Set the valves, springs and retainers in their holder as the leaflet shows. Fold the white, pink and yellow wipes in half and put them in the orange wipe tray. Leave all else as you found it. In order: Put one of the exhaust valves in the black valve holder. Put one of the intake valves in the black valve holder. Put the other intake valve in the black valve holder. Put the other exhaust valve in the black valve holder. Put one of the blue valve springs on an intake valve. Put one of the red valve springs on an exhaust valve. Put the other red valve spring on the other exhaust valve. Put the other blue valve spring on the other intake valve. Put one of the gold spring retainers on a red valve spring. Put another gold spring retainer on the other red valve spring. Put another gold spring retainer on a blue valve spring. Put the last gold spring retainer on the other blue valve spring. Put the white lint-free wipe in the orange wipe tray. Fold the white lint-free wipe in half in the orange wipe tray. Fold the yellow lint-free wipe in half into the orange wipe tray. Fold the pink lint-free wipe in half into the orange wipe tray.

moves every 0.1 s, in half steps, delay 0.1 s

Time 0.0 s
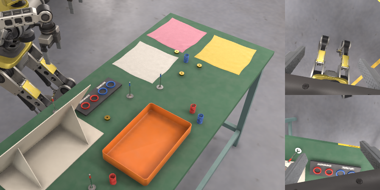C544 R396733551500600500523500597110e326682531 L410723643500600500477500403110e416701707

hold
R500500500500502498500
R500500498498504498500
R498498496494510496500
R498496494490516492500
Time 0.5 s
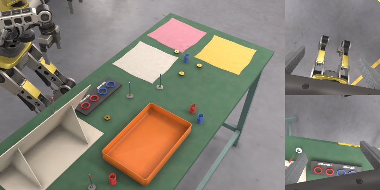C544 R396733551502600498527501596110e325682532 L410723643500600500477500403110e416701707

R498496494488520488500
R498494492488524484500
R496494490486526484500
R496494490486526486500
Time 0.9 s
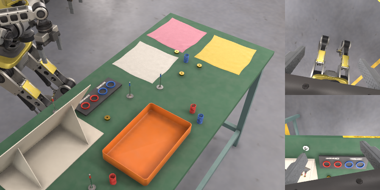C544 R395732549511599487544507590110e320680533 L410723643500600500477500403110e416701707

R496494492486526486500
R496494490486526484500e486500502
R496494490486526484500e490504498
R496494490486526486500e494500502
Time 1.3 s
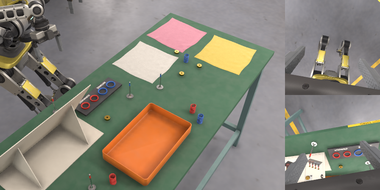C544 R394731547519595474562509578110e317679534 L410723643500600500477500403110e416701707

R496494492484526486500e496498502
R496494490484526486500e496496504
R494492490486526484500e496496506
R494492490486526484500e500498502
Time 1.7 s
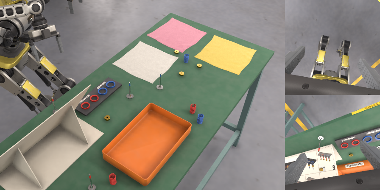C544 R393729545523588459577509563110e316679535 L410723643500600500477500403110e416701707

R494494490486526486500e506500498
R494494490486526486500e510500498
R494492490486526486500e508494504
R494492492486526486500e510490508
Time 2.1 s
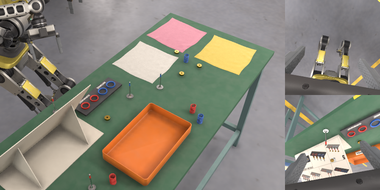C544 R392727542522581445589506545110e318678536 L410723643500600500477500403110e416701707

R494494492488524486500e512496502
R494496494490518490500e510498502
R496496496492512492500
R498496498494508496500
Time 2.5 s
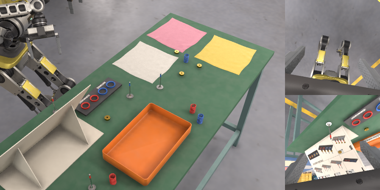C544 R391726541521574436595501531110e320677537 L410723643500600500477500403110e416701707

R498498498498506498500
hold
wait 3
R500498500
R500494500e500496496 Le502496502
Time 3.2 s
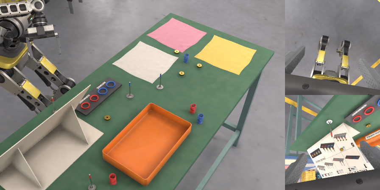C544 R390726541519573435596500529110e320676538 L410723643500600500477500403110e416701707

R500490500e502490496 L500502500e502494504
R500486500e500484498 Le504492504
R500482500e500480500 Le504492504
R500478500e500476500 Le504490506
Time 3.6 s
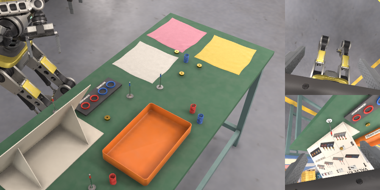C544 R390723541520573435596500529110e320673537 L410723643500600500477500403110e416699707

R500474500e500474500 Le506488506
R500470500e500470500 Le506486506
R500468500e500466500 Le506484508
R500464500e500464500 Le506482508
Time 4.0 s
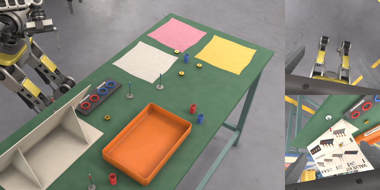C544 R390717541520573435596500529110e320666537 L410723643500600500477500403110e418696709

R500462500e500462500 Le506482508
R500460500e500460500 Le506482506
R500460500e500460500 Le506480506
R500458500e498460500 Le504480508
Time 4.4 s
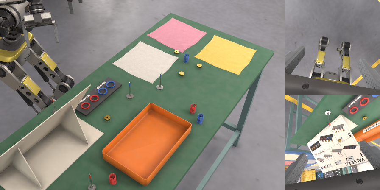C544 R390708541520573435596500529110e320658537 L410723643500600500477500403110e419692710

R500456500e498460500 Le504482506
R500456500e498460500 Le504482506
R500456500e498460502 Le504482506
R500458500e498460502 Le504482506
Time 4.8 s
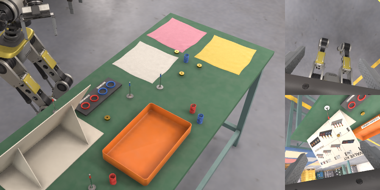C544 R390699541520573435596500529110e320649538 L410723643500600500477500403110e420688711

R500458500e500460500 Le504482504
R500460500e500460500 Le504480504
R500462500e500460500 Le502480504
R500462500e500460500 Le502480504
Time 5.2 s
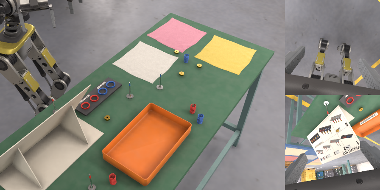C544 R390689541519573435596500529110e320640538 L410723643500600500477500403110e421683712

R500464500e502460498 Le502480504
R500468500e502460498 Le502480504
R500472500e502464498 Le502482504
R500476500e502472498 Le502486502
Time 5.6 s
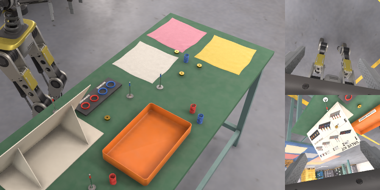C544 R390682541520573435596500529110e320631537 L410723643500600500477500403110e421679713

R500478500e500478500 L500498500e500488502
R500482500e500482500 Le500490502
R500486500e500486500
R500490500e500490500
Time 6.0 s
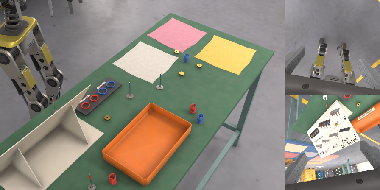C544 R390677541520573435596500529110e320627537 L410723643500600500477500403110e421677713

R500494500
hold
hold
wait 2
R498498496
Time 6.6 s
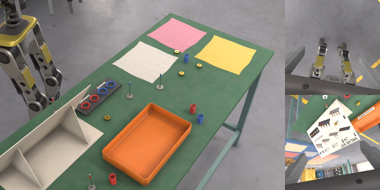C544 R390676541520573435596500529110e320627537 L410723643500600500477500403110e421677713

R496498490502502500500
R494498482504504500500e486504496
R492498474504506498500e480506496
R488496468506508498500e474510490
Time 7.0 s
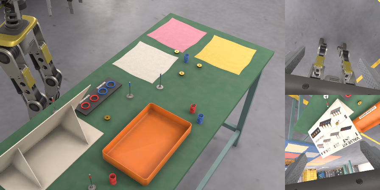C544 R389676537518575436597499526110e317628536 L410723643500600500477500403110e421677713

R484498460508508498500e470516488
R480500454508508498500e466520486
R478504450510510498500e464524484
R474508448512510498500e464528484
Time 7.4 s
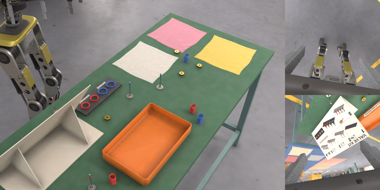C544 R385676527515579440598496519110e310632533 L410723643500600500477500403110e421677713

R472514444514508500500e462534482
R470520442518508500500e462540482
R470528444520508498500e464544480
R472536446520506498500e466548478
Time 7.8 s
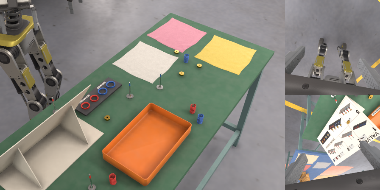C544 R379681515513586451599493512110e301641528 L410723643500600500477500403110e421677713

R474544450520502500500e472552478
R478552454522500500500
R484560460522496500500
R490568468522492502500e492560478
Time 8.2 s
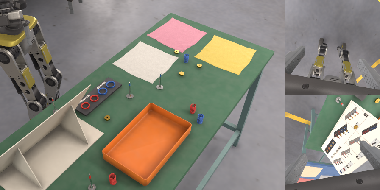C544 R374692504513593466599490512110e295654524 L410723643500600500477500403110e421677713

R498572476522490502500e500564476
R506574482522488502500e508564476
R512574490520484504500e514560478
R518574498518480504500e520554480
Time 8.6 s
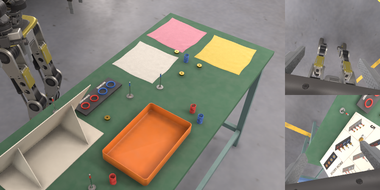C544 R375709500514598484597489520110e297668518 L410723643500600500477500403110e421677713

R524572504516480504500e524550482
R530568510514478504500e532546482
R532562512512476506500e536540484
R534556514508474506500e538530484
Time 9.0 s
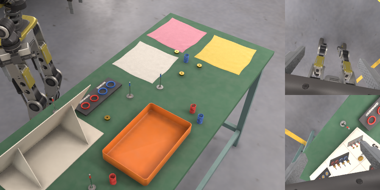C544 R382725502511599499592490538110e304678515 L410723643500600500477500403110e421677713

R532550516506474506500e538524488
R532544516504474504500
R532538514502476504500
R530532514502476506500e538514492
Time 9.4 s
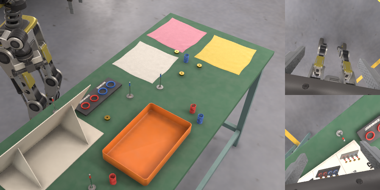C544 R389735506507600503583492555110e312683513 L410723643500600500477500403110e421677713

R526526510500478506500
R524520508498480504500
R520518506496482504500
R516512504496484504500
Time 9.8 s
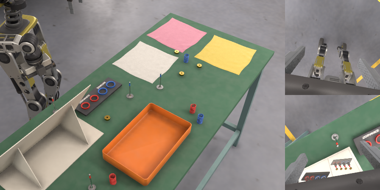C544 R394739507503600503575496566110e320686512 L410723643500600500477500403110e421676713

R514508502496486504500
R512506500496490504500
R508506500498492502500
R504504500498494502500
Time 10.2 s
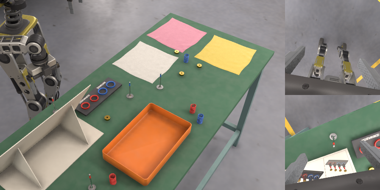C544 R396741508501600501569499572110e324687512 L410723643500600500477500403110e421676713

hold
R502500500
hold
hold
R502504498500500500491
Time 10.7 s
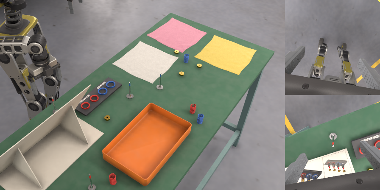C544 R397741508500600500568500573110e325688512 L410723643500600500477500403110e421676713

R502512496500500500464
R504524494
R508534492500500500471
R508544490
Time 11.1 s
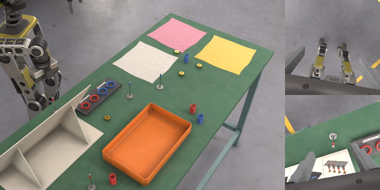C544 R398747506500600500568500573046e326689512 L410723643500600500477500403110e421676713

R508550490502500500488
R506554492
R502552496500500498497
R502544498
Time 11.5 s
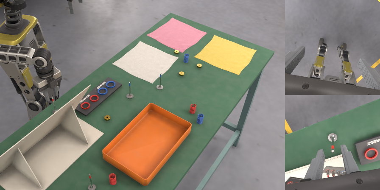C544 R399757505500600501568499573031e328692512 L410723643500600500477500403110e421676713

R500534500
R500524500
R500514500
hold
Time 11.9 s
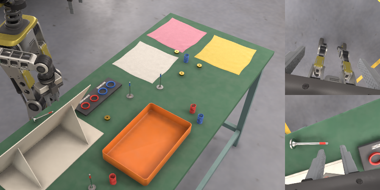C544 R399763505501600501568499573031e328694513 L410723643500600500477500403110e421676713

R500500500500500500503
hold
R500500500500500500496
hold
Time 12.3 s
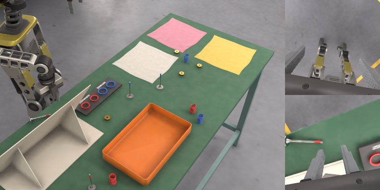C544 R399763505501600501568499573033e328694513 L410723643500600500477500403110e421676713

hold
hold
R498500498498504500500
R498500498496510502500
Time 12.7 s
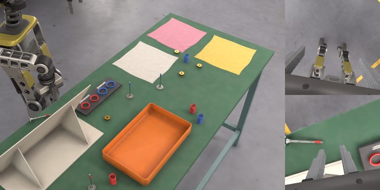C544 R399763505501600500569500572030e328694513 L410723643500600500477500403110e421676713

R496500496494516502500
R496502496492522500505
R494502494490526500500
R492502492490530502500
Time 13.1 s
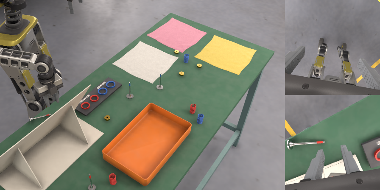C544 R398763504499600494580504560035e328694513 L410723643500600500477500403110e421676713

R492502492490532502500
R494502494490532502500
R494500494488532502500
R492500494488532502500
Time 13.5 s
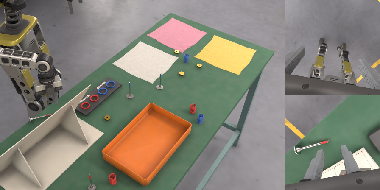C544 R396764502495599487592510538035e328694513 L410723643500600500477500403110e421676713

R492502492488532500500
R492502492488532500500
R492502494490532502500
R492502496490532502505
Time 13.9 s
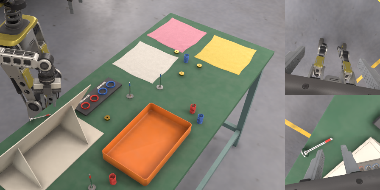C544 R394764500490597480598512513035e329695513 L410723643500600500477500403110e421676713

R490500494488532502500
R490500494488532502500
R490502494488532502500
R492502494490532502500
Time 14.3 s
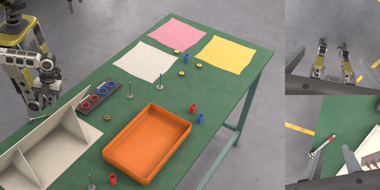C544 R392764499483595474598514487040e331696513 L410723643500600500477500403110e421676713

R492502494490530502500
R490500494488530502500
R490500494488532502500
R492502494488532502500
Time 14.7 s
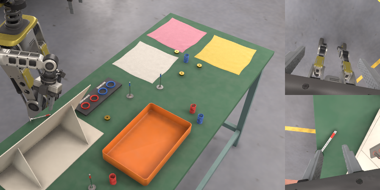C544 R390765498475593471592513463040e333698514 L410723643500600500477500403110e421676713

R492502496488532502500
R490500496490532500505
R490500496490532500500
R490502496488532502503
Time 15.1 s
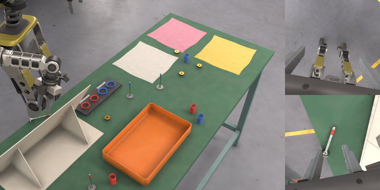C544 R388765497467590471580510440045e336699515 L410723643500600500477500403110e421676713

R492502496488532502500
R490500496488532502500
R490500496490532502500
R492500496490530502500
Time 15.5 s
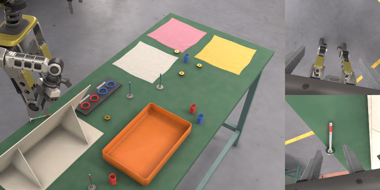C544 R386765496459587472562504422043e338701516 L410723643500600500477500403110e421676713

R494500498490526502500
R496502498492520500505
R496500498496514500500
R496500500498508500497
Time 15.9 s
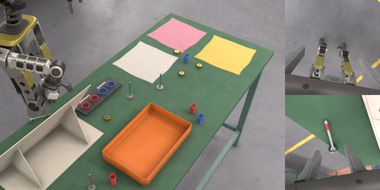C544 R385765495454585475548500413048e340702516 L410723643500600500477500403110e421676713

hold
hold
hold
hold
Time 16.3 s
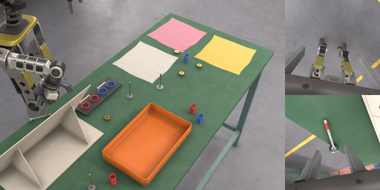C544 R385765495454585475547500412045e340702516 L410723643500600500477500403110e421676713

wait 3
R500502500
R500504500
R500508500
R500510500
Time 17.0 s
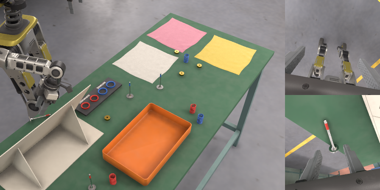C544 R385766495454585475547500412046e340702516 L410723643500600500477500403110e421676713

R500512500
R500512500
R500512500
R500510500
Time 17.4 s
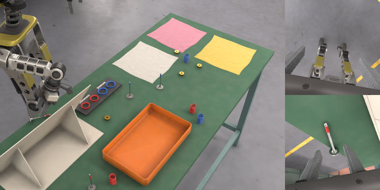C544 R385768495454585475547500412046e341703517 L410723643500600500477500403110e421676713

R500510500
R500512500
R500512500
R500510500
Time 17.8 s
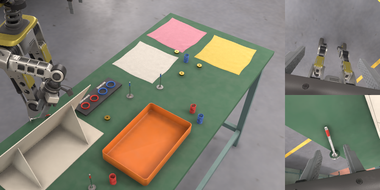C544 R385771495454585475547500412046e341704517 L410723643500600500477500403110e421676713

R500510500
R500512500
R500512500
R500512500
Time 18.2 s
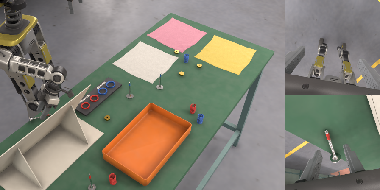C544 R385773495454585475547500412046e342705518 L410723643500600500477500403110e421676713

R500512500
R500510500
R500508498
R500506498
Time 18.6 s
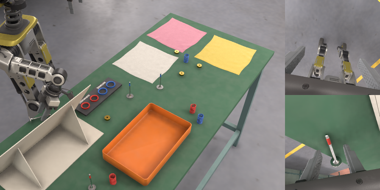C544 R385776495454585475547500412046e342706518 L410723643500600500477500403110e421676713

R500504500
hold
hold
R500502500500500500488
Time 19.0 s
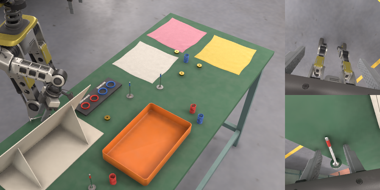C544 R385776495454585475547500412046e342706518 L410723643500600500477500403110e421676713

R500502500500500500477
hold
R500500500500500500489
hold
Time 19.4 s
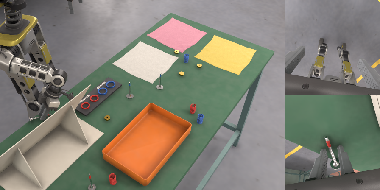C544 R385777495454585475547500412011e342706518 L410723643500600500477500403110e421676713

R500500500500500500489
hold
hold
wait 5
R500492502
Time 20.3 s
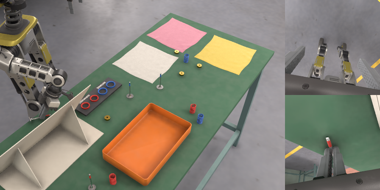C544 R385777495454585475547500412005e342706518 L410723643500600500477500403110e421676713

R500480502
R498464504
R498450506
R502440516504500494500
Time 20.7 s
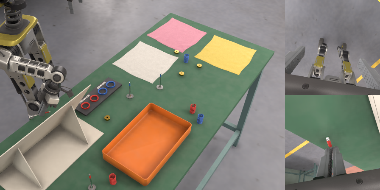C544 R384769496454585475548500412005e340703517 L410723643500600500477500403110e421676713

R506438528508500488500
R512450540510498482500
R518464546514496478500
R520472548516496476500
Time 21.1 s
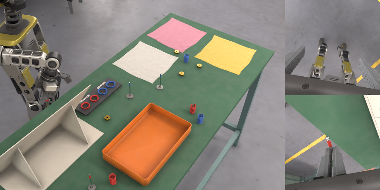C544 R387758504466592481549500413005e334698514 L410723643500600500477500403110e421676713

R520474548514496476500
R520476548514496476500
R520476550516496476500
R520478550516496476500
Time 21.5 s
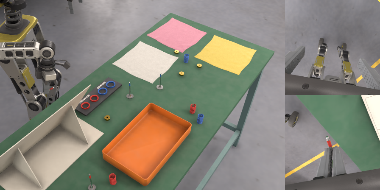C544 R391753515485598491552500415005e328694513 L410723643500600500477500403110e421676713

R520480550516496476500
R518484554516494476500
R516490556518494476500
R514496558518496478500
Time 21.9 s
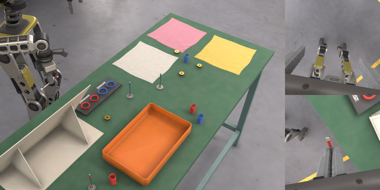C544 R395749527503600503556500417005e323691512 L410723643500600500477500403110e421676713

R512498560518496478500
R510500562518494478500
R510502564518494478500
R510504564520494478500
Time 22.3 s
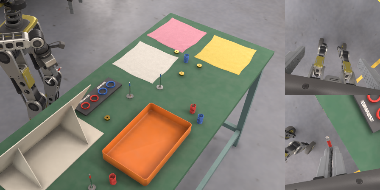C544 R398749541520597517559502419005e318688512 L410723643500600500477500403110e421676713

R508504564520494478500
R508502564518496478500
R508502564518496478500
R508502562520494478500
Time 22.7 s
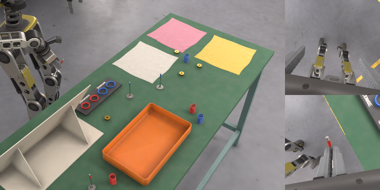C544 R400750555535589531562503422005e315687512 L410723643500600500477500403110e421676713

R508502564520494478500
R508500564518494478500
R508500564518494478500
R508500564518494478500
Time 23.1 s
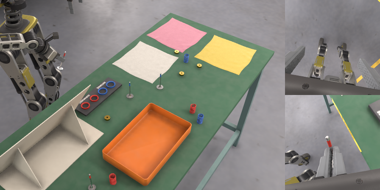C544 R401750569547576545566503425005e314688512 L410723643500600500477500403110e421676713

R508500562518496478500
R508500562518496478500
R506500564518494478500e516524502
R506498564518494478500
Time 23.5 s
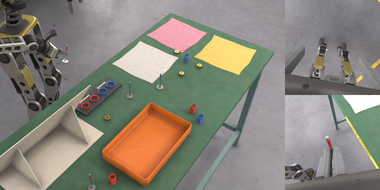C544 R403750583556560556570502428005e317693513 L410723643500600500477500403110e421676713

R506498560518496478500
R504500552516496482500
R504498540512496486500
R502500526508498490500
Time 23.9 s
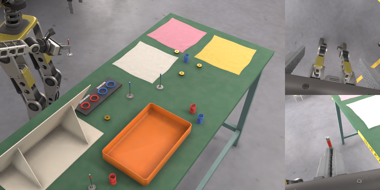C544 R404750595562545565572500431005e320701514 L410723643500600500477500403110e421676713

R502500514504500494500
R500500508502500498500
hold
R500500500
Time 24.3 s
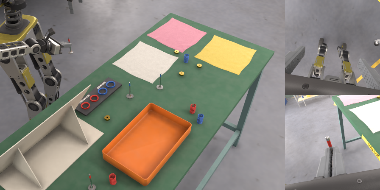C544 R404750597563542566572500431005e319703515 L410723643500600500477500403110e421676713

hold
hold
B500500494
B500500482
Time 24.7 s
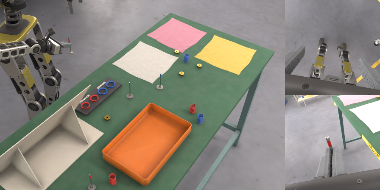C544 R404750596564542565571500430005e319703515 L410723642500600500476500403110e422676713

B500500469
B500500458
R498500498 B500500448
L500500498 B500500440
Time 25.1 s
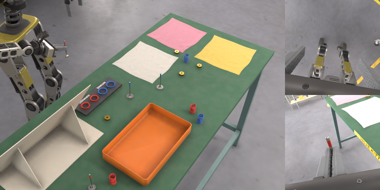C544 R398750587571542557563500422005e303703517 L409723632500600500465500406110e429676700

B500500433
B500500428
B500500425
B500500425
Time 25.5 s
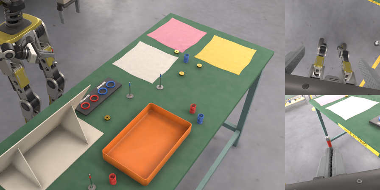C544 R383750572581542540544500410005e276703524 L404723613500600500445500416110e439676676

B500500427
B500500431
B500500437
B500500444
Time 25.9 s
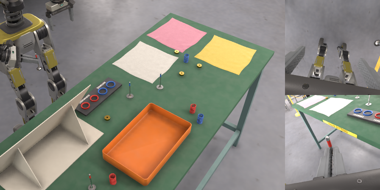C544 R365750560589542520522500402005e252703537 L395723595500600500427500432110e444676651

B500500453
B500500464
B500500477
R502500500 L502500502 B500500489
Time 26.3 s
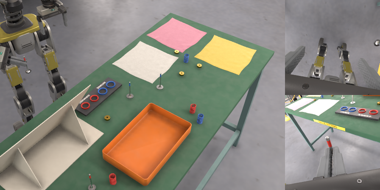C544 R357750557590542511512500401005e240703547 L390723589500600500421500439110e444676637

B504500498
R502498500 B514500501
B526500500
B538500500
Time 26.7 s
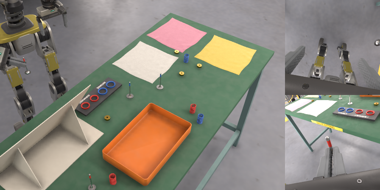C544 R360750552590542511512500401005e243703542 L394723585500600500421500439110e447676632

B548500500
R502502500 B555500500
B560500500
B562500500
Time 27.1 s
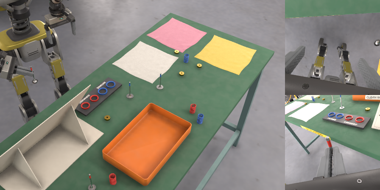C544 R377750531590542511512500401005e258703524 L410723563500600500421500439110e462676613

L500500500 B562500500
B559500500
B554500500
B547500500
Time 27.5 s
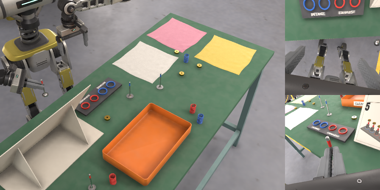C544 R391750512590542511513500401005e274703503 L425723544500600500421500439110e478676592

B538500500
B527500500
B514500500
hold
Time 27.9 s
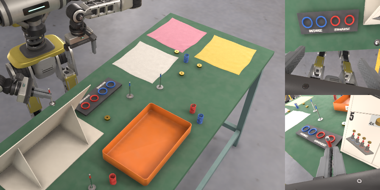C544 R399750502590542512513500401005e282703492 L432723534500600500421500439110e486676582

hold
hold
hold
hold
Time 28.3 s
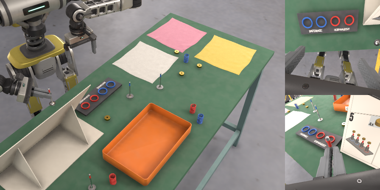C544 R399750503590542511512500401005e281703493 L432723535500600500421500439110e485676583

hold
L508504500500500500497
L520510498500500500488
L538518496
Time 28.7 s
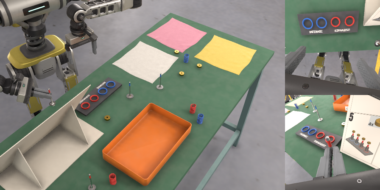C544 R399750503590542511512500401005e281703493 L434724535500600500421500439098e486677584

L556524496500500500487
L570530494
L578534494500502500488
L582534492
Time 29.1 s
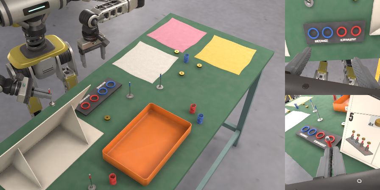C544 R399750503590542511512500401005e281703493 L451731533500600500420500440073e489681593

L582536492500500500487
L580536492
L580536494500500498491
L580536494
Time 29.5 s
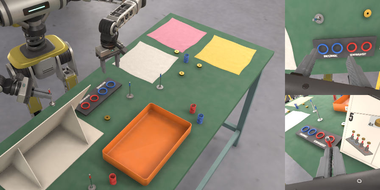C544 R399750503590542511512500401005e281703493 L467738532500600500420500440051e491685600

L576540494
L564538496
L546532496e500506504
L530522498e500502502
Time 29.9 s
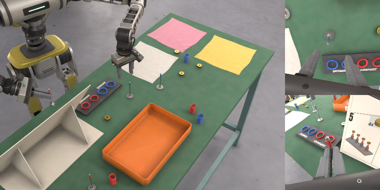C544 R399750503590542511512500401005e281703493 L481747531500600500420500440051e491688602

L516514498498500500503e500502500
L508506500
L502500500500500500496
hold
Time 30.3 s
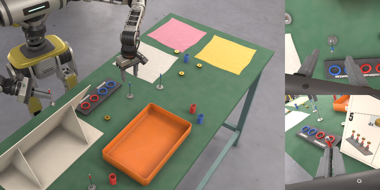C544 R399750503590542511512500401005e281703493 L483748531500600500420500440050e491688602

hold
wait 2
L500504500
L500510500
L500518500
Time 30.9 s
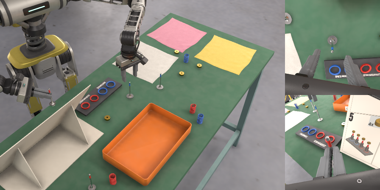C544 R399750503590542511512500401005e281703493 L483749531500600500420500440050e491688602

L500524500
L500530500
L500534500
L498536500
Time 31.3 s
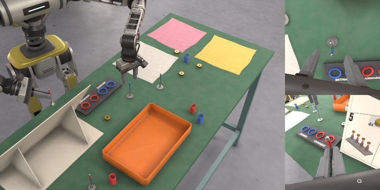C544 R399750503590542511512500401005e281703493 L483755531500600500420500440050e491691602

L498534500
L500528500
L500522500
L500516500
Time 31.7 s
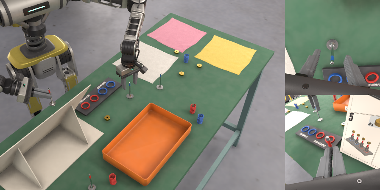C544 R399750503590542511512500401005e281703493 L483762531500600500420500440050e490694601

L500508500
L500502500
hold
hold
L500500500500500500479
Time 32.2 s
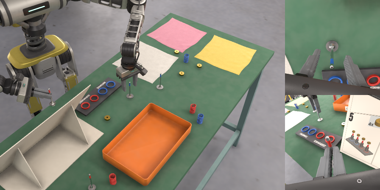C544 R399750503590542511512500401005e281703493 L483763531500600500420500440050e490694601

hold
hold
hold
L500500500500500500480
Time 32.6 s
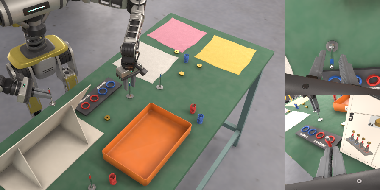C544 R399750503590542511512500401005e281703493 L483763531500600500420500440029e490694601

hold
hold
hold
L500500500500500500492
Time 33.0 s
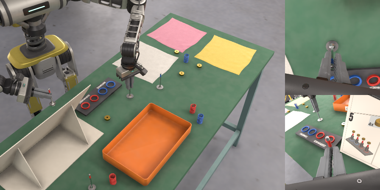C544 R399750503590542511512500401005e281703493 L483763531500600500420500440008e490694601

hold
hold
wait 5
L502492500
L500480500
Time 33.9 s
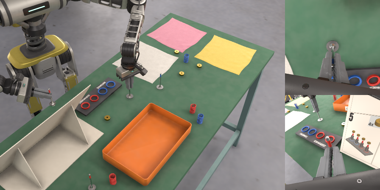C544 R399750503590542511512500401005e281703493 L483763531500600500420500440005e490694601

L500462500
L496448502
L476446504
L454454506e502478498
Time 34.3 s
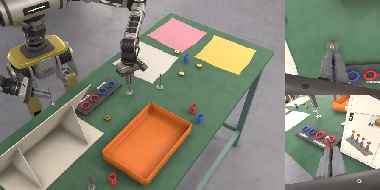C544 R399750503590542511512500401005e281703493 L481753531500600500420500440005e491691602

L438472508e502482498
L428490510
L422498512
L422498512
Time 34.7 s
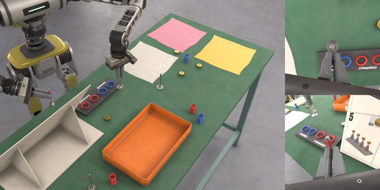C544 R399750503590542511512500401005e281703493 L465749533500600500420500440005e491689601

L424502512
L428508510
L452522508
L478534504
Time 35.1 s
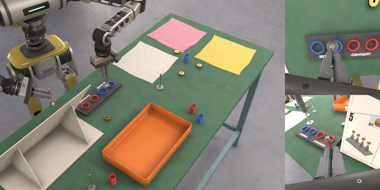C544 R399750503590542511512500401005e281703493 L452750535500600500420500440005e490691596

L492530502
L498520500
hold
hold
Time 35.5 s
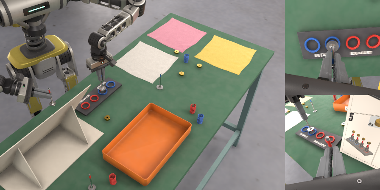C544 R399750503590542511512500401005e281703493 L450756536500600500420500440005e489694596

hold
L500500500
L500504500
L500506500
L500508500
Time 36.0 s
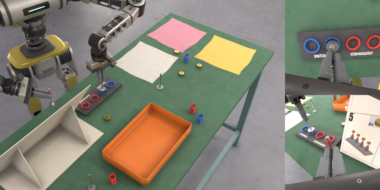C544 R399750503590542511512500401005e281703493 L450757536500600500420500440005e489694596

L500512500
L500512500
L500510500
L500510500
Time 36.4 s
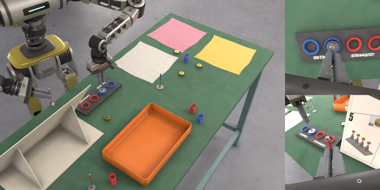C544 R399750503590542511512500401005e281703493 L450759536500600500420500440005e489695596

hold
L500504500
hold
hold
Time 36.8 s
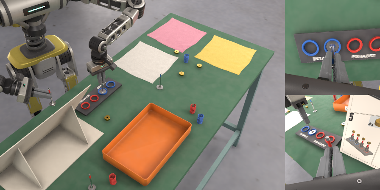C544 R399750503590542511512500401005e281703493 L450760536500600500420500440005e489696596

L500500500500500500514
L500500500500500500507
L500500500500500500531
hold
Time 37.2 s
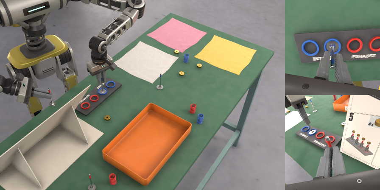C544 R399750503590542511512500401005e281703493 L450760536500600500420500440014e489696596

hold
hold
hold
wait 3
L500490500
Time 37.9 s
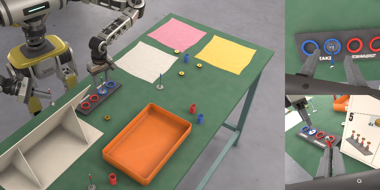C544 R399750503590542511512500401005e281703493 L450760536500600500420500440050e489696596

L500480500
L500462500
L502444500e506468502
L508432502
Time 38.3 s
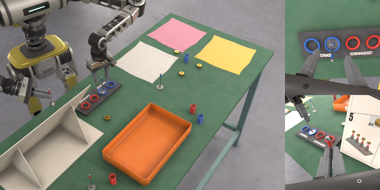C544 R399750503590542511512500401005e281703493 L450752536500600500420500440050e490692596

L520432504
L544454506
L568480508
L580494510
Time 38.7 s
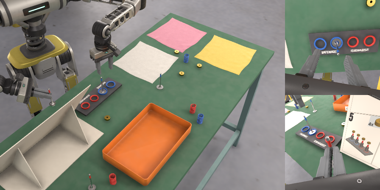C544 R399750503590542511512500401005e281703493 L460742537500600500420500440050e491687602

L580500512
L580502512
L582500510
L582500510e502492530
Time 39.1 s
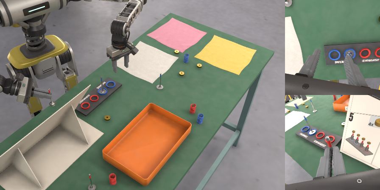C544 R399750503590542511512500401005e281703493 L478742539499600500420500440050e492686610

L580502512e500494520
L580500512e500498518
L582502512e500498512
L582502510e500500510
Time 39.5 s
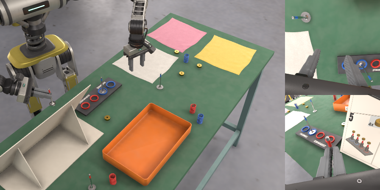C544 R399750503590542511512500401005e281703493 L498742542499600500420500440050e492685614

L580500510e500498504
L578506512e500498500
L576512514
L560520514
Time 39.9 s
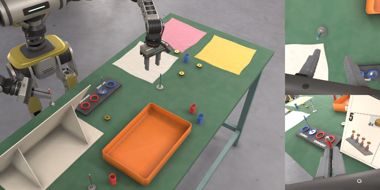C544 R399750503590542511512500401005e281703493 L513743545499600500420500440050e492685614

L540526514
L524524510
L514516506
hold
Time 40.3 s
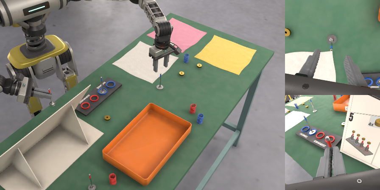C544 R399750503590542511512500401005e281703493 L519748547500600500420500440050e492687614

hold
L500500500
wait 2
L500504500
L500508500
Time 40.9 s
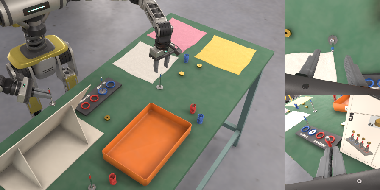C544 R399750503590542511512500401005e281703493 L520749547500600500420500440050e492687614

L500516500
L500524500
L500530498
L500534498
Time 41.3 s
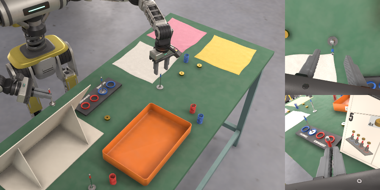C544 R399750503590542511512500401005e281703493 L520755547500600500420500440050e492689613

L500536500
L500534500
L500528500
L500522500
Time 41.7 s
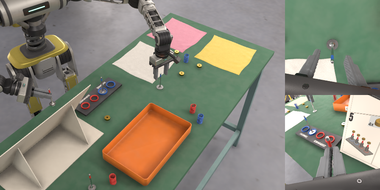C544 R399750503590542511512500401005e281703493 L520761547500600500420500440050e492692612

L500516500
L500510500
hold
hold
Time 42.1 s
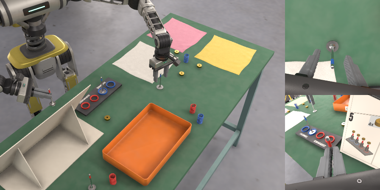C544 R399750503590542511512500401005e281703493 L520763547500600500420500440050e491693612

hold
L500500500500500500478
hold
hold
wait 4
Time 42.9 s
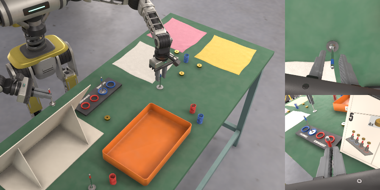C544 R399750503590542511512500401005e281703493 L520763547500600500420500440028e491693612

hold
L500500500500500500481
hold
hold
hold
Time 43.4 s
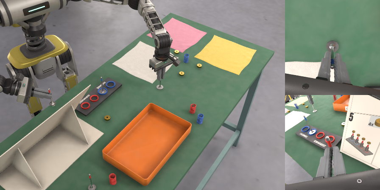C544 R399750503590542511512500401005e281703493 L520763547500600500420500440009e491693612

L500500500500500500491
hold
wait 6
L500492500
L500482500
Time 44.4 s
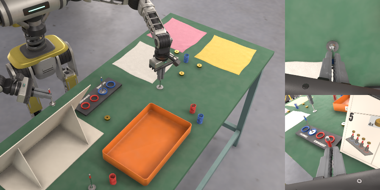C544 R399750503590542511512500401005e281703493 L520763547500600500420500440005e491693612

L500466500
L498452500
L482446500e502474516
L464452500e502474518
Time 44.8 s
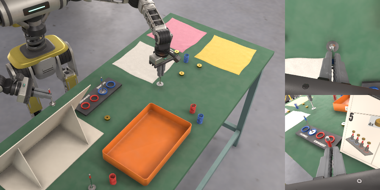C544 R399750503590542511512500401005e281703493 L518754547500600500420500440005e492689614

L446470500
L434488502
L430496502
L428498500
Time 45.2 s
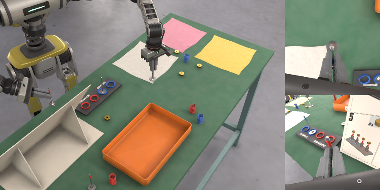C544 R399750503590542511512500401005e281703493 L505749547500600500420500440005e492687618

L428500500
L428500502
L428498502
L430498500
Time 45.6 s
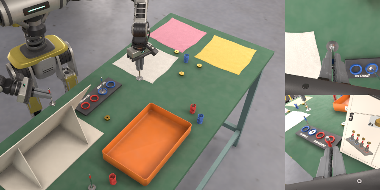C544 R399750503590542511512500401005e281703493 L490749547500600500420500440005e492688619

L430500500
L428500502
L428498502e502496488
L430498500
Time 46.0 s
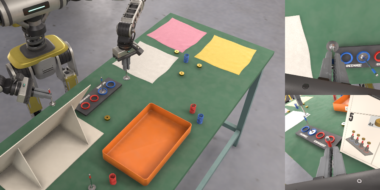C544 R399750503590542511512500401005e281703493 L475749548500600500420500440005e492688617

L430502500
L434512500
L458526500
L480534500
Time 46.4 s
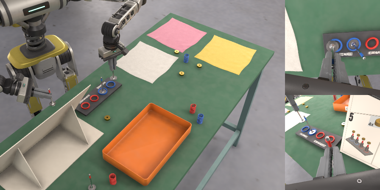C544 R399750503590542511512500401005e281703493 L460751547500600500420500440005e492690612

L494528502
L500516500
L502508500
hold
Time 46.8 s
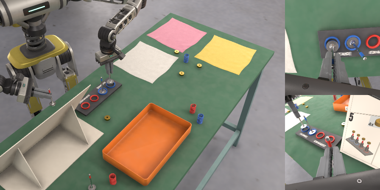C544 R399750503590542511512500401005e281703493 L459756548500600500420500440005e492692611

L500500500
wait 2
L500502500
L500504500
L500508500
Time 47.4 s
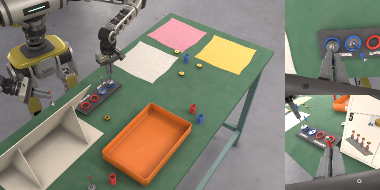C544 R399750503590542511512500401005e281703493 L459757548500600500420500440005e492692611

L500510500
L500510500
L500510500
L500510500
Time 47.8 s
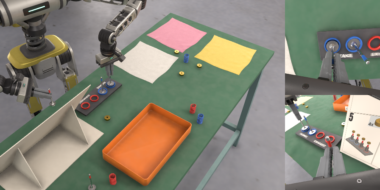C544 R399750503590542511512500401005e281703493 L459759548500600500420500440005e491693611

L500508500
L500506500
hold
hold
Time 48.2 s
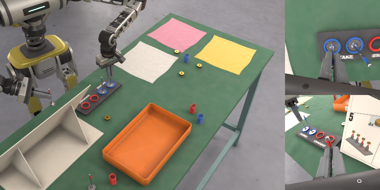C544 R399750503590542511512500401005e281703493 L459760548500600500420500440005e491694611

hold
L500500500500500500514
L500500500500500500507
hold
hold
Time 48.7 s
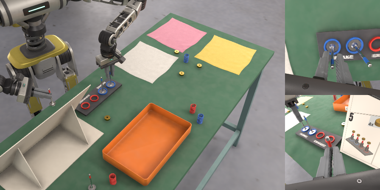C544 R399750503590542511512500401005e281703493 L459760548500600500420500440012e491694611

L500500500500500500538
hold
hold
hold
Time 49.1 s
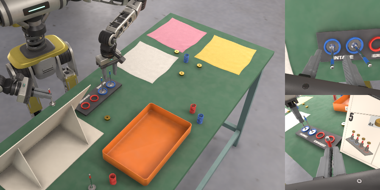C544 R399750503590542511512500401005e281703493 L459760548500600500420500440050e491694611

hold
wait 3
R504500502 L500492500
R510500504 L500484500
R518500510 L500470500
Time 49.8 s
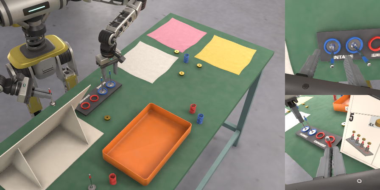C544 R400750503590542511513500401005e282705493 L459759548500600500420500440050e491693611

R524500514 L500458500
R530500518 L500448500
R536502518 L500442500e504470502
R538502520 L510442498
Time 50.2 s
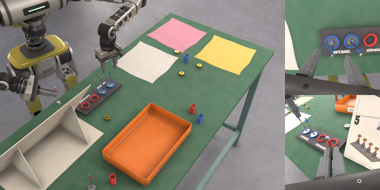C544 R407750507590542511513500401005e286715495 L459748548500600500420500440050e492689612

R536500520 L522448492
R536500520 L540468486
R536502520 L554486482
R538502518 L558496480
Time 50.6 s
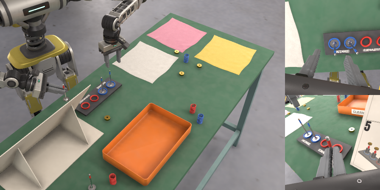C544 R415751512590542511513500401005e294726497 L467740545500600500420500440050e492685613

R538502516500502500500 L560496480
R540502510500506500500 L560496480
R540504504500508500500e542538518 L558498480
R540508496500510500500e542534518 L558498480
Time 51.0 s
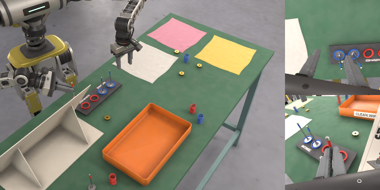C544 R424751514590542508509500400005e303735501 L480739541499600500420500440050e492685612

R540508490500512500500e540536524 L560498480
R538512490500514500500e538536528 L560496482
R534518490500512500500e534532528 L558496482
R520522494500508500500e520522526 L548496484
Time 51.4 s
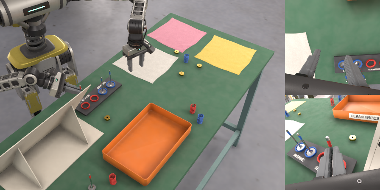C544 R432754512591542500500500400005e311742506 L494739536499600500420500440050e492685608

R508522498e504514522 L538498486
R500516500e498510518 L526498490
R500510500e498508514 L516500496
L506500498
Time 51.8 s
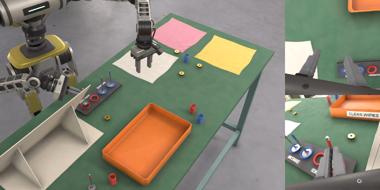C544 R433758511591542498498500400005e312745510 L500738534500600500420500440050e492684606

hold
hold
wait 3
L500500502
hold
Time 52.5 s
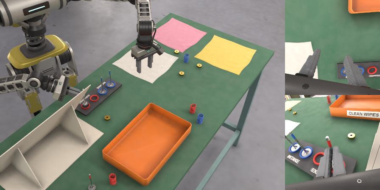C544 R433758511591542498498500400005e312745510 L500738534500600500420500440050e492684606

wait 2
R500502500
R500504500
R500506500
R500508500
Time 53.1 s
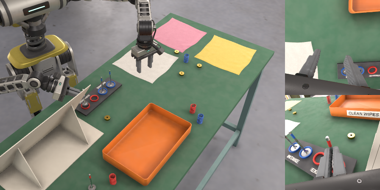C544 R433759511591542498498500400005e312745511 L500738534500600500420500440050e492684606

R500512502e498508514
R500512502e498510518
R500510500e498508516
R500508498
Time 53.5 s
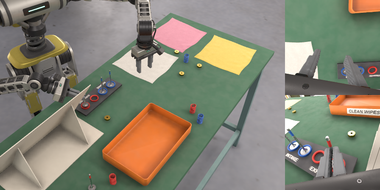C544 R433761512591542498498500400005e312747513 L500738534500600500420500440050e492684606

R500508500
hold
R500500500
hold
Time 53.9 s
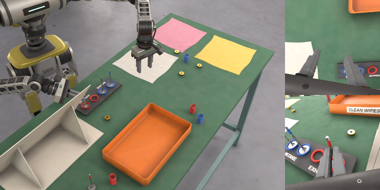C544 R433762512591542498498500400005e311747514 L500738534500600500420500440050e492684606

hold
R500500500500500500515
R500500500500500500507
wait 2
R500500500500500500528
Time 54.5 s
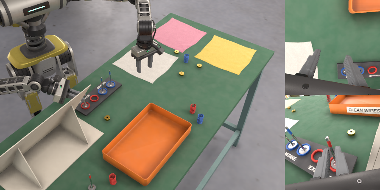C544 R433762512591542498498500400012e311747514 L500738534500600500420500440050e492684606

hold
hold
hold
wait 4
R492496500
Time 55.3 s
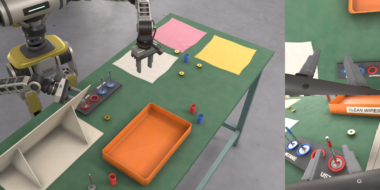C544 R433762512591542498498500400040e311747514 L500738534500600500420500440050e492684606

R480490500
R464482500
R450476502
R446472502504506508500
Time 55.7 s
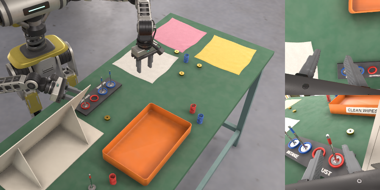C544 R427759511591542498498500400040e304744513 L500738534500600500420500440050e492684606

R450472498506510516505
R460478496508512522500
R470482494510516526500
R476484496512516526500
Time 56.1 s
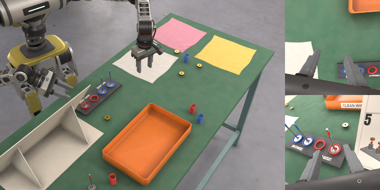C544 R416753511583556493488505401045e301743514 L500738534500600500420500440050e492684606

R478484496512516526500
R476484496510516528500
R474484496510516528500
R474486498512516528500
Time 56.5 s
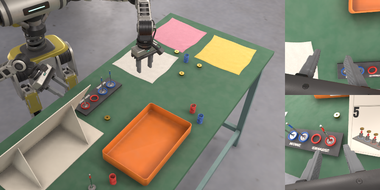C544 R411750510568572489474510404045e310745511 L500738534500600500420500440050e492684606

R476486498512516528500
R474484498510516526500e550490464
R474482498510516526504e546478452
R472482498512516528500e546472452
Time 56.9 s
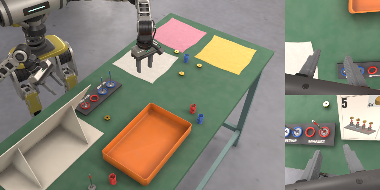C544 R406747510553584488462511408045e320743503 L500738534500600500420500440050e492684606

R474484498512516528500e546472456
R474484498510516528500e542468456
R474482500510514526500e530444438
R472480500512514526500e516422424
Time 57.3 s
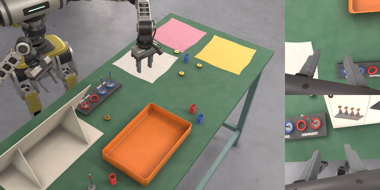C544 R399742510531594491448509415049e329734492 L500738534500600500420500440050e492684606

R470482498512516528500e512416432
R472482498512516528500e512422446
R474480500512516526500e512430458
R478482500510514522500e510446470
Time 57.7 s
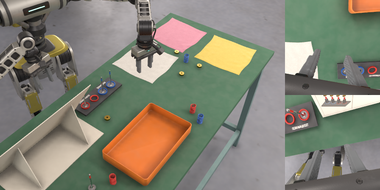C544 R393739509513599495438504422049e332717480 L500738534500600500420500440050e492684606

R482486500508510518500e508460482
R488492502504506512500e504472488
R492494500502504506500e500482492
R496498500e498492496
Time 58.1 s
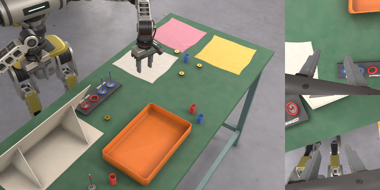C544 R390736509501600499432500426049e333710476 L500738534500600500420500440050e492684606

hold
hold
hold
Re496484494
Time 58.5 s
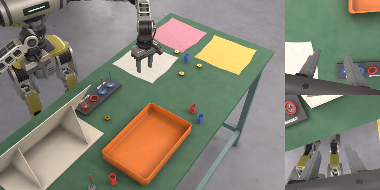C544 R390736509500600500432500427049e332710476 L500738534500600500420500440050e492684606

Re490454484
Re484434478
Re488428482
Re490428486
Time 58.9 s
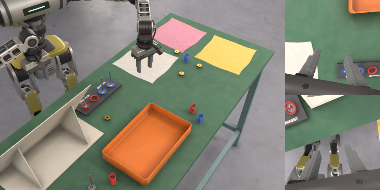C544 R390736509500600499432500427049e330697472 L500738534500600500420500440050e492684606

Re492432490
Re496430494
Re498430496
Re496430500
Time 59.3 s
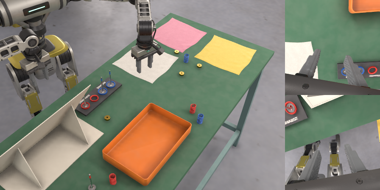C544 R390736509500600499432500427049e329682471 L500738534500600500420500440050e492684606

Re500428504
Re504432508
Re506430512
Re508428516
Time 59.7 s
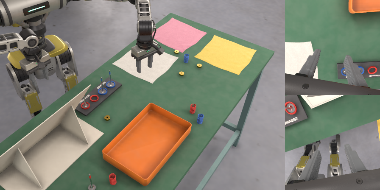C544 R390736509500600500432500427049e329666472 L500738534500600500420500440050e492684606

Re512428520
Re514430524
Re516430528
Re520432534
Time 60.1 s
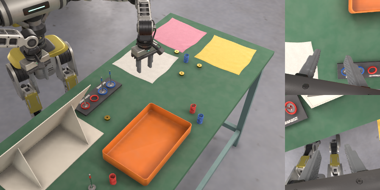C544 R390736509500600500432500427049e332651477 L500738534500600500420500440050e492684606

Re522432538
Re524434542
Re524444542
hold
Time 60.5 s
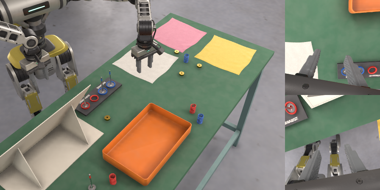C544 R390736509500600500432500427049e337636486 L500738534500600500420500440050e492684606

hold
hold
B501500504
B506500517
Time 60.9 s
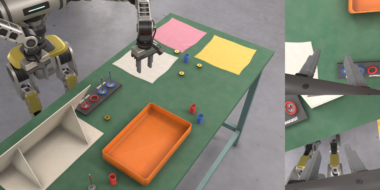C544 R390736509500600500432500426049e338636487 L500738535500600500420500439050e492684606

B514500535
R504500500 B520501548
L504504502 B521501552
B518501547
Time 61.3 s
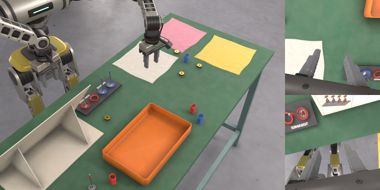C544 R406736507500600500442500418049e357636478 L511738547500600500429500430050e494684617

L498498502 B513501533
R498500500 B506500514
R498500498 L498498496 B501500502
B499500500
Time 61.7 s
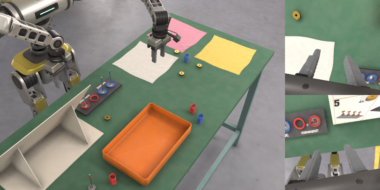C544 R413736507500600500448500415049e366636475 L515738553500600500433500425050e494684622

B500500503
B502500506
B503500507
B504500508
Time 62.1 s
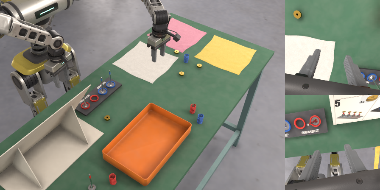C544 R414736508500600500449500414049e368636475 L516738555500600500435500424050e494684623

B504500509
B504500511
B505500512
B505500513
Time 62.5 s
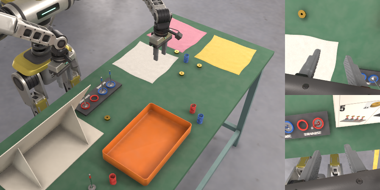C544 R418736508500600500452500413049e373636473 L519738559500600500437500422050e494684626

B505500514
B506500515
B506500515
B506500516
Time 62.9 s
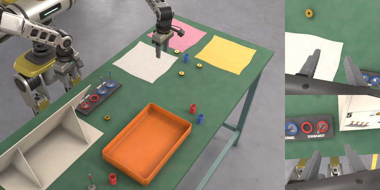C544 R423736508500600500456500410049e379636472 L521738563500600500441500420050e493684630

B507500516
B507500517
B507500517
B507500517
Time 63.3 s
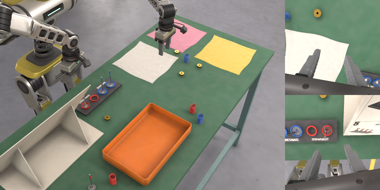C544 R429736509500600500460500408049e387636470 L525738569500600500445500417050e493684634

B507500517
B507500517
B506501517
B506501517
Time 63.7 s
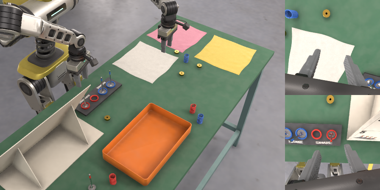C544 R435736510500600500465500406049e396636469 L527738575500600500449500414050e492684638

B506500516
B506500515
B506500514
B506500514
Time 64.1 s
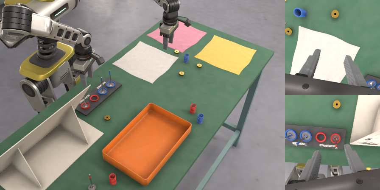C544 R441736511500600500470500405049e403636469 L529738581500600500454500411050e492684642

B505500513
B504500511
B504500510
B504500509
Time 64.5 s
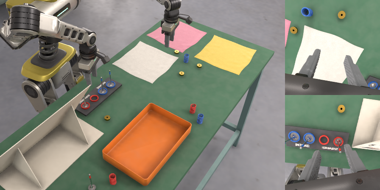C544 R445736512500600500473500404049e409636469 L531738585500600500457500410050e491684645

B503500508
B502500506
B502500505
B502500503
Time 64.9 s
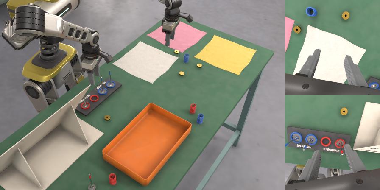C544 R447736513501600500475500403049e412636469 L532738588500600500459500409050e490684647

B501500502
hold
hold
hold
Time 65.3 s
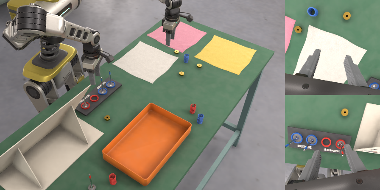C544 R447736513501600500475500403049e412636469 L532738588500600500459500409050e490684647

hold
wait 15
R506498496
R514498488e498516484
R528496478e498530472
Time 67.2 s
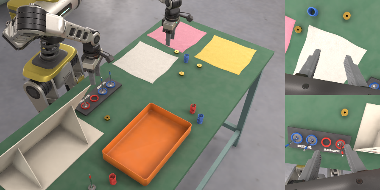C544 R448735513500600500475500403049e412637467 L532738588500600500459500409050e490684647

R540492470e498536468
R550490464e498544466
R556490458e502548470
R558490456e504534482
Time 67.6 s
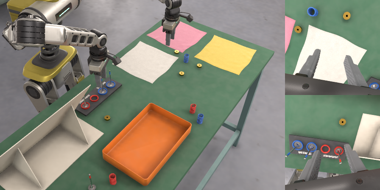C544 R458734506500600500475500403049e412647460 L532738588500600500459500409050e490684647

R560490456
R560488456
R558488456
R552490452
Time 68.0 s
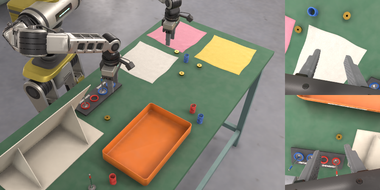C544 R471731496500600500475500403049e414651459 L532738588500600500459500409050e490684647

R548492446
R538494438
R526496432
R510500428
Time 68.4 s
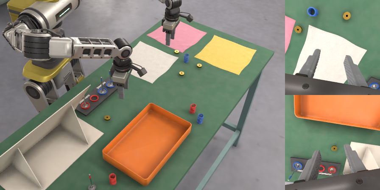C544 R480729483500600500476500403049e415654458 L532738588500600500459500409050e490684647

R496502428
R484504430e468522472
R476506430
R472508430
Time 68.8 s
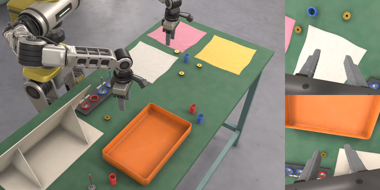C544 R479730467500600500476500403049e409658452 L532738588500600500459500409050e490684647

R472508432
R472508432
R470508432
R470510432e464528480
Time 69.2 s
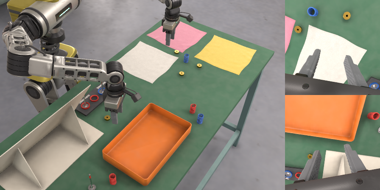C544 R473732452501600500476500403049e401662448 L532738588500600500459500409050e490684647

R470512434
R470516434500502500500
R470516434
R470520436500502500500
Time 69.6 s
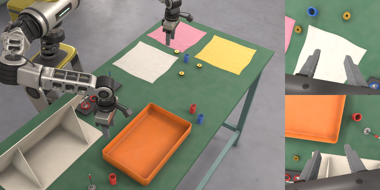C544 R466735437501600500475501403049e395667445 L532738588500600500459500409050e490684647

R468524438498504500500
R468526438498504500500
R468526440500504502500
R468528440500504502500
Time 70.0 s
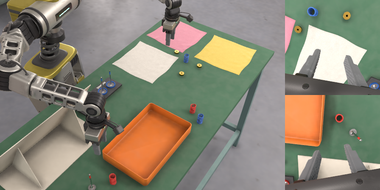C544 R458741421500600500472500404049e391671443 L532738588500600500459500409050e490684647

R468528442500504500500
R472524450500504500500
R480518462
R488512474498502500500
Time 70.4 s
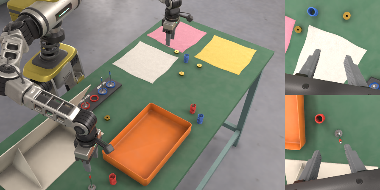C544 R452746411500600501470501405049e390674443 L532738588500600500459500409050e490684647

R494506484
R496502494
hold
R500500500
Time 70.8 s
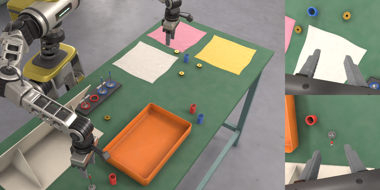C544 R451747408500600500469500405049e390675443 L532738588500600500459500409050e490684647

hold
hold
R500506500
R500512500
R500520500
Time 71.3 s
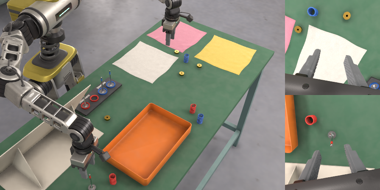C544 R451748408500600500469500405049e390675443 L532738588500600500459500409050e490684647

R502528500e508504502
R502538500
R500540500
R498536500
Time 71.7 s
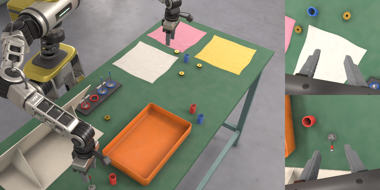C544 R451756408500600500469500405049e392678443 L532738588500600500459500409050e490684647

R500528500
R502518500
R500512500
hold
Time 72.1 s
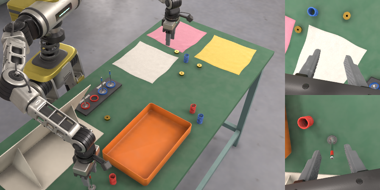C544 R451761408500600500469500405049e394680443 L532738588500600500459500409050e490684647

hold
R500500500
hold
R500500500500500500480
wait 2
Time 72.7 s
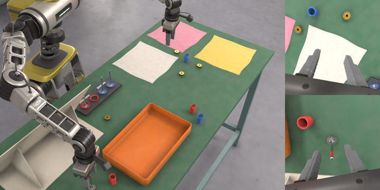C544 R451761408500600500469500405029e394680443 L532738588500600500459500409050e490684647

hold
R500500500500500500480
hold
hold
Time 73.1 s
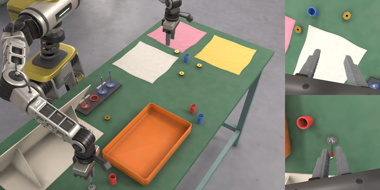C544 R451761408500600500469500405008e394680443 L532738588500600500459500409050e490684647

hold
R500500500500500500492
hold
hold
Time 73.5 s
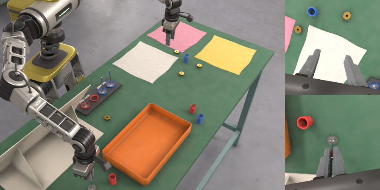C544 R451761408500600500469500405005e394680443 L532738588500600500459500409050e490684647

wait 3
R500492500
R500480500
R500462500
R500448500
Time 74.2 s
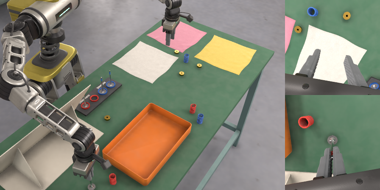C544 R451755408500600500469500405005e392678443 L532738588500600500459500409050e490684647

R500436502
R500426502
R504424506
R508428512
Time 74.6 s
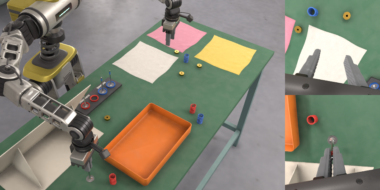C544 R452741409500600500469500405005e389673443 L532738588500600500459500409050e490684647

R518444530e502472504
R528460548e506472506
R534476560
R538488564
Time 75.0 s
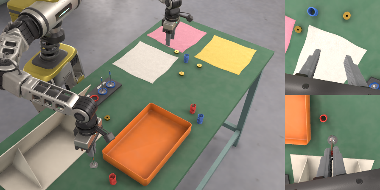C544 R457731418500600499469499405005e390667444 L532738588500600500459500409050e490684647

R538494566
R538496566
R538496566
R538496566
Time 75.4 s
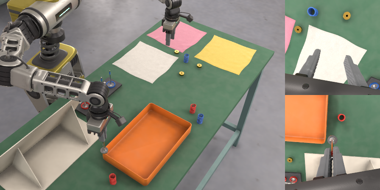C544 R465730433500600499469499405005e395665445 L532738588500600500459500409050e490684647

R536498568
R532500570
R528502570e526488512
R528502570e530486514
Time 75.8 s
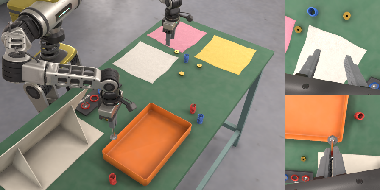C544 R472730448500600500469500405005e401663448 L532738588500600500459500409050e490684647

R526504570e534488516
R524506572
R524506572
R524506572
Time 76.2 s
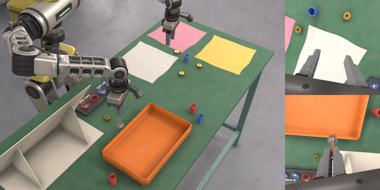C544 R478731464500600500469500405005e409661451 L532738588500600500459500409050e490684647

R524506572
R524504572
R520506572
R512508572
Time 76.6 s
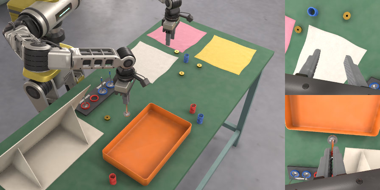C544 R483733480500600500469500405005e417661457 L532738588500600500459500409050e490684647

R494510570
R476512566e508488510
R458512558e496486502
R446514550e488488496
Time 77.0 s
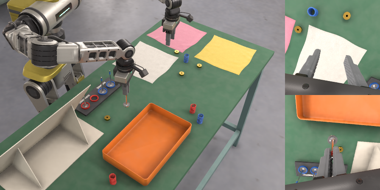C544 R477736497500600500469500405005e420658459 L532738588500600500459500409050e490684647

R442516546
R442514546
R440514546
R440514544
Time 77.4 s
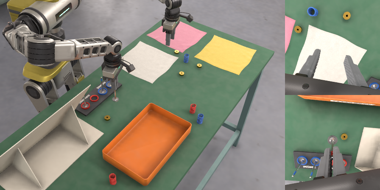C544 R465739505500600500469500405005e418657458 L532738588500600500459500409050e490684647

R442514544
R442516546
R442516546e510490510
R442516546e516490516
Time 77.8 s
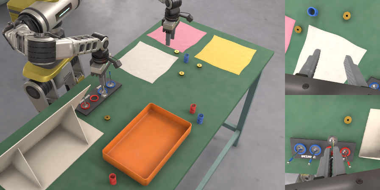C544 R452742515500600500469500405005e419656460 L532738588500600500459500409050e490684647

R444522544
R448530540
R468538526
R488540510
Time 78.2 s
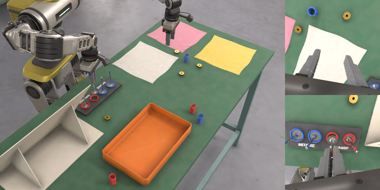C544 R442749523500600500469500405005e425657464 L532738588500600500459500409050e490684647

R498532502
R500520500
hold
hold
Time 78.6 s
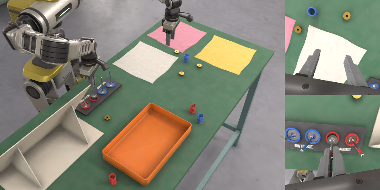C544 R441754524500600500469500405005e427661464 L532738588500600500459500409050e490684647

R500500500
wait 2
R500502500
R500504500
R500508500
R500510500
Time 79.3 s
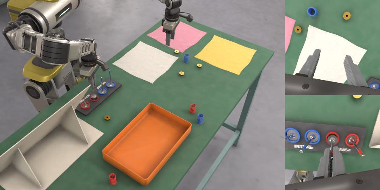C544 R441755524500600500469500405005e427661464 L532738588500600500459500409050e490684647

R500510500
R500510500
R500510500
R500508500
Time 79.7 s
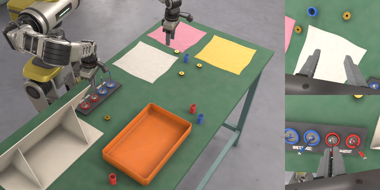C544 R441757524500600500469500405005e428663464 L532738588500600500459500409050e490684647

R500506498
hold
hold
R500500500500500500515
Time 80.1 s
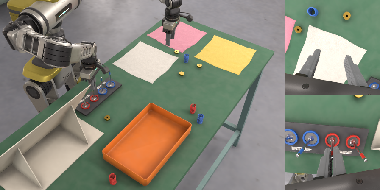C544 R441758524500600500469500405005e428664464 L532738588500600500459500409050e490684647

R500500500500500500507
hold
hold
R502500500500500500538
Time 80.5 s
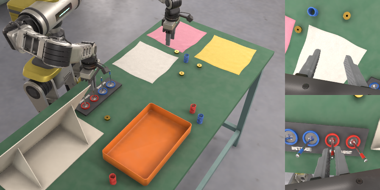C544 R441758524500600500469500405012e428664464 L532738588500600500459500409050e490684647

Re502494504
hold
hold
hold
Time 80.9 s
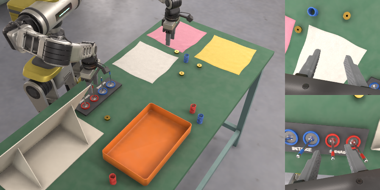C544 R441758524500600500469500405050e428663465 L532738588500600500459500409050e490684647

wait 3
R498492500
R498480500 L502502502
R500464500 L506504502
R502448500 L508506504500502500500
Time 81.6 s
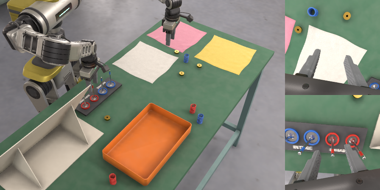C544 R441753523500600500469500405050e426660464 L532739588500600500459500409050e491685647

R506436496 L510508504
R516434488500498500500 L510508504500502500500
R532446474500494500500 L510508504
R548464462500492500500e472488486 L510508504500502500500
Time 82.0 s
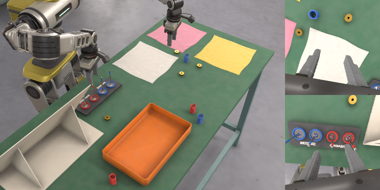C544 R445740521500600500471500404050e419654461 L535740589500600500458500409050e491685646

R558478456500490500500e480498486 L512510504
R560486452500490500500e488506490 L512510504500502500500
R560490452500490500500 L510508504
R560490452500490500500 L510508506500502500500
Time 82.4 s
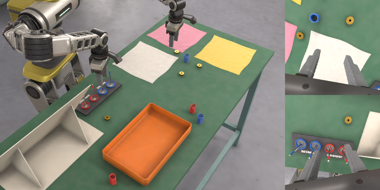C544 R460736509500600500479500402050e416654458 L537742590499600500456500410050e491686646

R562490454500490500500 L512508506
R562490454498490500500 L512508504500502500500
R562490454498490500500 L510508504
R560490452500490500500 L510510504500502498500
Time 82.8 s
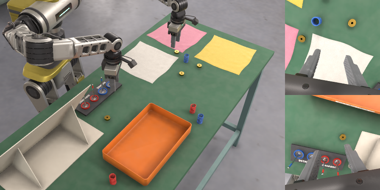C544 R472734500499600500486500401050e418657458 L539744591499600500455500411050e491687645

R560490452500492498500 L510508504500502498500
R556490450500492498500 L510508504500502500500
R546494442500492500500 L512508506
R534498434500492500500 L512508506500502500500
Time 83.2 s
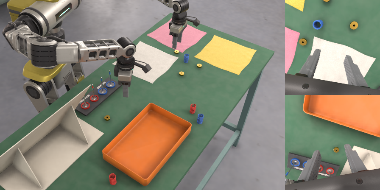C544 R484732489499600501492501400050e420660459 L542746592500600500454500411050e492687644

R514504428e488504490 L510508504
R496508424e476504482 L510508504500502500500
R486510424498500498500 L510508504
R484512424 L510510504500502500500
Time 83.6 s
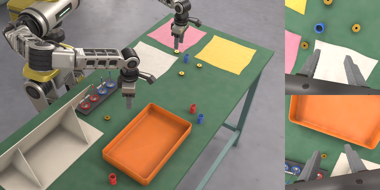C544 R485733472500600500495500400050e416662455 L544748593500600500452500412050e492688643

R482512426 L510510504
R482512426 L512508506500502500500
R482510426 L512506506
R482510424 L510508504500502500500
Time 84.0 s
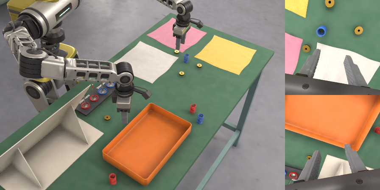C544 R481736455500600500495500400050e410666451 L547750595500600500451500413050e492689641

R482514424500498500500 L510508504
R482516426500494500500 L512508504500502500500
R484520432500486500500 L510508504
R486524440500478500500 L510510504500502498500
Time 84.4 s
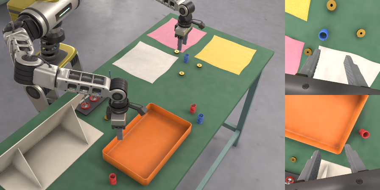C544 R477740438500600501503501400050e407670449 L549752596500600500450500414050e493690640

R490526454498474500500 L512510506500502498500
R490526464498472500500 L512508506500502500500
R492526468500470500500 L510508504500502500500
R492524468500470500500 L510508504500502500500
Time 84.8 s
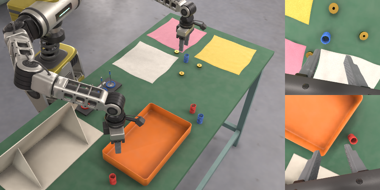C544 R475746429500600500524500403050e407674448 L552754597500600500448500414050e493691638

R492526470500470500500 L510508504500502500500
R492526470500470500500 L512508504500502500500
R492526470500470500500 L512508506500502500500
R492526468500470500500 L510508506
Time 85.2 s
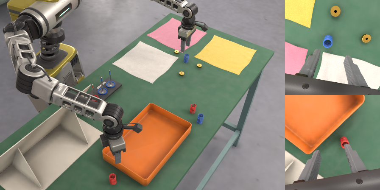C544 R473751423500600500544501410050e408678448 L554755598500600500447500415050e494692636

R492524468500470500500 L510508504500502500500
R492524470498472500500 L510508504
R494522474498476498500 L510508504
R494516480500480498500 L508506502500502500500
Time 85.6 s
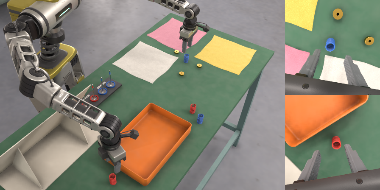C544 R471756417500600500561500421050e409682448 L556757599500600500446500416050e494692634

R496510486500486500500 L504504500
R498506492 L502502500
R498504498500498500500
hold
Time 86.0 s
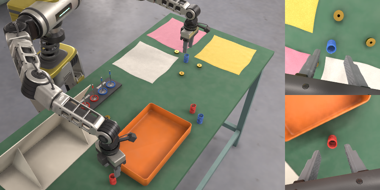C544 R471758415500600500567500426050e410684449 L557758599499600500446499416050e494693633

hold
Re506492500
hold
Re512484506
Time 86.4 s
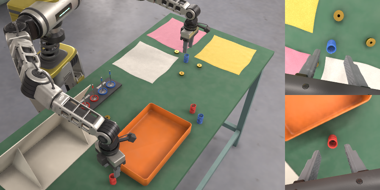C544 R471758415500600500567500425050e410683449 L557758599500600500446500416050e494693633

Re514478508
Re516474508
Re522462512
Re520472510
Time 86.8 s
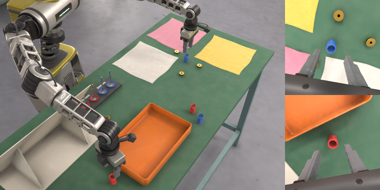C544 R471758415500600500567500425050e413678450 L557758599500600500446500416050e494693633

R500500500
Re510492504 L500500500
hold
hold
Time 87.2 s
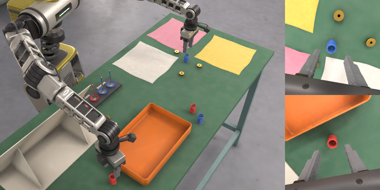C544 R471758415500600500567500425050e415676452 L557758599500600500446500416050e494692633

hold
hold
R500504500 L500502500
R500508500 L500508500
R500514500 L500516500
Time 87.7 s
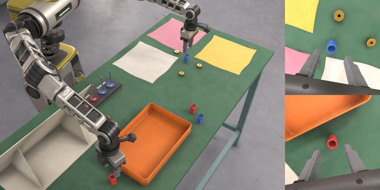C544 R471759415500600500567500425050e415677452 L557759599500600500446500416050e494693633

R500520500e500520498 L500522500
R500526500e498526498 L500526500
R498530500e498530498 L500530502e500508494
R498530500e498528500 L500532502
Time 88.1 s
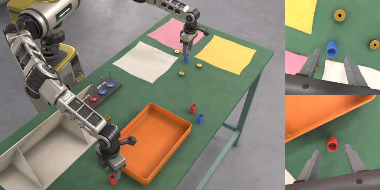C544 R471764415500600500567500425050e415682451 L557764599499600500446500416050e494695632

R498530500e502528500 L500532500
R500526500e502528500 L500526500
R500522500 L500520500
R500512498 L500514500
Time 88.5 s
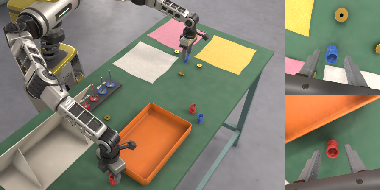C544 R470770415500600500567500425050e415687452 L557770599499600500446499416050e494698630

R502506500 L500508500
hold
R500502500
L500500500
hold
R500500500500500500485 L500500500500500500485
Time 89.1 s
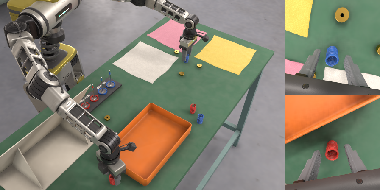C544 R470771415500600500567500425050e415688452 L557771599500600500446500416050e494698629

hold
hold
hold
R500500500500500500487 L500500500500500500487
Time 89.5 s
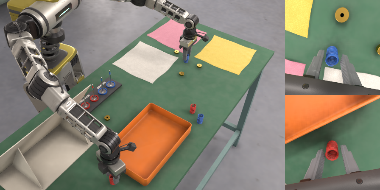C544 R470771415500600500567500425035e415688452 L557771599500600500446500416035e494698629

hold
hold
R498500500500500500490 L500500500500500498490
R498500500500500500490 L500500500500500498490
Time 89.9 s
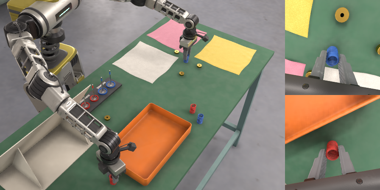C544 R470771415500600500567500426025e415688452 L557771599500600500446500416025e494698630

R500500500500500502490 L500500500500500500490
hold
hold
hold
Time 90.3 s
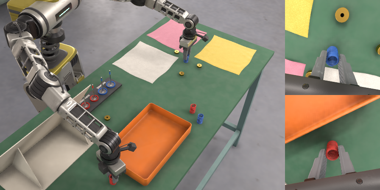C544 R470771415499600500567500426025e416688452 L557771599500600500446500416025e494698630

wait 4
L502500500
hold
hold
hold
R500496500 L500492500
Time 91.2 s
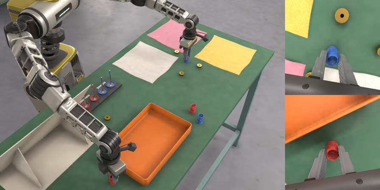C544 R470771415499600500567500426025e416688452 L557771599500600500446500416025e494698629

R500488500 L500480500
R498476500 L500462500
R498466500 L500446500
R500458500 L500432500
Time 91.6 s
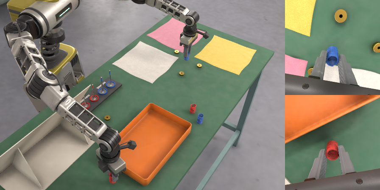C544 R470766415500600500567500425025e414685451 L557763599500600500446500416025e494695632

R500454500e484478490 L498424498
R500452500e480484490 L490424496
R500452500 L478430488
R500452500 L458448480
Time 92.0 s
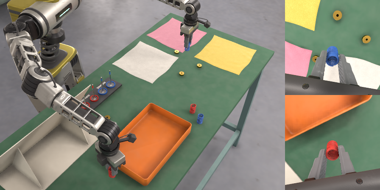C544 R470754414500600500567500425025e410680449 L553746597501600500446500416025e494688637

R500452502 L442470470
R502452504 L434484466
R504454508 L430492464e494492522
R506460516 L430496464
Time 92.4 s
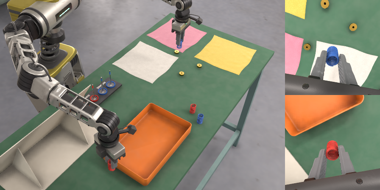C544 R471745416500600500567500425025e409675449 L541742591501600500446500416025e492686644

R508464526 L430496464500500502500
R510474536 L430496464
R512484542 L430496464
R514492544 L430496464
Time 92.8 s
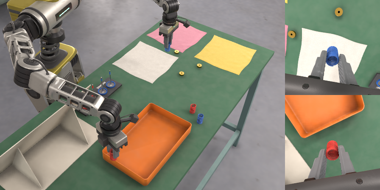C544 R473739424499600500567500426025e407671448 L523741581500600500446500416025e491686646

R514494546 L430494464
R514496546 L432494464
R514496546 L432496462e506494486
R516496546 L430496462
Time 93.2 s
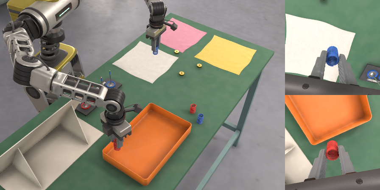C544 R476738434500600500567500425025e407669449 L508740573500600500446500416025e492686644

R514498546 L430494464
R514498546 L430494464
R514496544e510486508 L430494464
R514496544 L430494464
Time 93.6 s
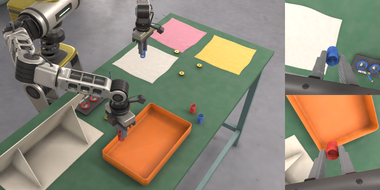C544 R479737443499600500567500425025e409667450 L494739566500600500446500416025e494686638

R514496546 L432494464
R514498546 L432496464
R514498546 L430496464
R514496546 L430494464
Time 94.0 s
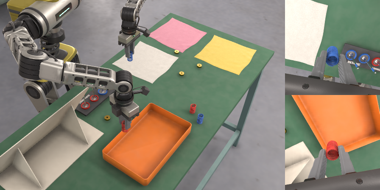C544 R482737453499600500567500425025e412665452 L479738558500600500446500416025e496686628

R514496546 L430494464
R514496546 L432496464
R512496544 L434500464e500494436
R512498538 L448510472e498500450
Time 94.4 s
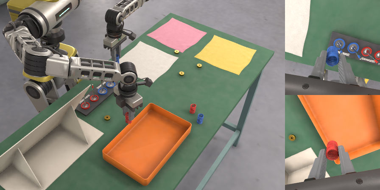C544 R485736464499600500567500426025e416664455 L464737550500600500446500416025e496686614

R510498528 L464518484
R506498520 L482520492
R502500512 L494516498
L500508500
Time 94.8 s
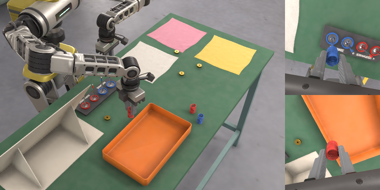C544 R486736468499600500567500425025e418664456 L459741548500600500446500416025e496688609

R500498502
hold
R500500500 L500500500
hold
L500506500
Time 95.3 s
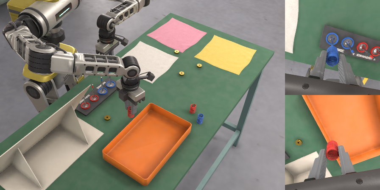C544 R486736468499600500567500426025e418664456 L459742548500600500446500416025e496688610

L500514500
L500524500
L500534500
L500544502
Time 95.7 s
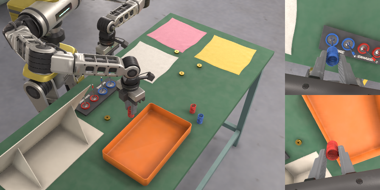C544 R486736468499600500567500426025e418664456 L459747548500600500446500416025e496691610

L500550500
L500552500
L500550500
L500544500
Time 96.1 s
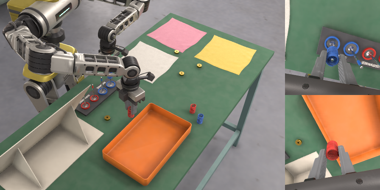C544 R486736468499600500567500426025e418664456 L459759548500600500446500416025e494697610

L500534500
L500522500
L500512502
L500506500
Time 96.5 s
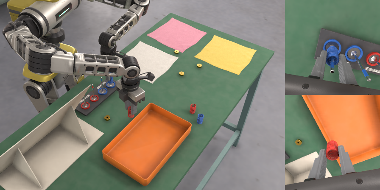C544 R486736468499600500567500426025e418664456 L459763548500600500445500416025e494701610

hold
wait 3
L502502500
L502504500
L500508500
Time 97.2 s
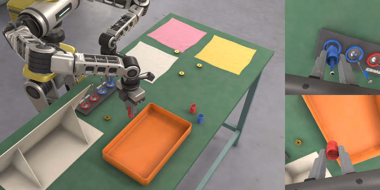C544 R486736468499600500567500426025e418664456 L459764548500600500446500416025e494701611

L500510500
L500510500
L500510502
hold
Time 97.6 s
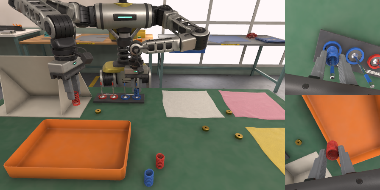C529 R444572372500600500476500403025e395500422 L494603439500600500400500498025e565539446

L500504500
hold
hold
hold
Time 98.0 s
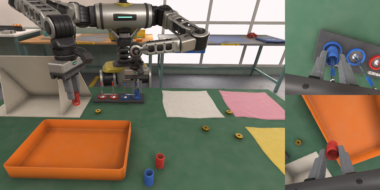C529 R444572372500600500476500403025e395500422 L494604439500600500400500498025e565539446

L500498500500500500515
L500498500500500500506
L500500500
hold
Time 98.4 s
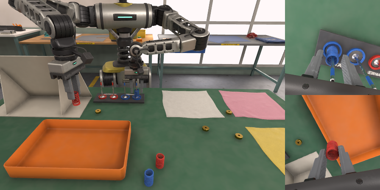C529 R444572372500600500476500403025e395500422 L494603439500600500400500498031e565539446

L500500500500500500516
L500500500
hold
hold
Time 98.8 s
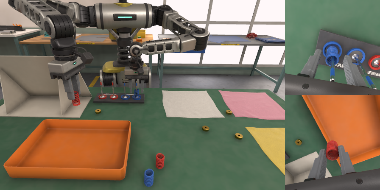C529 R444572372500600500476500403025e395500422 L494604439500600500400500498047e565539446

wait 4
L500490500
L500478500e499482494
L500460500
L500444500
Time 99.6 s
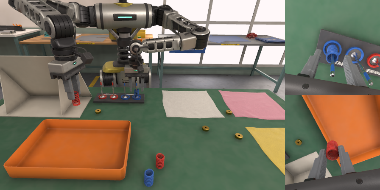C529 R444572372500600501476500403025e395500422 L494597439500600500400500498047e566536445

L500428500
L503420499
L516426491498498499500
L531438480497496498500
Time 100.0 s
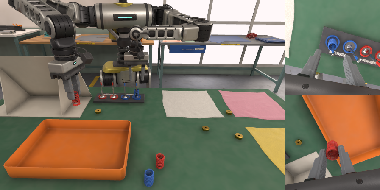C529 R444572372500600501476500403025e395500422 L496582438500600499400500497047e568527445

R507500505 L550464466496494499500
R514500512 L564490456496492499500
R526498522 L572502452494492498500
R536498532e509484501 L573502453494492498500
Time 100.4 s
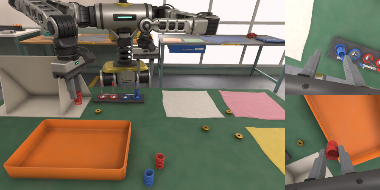C529 R448572376500600500476500403025e396500422 L511578428501600495400501491047e578524451

R544500542 L573502453494492498500
R549500548 L572504452492490497500
R545500555 L572504452492490497500
R536500561 L572502452494492498500e532492534
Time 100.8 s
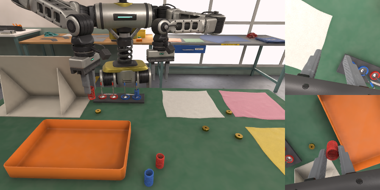C529 R458572387500600500476500403025e399496422 L527578418503599490401501484047e586524459

R523500566 L572500452493492500500e526490530
R513500569 L572502452493490500500
R508502571 L572502455494490498500
R506500569e490482510 L570500454492492497500
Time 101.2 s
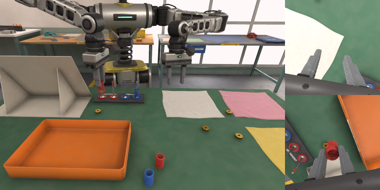C529 R461573400500600500476500403025e397493423 L541579409504599486402501478047e591522465

R505500571e493480510 L572502452492492497500
R506502572 L573502453494492498500
R506502572 L572502452494492498500
R505500571 L572502452492490497500
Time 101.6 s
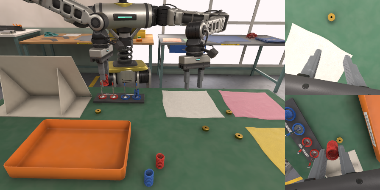C529 R462573418500600500476500403025e396490425 L559579397506598481404501471047e593523468

R505500571 L572502455492490497500
R506502572 L569502455493492500500
R508502571e518482502 L560500461493492500500
R505504567 L546500468494494498500
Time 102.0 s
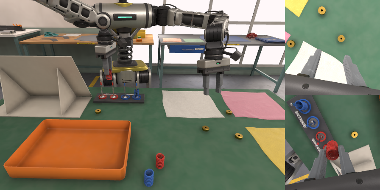C529 R463573432500600500476500403025e399487425 L572580388508597477406500466047e593524468

R503512553 L532500478497496498500e496494492
R504520534 L518500488
R503520517 L507500493
R501514506
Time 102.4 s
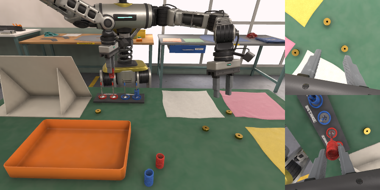C529 R464577441500600500476500403025e403487424 L577580385509597476407500464047e593523467

R500508500
hold
hold
hold
R500504500
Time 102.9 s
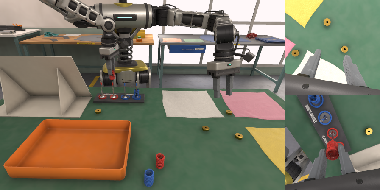C529 R464578441500600501476500403025e403487424 L577580385509597476407500464047e593523467

R500512500
R500524500
R500536500
R500544500
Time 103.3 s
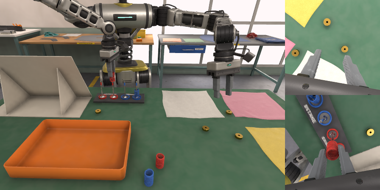C529 R464584441500600501476501403025e405491422 L577580385509597476407500464047e593523467

R500550500498500499500
R500552500e520528485
R498550499e521528487
R500542500
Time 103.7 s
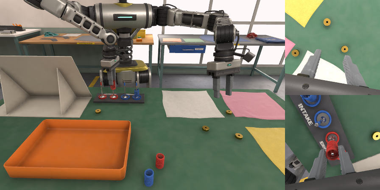C529 R464595440500600500476500403025e410497419 L577580385509597476407500464047e593523467

R500532500
R500522500
R500512500e493520495
R500504500
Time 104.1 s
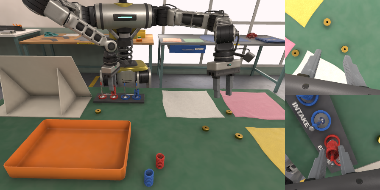C529 R464599440500600500476500403025e410502417 L577580385509597476407500464047e593523467

R500502500
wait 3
R500500500
R500504500
R500508500
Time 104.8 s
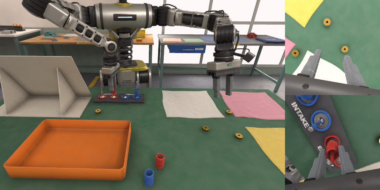C529 R464600440500600500476500403025e410503417 L577580385509597476407500464047e593523467

R500510500e497518498
R500510500e489528498
R500510500e489524498
R500508500e494516498
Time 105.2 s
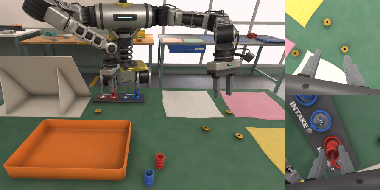C529 R464602441500600500476500403025e409508416 L577580385509597476407500464047e593523467

R500504500
R500502500
R500502500
hold
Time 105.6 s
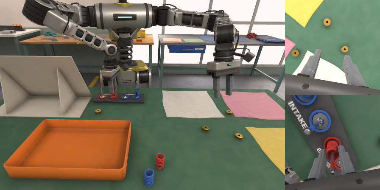C529 R464603440500600500476500403025e409509416 L577580385509597476407500464047e593523467

hold
R500500500500500500514
R500500500500500500506
hold
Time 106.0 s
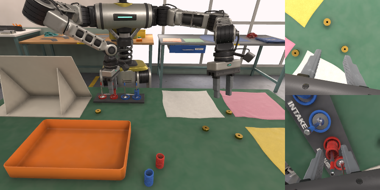C529 R464603440500600500476500403031e409509416 L577580385509597476407500464047e593523467

hold
R500500500500500500516
hold
hold
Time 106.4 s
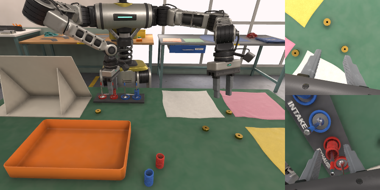C529 R464603440500600500476500403047e409509416 L577580385509597476407500464047e593523467

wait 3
R500492500
R500480500
R500462500
R500448500
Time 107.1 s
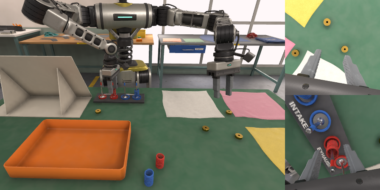C529 R464600440500600500476500403047e407506417 L577580385509597476407500464047e593523467

R500434500
R498426499
R495426494e473450522
R490430486e468454526
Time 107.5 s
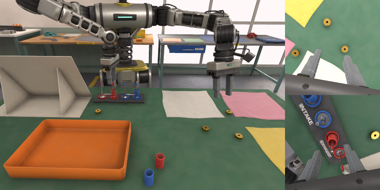C529 R463583440500600500476500403047e402495421 L577580385509597476407500464047e593523467

R486444481
R485460480
R488474482
R493484488
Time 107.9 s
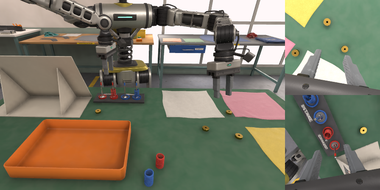C529 R461574436500600500476500403047e394491425 L577580385509597476407500464047e593523467

R496494495
hold
hold
hold
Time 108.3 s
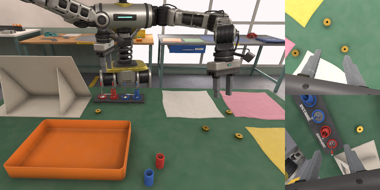C529 R460572435500600500476500403047e394491426 L577580385509597476407500464047e593523467

B500500496
B500500485
R500500500 B500500469
B500500454
R497500501 L496498499 B500500443
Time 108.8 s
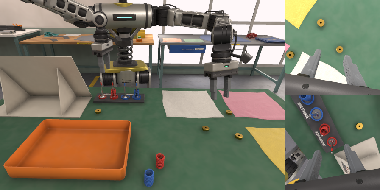C529 R455572436500600500470500405047e387491433 L568580379507597476405500470047e588523457

B500500436
L498500499 B500500433
B500500433
L500500500 B500500438
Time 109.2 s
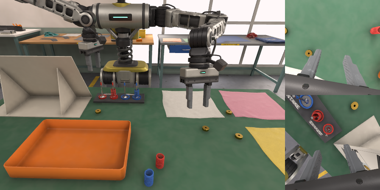C529 R440572442500600500451500413047e372491453 L540580363503597475401500490047e575523435

B500500448
B500500461
B500500476
L503500499 B500500490
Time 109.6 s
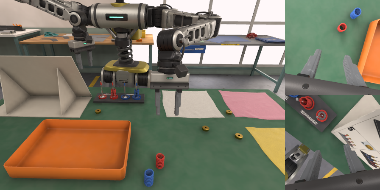C529 R430572448500600500439500421047e366491466 L516579354499597475400500505047e564523423

R501500498 L504500501
hold
hold
R500500500
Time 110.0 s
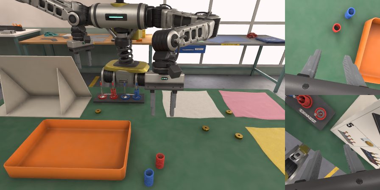C529 R430572448500600500438500421047e366491466 L516579354499597475400500505047e564523423

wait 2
R493500503 L499502497
R481498506 L500506493500500500504
R463496511500498500500 L497512486
R450494517 L496516481
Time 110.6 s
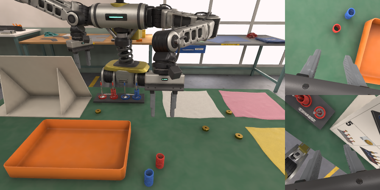C529 R427572449500600500439500421047e362491471 L516580353499597475400500505051e563523422

R438494520500498500500 L497520476
R429492522500496500500 L496524473
R425492524 L498526472
R425494524502496501500e458528593 L496524473500500500503
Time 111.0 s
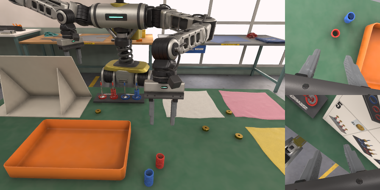C529 R413570453501600499440500420047e350497489 L516585348499597475400500505051e558526419

R427492522e466538593 L496524473
R427492522502496501500e470558593 L496524471
R425492524e480560593 L496524471497500501496
R428494524499498502500 L496524473
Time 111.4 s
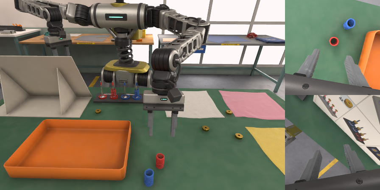C529 R394569459501600500443501418047e344508510 L515592341499597475400500505050e551529417

R440494520499498502500 L499520477
R453494516502498501500 L498516482
R467496509502498501500 L499512487
R479498505 L498506492
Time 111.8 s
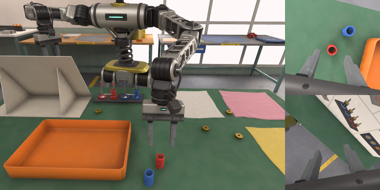C529 R384567462501600500444501417047e344516523 L514595337498597474400500505050e545531415

L501502496
hold
hold
R500500500
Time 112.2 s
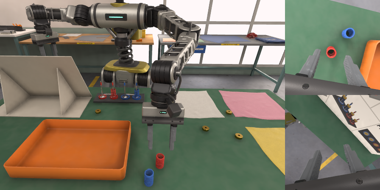C529 R383567463500600500444500417047e344517524 L514596336498597474400500505050e545531415

hold
L500504500
L500510500
L500518500
L500526500
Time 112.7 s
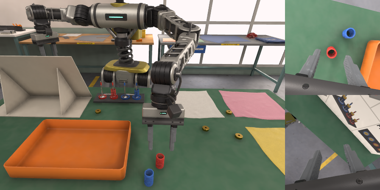C529 R383567463500600500444500417047e344517524 L514597336498597474400500505050e544532415

L500534500
L500538500
L500534500
L500526500
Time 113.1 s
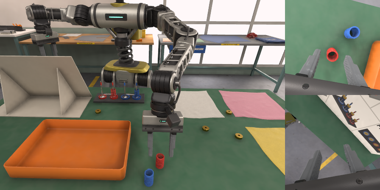C529 R383567463500600500444500417047e344517524 L514605336498597474400500505050e542536416

L500516500
L500510500
hold
L498502499
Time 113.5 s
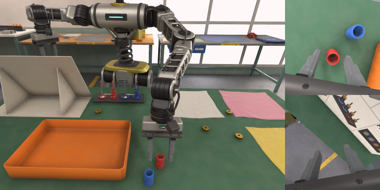C529 R383567463500600500444500417047e344517524 L514608336498597474400500505050e541537416

hold
hold
L502500501500500500486
hold
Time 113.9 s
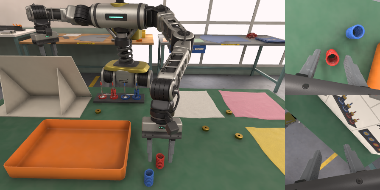C529 R383567463500600500444500417047e344517524 L514608336498597474400500505045e540537416

hold
hold
L500500500500500500486
hold
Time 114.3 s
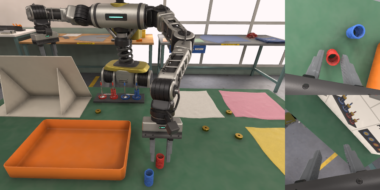C529 R383567463500600500444500417047e344517524 L514608336498597474400500505025e540537416

L500500500500500500490
L500500500500500500490
L500500500500500500490
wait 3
L499492502
L498480506
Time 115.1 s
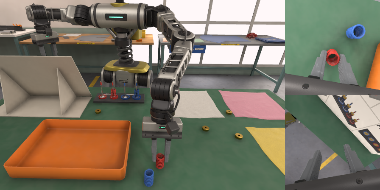C529 R383567463500600500444500417047e344517524 L514608336498597474400500505025e541537416

L500464510
L501450516e536466500
L501436520e541462504
L501428523
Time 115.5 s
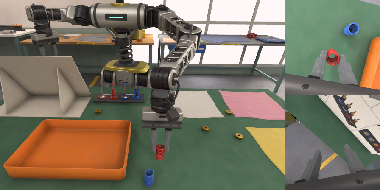C529 R383567463500600500444500417047e344517524 L514597339499596474400500505025e549531416

L497430529
L490436536503502499500
L477454547501504498500
L468472558500504500500
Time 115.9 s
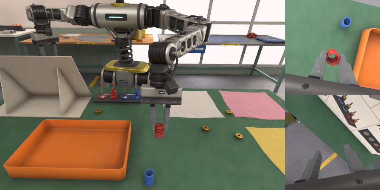C529 R383567463500600500444500417047e344517524 L511583349499596474400500507025e557525419

L462484563502504501500
L460490565502504501500e515488506
L458492566500504500500
L458492566500504500500
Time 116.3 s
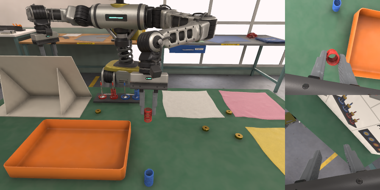C529 R383567463500600500444501417047e344518523 L503581362498596474400500510025e561523421

L459490567502504501500
L459492567502506501500
L459492564
L459492564501504498500
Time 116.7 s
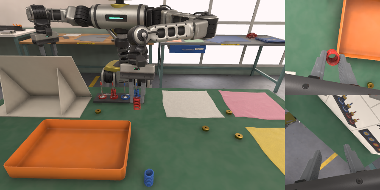C529 R383567463500600500444500417047e344518523 L494579377496596474401500513025e561523421

L458492566501504498500
L459492567502504501500
L459490567502506501500
L460492565500506500500
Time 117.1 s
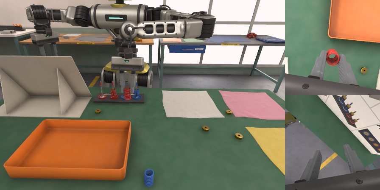C529 R383567463500600500444500417047e344518523 L485577391496597475401500517025e558523419

L458492566500504500500
L458492566500504500500e464492485
L459490564500504500500
L460492565502504501500
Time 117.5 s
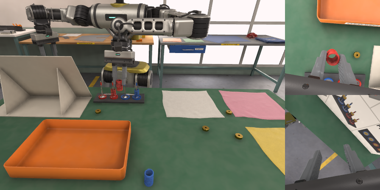C529 R383567463500600500444500417047e344517523 L476575406495596474402500520025e550521416

L459492567503504499500
L458492566500504500500
L458492566500504500500
L456494564500504500500
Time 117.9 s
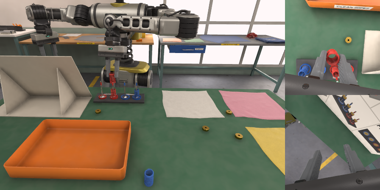C529 R383567463500600500444500417047e344517524 L466573421494597475403500523025e538522413

L454498561
L451502558500502500500e423498496
L448506559e423500499
L450508555e425508504
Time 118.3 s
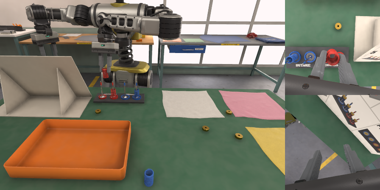C529 R383567463500600500444500417047e344517523 L455573434494597475403500524025e521522412

L462516542e442512507
L474522528e462512506
L487520513
L495516504
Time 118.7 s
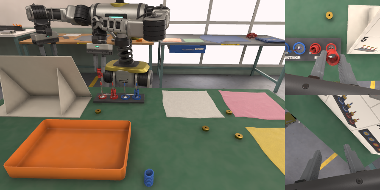C529 R383567463500600500444500417047e344517524 L449577441494597475403500524025e512524413

L500510500
hold
hold
hold
L500504500
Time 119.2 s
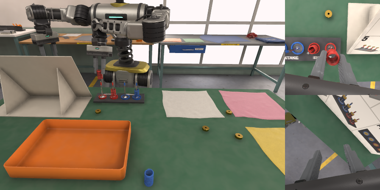C529 R383567463500600500444500417047e344517524 L449579441494597475403500524025e512525413

L500512500
L500524500
L498536499
L500544500
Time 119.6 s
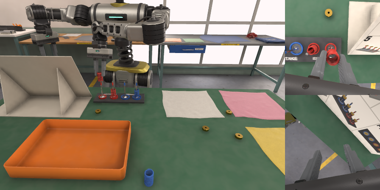C529 R383567463500600500444500417047e344517524 L449584440494597475403500524025e512528413

L500550500
L500552500
L500550500
L500542500
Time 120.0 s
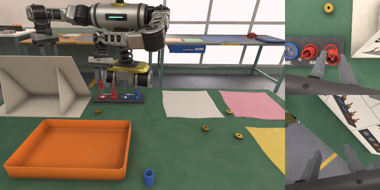C529 R383567463500600500444500417047e344517524 L449595440494597475403500524025e512534415

L500532500
L500522500
L500514500
hold
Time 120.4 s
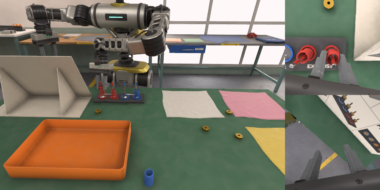C529 R383567463500600500444500417047e344517524 L449600440494597475403500524025e512537415

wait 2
L500500500
L500502500
L500506500e498496499
L499510502
L499510502
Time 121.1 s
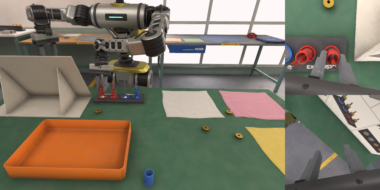C529 R383567463500600500444500417047e344517524 L449602440494597475403500524025e512537415

L500510500
L500510500
L500508500
hold
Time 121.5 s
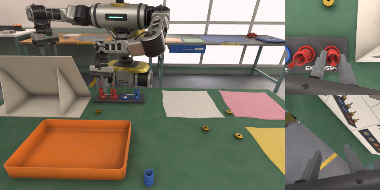C529 R383567463500600500444500417047e344517524 L449604441494597475403500524025e512538416

hold
L500500500500500500515
L500500500500500500506
hold
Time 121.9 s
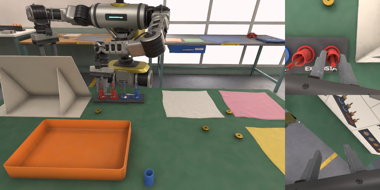C529 R383567463500600500444500417047e344517524 L449604441494597475403500524031e512538416

hold
L500500500500500500511
hold
hold
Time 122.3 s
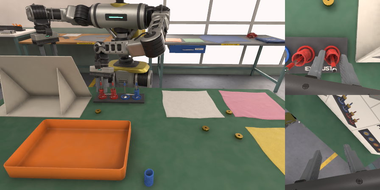C529 R383567463500600500444500417047e344517524 L449604441494597475403500524042e512538416

hold
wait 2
L500492500
L500480500
L500462500
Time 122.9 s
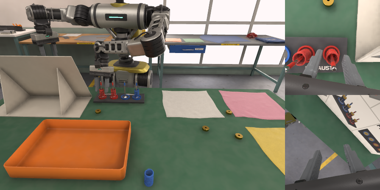C529 R383567463500600500444500417047e344517524 L449602441494597475403500524042e512537415

L502446501
L500432500
L501424498e501456491
L507424490e508452491
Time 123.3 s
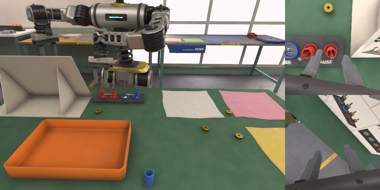C529 R383567463500600500444500417047e344517524 L449588441494597475403500524042e512530414

L515432479498498499505
L529456461497498501500
L543478444494498501504
L548490436494496501500
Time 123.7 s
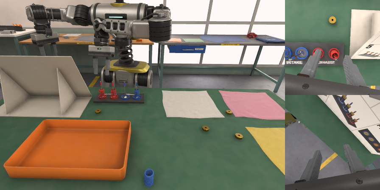C529 R383567463500600500444500417047e344517524 L457577431494596472403500523046e521523412

L550494435494496501500
L550494435494496501500
L550494435494496501503
L548494436493496500500
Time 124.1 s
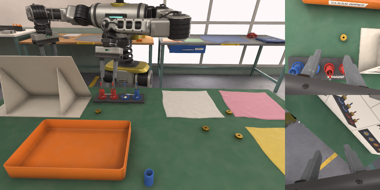C529 R383567463500600500444500417047e344517524 L466576418493595468402500520048e538522413

L548496436493496500500e566486513
L548498433493498503500
L545498431493498503500
L539506429493496500500
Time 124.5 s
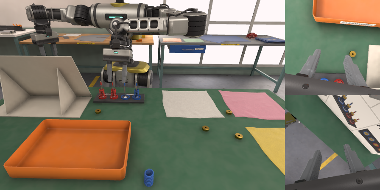C529 R383567463500600500444500417047e344517524 L478575401493593463402500518049e552520417

L532514428493496500504
L530520428493498500500
L528520427492498502497
L528520427492496502500
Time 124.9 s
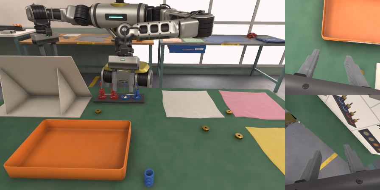C529 R383567463500600500444500417047e344517524 L484579387494591458401500516050e558522419

L528520427493496500500e513506506
L529520425493498500500e511500505
L527520424492498502500
L526520426492498502500
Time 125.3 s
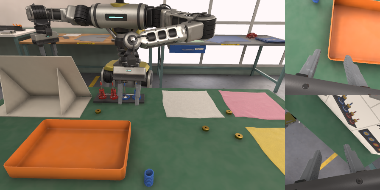C529 R383567463500600500444500417047e344517524 L490583370494588453401501514050e560524420

L527520429492498502500
L527520429492498502500
L526520426492496502500
L526520426
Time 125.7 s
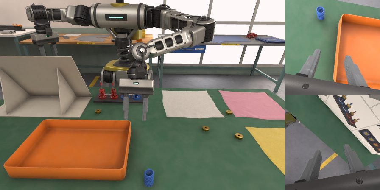C529 R383567463500600500444500417047e344517524 L496588354494585448401500511050e559527420

L528518427493498500500e483508493
L528520427492498502500e480506491
L529520430492498502500
L522516440493498503500
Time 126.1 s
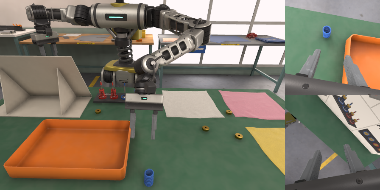C529 R383567463500600500444500417047e344517524 L503592338495583444400500510050e555529418

L517512454494498501500
L511508469
L507504483
L501502491
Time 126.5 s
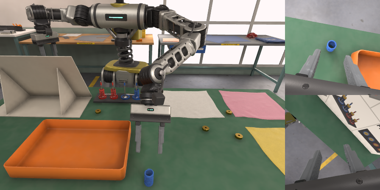C529 R383567463500600500444500417047e344517524 L506595330495581442400500509050e551531417

hold
hold
hold
L501504498
L501508496
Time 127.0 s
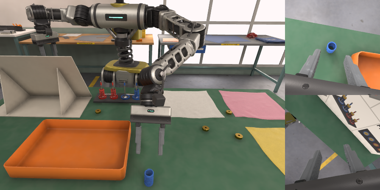C529 R383567463500600500444500417047e344517524 L506595330495581442400500509050e551531417

L498516492
L497522486
L500528483
L501530481
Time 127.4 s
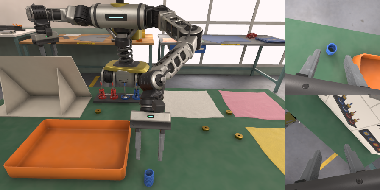C529 R383567463500600500444500417047e344517524 L505600327495581442400500509050e546534416

L499532480
L497532479
L498526482
L499520487
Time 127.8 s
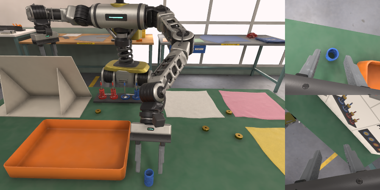C529 R383567463500600500444500417047e344517524 L505606323495581442400500509050e539539416

L501514491
L501508496
hold
hold
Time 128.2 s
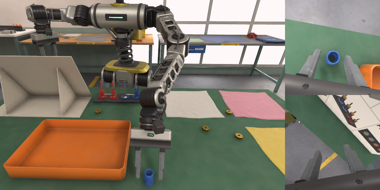C529 R383567463500600500444500417047e344517524 L505608321495581442400500509050e536540416

hold
L501500498500500500486
hold
hold
hold
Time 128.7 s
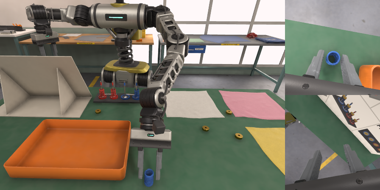C529 R383567463500600500444500417047e344517524 L505608321495581442400500509036e536540416

L499500502500500500486
hold
hold
hold
L501500498500500500490
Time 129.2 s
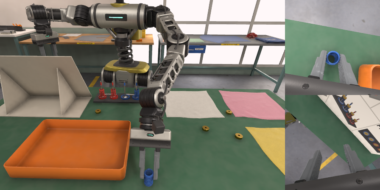C529 R383567463500600500444500417047e344517524 L505608321495581442400500509025e536540416

L501500498500498500490
L500500500500500500490
hold
hold
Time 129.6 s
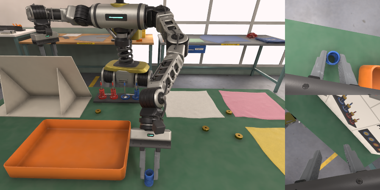C529 R383567463500600500444500417047e344517524 L505608321495581442400500509025e536540416

hold
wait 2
L499492504
L500480510
R500500500 L501460520
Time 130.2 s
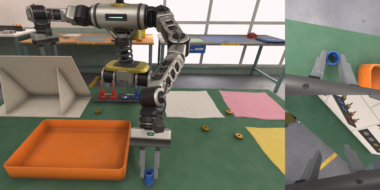C529 R383567463500600500444500417047e344517524 L505606322495581442400500509025e538539416

L500444529e554460503
L495438540500508500500e562454508
L489440551500520500500
L484456552500528500500
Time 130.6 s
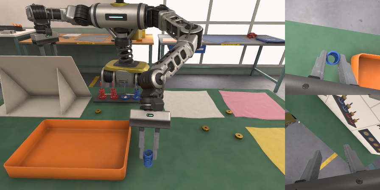C529 R383567463500600500444500417047e344517524 L504592332489581442402501519025e552530418

L480472547502534501500
L476480546502536501500
L477480545500536500500
L478482546500536500500
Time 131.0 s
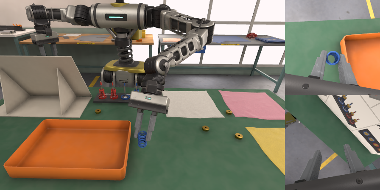C529 R383567463500600500444500417047e344517523 L499588343474581447410500544025e561527421

L477482547500536500500
L477482547500536500500
L480482547500536500500
L480482547502534501500e519486511
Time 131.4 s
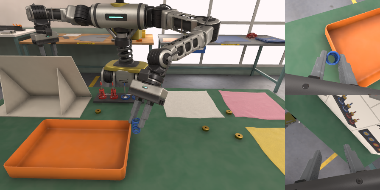C529 R383567463500600500444500417047e344517524 L495584352462581455423501564025e567526425

L479482549502534501500
L479482549500536500500
L479482549500536500500
L479482549500536500500
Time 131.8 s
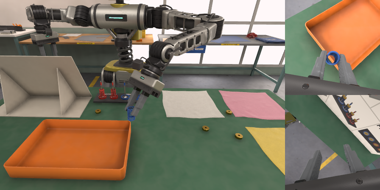C529 R383567463500600500444500417047e344517523 L489580364450581468446500584025e571524427

L479482549500536500500
L483484549500536500500
L484486548502536501500
L486490546502534501500
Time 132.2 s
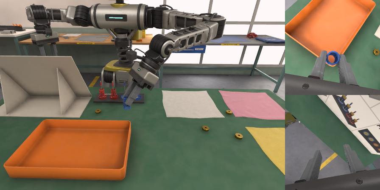C529 R383567463500600500444500417047e344517523 L486576373444581481468500595025e573524429

L488494545500534500500
L491496545500536500500
L493496546500536500500e498496499
L491496545500536500500
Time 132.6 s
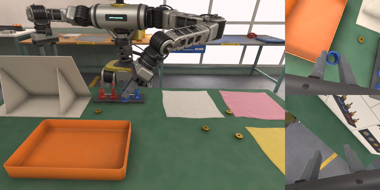C529 R383567463500600500444500417047e344517523 L484575384441581497495500600025e573524429

L492498543500536500500
L494498544501534498500
L494498544501534498500
L493498546500536500500
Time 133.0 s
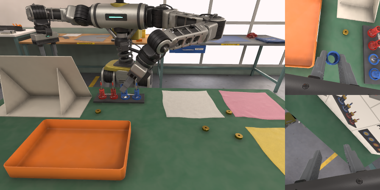C529 R383567463500600500444500417047e344517523 L482575393443581513522500598025e572525428

L493496546500536500500
L494496544500534500500
L496498545502534501500
L497498544500536500500
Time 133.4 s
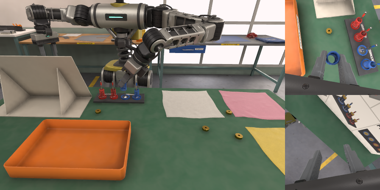C529 R383567463500600500444500417047e344517524 L481574405449581529550500587025e570526427

L495496543500536500500e488494489
L495496543500536500500
L497498544500536500500
L497498544500534500500
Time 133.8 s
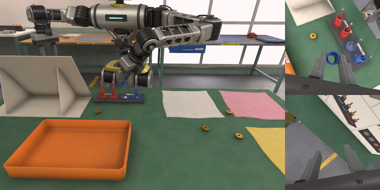C529 R382567463500600500444500417047e344518523 L480574413458581541570501572025e567526425

L497498544501534498500
L495496543501536498500
L496496541500536500500
L498498542502534501500
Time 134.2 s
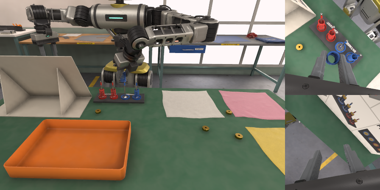C529 R382567463500600500444500417047e344518523 L479573424472581551588500548025e562526422

L500498543502534501500
L499502548500536500500e475498488
L497508551500534500500e476498489
L498518549500520500500
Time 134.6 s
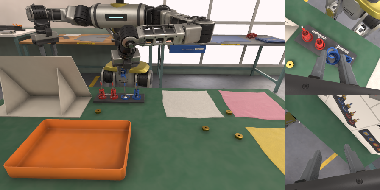C529 R382567463500600500444500417047e344517523 L479573433485581557597500526025e557527419

L501528544500508500500
L503524531
L500514517
L500506507
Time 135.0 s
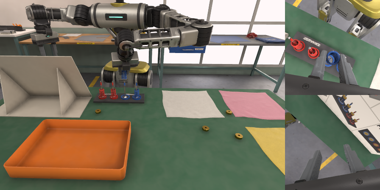C529 R383567463500600500444500417047e344517524 L479578440487581557597500522025e557529420

hold
L500500500
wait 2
L500506500
L500512500
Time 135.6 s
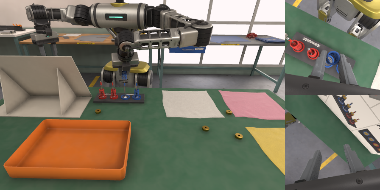C529 R383567463500600500444500417047e344517524 L479579441487581557597500523025e557530420

L500524500
L500536500
L500546500
L500550500
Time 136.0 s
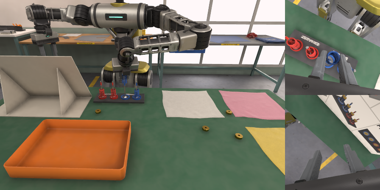C529 R383567463500600500444500417047e344517524 L479586441487581557597500522025e557533420

L501552498
L501550498e494514501
L498542499
L498534499
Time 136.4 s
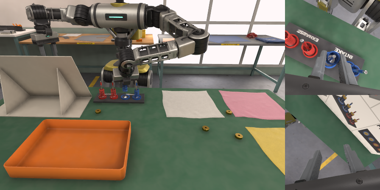C529 R383567463500600500444500417047e344517524 L479597441487581557597500522025e556537421

L500524500
L502514501
hold
hold
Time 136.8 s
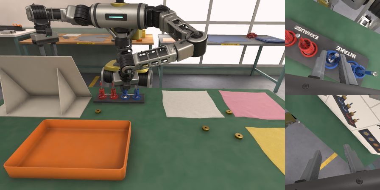C529 R383567463500600500444500417047e344517524 L479601441487581557597500522025e555539421

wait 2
L500502500
L500506500
L500510500
L498510499
L498510499
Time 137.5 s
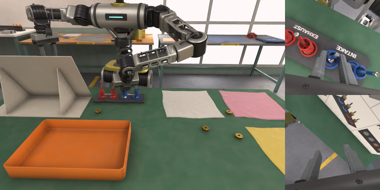C529 R383567463500600500444500417047e344517524 L479603441487581557597500523025e555540421

L500508500
L502506501
L500504500
hold
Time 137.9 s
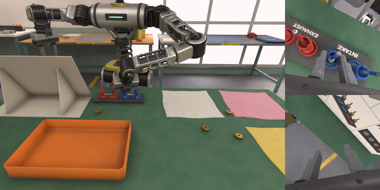C529 R383567463500600500444500417047e344517524 L479604441487581557597500523025e555541421

L500500500
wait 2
L500500500500500500514
L500500500500500500506
hold
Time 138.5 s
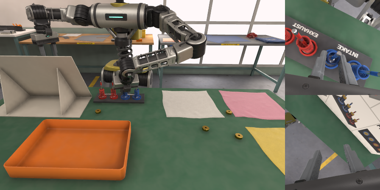C529 R383567463500600500444500417047e344517524 L479604441487581557597500523039e555541421

hold
L500500500500500500510
hold
hold
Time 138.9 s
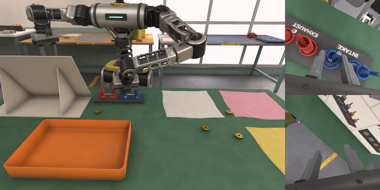C529 R383567463500600500444500417047e344517524 L479604441487581557597500523041e555541421

hold
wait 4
L501494496
L503484488
L506470477
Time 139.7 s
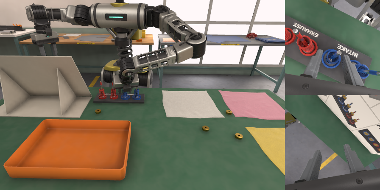C529 R383567463500600500444500417047e344517524 L479602439487581557597500522041e555540421

L506458470
L502454462498494496500
L495460461496486495504
L485476468495480494500
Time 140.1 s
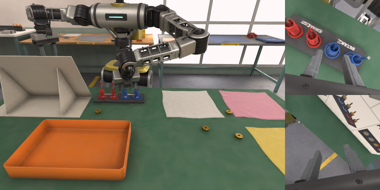C529 R383567463500600500444500417047e344517524 L479593432485582555596499527045e556535420

L480494476491474492500
L476504481490472490500e490488493
L476504481491472492500e488488492
L475504480491472492500
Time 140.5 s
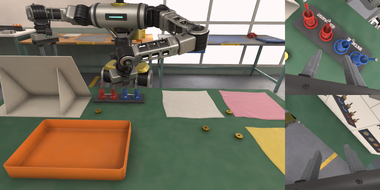C529 R383567463500600500444500417047e344517524 L474593427480587546588495547045e554533419

L476504481491472492500
L476502481491474492500
L477502480491474492500
L477504480490472490500
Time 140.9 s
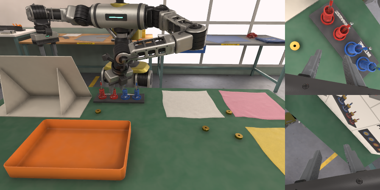C529 R383567463500600500444500417047e344517523 L469594423478591536576493564045e551532417

L477504480490472490500
L479502481491474492500
L479504481491472492504
L479504481491472492500
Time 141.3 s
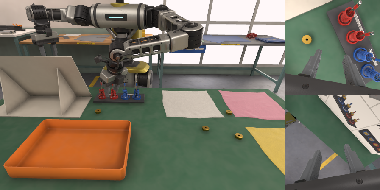C529 R383567463500600500444500417047e344517523 L464594418478594524560493580049e547530416

L479502481491474492500e472486491
L477502480490472490500
L479502481490472490500
L479502481491474492500
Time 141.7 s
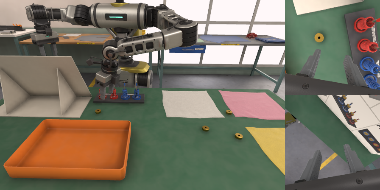C529 R383567463500600500444500417047e344517523 L459595413481598512539496592049e541528414

L479504481491474492500
L475514483491474492500
L471524485493476493500
L472532491496486495500
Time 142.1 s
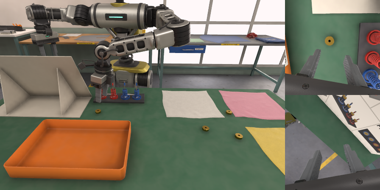C529 R383567463500600500444500417047e344517523 L454598410486599504523499597049e532528413

L476536496
L483528500
L490518500
hold
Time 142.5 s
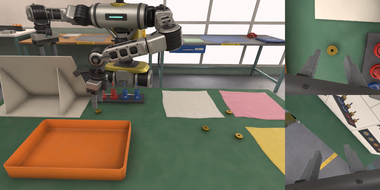C529 R383567463500600500444500417047e344517523 L450604410486599503521500598049e527532413

hold
hold
L500504500
L499508502
L499516502
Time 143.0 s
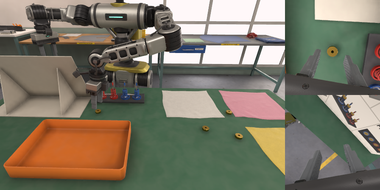C529 R383567463500600500444500417047e344517524 L450605409486599503521500598049e527532413

L499522502
L499528502e494506501
L500530500
L500526500
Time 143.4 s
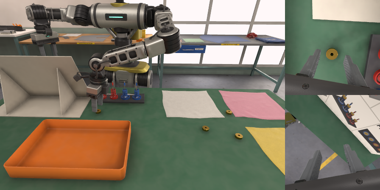C529 R383567463500600500444500417047e344517524 L450610410486599503521500598049e526534413

L501520503
L499514502
L500508500
hold
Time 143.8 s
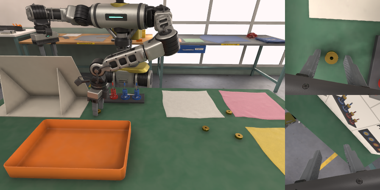C529 R383567463500600500444500417047e344517524 L450614410486599503521500598049e525536414

hold
hold
L500500500500500500487
hold
hold
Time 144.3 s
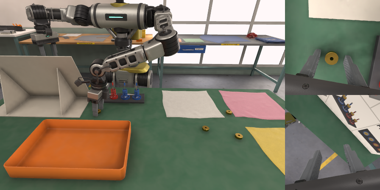C529 R383567463500600500444500417047e344517524 L450614410486599503521500598036e525536414

hold
L500500500500500500486
hold
hold
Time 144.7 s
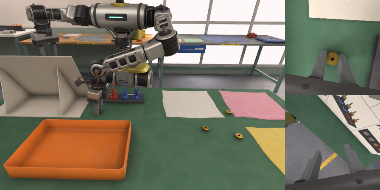C529 R383567463500600500444500417047e344517523 L450614410486599503521500598024e525536414

hold
L500500500500500500490
L500500500500500500490
L500500500500500500490
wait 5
L500492500
L502482501
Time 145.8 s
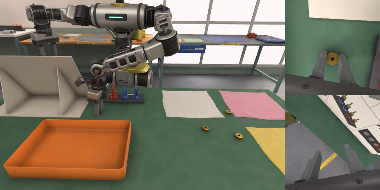C529 R383567463500600500444500417047e344517524 L450614410486599503521500598024e526536414

L503466502
L504452505
L504440508
L504434508
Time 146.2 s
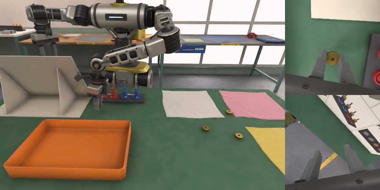C529 R383567463500600500444500417047e344517524 L451606411486599503521500598024e528531413

L505432506
L506430509e508456496
L504430512e509458497
L503436517e508466498
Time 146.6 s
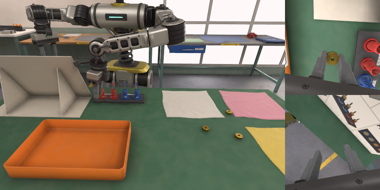C529 R383567463500600500444500417047e344517524 L452590413486599503521500598024e531522412

L501448534
L497460551
L493474563
L491484566
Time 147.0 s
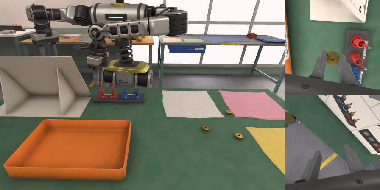C529 R383567463500600500444500417047e344517523 L452579422486599503521500598024e530518412

L491490569
L493492568
L493496556
L493502542
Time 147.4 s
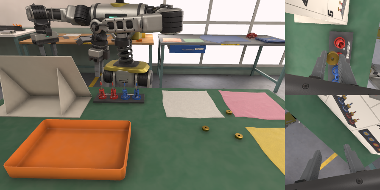C529 R383567463500600500444500417047e344517523 L450577437486599503521500598024e525517412

L497508522
L498512506
L500510500
hold
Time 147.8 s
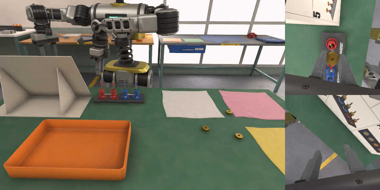C529 R383567463500600500444500417047e344517523 L449579441486599503521500598024e523518412

hold
hold
L500504500
L500508500
L500516500e496500499
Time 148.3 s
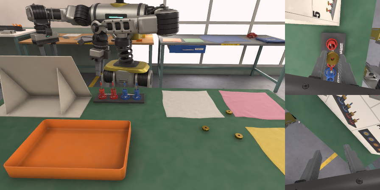C529 R383567463500600500444500417047e344517523 L449580441486599503521500598024e523519412

L499524502
L499524502
L500522500
L500516500
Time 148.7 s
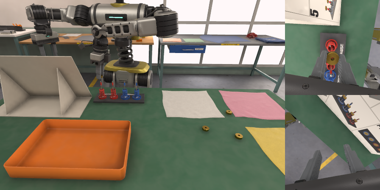C529 R383567463500600500444500417047e344517523 L449585441486599503521500598024e523521412

L500510500
L500504500
hold
hold
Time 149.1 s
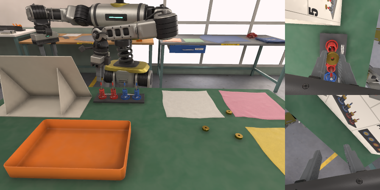C529 R383567463500600500444500417047e344517523 L449586441486599503521500598024e523521412

hold
L500502500
L500504500
L501508503
L501510503
L500510500
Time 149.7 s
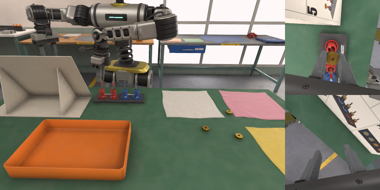C529 R383567463500600500444500417047e344517523 L449588441486599503521500598024e522522412

L500510500
L500510500
L500510500
L500512500
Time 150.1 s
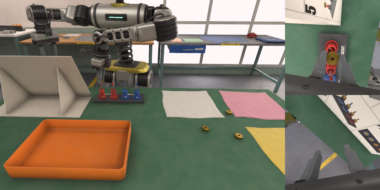C529 R383567463500600500444500417047e344517523 L449590441486599503521500598024e522524412

L500512500
L500510500
L500510500
L500512500
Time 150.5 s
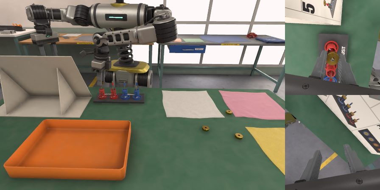C529 R383567463500600500444500417047e344517523 L449593441486599503521500598024e522525412

L500512500
L500510500
L500510500
L500512500
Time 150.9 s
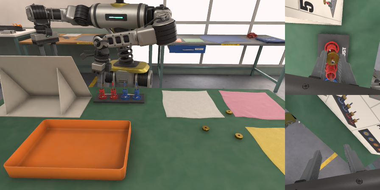C529 R383567463500600500444500417047e344517523 L449595441486599503521500598024e522527412

L500512500
L500510500
L500508500
L500506500
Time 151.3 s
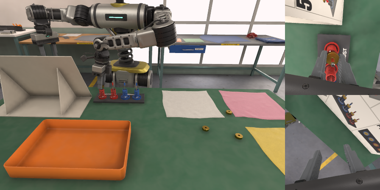C529 R383567463500600500444500417047e344517523 L449598441486599503521500598024e522528412

L500506500
hold
hold
L500500500500500500514
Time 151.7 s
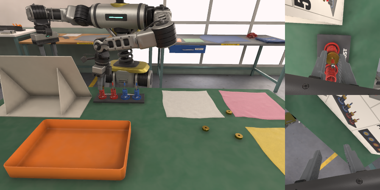C529 R383567463500600500444500417047e344517523 L449598441486599503521500598024e522529412

L500500500500500500508
hold
hold
L500500500500500500517
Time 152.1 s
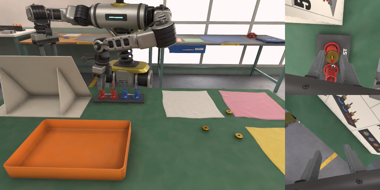C529 R383567463500600500444500417047e344517523 L449598441486599503521500598032e522529412

hold
hold
hold
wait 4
L500490500
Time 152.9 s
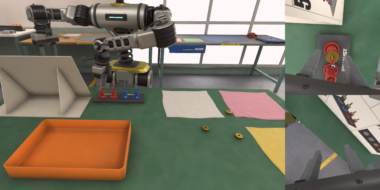C529 R383567463500600500444500417047e344517523 L449598441486599503521500598049e522529412

L500478500
L500458500
L503440499
L512432493500498500500
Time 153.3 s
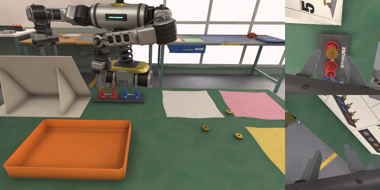C529 R383567463500600500444500417047e344517523 L449590441486599503521500598049e523524412

L526434486e531454497
L550458476499498497500
L570486465499496497500
L580502460499494497500
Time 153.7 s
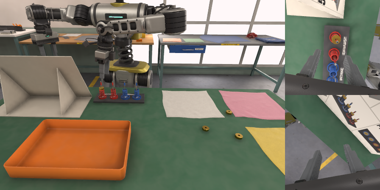C529 R382567463500600500444500417047e344517524 L459580436487599502519500598049e535517412

L580506460501496496500
L578506461501496496500
L579504459499496497500
L580504460499496497500
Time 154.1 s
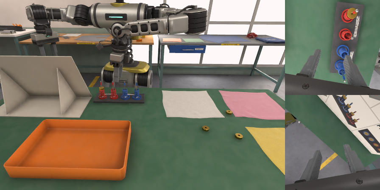C529 R382567463500600500444500417047e344517524 L477581427489599502515500599049e554518417

L580506460499496497500
L580506460499494497500e572494544
L579504462499494497500
L578504461499496497500
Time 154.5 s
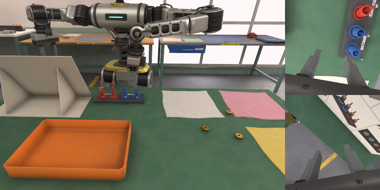C529 R383567463500600500444500417047e344517524 L495582418490600501512500599049e571517427

L580506460501496496500
L580506460501496496500
L579504459499496497500
L579504459499494497500
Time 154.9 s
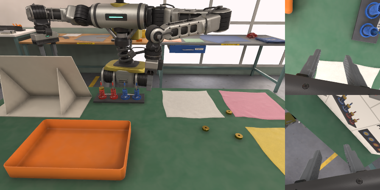C529 R383567463500600500444500417047e344517524 L513583409492600501509499600049e582518438

L580504460499494497500
L579504462499496497500
L579504462499496497500
L579504459498496496500
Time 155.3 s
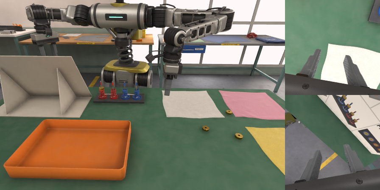C529 R383567463500600500444500417047e344517524 L531584401494600501505499600049e588519446

L579504459498496496500
L579504459499494497500
L580506460499494497500e508496510
L579506462501496496500e505496506
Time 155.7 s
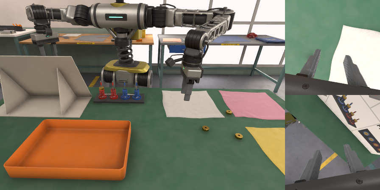C529 R383567463500600500444500417047e344517524 L551585391496600501501499600049e591519450

L579504462499496497500e502500501
L579504459499496497500
L579504459498496496500
L578504461498496496500
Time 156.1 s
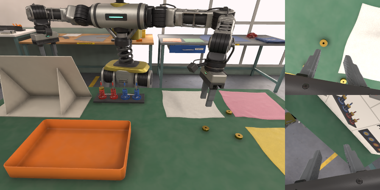C529 R383567463500600500444500417047e344517524 L566586383498600500498500600049e591519450

L579506462499494497500
L576516460499496497500
L569530460499498497500e481500468
L556548463499498497500e473510462
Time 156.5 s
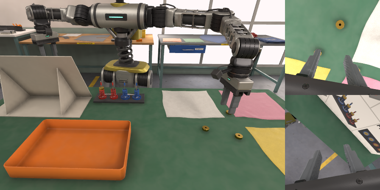C529 R383567463500600500444500417047e344517524 L583590375499600501495499600049e587520445

L544560464e468522459
L534560472
L525548478
L516532487
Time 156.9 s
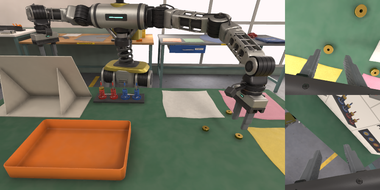C529 R383567463500600500444500417047e344517524 L591602369500600501495499600049e580525436

L508518491
L503508495
hold
hold
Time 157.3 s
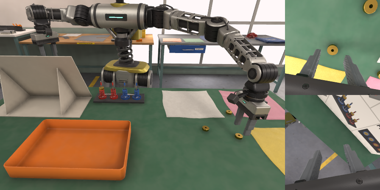C529 R383567463500600500444500417047e344517524 L592605367500600500495500600049e578527434

hold
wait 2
L500504500
L500508500
L500516500
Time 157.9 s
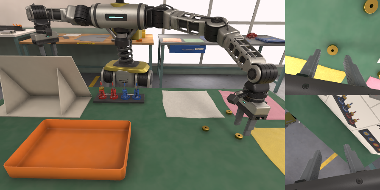C529 R383567463500600500444500417047e344517523 L592605367500600500495500600049e578527434

L500522500
L500528500
L500530500
L500526500
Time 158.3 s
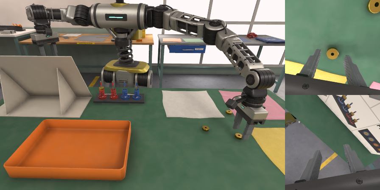C529 R383567463500600500444500417047e344517523 L592611368500600500495500600049e576531433

L500520500
L499514502
L500508500
hold
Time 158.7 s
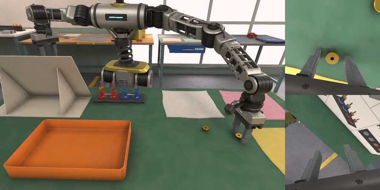C529 R383567463500600500444500417047e344517523 L592615368500600500495500600049e575533432

hold
hold
L500500500500500500487
hold
hold
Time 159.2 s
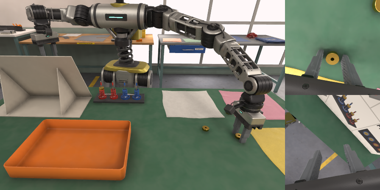C529 R383567463500600500444500417047e344517523 L592615368500600500495500600036e575533432

hold
L500500500500500500487
hold
hold
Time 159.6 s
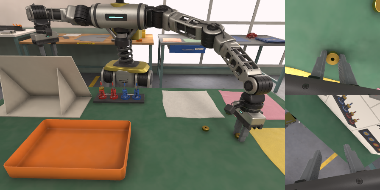C529 R383567463500600500444500417047e344517523 L592615368500600500495500600025e575533432

hold
L500500500500500500490
L500500500500500500490
L500500500500500500490
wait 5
L498492503
L494480505
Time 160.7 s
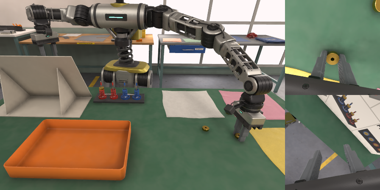C529 R383567463500600500444500417047e344517523 L592615368500600500495500600024e576532433

L493462510
L489446512
L484432516
L480426518e532458534
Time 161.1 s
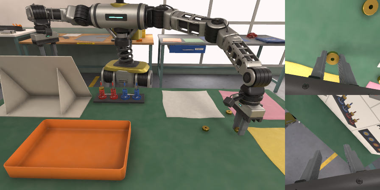C529 R383567463500600500444500417047e344517523 L590605370500600500495500600024e582525439

L467434523
L451448532502502501500
L437466535
L429480536500502500500
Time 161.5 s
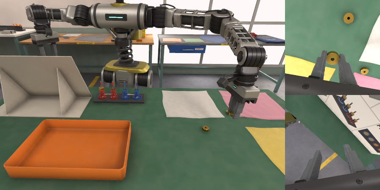C529 R383567463500600500444500417047e344517523 L581592376500600500496500600024e588520446

L426488537500504500500
L426490537502504501500
L426488537502504501500
L426488537
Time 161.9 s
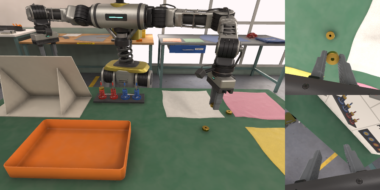C529 R383567463500600500444500417047e344517523 L565589384501600500498500600024e591519450

L426490537501504503500
L426490537
L426490537500504500500e495494489
L426488537e492492483
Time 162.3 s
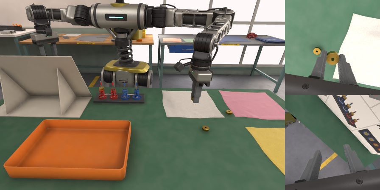C529 R383567463500600500444500417047e344517523 L549586392500600500500500600024e590519449

L426488537502502501500e489494480
L426490537502504501500e485498480
L426488537e481496475
L426488537500504500500e478496468
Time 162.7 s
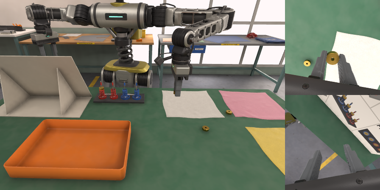C529 R383567463500600500444500417047e344517524 L532584400500600500503500600024e587518444

L426488537e473492465
L428490538502504501500
L426488537
L426488537500504500500
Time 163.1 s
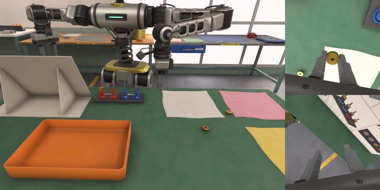C529 R383567463500600500444500417047e344517523 L514581410500600500506500600024e580516436

L426488537500504500500
L426490537
L426490537502504501500e441488455
L425488539
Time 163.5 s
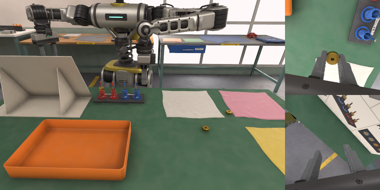C529 R383567463500600500444500417047e344517523 L499579417501600500508500600024e568515425

L426488537499502502500
L426490537499504502500
L428490538
L429492541502502501500
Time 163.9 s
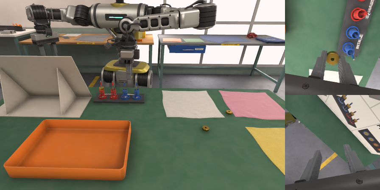C529 R383567463500600500444500417047e344517523 L483576425500600499511500599024e552513417

L432502546502502501500
L440514549500502500500e420498482
L451516544e431504487
L464514536e450508492
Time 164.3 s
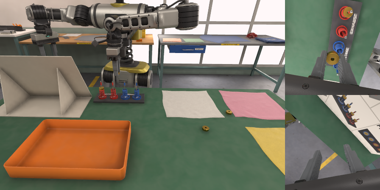C529 R382567463500600500444500417047e344517523 L469577435501600500512500599024e535514412

L478512526
L487508515
hold
L499500502
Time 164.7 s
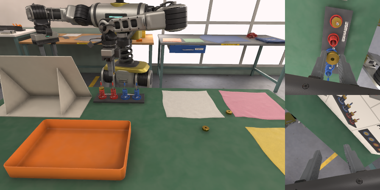C529 R383567463500600500444500417047e344517523 L464579440500600500512500599024e530515412

hold
hold
L500504500
L500510500
L500518500
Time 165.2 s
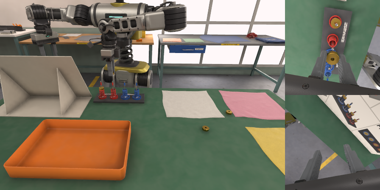C529 R383567463500600500444500417047e344517524 L464580440500600500512500599024e529515412

L500524500
L500526500
L500524500
L500516500
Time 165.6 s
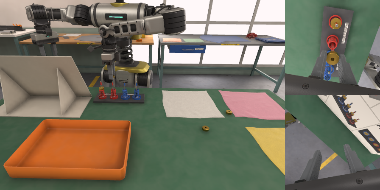C529 R383567463500600500444500417047e344517524 L464585440500600500512500599024e529518412

L500508500
L500504500
hold
hold
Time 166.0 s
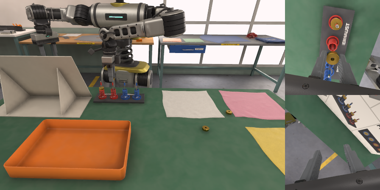C529 R383567463500600500444500417047e344517524 L464587440500600500512500599024e529519412

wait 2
L500502500
L500504500
L500506500
L500510500
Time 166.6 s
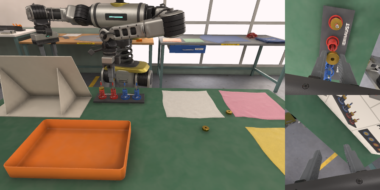C529 R383567463500600500444500417047e344517524 L464588440500600500512500599024e529520412

L500512500
L500510500
L500510500
L500512500
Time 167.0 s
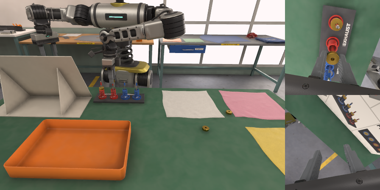C529 R383567463500600500444500417047e344517524 L464591440500600500512500599024e529521412

L500512500
L500510500
L500510500
L500510500
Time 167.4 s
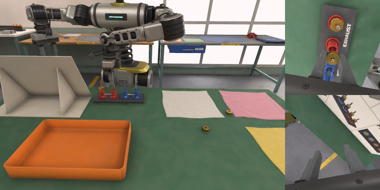C529 R383567463500600500444500417047e344517524 L464593440500600500512500599024e529523412

L500512500
L500512500
L500510500
L500510500
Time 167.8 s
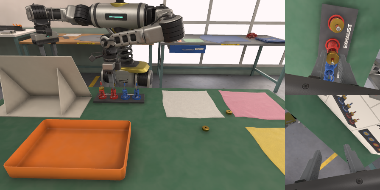C529 R383567463500600500444500417047e344517524 L464595440500600500512500599024e528524412

L500512500
L500512500
L500510500
L500508500
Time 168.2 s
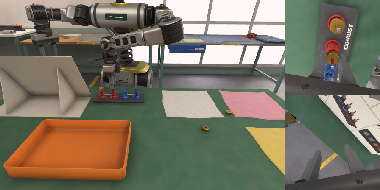C529 R383567463500600500444500417047e344517524 L464598440500600500512500599024e528526412

L500508500
hold
L500502500
hold
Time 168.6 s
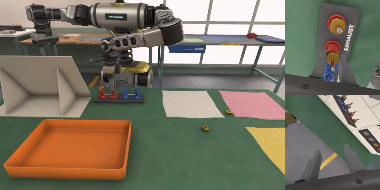C529 R383567463500600500444500417047e344517524 L464599440500600500512500599024e528526412

hold
L500500500500500500514
L500500500500500500507
hold
hold
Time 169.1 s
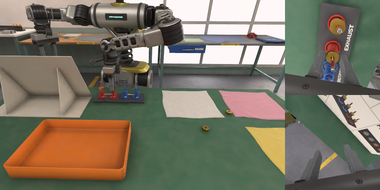C529 R383567463500600500444500417047e344517524 L464599440500600500512500599031e528526412

L502500501500500500517
hold
L500500500
hold
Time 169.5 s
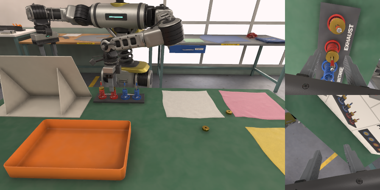C529 R383567463500600500444500417047e344517524 L464599440500600500512500599048e528526412

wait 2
L500490500
L500478500
L500460500e502468497
L501444498
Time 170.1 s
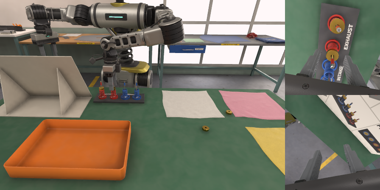C529 R383567463500600500444500417047e344517524 L464596441500600500512500599048e528523412

L509432494
L523432487
L547458474500498500500
L566488460500496500500
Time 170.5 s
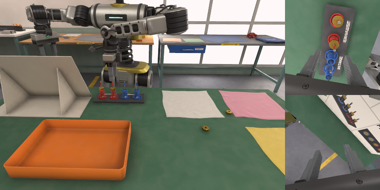C529 R382567463500600500444500417047e344517523 L468581438500600500512500599048e537515413

L574502456500496500500
L574506456501496498500
L574506456501496498500
L574506456500496500500e578498539
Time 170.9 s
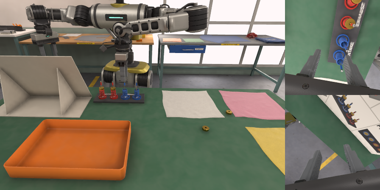C529 R383567463500600500444500417047e344517524 L484582429500600500509500600048e557516419

L575506457500496500500e573496542
L574506456498496499500
L575508454498494499500
L575506454
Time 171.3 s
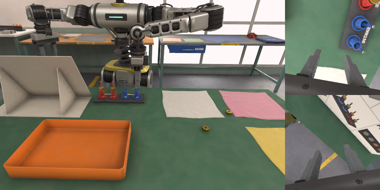C529 R383567463500600500444500417047e344517524 L500583419500600500505500600048e573516429

L574506456501496498500
L574506456501496498500
L574506456500496500500
L574504456498496499500
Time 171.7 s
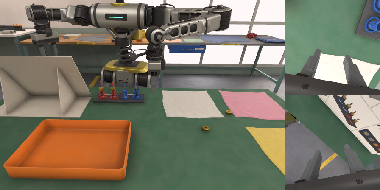C529 R383567463500600500444500417047e344517524 L519585408500600501502499600048e583517439

L574504456498496499500
L574506456500496500500
L574506456500494500500
L574506456
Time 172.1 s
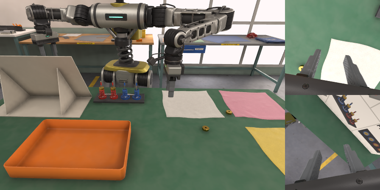C529 R383567463500600500444500417047e344517524 L536586398500600500498500600048e588518446

L574506456498496499500
Re501500498 L574508456498496499500e506494509
L569518455498496499500
L564530456
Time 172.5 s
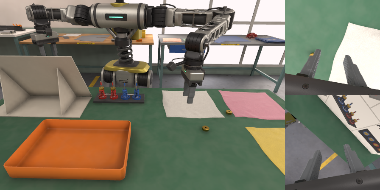C529 R383567463500600500444500417047e344517524 L552588388500600500495500600048e589518448

L554550464500498500500
L543562469
L532558474
L525544478
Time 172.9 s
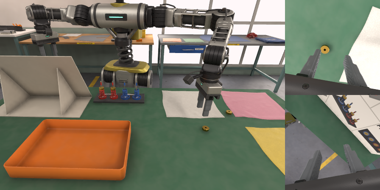C529 R383567463500600500444500417047e344517524 L561599382499600500495500600048e587521444

L516530487
L509518494
L503508495
L501502498
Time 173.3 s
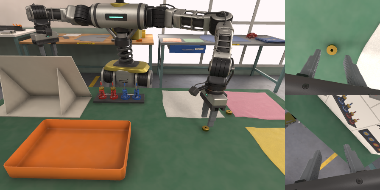C529 R383567463500600500444500417047e344517524 L565605379500600500495500600048e586522442

hold
hold
L500504500
L500508500
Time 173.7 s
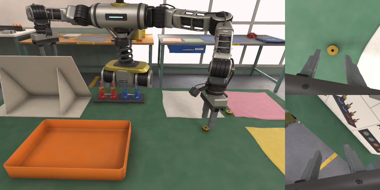C529 R383567463500600500444500417047e344517524 L565605379500600500495500600048e586522442

L500514500
L499522502
L497528501
L499530502
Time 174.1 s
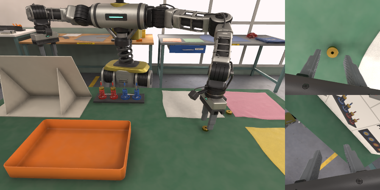C529 R383567463500600500444500417047e344517524 L564610379500600500495500600048e585524441

L500526500
L500520500
L500514500
L500508500
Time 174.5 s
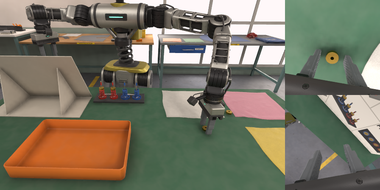C529 R383567463500600500444500417047e344517524 L564614379500600500495500600048e584526440

L500504500
hold
hold
hold
L500500500500500500487
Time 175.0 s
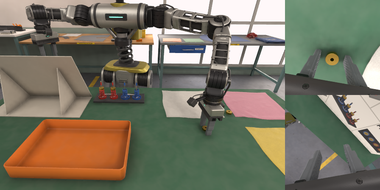C529 R383567463500600500444500417047e344517524 L564615379500600500495500600048e583526440

hold
hold
hold
L500500500500500500487
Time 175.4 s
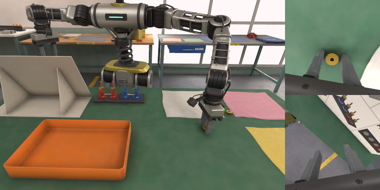C529 R383567463500600500444500417047e344517524 L564615379500600500495500600035e583526440

hold
hold
hold
L500500500500500500490
L500498500500500500490
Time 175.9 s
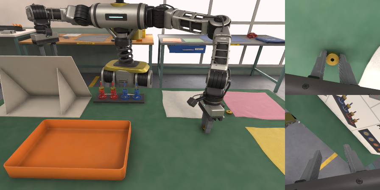C529 R383567463500600500444500417047e344517524 L564615379500600500495500600025e583526440

L500498500500500500490
L500500500
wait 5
L499492502
L495480504
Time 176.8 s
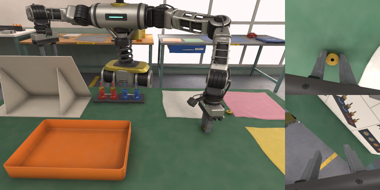C529 R383567463500600500444500417047e344517524 L564615379500600500495500600025e584526440

L492462509
L489448512e514476515
L487436515
L482430519
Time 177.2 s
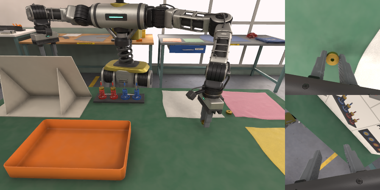C529 R383567463500600500444500417047e344517524 L562605381500600499495500600025e587521444

L471434524
L460444531501502498500
L448460537501504498500
L439474540502506501500
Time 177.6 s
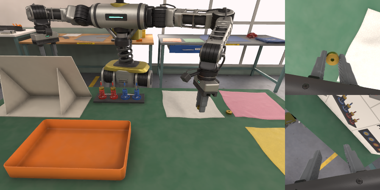C529 R383567463500600500444500417047e344517523 L555592387501600499496501600025e590519448

L436482541
L434484540500504500500
L433484541500506500500
L435484543
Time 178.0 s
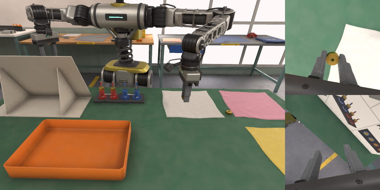C529 R383567463500600500444500417047e344517523 L541587396501600500499500600025e589518447

L435484543502504501500e487492484
L435484543502506501500e484490477
L433484541500506500500e480492472
L433484541500504500500e475490469
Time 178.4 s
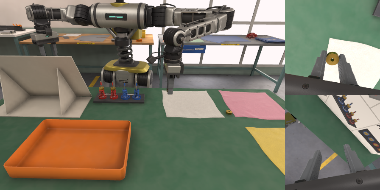C529 R383567463500600500444500417047e344517523 L524583407501600500504500600025e586517442

L435484543502504501500
L435484543502506501500
L435484543
L435484543500504500500
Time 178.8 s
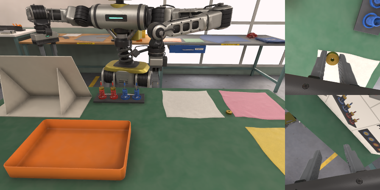C529 R383567463500600500444500417047e344518523 L511580415500600500507500600025e578515434

L435484543500506500500
L433484541502506501500
L435486543502504501500
L435490545500504500500
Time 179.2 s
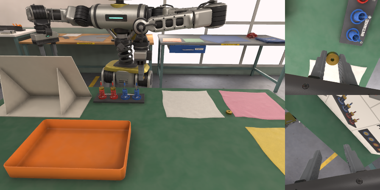C529 R383567463500600500444500417047e344518523 L496576424501600500510500599025e566513424

L438500548
L445510549501502503500
L455516544
L466516535e452502482
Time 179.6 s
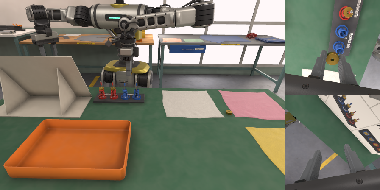C529 R382567463500600500444500417047e344518523 L483578436500600500512500599025e551513417

L477512523
L487506515
L495504507
hold
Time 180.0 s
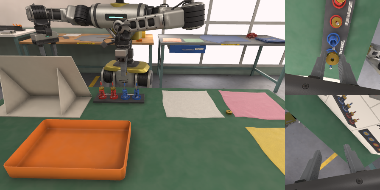C529 R383567463500600500444500417047e344517523 L479579440500600500512500599025e546513415

L500500500
hold
L500500500
L500504500
L500508500
L500516500
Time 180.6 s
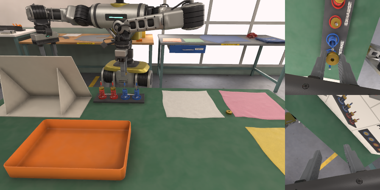C529 R383567463500600500444500417047e344517523 L479580440500600500512500599025e546514415

L500524500
L500526500
L500522500
L500514500
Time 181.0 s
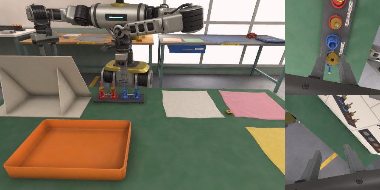C529 R383567463500600500444500417047e344517523 L479586440500600500512500599025e545517414

L499510502
hold
hold
hold
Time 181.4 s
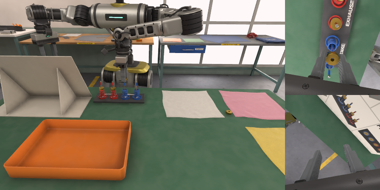C529 R383567463500600500444500417047e344517523 L479587440500600500512500599025e545518414

hold
L500502500
L500504500
L500508500
L500510500
L500510500
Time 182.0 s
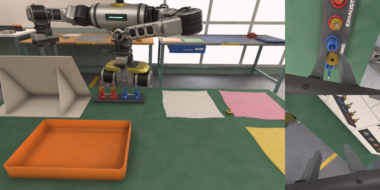C529 R383567463500600500444500417047e344517523 L479588440500600500512500599025e545519414

L500510500
L500510500
L500512500
L500512500
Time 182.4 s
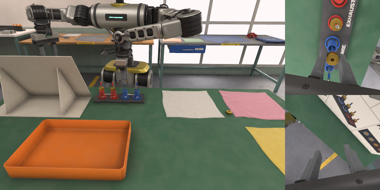C529 R383567463500600500444500417047e344517523 L479590440500600500512500599025e545520414

L500510500
L500510500
L500512500
L500512500
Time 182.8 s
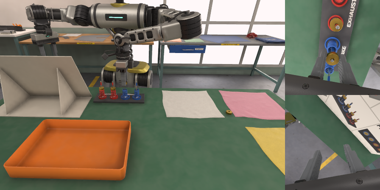C529 R383567463500600500444500417047e344517523 L479593440500600500512500599025e544522414

L500510500
L500510500
L500512500
L500512500
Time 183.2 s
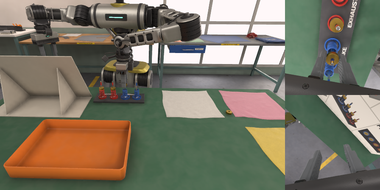C529 R383567463500600500444500417047e344517523 L479596440500600500512500599025e544523414

L500510500
L500510500
L500510500
L501508498
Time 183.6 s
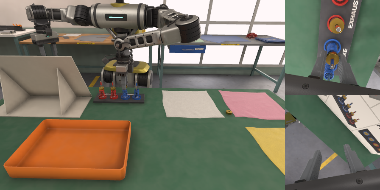C529 R383567463500600500444500417047e344517523 L479598440500600500512500599025e544525414

hold
L500502500
hold
hold
L500500500500500500515
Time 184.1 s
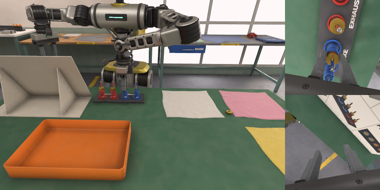C529 R383567463500600500444500417047e344517523 L479599440500600500512500599025e544525414

L500500500500500500506
hold
hold
L500500500500500500515
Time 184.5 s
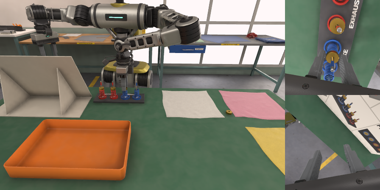C529 R383567463500600500444500417047e344517523 L479599440500600500512500599031e544525414

hold
hold
hold
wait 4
L500490500
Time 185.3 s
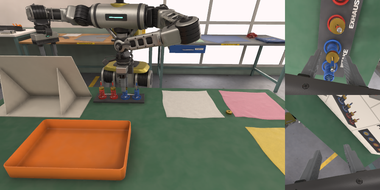C529 R383567463500600500444500417047e344517523 L479599440500600500512500599046e544525414

L500478500
L500460500e501468498
L501442498e503458499
L510432492
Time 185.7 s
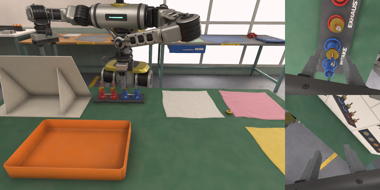C529 R383567463500600500444500417047e344517523 L479592440499600500512500599046e545519414

L524434483
L546456468
L562482455
L570498451
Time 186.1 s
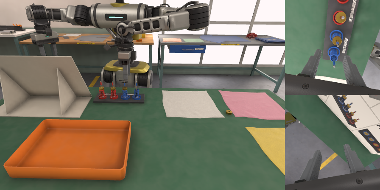C529 R382567463500600500444500417047e344517524 L486580434499600500512500599046e559514420

L571504449
L571504449
L573502450
L574502456
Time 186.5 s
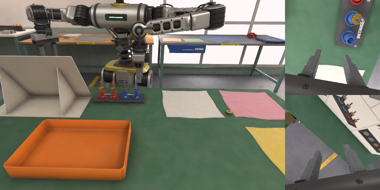C529 R383567463500600500444500417047e344517524 L502581423499600500512500599046e575515431

L576506463499498497500e555500554
L580508475e550500558
L583510482500496500500
L584512487500496500500
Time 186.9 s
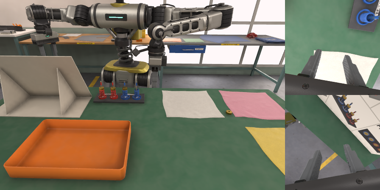C529 R382567463500600500444500417047e344517524 L520582416500600500511500599046e587516445

L584512490498496499500
L584510490498496499500
L586510491500496500500
L586512491501496498500
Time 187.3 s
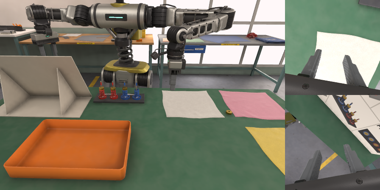C529 R383567463500600500444500417047e344517524 L539585414499600500508500600046e595519460

L584512490
L584512490500496500500
L584512490
L586510488498496499500
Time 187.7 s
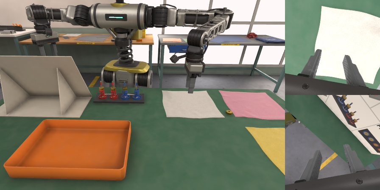C529 R382567463500600500444500417047e344517524 L558587412499600500505500600046e598520471

L586510488
L584512490501496498500
L584512490500496500500e499508519
L584512490498496499500
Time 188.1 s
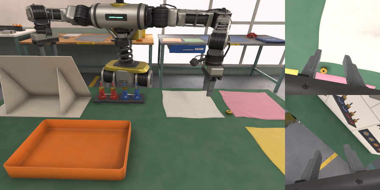C529 R383567463500600500444500417047e344517524 L577590409500600501503499600046e599521477

L583516491498496499500
L577532494
L565546494501498498500
L549548495
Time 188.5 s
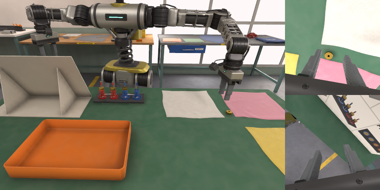C529 R383567463500600500444500417047e344517524 L594596408500600500501500600046e599521476

L533544498
L520532499
L510520500
hold
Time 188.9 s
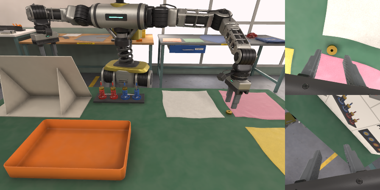C529 R383567463500600500444500417047e344517524 L601604407500600501500499600046e599521473

hold
L500500500
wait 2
L500502500
L500508500
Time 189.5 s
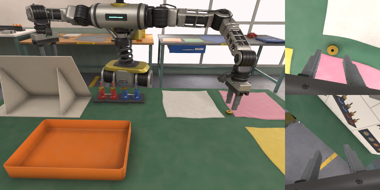C529 R383567463500600500444500417047e344517523 L601605407500600500500500600046e599521473

L500516500
L501522503
L499526502
L498530499
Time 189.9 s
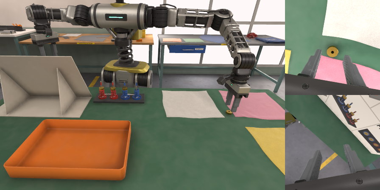C529 R383567463500600500444500417047e344517523 L601609408500600500500500600046e598521471

L500526500
L502520501
L500514500
L499508502
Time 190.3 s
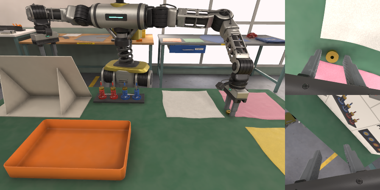C529 R383567463500600500444500417047e344517523 L601614407500600500500500600046e598521468

hold
L500500500
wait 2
L500500500500500500490
hold
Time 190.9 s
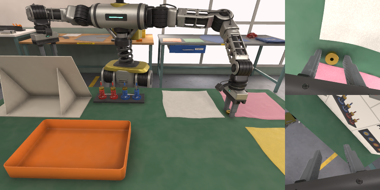C529 R383567463500600500444500417047e344517523 L601615408500600500500500600046e598521468

hold
hold
L500500500500500500486
hold
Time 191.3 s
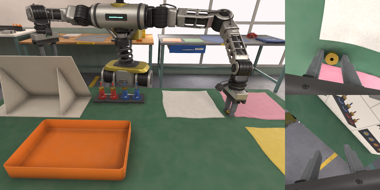C529 R383567463500600500444500417047e344517523 L601615407500600500500500600025e598521468

hold
hold
L500500500499500502490
L500500500499500502490
L500500500500500500490
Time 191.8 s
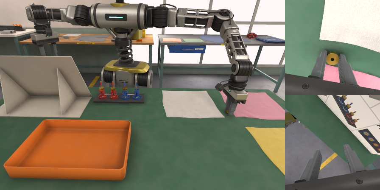C529 R383567463500600500444500417047e344517523 L601615408500600500500500600024e598521468

L500500500
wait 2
L500490500
L500478500
L498458499
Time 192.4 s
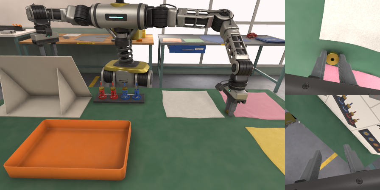C529 R383567463500600500444500417047e344517523 L601613407500600500500500600024e598521470

L491444499
L466442496
L440450493500502500500
L426460488500504500500
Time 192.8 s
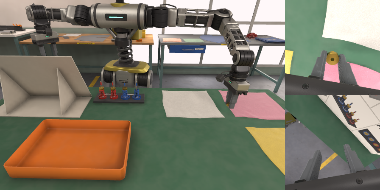C529 R383567463500600500444500417047e344517523 L594600407500600500501500600024e599520474

L420468489500504500500
L416472489502504501500
L416472489502504501500
L416472489500504500500
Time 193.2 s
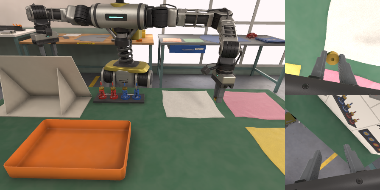C529 R383567463500600500444500417047e344517523 L578594404500600500503500600024e598520470

L416472489500504500500
L417474490
L417472490500504500500
Re500500500 L416472489e482488452
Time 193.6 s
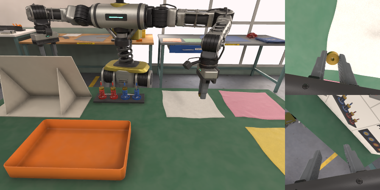C529 R383567463500600500444500417047e344517523 L557587402501600500507500600024e596519461

L416472489502504501500
L416472489501504503500
L417474490499504502500
L417472490500504500500
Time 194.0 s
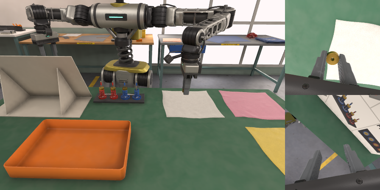C529 R383567463500600500444500417047e344517523 L541582399500600500509500600024e590516449

L419472491
L431478491500502500500
L447482493500504500500
L465488495e480486476
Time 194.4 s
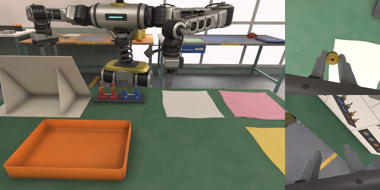C529 R382567463500600500444500417047e344517523 L523576397501600500512500599024e582514438

L478492497
L489496498
hold
hold
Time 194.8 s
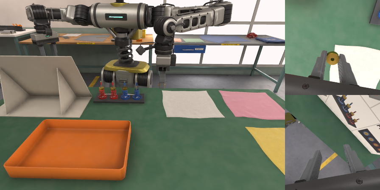C529 R383567463500600500444500417047e344517524 L520575397500600500512500599024e580512436

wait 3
L502500501
hold
hold
L501500498
hold
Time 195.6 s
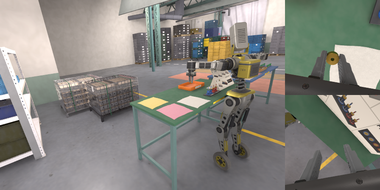C518 R787604713500600500491500600047e855554690 L638612677500600500553500415024e617549609

B499500500
B492500500
B478500500
L503498497502500499500 B463500500
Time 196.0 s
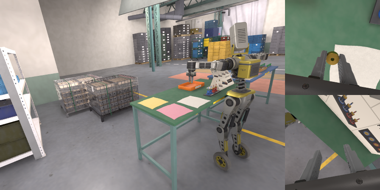C518 R788604711500600499491501600047e857554686 L639612675500600499553500415024e618549605

B451500500
B445500500
B444500500
B449500500
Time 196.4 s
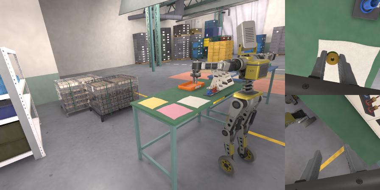C518 R798604691500600500491500600047e867554665 L649612655500600500553500415024e628549584

B458500500
B471500500
B486500500
hold
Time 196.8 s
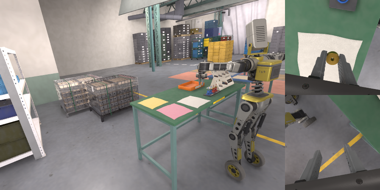C518 R805604675500600500491500600047e873554653 L656611639500600501553501415024e634549571

hold
hold
hold
L499500498
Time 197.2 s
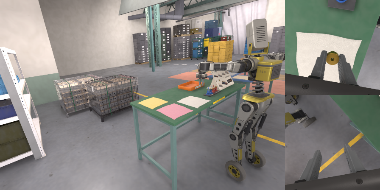C518 R805604676500600500491500600047e873554653 L656612640500600500553500415024e634549572

hold
hold
hold
L507500504
L515500510
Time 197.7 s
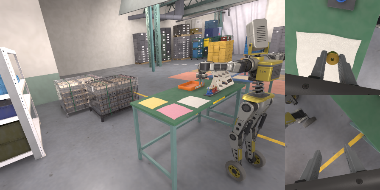C518 R805604676500600500491500600047e873554653 L656612640500600500553500415024e634549572

L526502517
L538502524
L549502531
L555502538
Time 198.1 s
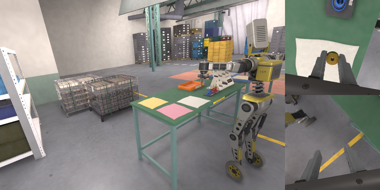C518 R805604676500600500491500600047e873554653 L664612646500600500553500415024e635549580

L558504539
L557504537e518492561
L557506537
L555506536
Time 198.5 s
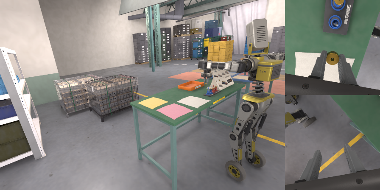C518 R805604676500600500491500600047e873553653 L679614655500600500553500415024e639548594

L545510531
L533514526
L522512517
L513508509
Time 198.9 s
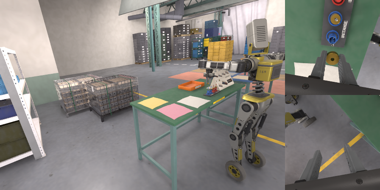C518 R805604676500600500491500600047e873554653 L685616660500600500553500415024e643549602

hold
hold
L500500500
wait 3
L500504500
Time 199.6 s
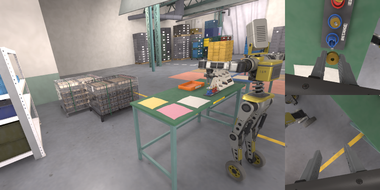C518 R805604676500600500491500600047e873554653 L686616660500600500553500415024e643549603

L500508500
L500516500
L500524500
L501526502
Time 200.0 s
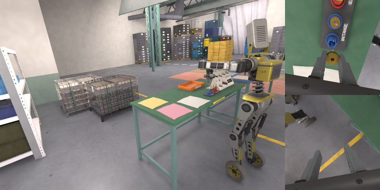C518 R805604676500600500491500600047e873554653 L686620660500600500553500415024e643551603

L501522502
L500516500
L498510501
hold
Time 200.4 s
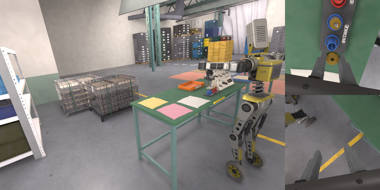C518 R805604676500600500491500600047e873554653 L686624660500600500553500415024e643553604

hold
hold
hold
hold
L501500502
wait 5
L500504500
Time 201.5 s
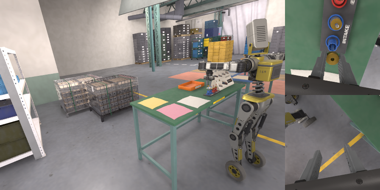C518 R805604676500600500491500600047e873554653 L686624661500600500553500415024e643553604

L500508500
L500510500
L502510499e504498505
L502512499
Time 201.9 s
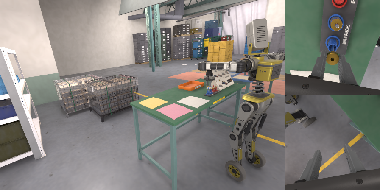C518 R805604676500600500491500600047e873554653 L686626661500600500553500415024e644553605

L500510500
L500510500
L500512500
L500512500
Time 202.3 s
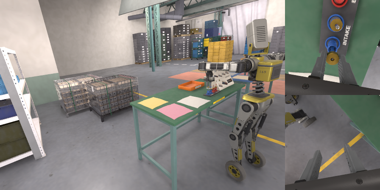C518 R805604676500600500491500600047e873554653 L686628661500600500553500415024e644554605

L500512500
L500512500
L500512500
L500510500
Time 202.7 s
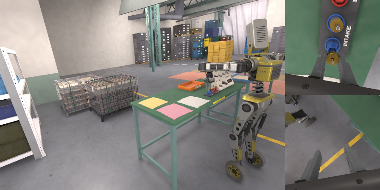C518 R805604676500600500491500600047e873554653 L686631661500600500553500415024e644556605

L500510500
L500510500
L500512500
L500512500
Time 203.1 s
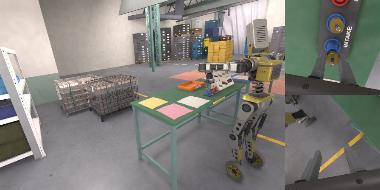C518 R805604676500600500491500600047e873554653 L686633661500600500553500415024e644557606

L500510500
L500508500
L500508500
L500506500
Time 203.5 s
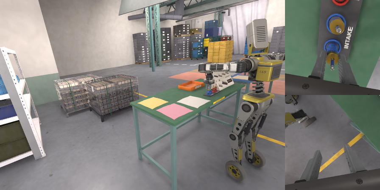C518 R805604676500600500491500600047e873554653 L686635661500600500553500415024e644558606

hold
hold
L500500500500500500514
L500500500500500500507
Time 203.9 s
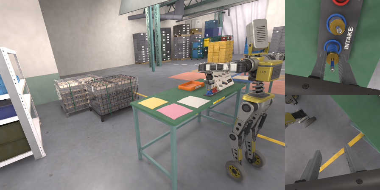C518 R805604676500600500491500600047e873554653 L686636661500600500553500415037e644558606

hold
hold
L500500500500500500515
hold
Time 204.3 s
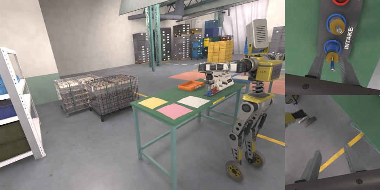C518 R805604676500600500491500600047e873554653 L686636661500600500553500415045e644558606

hold
hold
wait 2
R494500502 L500492500
R484502503500502500505 L500482500
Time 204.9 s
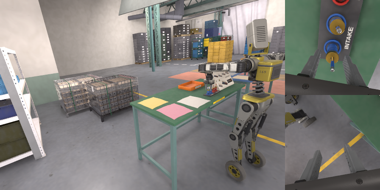C518 R804604676500600500491500600047e873553654 L686635661500600500553500415046e644558606

R472504504500504500500 L500464500
R459504508500506500500 L500448500
R449504511500508500500 L501434502e499462496
R443504511500508500500 L502430506500504500505
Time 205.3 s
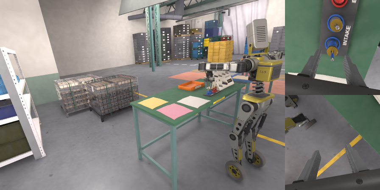C518 R796605678500600500495500600052e866548663 L686624661500600500553500415046e644552605

R441504511500508500500 L504442522500512500500
R441504511501510502504 L507460538498522501500
R439504512501510502500e442468542 L512476547498528501500
R439504512501508502500 L512486548500530500500
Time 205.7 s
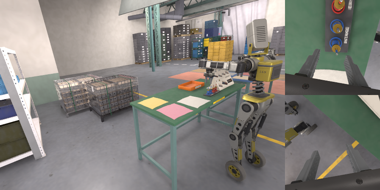C518 R782606680500600500503500600056e853540673 L688614668500600500540500408051e647548609

R441506511500508500500 L512492548500530500500
R441506511500508500500 L512492548500528500503
R441504511501508502500 L513492550502528499500
R441504511501508502505 L510492549502530499500
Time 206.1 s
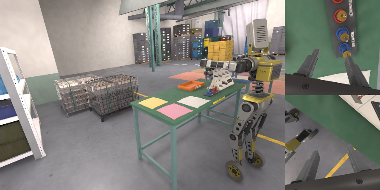C518 R769607683500600500509500600056e839537681 L690612679500600500519500402054e653549617

R441504511500508500500 L510492549500530500500
R441506511500508500500 L513492550500528500504
R441506511502510501500 L513492550500528500500
R443504511502510501500 L512490547502528499500
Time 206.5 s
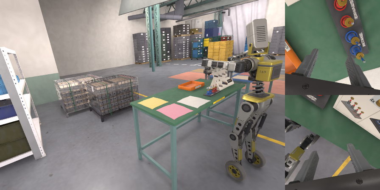C518 R756608685500600500516500599061e826536686 L693611690500600499496499400058e662550625

R450502509500506500500 L510492541502524501500
R460504506500504500503e460496506 L507494531501520502500
R475502506501504502500e473494502 L504496522500514500500
R487500504501502502496 L504498513502508499504
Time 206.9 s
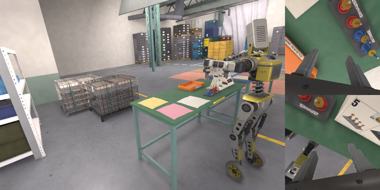C518 R747609687500600500520500598062e817536687 L695609697500600500480500402058e668550630

R494500502 L502500506
R498500501500500500500 L501500502500500500497
hold
hold
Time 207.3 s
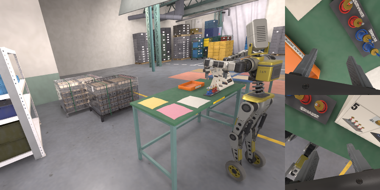C518 R746609687500600500520500598060e816536687 L695609698500600500479500402059e669550631

R500500500
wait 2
B500500502
B500500510
B500500520
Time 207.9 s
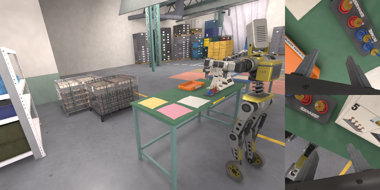C518 R744609686500600500518500598060e815536688 L693609696500600500482500402059e668550629

R498500499 L498500499 B500500531
B500500540
B500500549
R498500501 B500500557
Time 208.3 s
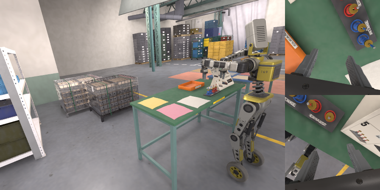C518 R732609683500600500507500600060e801536693 L680609688500600500493500400059e663550618

L499500498 B500500564
B500500569
B500500573
L500500500 B500500576
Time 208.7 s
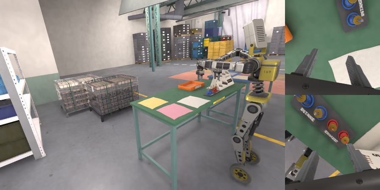C518 R711609674500600500486500599060e777536698 L659609667500600500514500401059e657550595

B500500578
B500500577
B500500576
L500500500 B500500573
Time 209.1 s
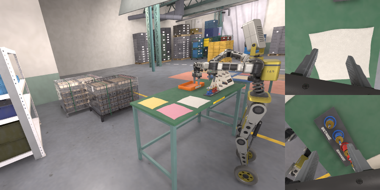C518 R690609659500600500463500593060e748536698 L641609640500600500537500407059e657550569

B500500568
B500500562
B500500556
B500500548
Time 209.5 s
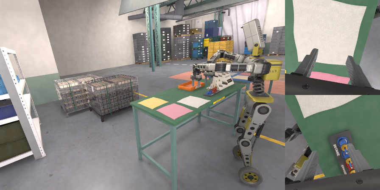C518 R676609643500600500446500584060e726536692 L632609615500600500554500416059e661550549

L501500502 B500500539
B500500529
B500500519
R501500502 L501500502
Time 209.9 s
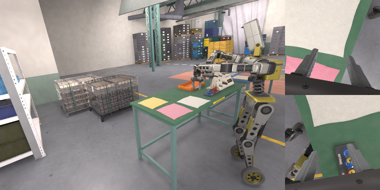C518 R671609635500600500438500578060e715536688 L629609602500600500562500422059e664550539

B508500501
B522500499
R496502501 L496502501 B536500500
R494504502 B543500500
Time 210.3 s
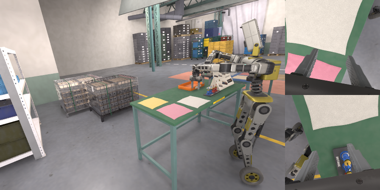C518 R663609637500600500438500578060e707536691 L621609604500600500562500422059e656550541

B541500500
B529500500
B512500500
hold
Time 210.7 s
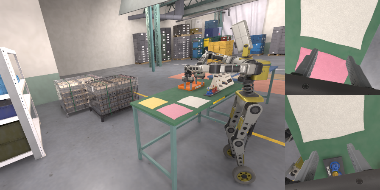C518 R649610640500600500438500578060e694536694 L608609608501600500562500422059e643550545

hold
hold
hold
hold
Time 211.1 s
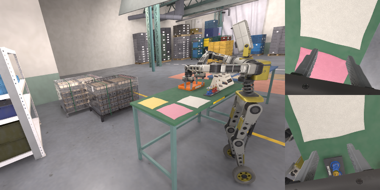C518 R650609640500600500438500578060e695536694 L609609608500600500562500422059e644550545

hold
R500506500 L500506500
R500516500 L500516500
R500532500 L500532500
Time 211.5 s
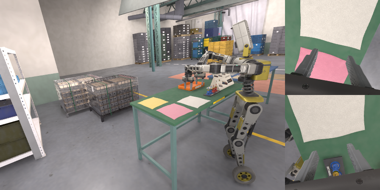C518 R650611640500600500438500578060e694536694 L609611608500600500562500422059e644551545

R500544500 L500544500
R500556500 L500556500
R501562502 L500562500
R500564500 L500564500
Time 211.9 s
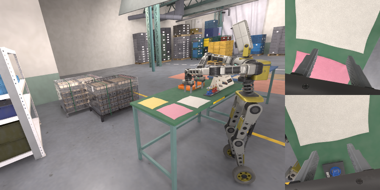C518 R650622640500600500438500578060e692542693 L609622608500600500562500422059e644557545

R500564500 L499564502
R500564500 L499564502e505528511
R501564502 L500564500e505526511
R500562500 L500564500
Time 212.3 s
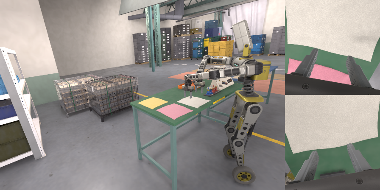C518 R650637640500600500438500578060e689550692 L609637608500600500562500422059e645564548

R500562500 L500562500
R500552500 L500552500
R500540500e493516492 L500542500
R500528500 L500528500
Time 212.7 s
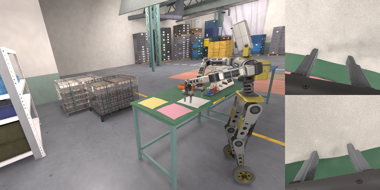C518 R650649640500600500438500578060e687556689 L609649608501600500562500422059e647571551

R498516501 L500516500
hold
R501502502
hold
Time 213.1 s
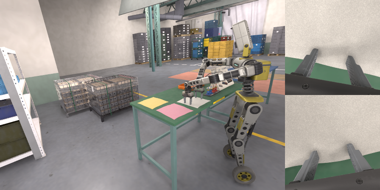C518 R650651640500600500438500578060e687557689 L609651608500600500562500422059e647573551

L500500500
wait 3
L502500501
hold
hold
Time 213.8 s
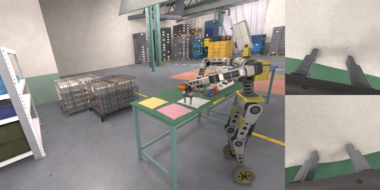C518 R650651640500600500438500578060e687557689 L609651608500600500562500422059e647573551

hold
L499502498
R500504500 L499506498
R500506500 L500508500
R499506498 L500506500
R499508498 L500508500
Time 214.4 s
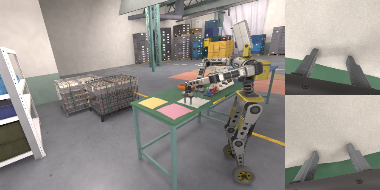C518 R650651640500600500438500578060e687558689 L609651608500600500562500422059e647573551

L500508500500500500500
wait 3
R500506500
L500506500
hold
R500506500500502500493 L500506500500500500494
hold
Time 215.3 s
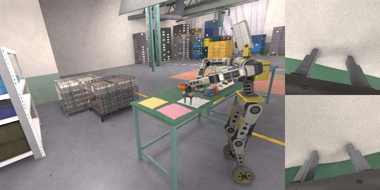C518 R650651640500600500438500578060e687558689 L609651608500600500562500422059e647573551

R500508500500500500500 L500508500
hold
R500506500500500500494 L500508500500500500493
hold
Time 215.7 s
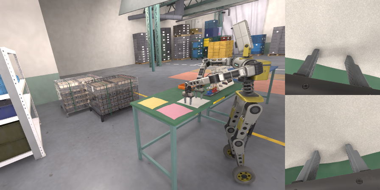C518 R650651640500600500438500579049e687558689 L609651608499600500562500422049e647573551

hold
L500506500
R500508500500500500493 L500506500500500500493
hold
L500508500
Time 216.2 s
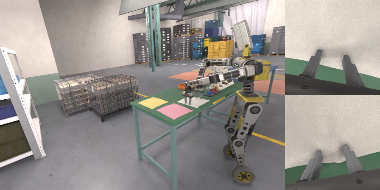C518 R650651640500600500438500579043e687558689 L609651608499600500562500422043e647573551

hold
R500506500500500500494 L501508502501500498494
hold
R501508502
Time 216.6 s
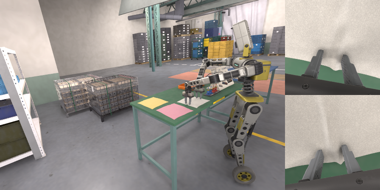C518 R650651640500600500438500579038e687558689 L609651608500600500562500422038e647573551

L500508500500500500500
R501506502500500500493 L500508500500500500493
L500510500
hold
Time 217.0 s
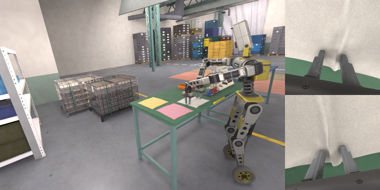C518 R650651640500600500438500579032e687558689 L609651608500600500562500422032e647573551

L500508500
R501508502500500500493 L500508500500500500493
hold
R501506502
hold
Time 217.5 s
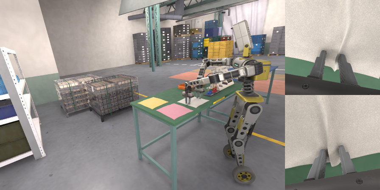C518 R650651640499600500438500579026e687558689 L609651608499600500562500422027e647573551

R499508502502500499494 L500508500499500498494
hold
L500506500
hold
R499508502500500500493 L500508500500500500493
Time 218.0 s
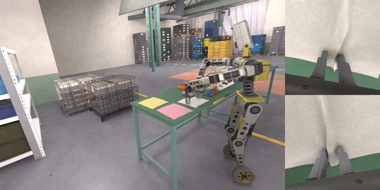C518 R650651640500600500438500579022e687558689 L609651608500600500562500422021e647573552

hold
hold
hold
R501506502500500500494 L502508499500500500494
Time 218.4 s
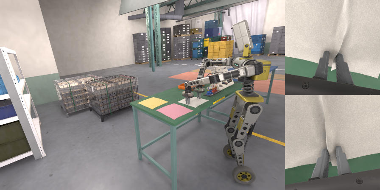C518 R650651640500600500438500579016e687558689 L609651608499600500562500422016e647573552

R501508502
hold
hold
R501508502500500500495 L500510500499500498497
L500508500499500498497
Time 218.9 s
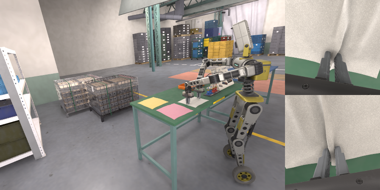C518 R650651640500600500438500579011e687558689 L609651608499600500562500422008e647573551

hold
hold
R501508502499500498495
hold
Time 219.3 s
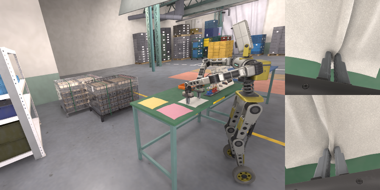C518 R650651640500600500438500579010e687558689 L609651608500600500562500422008e647573551

L500510500
hold
hold
L500508500
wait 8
L500510500
hold
L500508500
hold
hold
hold
R501506502
hold
hold
R501508502
hold
hold
hold
R501506502
hold
hold
R501508502
hold
R501506502
hold
hold
hold
hold
hold
hold
hold
L500506500
hold
L500508500
hold
hold
R501508502
hold
R501506502
hold
hold
R501508502
hold
hold
R501506502
hold
hold
L500506500
R501504502
R501500502 L498502501
R501496502 L500498500
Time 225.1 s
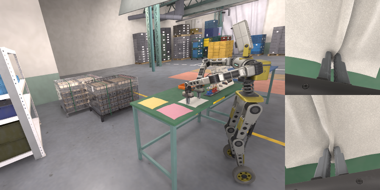C518 R650651640500600500438500579010e687558689 L609651608500600500562500422006e647573551

R501486502 L500488500
R500476500 L498476501500500500495
R499468498 L501466502
R500464500 L502464501
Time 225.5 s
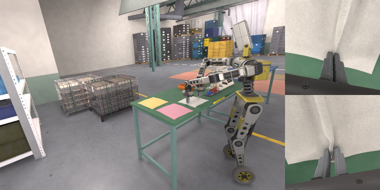C518 R650645640500600500438500579010e688555690 L609645608500600500562500422002e646571550

R500462500 L500464500
R500462500 L500464500
R500464500 L500462500
R500462500 L500462500
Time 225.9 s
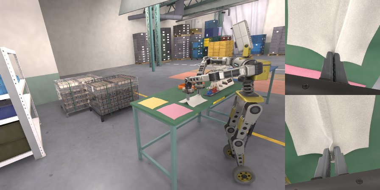C518 R650637640500600500438500579010e690551692 L609637608500600500562500422002e645566548

R500462500 L500464500
R500462500 L498462501
R500464500 L500462500e498474492
R500464500 L500462500e498476492
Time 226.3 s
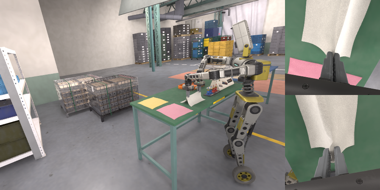C518 R650629640500600499438500579010e691546693 L609630608500600500562500422002e644562546

R500464500e504474501 L500464500e498478492
R500462500 L500464500
R500462500 L500462500
R500464500 L500462500
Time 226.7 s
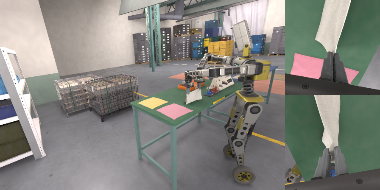C518 R650621640500600500438500579010e693541694 L609621608500600500562500422002e644557545

R500462500 L500462500
R500464500 L499464498
R500470500 L500470500
R500478500 L500476500
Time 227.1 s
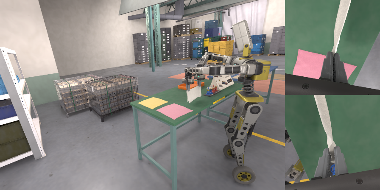C518 R650613640500600500438500579010e694538694 L609613608500600500562500422002e644554545

R500484500 L500484500
R500490500 L500492500
R500496500 L500496500
hold
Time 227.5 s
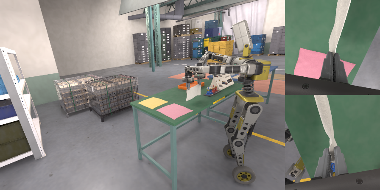C518 R650611640500600500438500579010e695537694 L609611608500600500562500422002e644552545

hold
hold
hold
hold
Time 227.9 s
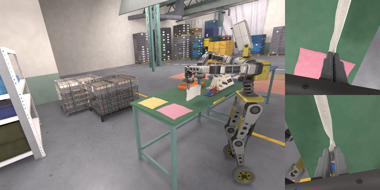C518 R650611640500600500438500579010e695537694 L609611608500600500562500422002e644552545

hold
hold
hold
hold
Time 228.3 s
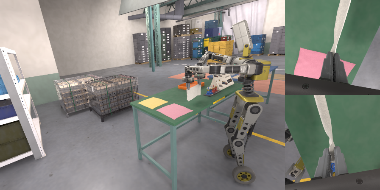C518 R650611640500600500438500579010e695537694 L609611608500600500562500422002e644552545

hold
hold
hold
hold
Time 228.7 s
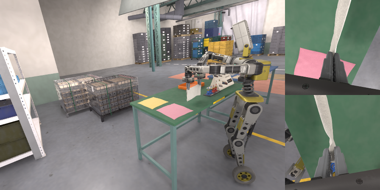C518 R650611640500600500438500579010e695537694 L609611608500600500562500422002e644552545

hold
hold
hold
hold
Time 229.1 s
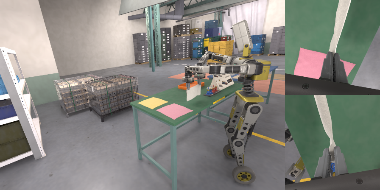C518 R650611640500600500438500579010e695537694 L609611608500600500562500422002e644552545

hold
hold
hold
hold
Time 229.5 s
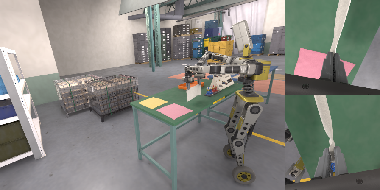C518 R650611640500600500438500579010e695537694 L609611608500600500562500422002e644552545

hold
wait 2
R498498501501498502500 L501500498502498499500
R494496502502494501500 L503498495502496501500
R490494503502490501500 L503494489501490502500
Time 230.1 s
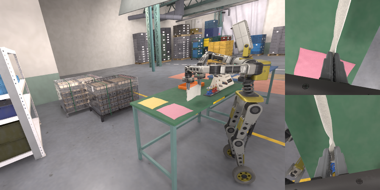C518 R650611640499600500437500578010e695537694 L609611607500600500563500422002e644552543

R487494504501486502500 L504490484501486502500
R483492505501482504500 L504490480503482503500
R480490504503480503500 L506488479503480503500e500486465
R480490504503478503500 L506488479503478503500e500486466
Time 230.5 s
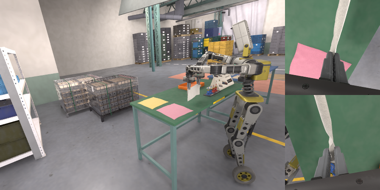C518 R647609641498600501428497570010e694537693 L610609604497600502572503430002e643550537

R480490504503478503500 L508488479503478503500e500488471
R478490504504478505500 L508490479501478504500
R476488503504480505500 L508490479501478504500
R475486501503480503500 L511488480503480503500
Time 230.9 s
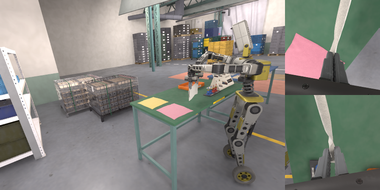C518 R641606642494600503417493555010e693536692 L612606599493600503583507445002e644548530

R477488501503478503500 L511488480503480503500
R477490501501478504500 L509490483503478503500
R477490499501480504500 L509490483503478503500
R475488499504480505500 L509490483501478504500
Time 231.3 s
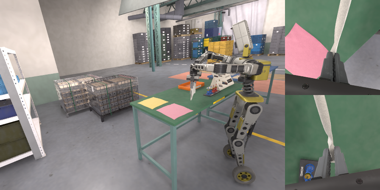C518 R637604642491600503410490542010e691536690 L614604595490599504590510458002e644547524

R476488497504478505500 L512490484501480504500
R479490498501482504500 L511492486502482501500
R483492499501486502500 L507494489502486501500
R489494499502490501500 L505496494501490502500
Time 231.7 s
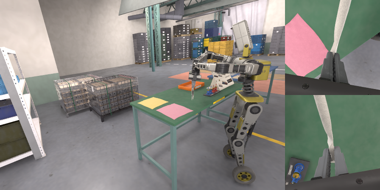C518 R632602642487599504405487529010e690536689 L617602592488599504595513472002e645546520

R496496499 L503496497
R498498501 L501498498500498500500
R498500501 L500500500
hold
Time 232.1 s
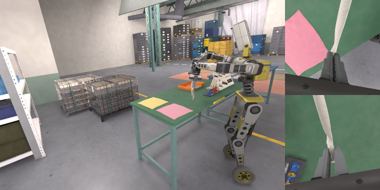C518 R631601642487599504404486526010e690536688 L617601591487599504596514475002e645546520

hold
hold
hold
R500500500500498500500
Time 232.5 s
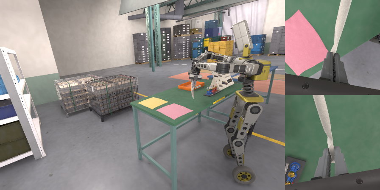C518 R630601642487599504404486526010e690536688 L617601591487599504596514475002e645546520

B499500501
B498500506
B496500514
B493500524
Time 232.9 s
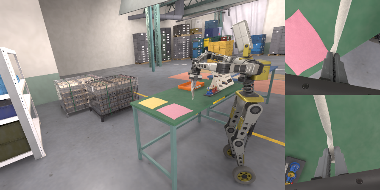C518 R630601639487599504404486523010e688536687 L618601588487599503596514477002e647546518

L499500498 B490500533
R501498498 B488499542
L501500498 B486499549
R499500498 B483499556
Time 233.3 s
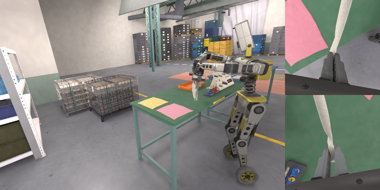C518 R630601626487599503402486513010e681536678 L622601574486599502598514487002e662546505

B481499563
L501498498 B480499569
B479499573
B478498576
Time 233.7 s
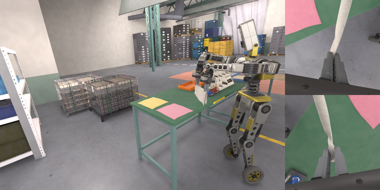C518 R633601597486599499401486490010e672536662 L638601545486599499599514510002e689546488

B478498578
B477498580
B477499579
B478499578
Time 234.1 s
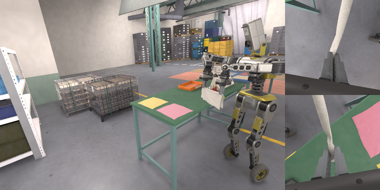C518 R643601569487599496407486466010e666536641 L661601520487599496593514533002e725546477

B478498575
B479498572
B481499567
B482499562
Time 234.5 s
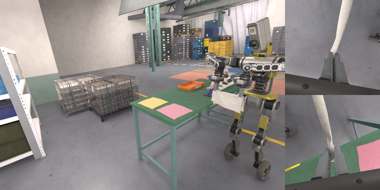C518 R657601548488599494415486448010e665536621 L684601503488599493585514551002e758546474

B484499555
B486499548
B489500539
B491500531
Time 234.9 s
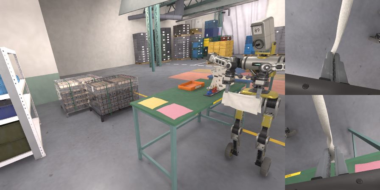C518 R672601532489599492426486434010e666536607 L707601493489599491574514565002e781546476

R498500501 L498502501 B494500522
B497500512
R497500503 L496500501
B504500500
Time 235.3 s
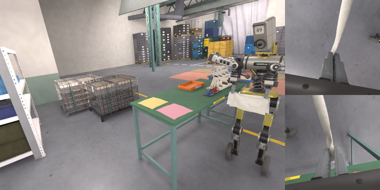C518 R676601529489599491429486431010e667536604 L712601491490599491571514569002e787546478

B510500500
B516500501
B521500502
B527500502
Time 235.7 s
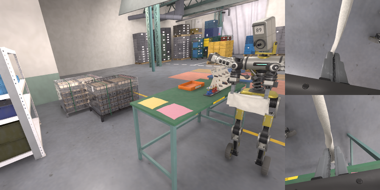C518 R672601525489599491429486431010e662536599 L708601487490599491571514569002e783546473

B532500502
R499502498 B537500503
B542500503
B547500503
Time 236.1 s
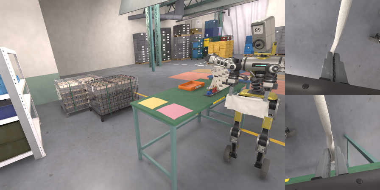C518 R662601514490599491429486431010e651536587 L698601476490599491571514569002e772546462

B551500504
B554501504
B558501504
B561500504
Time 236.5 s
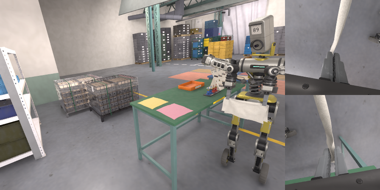C518 R646601496490599491430486430010e634536568 L683601459490599491570514570002e757546445

B564500504
B567500505
B569500505
B571500505
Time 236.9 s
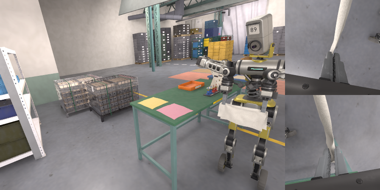C518 R627601474490599491431486429010e613536546 L664601438490599490569514571002e738546424

B572501505
B572501505
B572500505
B572500505
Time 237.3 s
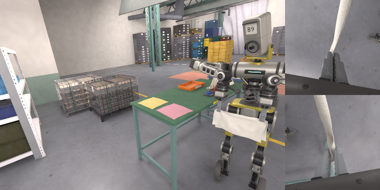C518 R606601449490599491432486428010e591536520 L644601413490599490568514572002e717546401

B571500505
B570500504
B569500504
B567500505
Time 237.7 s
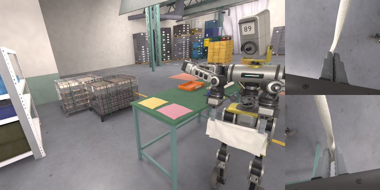C518 R586601425490599490433486427010e570536496 L624601389490599490567514573002e698546378

B564501505
B561501504
B558500504
B555500504
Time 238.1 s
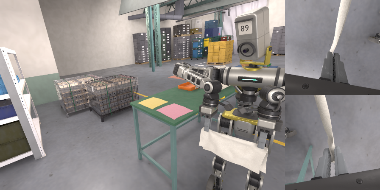C518 R566601400490599490434486426008e551536474 L605601365491599490566514574002e681546357

B551500503
B546500503
B541500503
B536500502
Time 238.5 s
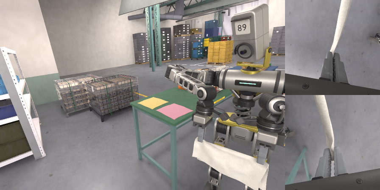C518 R554601385490599490435486425008e538536457 L593602350491599490565514575002e668546342

B532500502
B527500502
B521500502
B515500501
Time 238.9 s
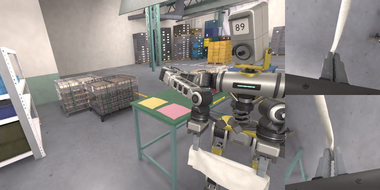C518 R546601374491599490435486425008e530536447 L585602339491599490565513575002e661546333

B509500500
B504500500
B504500496
B509500489
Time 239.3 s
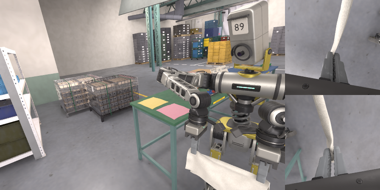C518 R543601371490599490435486425008e528536445 L583601337491599490565514575002e659546330

B516500480
R496502499 B523499471
B530499462
L496500501 B536499454
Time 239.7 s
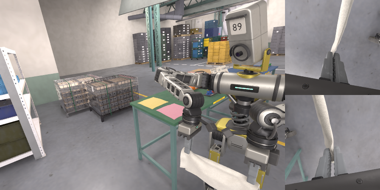C518 R533601373490599491430486430008e521536448 L570601336490599491570514570002e642546323

B541498448
R498502501500502500500 B546497442
B550497435
B554497430
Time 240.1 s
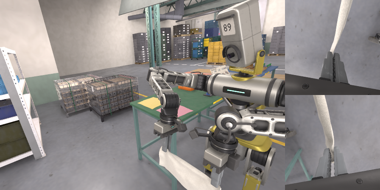C518 R505601381488599493417486445008e509536456 L533601337488599493582514555002e605546311

B557496427
B559496424
R499500502 L499500502 B561496421
B562495420
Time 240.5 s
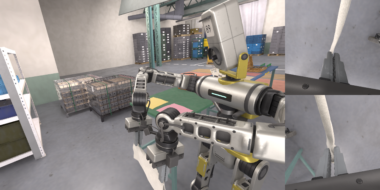C518 R474601397487599496407486466008e495536470 L491601348487599496593514535002e555546306

B562495420
B561495421
B560496422
B558496425
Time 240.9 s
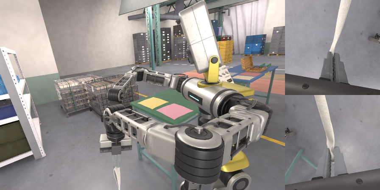C518 R446601422486599499401486490008e485536487 L451601370487599499598513511002e503546314

B555496429
B551497434
B547498439
B543498445
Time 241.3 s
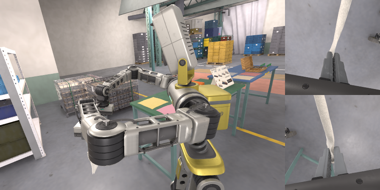C518 R430601445486599502401486508008e480536503 L425601393487599501599513493002e461546330

B537498452
R500500500 L502500499 B531499460
B525499468
R501498496 B518500477
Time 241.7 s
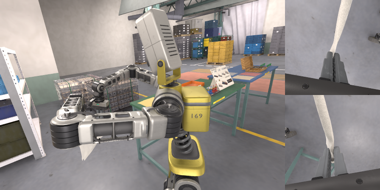C518 R420601464487599504403486522008e478536513 L409602413487599503597513479002e438546344

L499500498 B511500485
L501498496 B505500493
B503500498
B504500498
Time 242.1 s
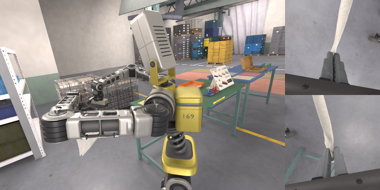C518 R418601469487599504404486526008e477536515 L405601418487599504596514475002e433546347

B508500495
B512500493
B516500491
B520500489
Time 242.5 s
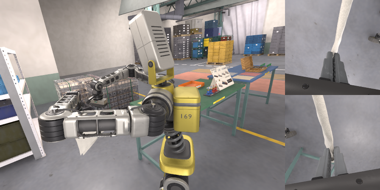C518 R415601472487599505405486527008e475536518 L401601421487599504595514473002e427546350

B523500486
B526500484
B530499483
B533499481
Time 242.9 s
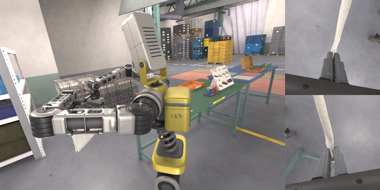C518 R408601479487599505406486531008e469536523 L391601430487599505594514469002e413546358

B536499479
L501502502 B539499477
B542499475
B545499473
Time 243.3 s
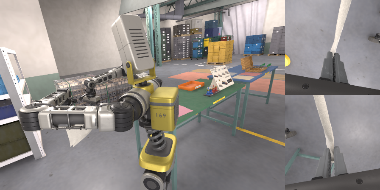C518 R397601492487599506408486538008e460536532 L377601444487599506592514463002e393546372

B548499471
B550499470
B553499469
B556498467
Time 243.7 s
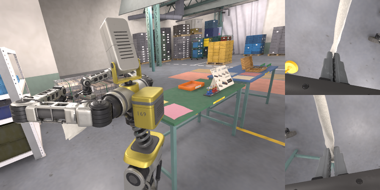C518 R384601510488599507412486546008e450536545 L360602464488599507588514455002e368546391

B558498465
R501502502 L499500502 B560498464
B562498463
B564498462
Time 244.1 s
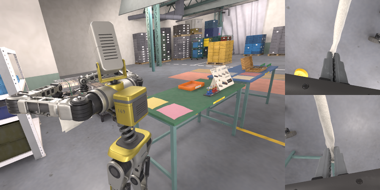C518 R370601534489599508418486555008e440536561 L341601490489599508583514446002e341546418

B566497461
B568497460
B569497459
B570498458
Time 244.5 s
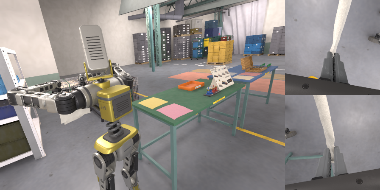C518 R357601566490599510426486566008e431536581 L322601527490599509574514435002e315546451

B571498457
B572497457
B573497457
B574497456
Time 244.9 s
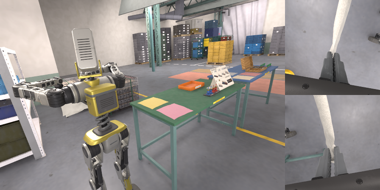C518 R348601597491599511436486575008e424536602 L309601563491599511565514425002e292546489

B575497456
B575497456
B575497456
B574497455
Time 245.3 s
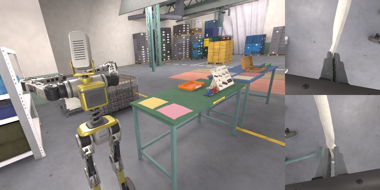C518 R344601631493599512446486583008e419536626 L300602603493599512554514417002e273546532

B574497455
B574497456
B574497457
B573497457
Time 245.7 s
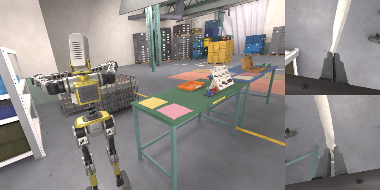C518 R344601661495599513457486589008e418536650 L297601638494599512544514411002e260546576

B572497457
B570497458
B569497459
B568498460
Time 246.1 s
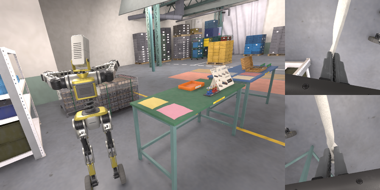C518 R348601694496599513469486594008e420536672 L298602677496599513532514406002e254546620

B566498460
B565498461
B563498463
B561498464
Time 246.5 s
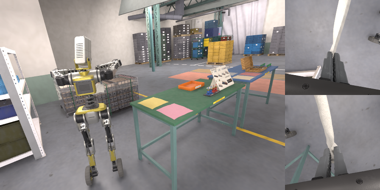C518 R356601723498599514481486597008e424536693 L304601713498599513520514403002e253546661

B558498465
B556498467
B554498468
B551499470
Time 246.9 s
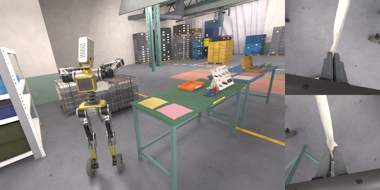C518 R365601747499599514491486599008e430536710 L313601743499599514510514401002e257546696

B548499471
B546499473
B543499475
B540499476
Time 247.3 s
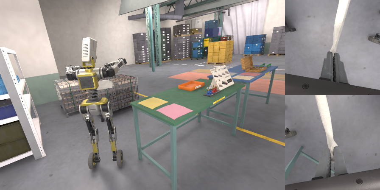C518 R375601767501599514500486599008e436536723 L323601767500599514501514401002e262546724

B536499478
B533499480
B530500482
R498498501 L498500499 B527500484
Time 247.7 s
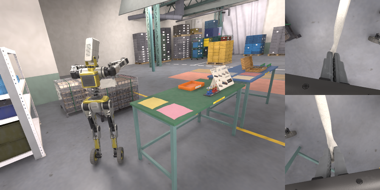C518 R384601781502599514506486599008e441536733 L331601784501599514494514401002e268546745

B524500486
R499500498500498500500 B520500488
B516500490
B513500493
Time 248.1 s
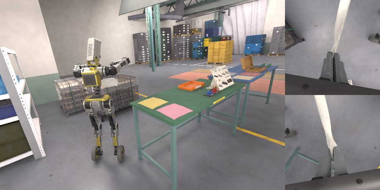C518 R390601790502599514510486599008e445536738 L337602796502599513490514401002e271546757

B509500495
B506500497
R500498500
B502500498
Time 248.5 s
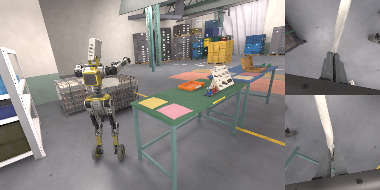C518 R391601793502599514511486598008e446536740 L339602799502599513489514402002e272546761

B505500496
B510500494
R501502502 B515500491
L501500502 B519499489
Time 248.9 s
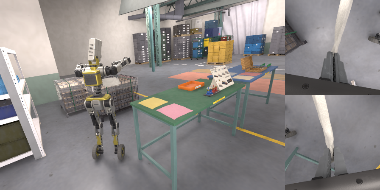C518 R393601795502599514512486598008e447536743 L341601801502599514488514402002e274546766

B523499486
B526500484
B530500481
B534499479
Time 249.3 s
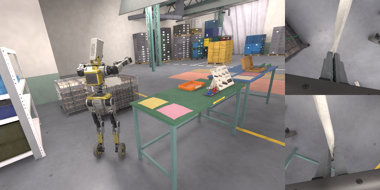C518 R401601805503599514518486597008e452536749 L350601814503599513482514403002e281546781

B538499477
B541499475
B544499473
R502500499 B547499471
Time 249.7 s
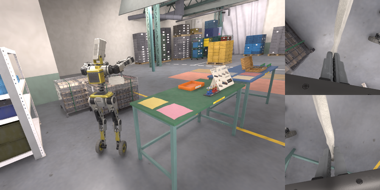C518 R412601816504599513524486596008e460536759 L361601829504599513476514404002e292546804

B550499469
B554498467
B557498465
L502502501 B559498463
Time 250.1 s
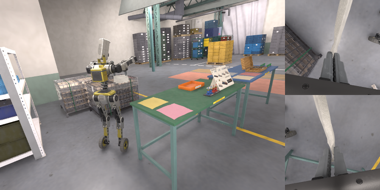C518 R430601832505599513533486593008e473536771 L380601850505599513467514407002e310546833

B561498462
B563498461
B566498460
B568497458
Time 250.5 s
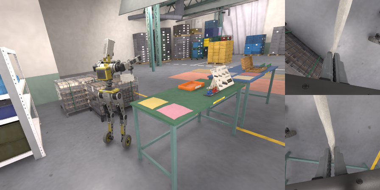C518 R453601849507599512544486589008e488536783 L406601873507599512456514411002e334546864

B569497457
B570497456
R500500500500502500500 B571497456
R500500500 B573497455
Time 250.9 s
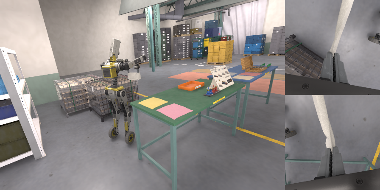C518 R481601864508599511556486582003e507536794 L438601894508599511444514418002e366546896

B574497455
B574497454
B574497454
B574497454
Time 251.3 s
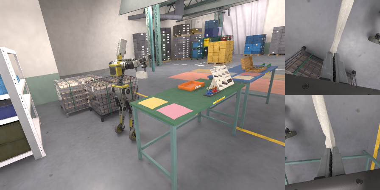C518 R513601877510599510567486573003e529536803 L474602912509599510433514427002e403546924

B574497455
B573497455
B573497455
L499498498 B572497455
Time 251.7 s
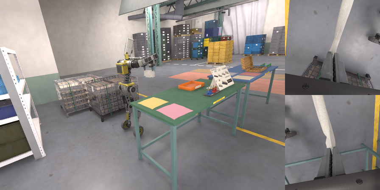C518 R546601884511599508577486562003e552536809 L513602925511599508424514437002e444546946

B571497456
B569497457
B568497458
B566498459
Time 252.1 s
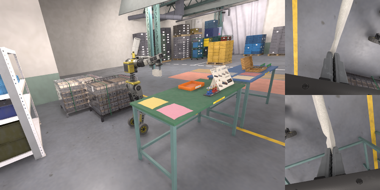C518 R582601887512599506585486550003e574536812 L556601932512599507415514449002e485546962

B565498460
B562498462
B560498463
B557498465
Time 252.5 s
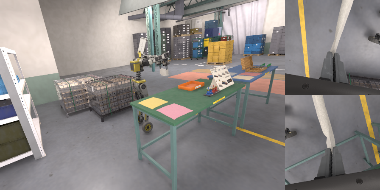C518 R611601885513599505591486539003e593536812 L590601933513599505409514460002e524546971

B555498466
B552498468
B548499470
B545499472
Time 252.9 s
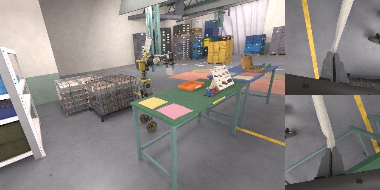C518 R632601882513599504594486531003e610536810 L616601931513599504406514468002e557546976

B542499474
R500500500 B539499476
B535499478
B531500481
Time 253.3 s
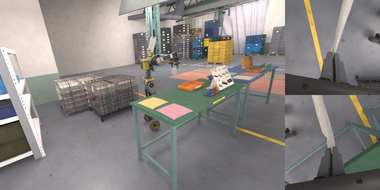C518 R650601877513599503596486524003e622536807 L638601928513599503404514476002e581546976

L498500501 B527500483
L499500502 B524500486
B520500488
B515500490
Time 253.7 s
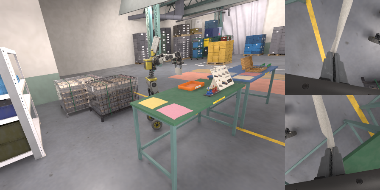C518 R662601873514599502597486519003e630536805 L652602925513599502403514480002e597546977

B511500493
R498498501 B507500496
B504500498
B502500496
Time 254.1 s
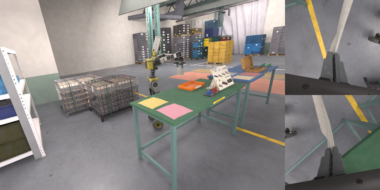C518 R666601872514599502598486517003e632536805 L657602924513599502403514482002e602546976

B504500489
B507500480
B510499471
R501502498 L501500498 B513499463
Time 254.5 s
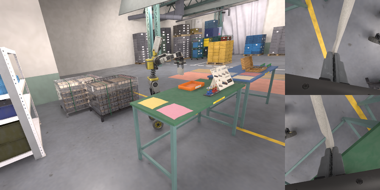C518 R668601867514599501598486513003e630536800 L661601919514599501402514486002e610546973

Re498492499 B516499455
B519500448
L502502499 B521499441
B523499435
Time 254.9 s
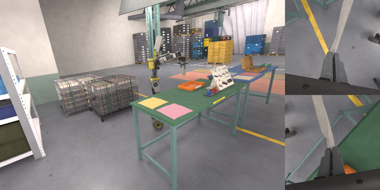C518 R673601849514599499599486498003e625535788 L673601901514599499401514501002e633546961

B524498430
R499500498 B526498427
R499500498 B527498424
B528498421
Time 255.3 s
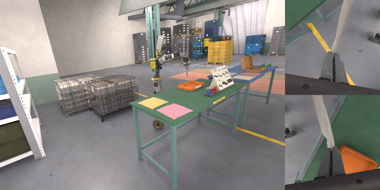C518 R675601821513599496596486477003e615535771 L687601872513599497404514523002e661546939

L499500498 B528498420
B528498420
B527498421
B527498423
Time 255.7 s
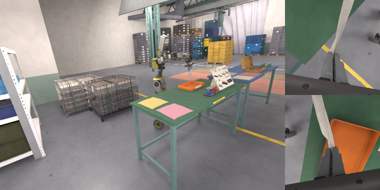C518 R670601790512599493588486454003e599535757 L694602836512599493412514546002e685546908

B526498426
B525498430
B523499434
B521499440
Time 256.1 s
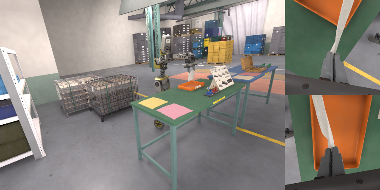C518 R659601764510599491575486435003e583535747 L693602804510599491424513564002e700546876

L501498502 B518499447
B516499454
B514500462
R501498502 L501500502 B511500470
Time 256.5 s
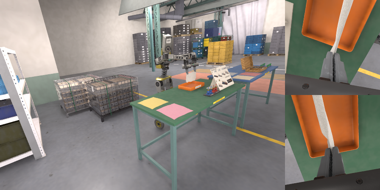C518 R647601748509599489564486424003e571535743 L687601781509599490436514575002e706546854

B507500479
R501498502 B504500487
R502500501 L501498504
hold
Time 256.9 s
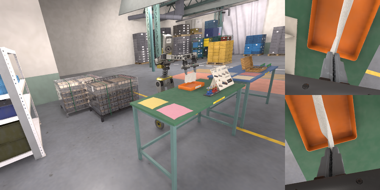C518 R643601742508599489559486421003e568535743 L685601774508599489440514579002e707546847

hold
hold
hold
hold
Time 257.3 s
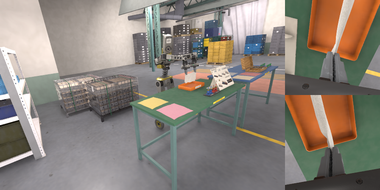C518 R643601743508599489560486421003e568535743 L685601774508599489440514579002e707546848

hold
hold
hold
hold
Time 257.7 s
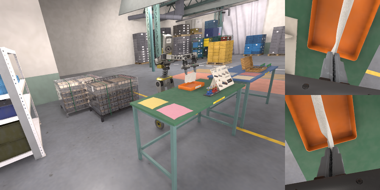C518 R643601742508599489559486421003e568535743 L685601774508599489440514579002e707546847

hold
hold
hold
hold
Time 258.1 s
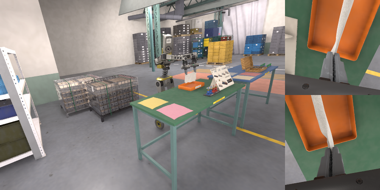C518 R643601742508599489559486421003e568535743 L685601774508599489440514579002e707546847

hold
hold
hold
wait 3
R503500497 L503500497
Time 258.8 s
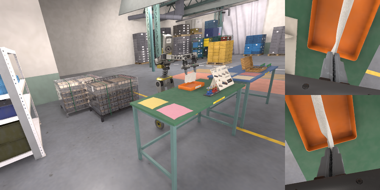C518 R643601742508599489559486421003e568535743 L685601774508599489440514579002e707546847

R507500494 L507500494
R511500488498500499500 L511500486498500499500
R515502481 L515502481497500497500
R520502475497500497500 L520502477497500497500
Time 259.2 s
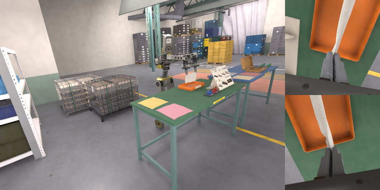C518 R646601740508599488559485421003e570535743 L688601771509599488440515578002e706546846

R523502472497500497500 L523502472497500497500
R525502472495500497500 L525500472497500497500
R525502472495500497500 L525500472495500497500
R525500472497500497500 L525502472495500497500
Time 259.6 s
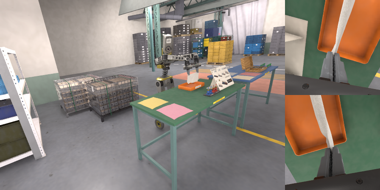C518 R651602734511598485559481421003e574537744 L693602765511598485440518578002e705547843

R525500472497500497500 L525502472497500497500
R525502472497500497500 L525500472497500497500
R523502472495500497500 L525500472494500495500
R524502474495500497500 L523500472
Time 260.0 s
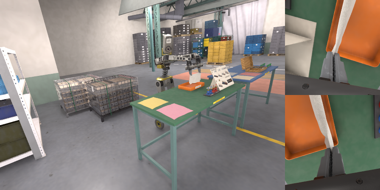C518 R657602727513598482559478422003e579539745 L698602759513598483441522577002e703548840

R525500472497500497500 L523500472497502497500
R525500472497500497500 L525502472495502497500
R525502472494500495500 L525502472495500497500e489500483
R525502472 L526502474497500497500e485498479
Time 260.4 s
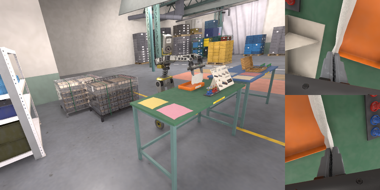C518 R662602721515597480558475423003e583541746 L704602753515597480441525577002e700549836

R523504472497500497500 L523502472496500495500e484498480
R522510475495500497500 L523508472494500495500e486506481
R522514477495500497500 L522512475495500497500
R516520483497500497500 L514522483497500497500
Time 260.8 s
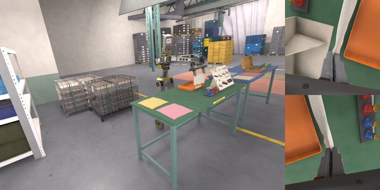C518 R667604715517596477557472423003e589544749 L709604747517596477442528576002e697550832

R508530491497500497500 L508530491497500497500
R500534500 L500534500498500499500
R494532508498500499500 L496532507
R488530514 L490530515
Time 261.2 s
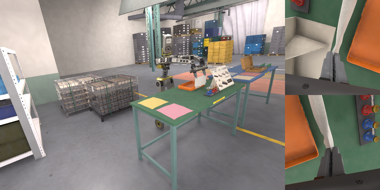C518 R668611715518595475557469424003e589548748 L709611746518595476442530576002e697554832

R484526517499500498500 L485526519498500499500
R483522522499500498500 L482522522
R482518524 L483520526
R482518524 L483518526
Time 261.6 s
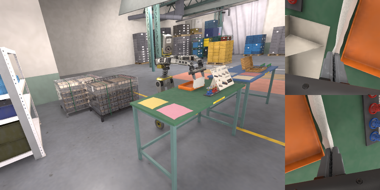C518 R664616720519595475557468424003e584548745 L706616751519595475443532575002e701555837

R482518524 L482518524500500500500
R482520524498500501500 L482520524
R482520522e486492496 L482522524
R482522524500500500500 L484522524
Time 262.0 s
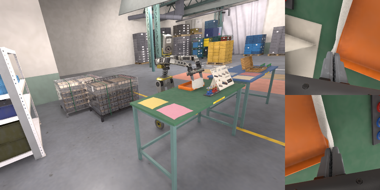C518 R660621725519595474557468424003e581547744 L702621757519595474443532575002e704557841

R483522522 L483522522499500498500
R483524522 L483524522e508502514
R485524521499500498500 L483524522e506502513
R485524519 L485524521e505508511
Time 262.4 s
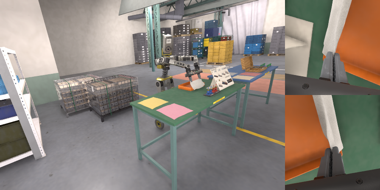C518 R657626730520594474556467424003e578548743 L698626762520594474443533575002e706558844

R485524521 L485524519e506506513
R483530522 L485528519498500501500
R485524519 L485524519
R485524521 L485524521
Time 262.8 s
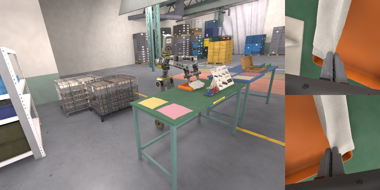C518 R653631734520594474556467424003e577549742 L695631766520594473443533575002e707560846

R485524521498500501500 L485526521
R483526520 L485526521499500498500
R483526520 L485524521
R483524522 L483524522
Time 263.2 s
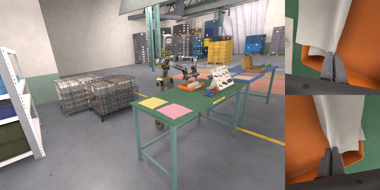C518 R650637739520594473556466425003e576551742 L691637771521594473443534575002e708563848

R485524521 L483526522
R485524521 L483524522
R483524522 L483522522
R482522524 L483522522
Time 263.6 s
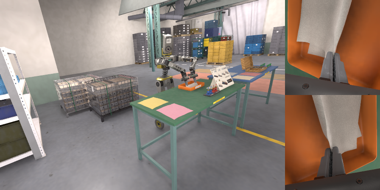C518 R646642744520594473557466425003e575554742 L688642775521594473443534575002e708565850

R482520524 L482520524
R481516527 L481516527
R481514527e498502499 L481514527e502502506
R483510522e500500500 L483510522
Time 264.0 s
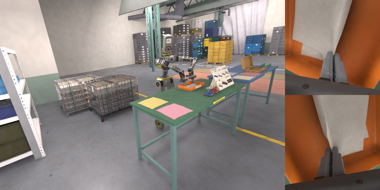C518 R642646749520594473556466425003e574556741 L683646781521594473443534575002e709567852

R486508517 L488506516
R491506511 L491506513
R495504506 L494504508
R497502503
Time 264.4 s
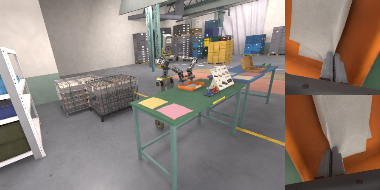C518 R640647752520594473556466425003e574556741 L681647784521594473443534575002e709568853

hold
R500500500
hold
R500500500499500498513 L500500500500500500514
L500500500500500500513
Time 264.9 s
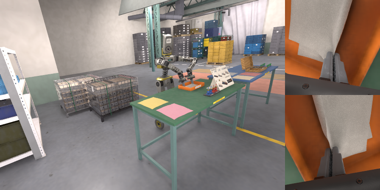C518 R640647752521594473556466425014e574556741 L681647784521594473443534575005e709568853

R500500500
hold
R500500500500500500510 L500500500500500500511
hold
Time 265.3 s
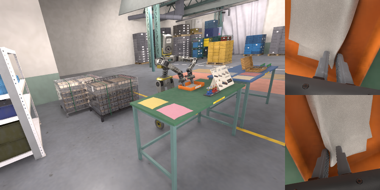C518 R640647752521594473556465425026e574556741 L681647784521594473443534575027e709568853

R500500500
hold
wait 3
R500498500 L499492502
R498494501 L497482505
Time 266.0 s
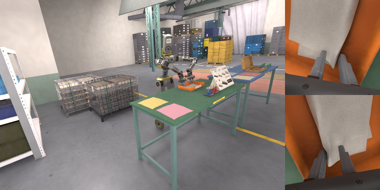C518 R640647752521594473556466425026e574556741 L681647784521594473443534575026e709567853

R499490502 L494466508500498500500
R497488505 L492456509500496500504
R497484505 L496464501501486504500
R495482506 L503480491502476506500
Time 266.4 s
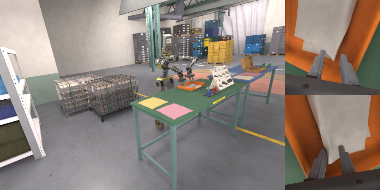C518 R639645753521594472556465425026e573555741 L680639785521594474439533572030e710564854

R495482506 L506492484500472508500
R497482505 L507498481500472508500
R497480505 L509500481502470506500
R495482504 L509500481502470506504
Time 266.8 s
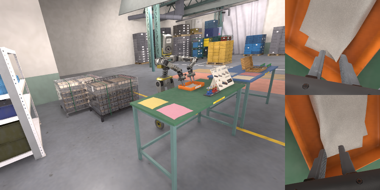C518 R638640754521594472556465425026e572552741 L682638782521596480423529557030e708565850

R495482504501500502500 L507500481500472508500e494500485
R495480504502500501505 L508500483500472508500
R495480504502500501500 L509498483502472506500
R496482501503500503503 L509498481502472506500
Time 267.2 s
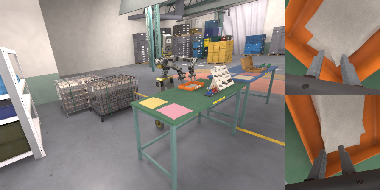C518 R637636755520594474556467424031e570550740 L684638778519597485411524538034e707566847

R496482499503500503500 L507500481500472506500
R496482499505500503500e496480501 L508500483500472508500
R494482500505500503500e492478500 L507498481500472508504
R495482497506500505504e489486499 L507498481500470506503
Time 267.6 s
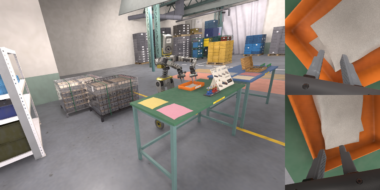C518 R636632755518596477557471423032e568546740 L685637773516598490403518515038e704567843

R494482495506500505500 L509500481502470506500
R494480495506500505500 L508498479502472506500
R493482498506500505500 L507500481500472506500
R495482497506500505504 L508500483500472508500
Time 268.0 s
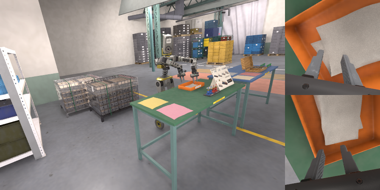C518 R635628754515597481558476422033e566544740 L687637769514599494401513496037e702568840

R495482497506500505500 L508500483500472508500
R494482495506500505500 L507500481500472506504
R494482495506500505500 L508498479502472506500
R495482497506500505504 L506498479502472508504
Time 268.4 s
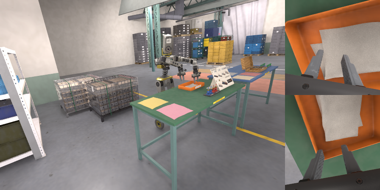C518 R633623753511598486559482421041e564542740 L689637764508600498404507472043e699570836

R494482495506500505500 L507498481500472506500
R494482495507498504500 L507498481500472506500e487496483
R493482498507498504500 L507500481500472506500
R493482498506500505504 L506500479500472506500
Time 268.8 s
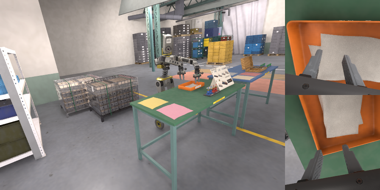C518 R632620753508599490560487421041e562540740 L690637761504600499411503454043e696570832

R495484497 L506500484502476506500
R497488497503500503500 L505498488501482504505
R498492499503500503500 L502498491499488502500
R499496498 L503500495501492502500
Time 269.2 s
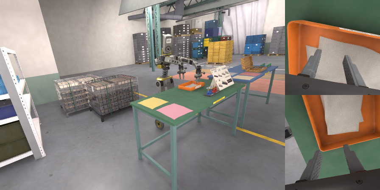C518 R631617752506600493560491421045e561539740 L691637758500600500419500441048e693570829

L501500498501496502497
hold
hold
hold
hold
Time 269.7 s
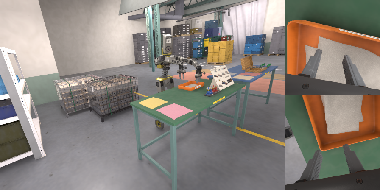C518 R631617752506600493560491421045e561539740 L691637757499600500420500440045e692570829

L502504501500500500497
L507508502500500500485
L511514503
L514520504500500500484
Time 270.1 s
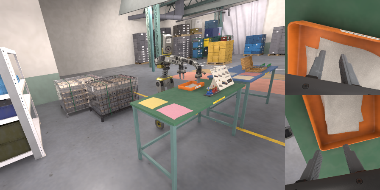C518 R631617752506600493560491421045e561539740 L693638758499600500420500440030e692571829

L518524505
L520526504499500498493
L520530504
L516530504500500500495
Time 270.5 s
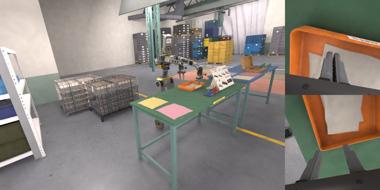C518 R631617752506600493560491421045e561539740 L697644759500600500420500440003e692574829

L511526503
L504522501
L502516499
L502508499
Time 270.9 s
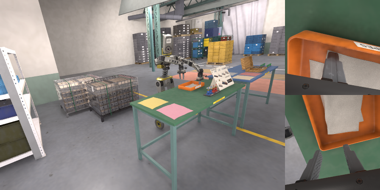C518 R631617752506600493560491421045e561539740 L698649759500600500420500440000e690576829

hold
L500502500
hold
hold
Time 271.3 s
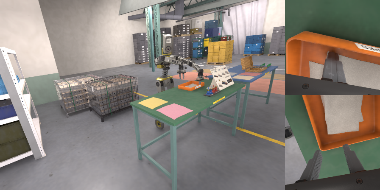C518 R631617752506600493560491421045e561539740 L698650759500600500420500440000e690577829

hold
hold
L500502500
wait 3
L500502500
hold
L500502500
hold
hold
L501504502
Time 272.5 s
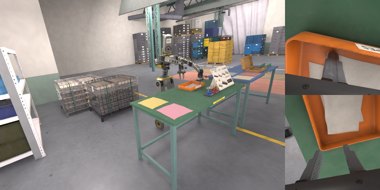C518 R631617752506600493560491421045e561539740 L698650759500600500420500440000e690577828

hold
L503502503
L504504507
L507504508
L507502508
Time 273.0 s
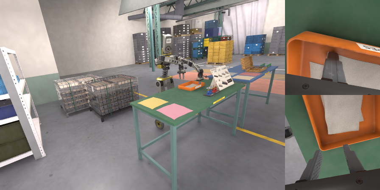C518 R631617752506600493560491421045e561539740 L699650760500600500420500440000e691577830

L507504508
L505504509
L505504511
L507504510
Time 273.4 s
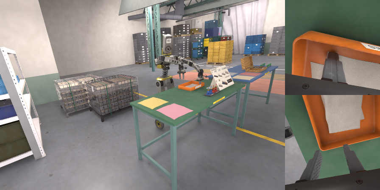C518 R631617752506600493560491421045e561539740 L700650762500600500420500440000e692577831

L507504510
L505506509
L505506509
L507504510
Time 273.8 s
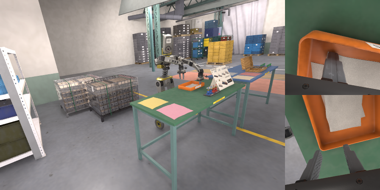C518 R631617752506600493560491421045e561539740 L701650763500600500420500440000e694577833

L507506510
L505506509
L505504511
L507504510
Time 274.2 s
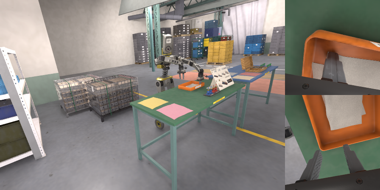C518 R631617752506600493560491421045e561539740 L703650766500600500420500440000e696577835

L507506508
L504506507
R500500500
L503504503
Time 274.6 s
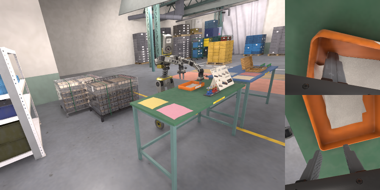C518 R631617752506600493560491421045e561539740 L703650766500600500420500440000e696577836

hold
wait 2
R507502496500500500503
R514506492500500500491
R525514486
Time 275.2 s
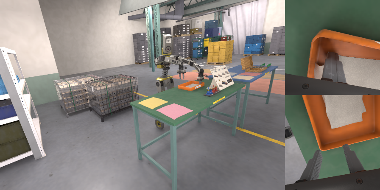C518 R632617751506600493560491421048e563540740 L703650766500600500420500440000e696577836

R535520479499500498484
R546524472498500499500
R551526468498500499491
R553528468498500499500
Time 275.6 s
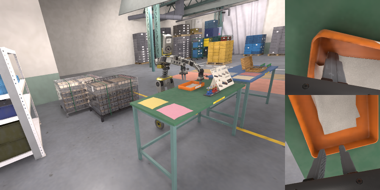C518 R641621746506599492560490421019e571544741 L703650766500600500420500440000e696577836

R553528468497500497491e550516512
R555526467e550520514
R553528468498500499497
R549534469498500499500 L501504502
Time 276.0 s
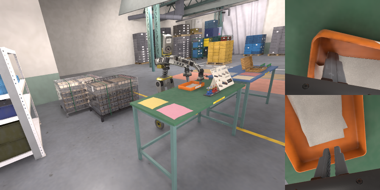C518 R652627739507599491560488421004e582550744 L703650767500600500420500440000e696577836

R546538472497500497495
R539546478
R530554483
R521550487
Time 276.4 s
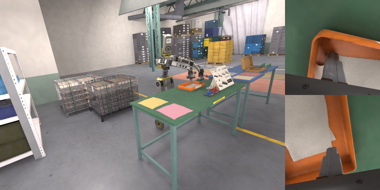C518 R662637734508599490560487421000e591559749 L703650767500600500420500440000e697577836

R514540492
R509528495
R505518496
hold
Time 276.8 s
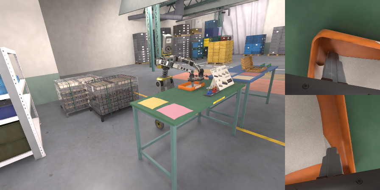C518 R664645732508599489560486421000e594564752 L703650767500600500420500440000e697577836

hold
hold
R500504500
R500508500
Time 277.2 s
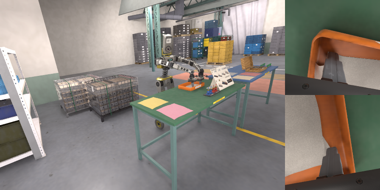C518 R665646732509599489560486421000e594564752 L703650767500600500420500440000e697577836

R499514502
R499516502
R501514502
R500510500
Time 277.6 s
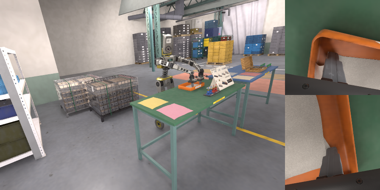C518 R665649732509599489560486421000e595566752 L703650767500600500420500440000e697577836

hold
hold
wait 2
R500502500
R500504500
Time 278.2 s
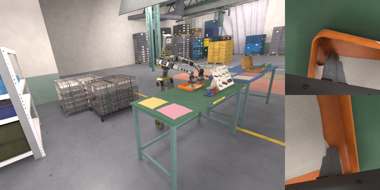C518 R664649732509599489560486421000e595566752 L703650767500600500420500440000e697577836

hold
R502504499
R502506499
R502506499
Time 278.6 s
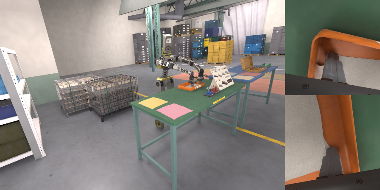C518 R664650732509599489560486421000e595567753 L703650767500600500420500440000e697577836

R502508499
R500508500
hold
R498508499
R495506497
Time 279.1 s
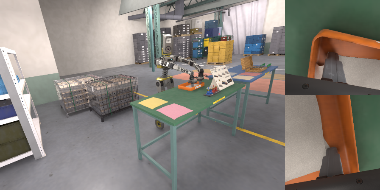C518 R665650732509599489560486421000e595567753 L703650767500600500420500440000e697577836

R494506495
R492506494
R492504494
R492506494
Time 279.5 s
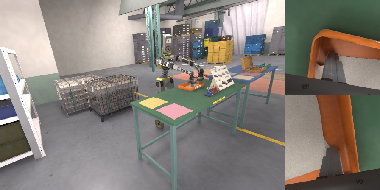C518 R663650731509599489560486421000e594567752 L703650767500600500420500440000e697577836

R492506494
R490506495
R489506493
R491506492
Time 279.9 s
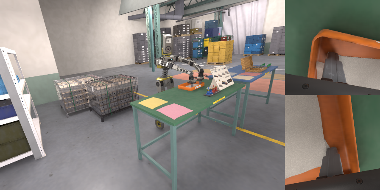C518 R662650730509599489560486421000e593567751 L703650767500600500420500440000e697577836

R492506494
R490506495
R489506493
R491506492
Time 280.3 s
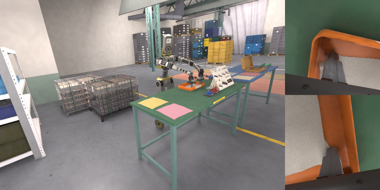C518 R661650729509599489560486421000e591566750 L703650767500600500420500440000e697577836

R492506494
R490508495
R489508493
hold
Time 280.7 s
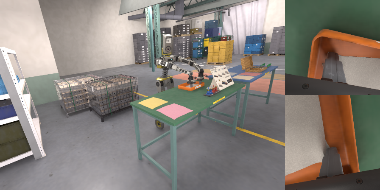C518 R659650728509599489560486421000e590566749 L703650767500600500420500440000e697577836

R493508496
hold
R495506497
hold
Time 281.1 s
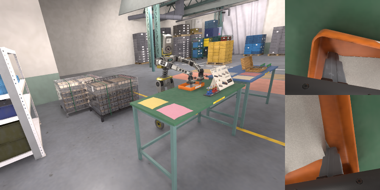C518 R659650727509599489560486421000e590566749 L703650767500600500420500440000e697577836

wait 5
R498504499 L500498500
R498500499 L501486502
R498492501 L502464499
R498484501 L500448500500502500514
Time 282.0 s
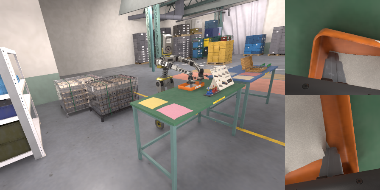C518 R658649727509599489560486421000e589565749 L703647767500600500420500440000e698575837

R500476500 L496446501500510500507
R500472500 L493454504500518500509
R500472500 L489466503500526500500
R498474501500500500514 L487480506500530500504
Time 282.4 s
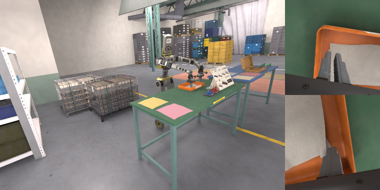C518 R658644727509599489560486421000e588562747 L702636767500600500413500450008e701571839

R499474502500500500507 L487486506500530500500
R497474503501500502497 L487484506500530500503
R493476506 L487484506501530502500
R490478507502500501504 L487486506502530501504
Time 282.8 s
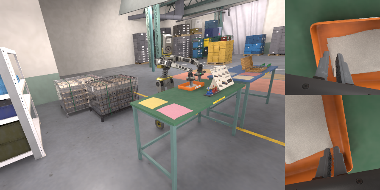C518 R657637729508599489560487421011e586558746 L699632769500600500403500475019e702570841

R488480510 L487486506502528499500
R487480512502500501504 L487484506500530500503e506488507
R486480515503500503500 L489484505500530500500e506486505
R488480514503500503505 L487484504500530500504e504486501
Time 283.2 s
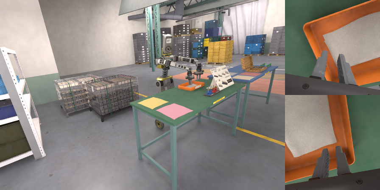C518 R654633731507599491560489421015e583555745 L696629770500600500400500495022e703567841

R487480512503500503500 L487486506500530500500
R486482515503500503504 L487486506500528500503
R488480514502500501500 L487484506500528500500
R486482515502500501505 L487484506500530500504
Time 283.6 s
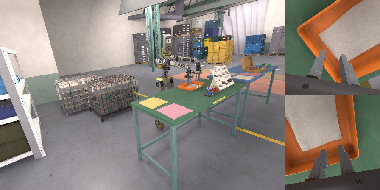C518 R652629734505600493560491421024e580552744 L693626771500600500402500517029e704565842

R485482513503500503500 L487484506500530500500
R488480514503500503504 L487484506500530500503
R488480514503500503500 L487486506500530500500
R485482513503500503505 L487486506500530500504
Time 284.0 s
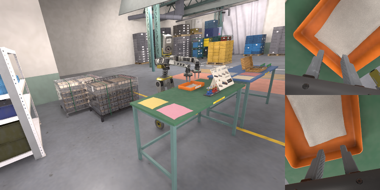C518 R648625737503600495561494421033e578549743 L690623773500600500408501540036e705564843

R485482513 L487484506502528499500
R486480515502500501504 L487484506502528499504
R488480514503500503500 L487484506501530502500
R487480512503500503505 L489484505501530502503
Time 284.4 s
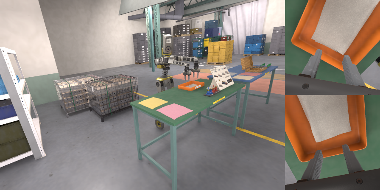C518 R645620740501600497561497421047e575546742 L687619774500600500421500562047e705562844

R488482514503500503500 L489486505500530500500
R486482515 L487486506500528500500
R488484510502500501500 L489486505500524500500e502484501
R492488507502500501503e494488500 L490490503500520500503e502488499
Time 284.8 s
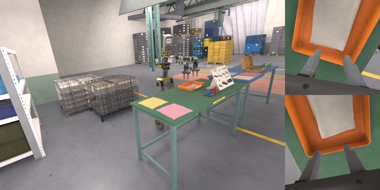C518 R642616743500600499561499420047e572544742 L685616775500600500434500575047e706560844

R493492506502500501500 L494494502500514500500
R497494505 L496496501500508500500
R499498502
hold
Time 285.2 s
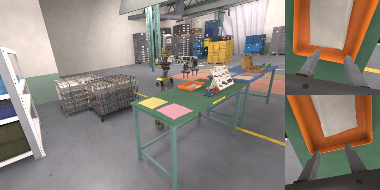C518 R641615744499600500561500420050e572542742 L684615775500600500440500580050e706560844

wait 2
B498500496
B496500489
B494500480
B491500472
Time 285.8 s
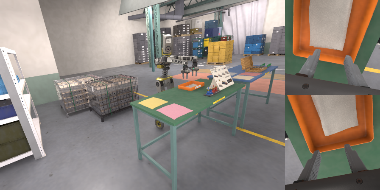C518 R638615744499600500559500419050e567542744 L682615774500600500441500581050e704560842

R498500499 B488500465
L498500501 B486501458
B484501451
B483501445
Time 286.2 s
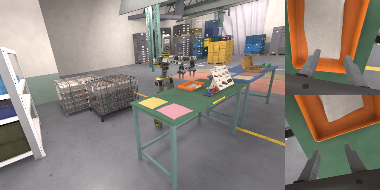C518 R621615743499600500549500413050e549542752 L668615768500600500451500587050e698560832

L498500499 B481501439
B479501434
B477501430
R498500501 B476502426
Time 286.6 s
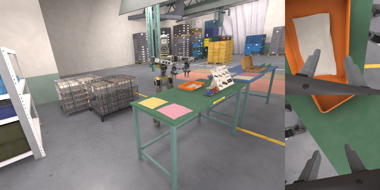C518 R590615747499600500529500404050e524542770 L641615762500600500472500596050e686560818

B475502423
B474502421
B474502419
B474502419
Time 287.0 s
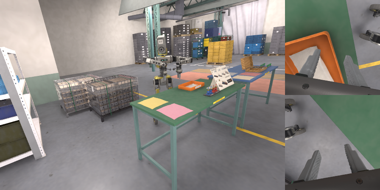C518 R562615758500600500508500400050e499542798 L615615761500600500493500600050e668560806

B474502419
B474502420
B475502422
B476502425
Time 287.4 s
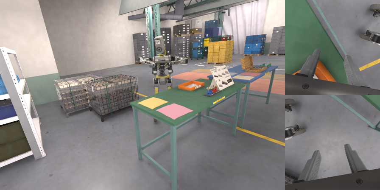C518 R532615778500600500483500402050e482543832 L584615768501600500518500598050e647560798

B477501428
B478501432
B479501436
B481501442
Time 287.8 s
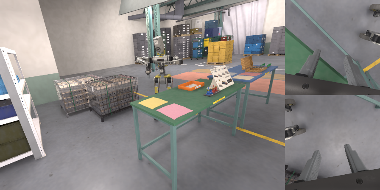C518 R509615804500600500459500409050e474543864 L557615781501600500541500591050e628560795

B483501448
R501500498 B486501455
L501500498 B488501462
B490500469
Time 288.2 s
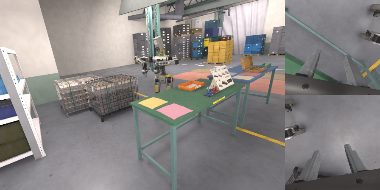C518 R500615819500600500448500415050e473542885 L545615791500600500552500585050e616560796

L502500499 B492500477
B495500485
R501500498 L501500498 B498500493
L501502498 B502500497
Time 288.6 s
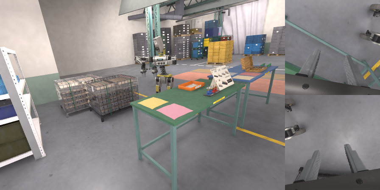C518 R496615827500600500443500418050e473542893 L539615797500600500558500582050e611560796

B508500496
B515500492
B522500488
B528499484
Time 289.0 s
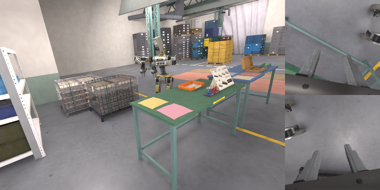C518 R492615825499600500441500419050e469542891 L535615793500600499559500581050e605560791

B535499481
B541499477
B546499474
B551499472
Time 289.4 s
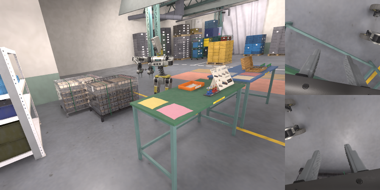C518 R477615818499600500436500423050e458542885 L518615784500600500564500577050e586560776

L498500501 B556499469
R498500501 B560498467
B563498465
B566498463
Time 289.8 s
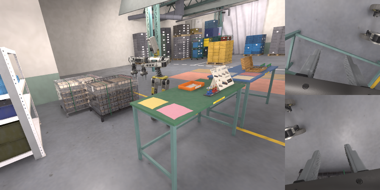C518 R449615808500600500428500431050e440542878 L486615770500600500572500569050e556560756

B568497462
B570497462
B571497461
B571498461
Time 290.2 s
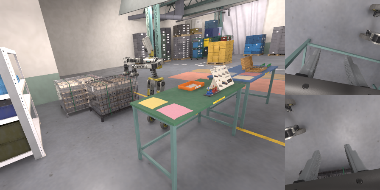C518 R423615802500600500421500439050e417542871 L455615760500600500579500561050e519560737

B570498461
B569498462
B567497463
B564497464
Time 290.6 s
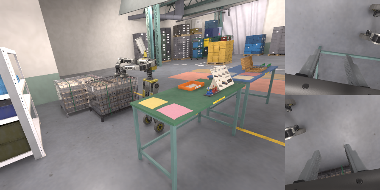C518 R392615798500600501414500448050e395542867 L419615752500600500586500551050e480560722

B561498466
B557499468
R502500499 B553499471
B548499474
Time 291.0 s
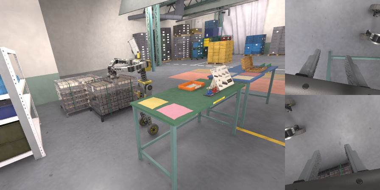C518 R362615798500600501409500459050e376542867 L383615749500600500591500541050e445560713

B542499476
B536499479
B530499483
L502498499 B524500487
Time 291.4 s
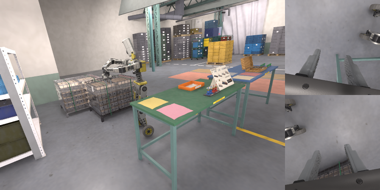C518 R347615799500600501407500464050e363542867 L365615750500600500593500536050e423560709

B517500491
B510500494
R502498499 B504500498
B502500503
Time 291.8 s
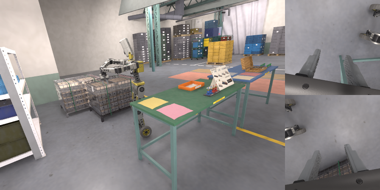C518 R340615800500600501406500466050e359542867 L357615750500600500594500533050e416560708

B503500509
B506500515
B508500521
B510500526
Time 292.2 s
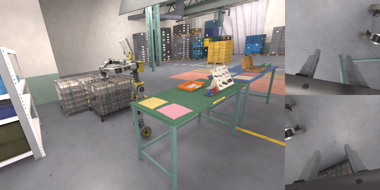C518 R339615794500600501407500462050e355542862 L358615745500600500593500537050e419560706

L501500498 B512501532
R499500498 B514501537
B516501542
B518500547
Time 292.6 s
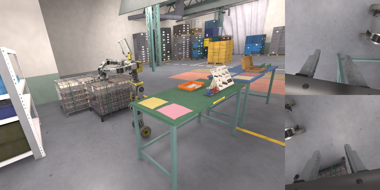C518 R337615780500600501411500454050e345542847 L361615733500600500589500546050e426560699

B519500552
B521501556
B522502561
R501500498 B524502565
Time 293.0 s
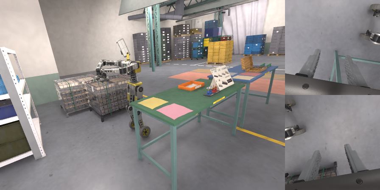C518 R337615752500600501422500438050e333542822 L369615711500600500578500562050e439560690

B525502568
B526501571
L502500499 B527501574
B528502577
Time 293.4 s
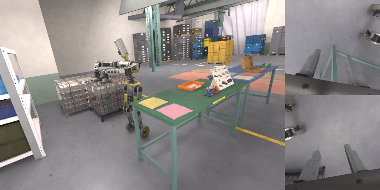C518 R342615725500600501435500424050e325542788 L382615690500600500565500576050e456560683

B529503579
B530502581
R502500499 B531502582
B531502583
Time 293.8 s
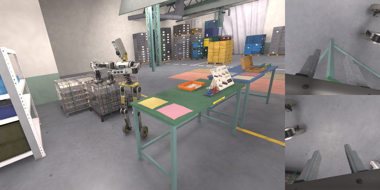C518 R356615692499600501456500410050e324542749 L404615668500600500545500589050e478560679

B531503584
R502500499500498500500 L502500499500498500500 B531503584
B531502583
B530502583
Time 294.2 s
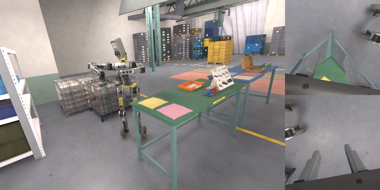C518 R380615662499600501481500402050e334543708 L432615651500600500519500598050e500560681

B530502582
B530502580
R500500500 B529502578
B528502576
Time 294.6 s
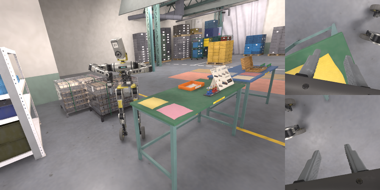C518 R412615638499600500509500400050e353543674 L465615642500600500491500600050e521560688

B527502574
L500500500 B526502571
B525502567
B523501563
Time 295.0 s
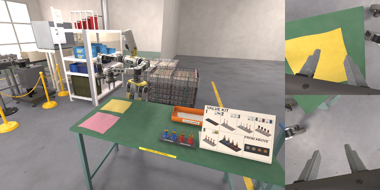C525 R382652650500600501437500423050e364580714 L423652616500600500563500577050e497597610

L499500502 B522501560
R499500502 B520501556
B519501551
B517501546
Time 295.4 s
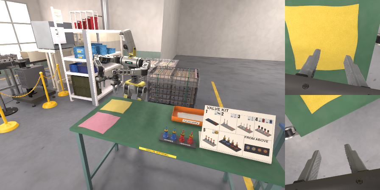C525 R392652626500600501452500412050e363580686 L438652600500600500549500587050e512597607

B515501541
B513500535
R499498502 B511500530
R497500501500502500500 B509500525
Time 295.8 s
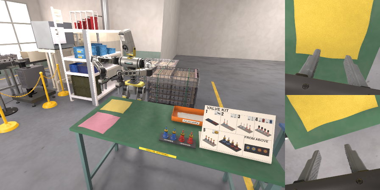C525 R401652611499600501463500407050e365580669 L450652591500600500538500593050e521597607

L498500499500502500500 B507500519
B505500513
R499500502 L497500501 B503500508
hold
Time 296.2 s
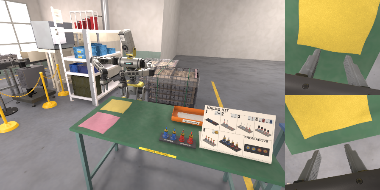C525 R406652605499600501467500406050e366580662 L455652587500600500533500594050e525597607

hold
hold
hold
R501506498 L503506499
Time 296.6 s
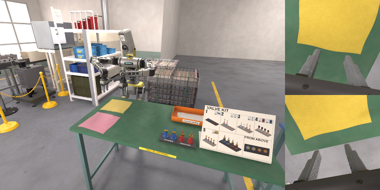C525 R406652605499600501467500406050e366580662 L456652587500600500533500594050e525597607

R503514497 L503514499500500500503
R506526494500498500500 L506526496500498500500
R509538492500498500503 L508538494500498500495
R510548488 L513548494500498500500
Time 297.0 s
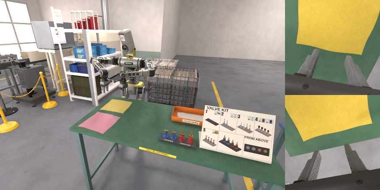C525 R407656604499600501468500405050e367583660 L456656586500600500532500595053e526600607

R511552487500498500495 L513552492500498500500
R512554487 L513554492500498500500
R512554487498498499497 L513556494500498500500
R511554487498498499500 L513556494500498500500
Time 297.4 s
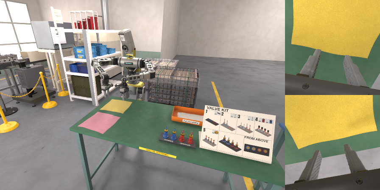C525 R409668601499600501469501405047e371590656 L459668585500600500531500595048e527606608

R510554488498498499500 L511556493500498500500
R507556490 L508554494500498500503
R504554495500498500500 L505554497e496520505
R503546499 L503546499499500502495e495514503
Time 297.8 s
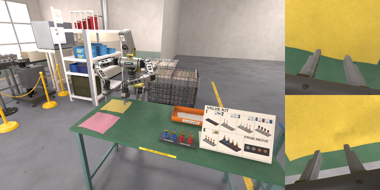C525 R411680599500600500470500405047e375597654 L461680583500600500530500595051e527611609

R503536499 L500536500
R500524500 L500524500
R498514499 L500514500
hold
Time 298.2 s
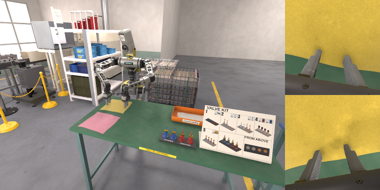C525 R411687599500600500471500404047e377601653 L462687583500600500530500595046e526613610

R502502501 L500502500
hold
R500500500
hold
R500504500 L500502500
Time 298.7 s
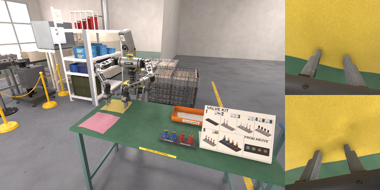C525 R411688599500600500471500404047e377601653 L462688583500600500530500595046e526613610

R500508500 L500504500
R500508500
R500510500 L500504500
hold
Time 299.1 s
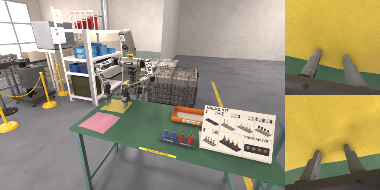C525 R411688599500600500471500404047e377602653 L462688583500600500530500595046e526614610

R500508500 L500506500
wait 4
R500506500
R500506500501500498494 L500506500501500498495
R500508500
hold
R499508502500500500500
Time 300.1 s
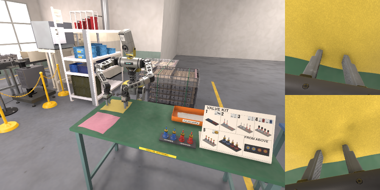C525 R411688598500600500471500404042e377602653 L461688583500600500530500595042e525614610

R499506502500500500495 L500506500500500500495
hold
R500508500500500500495 L500506500500500500494
hold
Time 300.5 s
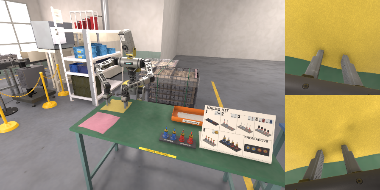C525 R411688599500600500471500404034e377602653 L461688583500600500530500595033e525614610

R500508500500500500494 L500506500502498501495
hold
R498506499500500500494 L500506500500500500495
R498508499
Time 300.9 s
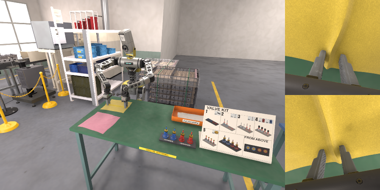C525 R411688599500600500471500404025e377602653 L461688583500600500529500596025e525614610

R498508499500500500495 L502506501500500500495
hold
R498508499500500500495 L501508498500500500495
hold
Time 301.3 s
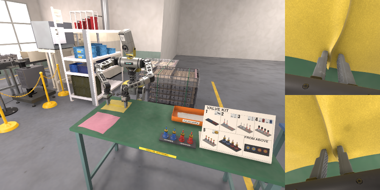C525 R411688599500600500471500404017e377602653 L461688583500600500529500596017e525614610

R498508499500500500494 L503508499500500500495
L503506499
R498508499500500500496 L501506498502500501495
hold
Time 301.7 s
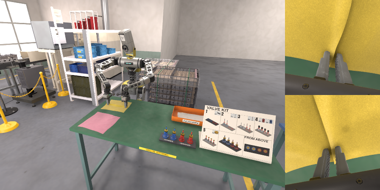C525 R411688599500600500471500404010e377602653 L461688583500600499529501596008e525614610

R500508500500500500497 L502508501500500500497
hold
hold
hold
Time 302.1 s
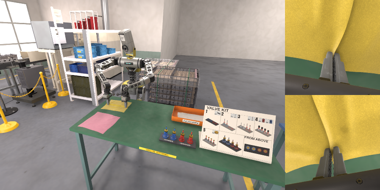C525 R411688598500600499471499404006e377602653 L461688583499600499530501596003e526614610

hold
hold
hold
hold
R499506502
hold
R499508502
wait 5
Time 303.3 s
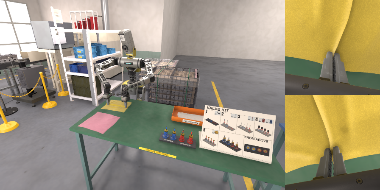C525 R411688598500600499471499404006e377602653 L461688583500600499530501596003e526614610

hold
hold
hold
hold
hold
hold
hold
hold
hold
L501510503
hold
hold
L503508503
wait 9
R499510502
hold
R499508502503500499490
L501510503
hold
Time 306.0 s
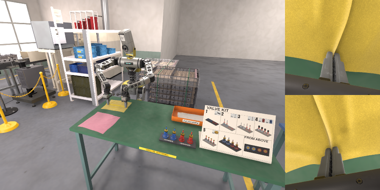C525 R411688598500600500471500404002e377602653 L461688583500600499529501596003e526614610

R501510504
L503508503
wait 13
R501508504
R501506504 L501506503
R501504504 L501502503
R501498504 L501498503
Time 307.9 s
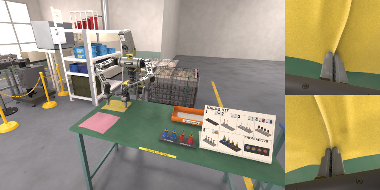C525 R411688598500600500471500404002e377602653 L461688583500600499529501596003e526614610

R501486504 L502486501
R500472500 L500472500
R501462498 L500462500
R500458500 L500458500
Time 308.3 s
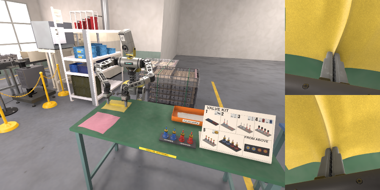C525 R411684599501600500471500404002e375599654 L461684583500600500530500596003e527611609

R500458500 L498456499
R500458500 L500456500
R502458501 L500456500
R500456500 L500458500
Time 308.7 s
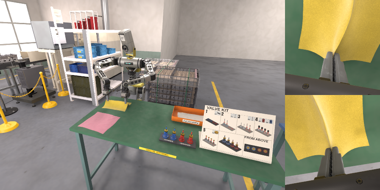C525 R412675599501600500471500404002e373593655 L461674583500600500529500596003e528607608

R500456500 L500458500
R500456500 L500458500
R500458500499502502500 L500456500
R500458500497502501500 L500458500498500499500e503474497
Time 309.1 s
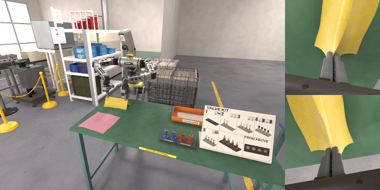C525 R412665599500600500471500404002e372588656 L461665583500600500529500596003e529603608

R501458498496500501500 L501458498
R498458499 L499458497497500501500
R498458499496500501500 L499456497495502503500
R501458498493500502500 L499458497493502502500
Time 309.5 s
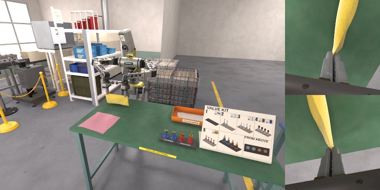C525 R411655598500600498470498405002e371583657 L461655583499600498530502595003e530598607

R501456498493502502500 L499456497493500502500
R500458500495502503500 L501458498493500502500
R500458500493500502500 L499458497493500502500
R501458498493500502500e496470511 L499458497493500502500
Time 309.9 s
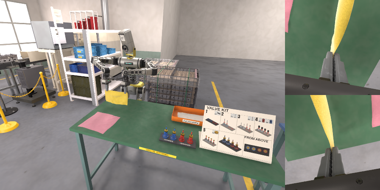C525 R411646598498600492470492405002e369578659 L461646583497600492530508595003e532594607

R499464497495502503500 L499462497494502500500
R501472498496500501500 L501472498496502501500
R500482500496500501500 L498482499
R498490499 L500490500
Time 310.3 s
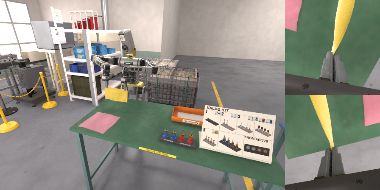C525 R411638598497599488470488406002e369573661 L461638582496599488531512594003e532591607

R500496500 L500496500
hold
R500500500
L500500500498500499500
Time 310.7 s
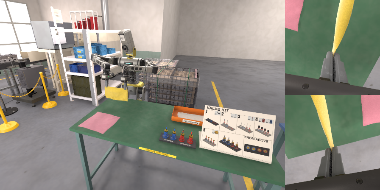C525 R411638598497599488469487406002e369573661 L461637582496599488531512594003e532591607

hold
hold
hold
hold
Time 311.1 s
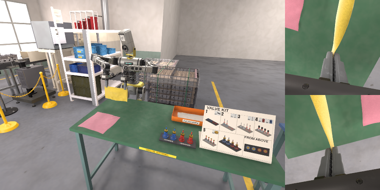C525 R411637598497599488469487406002e369573661 L461637582497599487531513594003e532591607

hold
hold
hold
hold
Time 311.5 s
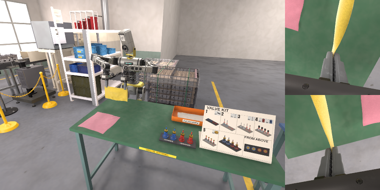C525 R411638598497599488469487406002e369573661 L461637582497599487531513594003e532591607

hold
hold
hold
B498500504
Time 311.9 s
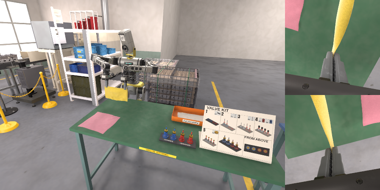C525 R411638598497599488469487406002e369573661 L461637582497599487531513594003e532591607

B496500511
B493500519
B489500527
B486500535
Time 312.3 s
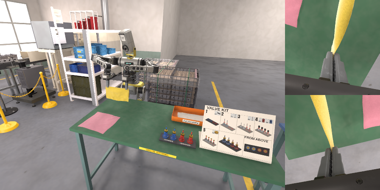C525 R417638598497599488473487404002e373573658 L467637584497599487527513595003e539591614

R502498501 B484499542
L502500501 B481499549
R503500499 B479499555
B477499560
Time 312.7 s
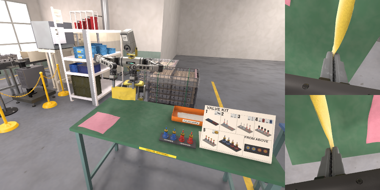C525 R435638599499599487487487402002e384573652 L487637592499599487513513598003e554591633

B475498565
B473498570
B472498574
L502500501 B471498577
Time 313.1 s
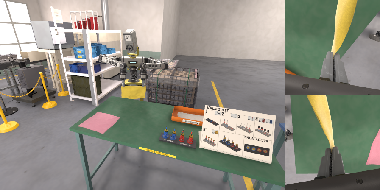C525 R462638605501599487507487401002e401573647 L513637609502599487493513599003e572591664

R500500500500498500500 L502500501500498500500 B470498579
B469498581
B468498581
B469497581
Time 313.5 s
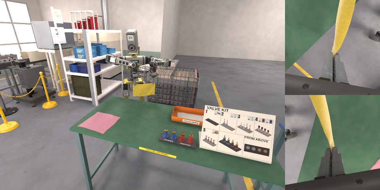C525 R495638622505599488535487407002e422573645 L543637640505599488465513593003e583591704

B469497580
R500500500 B470498579
B471498576
B472498573
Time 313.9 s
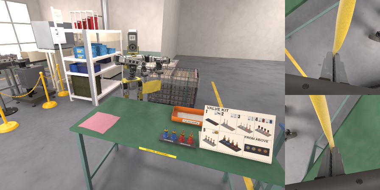C525 R516637640507599490554487417002e442573648 L559637669508599489446513583003e584591745

B474498569
B476499564
R499500497 B477499559
B479499553
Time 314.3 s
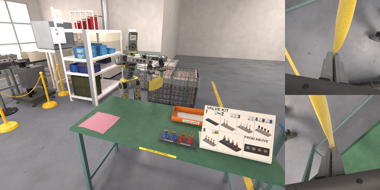C525 R532637662509599491570487430002e458573655 L569637699510599491430513570003e578591777

R498500499 B482499547
L499500497 B485499540
B488500533
B490500525
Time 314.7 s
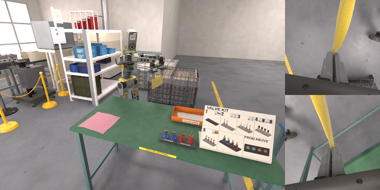C525 R540637679510599493579487440002e467573660 L571637720511599493421513560003e570591797

R498500499 B493500518
R497500497 L499500497500502500500 B496500510
B500500503
B505500502
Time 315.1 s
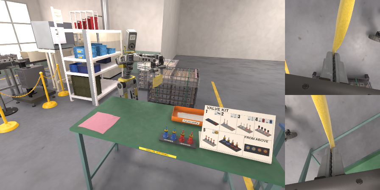C525 R542637684511599493582487444002e469573661 L571637727511599493419513557003e568591802

R502500501500502500500 B512500504
B518500507
R503502499 B523500510
B529501513
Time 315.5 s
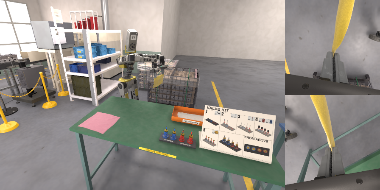C525 R548637682511599493582487444002e477573658 L577637725511599493418513556003e573591800

B535501515
B540500516
B544500518
B549501521
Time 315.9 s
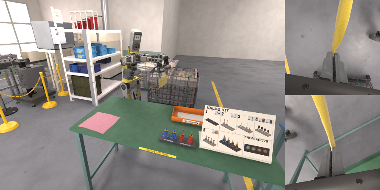C525 R568637677511599494585487449002e497573649 L595637721512599494415513551003e586591797

B554502523
B558502524
B561501525
R500500500 B564501527
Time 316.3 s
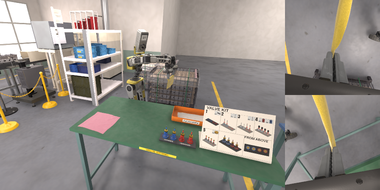C525 R592638672512599494588487455002e528573639 L616637719512599494412513545003e605591793

B566502528
B568502529
B570502530
B572502530
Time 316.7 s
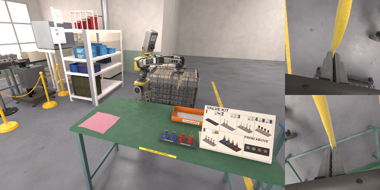C525 R626637669512599496592487462002e565573630 L645637717512599496408513537003e628591790

B572502530
B572502530
B571502530
B570502529
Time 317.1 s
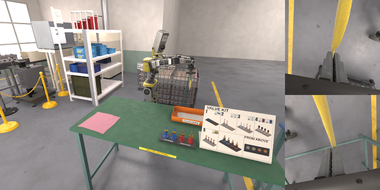C525 R662637668512599497595487471002e605573624 L676637718513599497405513529003e652591788

B568502529
B566501528
B564501527
B561501525
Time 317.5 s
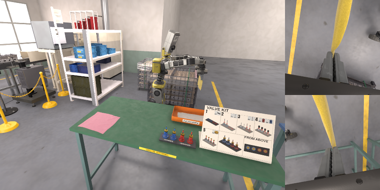C525 R695638670513599498597487480002e642573621 L706637721513599498403513520003e675591789

B557502524
B553502522
B549501521
B545500519
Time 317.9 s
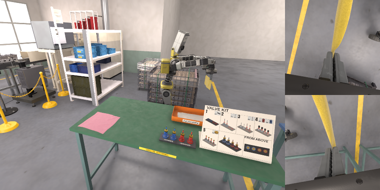C525 R726638675513599499598487488002e672573622 L732637727513599499402513512003e693591792

B540500517
B534500514
B528501512
L498498499 B523501509
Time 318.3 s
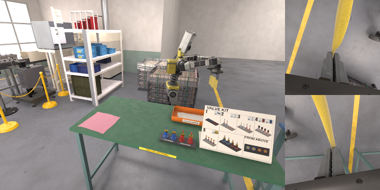C525 R741638678513599499599487492002e692573623 L746637730513599499401513508003e705591794

B517500507
B511500505
hold
B501500498
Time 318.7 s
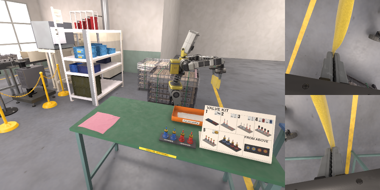C525 R749638681513599500599487494002e698573624 L752637732513599500401513506003e709591795

B502500493
B504500487
B505499481
B507499476
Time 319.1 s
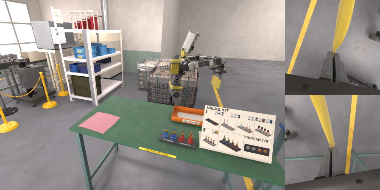C525 R749638677513599499599487491002e696573621 L753637729513599499401513509003e714591791

R499500497 B509500470
L501500498 B510500465
B511500459
B513500454
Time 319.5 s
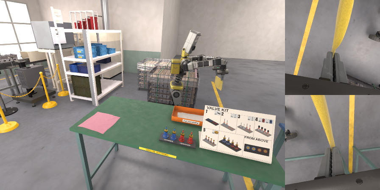C525 R749638662513599498597487480002e690573613 L759637713513599498403513520003e726591781

R499500497 B514499450
B515499446
L501500498 B516499441
B518499436
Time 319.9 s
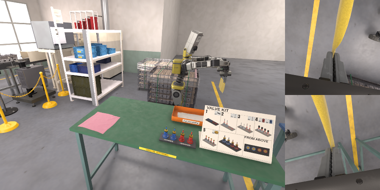C525 R745638641512599496592487464002e680573602 L764637689512599496408513536003e743591762

B519499433
B519499430
B520499427
R498498499 B521498424
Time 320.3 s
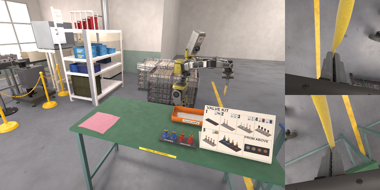C525 R738638618511599494584487447002e664573591 L765637662511599494416513553003e760591733

B522498422
L499500497 B522498420
B522499418
B523498417
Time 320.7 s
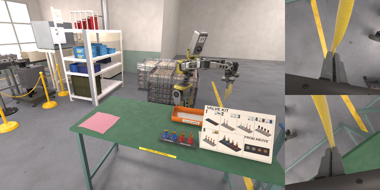C525 R721637591509599491569487428002e643573583 L759637627509599491432513572003e771591697

B523498417
B523498416
B523498416
B523498417
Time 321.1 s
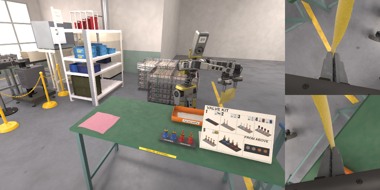C525 R698637568507599489548487413002e620573580 L743637593507599489452513587003e773591657

B523499418
B522499419
B522498420
B521498422
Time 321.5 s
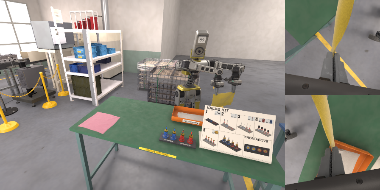C525 R666637551503599487521487403002e597573583 L717637562503599487479513597003e765591620

B521499425
B520499428
L502500501 B519499431
B518499434
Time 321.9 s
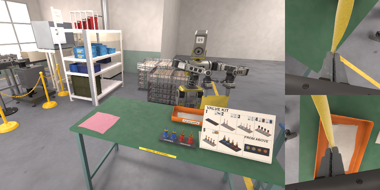C525 R641637544501599487502487401002e578573591 L693637545501599487498513599003e750591589

B517499438
B516499442
B515499447
B513499452
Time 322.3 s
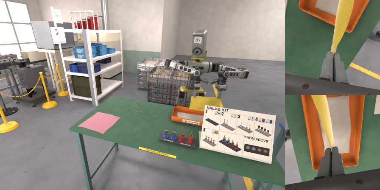C525 R615637543498599487481487403002e565573600 L666637533498599487519513597003e733591567

R502500501 L502500501 B512500456
R502500501 B511500461
B509500467
B508500472
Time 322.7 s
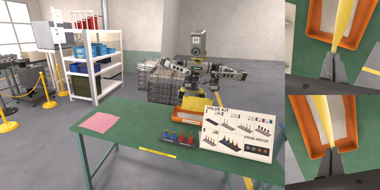C525 R601637544497599487470487405002e557573607 L651637529497599487530513595003e720591554

B506500477
L502500501 B505500483
R503500499 B503500489
hold
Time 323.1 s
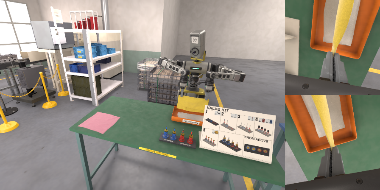C525 R593638546496599488464487407002e554573611 L642637527496599488536513593003e714591549

hold
hold
hold
hold
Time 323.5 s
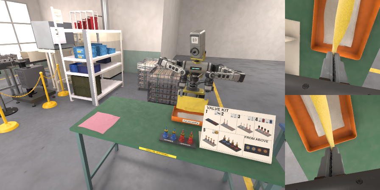C525 R593638546496599488464487408002e554573611 L641637527496599488536513592003e714591549

hold
hold
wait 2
R499500497 L497500497
R497500491 L497500491
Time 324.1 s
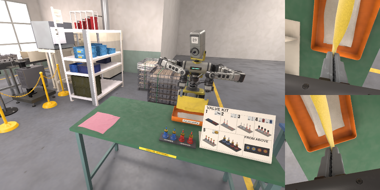C525 R593638545496599488464487408002e554573611 L641637527496599488536513592003e713591549

R495500482497500501500 L497500484497500501500
R495502475496498501500 L495500477496498501500
R493502468496498501500 L495502471496498501500
R493500464495498503500 L494502467495498503500
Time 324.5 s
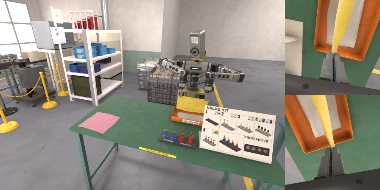C525 R592638541495599486465485407002e556574609 L640637523496599486535515592003e712591548

R491500462495498503500 L493502464
R491500462495500503500 L492500466495500503500
R491500463495500503500 L492500466495498503500
R493500464495498503500 L494500467495498503500
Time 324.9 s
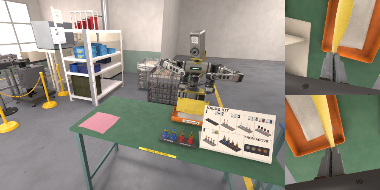C525 R590638533494598483466482408002e560576605 L638638515494598482534519592003e709591548

R493500462496498501500 L492502466495498503500
R493500462496498501500 L492502466495498503500
R491502463493498502500 L493500464496498501500
R491502463493498502500 L493500464494498500500
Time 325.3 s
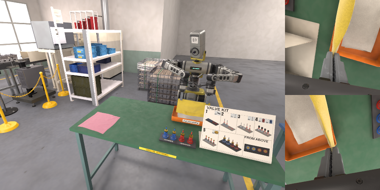C525 R588638525493598479468478408002e564578602 L637638508493598479532522592003e706592548

R491500462495498503500 L492500466493498502500
R493500462495498503500 L494502467495500503500
R493502462495498503500 L494504467495500503500
R491506463495500503500 L494506467495498503500
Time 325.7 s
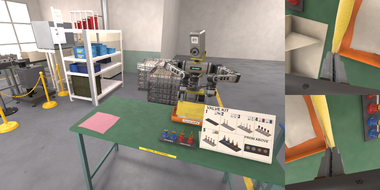C525 R586638516492597476470474408002e570581598 L635638500492597475531526591003e702592548

R491514468495500503500 L493512470495498503500
R493522475495498503500 L493520477496498501500
R497528484496500501500 L496528486496500501500
R499532496496500501500 L499534496e503508499
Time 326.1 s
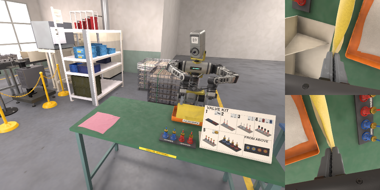C525 R584642510491596472471471409002e575585595 L634642494491596472529529591003e699594548

R503532505e488506505 L504534506497500501500
R505530512e486502504 L505528512
R507526519 L507526519
R509526526498500499500 L509526524
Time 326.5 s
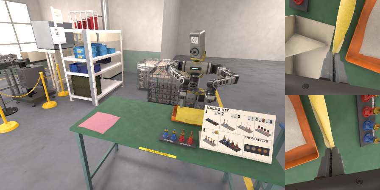C525 R585649511490595471471469409002e571587597 L635649496490595471530531590003e703596548

R508520528 L510522528497500501500
R508518528 L510520528
R510518528 L510518528
R510518528 L508518528
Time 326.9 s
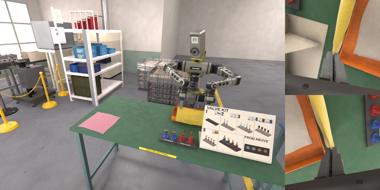C525 R587654517490595470471468410002e565586600 L637654502490595469529532590003e708598548

R510518528 L510520528
R508520528499500502500 L510520528500500500500
R509522526 L509520526
R509522526498500499500 L509522526
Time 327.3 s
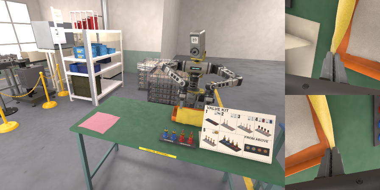C525 R589658524490595470471468410002e562586602 L639658508490595469529533590003e712600549

R509524526 L509524526500500500500
R509524526 L509524524
R509524524 L509524524
R507524523 L509524524498500499500
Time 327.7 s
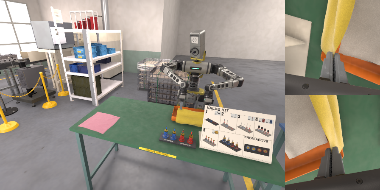C525 R591663529490594469471467410002e559587604 L641663513490594469529533590003e716603550

R507524523499500502500 L507524525
R509524526 L507524525
R509524526 L509526524
R507524523 L509524524
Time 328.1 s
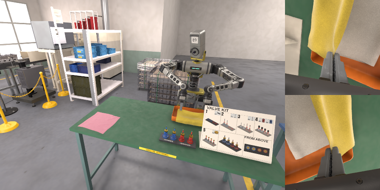C525 R593668535489594468471467410002e558588604 L642669519490594468529533590003e718605550

R509524524498500499500 L507524523
R509524526 L507524525499500502500
R509524526 L509524526
R509524524 L510522526
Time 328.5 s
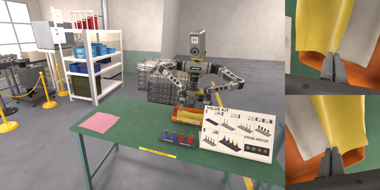C525 R595674540489594468471466411002e556590605 L644674524489594468529534589003e720608551

R509522526 L509522526
R508520528e500502500 L509522526
R508518528 L510520528
R510516528 L509516530
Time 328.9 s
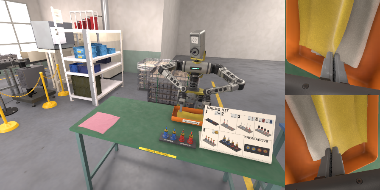C525 R597679546490594468471466411002e556591606 L646679530489594468529534589003e723611553

R509516530 L509514530
R511514531 L511512531
R510510526 L510510526
R508506521 L507508519
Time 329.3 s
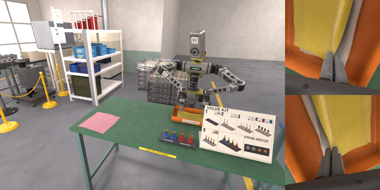C525 R599682553490594468471466411002e555593607 L648682537489594468529534589003e725613554

R504504514 L504506514
R501504509 L503502509
hold
hold
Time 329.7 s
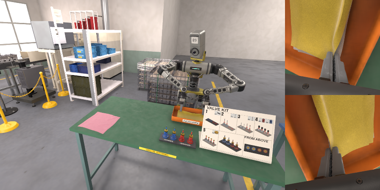C525 R600683555490594468471466411002e554593607 L649683540489594468529534589003e725613554

hold
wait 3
L499500497
hold
hold
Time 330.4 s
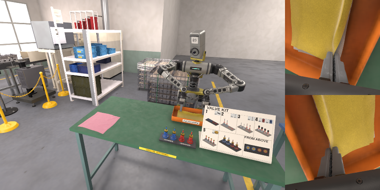C525 R600683555489594468471466410002e554593607 L649683539489594468529534589003e725613554

hold
R500500500500500500514 L500500500498500499513
hold
hold
hold
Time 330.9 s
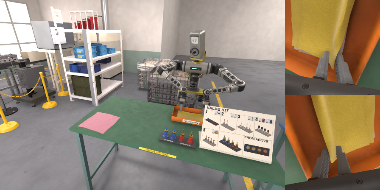C525 R600683555490594468471466410016e554593607 L649683539489594467529535589016e725613554

R500500500500500500510 L499500502500500500510
hold
L500500500
hold
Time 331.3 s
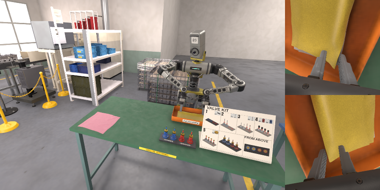C525 R600683555490594468471466410026e554593607 L649683539489594467529535589026e725613554

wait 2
R499496502 L502498501
R501490503 L501492503
R502480507 L502478507
R503468511 L505466512
R504456514502500501504 L502454513503500499505
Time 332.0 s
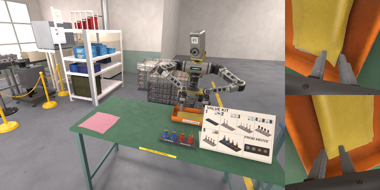C525 R600679557489594468471466410026e553590608 L650679540489594467529535589026e726612554

R502448513504500499500 L498446512505500497500e501466492
R492446506508502496500 L491446503509502497503e490468491
R482448496514504494500 L482450492514504494500e478472489
R476452490519504493507 L474454481519504493505
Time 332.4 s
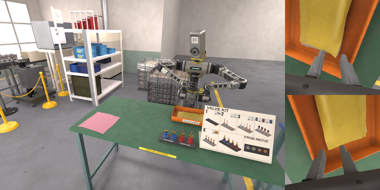C525 R599668559491596472470471409030e551583611 L648668542491596472531529591032e724605552

R473456485521504492500 L470456476521504492500
R469458484521506492505 L468458475521504492505
R469458484521506492500 L468458475521504492500
R473462485519504493503 L471462478519504493503
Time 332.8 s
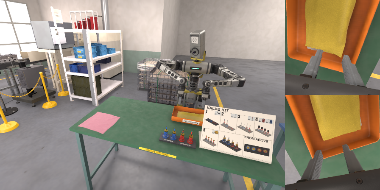C525 R592657555497599490464489407042e550580613 L641657536497599490535510593042e715600549

R479468487516502495500 L476468482514504494500
R484476491512502495500 L483476486511504497500
R489486494507502498500 L490486491507502498500
R495494496 L495492496
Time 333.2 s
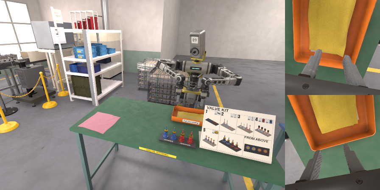C525 R589652553500600499463499407045e550579612 L637652533499600499538501593045e708598548

R498498499
R500500500500500500500 L501500498500500500504
R500500500
hold
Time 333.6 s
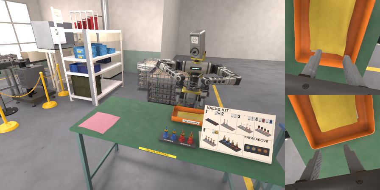C525 R588651553500600500463500407045e550579612 L637651533500600500538500593049e707598548

L500500500500500500497
hold
hold
B500500499
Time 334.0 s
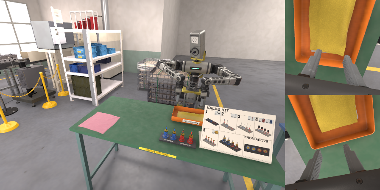C525 R588651553500600500463500407045e550579612 L637651533500600500538500593046e707598548

B499500495
B496500488
B492500480
L499500502 B488500472
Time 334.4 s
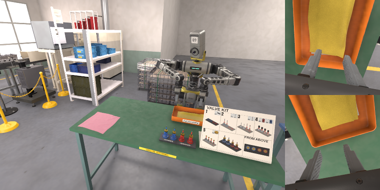C525 R585651557500600500459500409045e550579617 L633651535500600500541500591046e704598548

B485501465
B482501457
L499500502 B480501450
R499500502 B477501444
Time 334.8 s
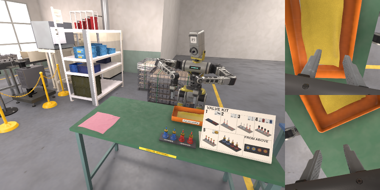C525 R575651577500600500446500416045e549579639 L619651548500600500554500584046e693598550

B475501438
L500498500 B473501433
R499500502 B471502429
B469502426
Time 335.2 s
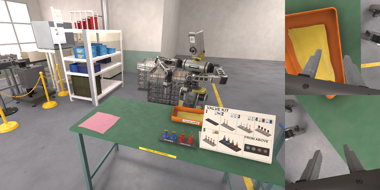C525 R567651603500600500432500427045e553579672 L605651567500600500569500573046e677598556

L499500502 B469503423
B468503420
B467502419
B467502419
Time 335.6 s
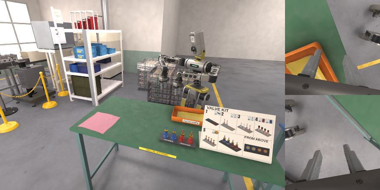C525 R564651639500600500416500446045e568579709 L592651595500600500584500554046e659598567

B468503420
B468503421
B469502423
B470502426
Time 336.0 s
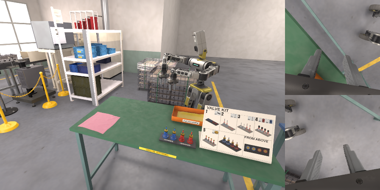C525 R570651675500600500405500468045e591579742 L587651625500600500595500532046e644598582

B472502430
L501500498 B473501434
B475501439
B478501445
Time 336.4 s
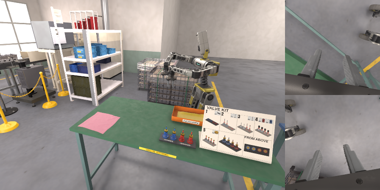C525 R582651703500600500401500488045e616579765 L588651651500600500599500511046e635598597

L501500498 B481501452
R499500497 B484501459
B486501467
B489500474
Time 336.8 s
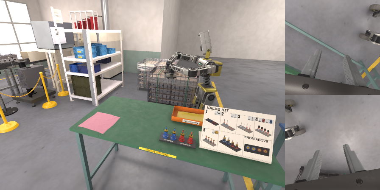C525 R592651719500600500400500501045e634579776 L591651667500600500600500498046e631598607

R499500497 L499500497 B493500482
R499500497 B496500490
B500500497
B505500499
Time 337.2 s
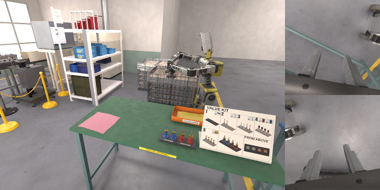C525 R595651723500600500400500505045e639579779 L592651671500600500600500495046e630598610

B510500498
L498502499 B515500496
B520500495
B525500494
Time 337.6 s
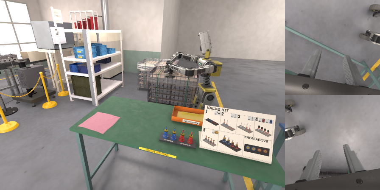C525 R588651725500600500400500506045e633579780 L584651673500600500600500493046e623598611

B530499493
B535499491
B539500490
B543500489
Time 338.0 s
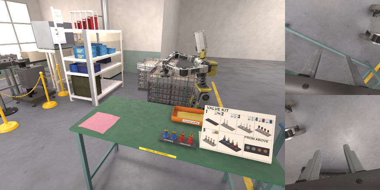C525 R575651729500600500400500508045e620579783 L570651677500600500600500491046e606598614

B548500488
B552499487
B555499486
B558499486
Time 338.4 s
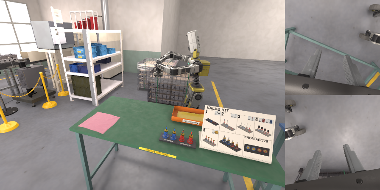C525 R554651736500600500401500512045e602579788 L547651684500600500599500487046e580598620

B562499485
B564499484
B566499483
B569499483
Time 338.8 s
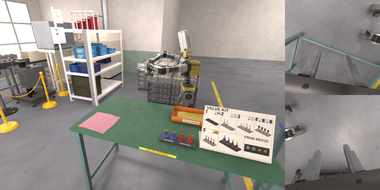C525 R528651746500600500401500517045e578579796 L519651694500600500598500482046e549598629

B571499483
B571499482
B572499482
B573499482
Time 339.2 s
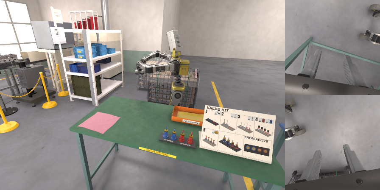C525 R500651759500600500403500522045e552579805 L487651707500600500597500477046e514598640

B573499482
B572499482
B572498482
B571498482
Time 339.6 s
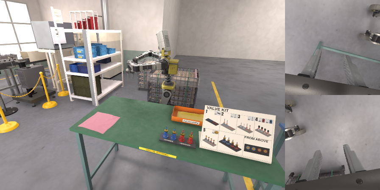C525 R472651773500600500404500528045e527579817 L456651723500600500596500471046e479598654

B569499483
B568499483
B566499483
B563499484
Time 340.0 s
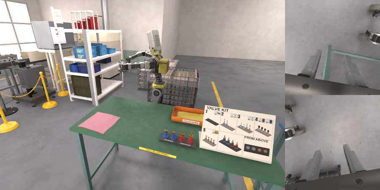C525 R446651788500600500406500533045e503579829 L428651739500600500594500466046e447598669

B560500485
B557500486
B553499487
B550499488
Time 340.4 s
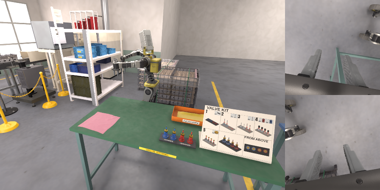C525 R423651803500600500407500538045e484579840 L402651755500600500592500462046e421598683

B546499489
B542500489
B537500490
B532500492
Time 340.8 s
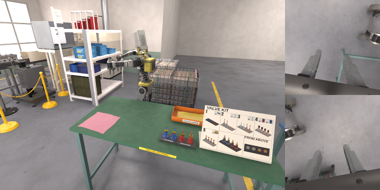C525 R410651813500600500408500540045e470579849 L388651765500600500591500459046e402598694

B528500494
B523500494
B518500495
B512500497
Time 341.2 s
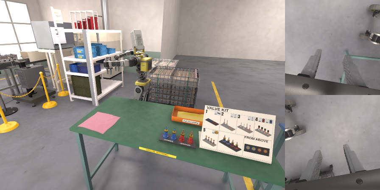C525 R401651819500600500409500542045e463579854 L379651771500600500591500458046e391598700

B507500499
hold
B503500502
B506500505
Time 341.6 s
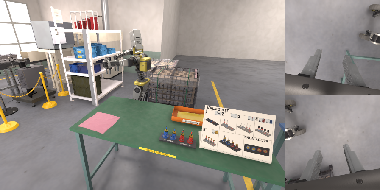C525 R400651819500600500409500542045e461579854 L377651772500600500591500458046e389598701

B511500509
B515500512
B519500516
B522500519
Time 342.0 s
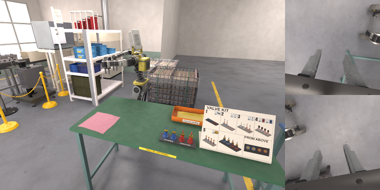C525 R392651818500600500408500538045e451579856 L371651770500600500592500461046e385598699

B526501522
R498500499 B530501526
B533501529
B536501532
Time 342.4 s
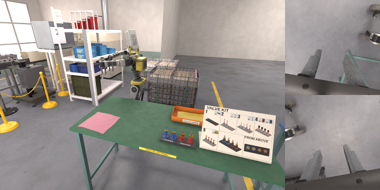C525 R374651815500600500405500531045e431579856 L357651765500600500595500468046e377598696

L501500498500498500500 B540501534
B543501537
R498502499 B546502540
B549502543
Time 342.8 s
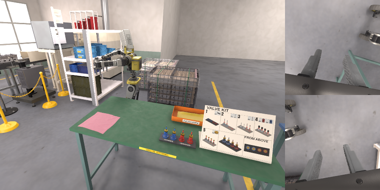C525 R349651807500600500402500520045e401579855 L339651756500600500598500480046e366598689

B552502545
B555502548
B558503550
B560503552
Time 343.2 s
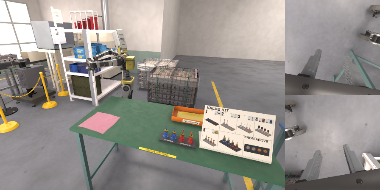C525 R315651791500600500400500504045e363579848 L313651738500600500600500497046e353598679

B562503554
B564503556
B566504558
B568504559
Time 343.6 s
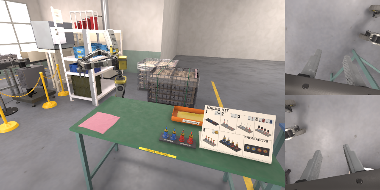C525 R287651771500600500401500488045e320579833 L293651719500600500599500512046e340598664

B570504560
R501500498 B571504561
B571504562
B572504563
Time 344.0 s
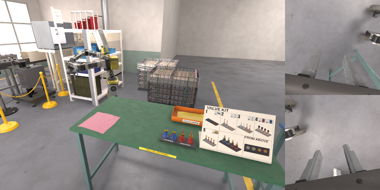C525 R256651741500600500405500470045e277579808 L271651691500600500595500531046e329598646

L501500498 B573504564
B574504565
B575505565
B575505564
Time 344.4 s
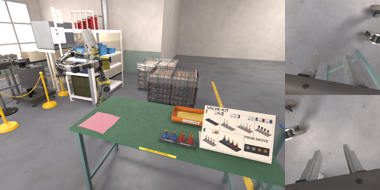C525 R230651704500600500413500451045e238579773 L256651658500600500587500549046e320598625

B574504564
B573504564
B573504564
B573504563
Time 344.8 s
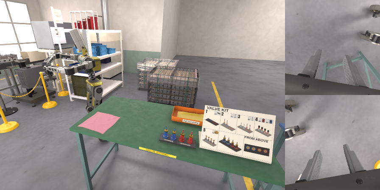C525 R213651662500600500424500435045e207579732 L247651622500600500576500565046e317598603

B572504563
B570504562
B569504560
B568504558
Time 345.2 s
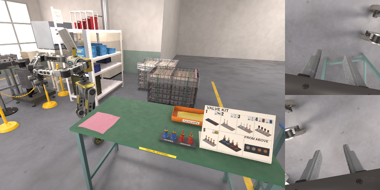C525 R204651620500600500438500422045e185579687 L245651587500600500562500578046e317598582

B566504557
B564503556
B562503554
B559503552
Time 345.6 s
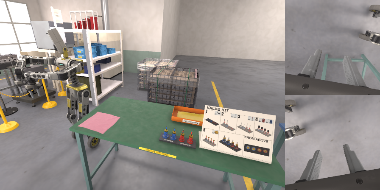C525 R203651580500600500452500412045e172579643 L249651555500600500547500588046e321598563

B557503549
B554502547
B552502545
B549502543
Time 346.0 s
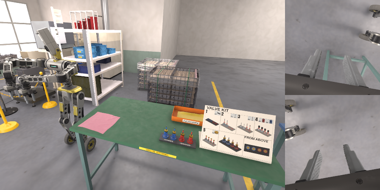C525 R208651547500600500466500406045e168579605 L257651529500600500534500594046e327598547

R500500500 B546502540
B542501537
L499500502 B539501534
B536501531
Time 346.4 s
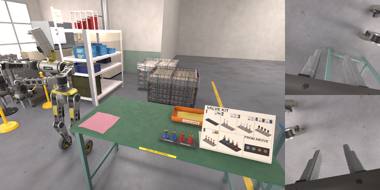C525 R215651522500600500477500403045e169579575 L266651510500600500523500597046e333598536

B533501528
B529500525
B525500522
B521500519
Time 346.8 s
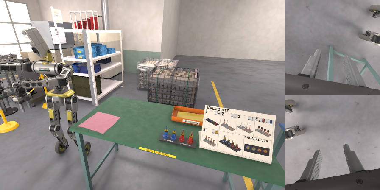C525 R221651505500600500485500401045e171579554 L273651497500600500515500599046e338598528

R497498501 L498498499 B517501515
B514501512
R499500502 B510500508
L499500502 B506499505
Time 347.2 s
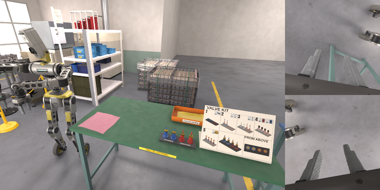C525 R225651497500600500489500401045e173579544 L277651491500600500511500599046e341598525

hold
B501500505
B504501512
B507501520
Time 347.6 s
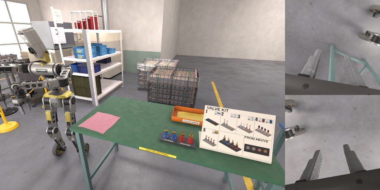C525 R228651495500600500491500400045e174579541 L280651490500600500508500600046e342598525

B510500527
R501500498 L503500499 B512500535
B514500542
B516501548
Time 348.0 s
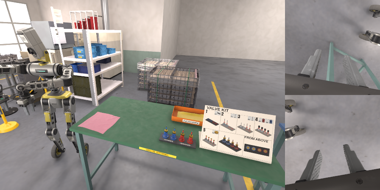C525 R239651487500600500501500400045e182579527 L292651487500600500499500600046e351598529

R502500501 B519501554
R502500501 B521501560
B522501565
L502500501 B523502570
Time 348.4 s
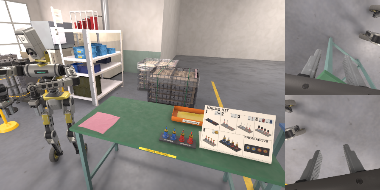C525 R263651475500600500519500402045e199579504 L314651485500600500481500598046e365598537

B525502574
B526502576
B526502578
B527502580
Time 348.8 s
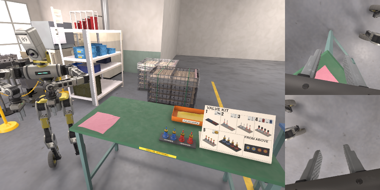C525 R295651467500600500541500409045e226579481 L343651489500600500458500591046e381598551

R502500501 B527502582
B527502582
B527502581
L499500502 B527502579
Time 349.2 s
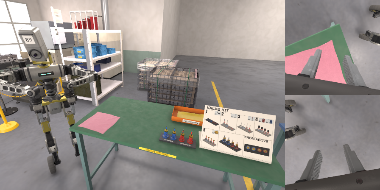C525 R331651468500600500563500422045e261579463 L372651501500600500437500577046e393598570

B526502577
B525501574
B524501570
B522501566
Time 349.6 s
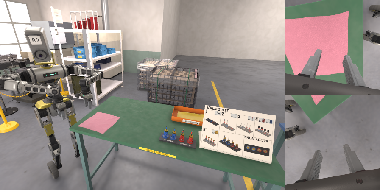C525 R363651476500600500579500439045e296579455 L395651517500600500421500561046e399598589

B521502561
L500500500 B519501556
B517501550
B514500544
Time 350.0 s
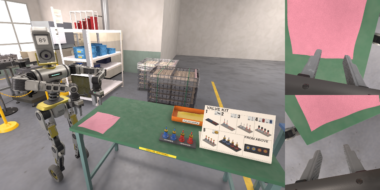C525 R386651486500600500589500454045e323579455 L410651533500600500411500546046e402598605

R498498499 B512500536
L498500499 B510500529
R499500497 L499500497 B508501522
B505500514
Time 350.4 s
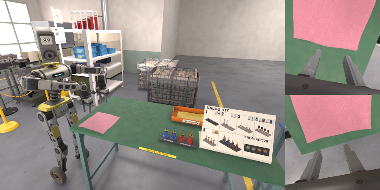C525 R397651494500600500593500462045e338579456 L417651542500600500407500538046e402598613

R498500499 B502500506
L499498497
hold
R500500500
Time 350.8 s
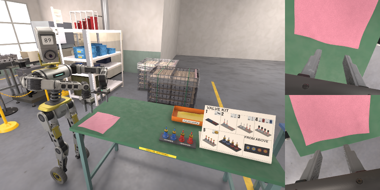C525 R398651495500600500593500463045e339579456 L418651543500600500407500537046e402598613

hold
hold
R500506500 L500506500
R503514499 L503514499
R504528499 L505528497
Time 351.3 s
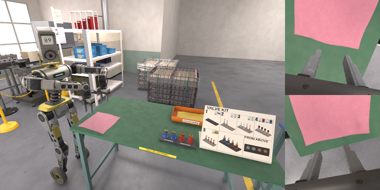C525 R398653494500600500593500463045e339580456 L418653543500600500407500537046e401599613

R506538500500502500500 L507538498500502500500
R507548498 L509548499
R508554496 L509554497500502500500
R508558496500502500500 L509558497
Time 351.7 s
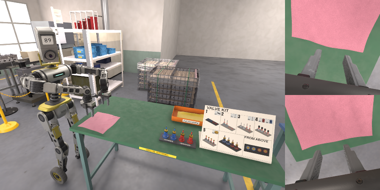C525 R400663494500600500593500462045e341586457 L420663542500600500407500538046e401604612

R507558498 L511556497500502500500
R509556499 L511556497
R507556498500502500500 L509556497
R505556497 L505558497501502498500
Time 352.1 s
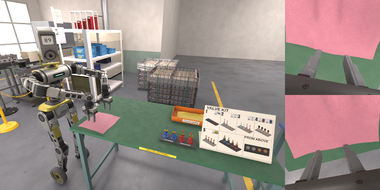C525 R401676493500600500592500461045e344593460 L422675542500600500408499539046e400610609

R503554499 L504556499
R502546501 L503546499e494518492
R502536501 L500536500e497508495
R500524500 L500524500
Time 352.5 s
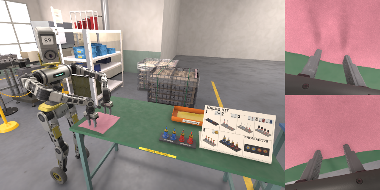C525 R402687493500600500592500461045e345599462 L422687542500600501408500539046e399614607

R498516499 L500514500
hold
L500502500
hold
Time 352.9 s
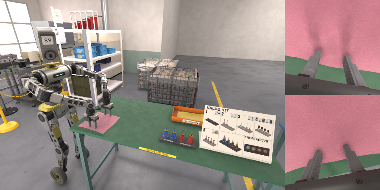C525 R402688493500600500592500461045e345601462 L423688541500600500408500539046e398615607

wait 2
R500502500 L500502500
R500506500 L500506500
R500508500 L500506500
R500508500 L500506500
L500508500
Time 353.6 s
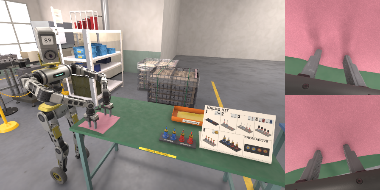C525 R402688493500600500592500461045e345601463 L423688541501600500408500539046e398615607

hold
L500506500
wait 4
R500506500500500500496 L500506500499500502495
hold
R500508500
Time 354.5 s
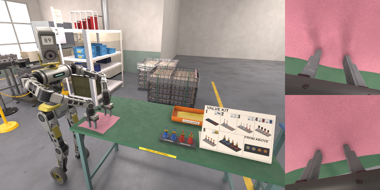C525 R402688493500600500592500461042e345601463 L423688541500600500408500539042e398615607

hold
R500508500500500500494 L499508502500500500495
hold
R500508500500500500494 L499508502500500500495
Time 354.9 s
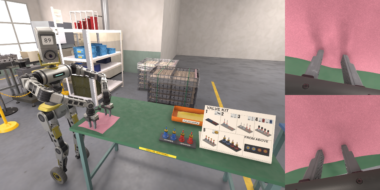C525 R402688493500600500592500461038e345601463 L423688541500600500408500540037e398615607

hold
R501510498500500500495 L500508500500500500494
hold
R501508498500500500494 L502508501500500500495
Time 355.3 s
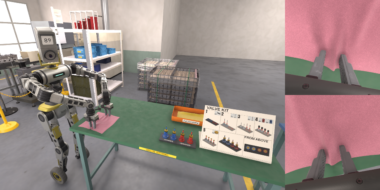C525 R402688493500600500592500461030e345601463 L422688542500600500408500540029e398615607

hold
R500508500500500500495 L502508501500498500494
hold
R501508498502500501494 L502508501500500500495
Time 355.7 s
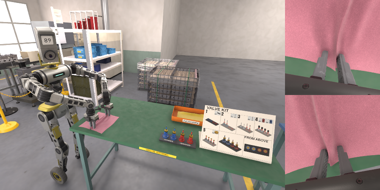C525 R402688493500600499592500461021e345601463 L422688541500600500408500539021e398615607

hold
R501508498500500500495 L502506501500500500494
R500510500
R498510499500500500496 L502508501500500500497
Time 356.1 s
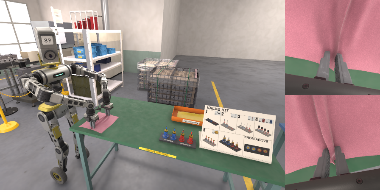C525 R402688493500600500592500461013e345601463 L422688541500600500408500539012e398615607

hold
L502508501500500500497
hold
R498510499499500502495
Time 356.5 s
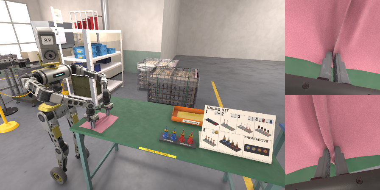C525 R402688493501600500592499461011e345601463 L422688541500600500408500539005e398615607

hold
R498510499500500500495
R498510499500500500495 L502506501
R500512500502500501495
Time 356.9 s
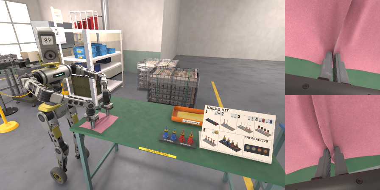C525 R402688493501600500592499461009e345601463 L422688541500600500408500539005e398615607

hold
R499510497 L504508499
hold
hold
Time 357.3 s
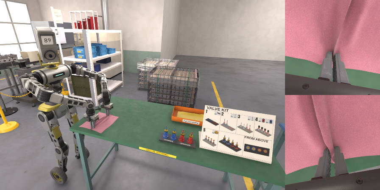C525 R402688493501600500592500461009e345601462 L422688542500600500408500539005e398615607

R500508500499500502500 L504506501500500500500
hold
hold
L504508499
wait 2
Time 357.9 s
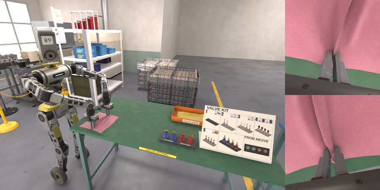C525 R402688493500600500592500461009e345601463 L422688541500600500408500539005e398615607

hold
hold
L504506501
hold
hold
L504508499
hold
hold
L504506501
R498510499
hold
L504508499
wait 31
R498508499 L504506499
L504504499
R498506499
R498504499 L502502501
R501502498 L502500501
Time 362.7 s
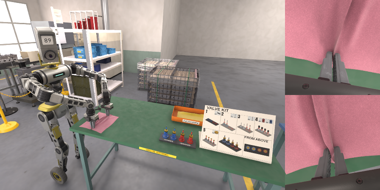C525 R402688493500600500592500461009e345601462 L422688541500600500408500539004e398615607

R501498498 L504496501500500500495
R498494499 L502492501
R498492499 L500490500
R500494500
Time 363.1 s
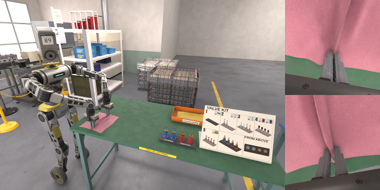C525 R402688493500600500592500461009e345600462 L422687541500600500408500539002e398615607

hold
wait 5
R500500500 L500500500
R500498500 L500498500
R500494500 L500494500
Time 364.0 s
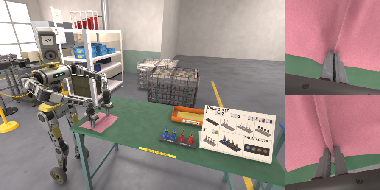C525 R402687493500600500592500461009e345600462 L422687542500600500408500539002e398614607

R500490500 L500490500
R500482500 L500482500
R500474500 L500474500
R500466500 L500464500
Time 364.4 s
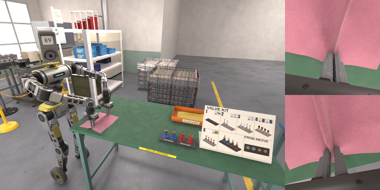C525 R402684493500600500592500461009e345598461 L422683541500600500408500539002e399613608

R500460500 L501460498
R500458500 L500458500
R500458500 L500458500
R500458500 L500458500
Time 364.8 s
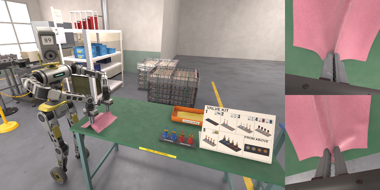C525 R402675493500600500592500461009e343593460 L422674541500600500408500539002e400609609

R500458500 L500460500
R500460500 L500458500
R500458500 L500458500e504476501
R500458500 L500458500e504476501
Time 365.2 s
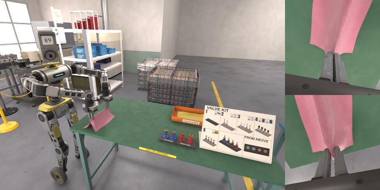C525 R402666493500600500592500461009e342588458 L422665541500600500408500539002e401604610

R500458500499500497500 L500460500499500497500e504478501
R500460500 L500458500
R503458499499500497500 L500458500499500497500
R503460499497498495500 L500460500497500495500
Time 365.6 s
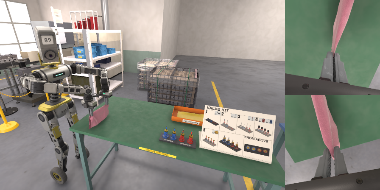C525 R402656493501600499592499461009e341583457 L422656541502600499408502539002e401600611

R503458499496498492500 L503458499498498493500
R503458499496500492500 L503458499498498493500
R503458499498500493500 L502458501498500493500
R503458499498498493500 L500458500496500492500
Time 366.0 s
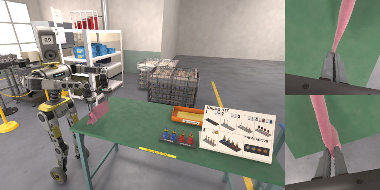C525 R402647493507600497592493461009e339578456 L423647541507600498408507538002e402596613

R503458499496498492500 L501458498496498492500
R503464499496500494500 L500466500498498493500
R503474499497500495500 L502474501497500495500
R502482501 L502484501
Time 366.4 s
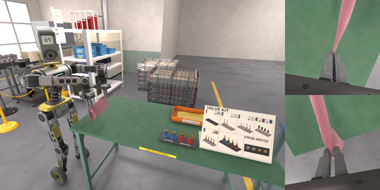C525 R403638493512599495592487462009e337574456 L423638541512599495408513537002e402592614

R502490501 L500490500
R500496500 L501494498501500498500
hold
hold
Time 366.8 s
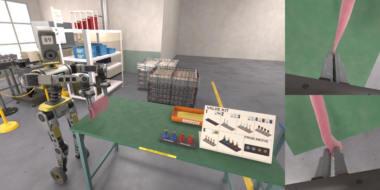C525 R403636493513599495592486463009e337573456 L423636541513599495409514538002e402592614

hold
hold
hold
hold
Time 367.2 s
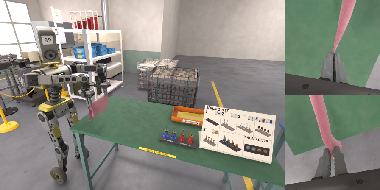C525 R403636493513599495592486463009e337573456 L423636541513599495409514538002e402592614

hold
hold
hold
hold
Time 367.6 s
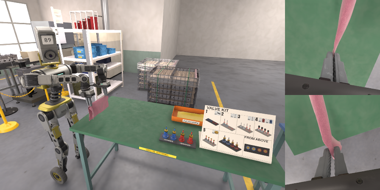C525 R403636493513599495592486463009e337573456 L423636541513599495409514538002e402592614

hold
B499500501
B498500505
B495500513
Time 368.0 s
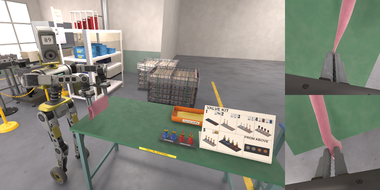C525 R403636493513599495592486463009e337573456 L423636541513599495408514538002e401592615

B492500522
R501498503 L499500504 B489500531
B486499538
L501500503 B483499545
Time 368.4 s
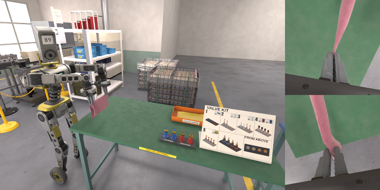C525 R405636503513599496594486470009e342573462 L420636553514599496406514530002e392592626

L500498500500498500500 B480499552
R499500502 B478499558
L499500502 B477499564
R500500500501500498500 L499500502 B475499569
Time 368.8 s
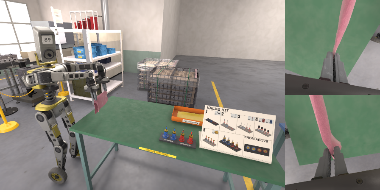C525 R405636525513599498598486486009e350573475 L412636577514599498402514513002e370592645

B473498573
B472498576
B471498578
B470498580
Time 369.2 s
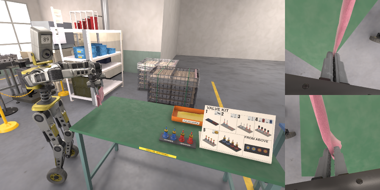C525 R398636558514599502598486512009e357573493 L391636610514599502402514488002e337592663

R499500502 B470497581
B470497581
B471498579
R501500498 L500500500 B472498577
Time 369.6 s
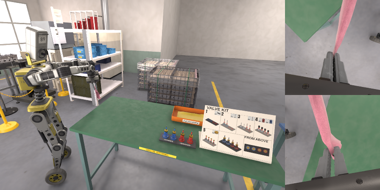C525 R385636584513599505593486533009e360573514 L367636633513599505407514467002e298592674

B473498575
B474498571
B475499566
B477499561
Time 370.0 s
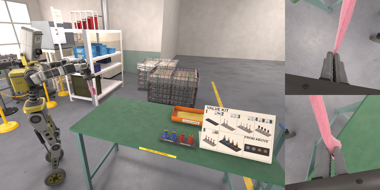C525 R366636607512599508584486553009e358573533 L338636651512599508417514447002e262592675

B479499556
L503500499 B482499549
R503500499 B485499542
R503500499 B488500535
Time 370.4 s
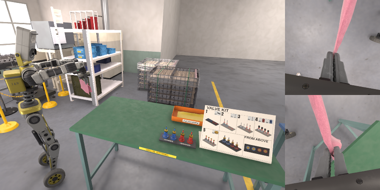C525 R350636620511599510574486566009e354573545 L315636659511599510427514434002e238592671

B490500527
B493500518
R501500498 B496500510
R503502497 L503500499 B501500504
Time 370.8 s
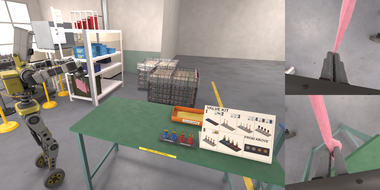C525 R342636625510599510568486571009e352573550 L304636661510599510432514428002e228592668

B508500505
B517500511
B526500518
B535501524
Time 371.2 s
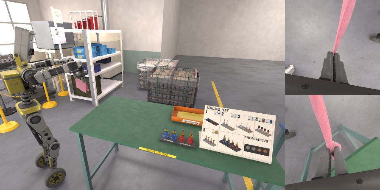C525 R343636631510599511567485573009e357573558 L305636666509599511434514427002e229592673

R501500504 B542501529
R499500504 B549502533
L499502502 B555502538
B561502541
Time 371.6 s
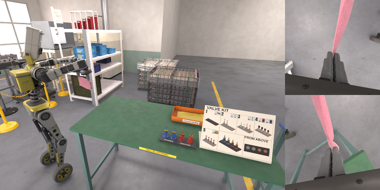C525 R348636656509599512560486579003e369573587 L306636687508599512441514421002e231592688

B564502544
B566503545
B567503546
B567503546
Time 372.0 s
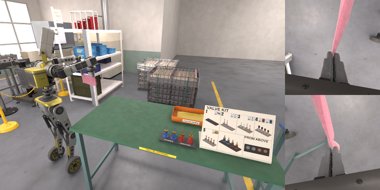C525 R351636693507599513548486586003e381573628 L305636718507599513452514413002e230592708

B566503545
B563503543
B559502540
B554502537
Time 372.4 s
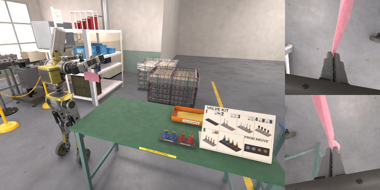C525 R349636730505599513536486592003e388573668 L300636748505599513465514408002e227592728

B548501533
B541501528
B533501523
B525501517
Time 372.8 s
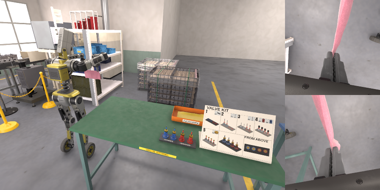C525 R344637755504599514527486595003e389573695 L294636769504599514474514405002e223592741

R501498498 L501498498 B516500511
hold
B503500498
R501498496 B506500493
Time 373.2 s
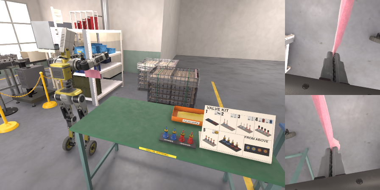C525 R343636762503599514524486596003e389573701 L292636775503599514476514404002e223592744

B513500488
B519499484
B525499479
L502500501500502500500 B530499474
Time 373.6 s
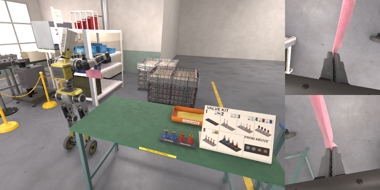C525 R349636766504599514528486595003e394573704 L299636781504599514472514405002e230592754

B535500469
R502502501 B539499465
B543498461
L503500499 B548498457
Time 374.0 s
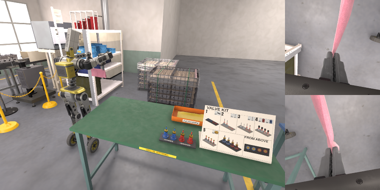C525 R368636775506599513539486591003e404573708 L320636796506599513461514409002e247592776

Re501500498 Le500492500 B552498454
B556498451
B559497447
B562497444
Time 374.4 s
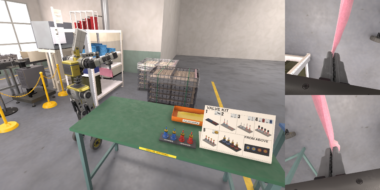C525 R391636784507599513550486585003e420573713 L346636811507599512449514415002e275591804

B564496442
B567496440
B569496438
B570496437
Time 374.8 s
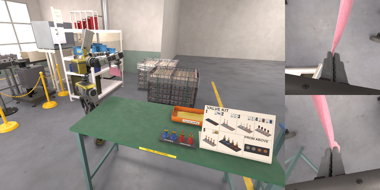C525 R424636791509599511565486575003e440573715 L385636825509599511435514426002e314591832

B571496436
R501500498 B572496435
B573496435
B573495435
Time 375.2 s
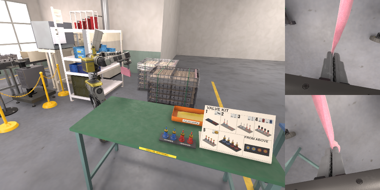C525 R461636791511599509579486560003e462573714 L429636832511599509421514440002e362591853

B572495435
L501500498 B570496437
B568496438
B567496440
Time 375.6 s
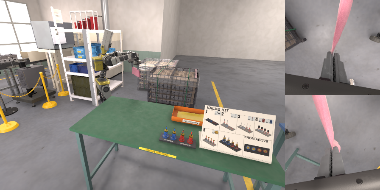C525 R497636784513599506589486543003e482573708 L474636831513599506411514457002e412591864

B565497442
B562497444
B559497447
B556497450
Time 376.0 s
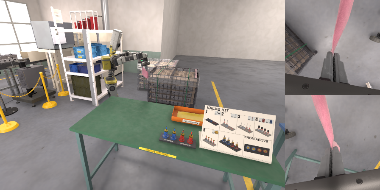C525 R530636770514599504596486525003e499573700 L518636820514599504404514475002e457591866

B552498453
B548498457
B543499461
B539499465
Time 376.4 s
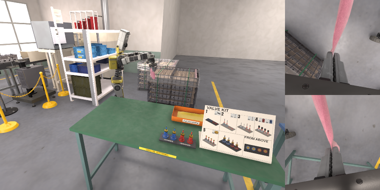C525 R550636758514599502598486513003e511573691 L543636809514599502402514487002e492591862

B534499469
B529499474
R499498502 B524500479
L497498501 B519500483
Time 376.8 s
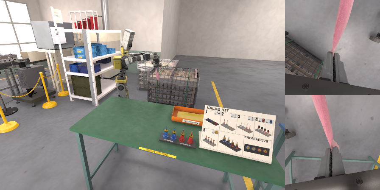C525 R563637747514599501599486504003e518573685 L561636800514599501401514496002e513591857

L499500504 B513500488
B508500493
hold
B503500498
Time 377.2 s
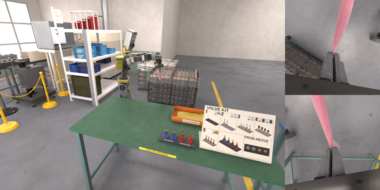C525 R567636744514599500599486501003e520573684 L567636796514599500401514499002e519591855

B508500496
B515500494
B520500492
R502502501 B525500489
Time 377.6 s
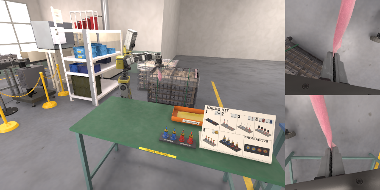C525 R571636742514599500599486500003e524573682 L571636795514599500401514501002e526591854

B530499487
B535499485
B539499483
B543500481
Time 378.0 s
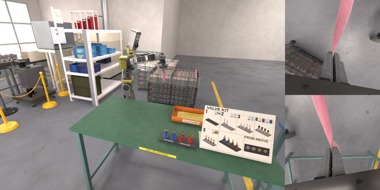C525 R584636737514599500599486496003e535573678 L586636789514599500401514505002e545591850

B547499480
B551499478
L501500498 B555499476
L501500498 B559499475
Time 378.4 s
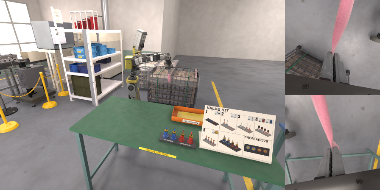C525 R603636727514599499598486489003e552573672 L609636779514599499402514511002e573591842

B562498474
B564498472
B566498471
R501500498 B569498470
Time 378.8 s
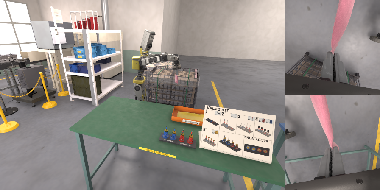C525 R627636713514599497597486481003e572573662 L637636764514599497403514520002e607591830

B571498469
B571498469
B572498469
B573498469
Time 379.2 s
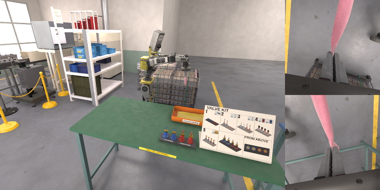C525 R653636694514599496595486472003e593573649 L668636744514599496405514529002e644591813

B573498468
B572498468
R498500499 B572498469
B571498470
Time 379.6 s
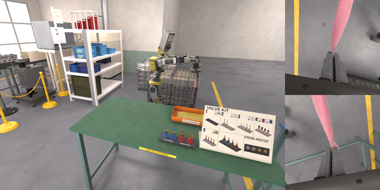C525 R680636670513599495591486461003e613573634 L700636718513599495409514539002e680591791

B569498470
B567498471
B565498472
B562499473
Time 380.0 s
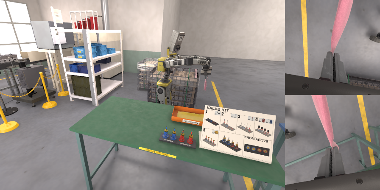C525 R698636650513599494588486454003e630573618 L722636697513599494412514546002e711591769

B560499474
B557499475
B553499477
B548499479
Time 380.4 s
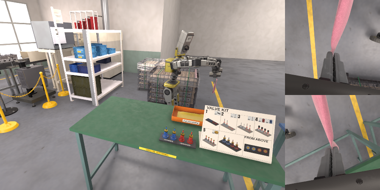C525 R714636630512599493584486447003e643573603 L742636674512599493416514553002e736591747

B544499481
B540499482
R501500503e503492505 B536499484
L499500502 B532500487
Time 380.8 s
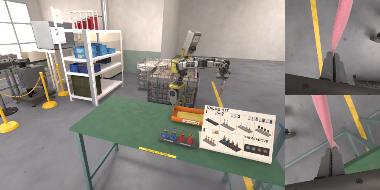C525 R725636614512599492581486443003e652573592 L755636656512599492420514558002e753591731

B527500489
B521500491
B515500493
B510500495
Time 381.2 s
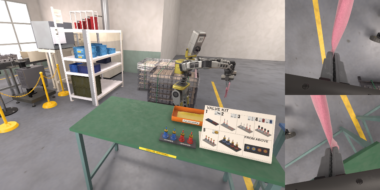C525 R731637605511599492579486440003e657572586 L762636646511599492421514560002e761591722

B505500498
B502500497
B503500492
B506500484
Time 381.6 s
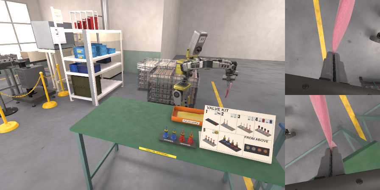C525 R731636603511599491578486439003e657572585 L763636644511599491422514561002e763591719

B509500476
R499500497 L501500496 B511500468
B514499460
R499500497 B516499453
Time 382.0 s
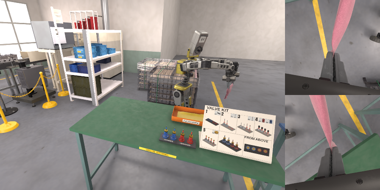C525 R726636594511599490573486433003e649572581 L762636632510599490427514567002e768591705

B519499447
B521499441
B522499436
R498500499 L498500499 B523499431
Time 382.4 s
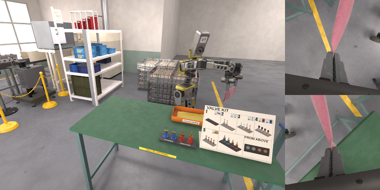C525 R711636573509599488558486420003e634572577 L753636603508599489442514580002e773591677

L498500499 B525498427
B526498424
B527498422
L498500499 B528498420
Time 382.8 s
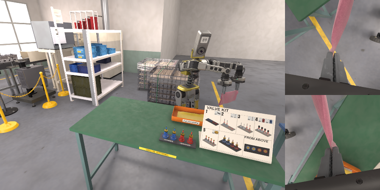C525 R691636556506599487541486410003e614572575 L739636577506599487460514590002e773591640

B528498419
B528498419
B527498420
B527498421
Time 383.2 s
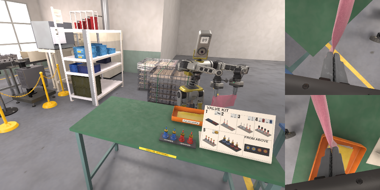C525 R663636540503599486517486403003e593572578 L714636549503599486483514598002e763591601

B526498423
B525498427
B524498431
B522499436
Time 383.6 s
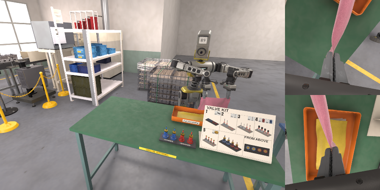C525 R633636533499599486494486401003e575572586 L685636530499599486506514599002e745591570

L502500501 B520499441
B518499447
B516499453
B514500460
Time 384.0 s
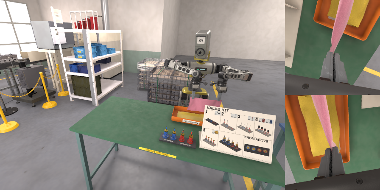C525 R610636532497599486477486404003e563572594 L661636520497599486524514596002e728591550

R502500501 B511500467
L502500501 B509500475
B506500483
R503500499 L502500501 B503500492
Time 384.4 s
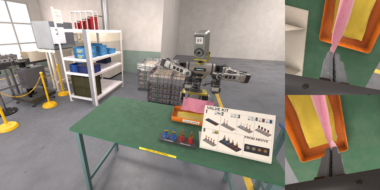C525 R599636533496599486468486406003e558572598 L648636516496599486533514593002e719591541

hold
hold
hold
L500500500
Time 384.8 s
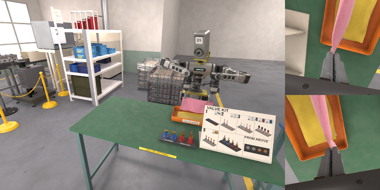C525 R598636533495599486467486407003e558573598 L647636516495599486533514593002e719591541

hold
hold
hold
hold
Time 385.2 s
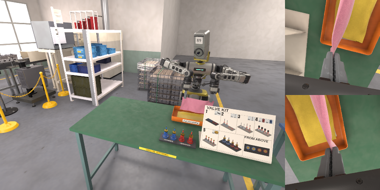C525 R598636533495599486467486407003e558572598 L647636516495599486533514593002e719591541

hold
hold
hold
hold
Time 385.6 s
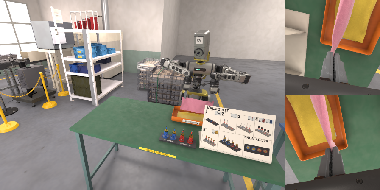C525 R598636533495599486467486407003e558572598 L647636516495599486533514593002e719591541

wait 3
R499500497 L497500497
R496500492 L494500492
R490502484497500501500 L492502485497500501500
R486502479495500503500 L488502479495500503500
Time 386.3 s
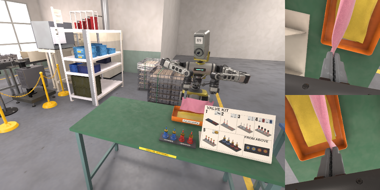C525 R597637531495599486467485407003e558573598 L646636514495599486533515593002e718591540

R483502474495500503500 L485504474495500503500
R483502469493498502500 L482504471493500502500
R481504467493498502500 L482502471493498502500
R481502467495500503500 L482502471493498502500
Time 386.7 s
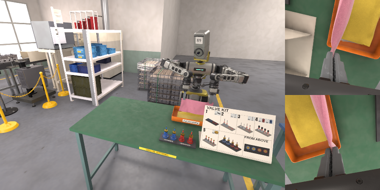C525 R594637526494598482468481407003e559574596 L643637509494598482533519593002e714592540

R483502469495500503500 L481502469
R483502469493500502500 L481502469495500503500
R481502469493498502500 L483502469493500502500
R481502469493498502500 L482504471493500502500
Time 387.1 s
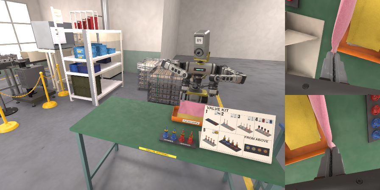C525 R589638519492597478469476408003e561576594 L639637502492597478532523592002e709592540

R483506469 L482506471493500502500
R483510469495500503500 L482508471493498502500
R484514472493500502500 L485514474495498503500
R486522479493500502500 L488522479495500503500
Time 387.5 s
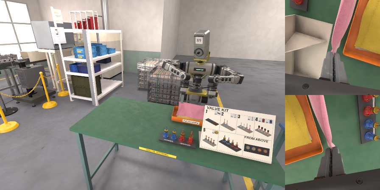C525 R585639512491596474470472409003e563579592 L635639496491596474530528591002e704593541

R493530489 L492528487
R499532497 L497532497497500501500
R503532505498500499500 L502532507
R505530512497500501500 L506530513497500501500e515510499
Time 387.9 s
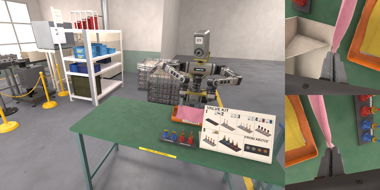C525 R584646510490595472470470409003e562582592 L633646493490595471530530590002e704597541

R505526518497500501500 L507528519e519508500
R507524523 L507524523e517510499
R508522528 L509522526500500500500e519512500
R510518528498500499500 L510518526498500499500e523506499
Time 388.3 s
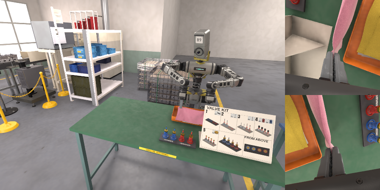C525 R586652514490595470470469410003e559583594 L635652498490595470530531590002e708599541

R510516526e488496513 L510516528
R510518528e491494510 L510518528
R508516528e489502509 L510518526500500500500
R508520528e489506509 L510520526
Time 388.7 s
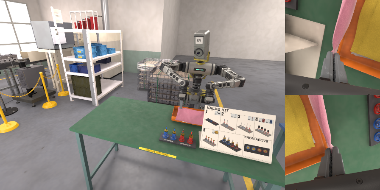C525 R588655520490595469470468410003e557583596 L637656504490595469530532590002e712600541

R509522526499500502500 L509520526
R509522526 L509522526
R509522526 L509524526499500502500
R509522524 L509522526497500501500
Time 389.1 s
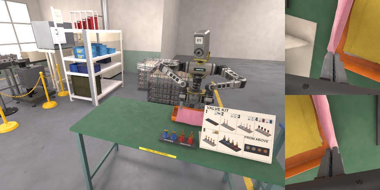C525 R590660526489594469470467410003e555584598 L639660510490595469530532590002e716602541

R509524524 L509522524
R509524524498500499500 L509524524
R509524524 L507524523
R509524526 L507524523
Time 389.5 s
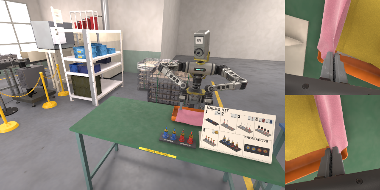C525 R592665532490594468470467411003e553585599 L641665515489594468530534589002e718605542

R507524525 L509524524
R507522523 L509524524
R509522524 L509522526
R509522524 L509522526498500499500
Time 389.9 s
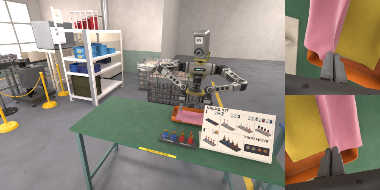C525 R594671538490594468470467411003e552588600 L643671521489594468530534589002e720608542

R509522526 L509522526
R509522526 L509522524
R509522526497500501500 L509522526
R509520526 L509520526
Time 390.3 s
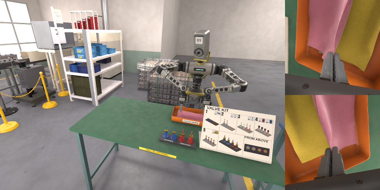C525 R595675543489594468470466411003e551590601 L645675526489594467530534589002e722611543

R510518528500500500500e500504500 L510518526
R509516530 L511516531
R512514529 L511514531
R511514531 L509512530
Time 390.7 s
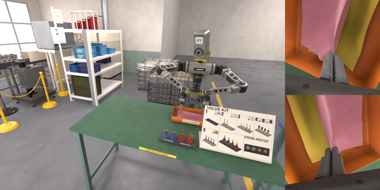C525 R598680550489594467470466411003e551592601 L647680534489594467530534589002e723613544

R509510526 L507510525
R506506521 L507508519
R504504514 L506504513
R502504507 L504502508
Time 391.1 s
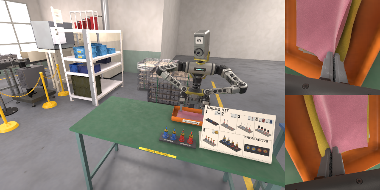C525 R599681554489594467470466411003e550593602 L649681538489594467530534589002e724615545

R501502503 L501502504
hold
hold
hold
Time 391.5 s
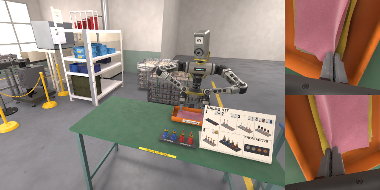C525 R600682555489594467471466411003e550594602 L649682539490594467530534589002e724615545

R500500500500500500513 L500500500500500500514
hold
hold
hold
R500500500500500500510 L500500500500500500510
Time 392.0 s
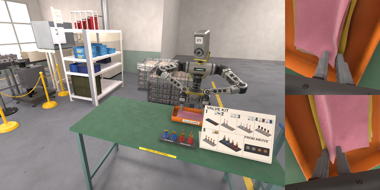C525 R600682555489594467471466411016e550594602 L649682539490594467530534589016e724615545

hold
hold
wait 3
R499496502 L499496502
R501490503 L501490503
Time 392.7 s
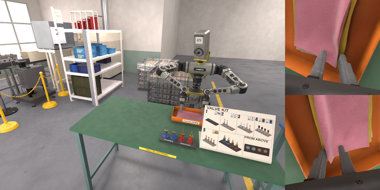C525 R599681555489594468471466411026e550593602 L649681539490594467530534589026e724615545

R502480507 L502478507
R505468512 L505464512
R506456514500500500505 L506452514500500500505
R503446516 L508444515502500501500
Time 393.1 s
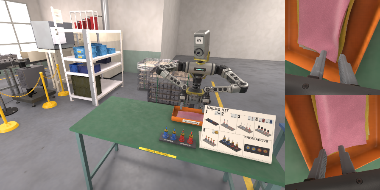C525 R600674557489594467471466411031e549590604 L650674541489594467530534589031e726612544

R501444511503500499508e493460515 L511442506504500499510e513464494
R493444502507500498500 L518442491507500498500
R487444494509500497515 L519444479509500497514
R483446488511500497500 L521448473510500495500
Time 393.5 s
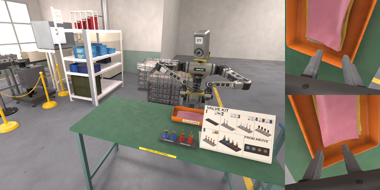C525 R599662558491595471470470410054e547581608 L653661540490596472530529591055e730604543

R480448485512500495515 L520450471510500495515
R480446485512502495500 L520448469511500497500
R480446485511502497514 L522448471511502497514
R480448485511500497500 L522448471512500495500
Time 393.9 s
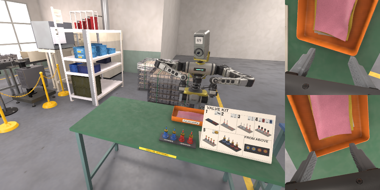C525 R594648555493598481469480407083e546576611 L659648533493598481532520593084e734598544

R480448485512500495515 L520448471510500495515
R480446485512500495500 L520450469510500495500
R483450486509500497509 L519454473509500497508
R487460488507500498500e507484498 L517462478509500499500
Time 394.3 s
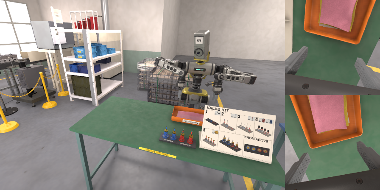C525 R590638552497599488468488406107e546572612 L662638527496599488532512594107e735593544

R488472492506500500503e507484498 L511472485507500498503
R491484495504502499500 L507482490
R497492497 L504492495501500498500
L501498498
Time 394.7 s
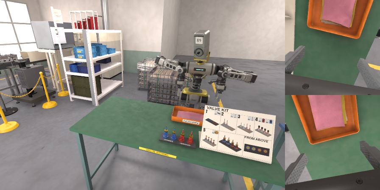C525 R589634551497600492467491406110e547570612 L664634525497600492532509594110e736591544

hold
R498500499 L500500500
hold
hold
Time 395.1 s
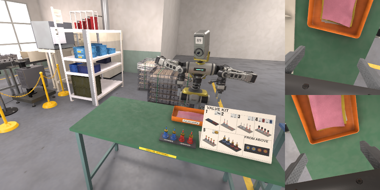C525 R589634550497600491467491406110e547570612 L664634525497600492532509594110e735591544

hold
hold
hold
hold
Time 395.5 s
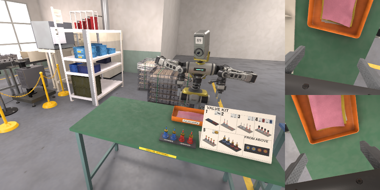C525 R589634550497600491467491406110e547570612 L664634525497600492532509594110e735591544

done
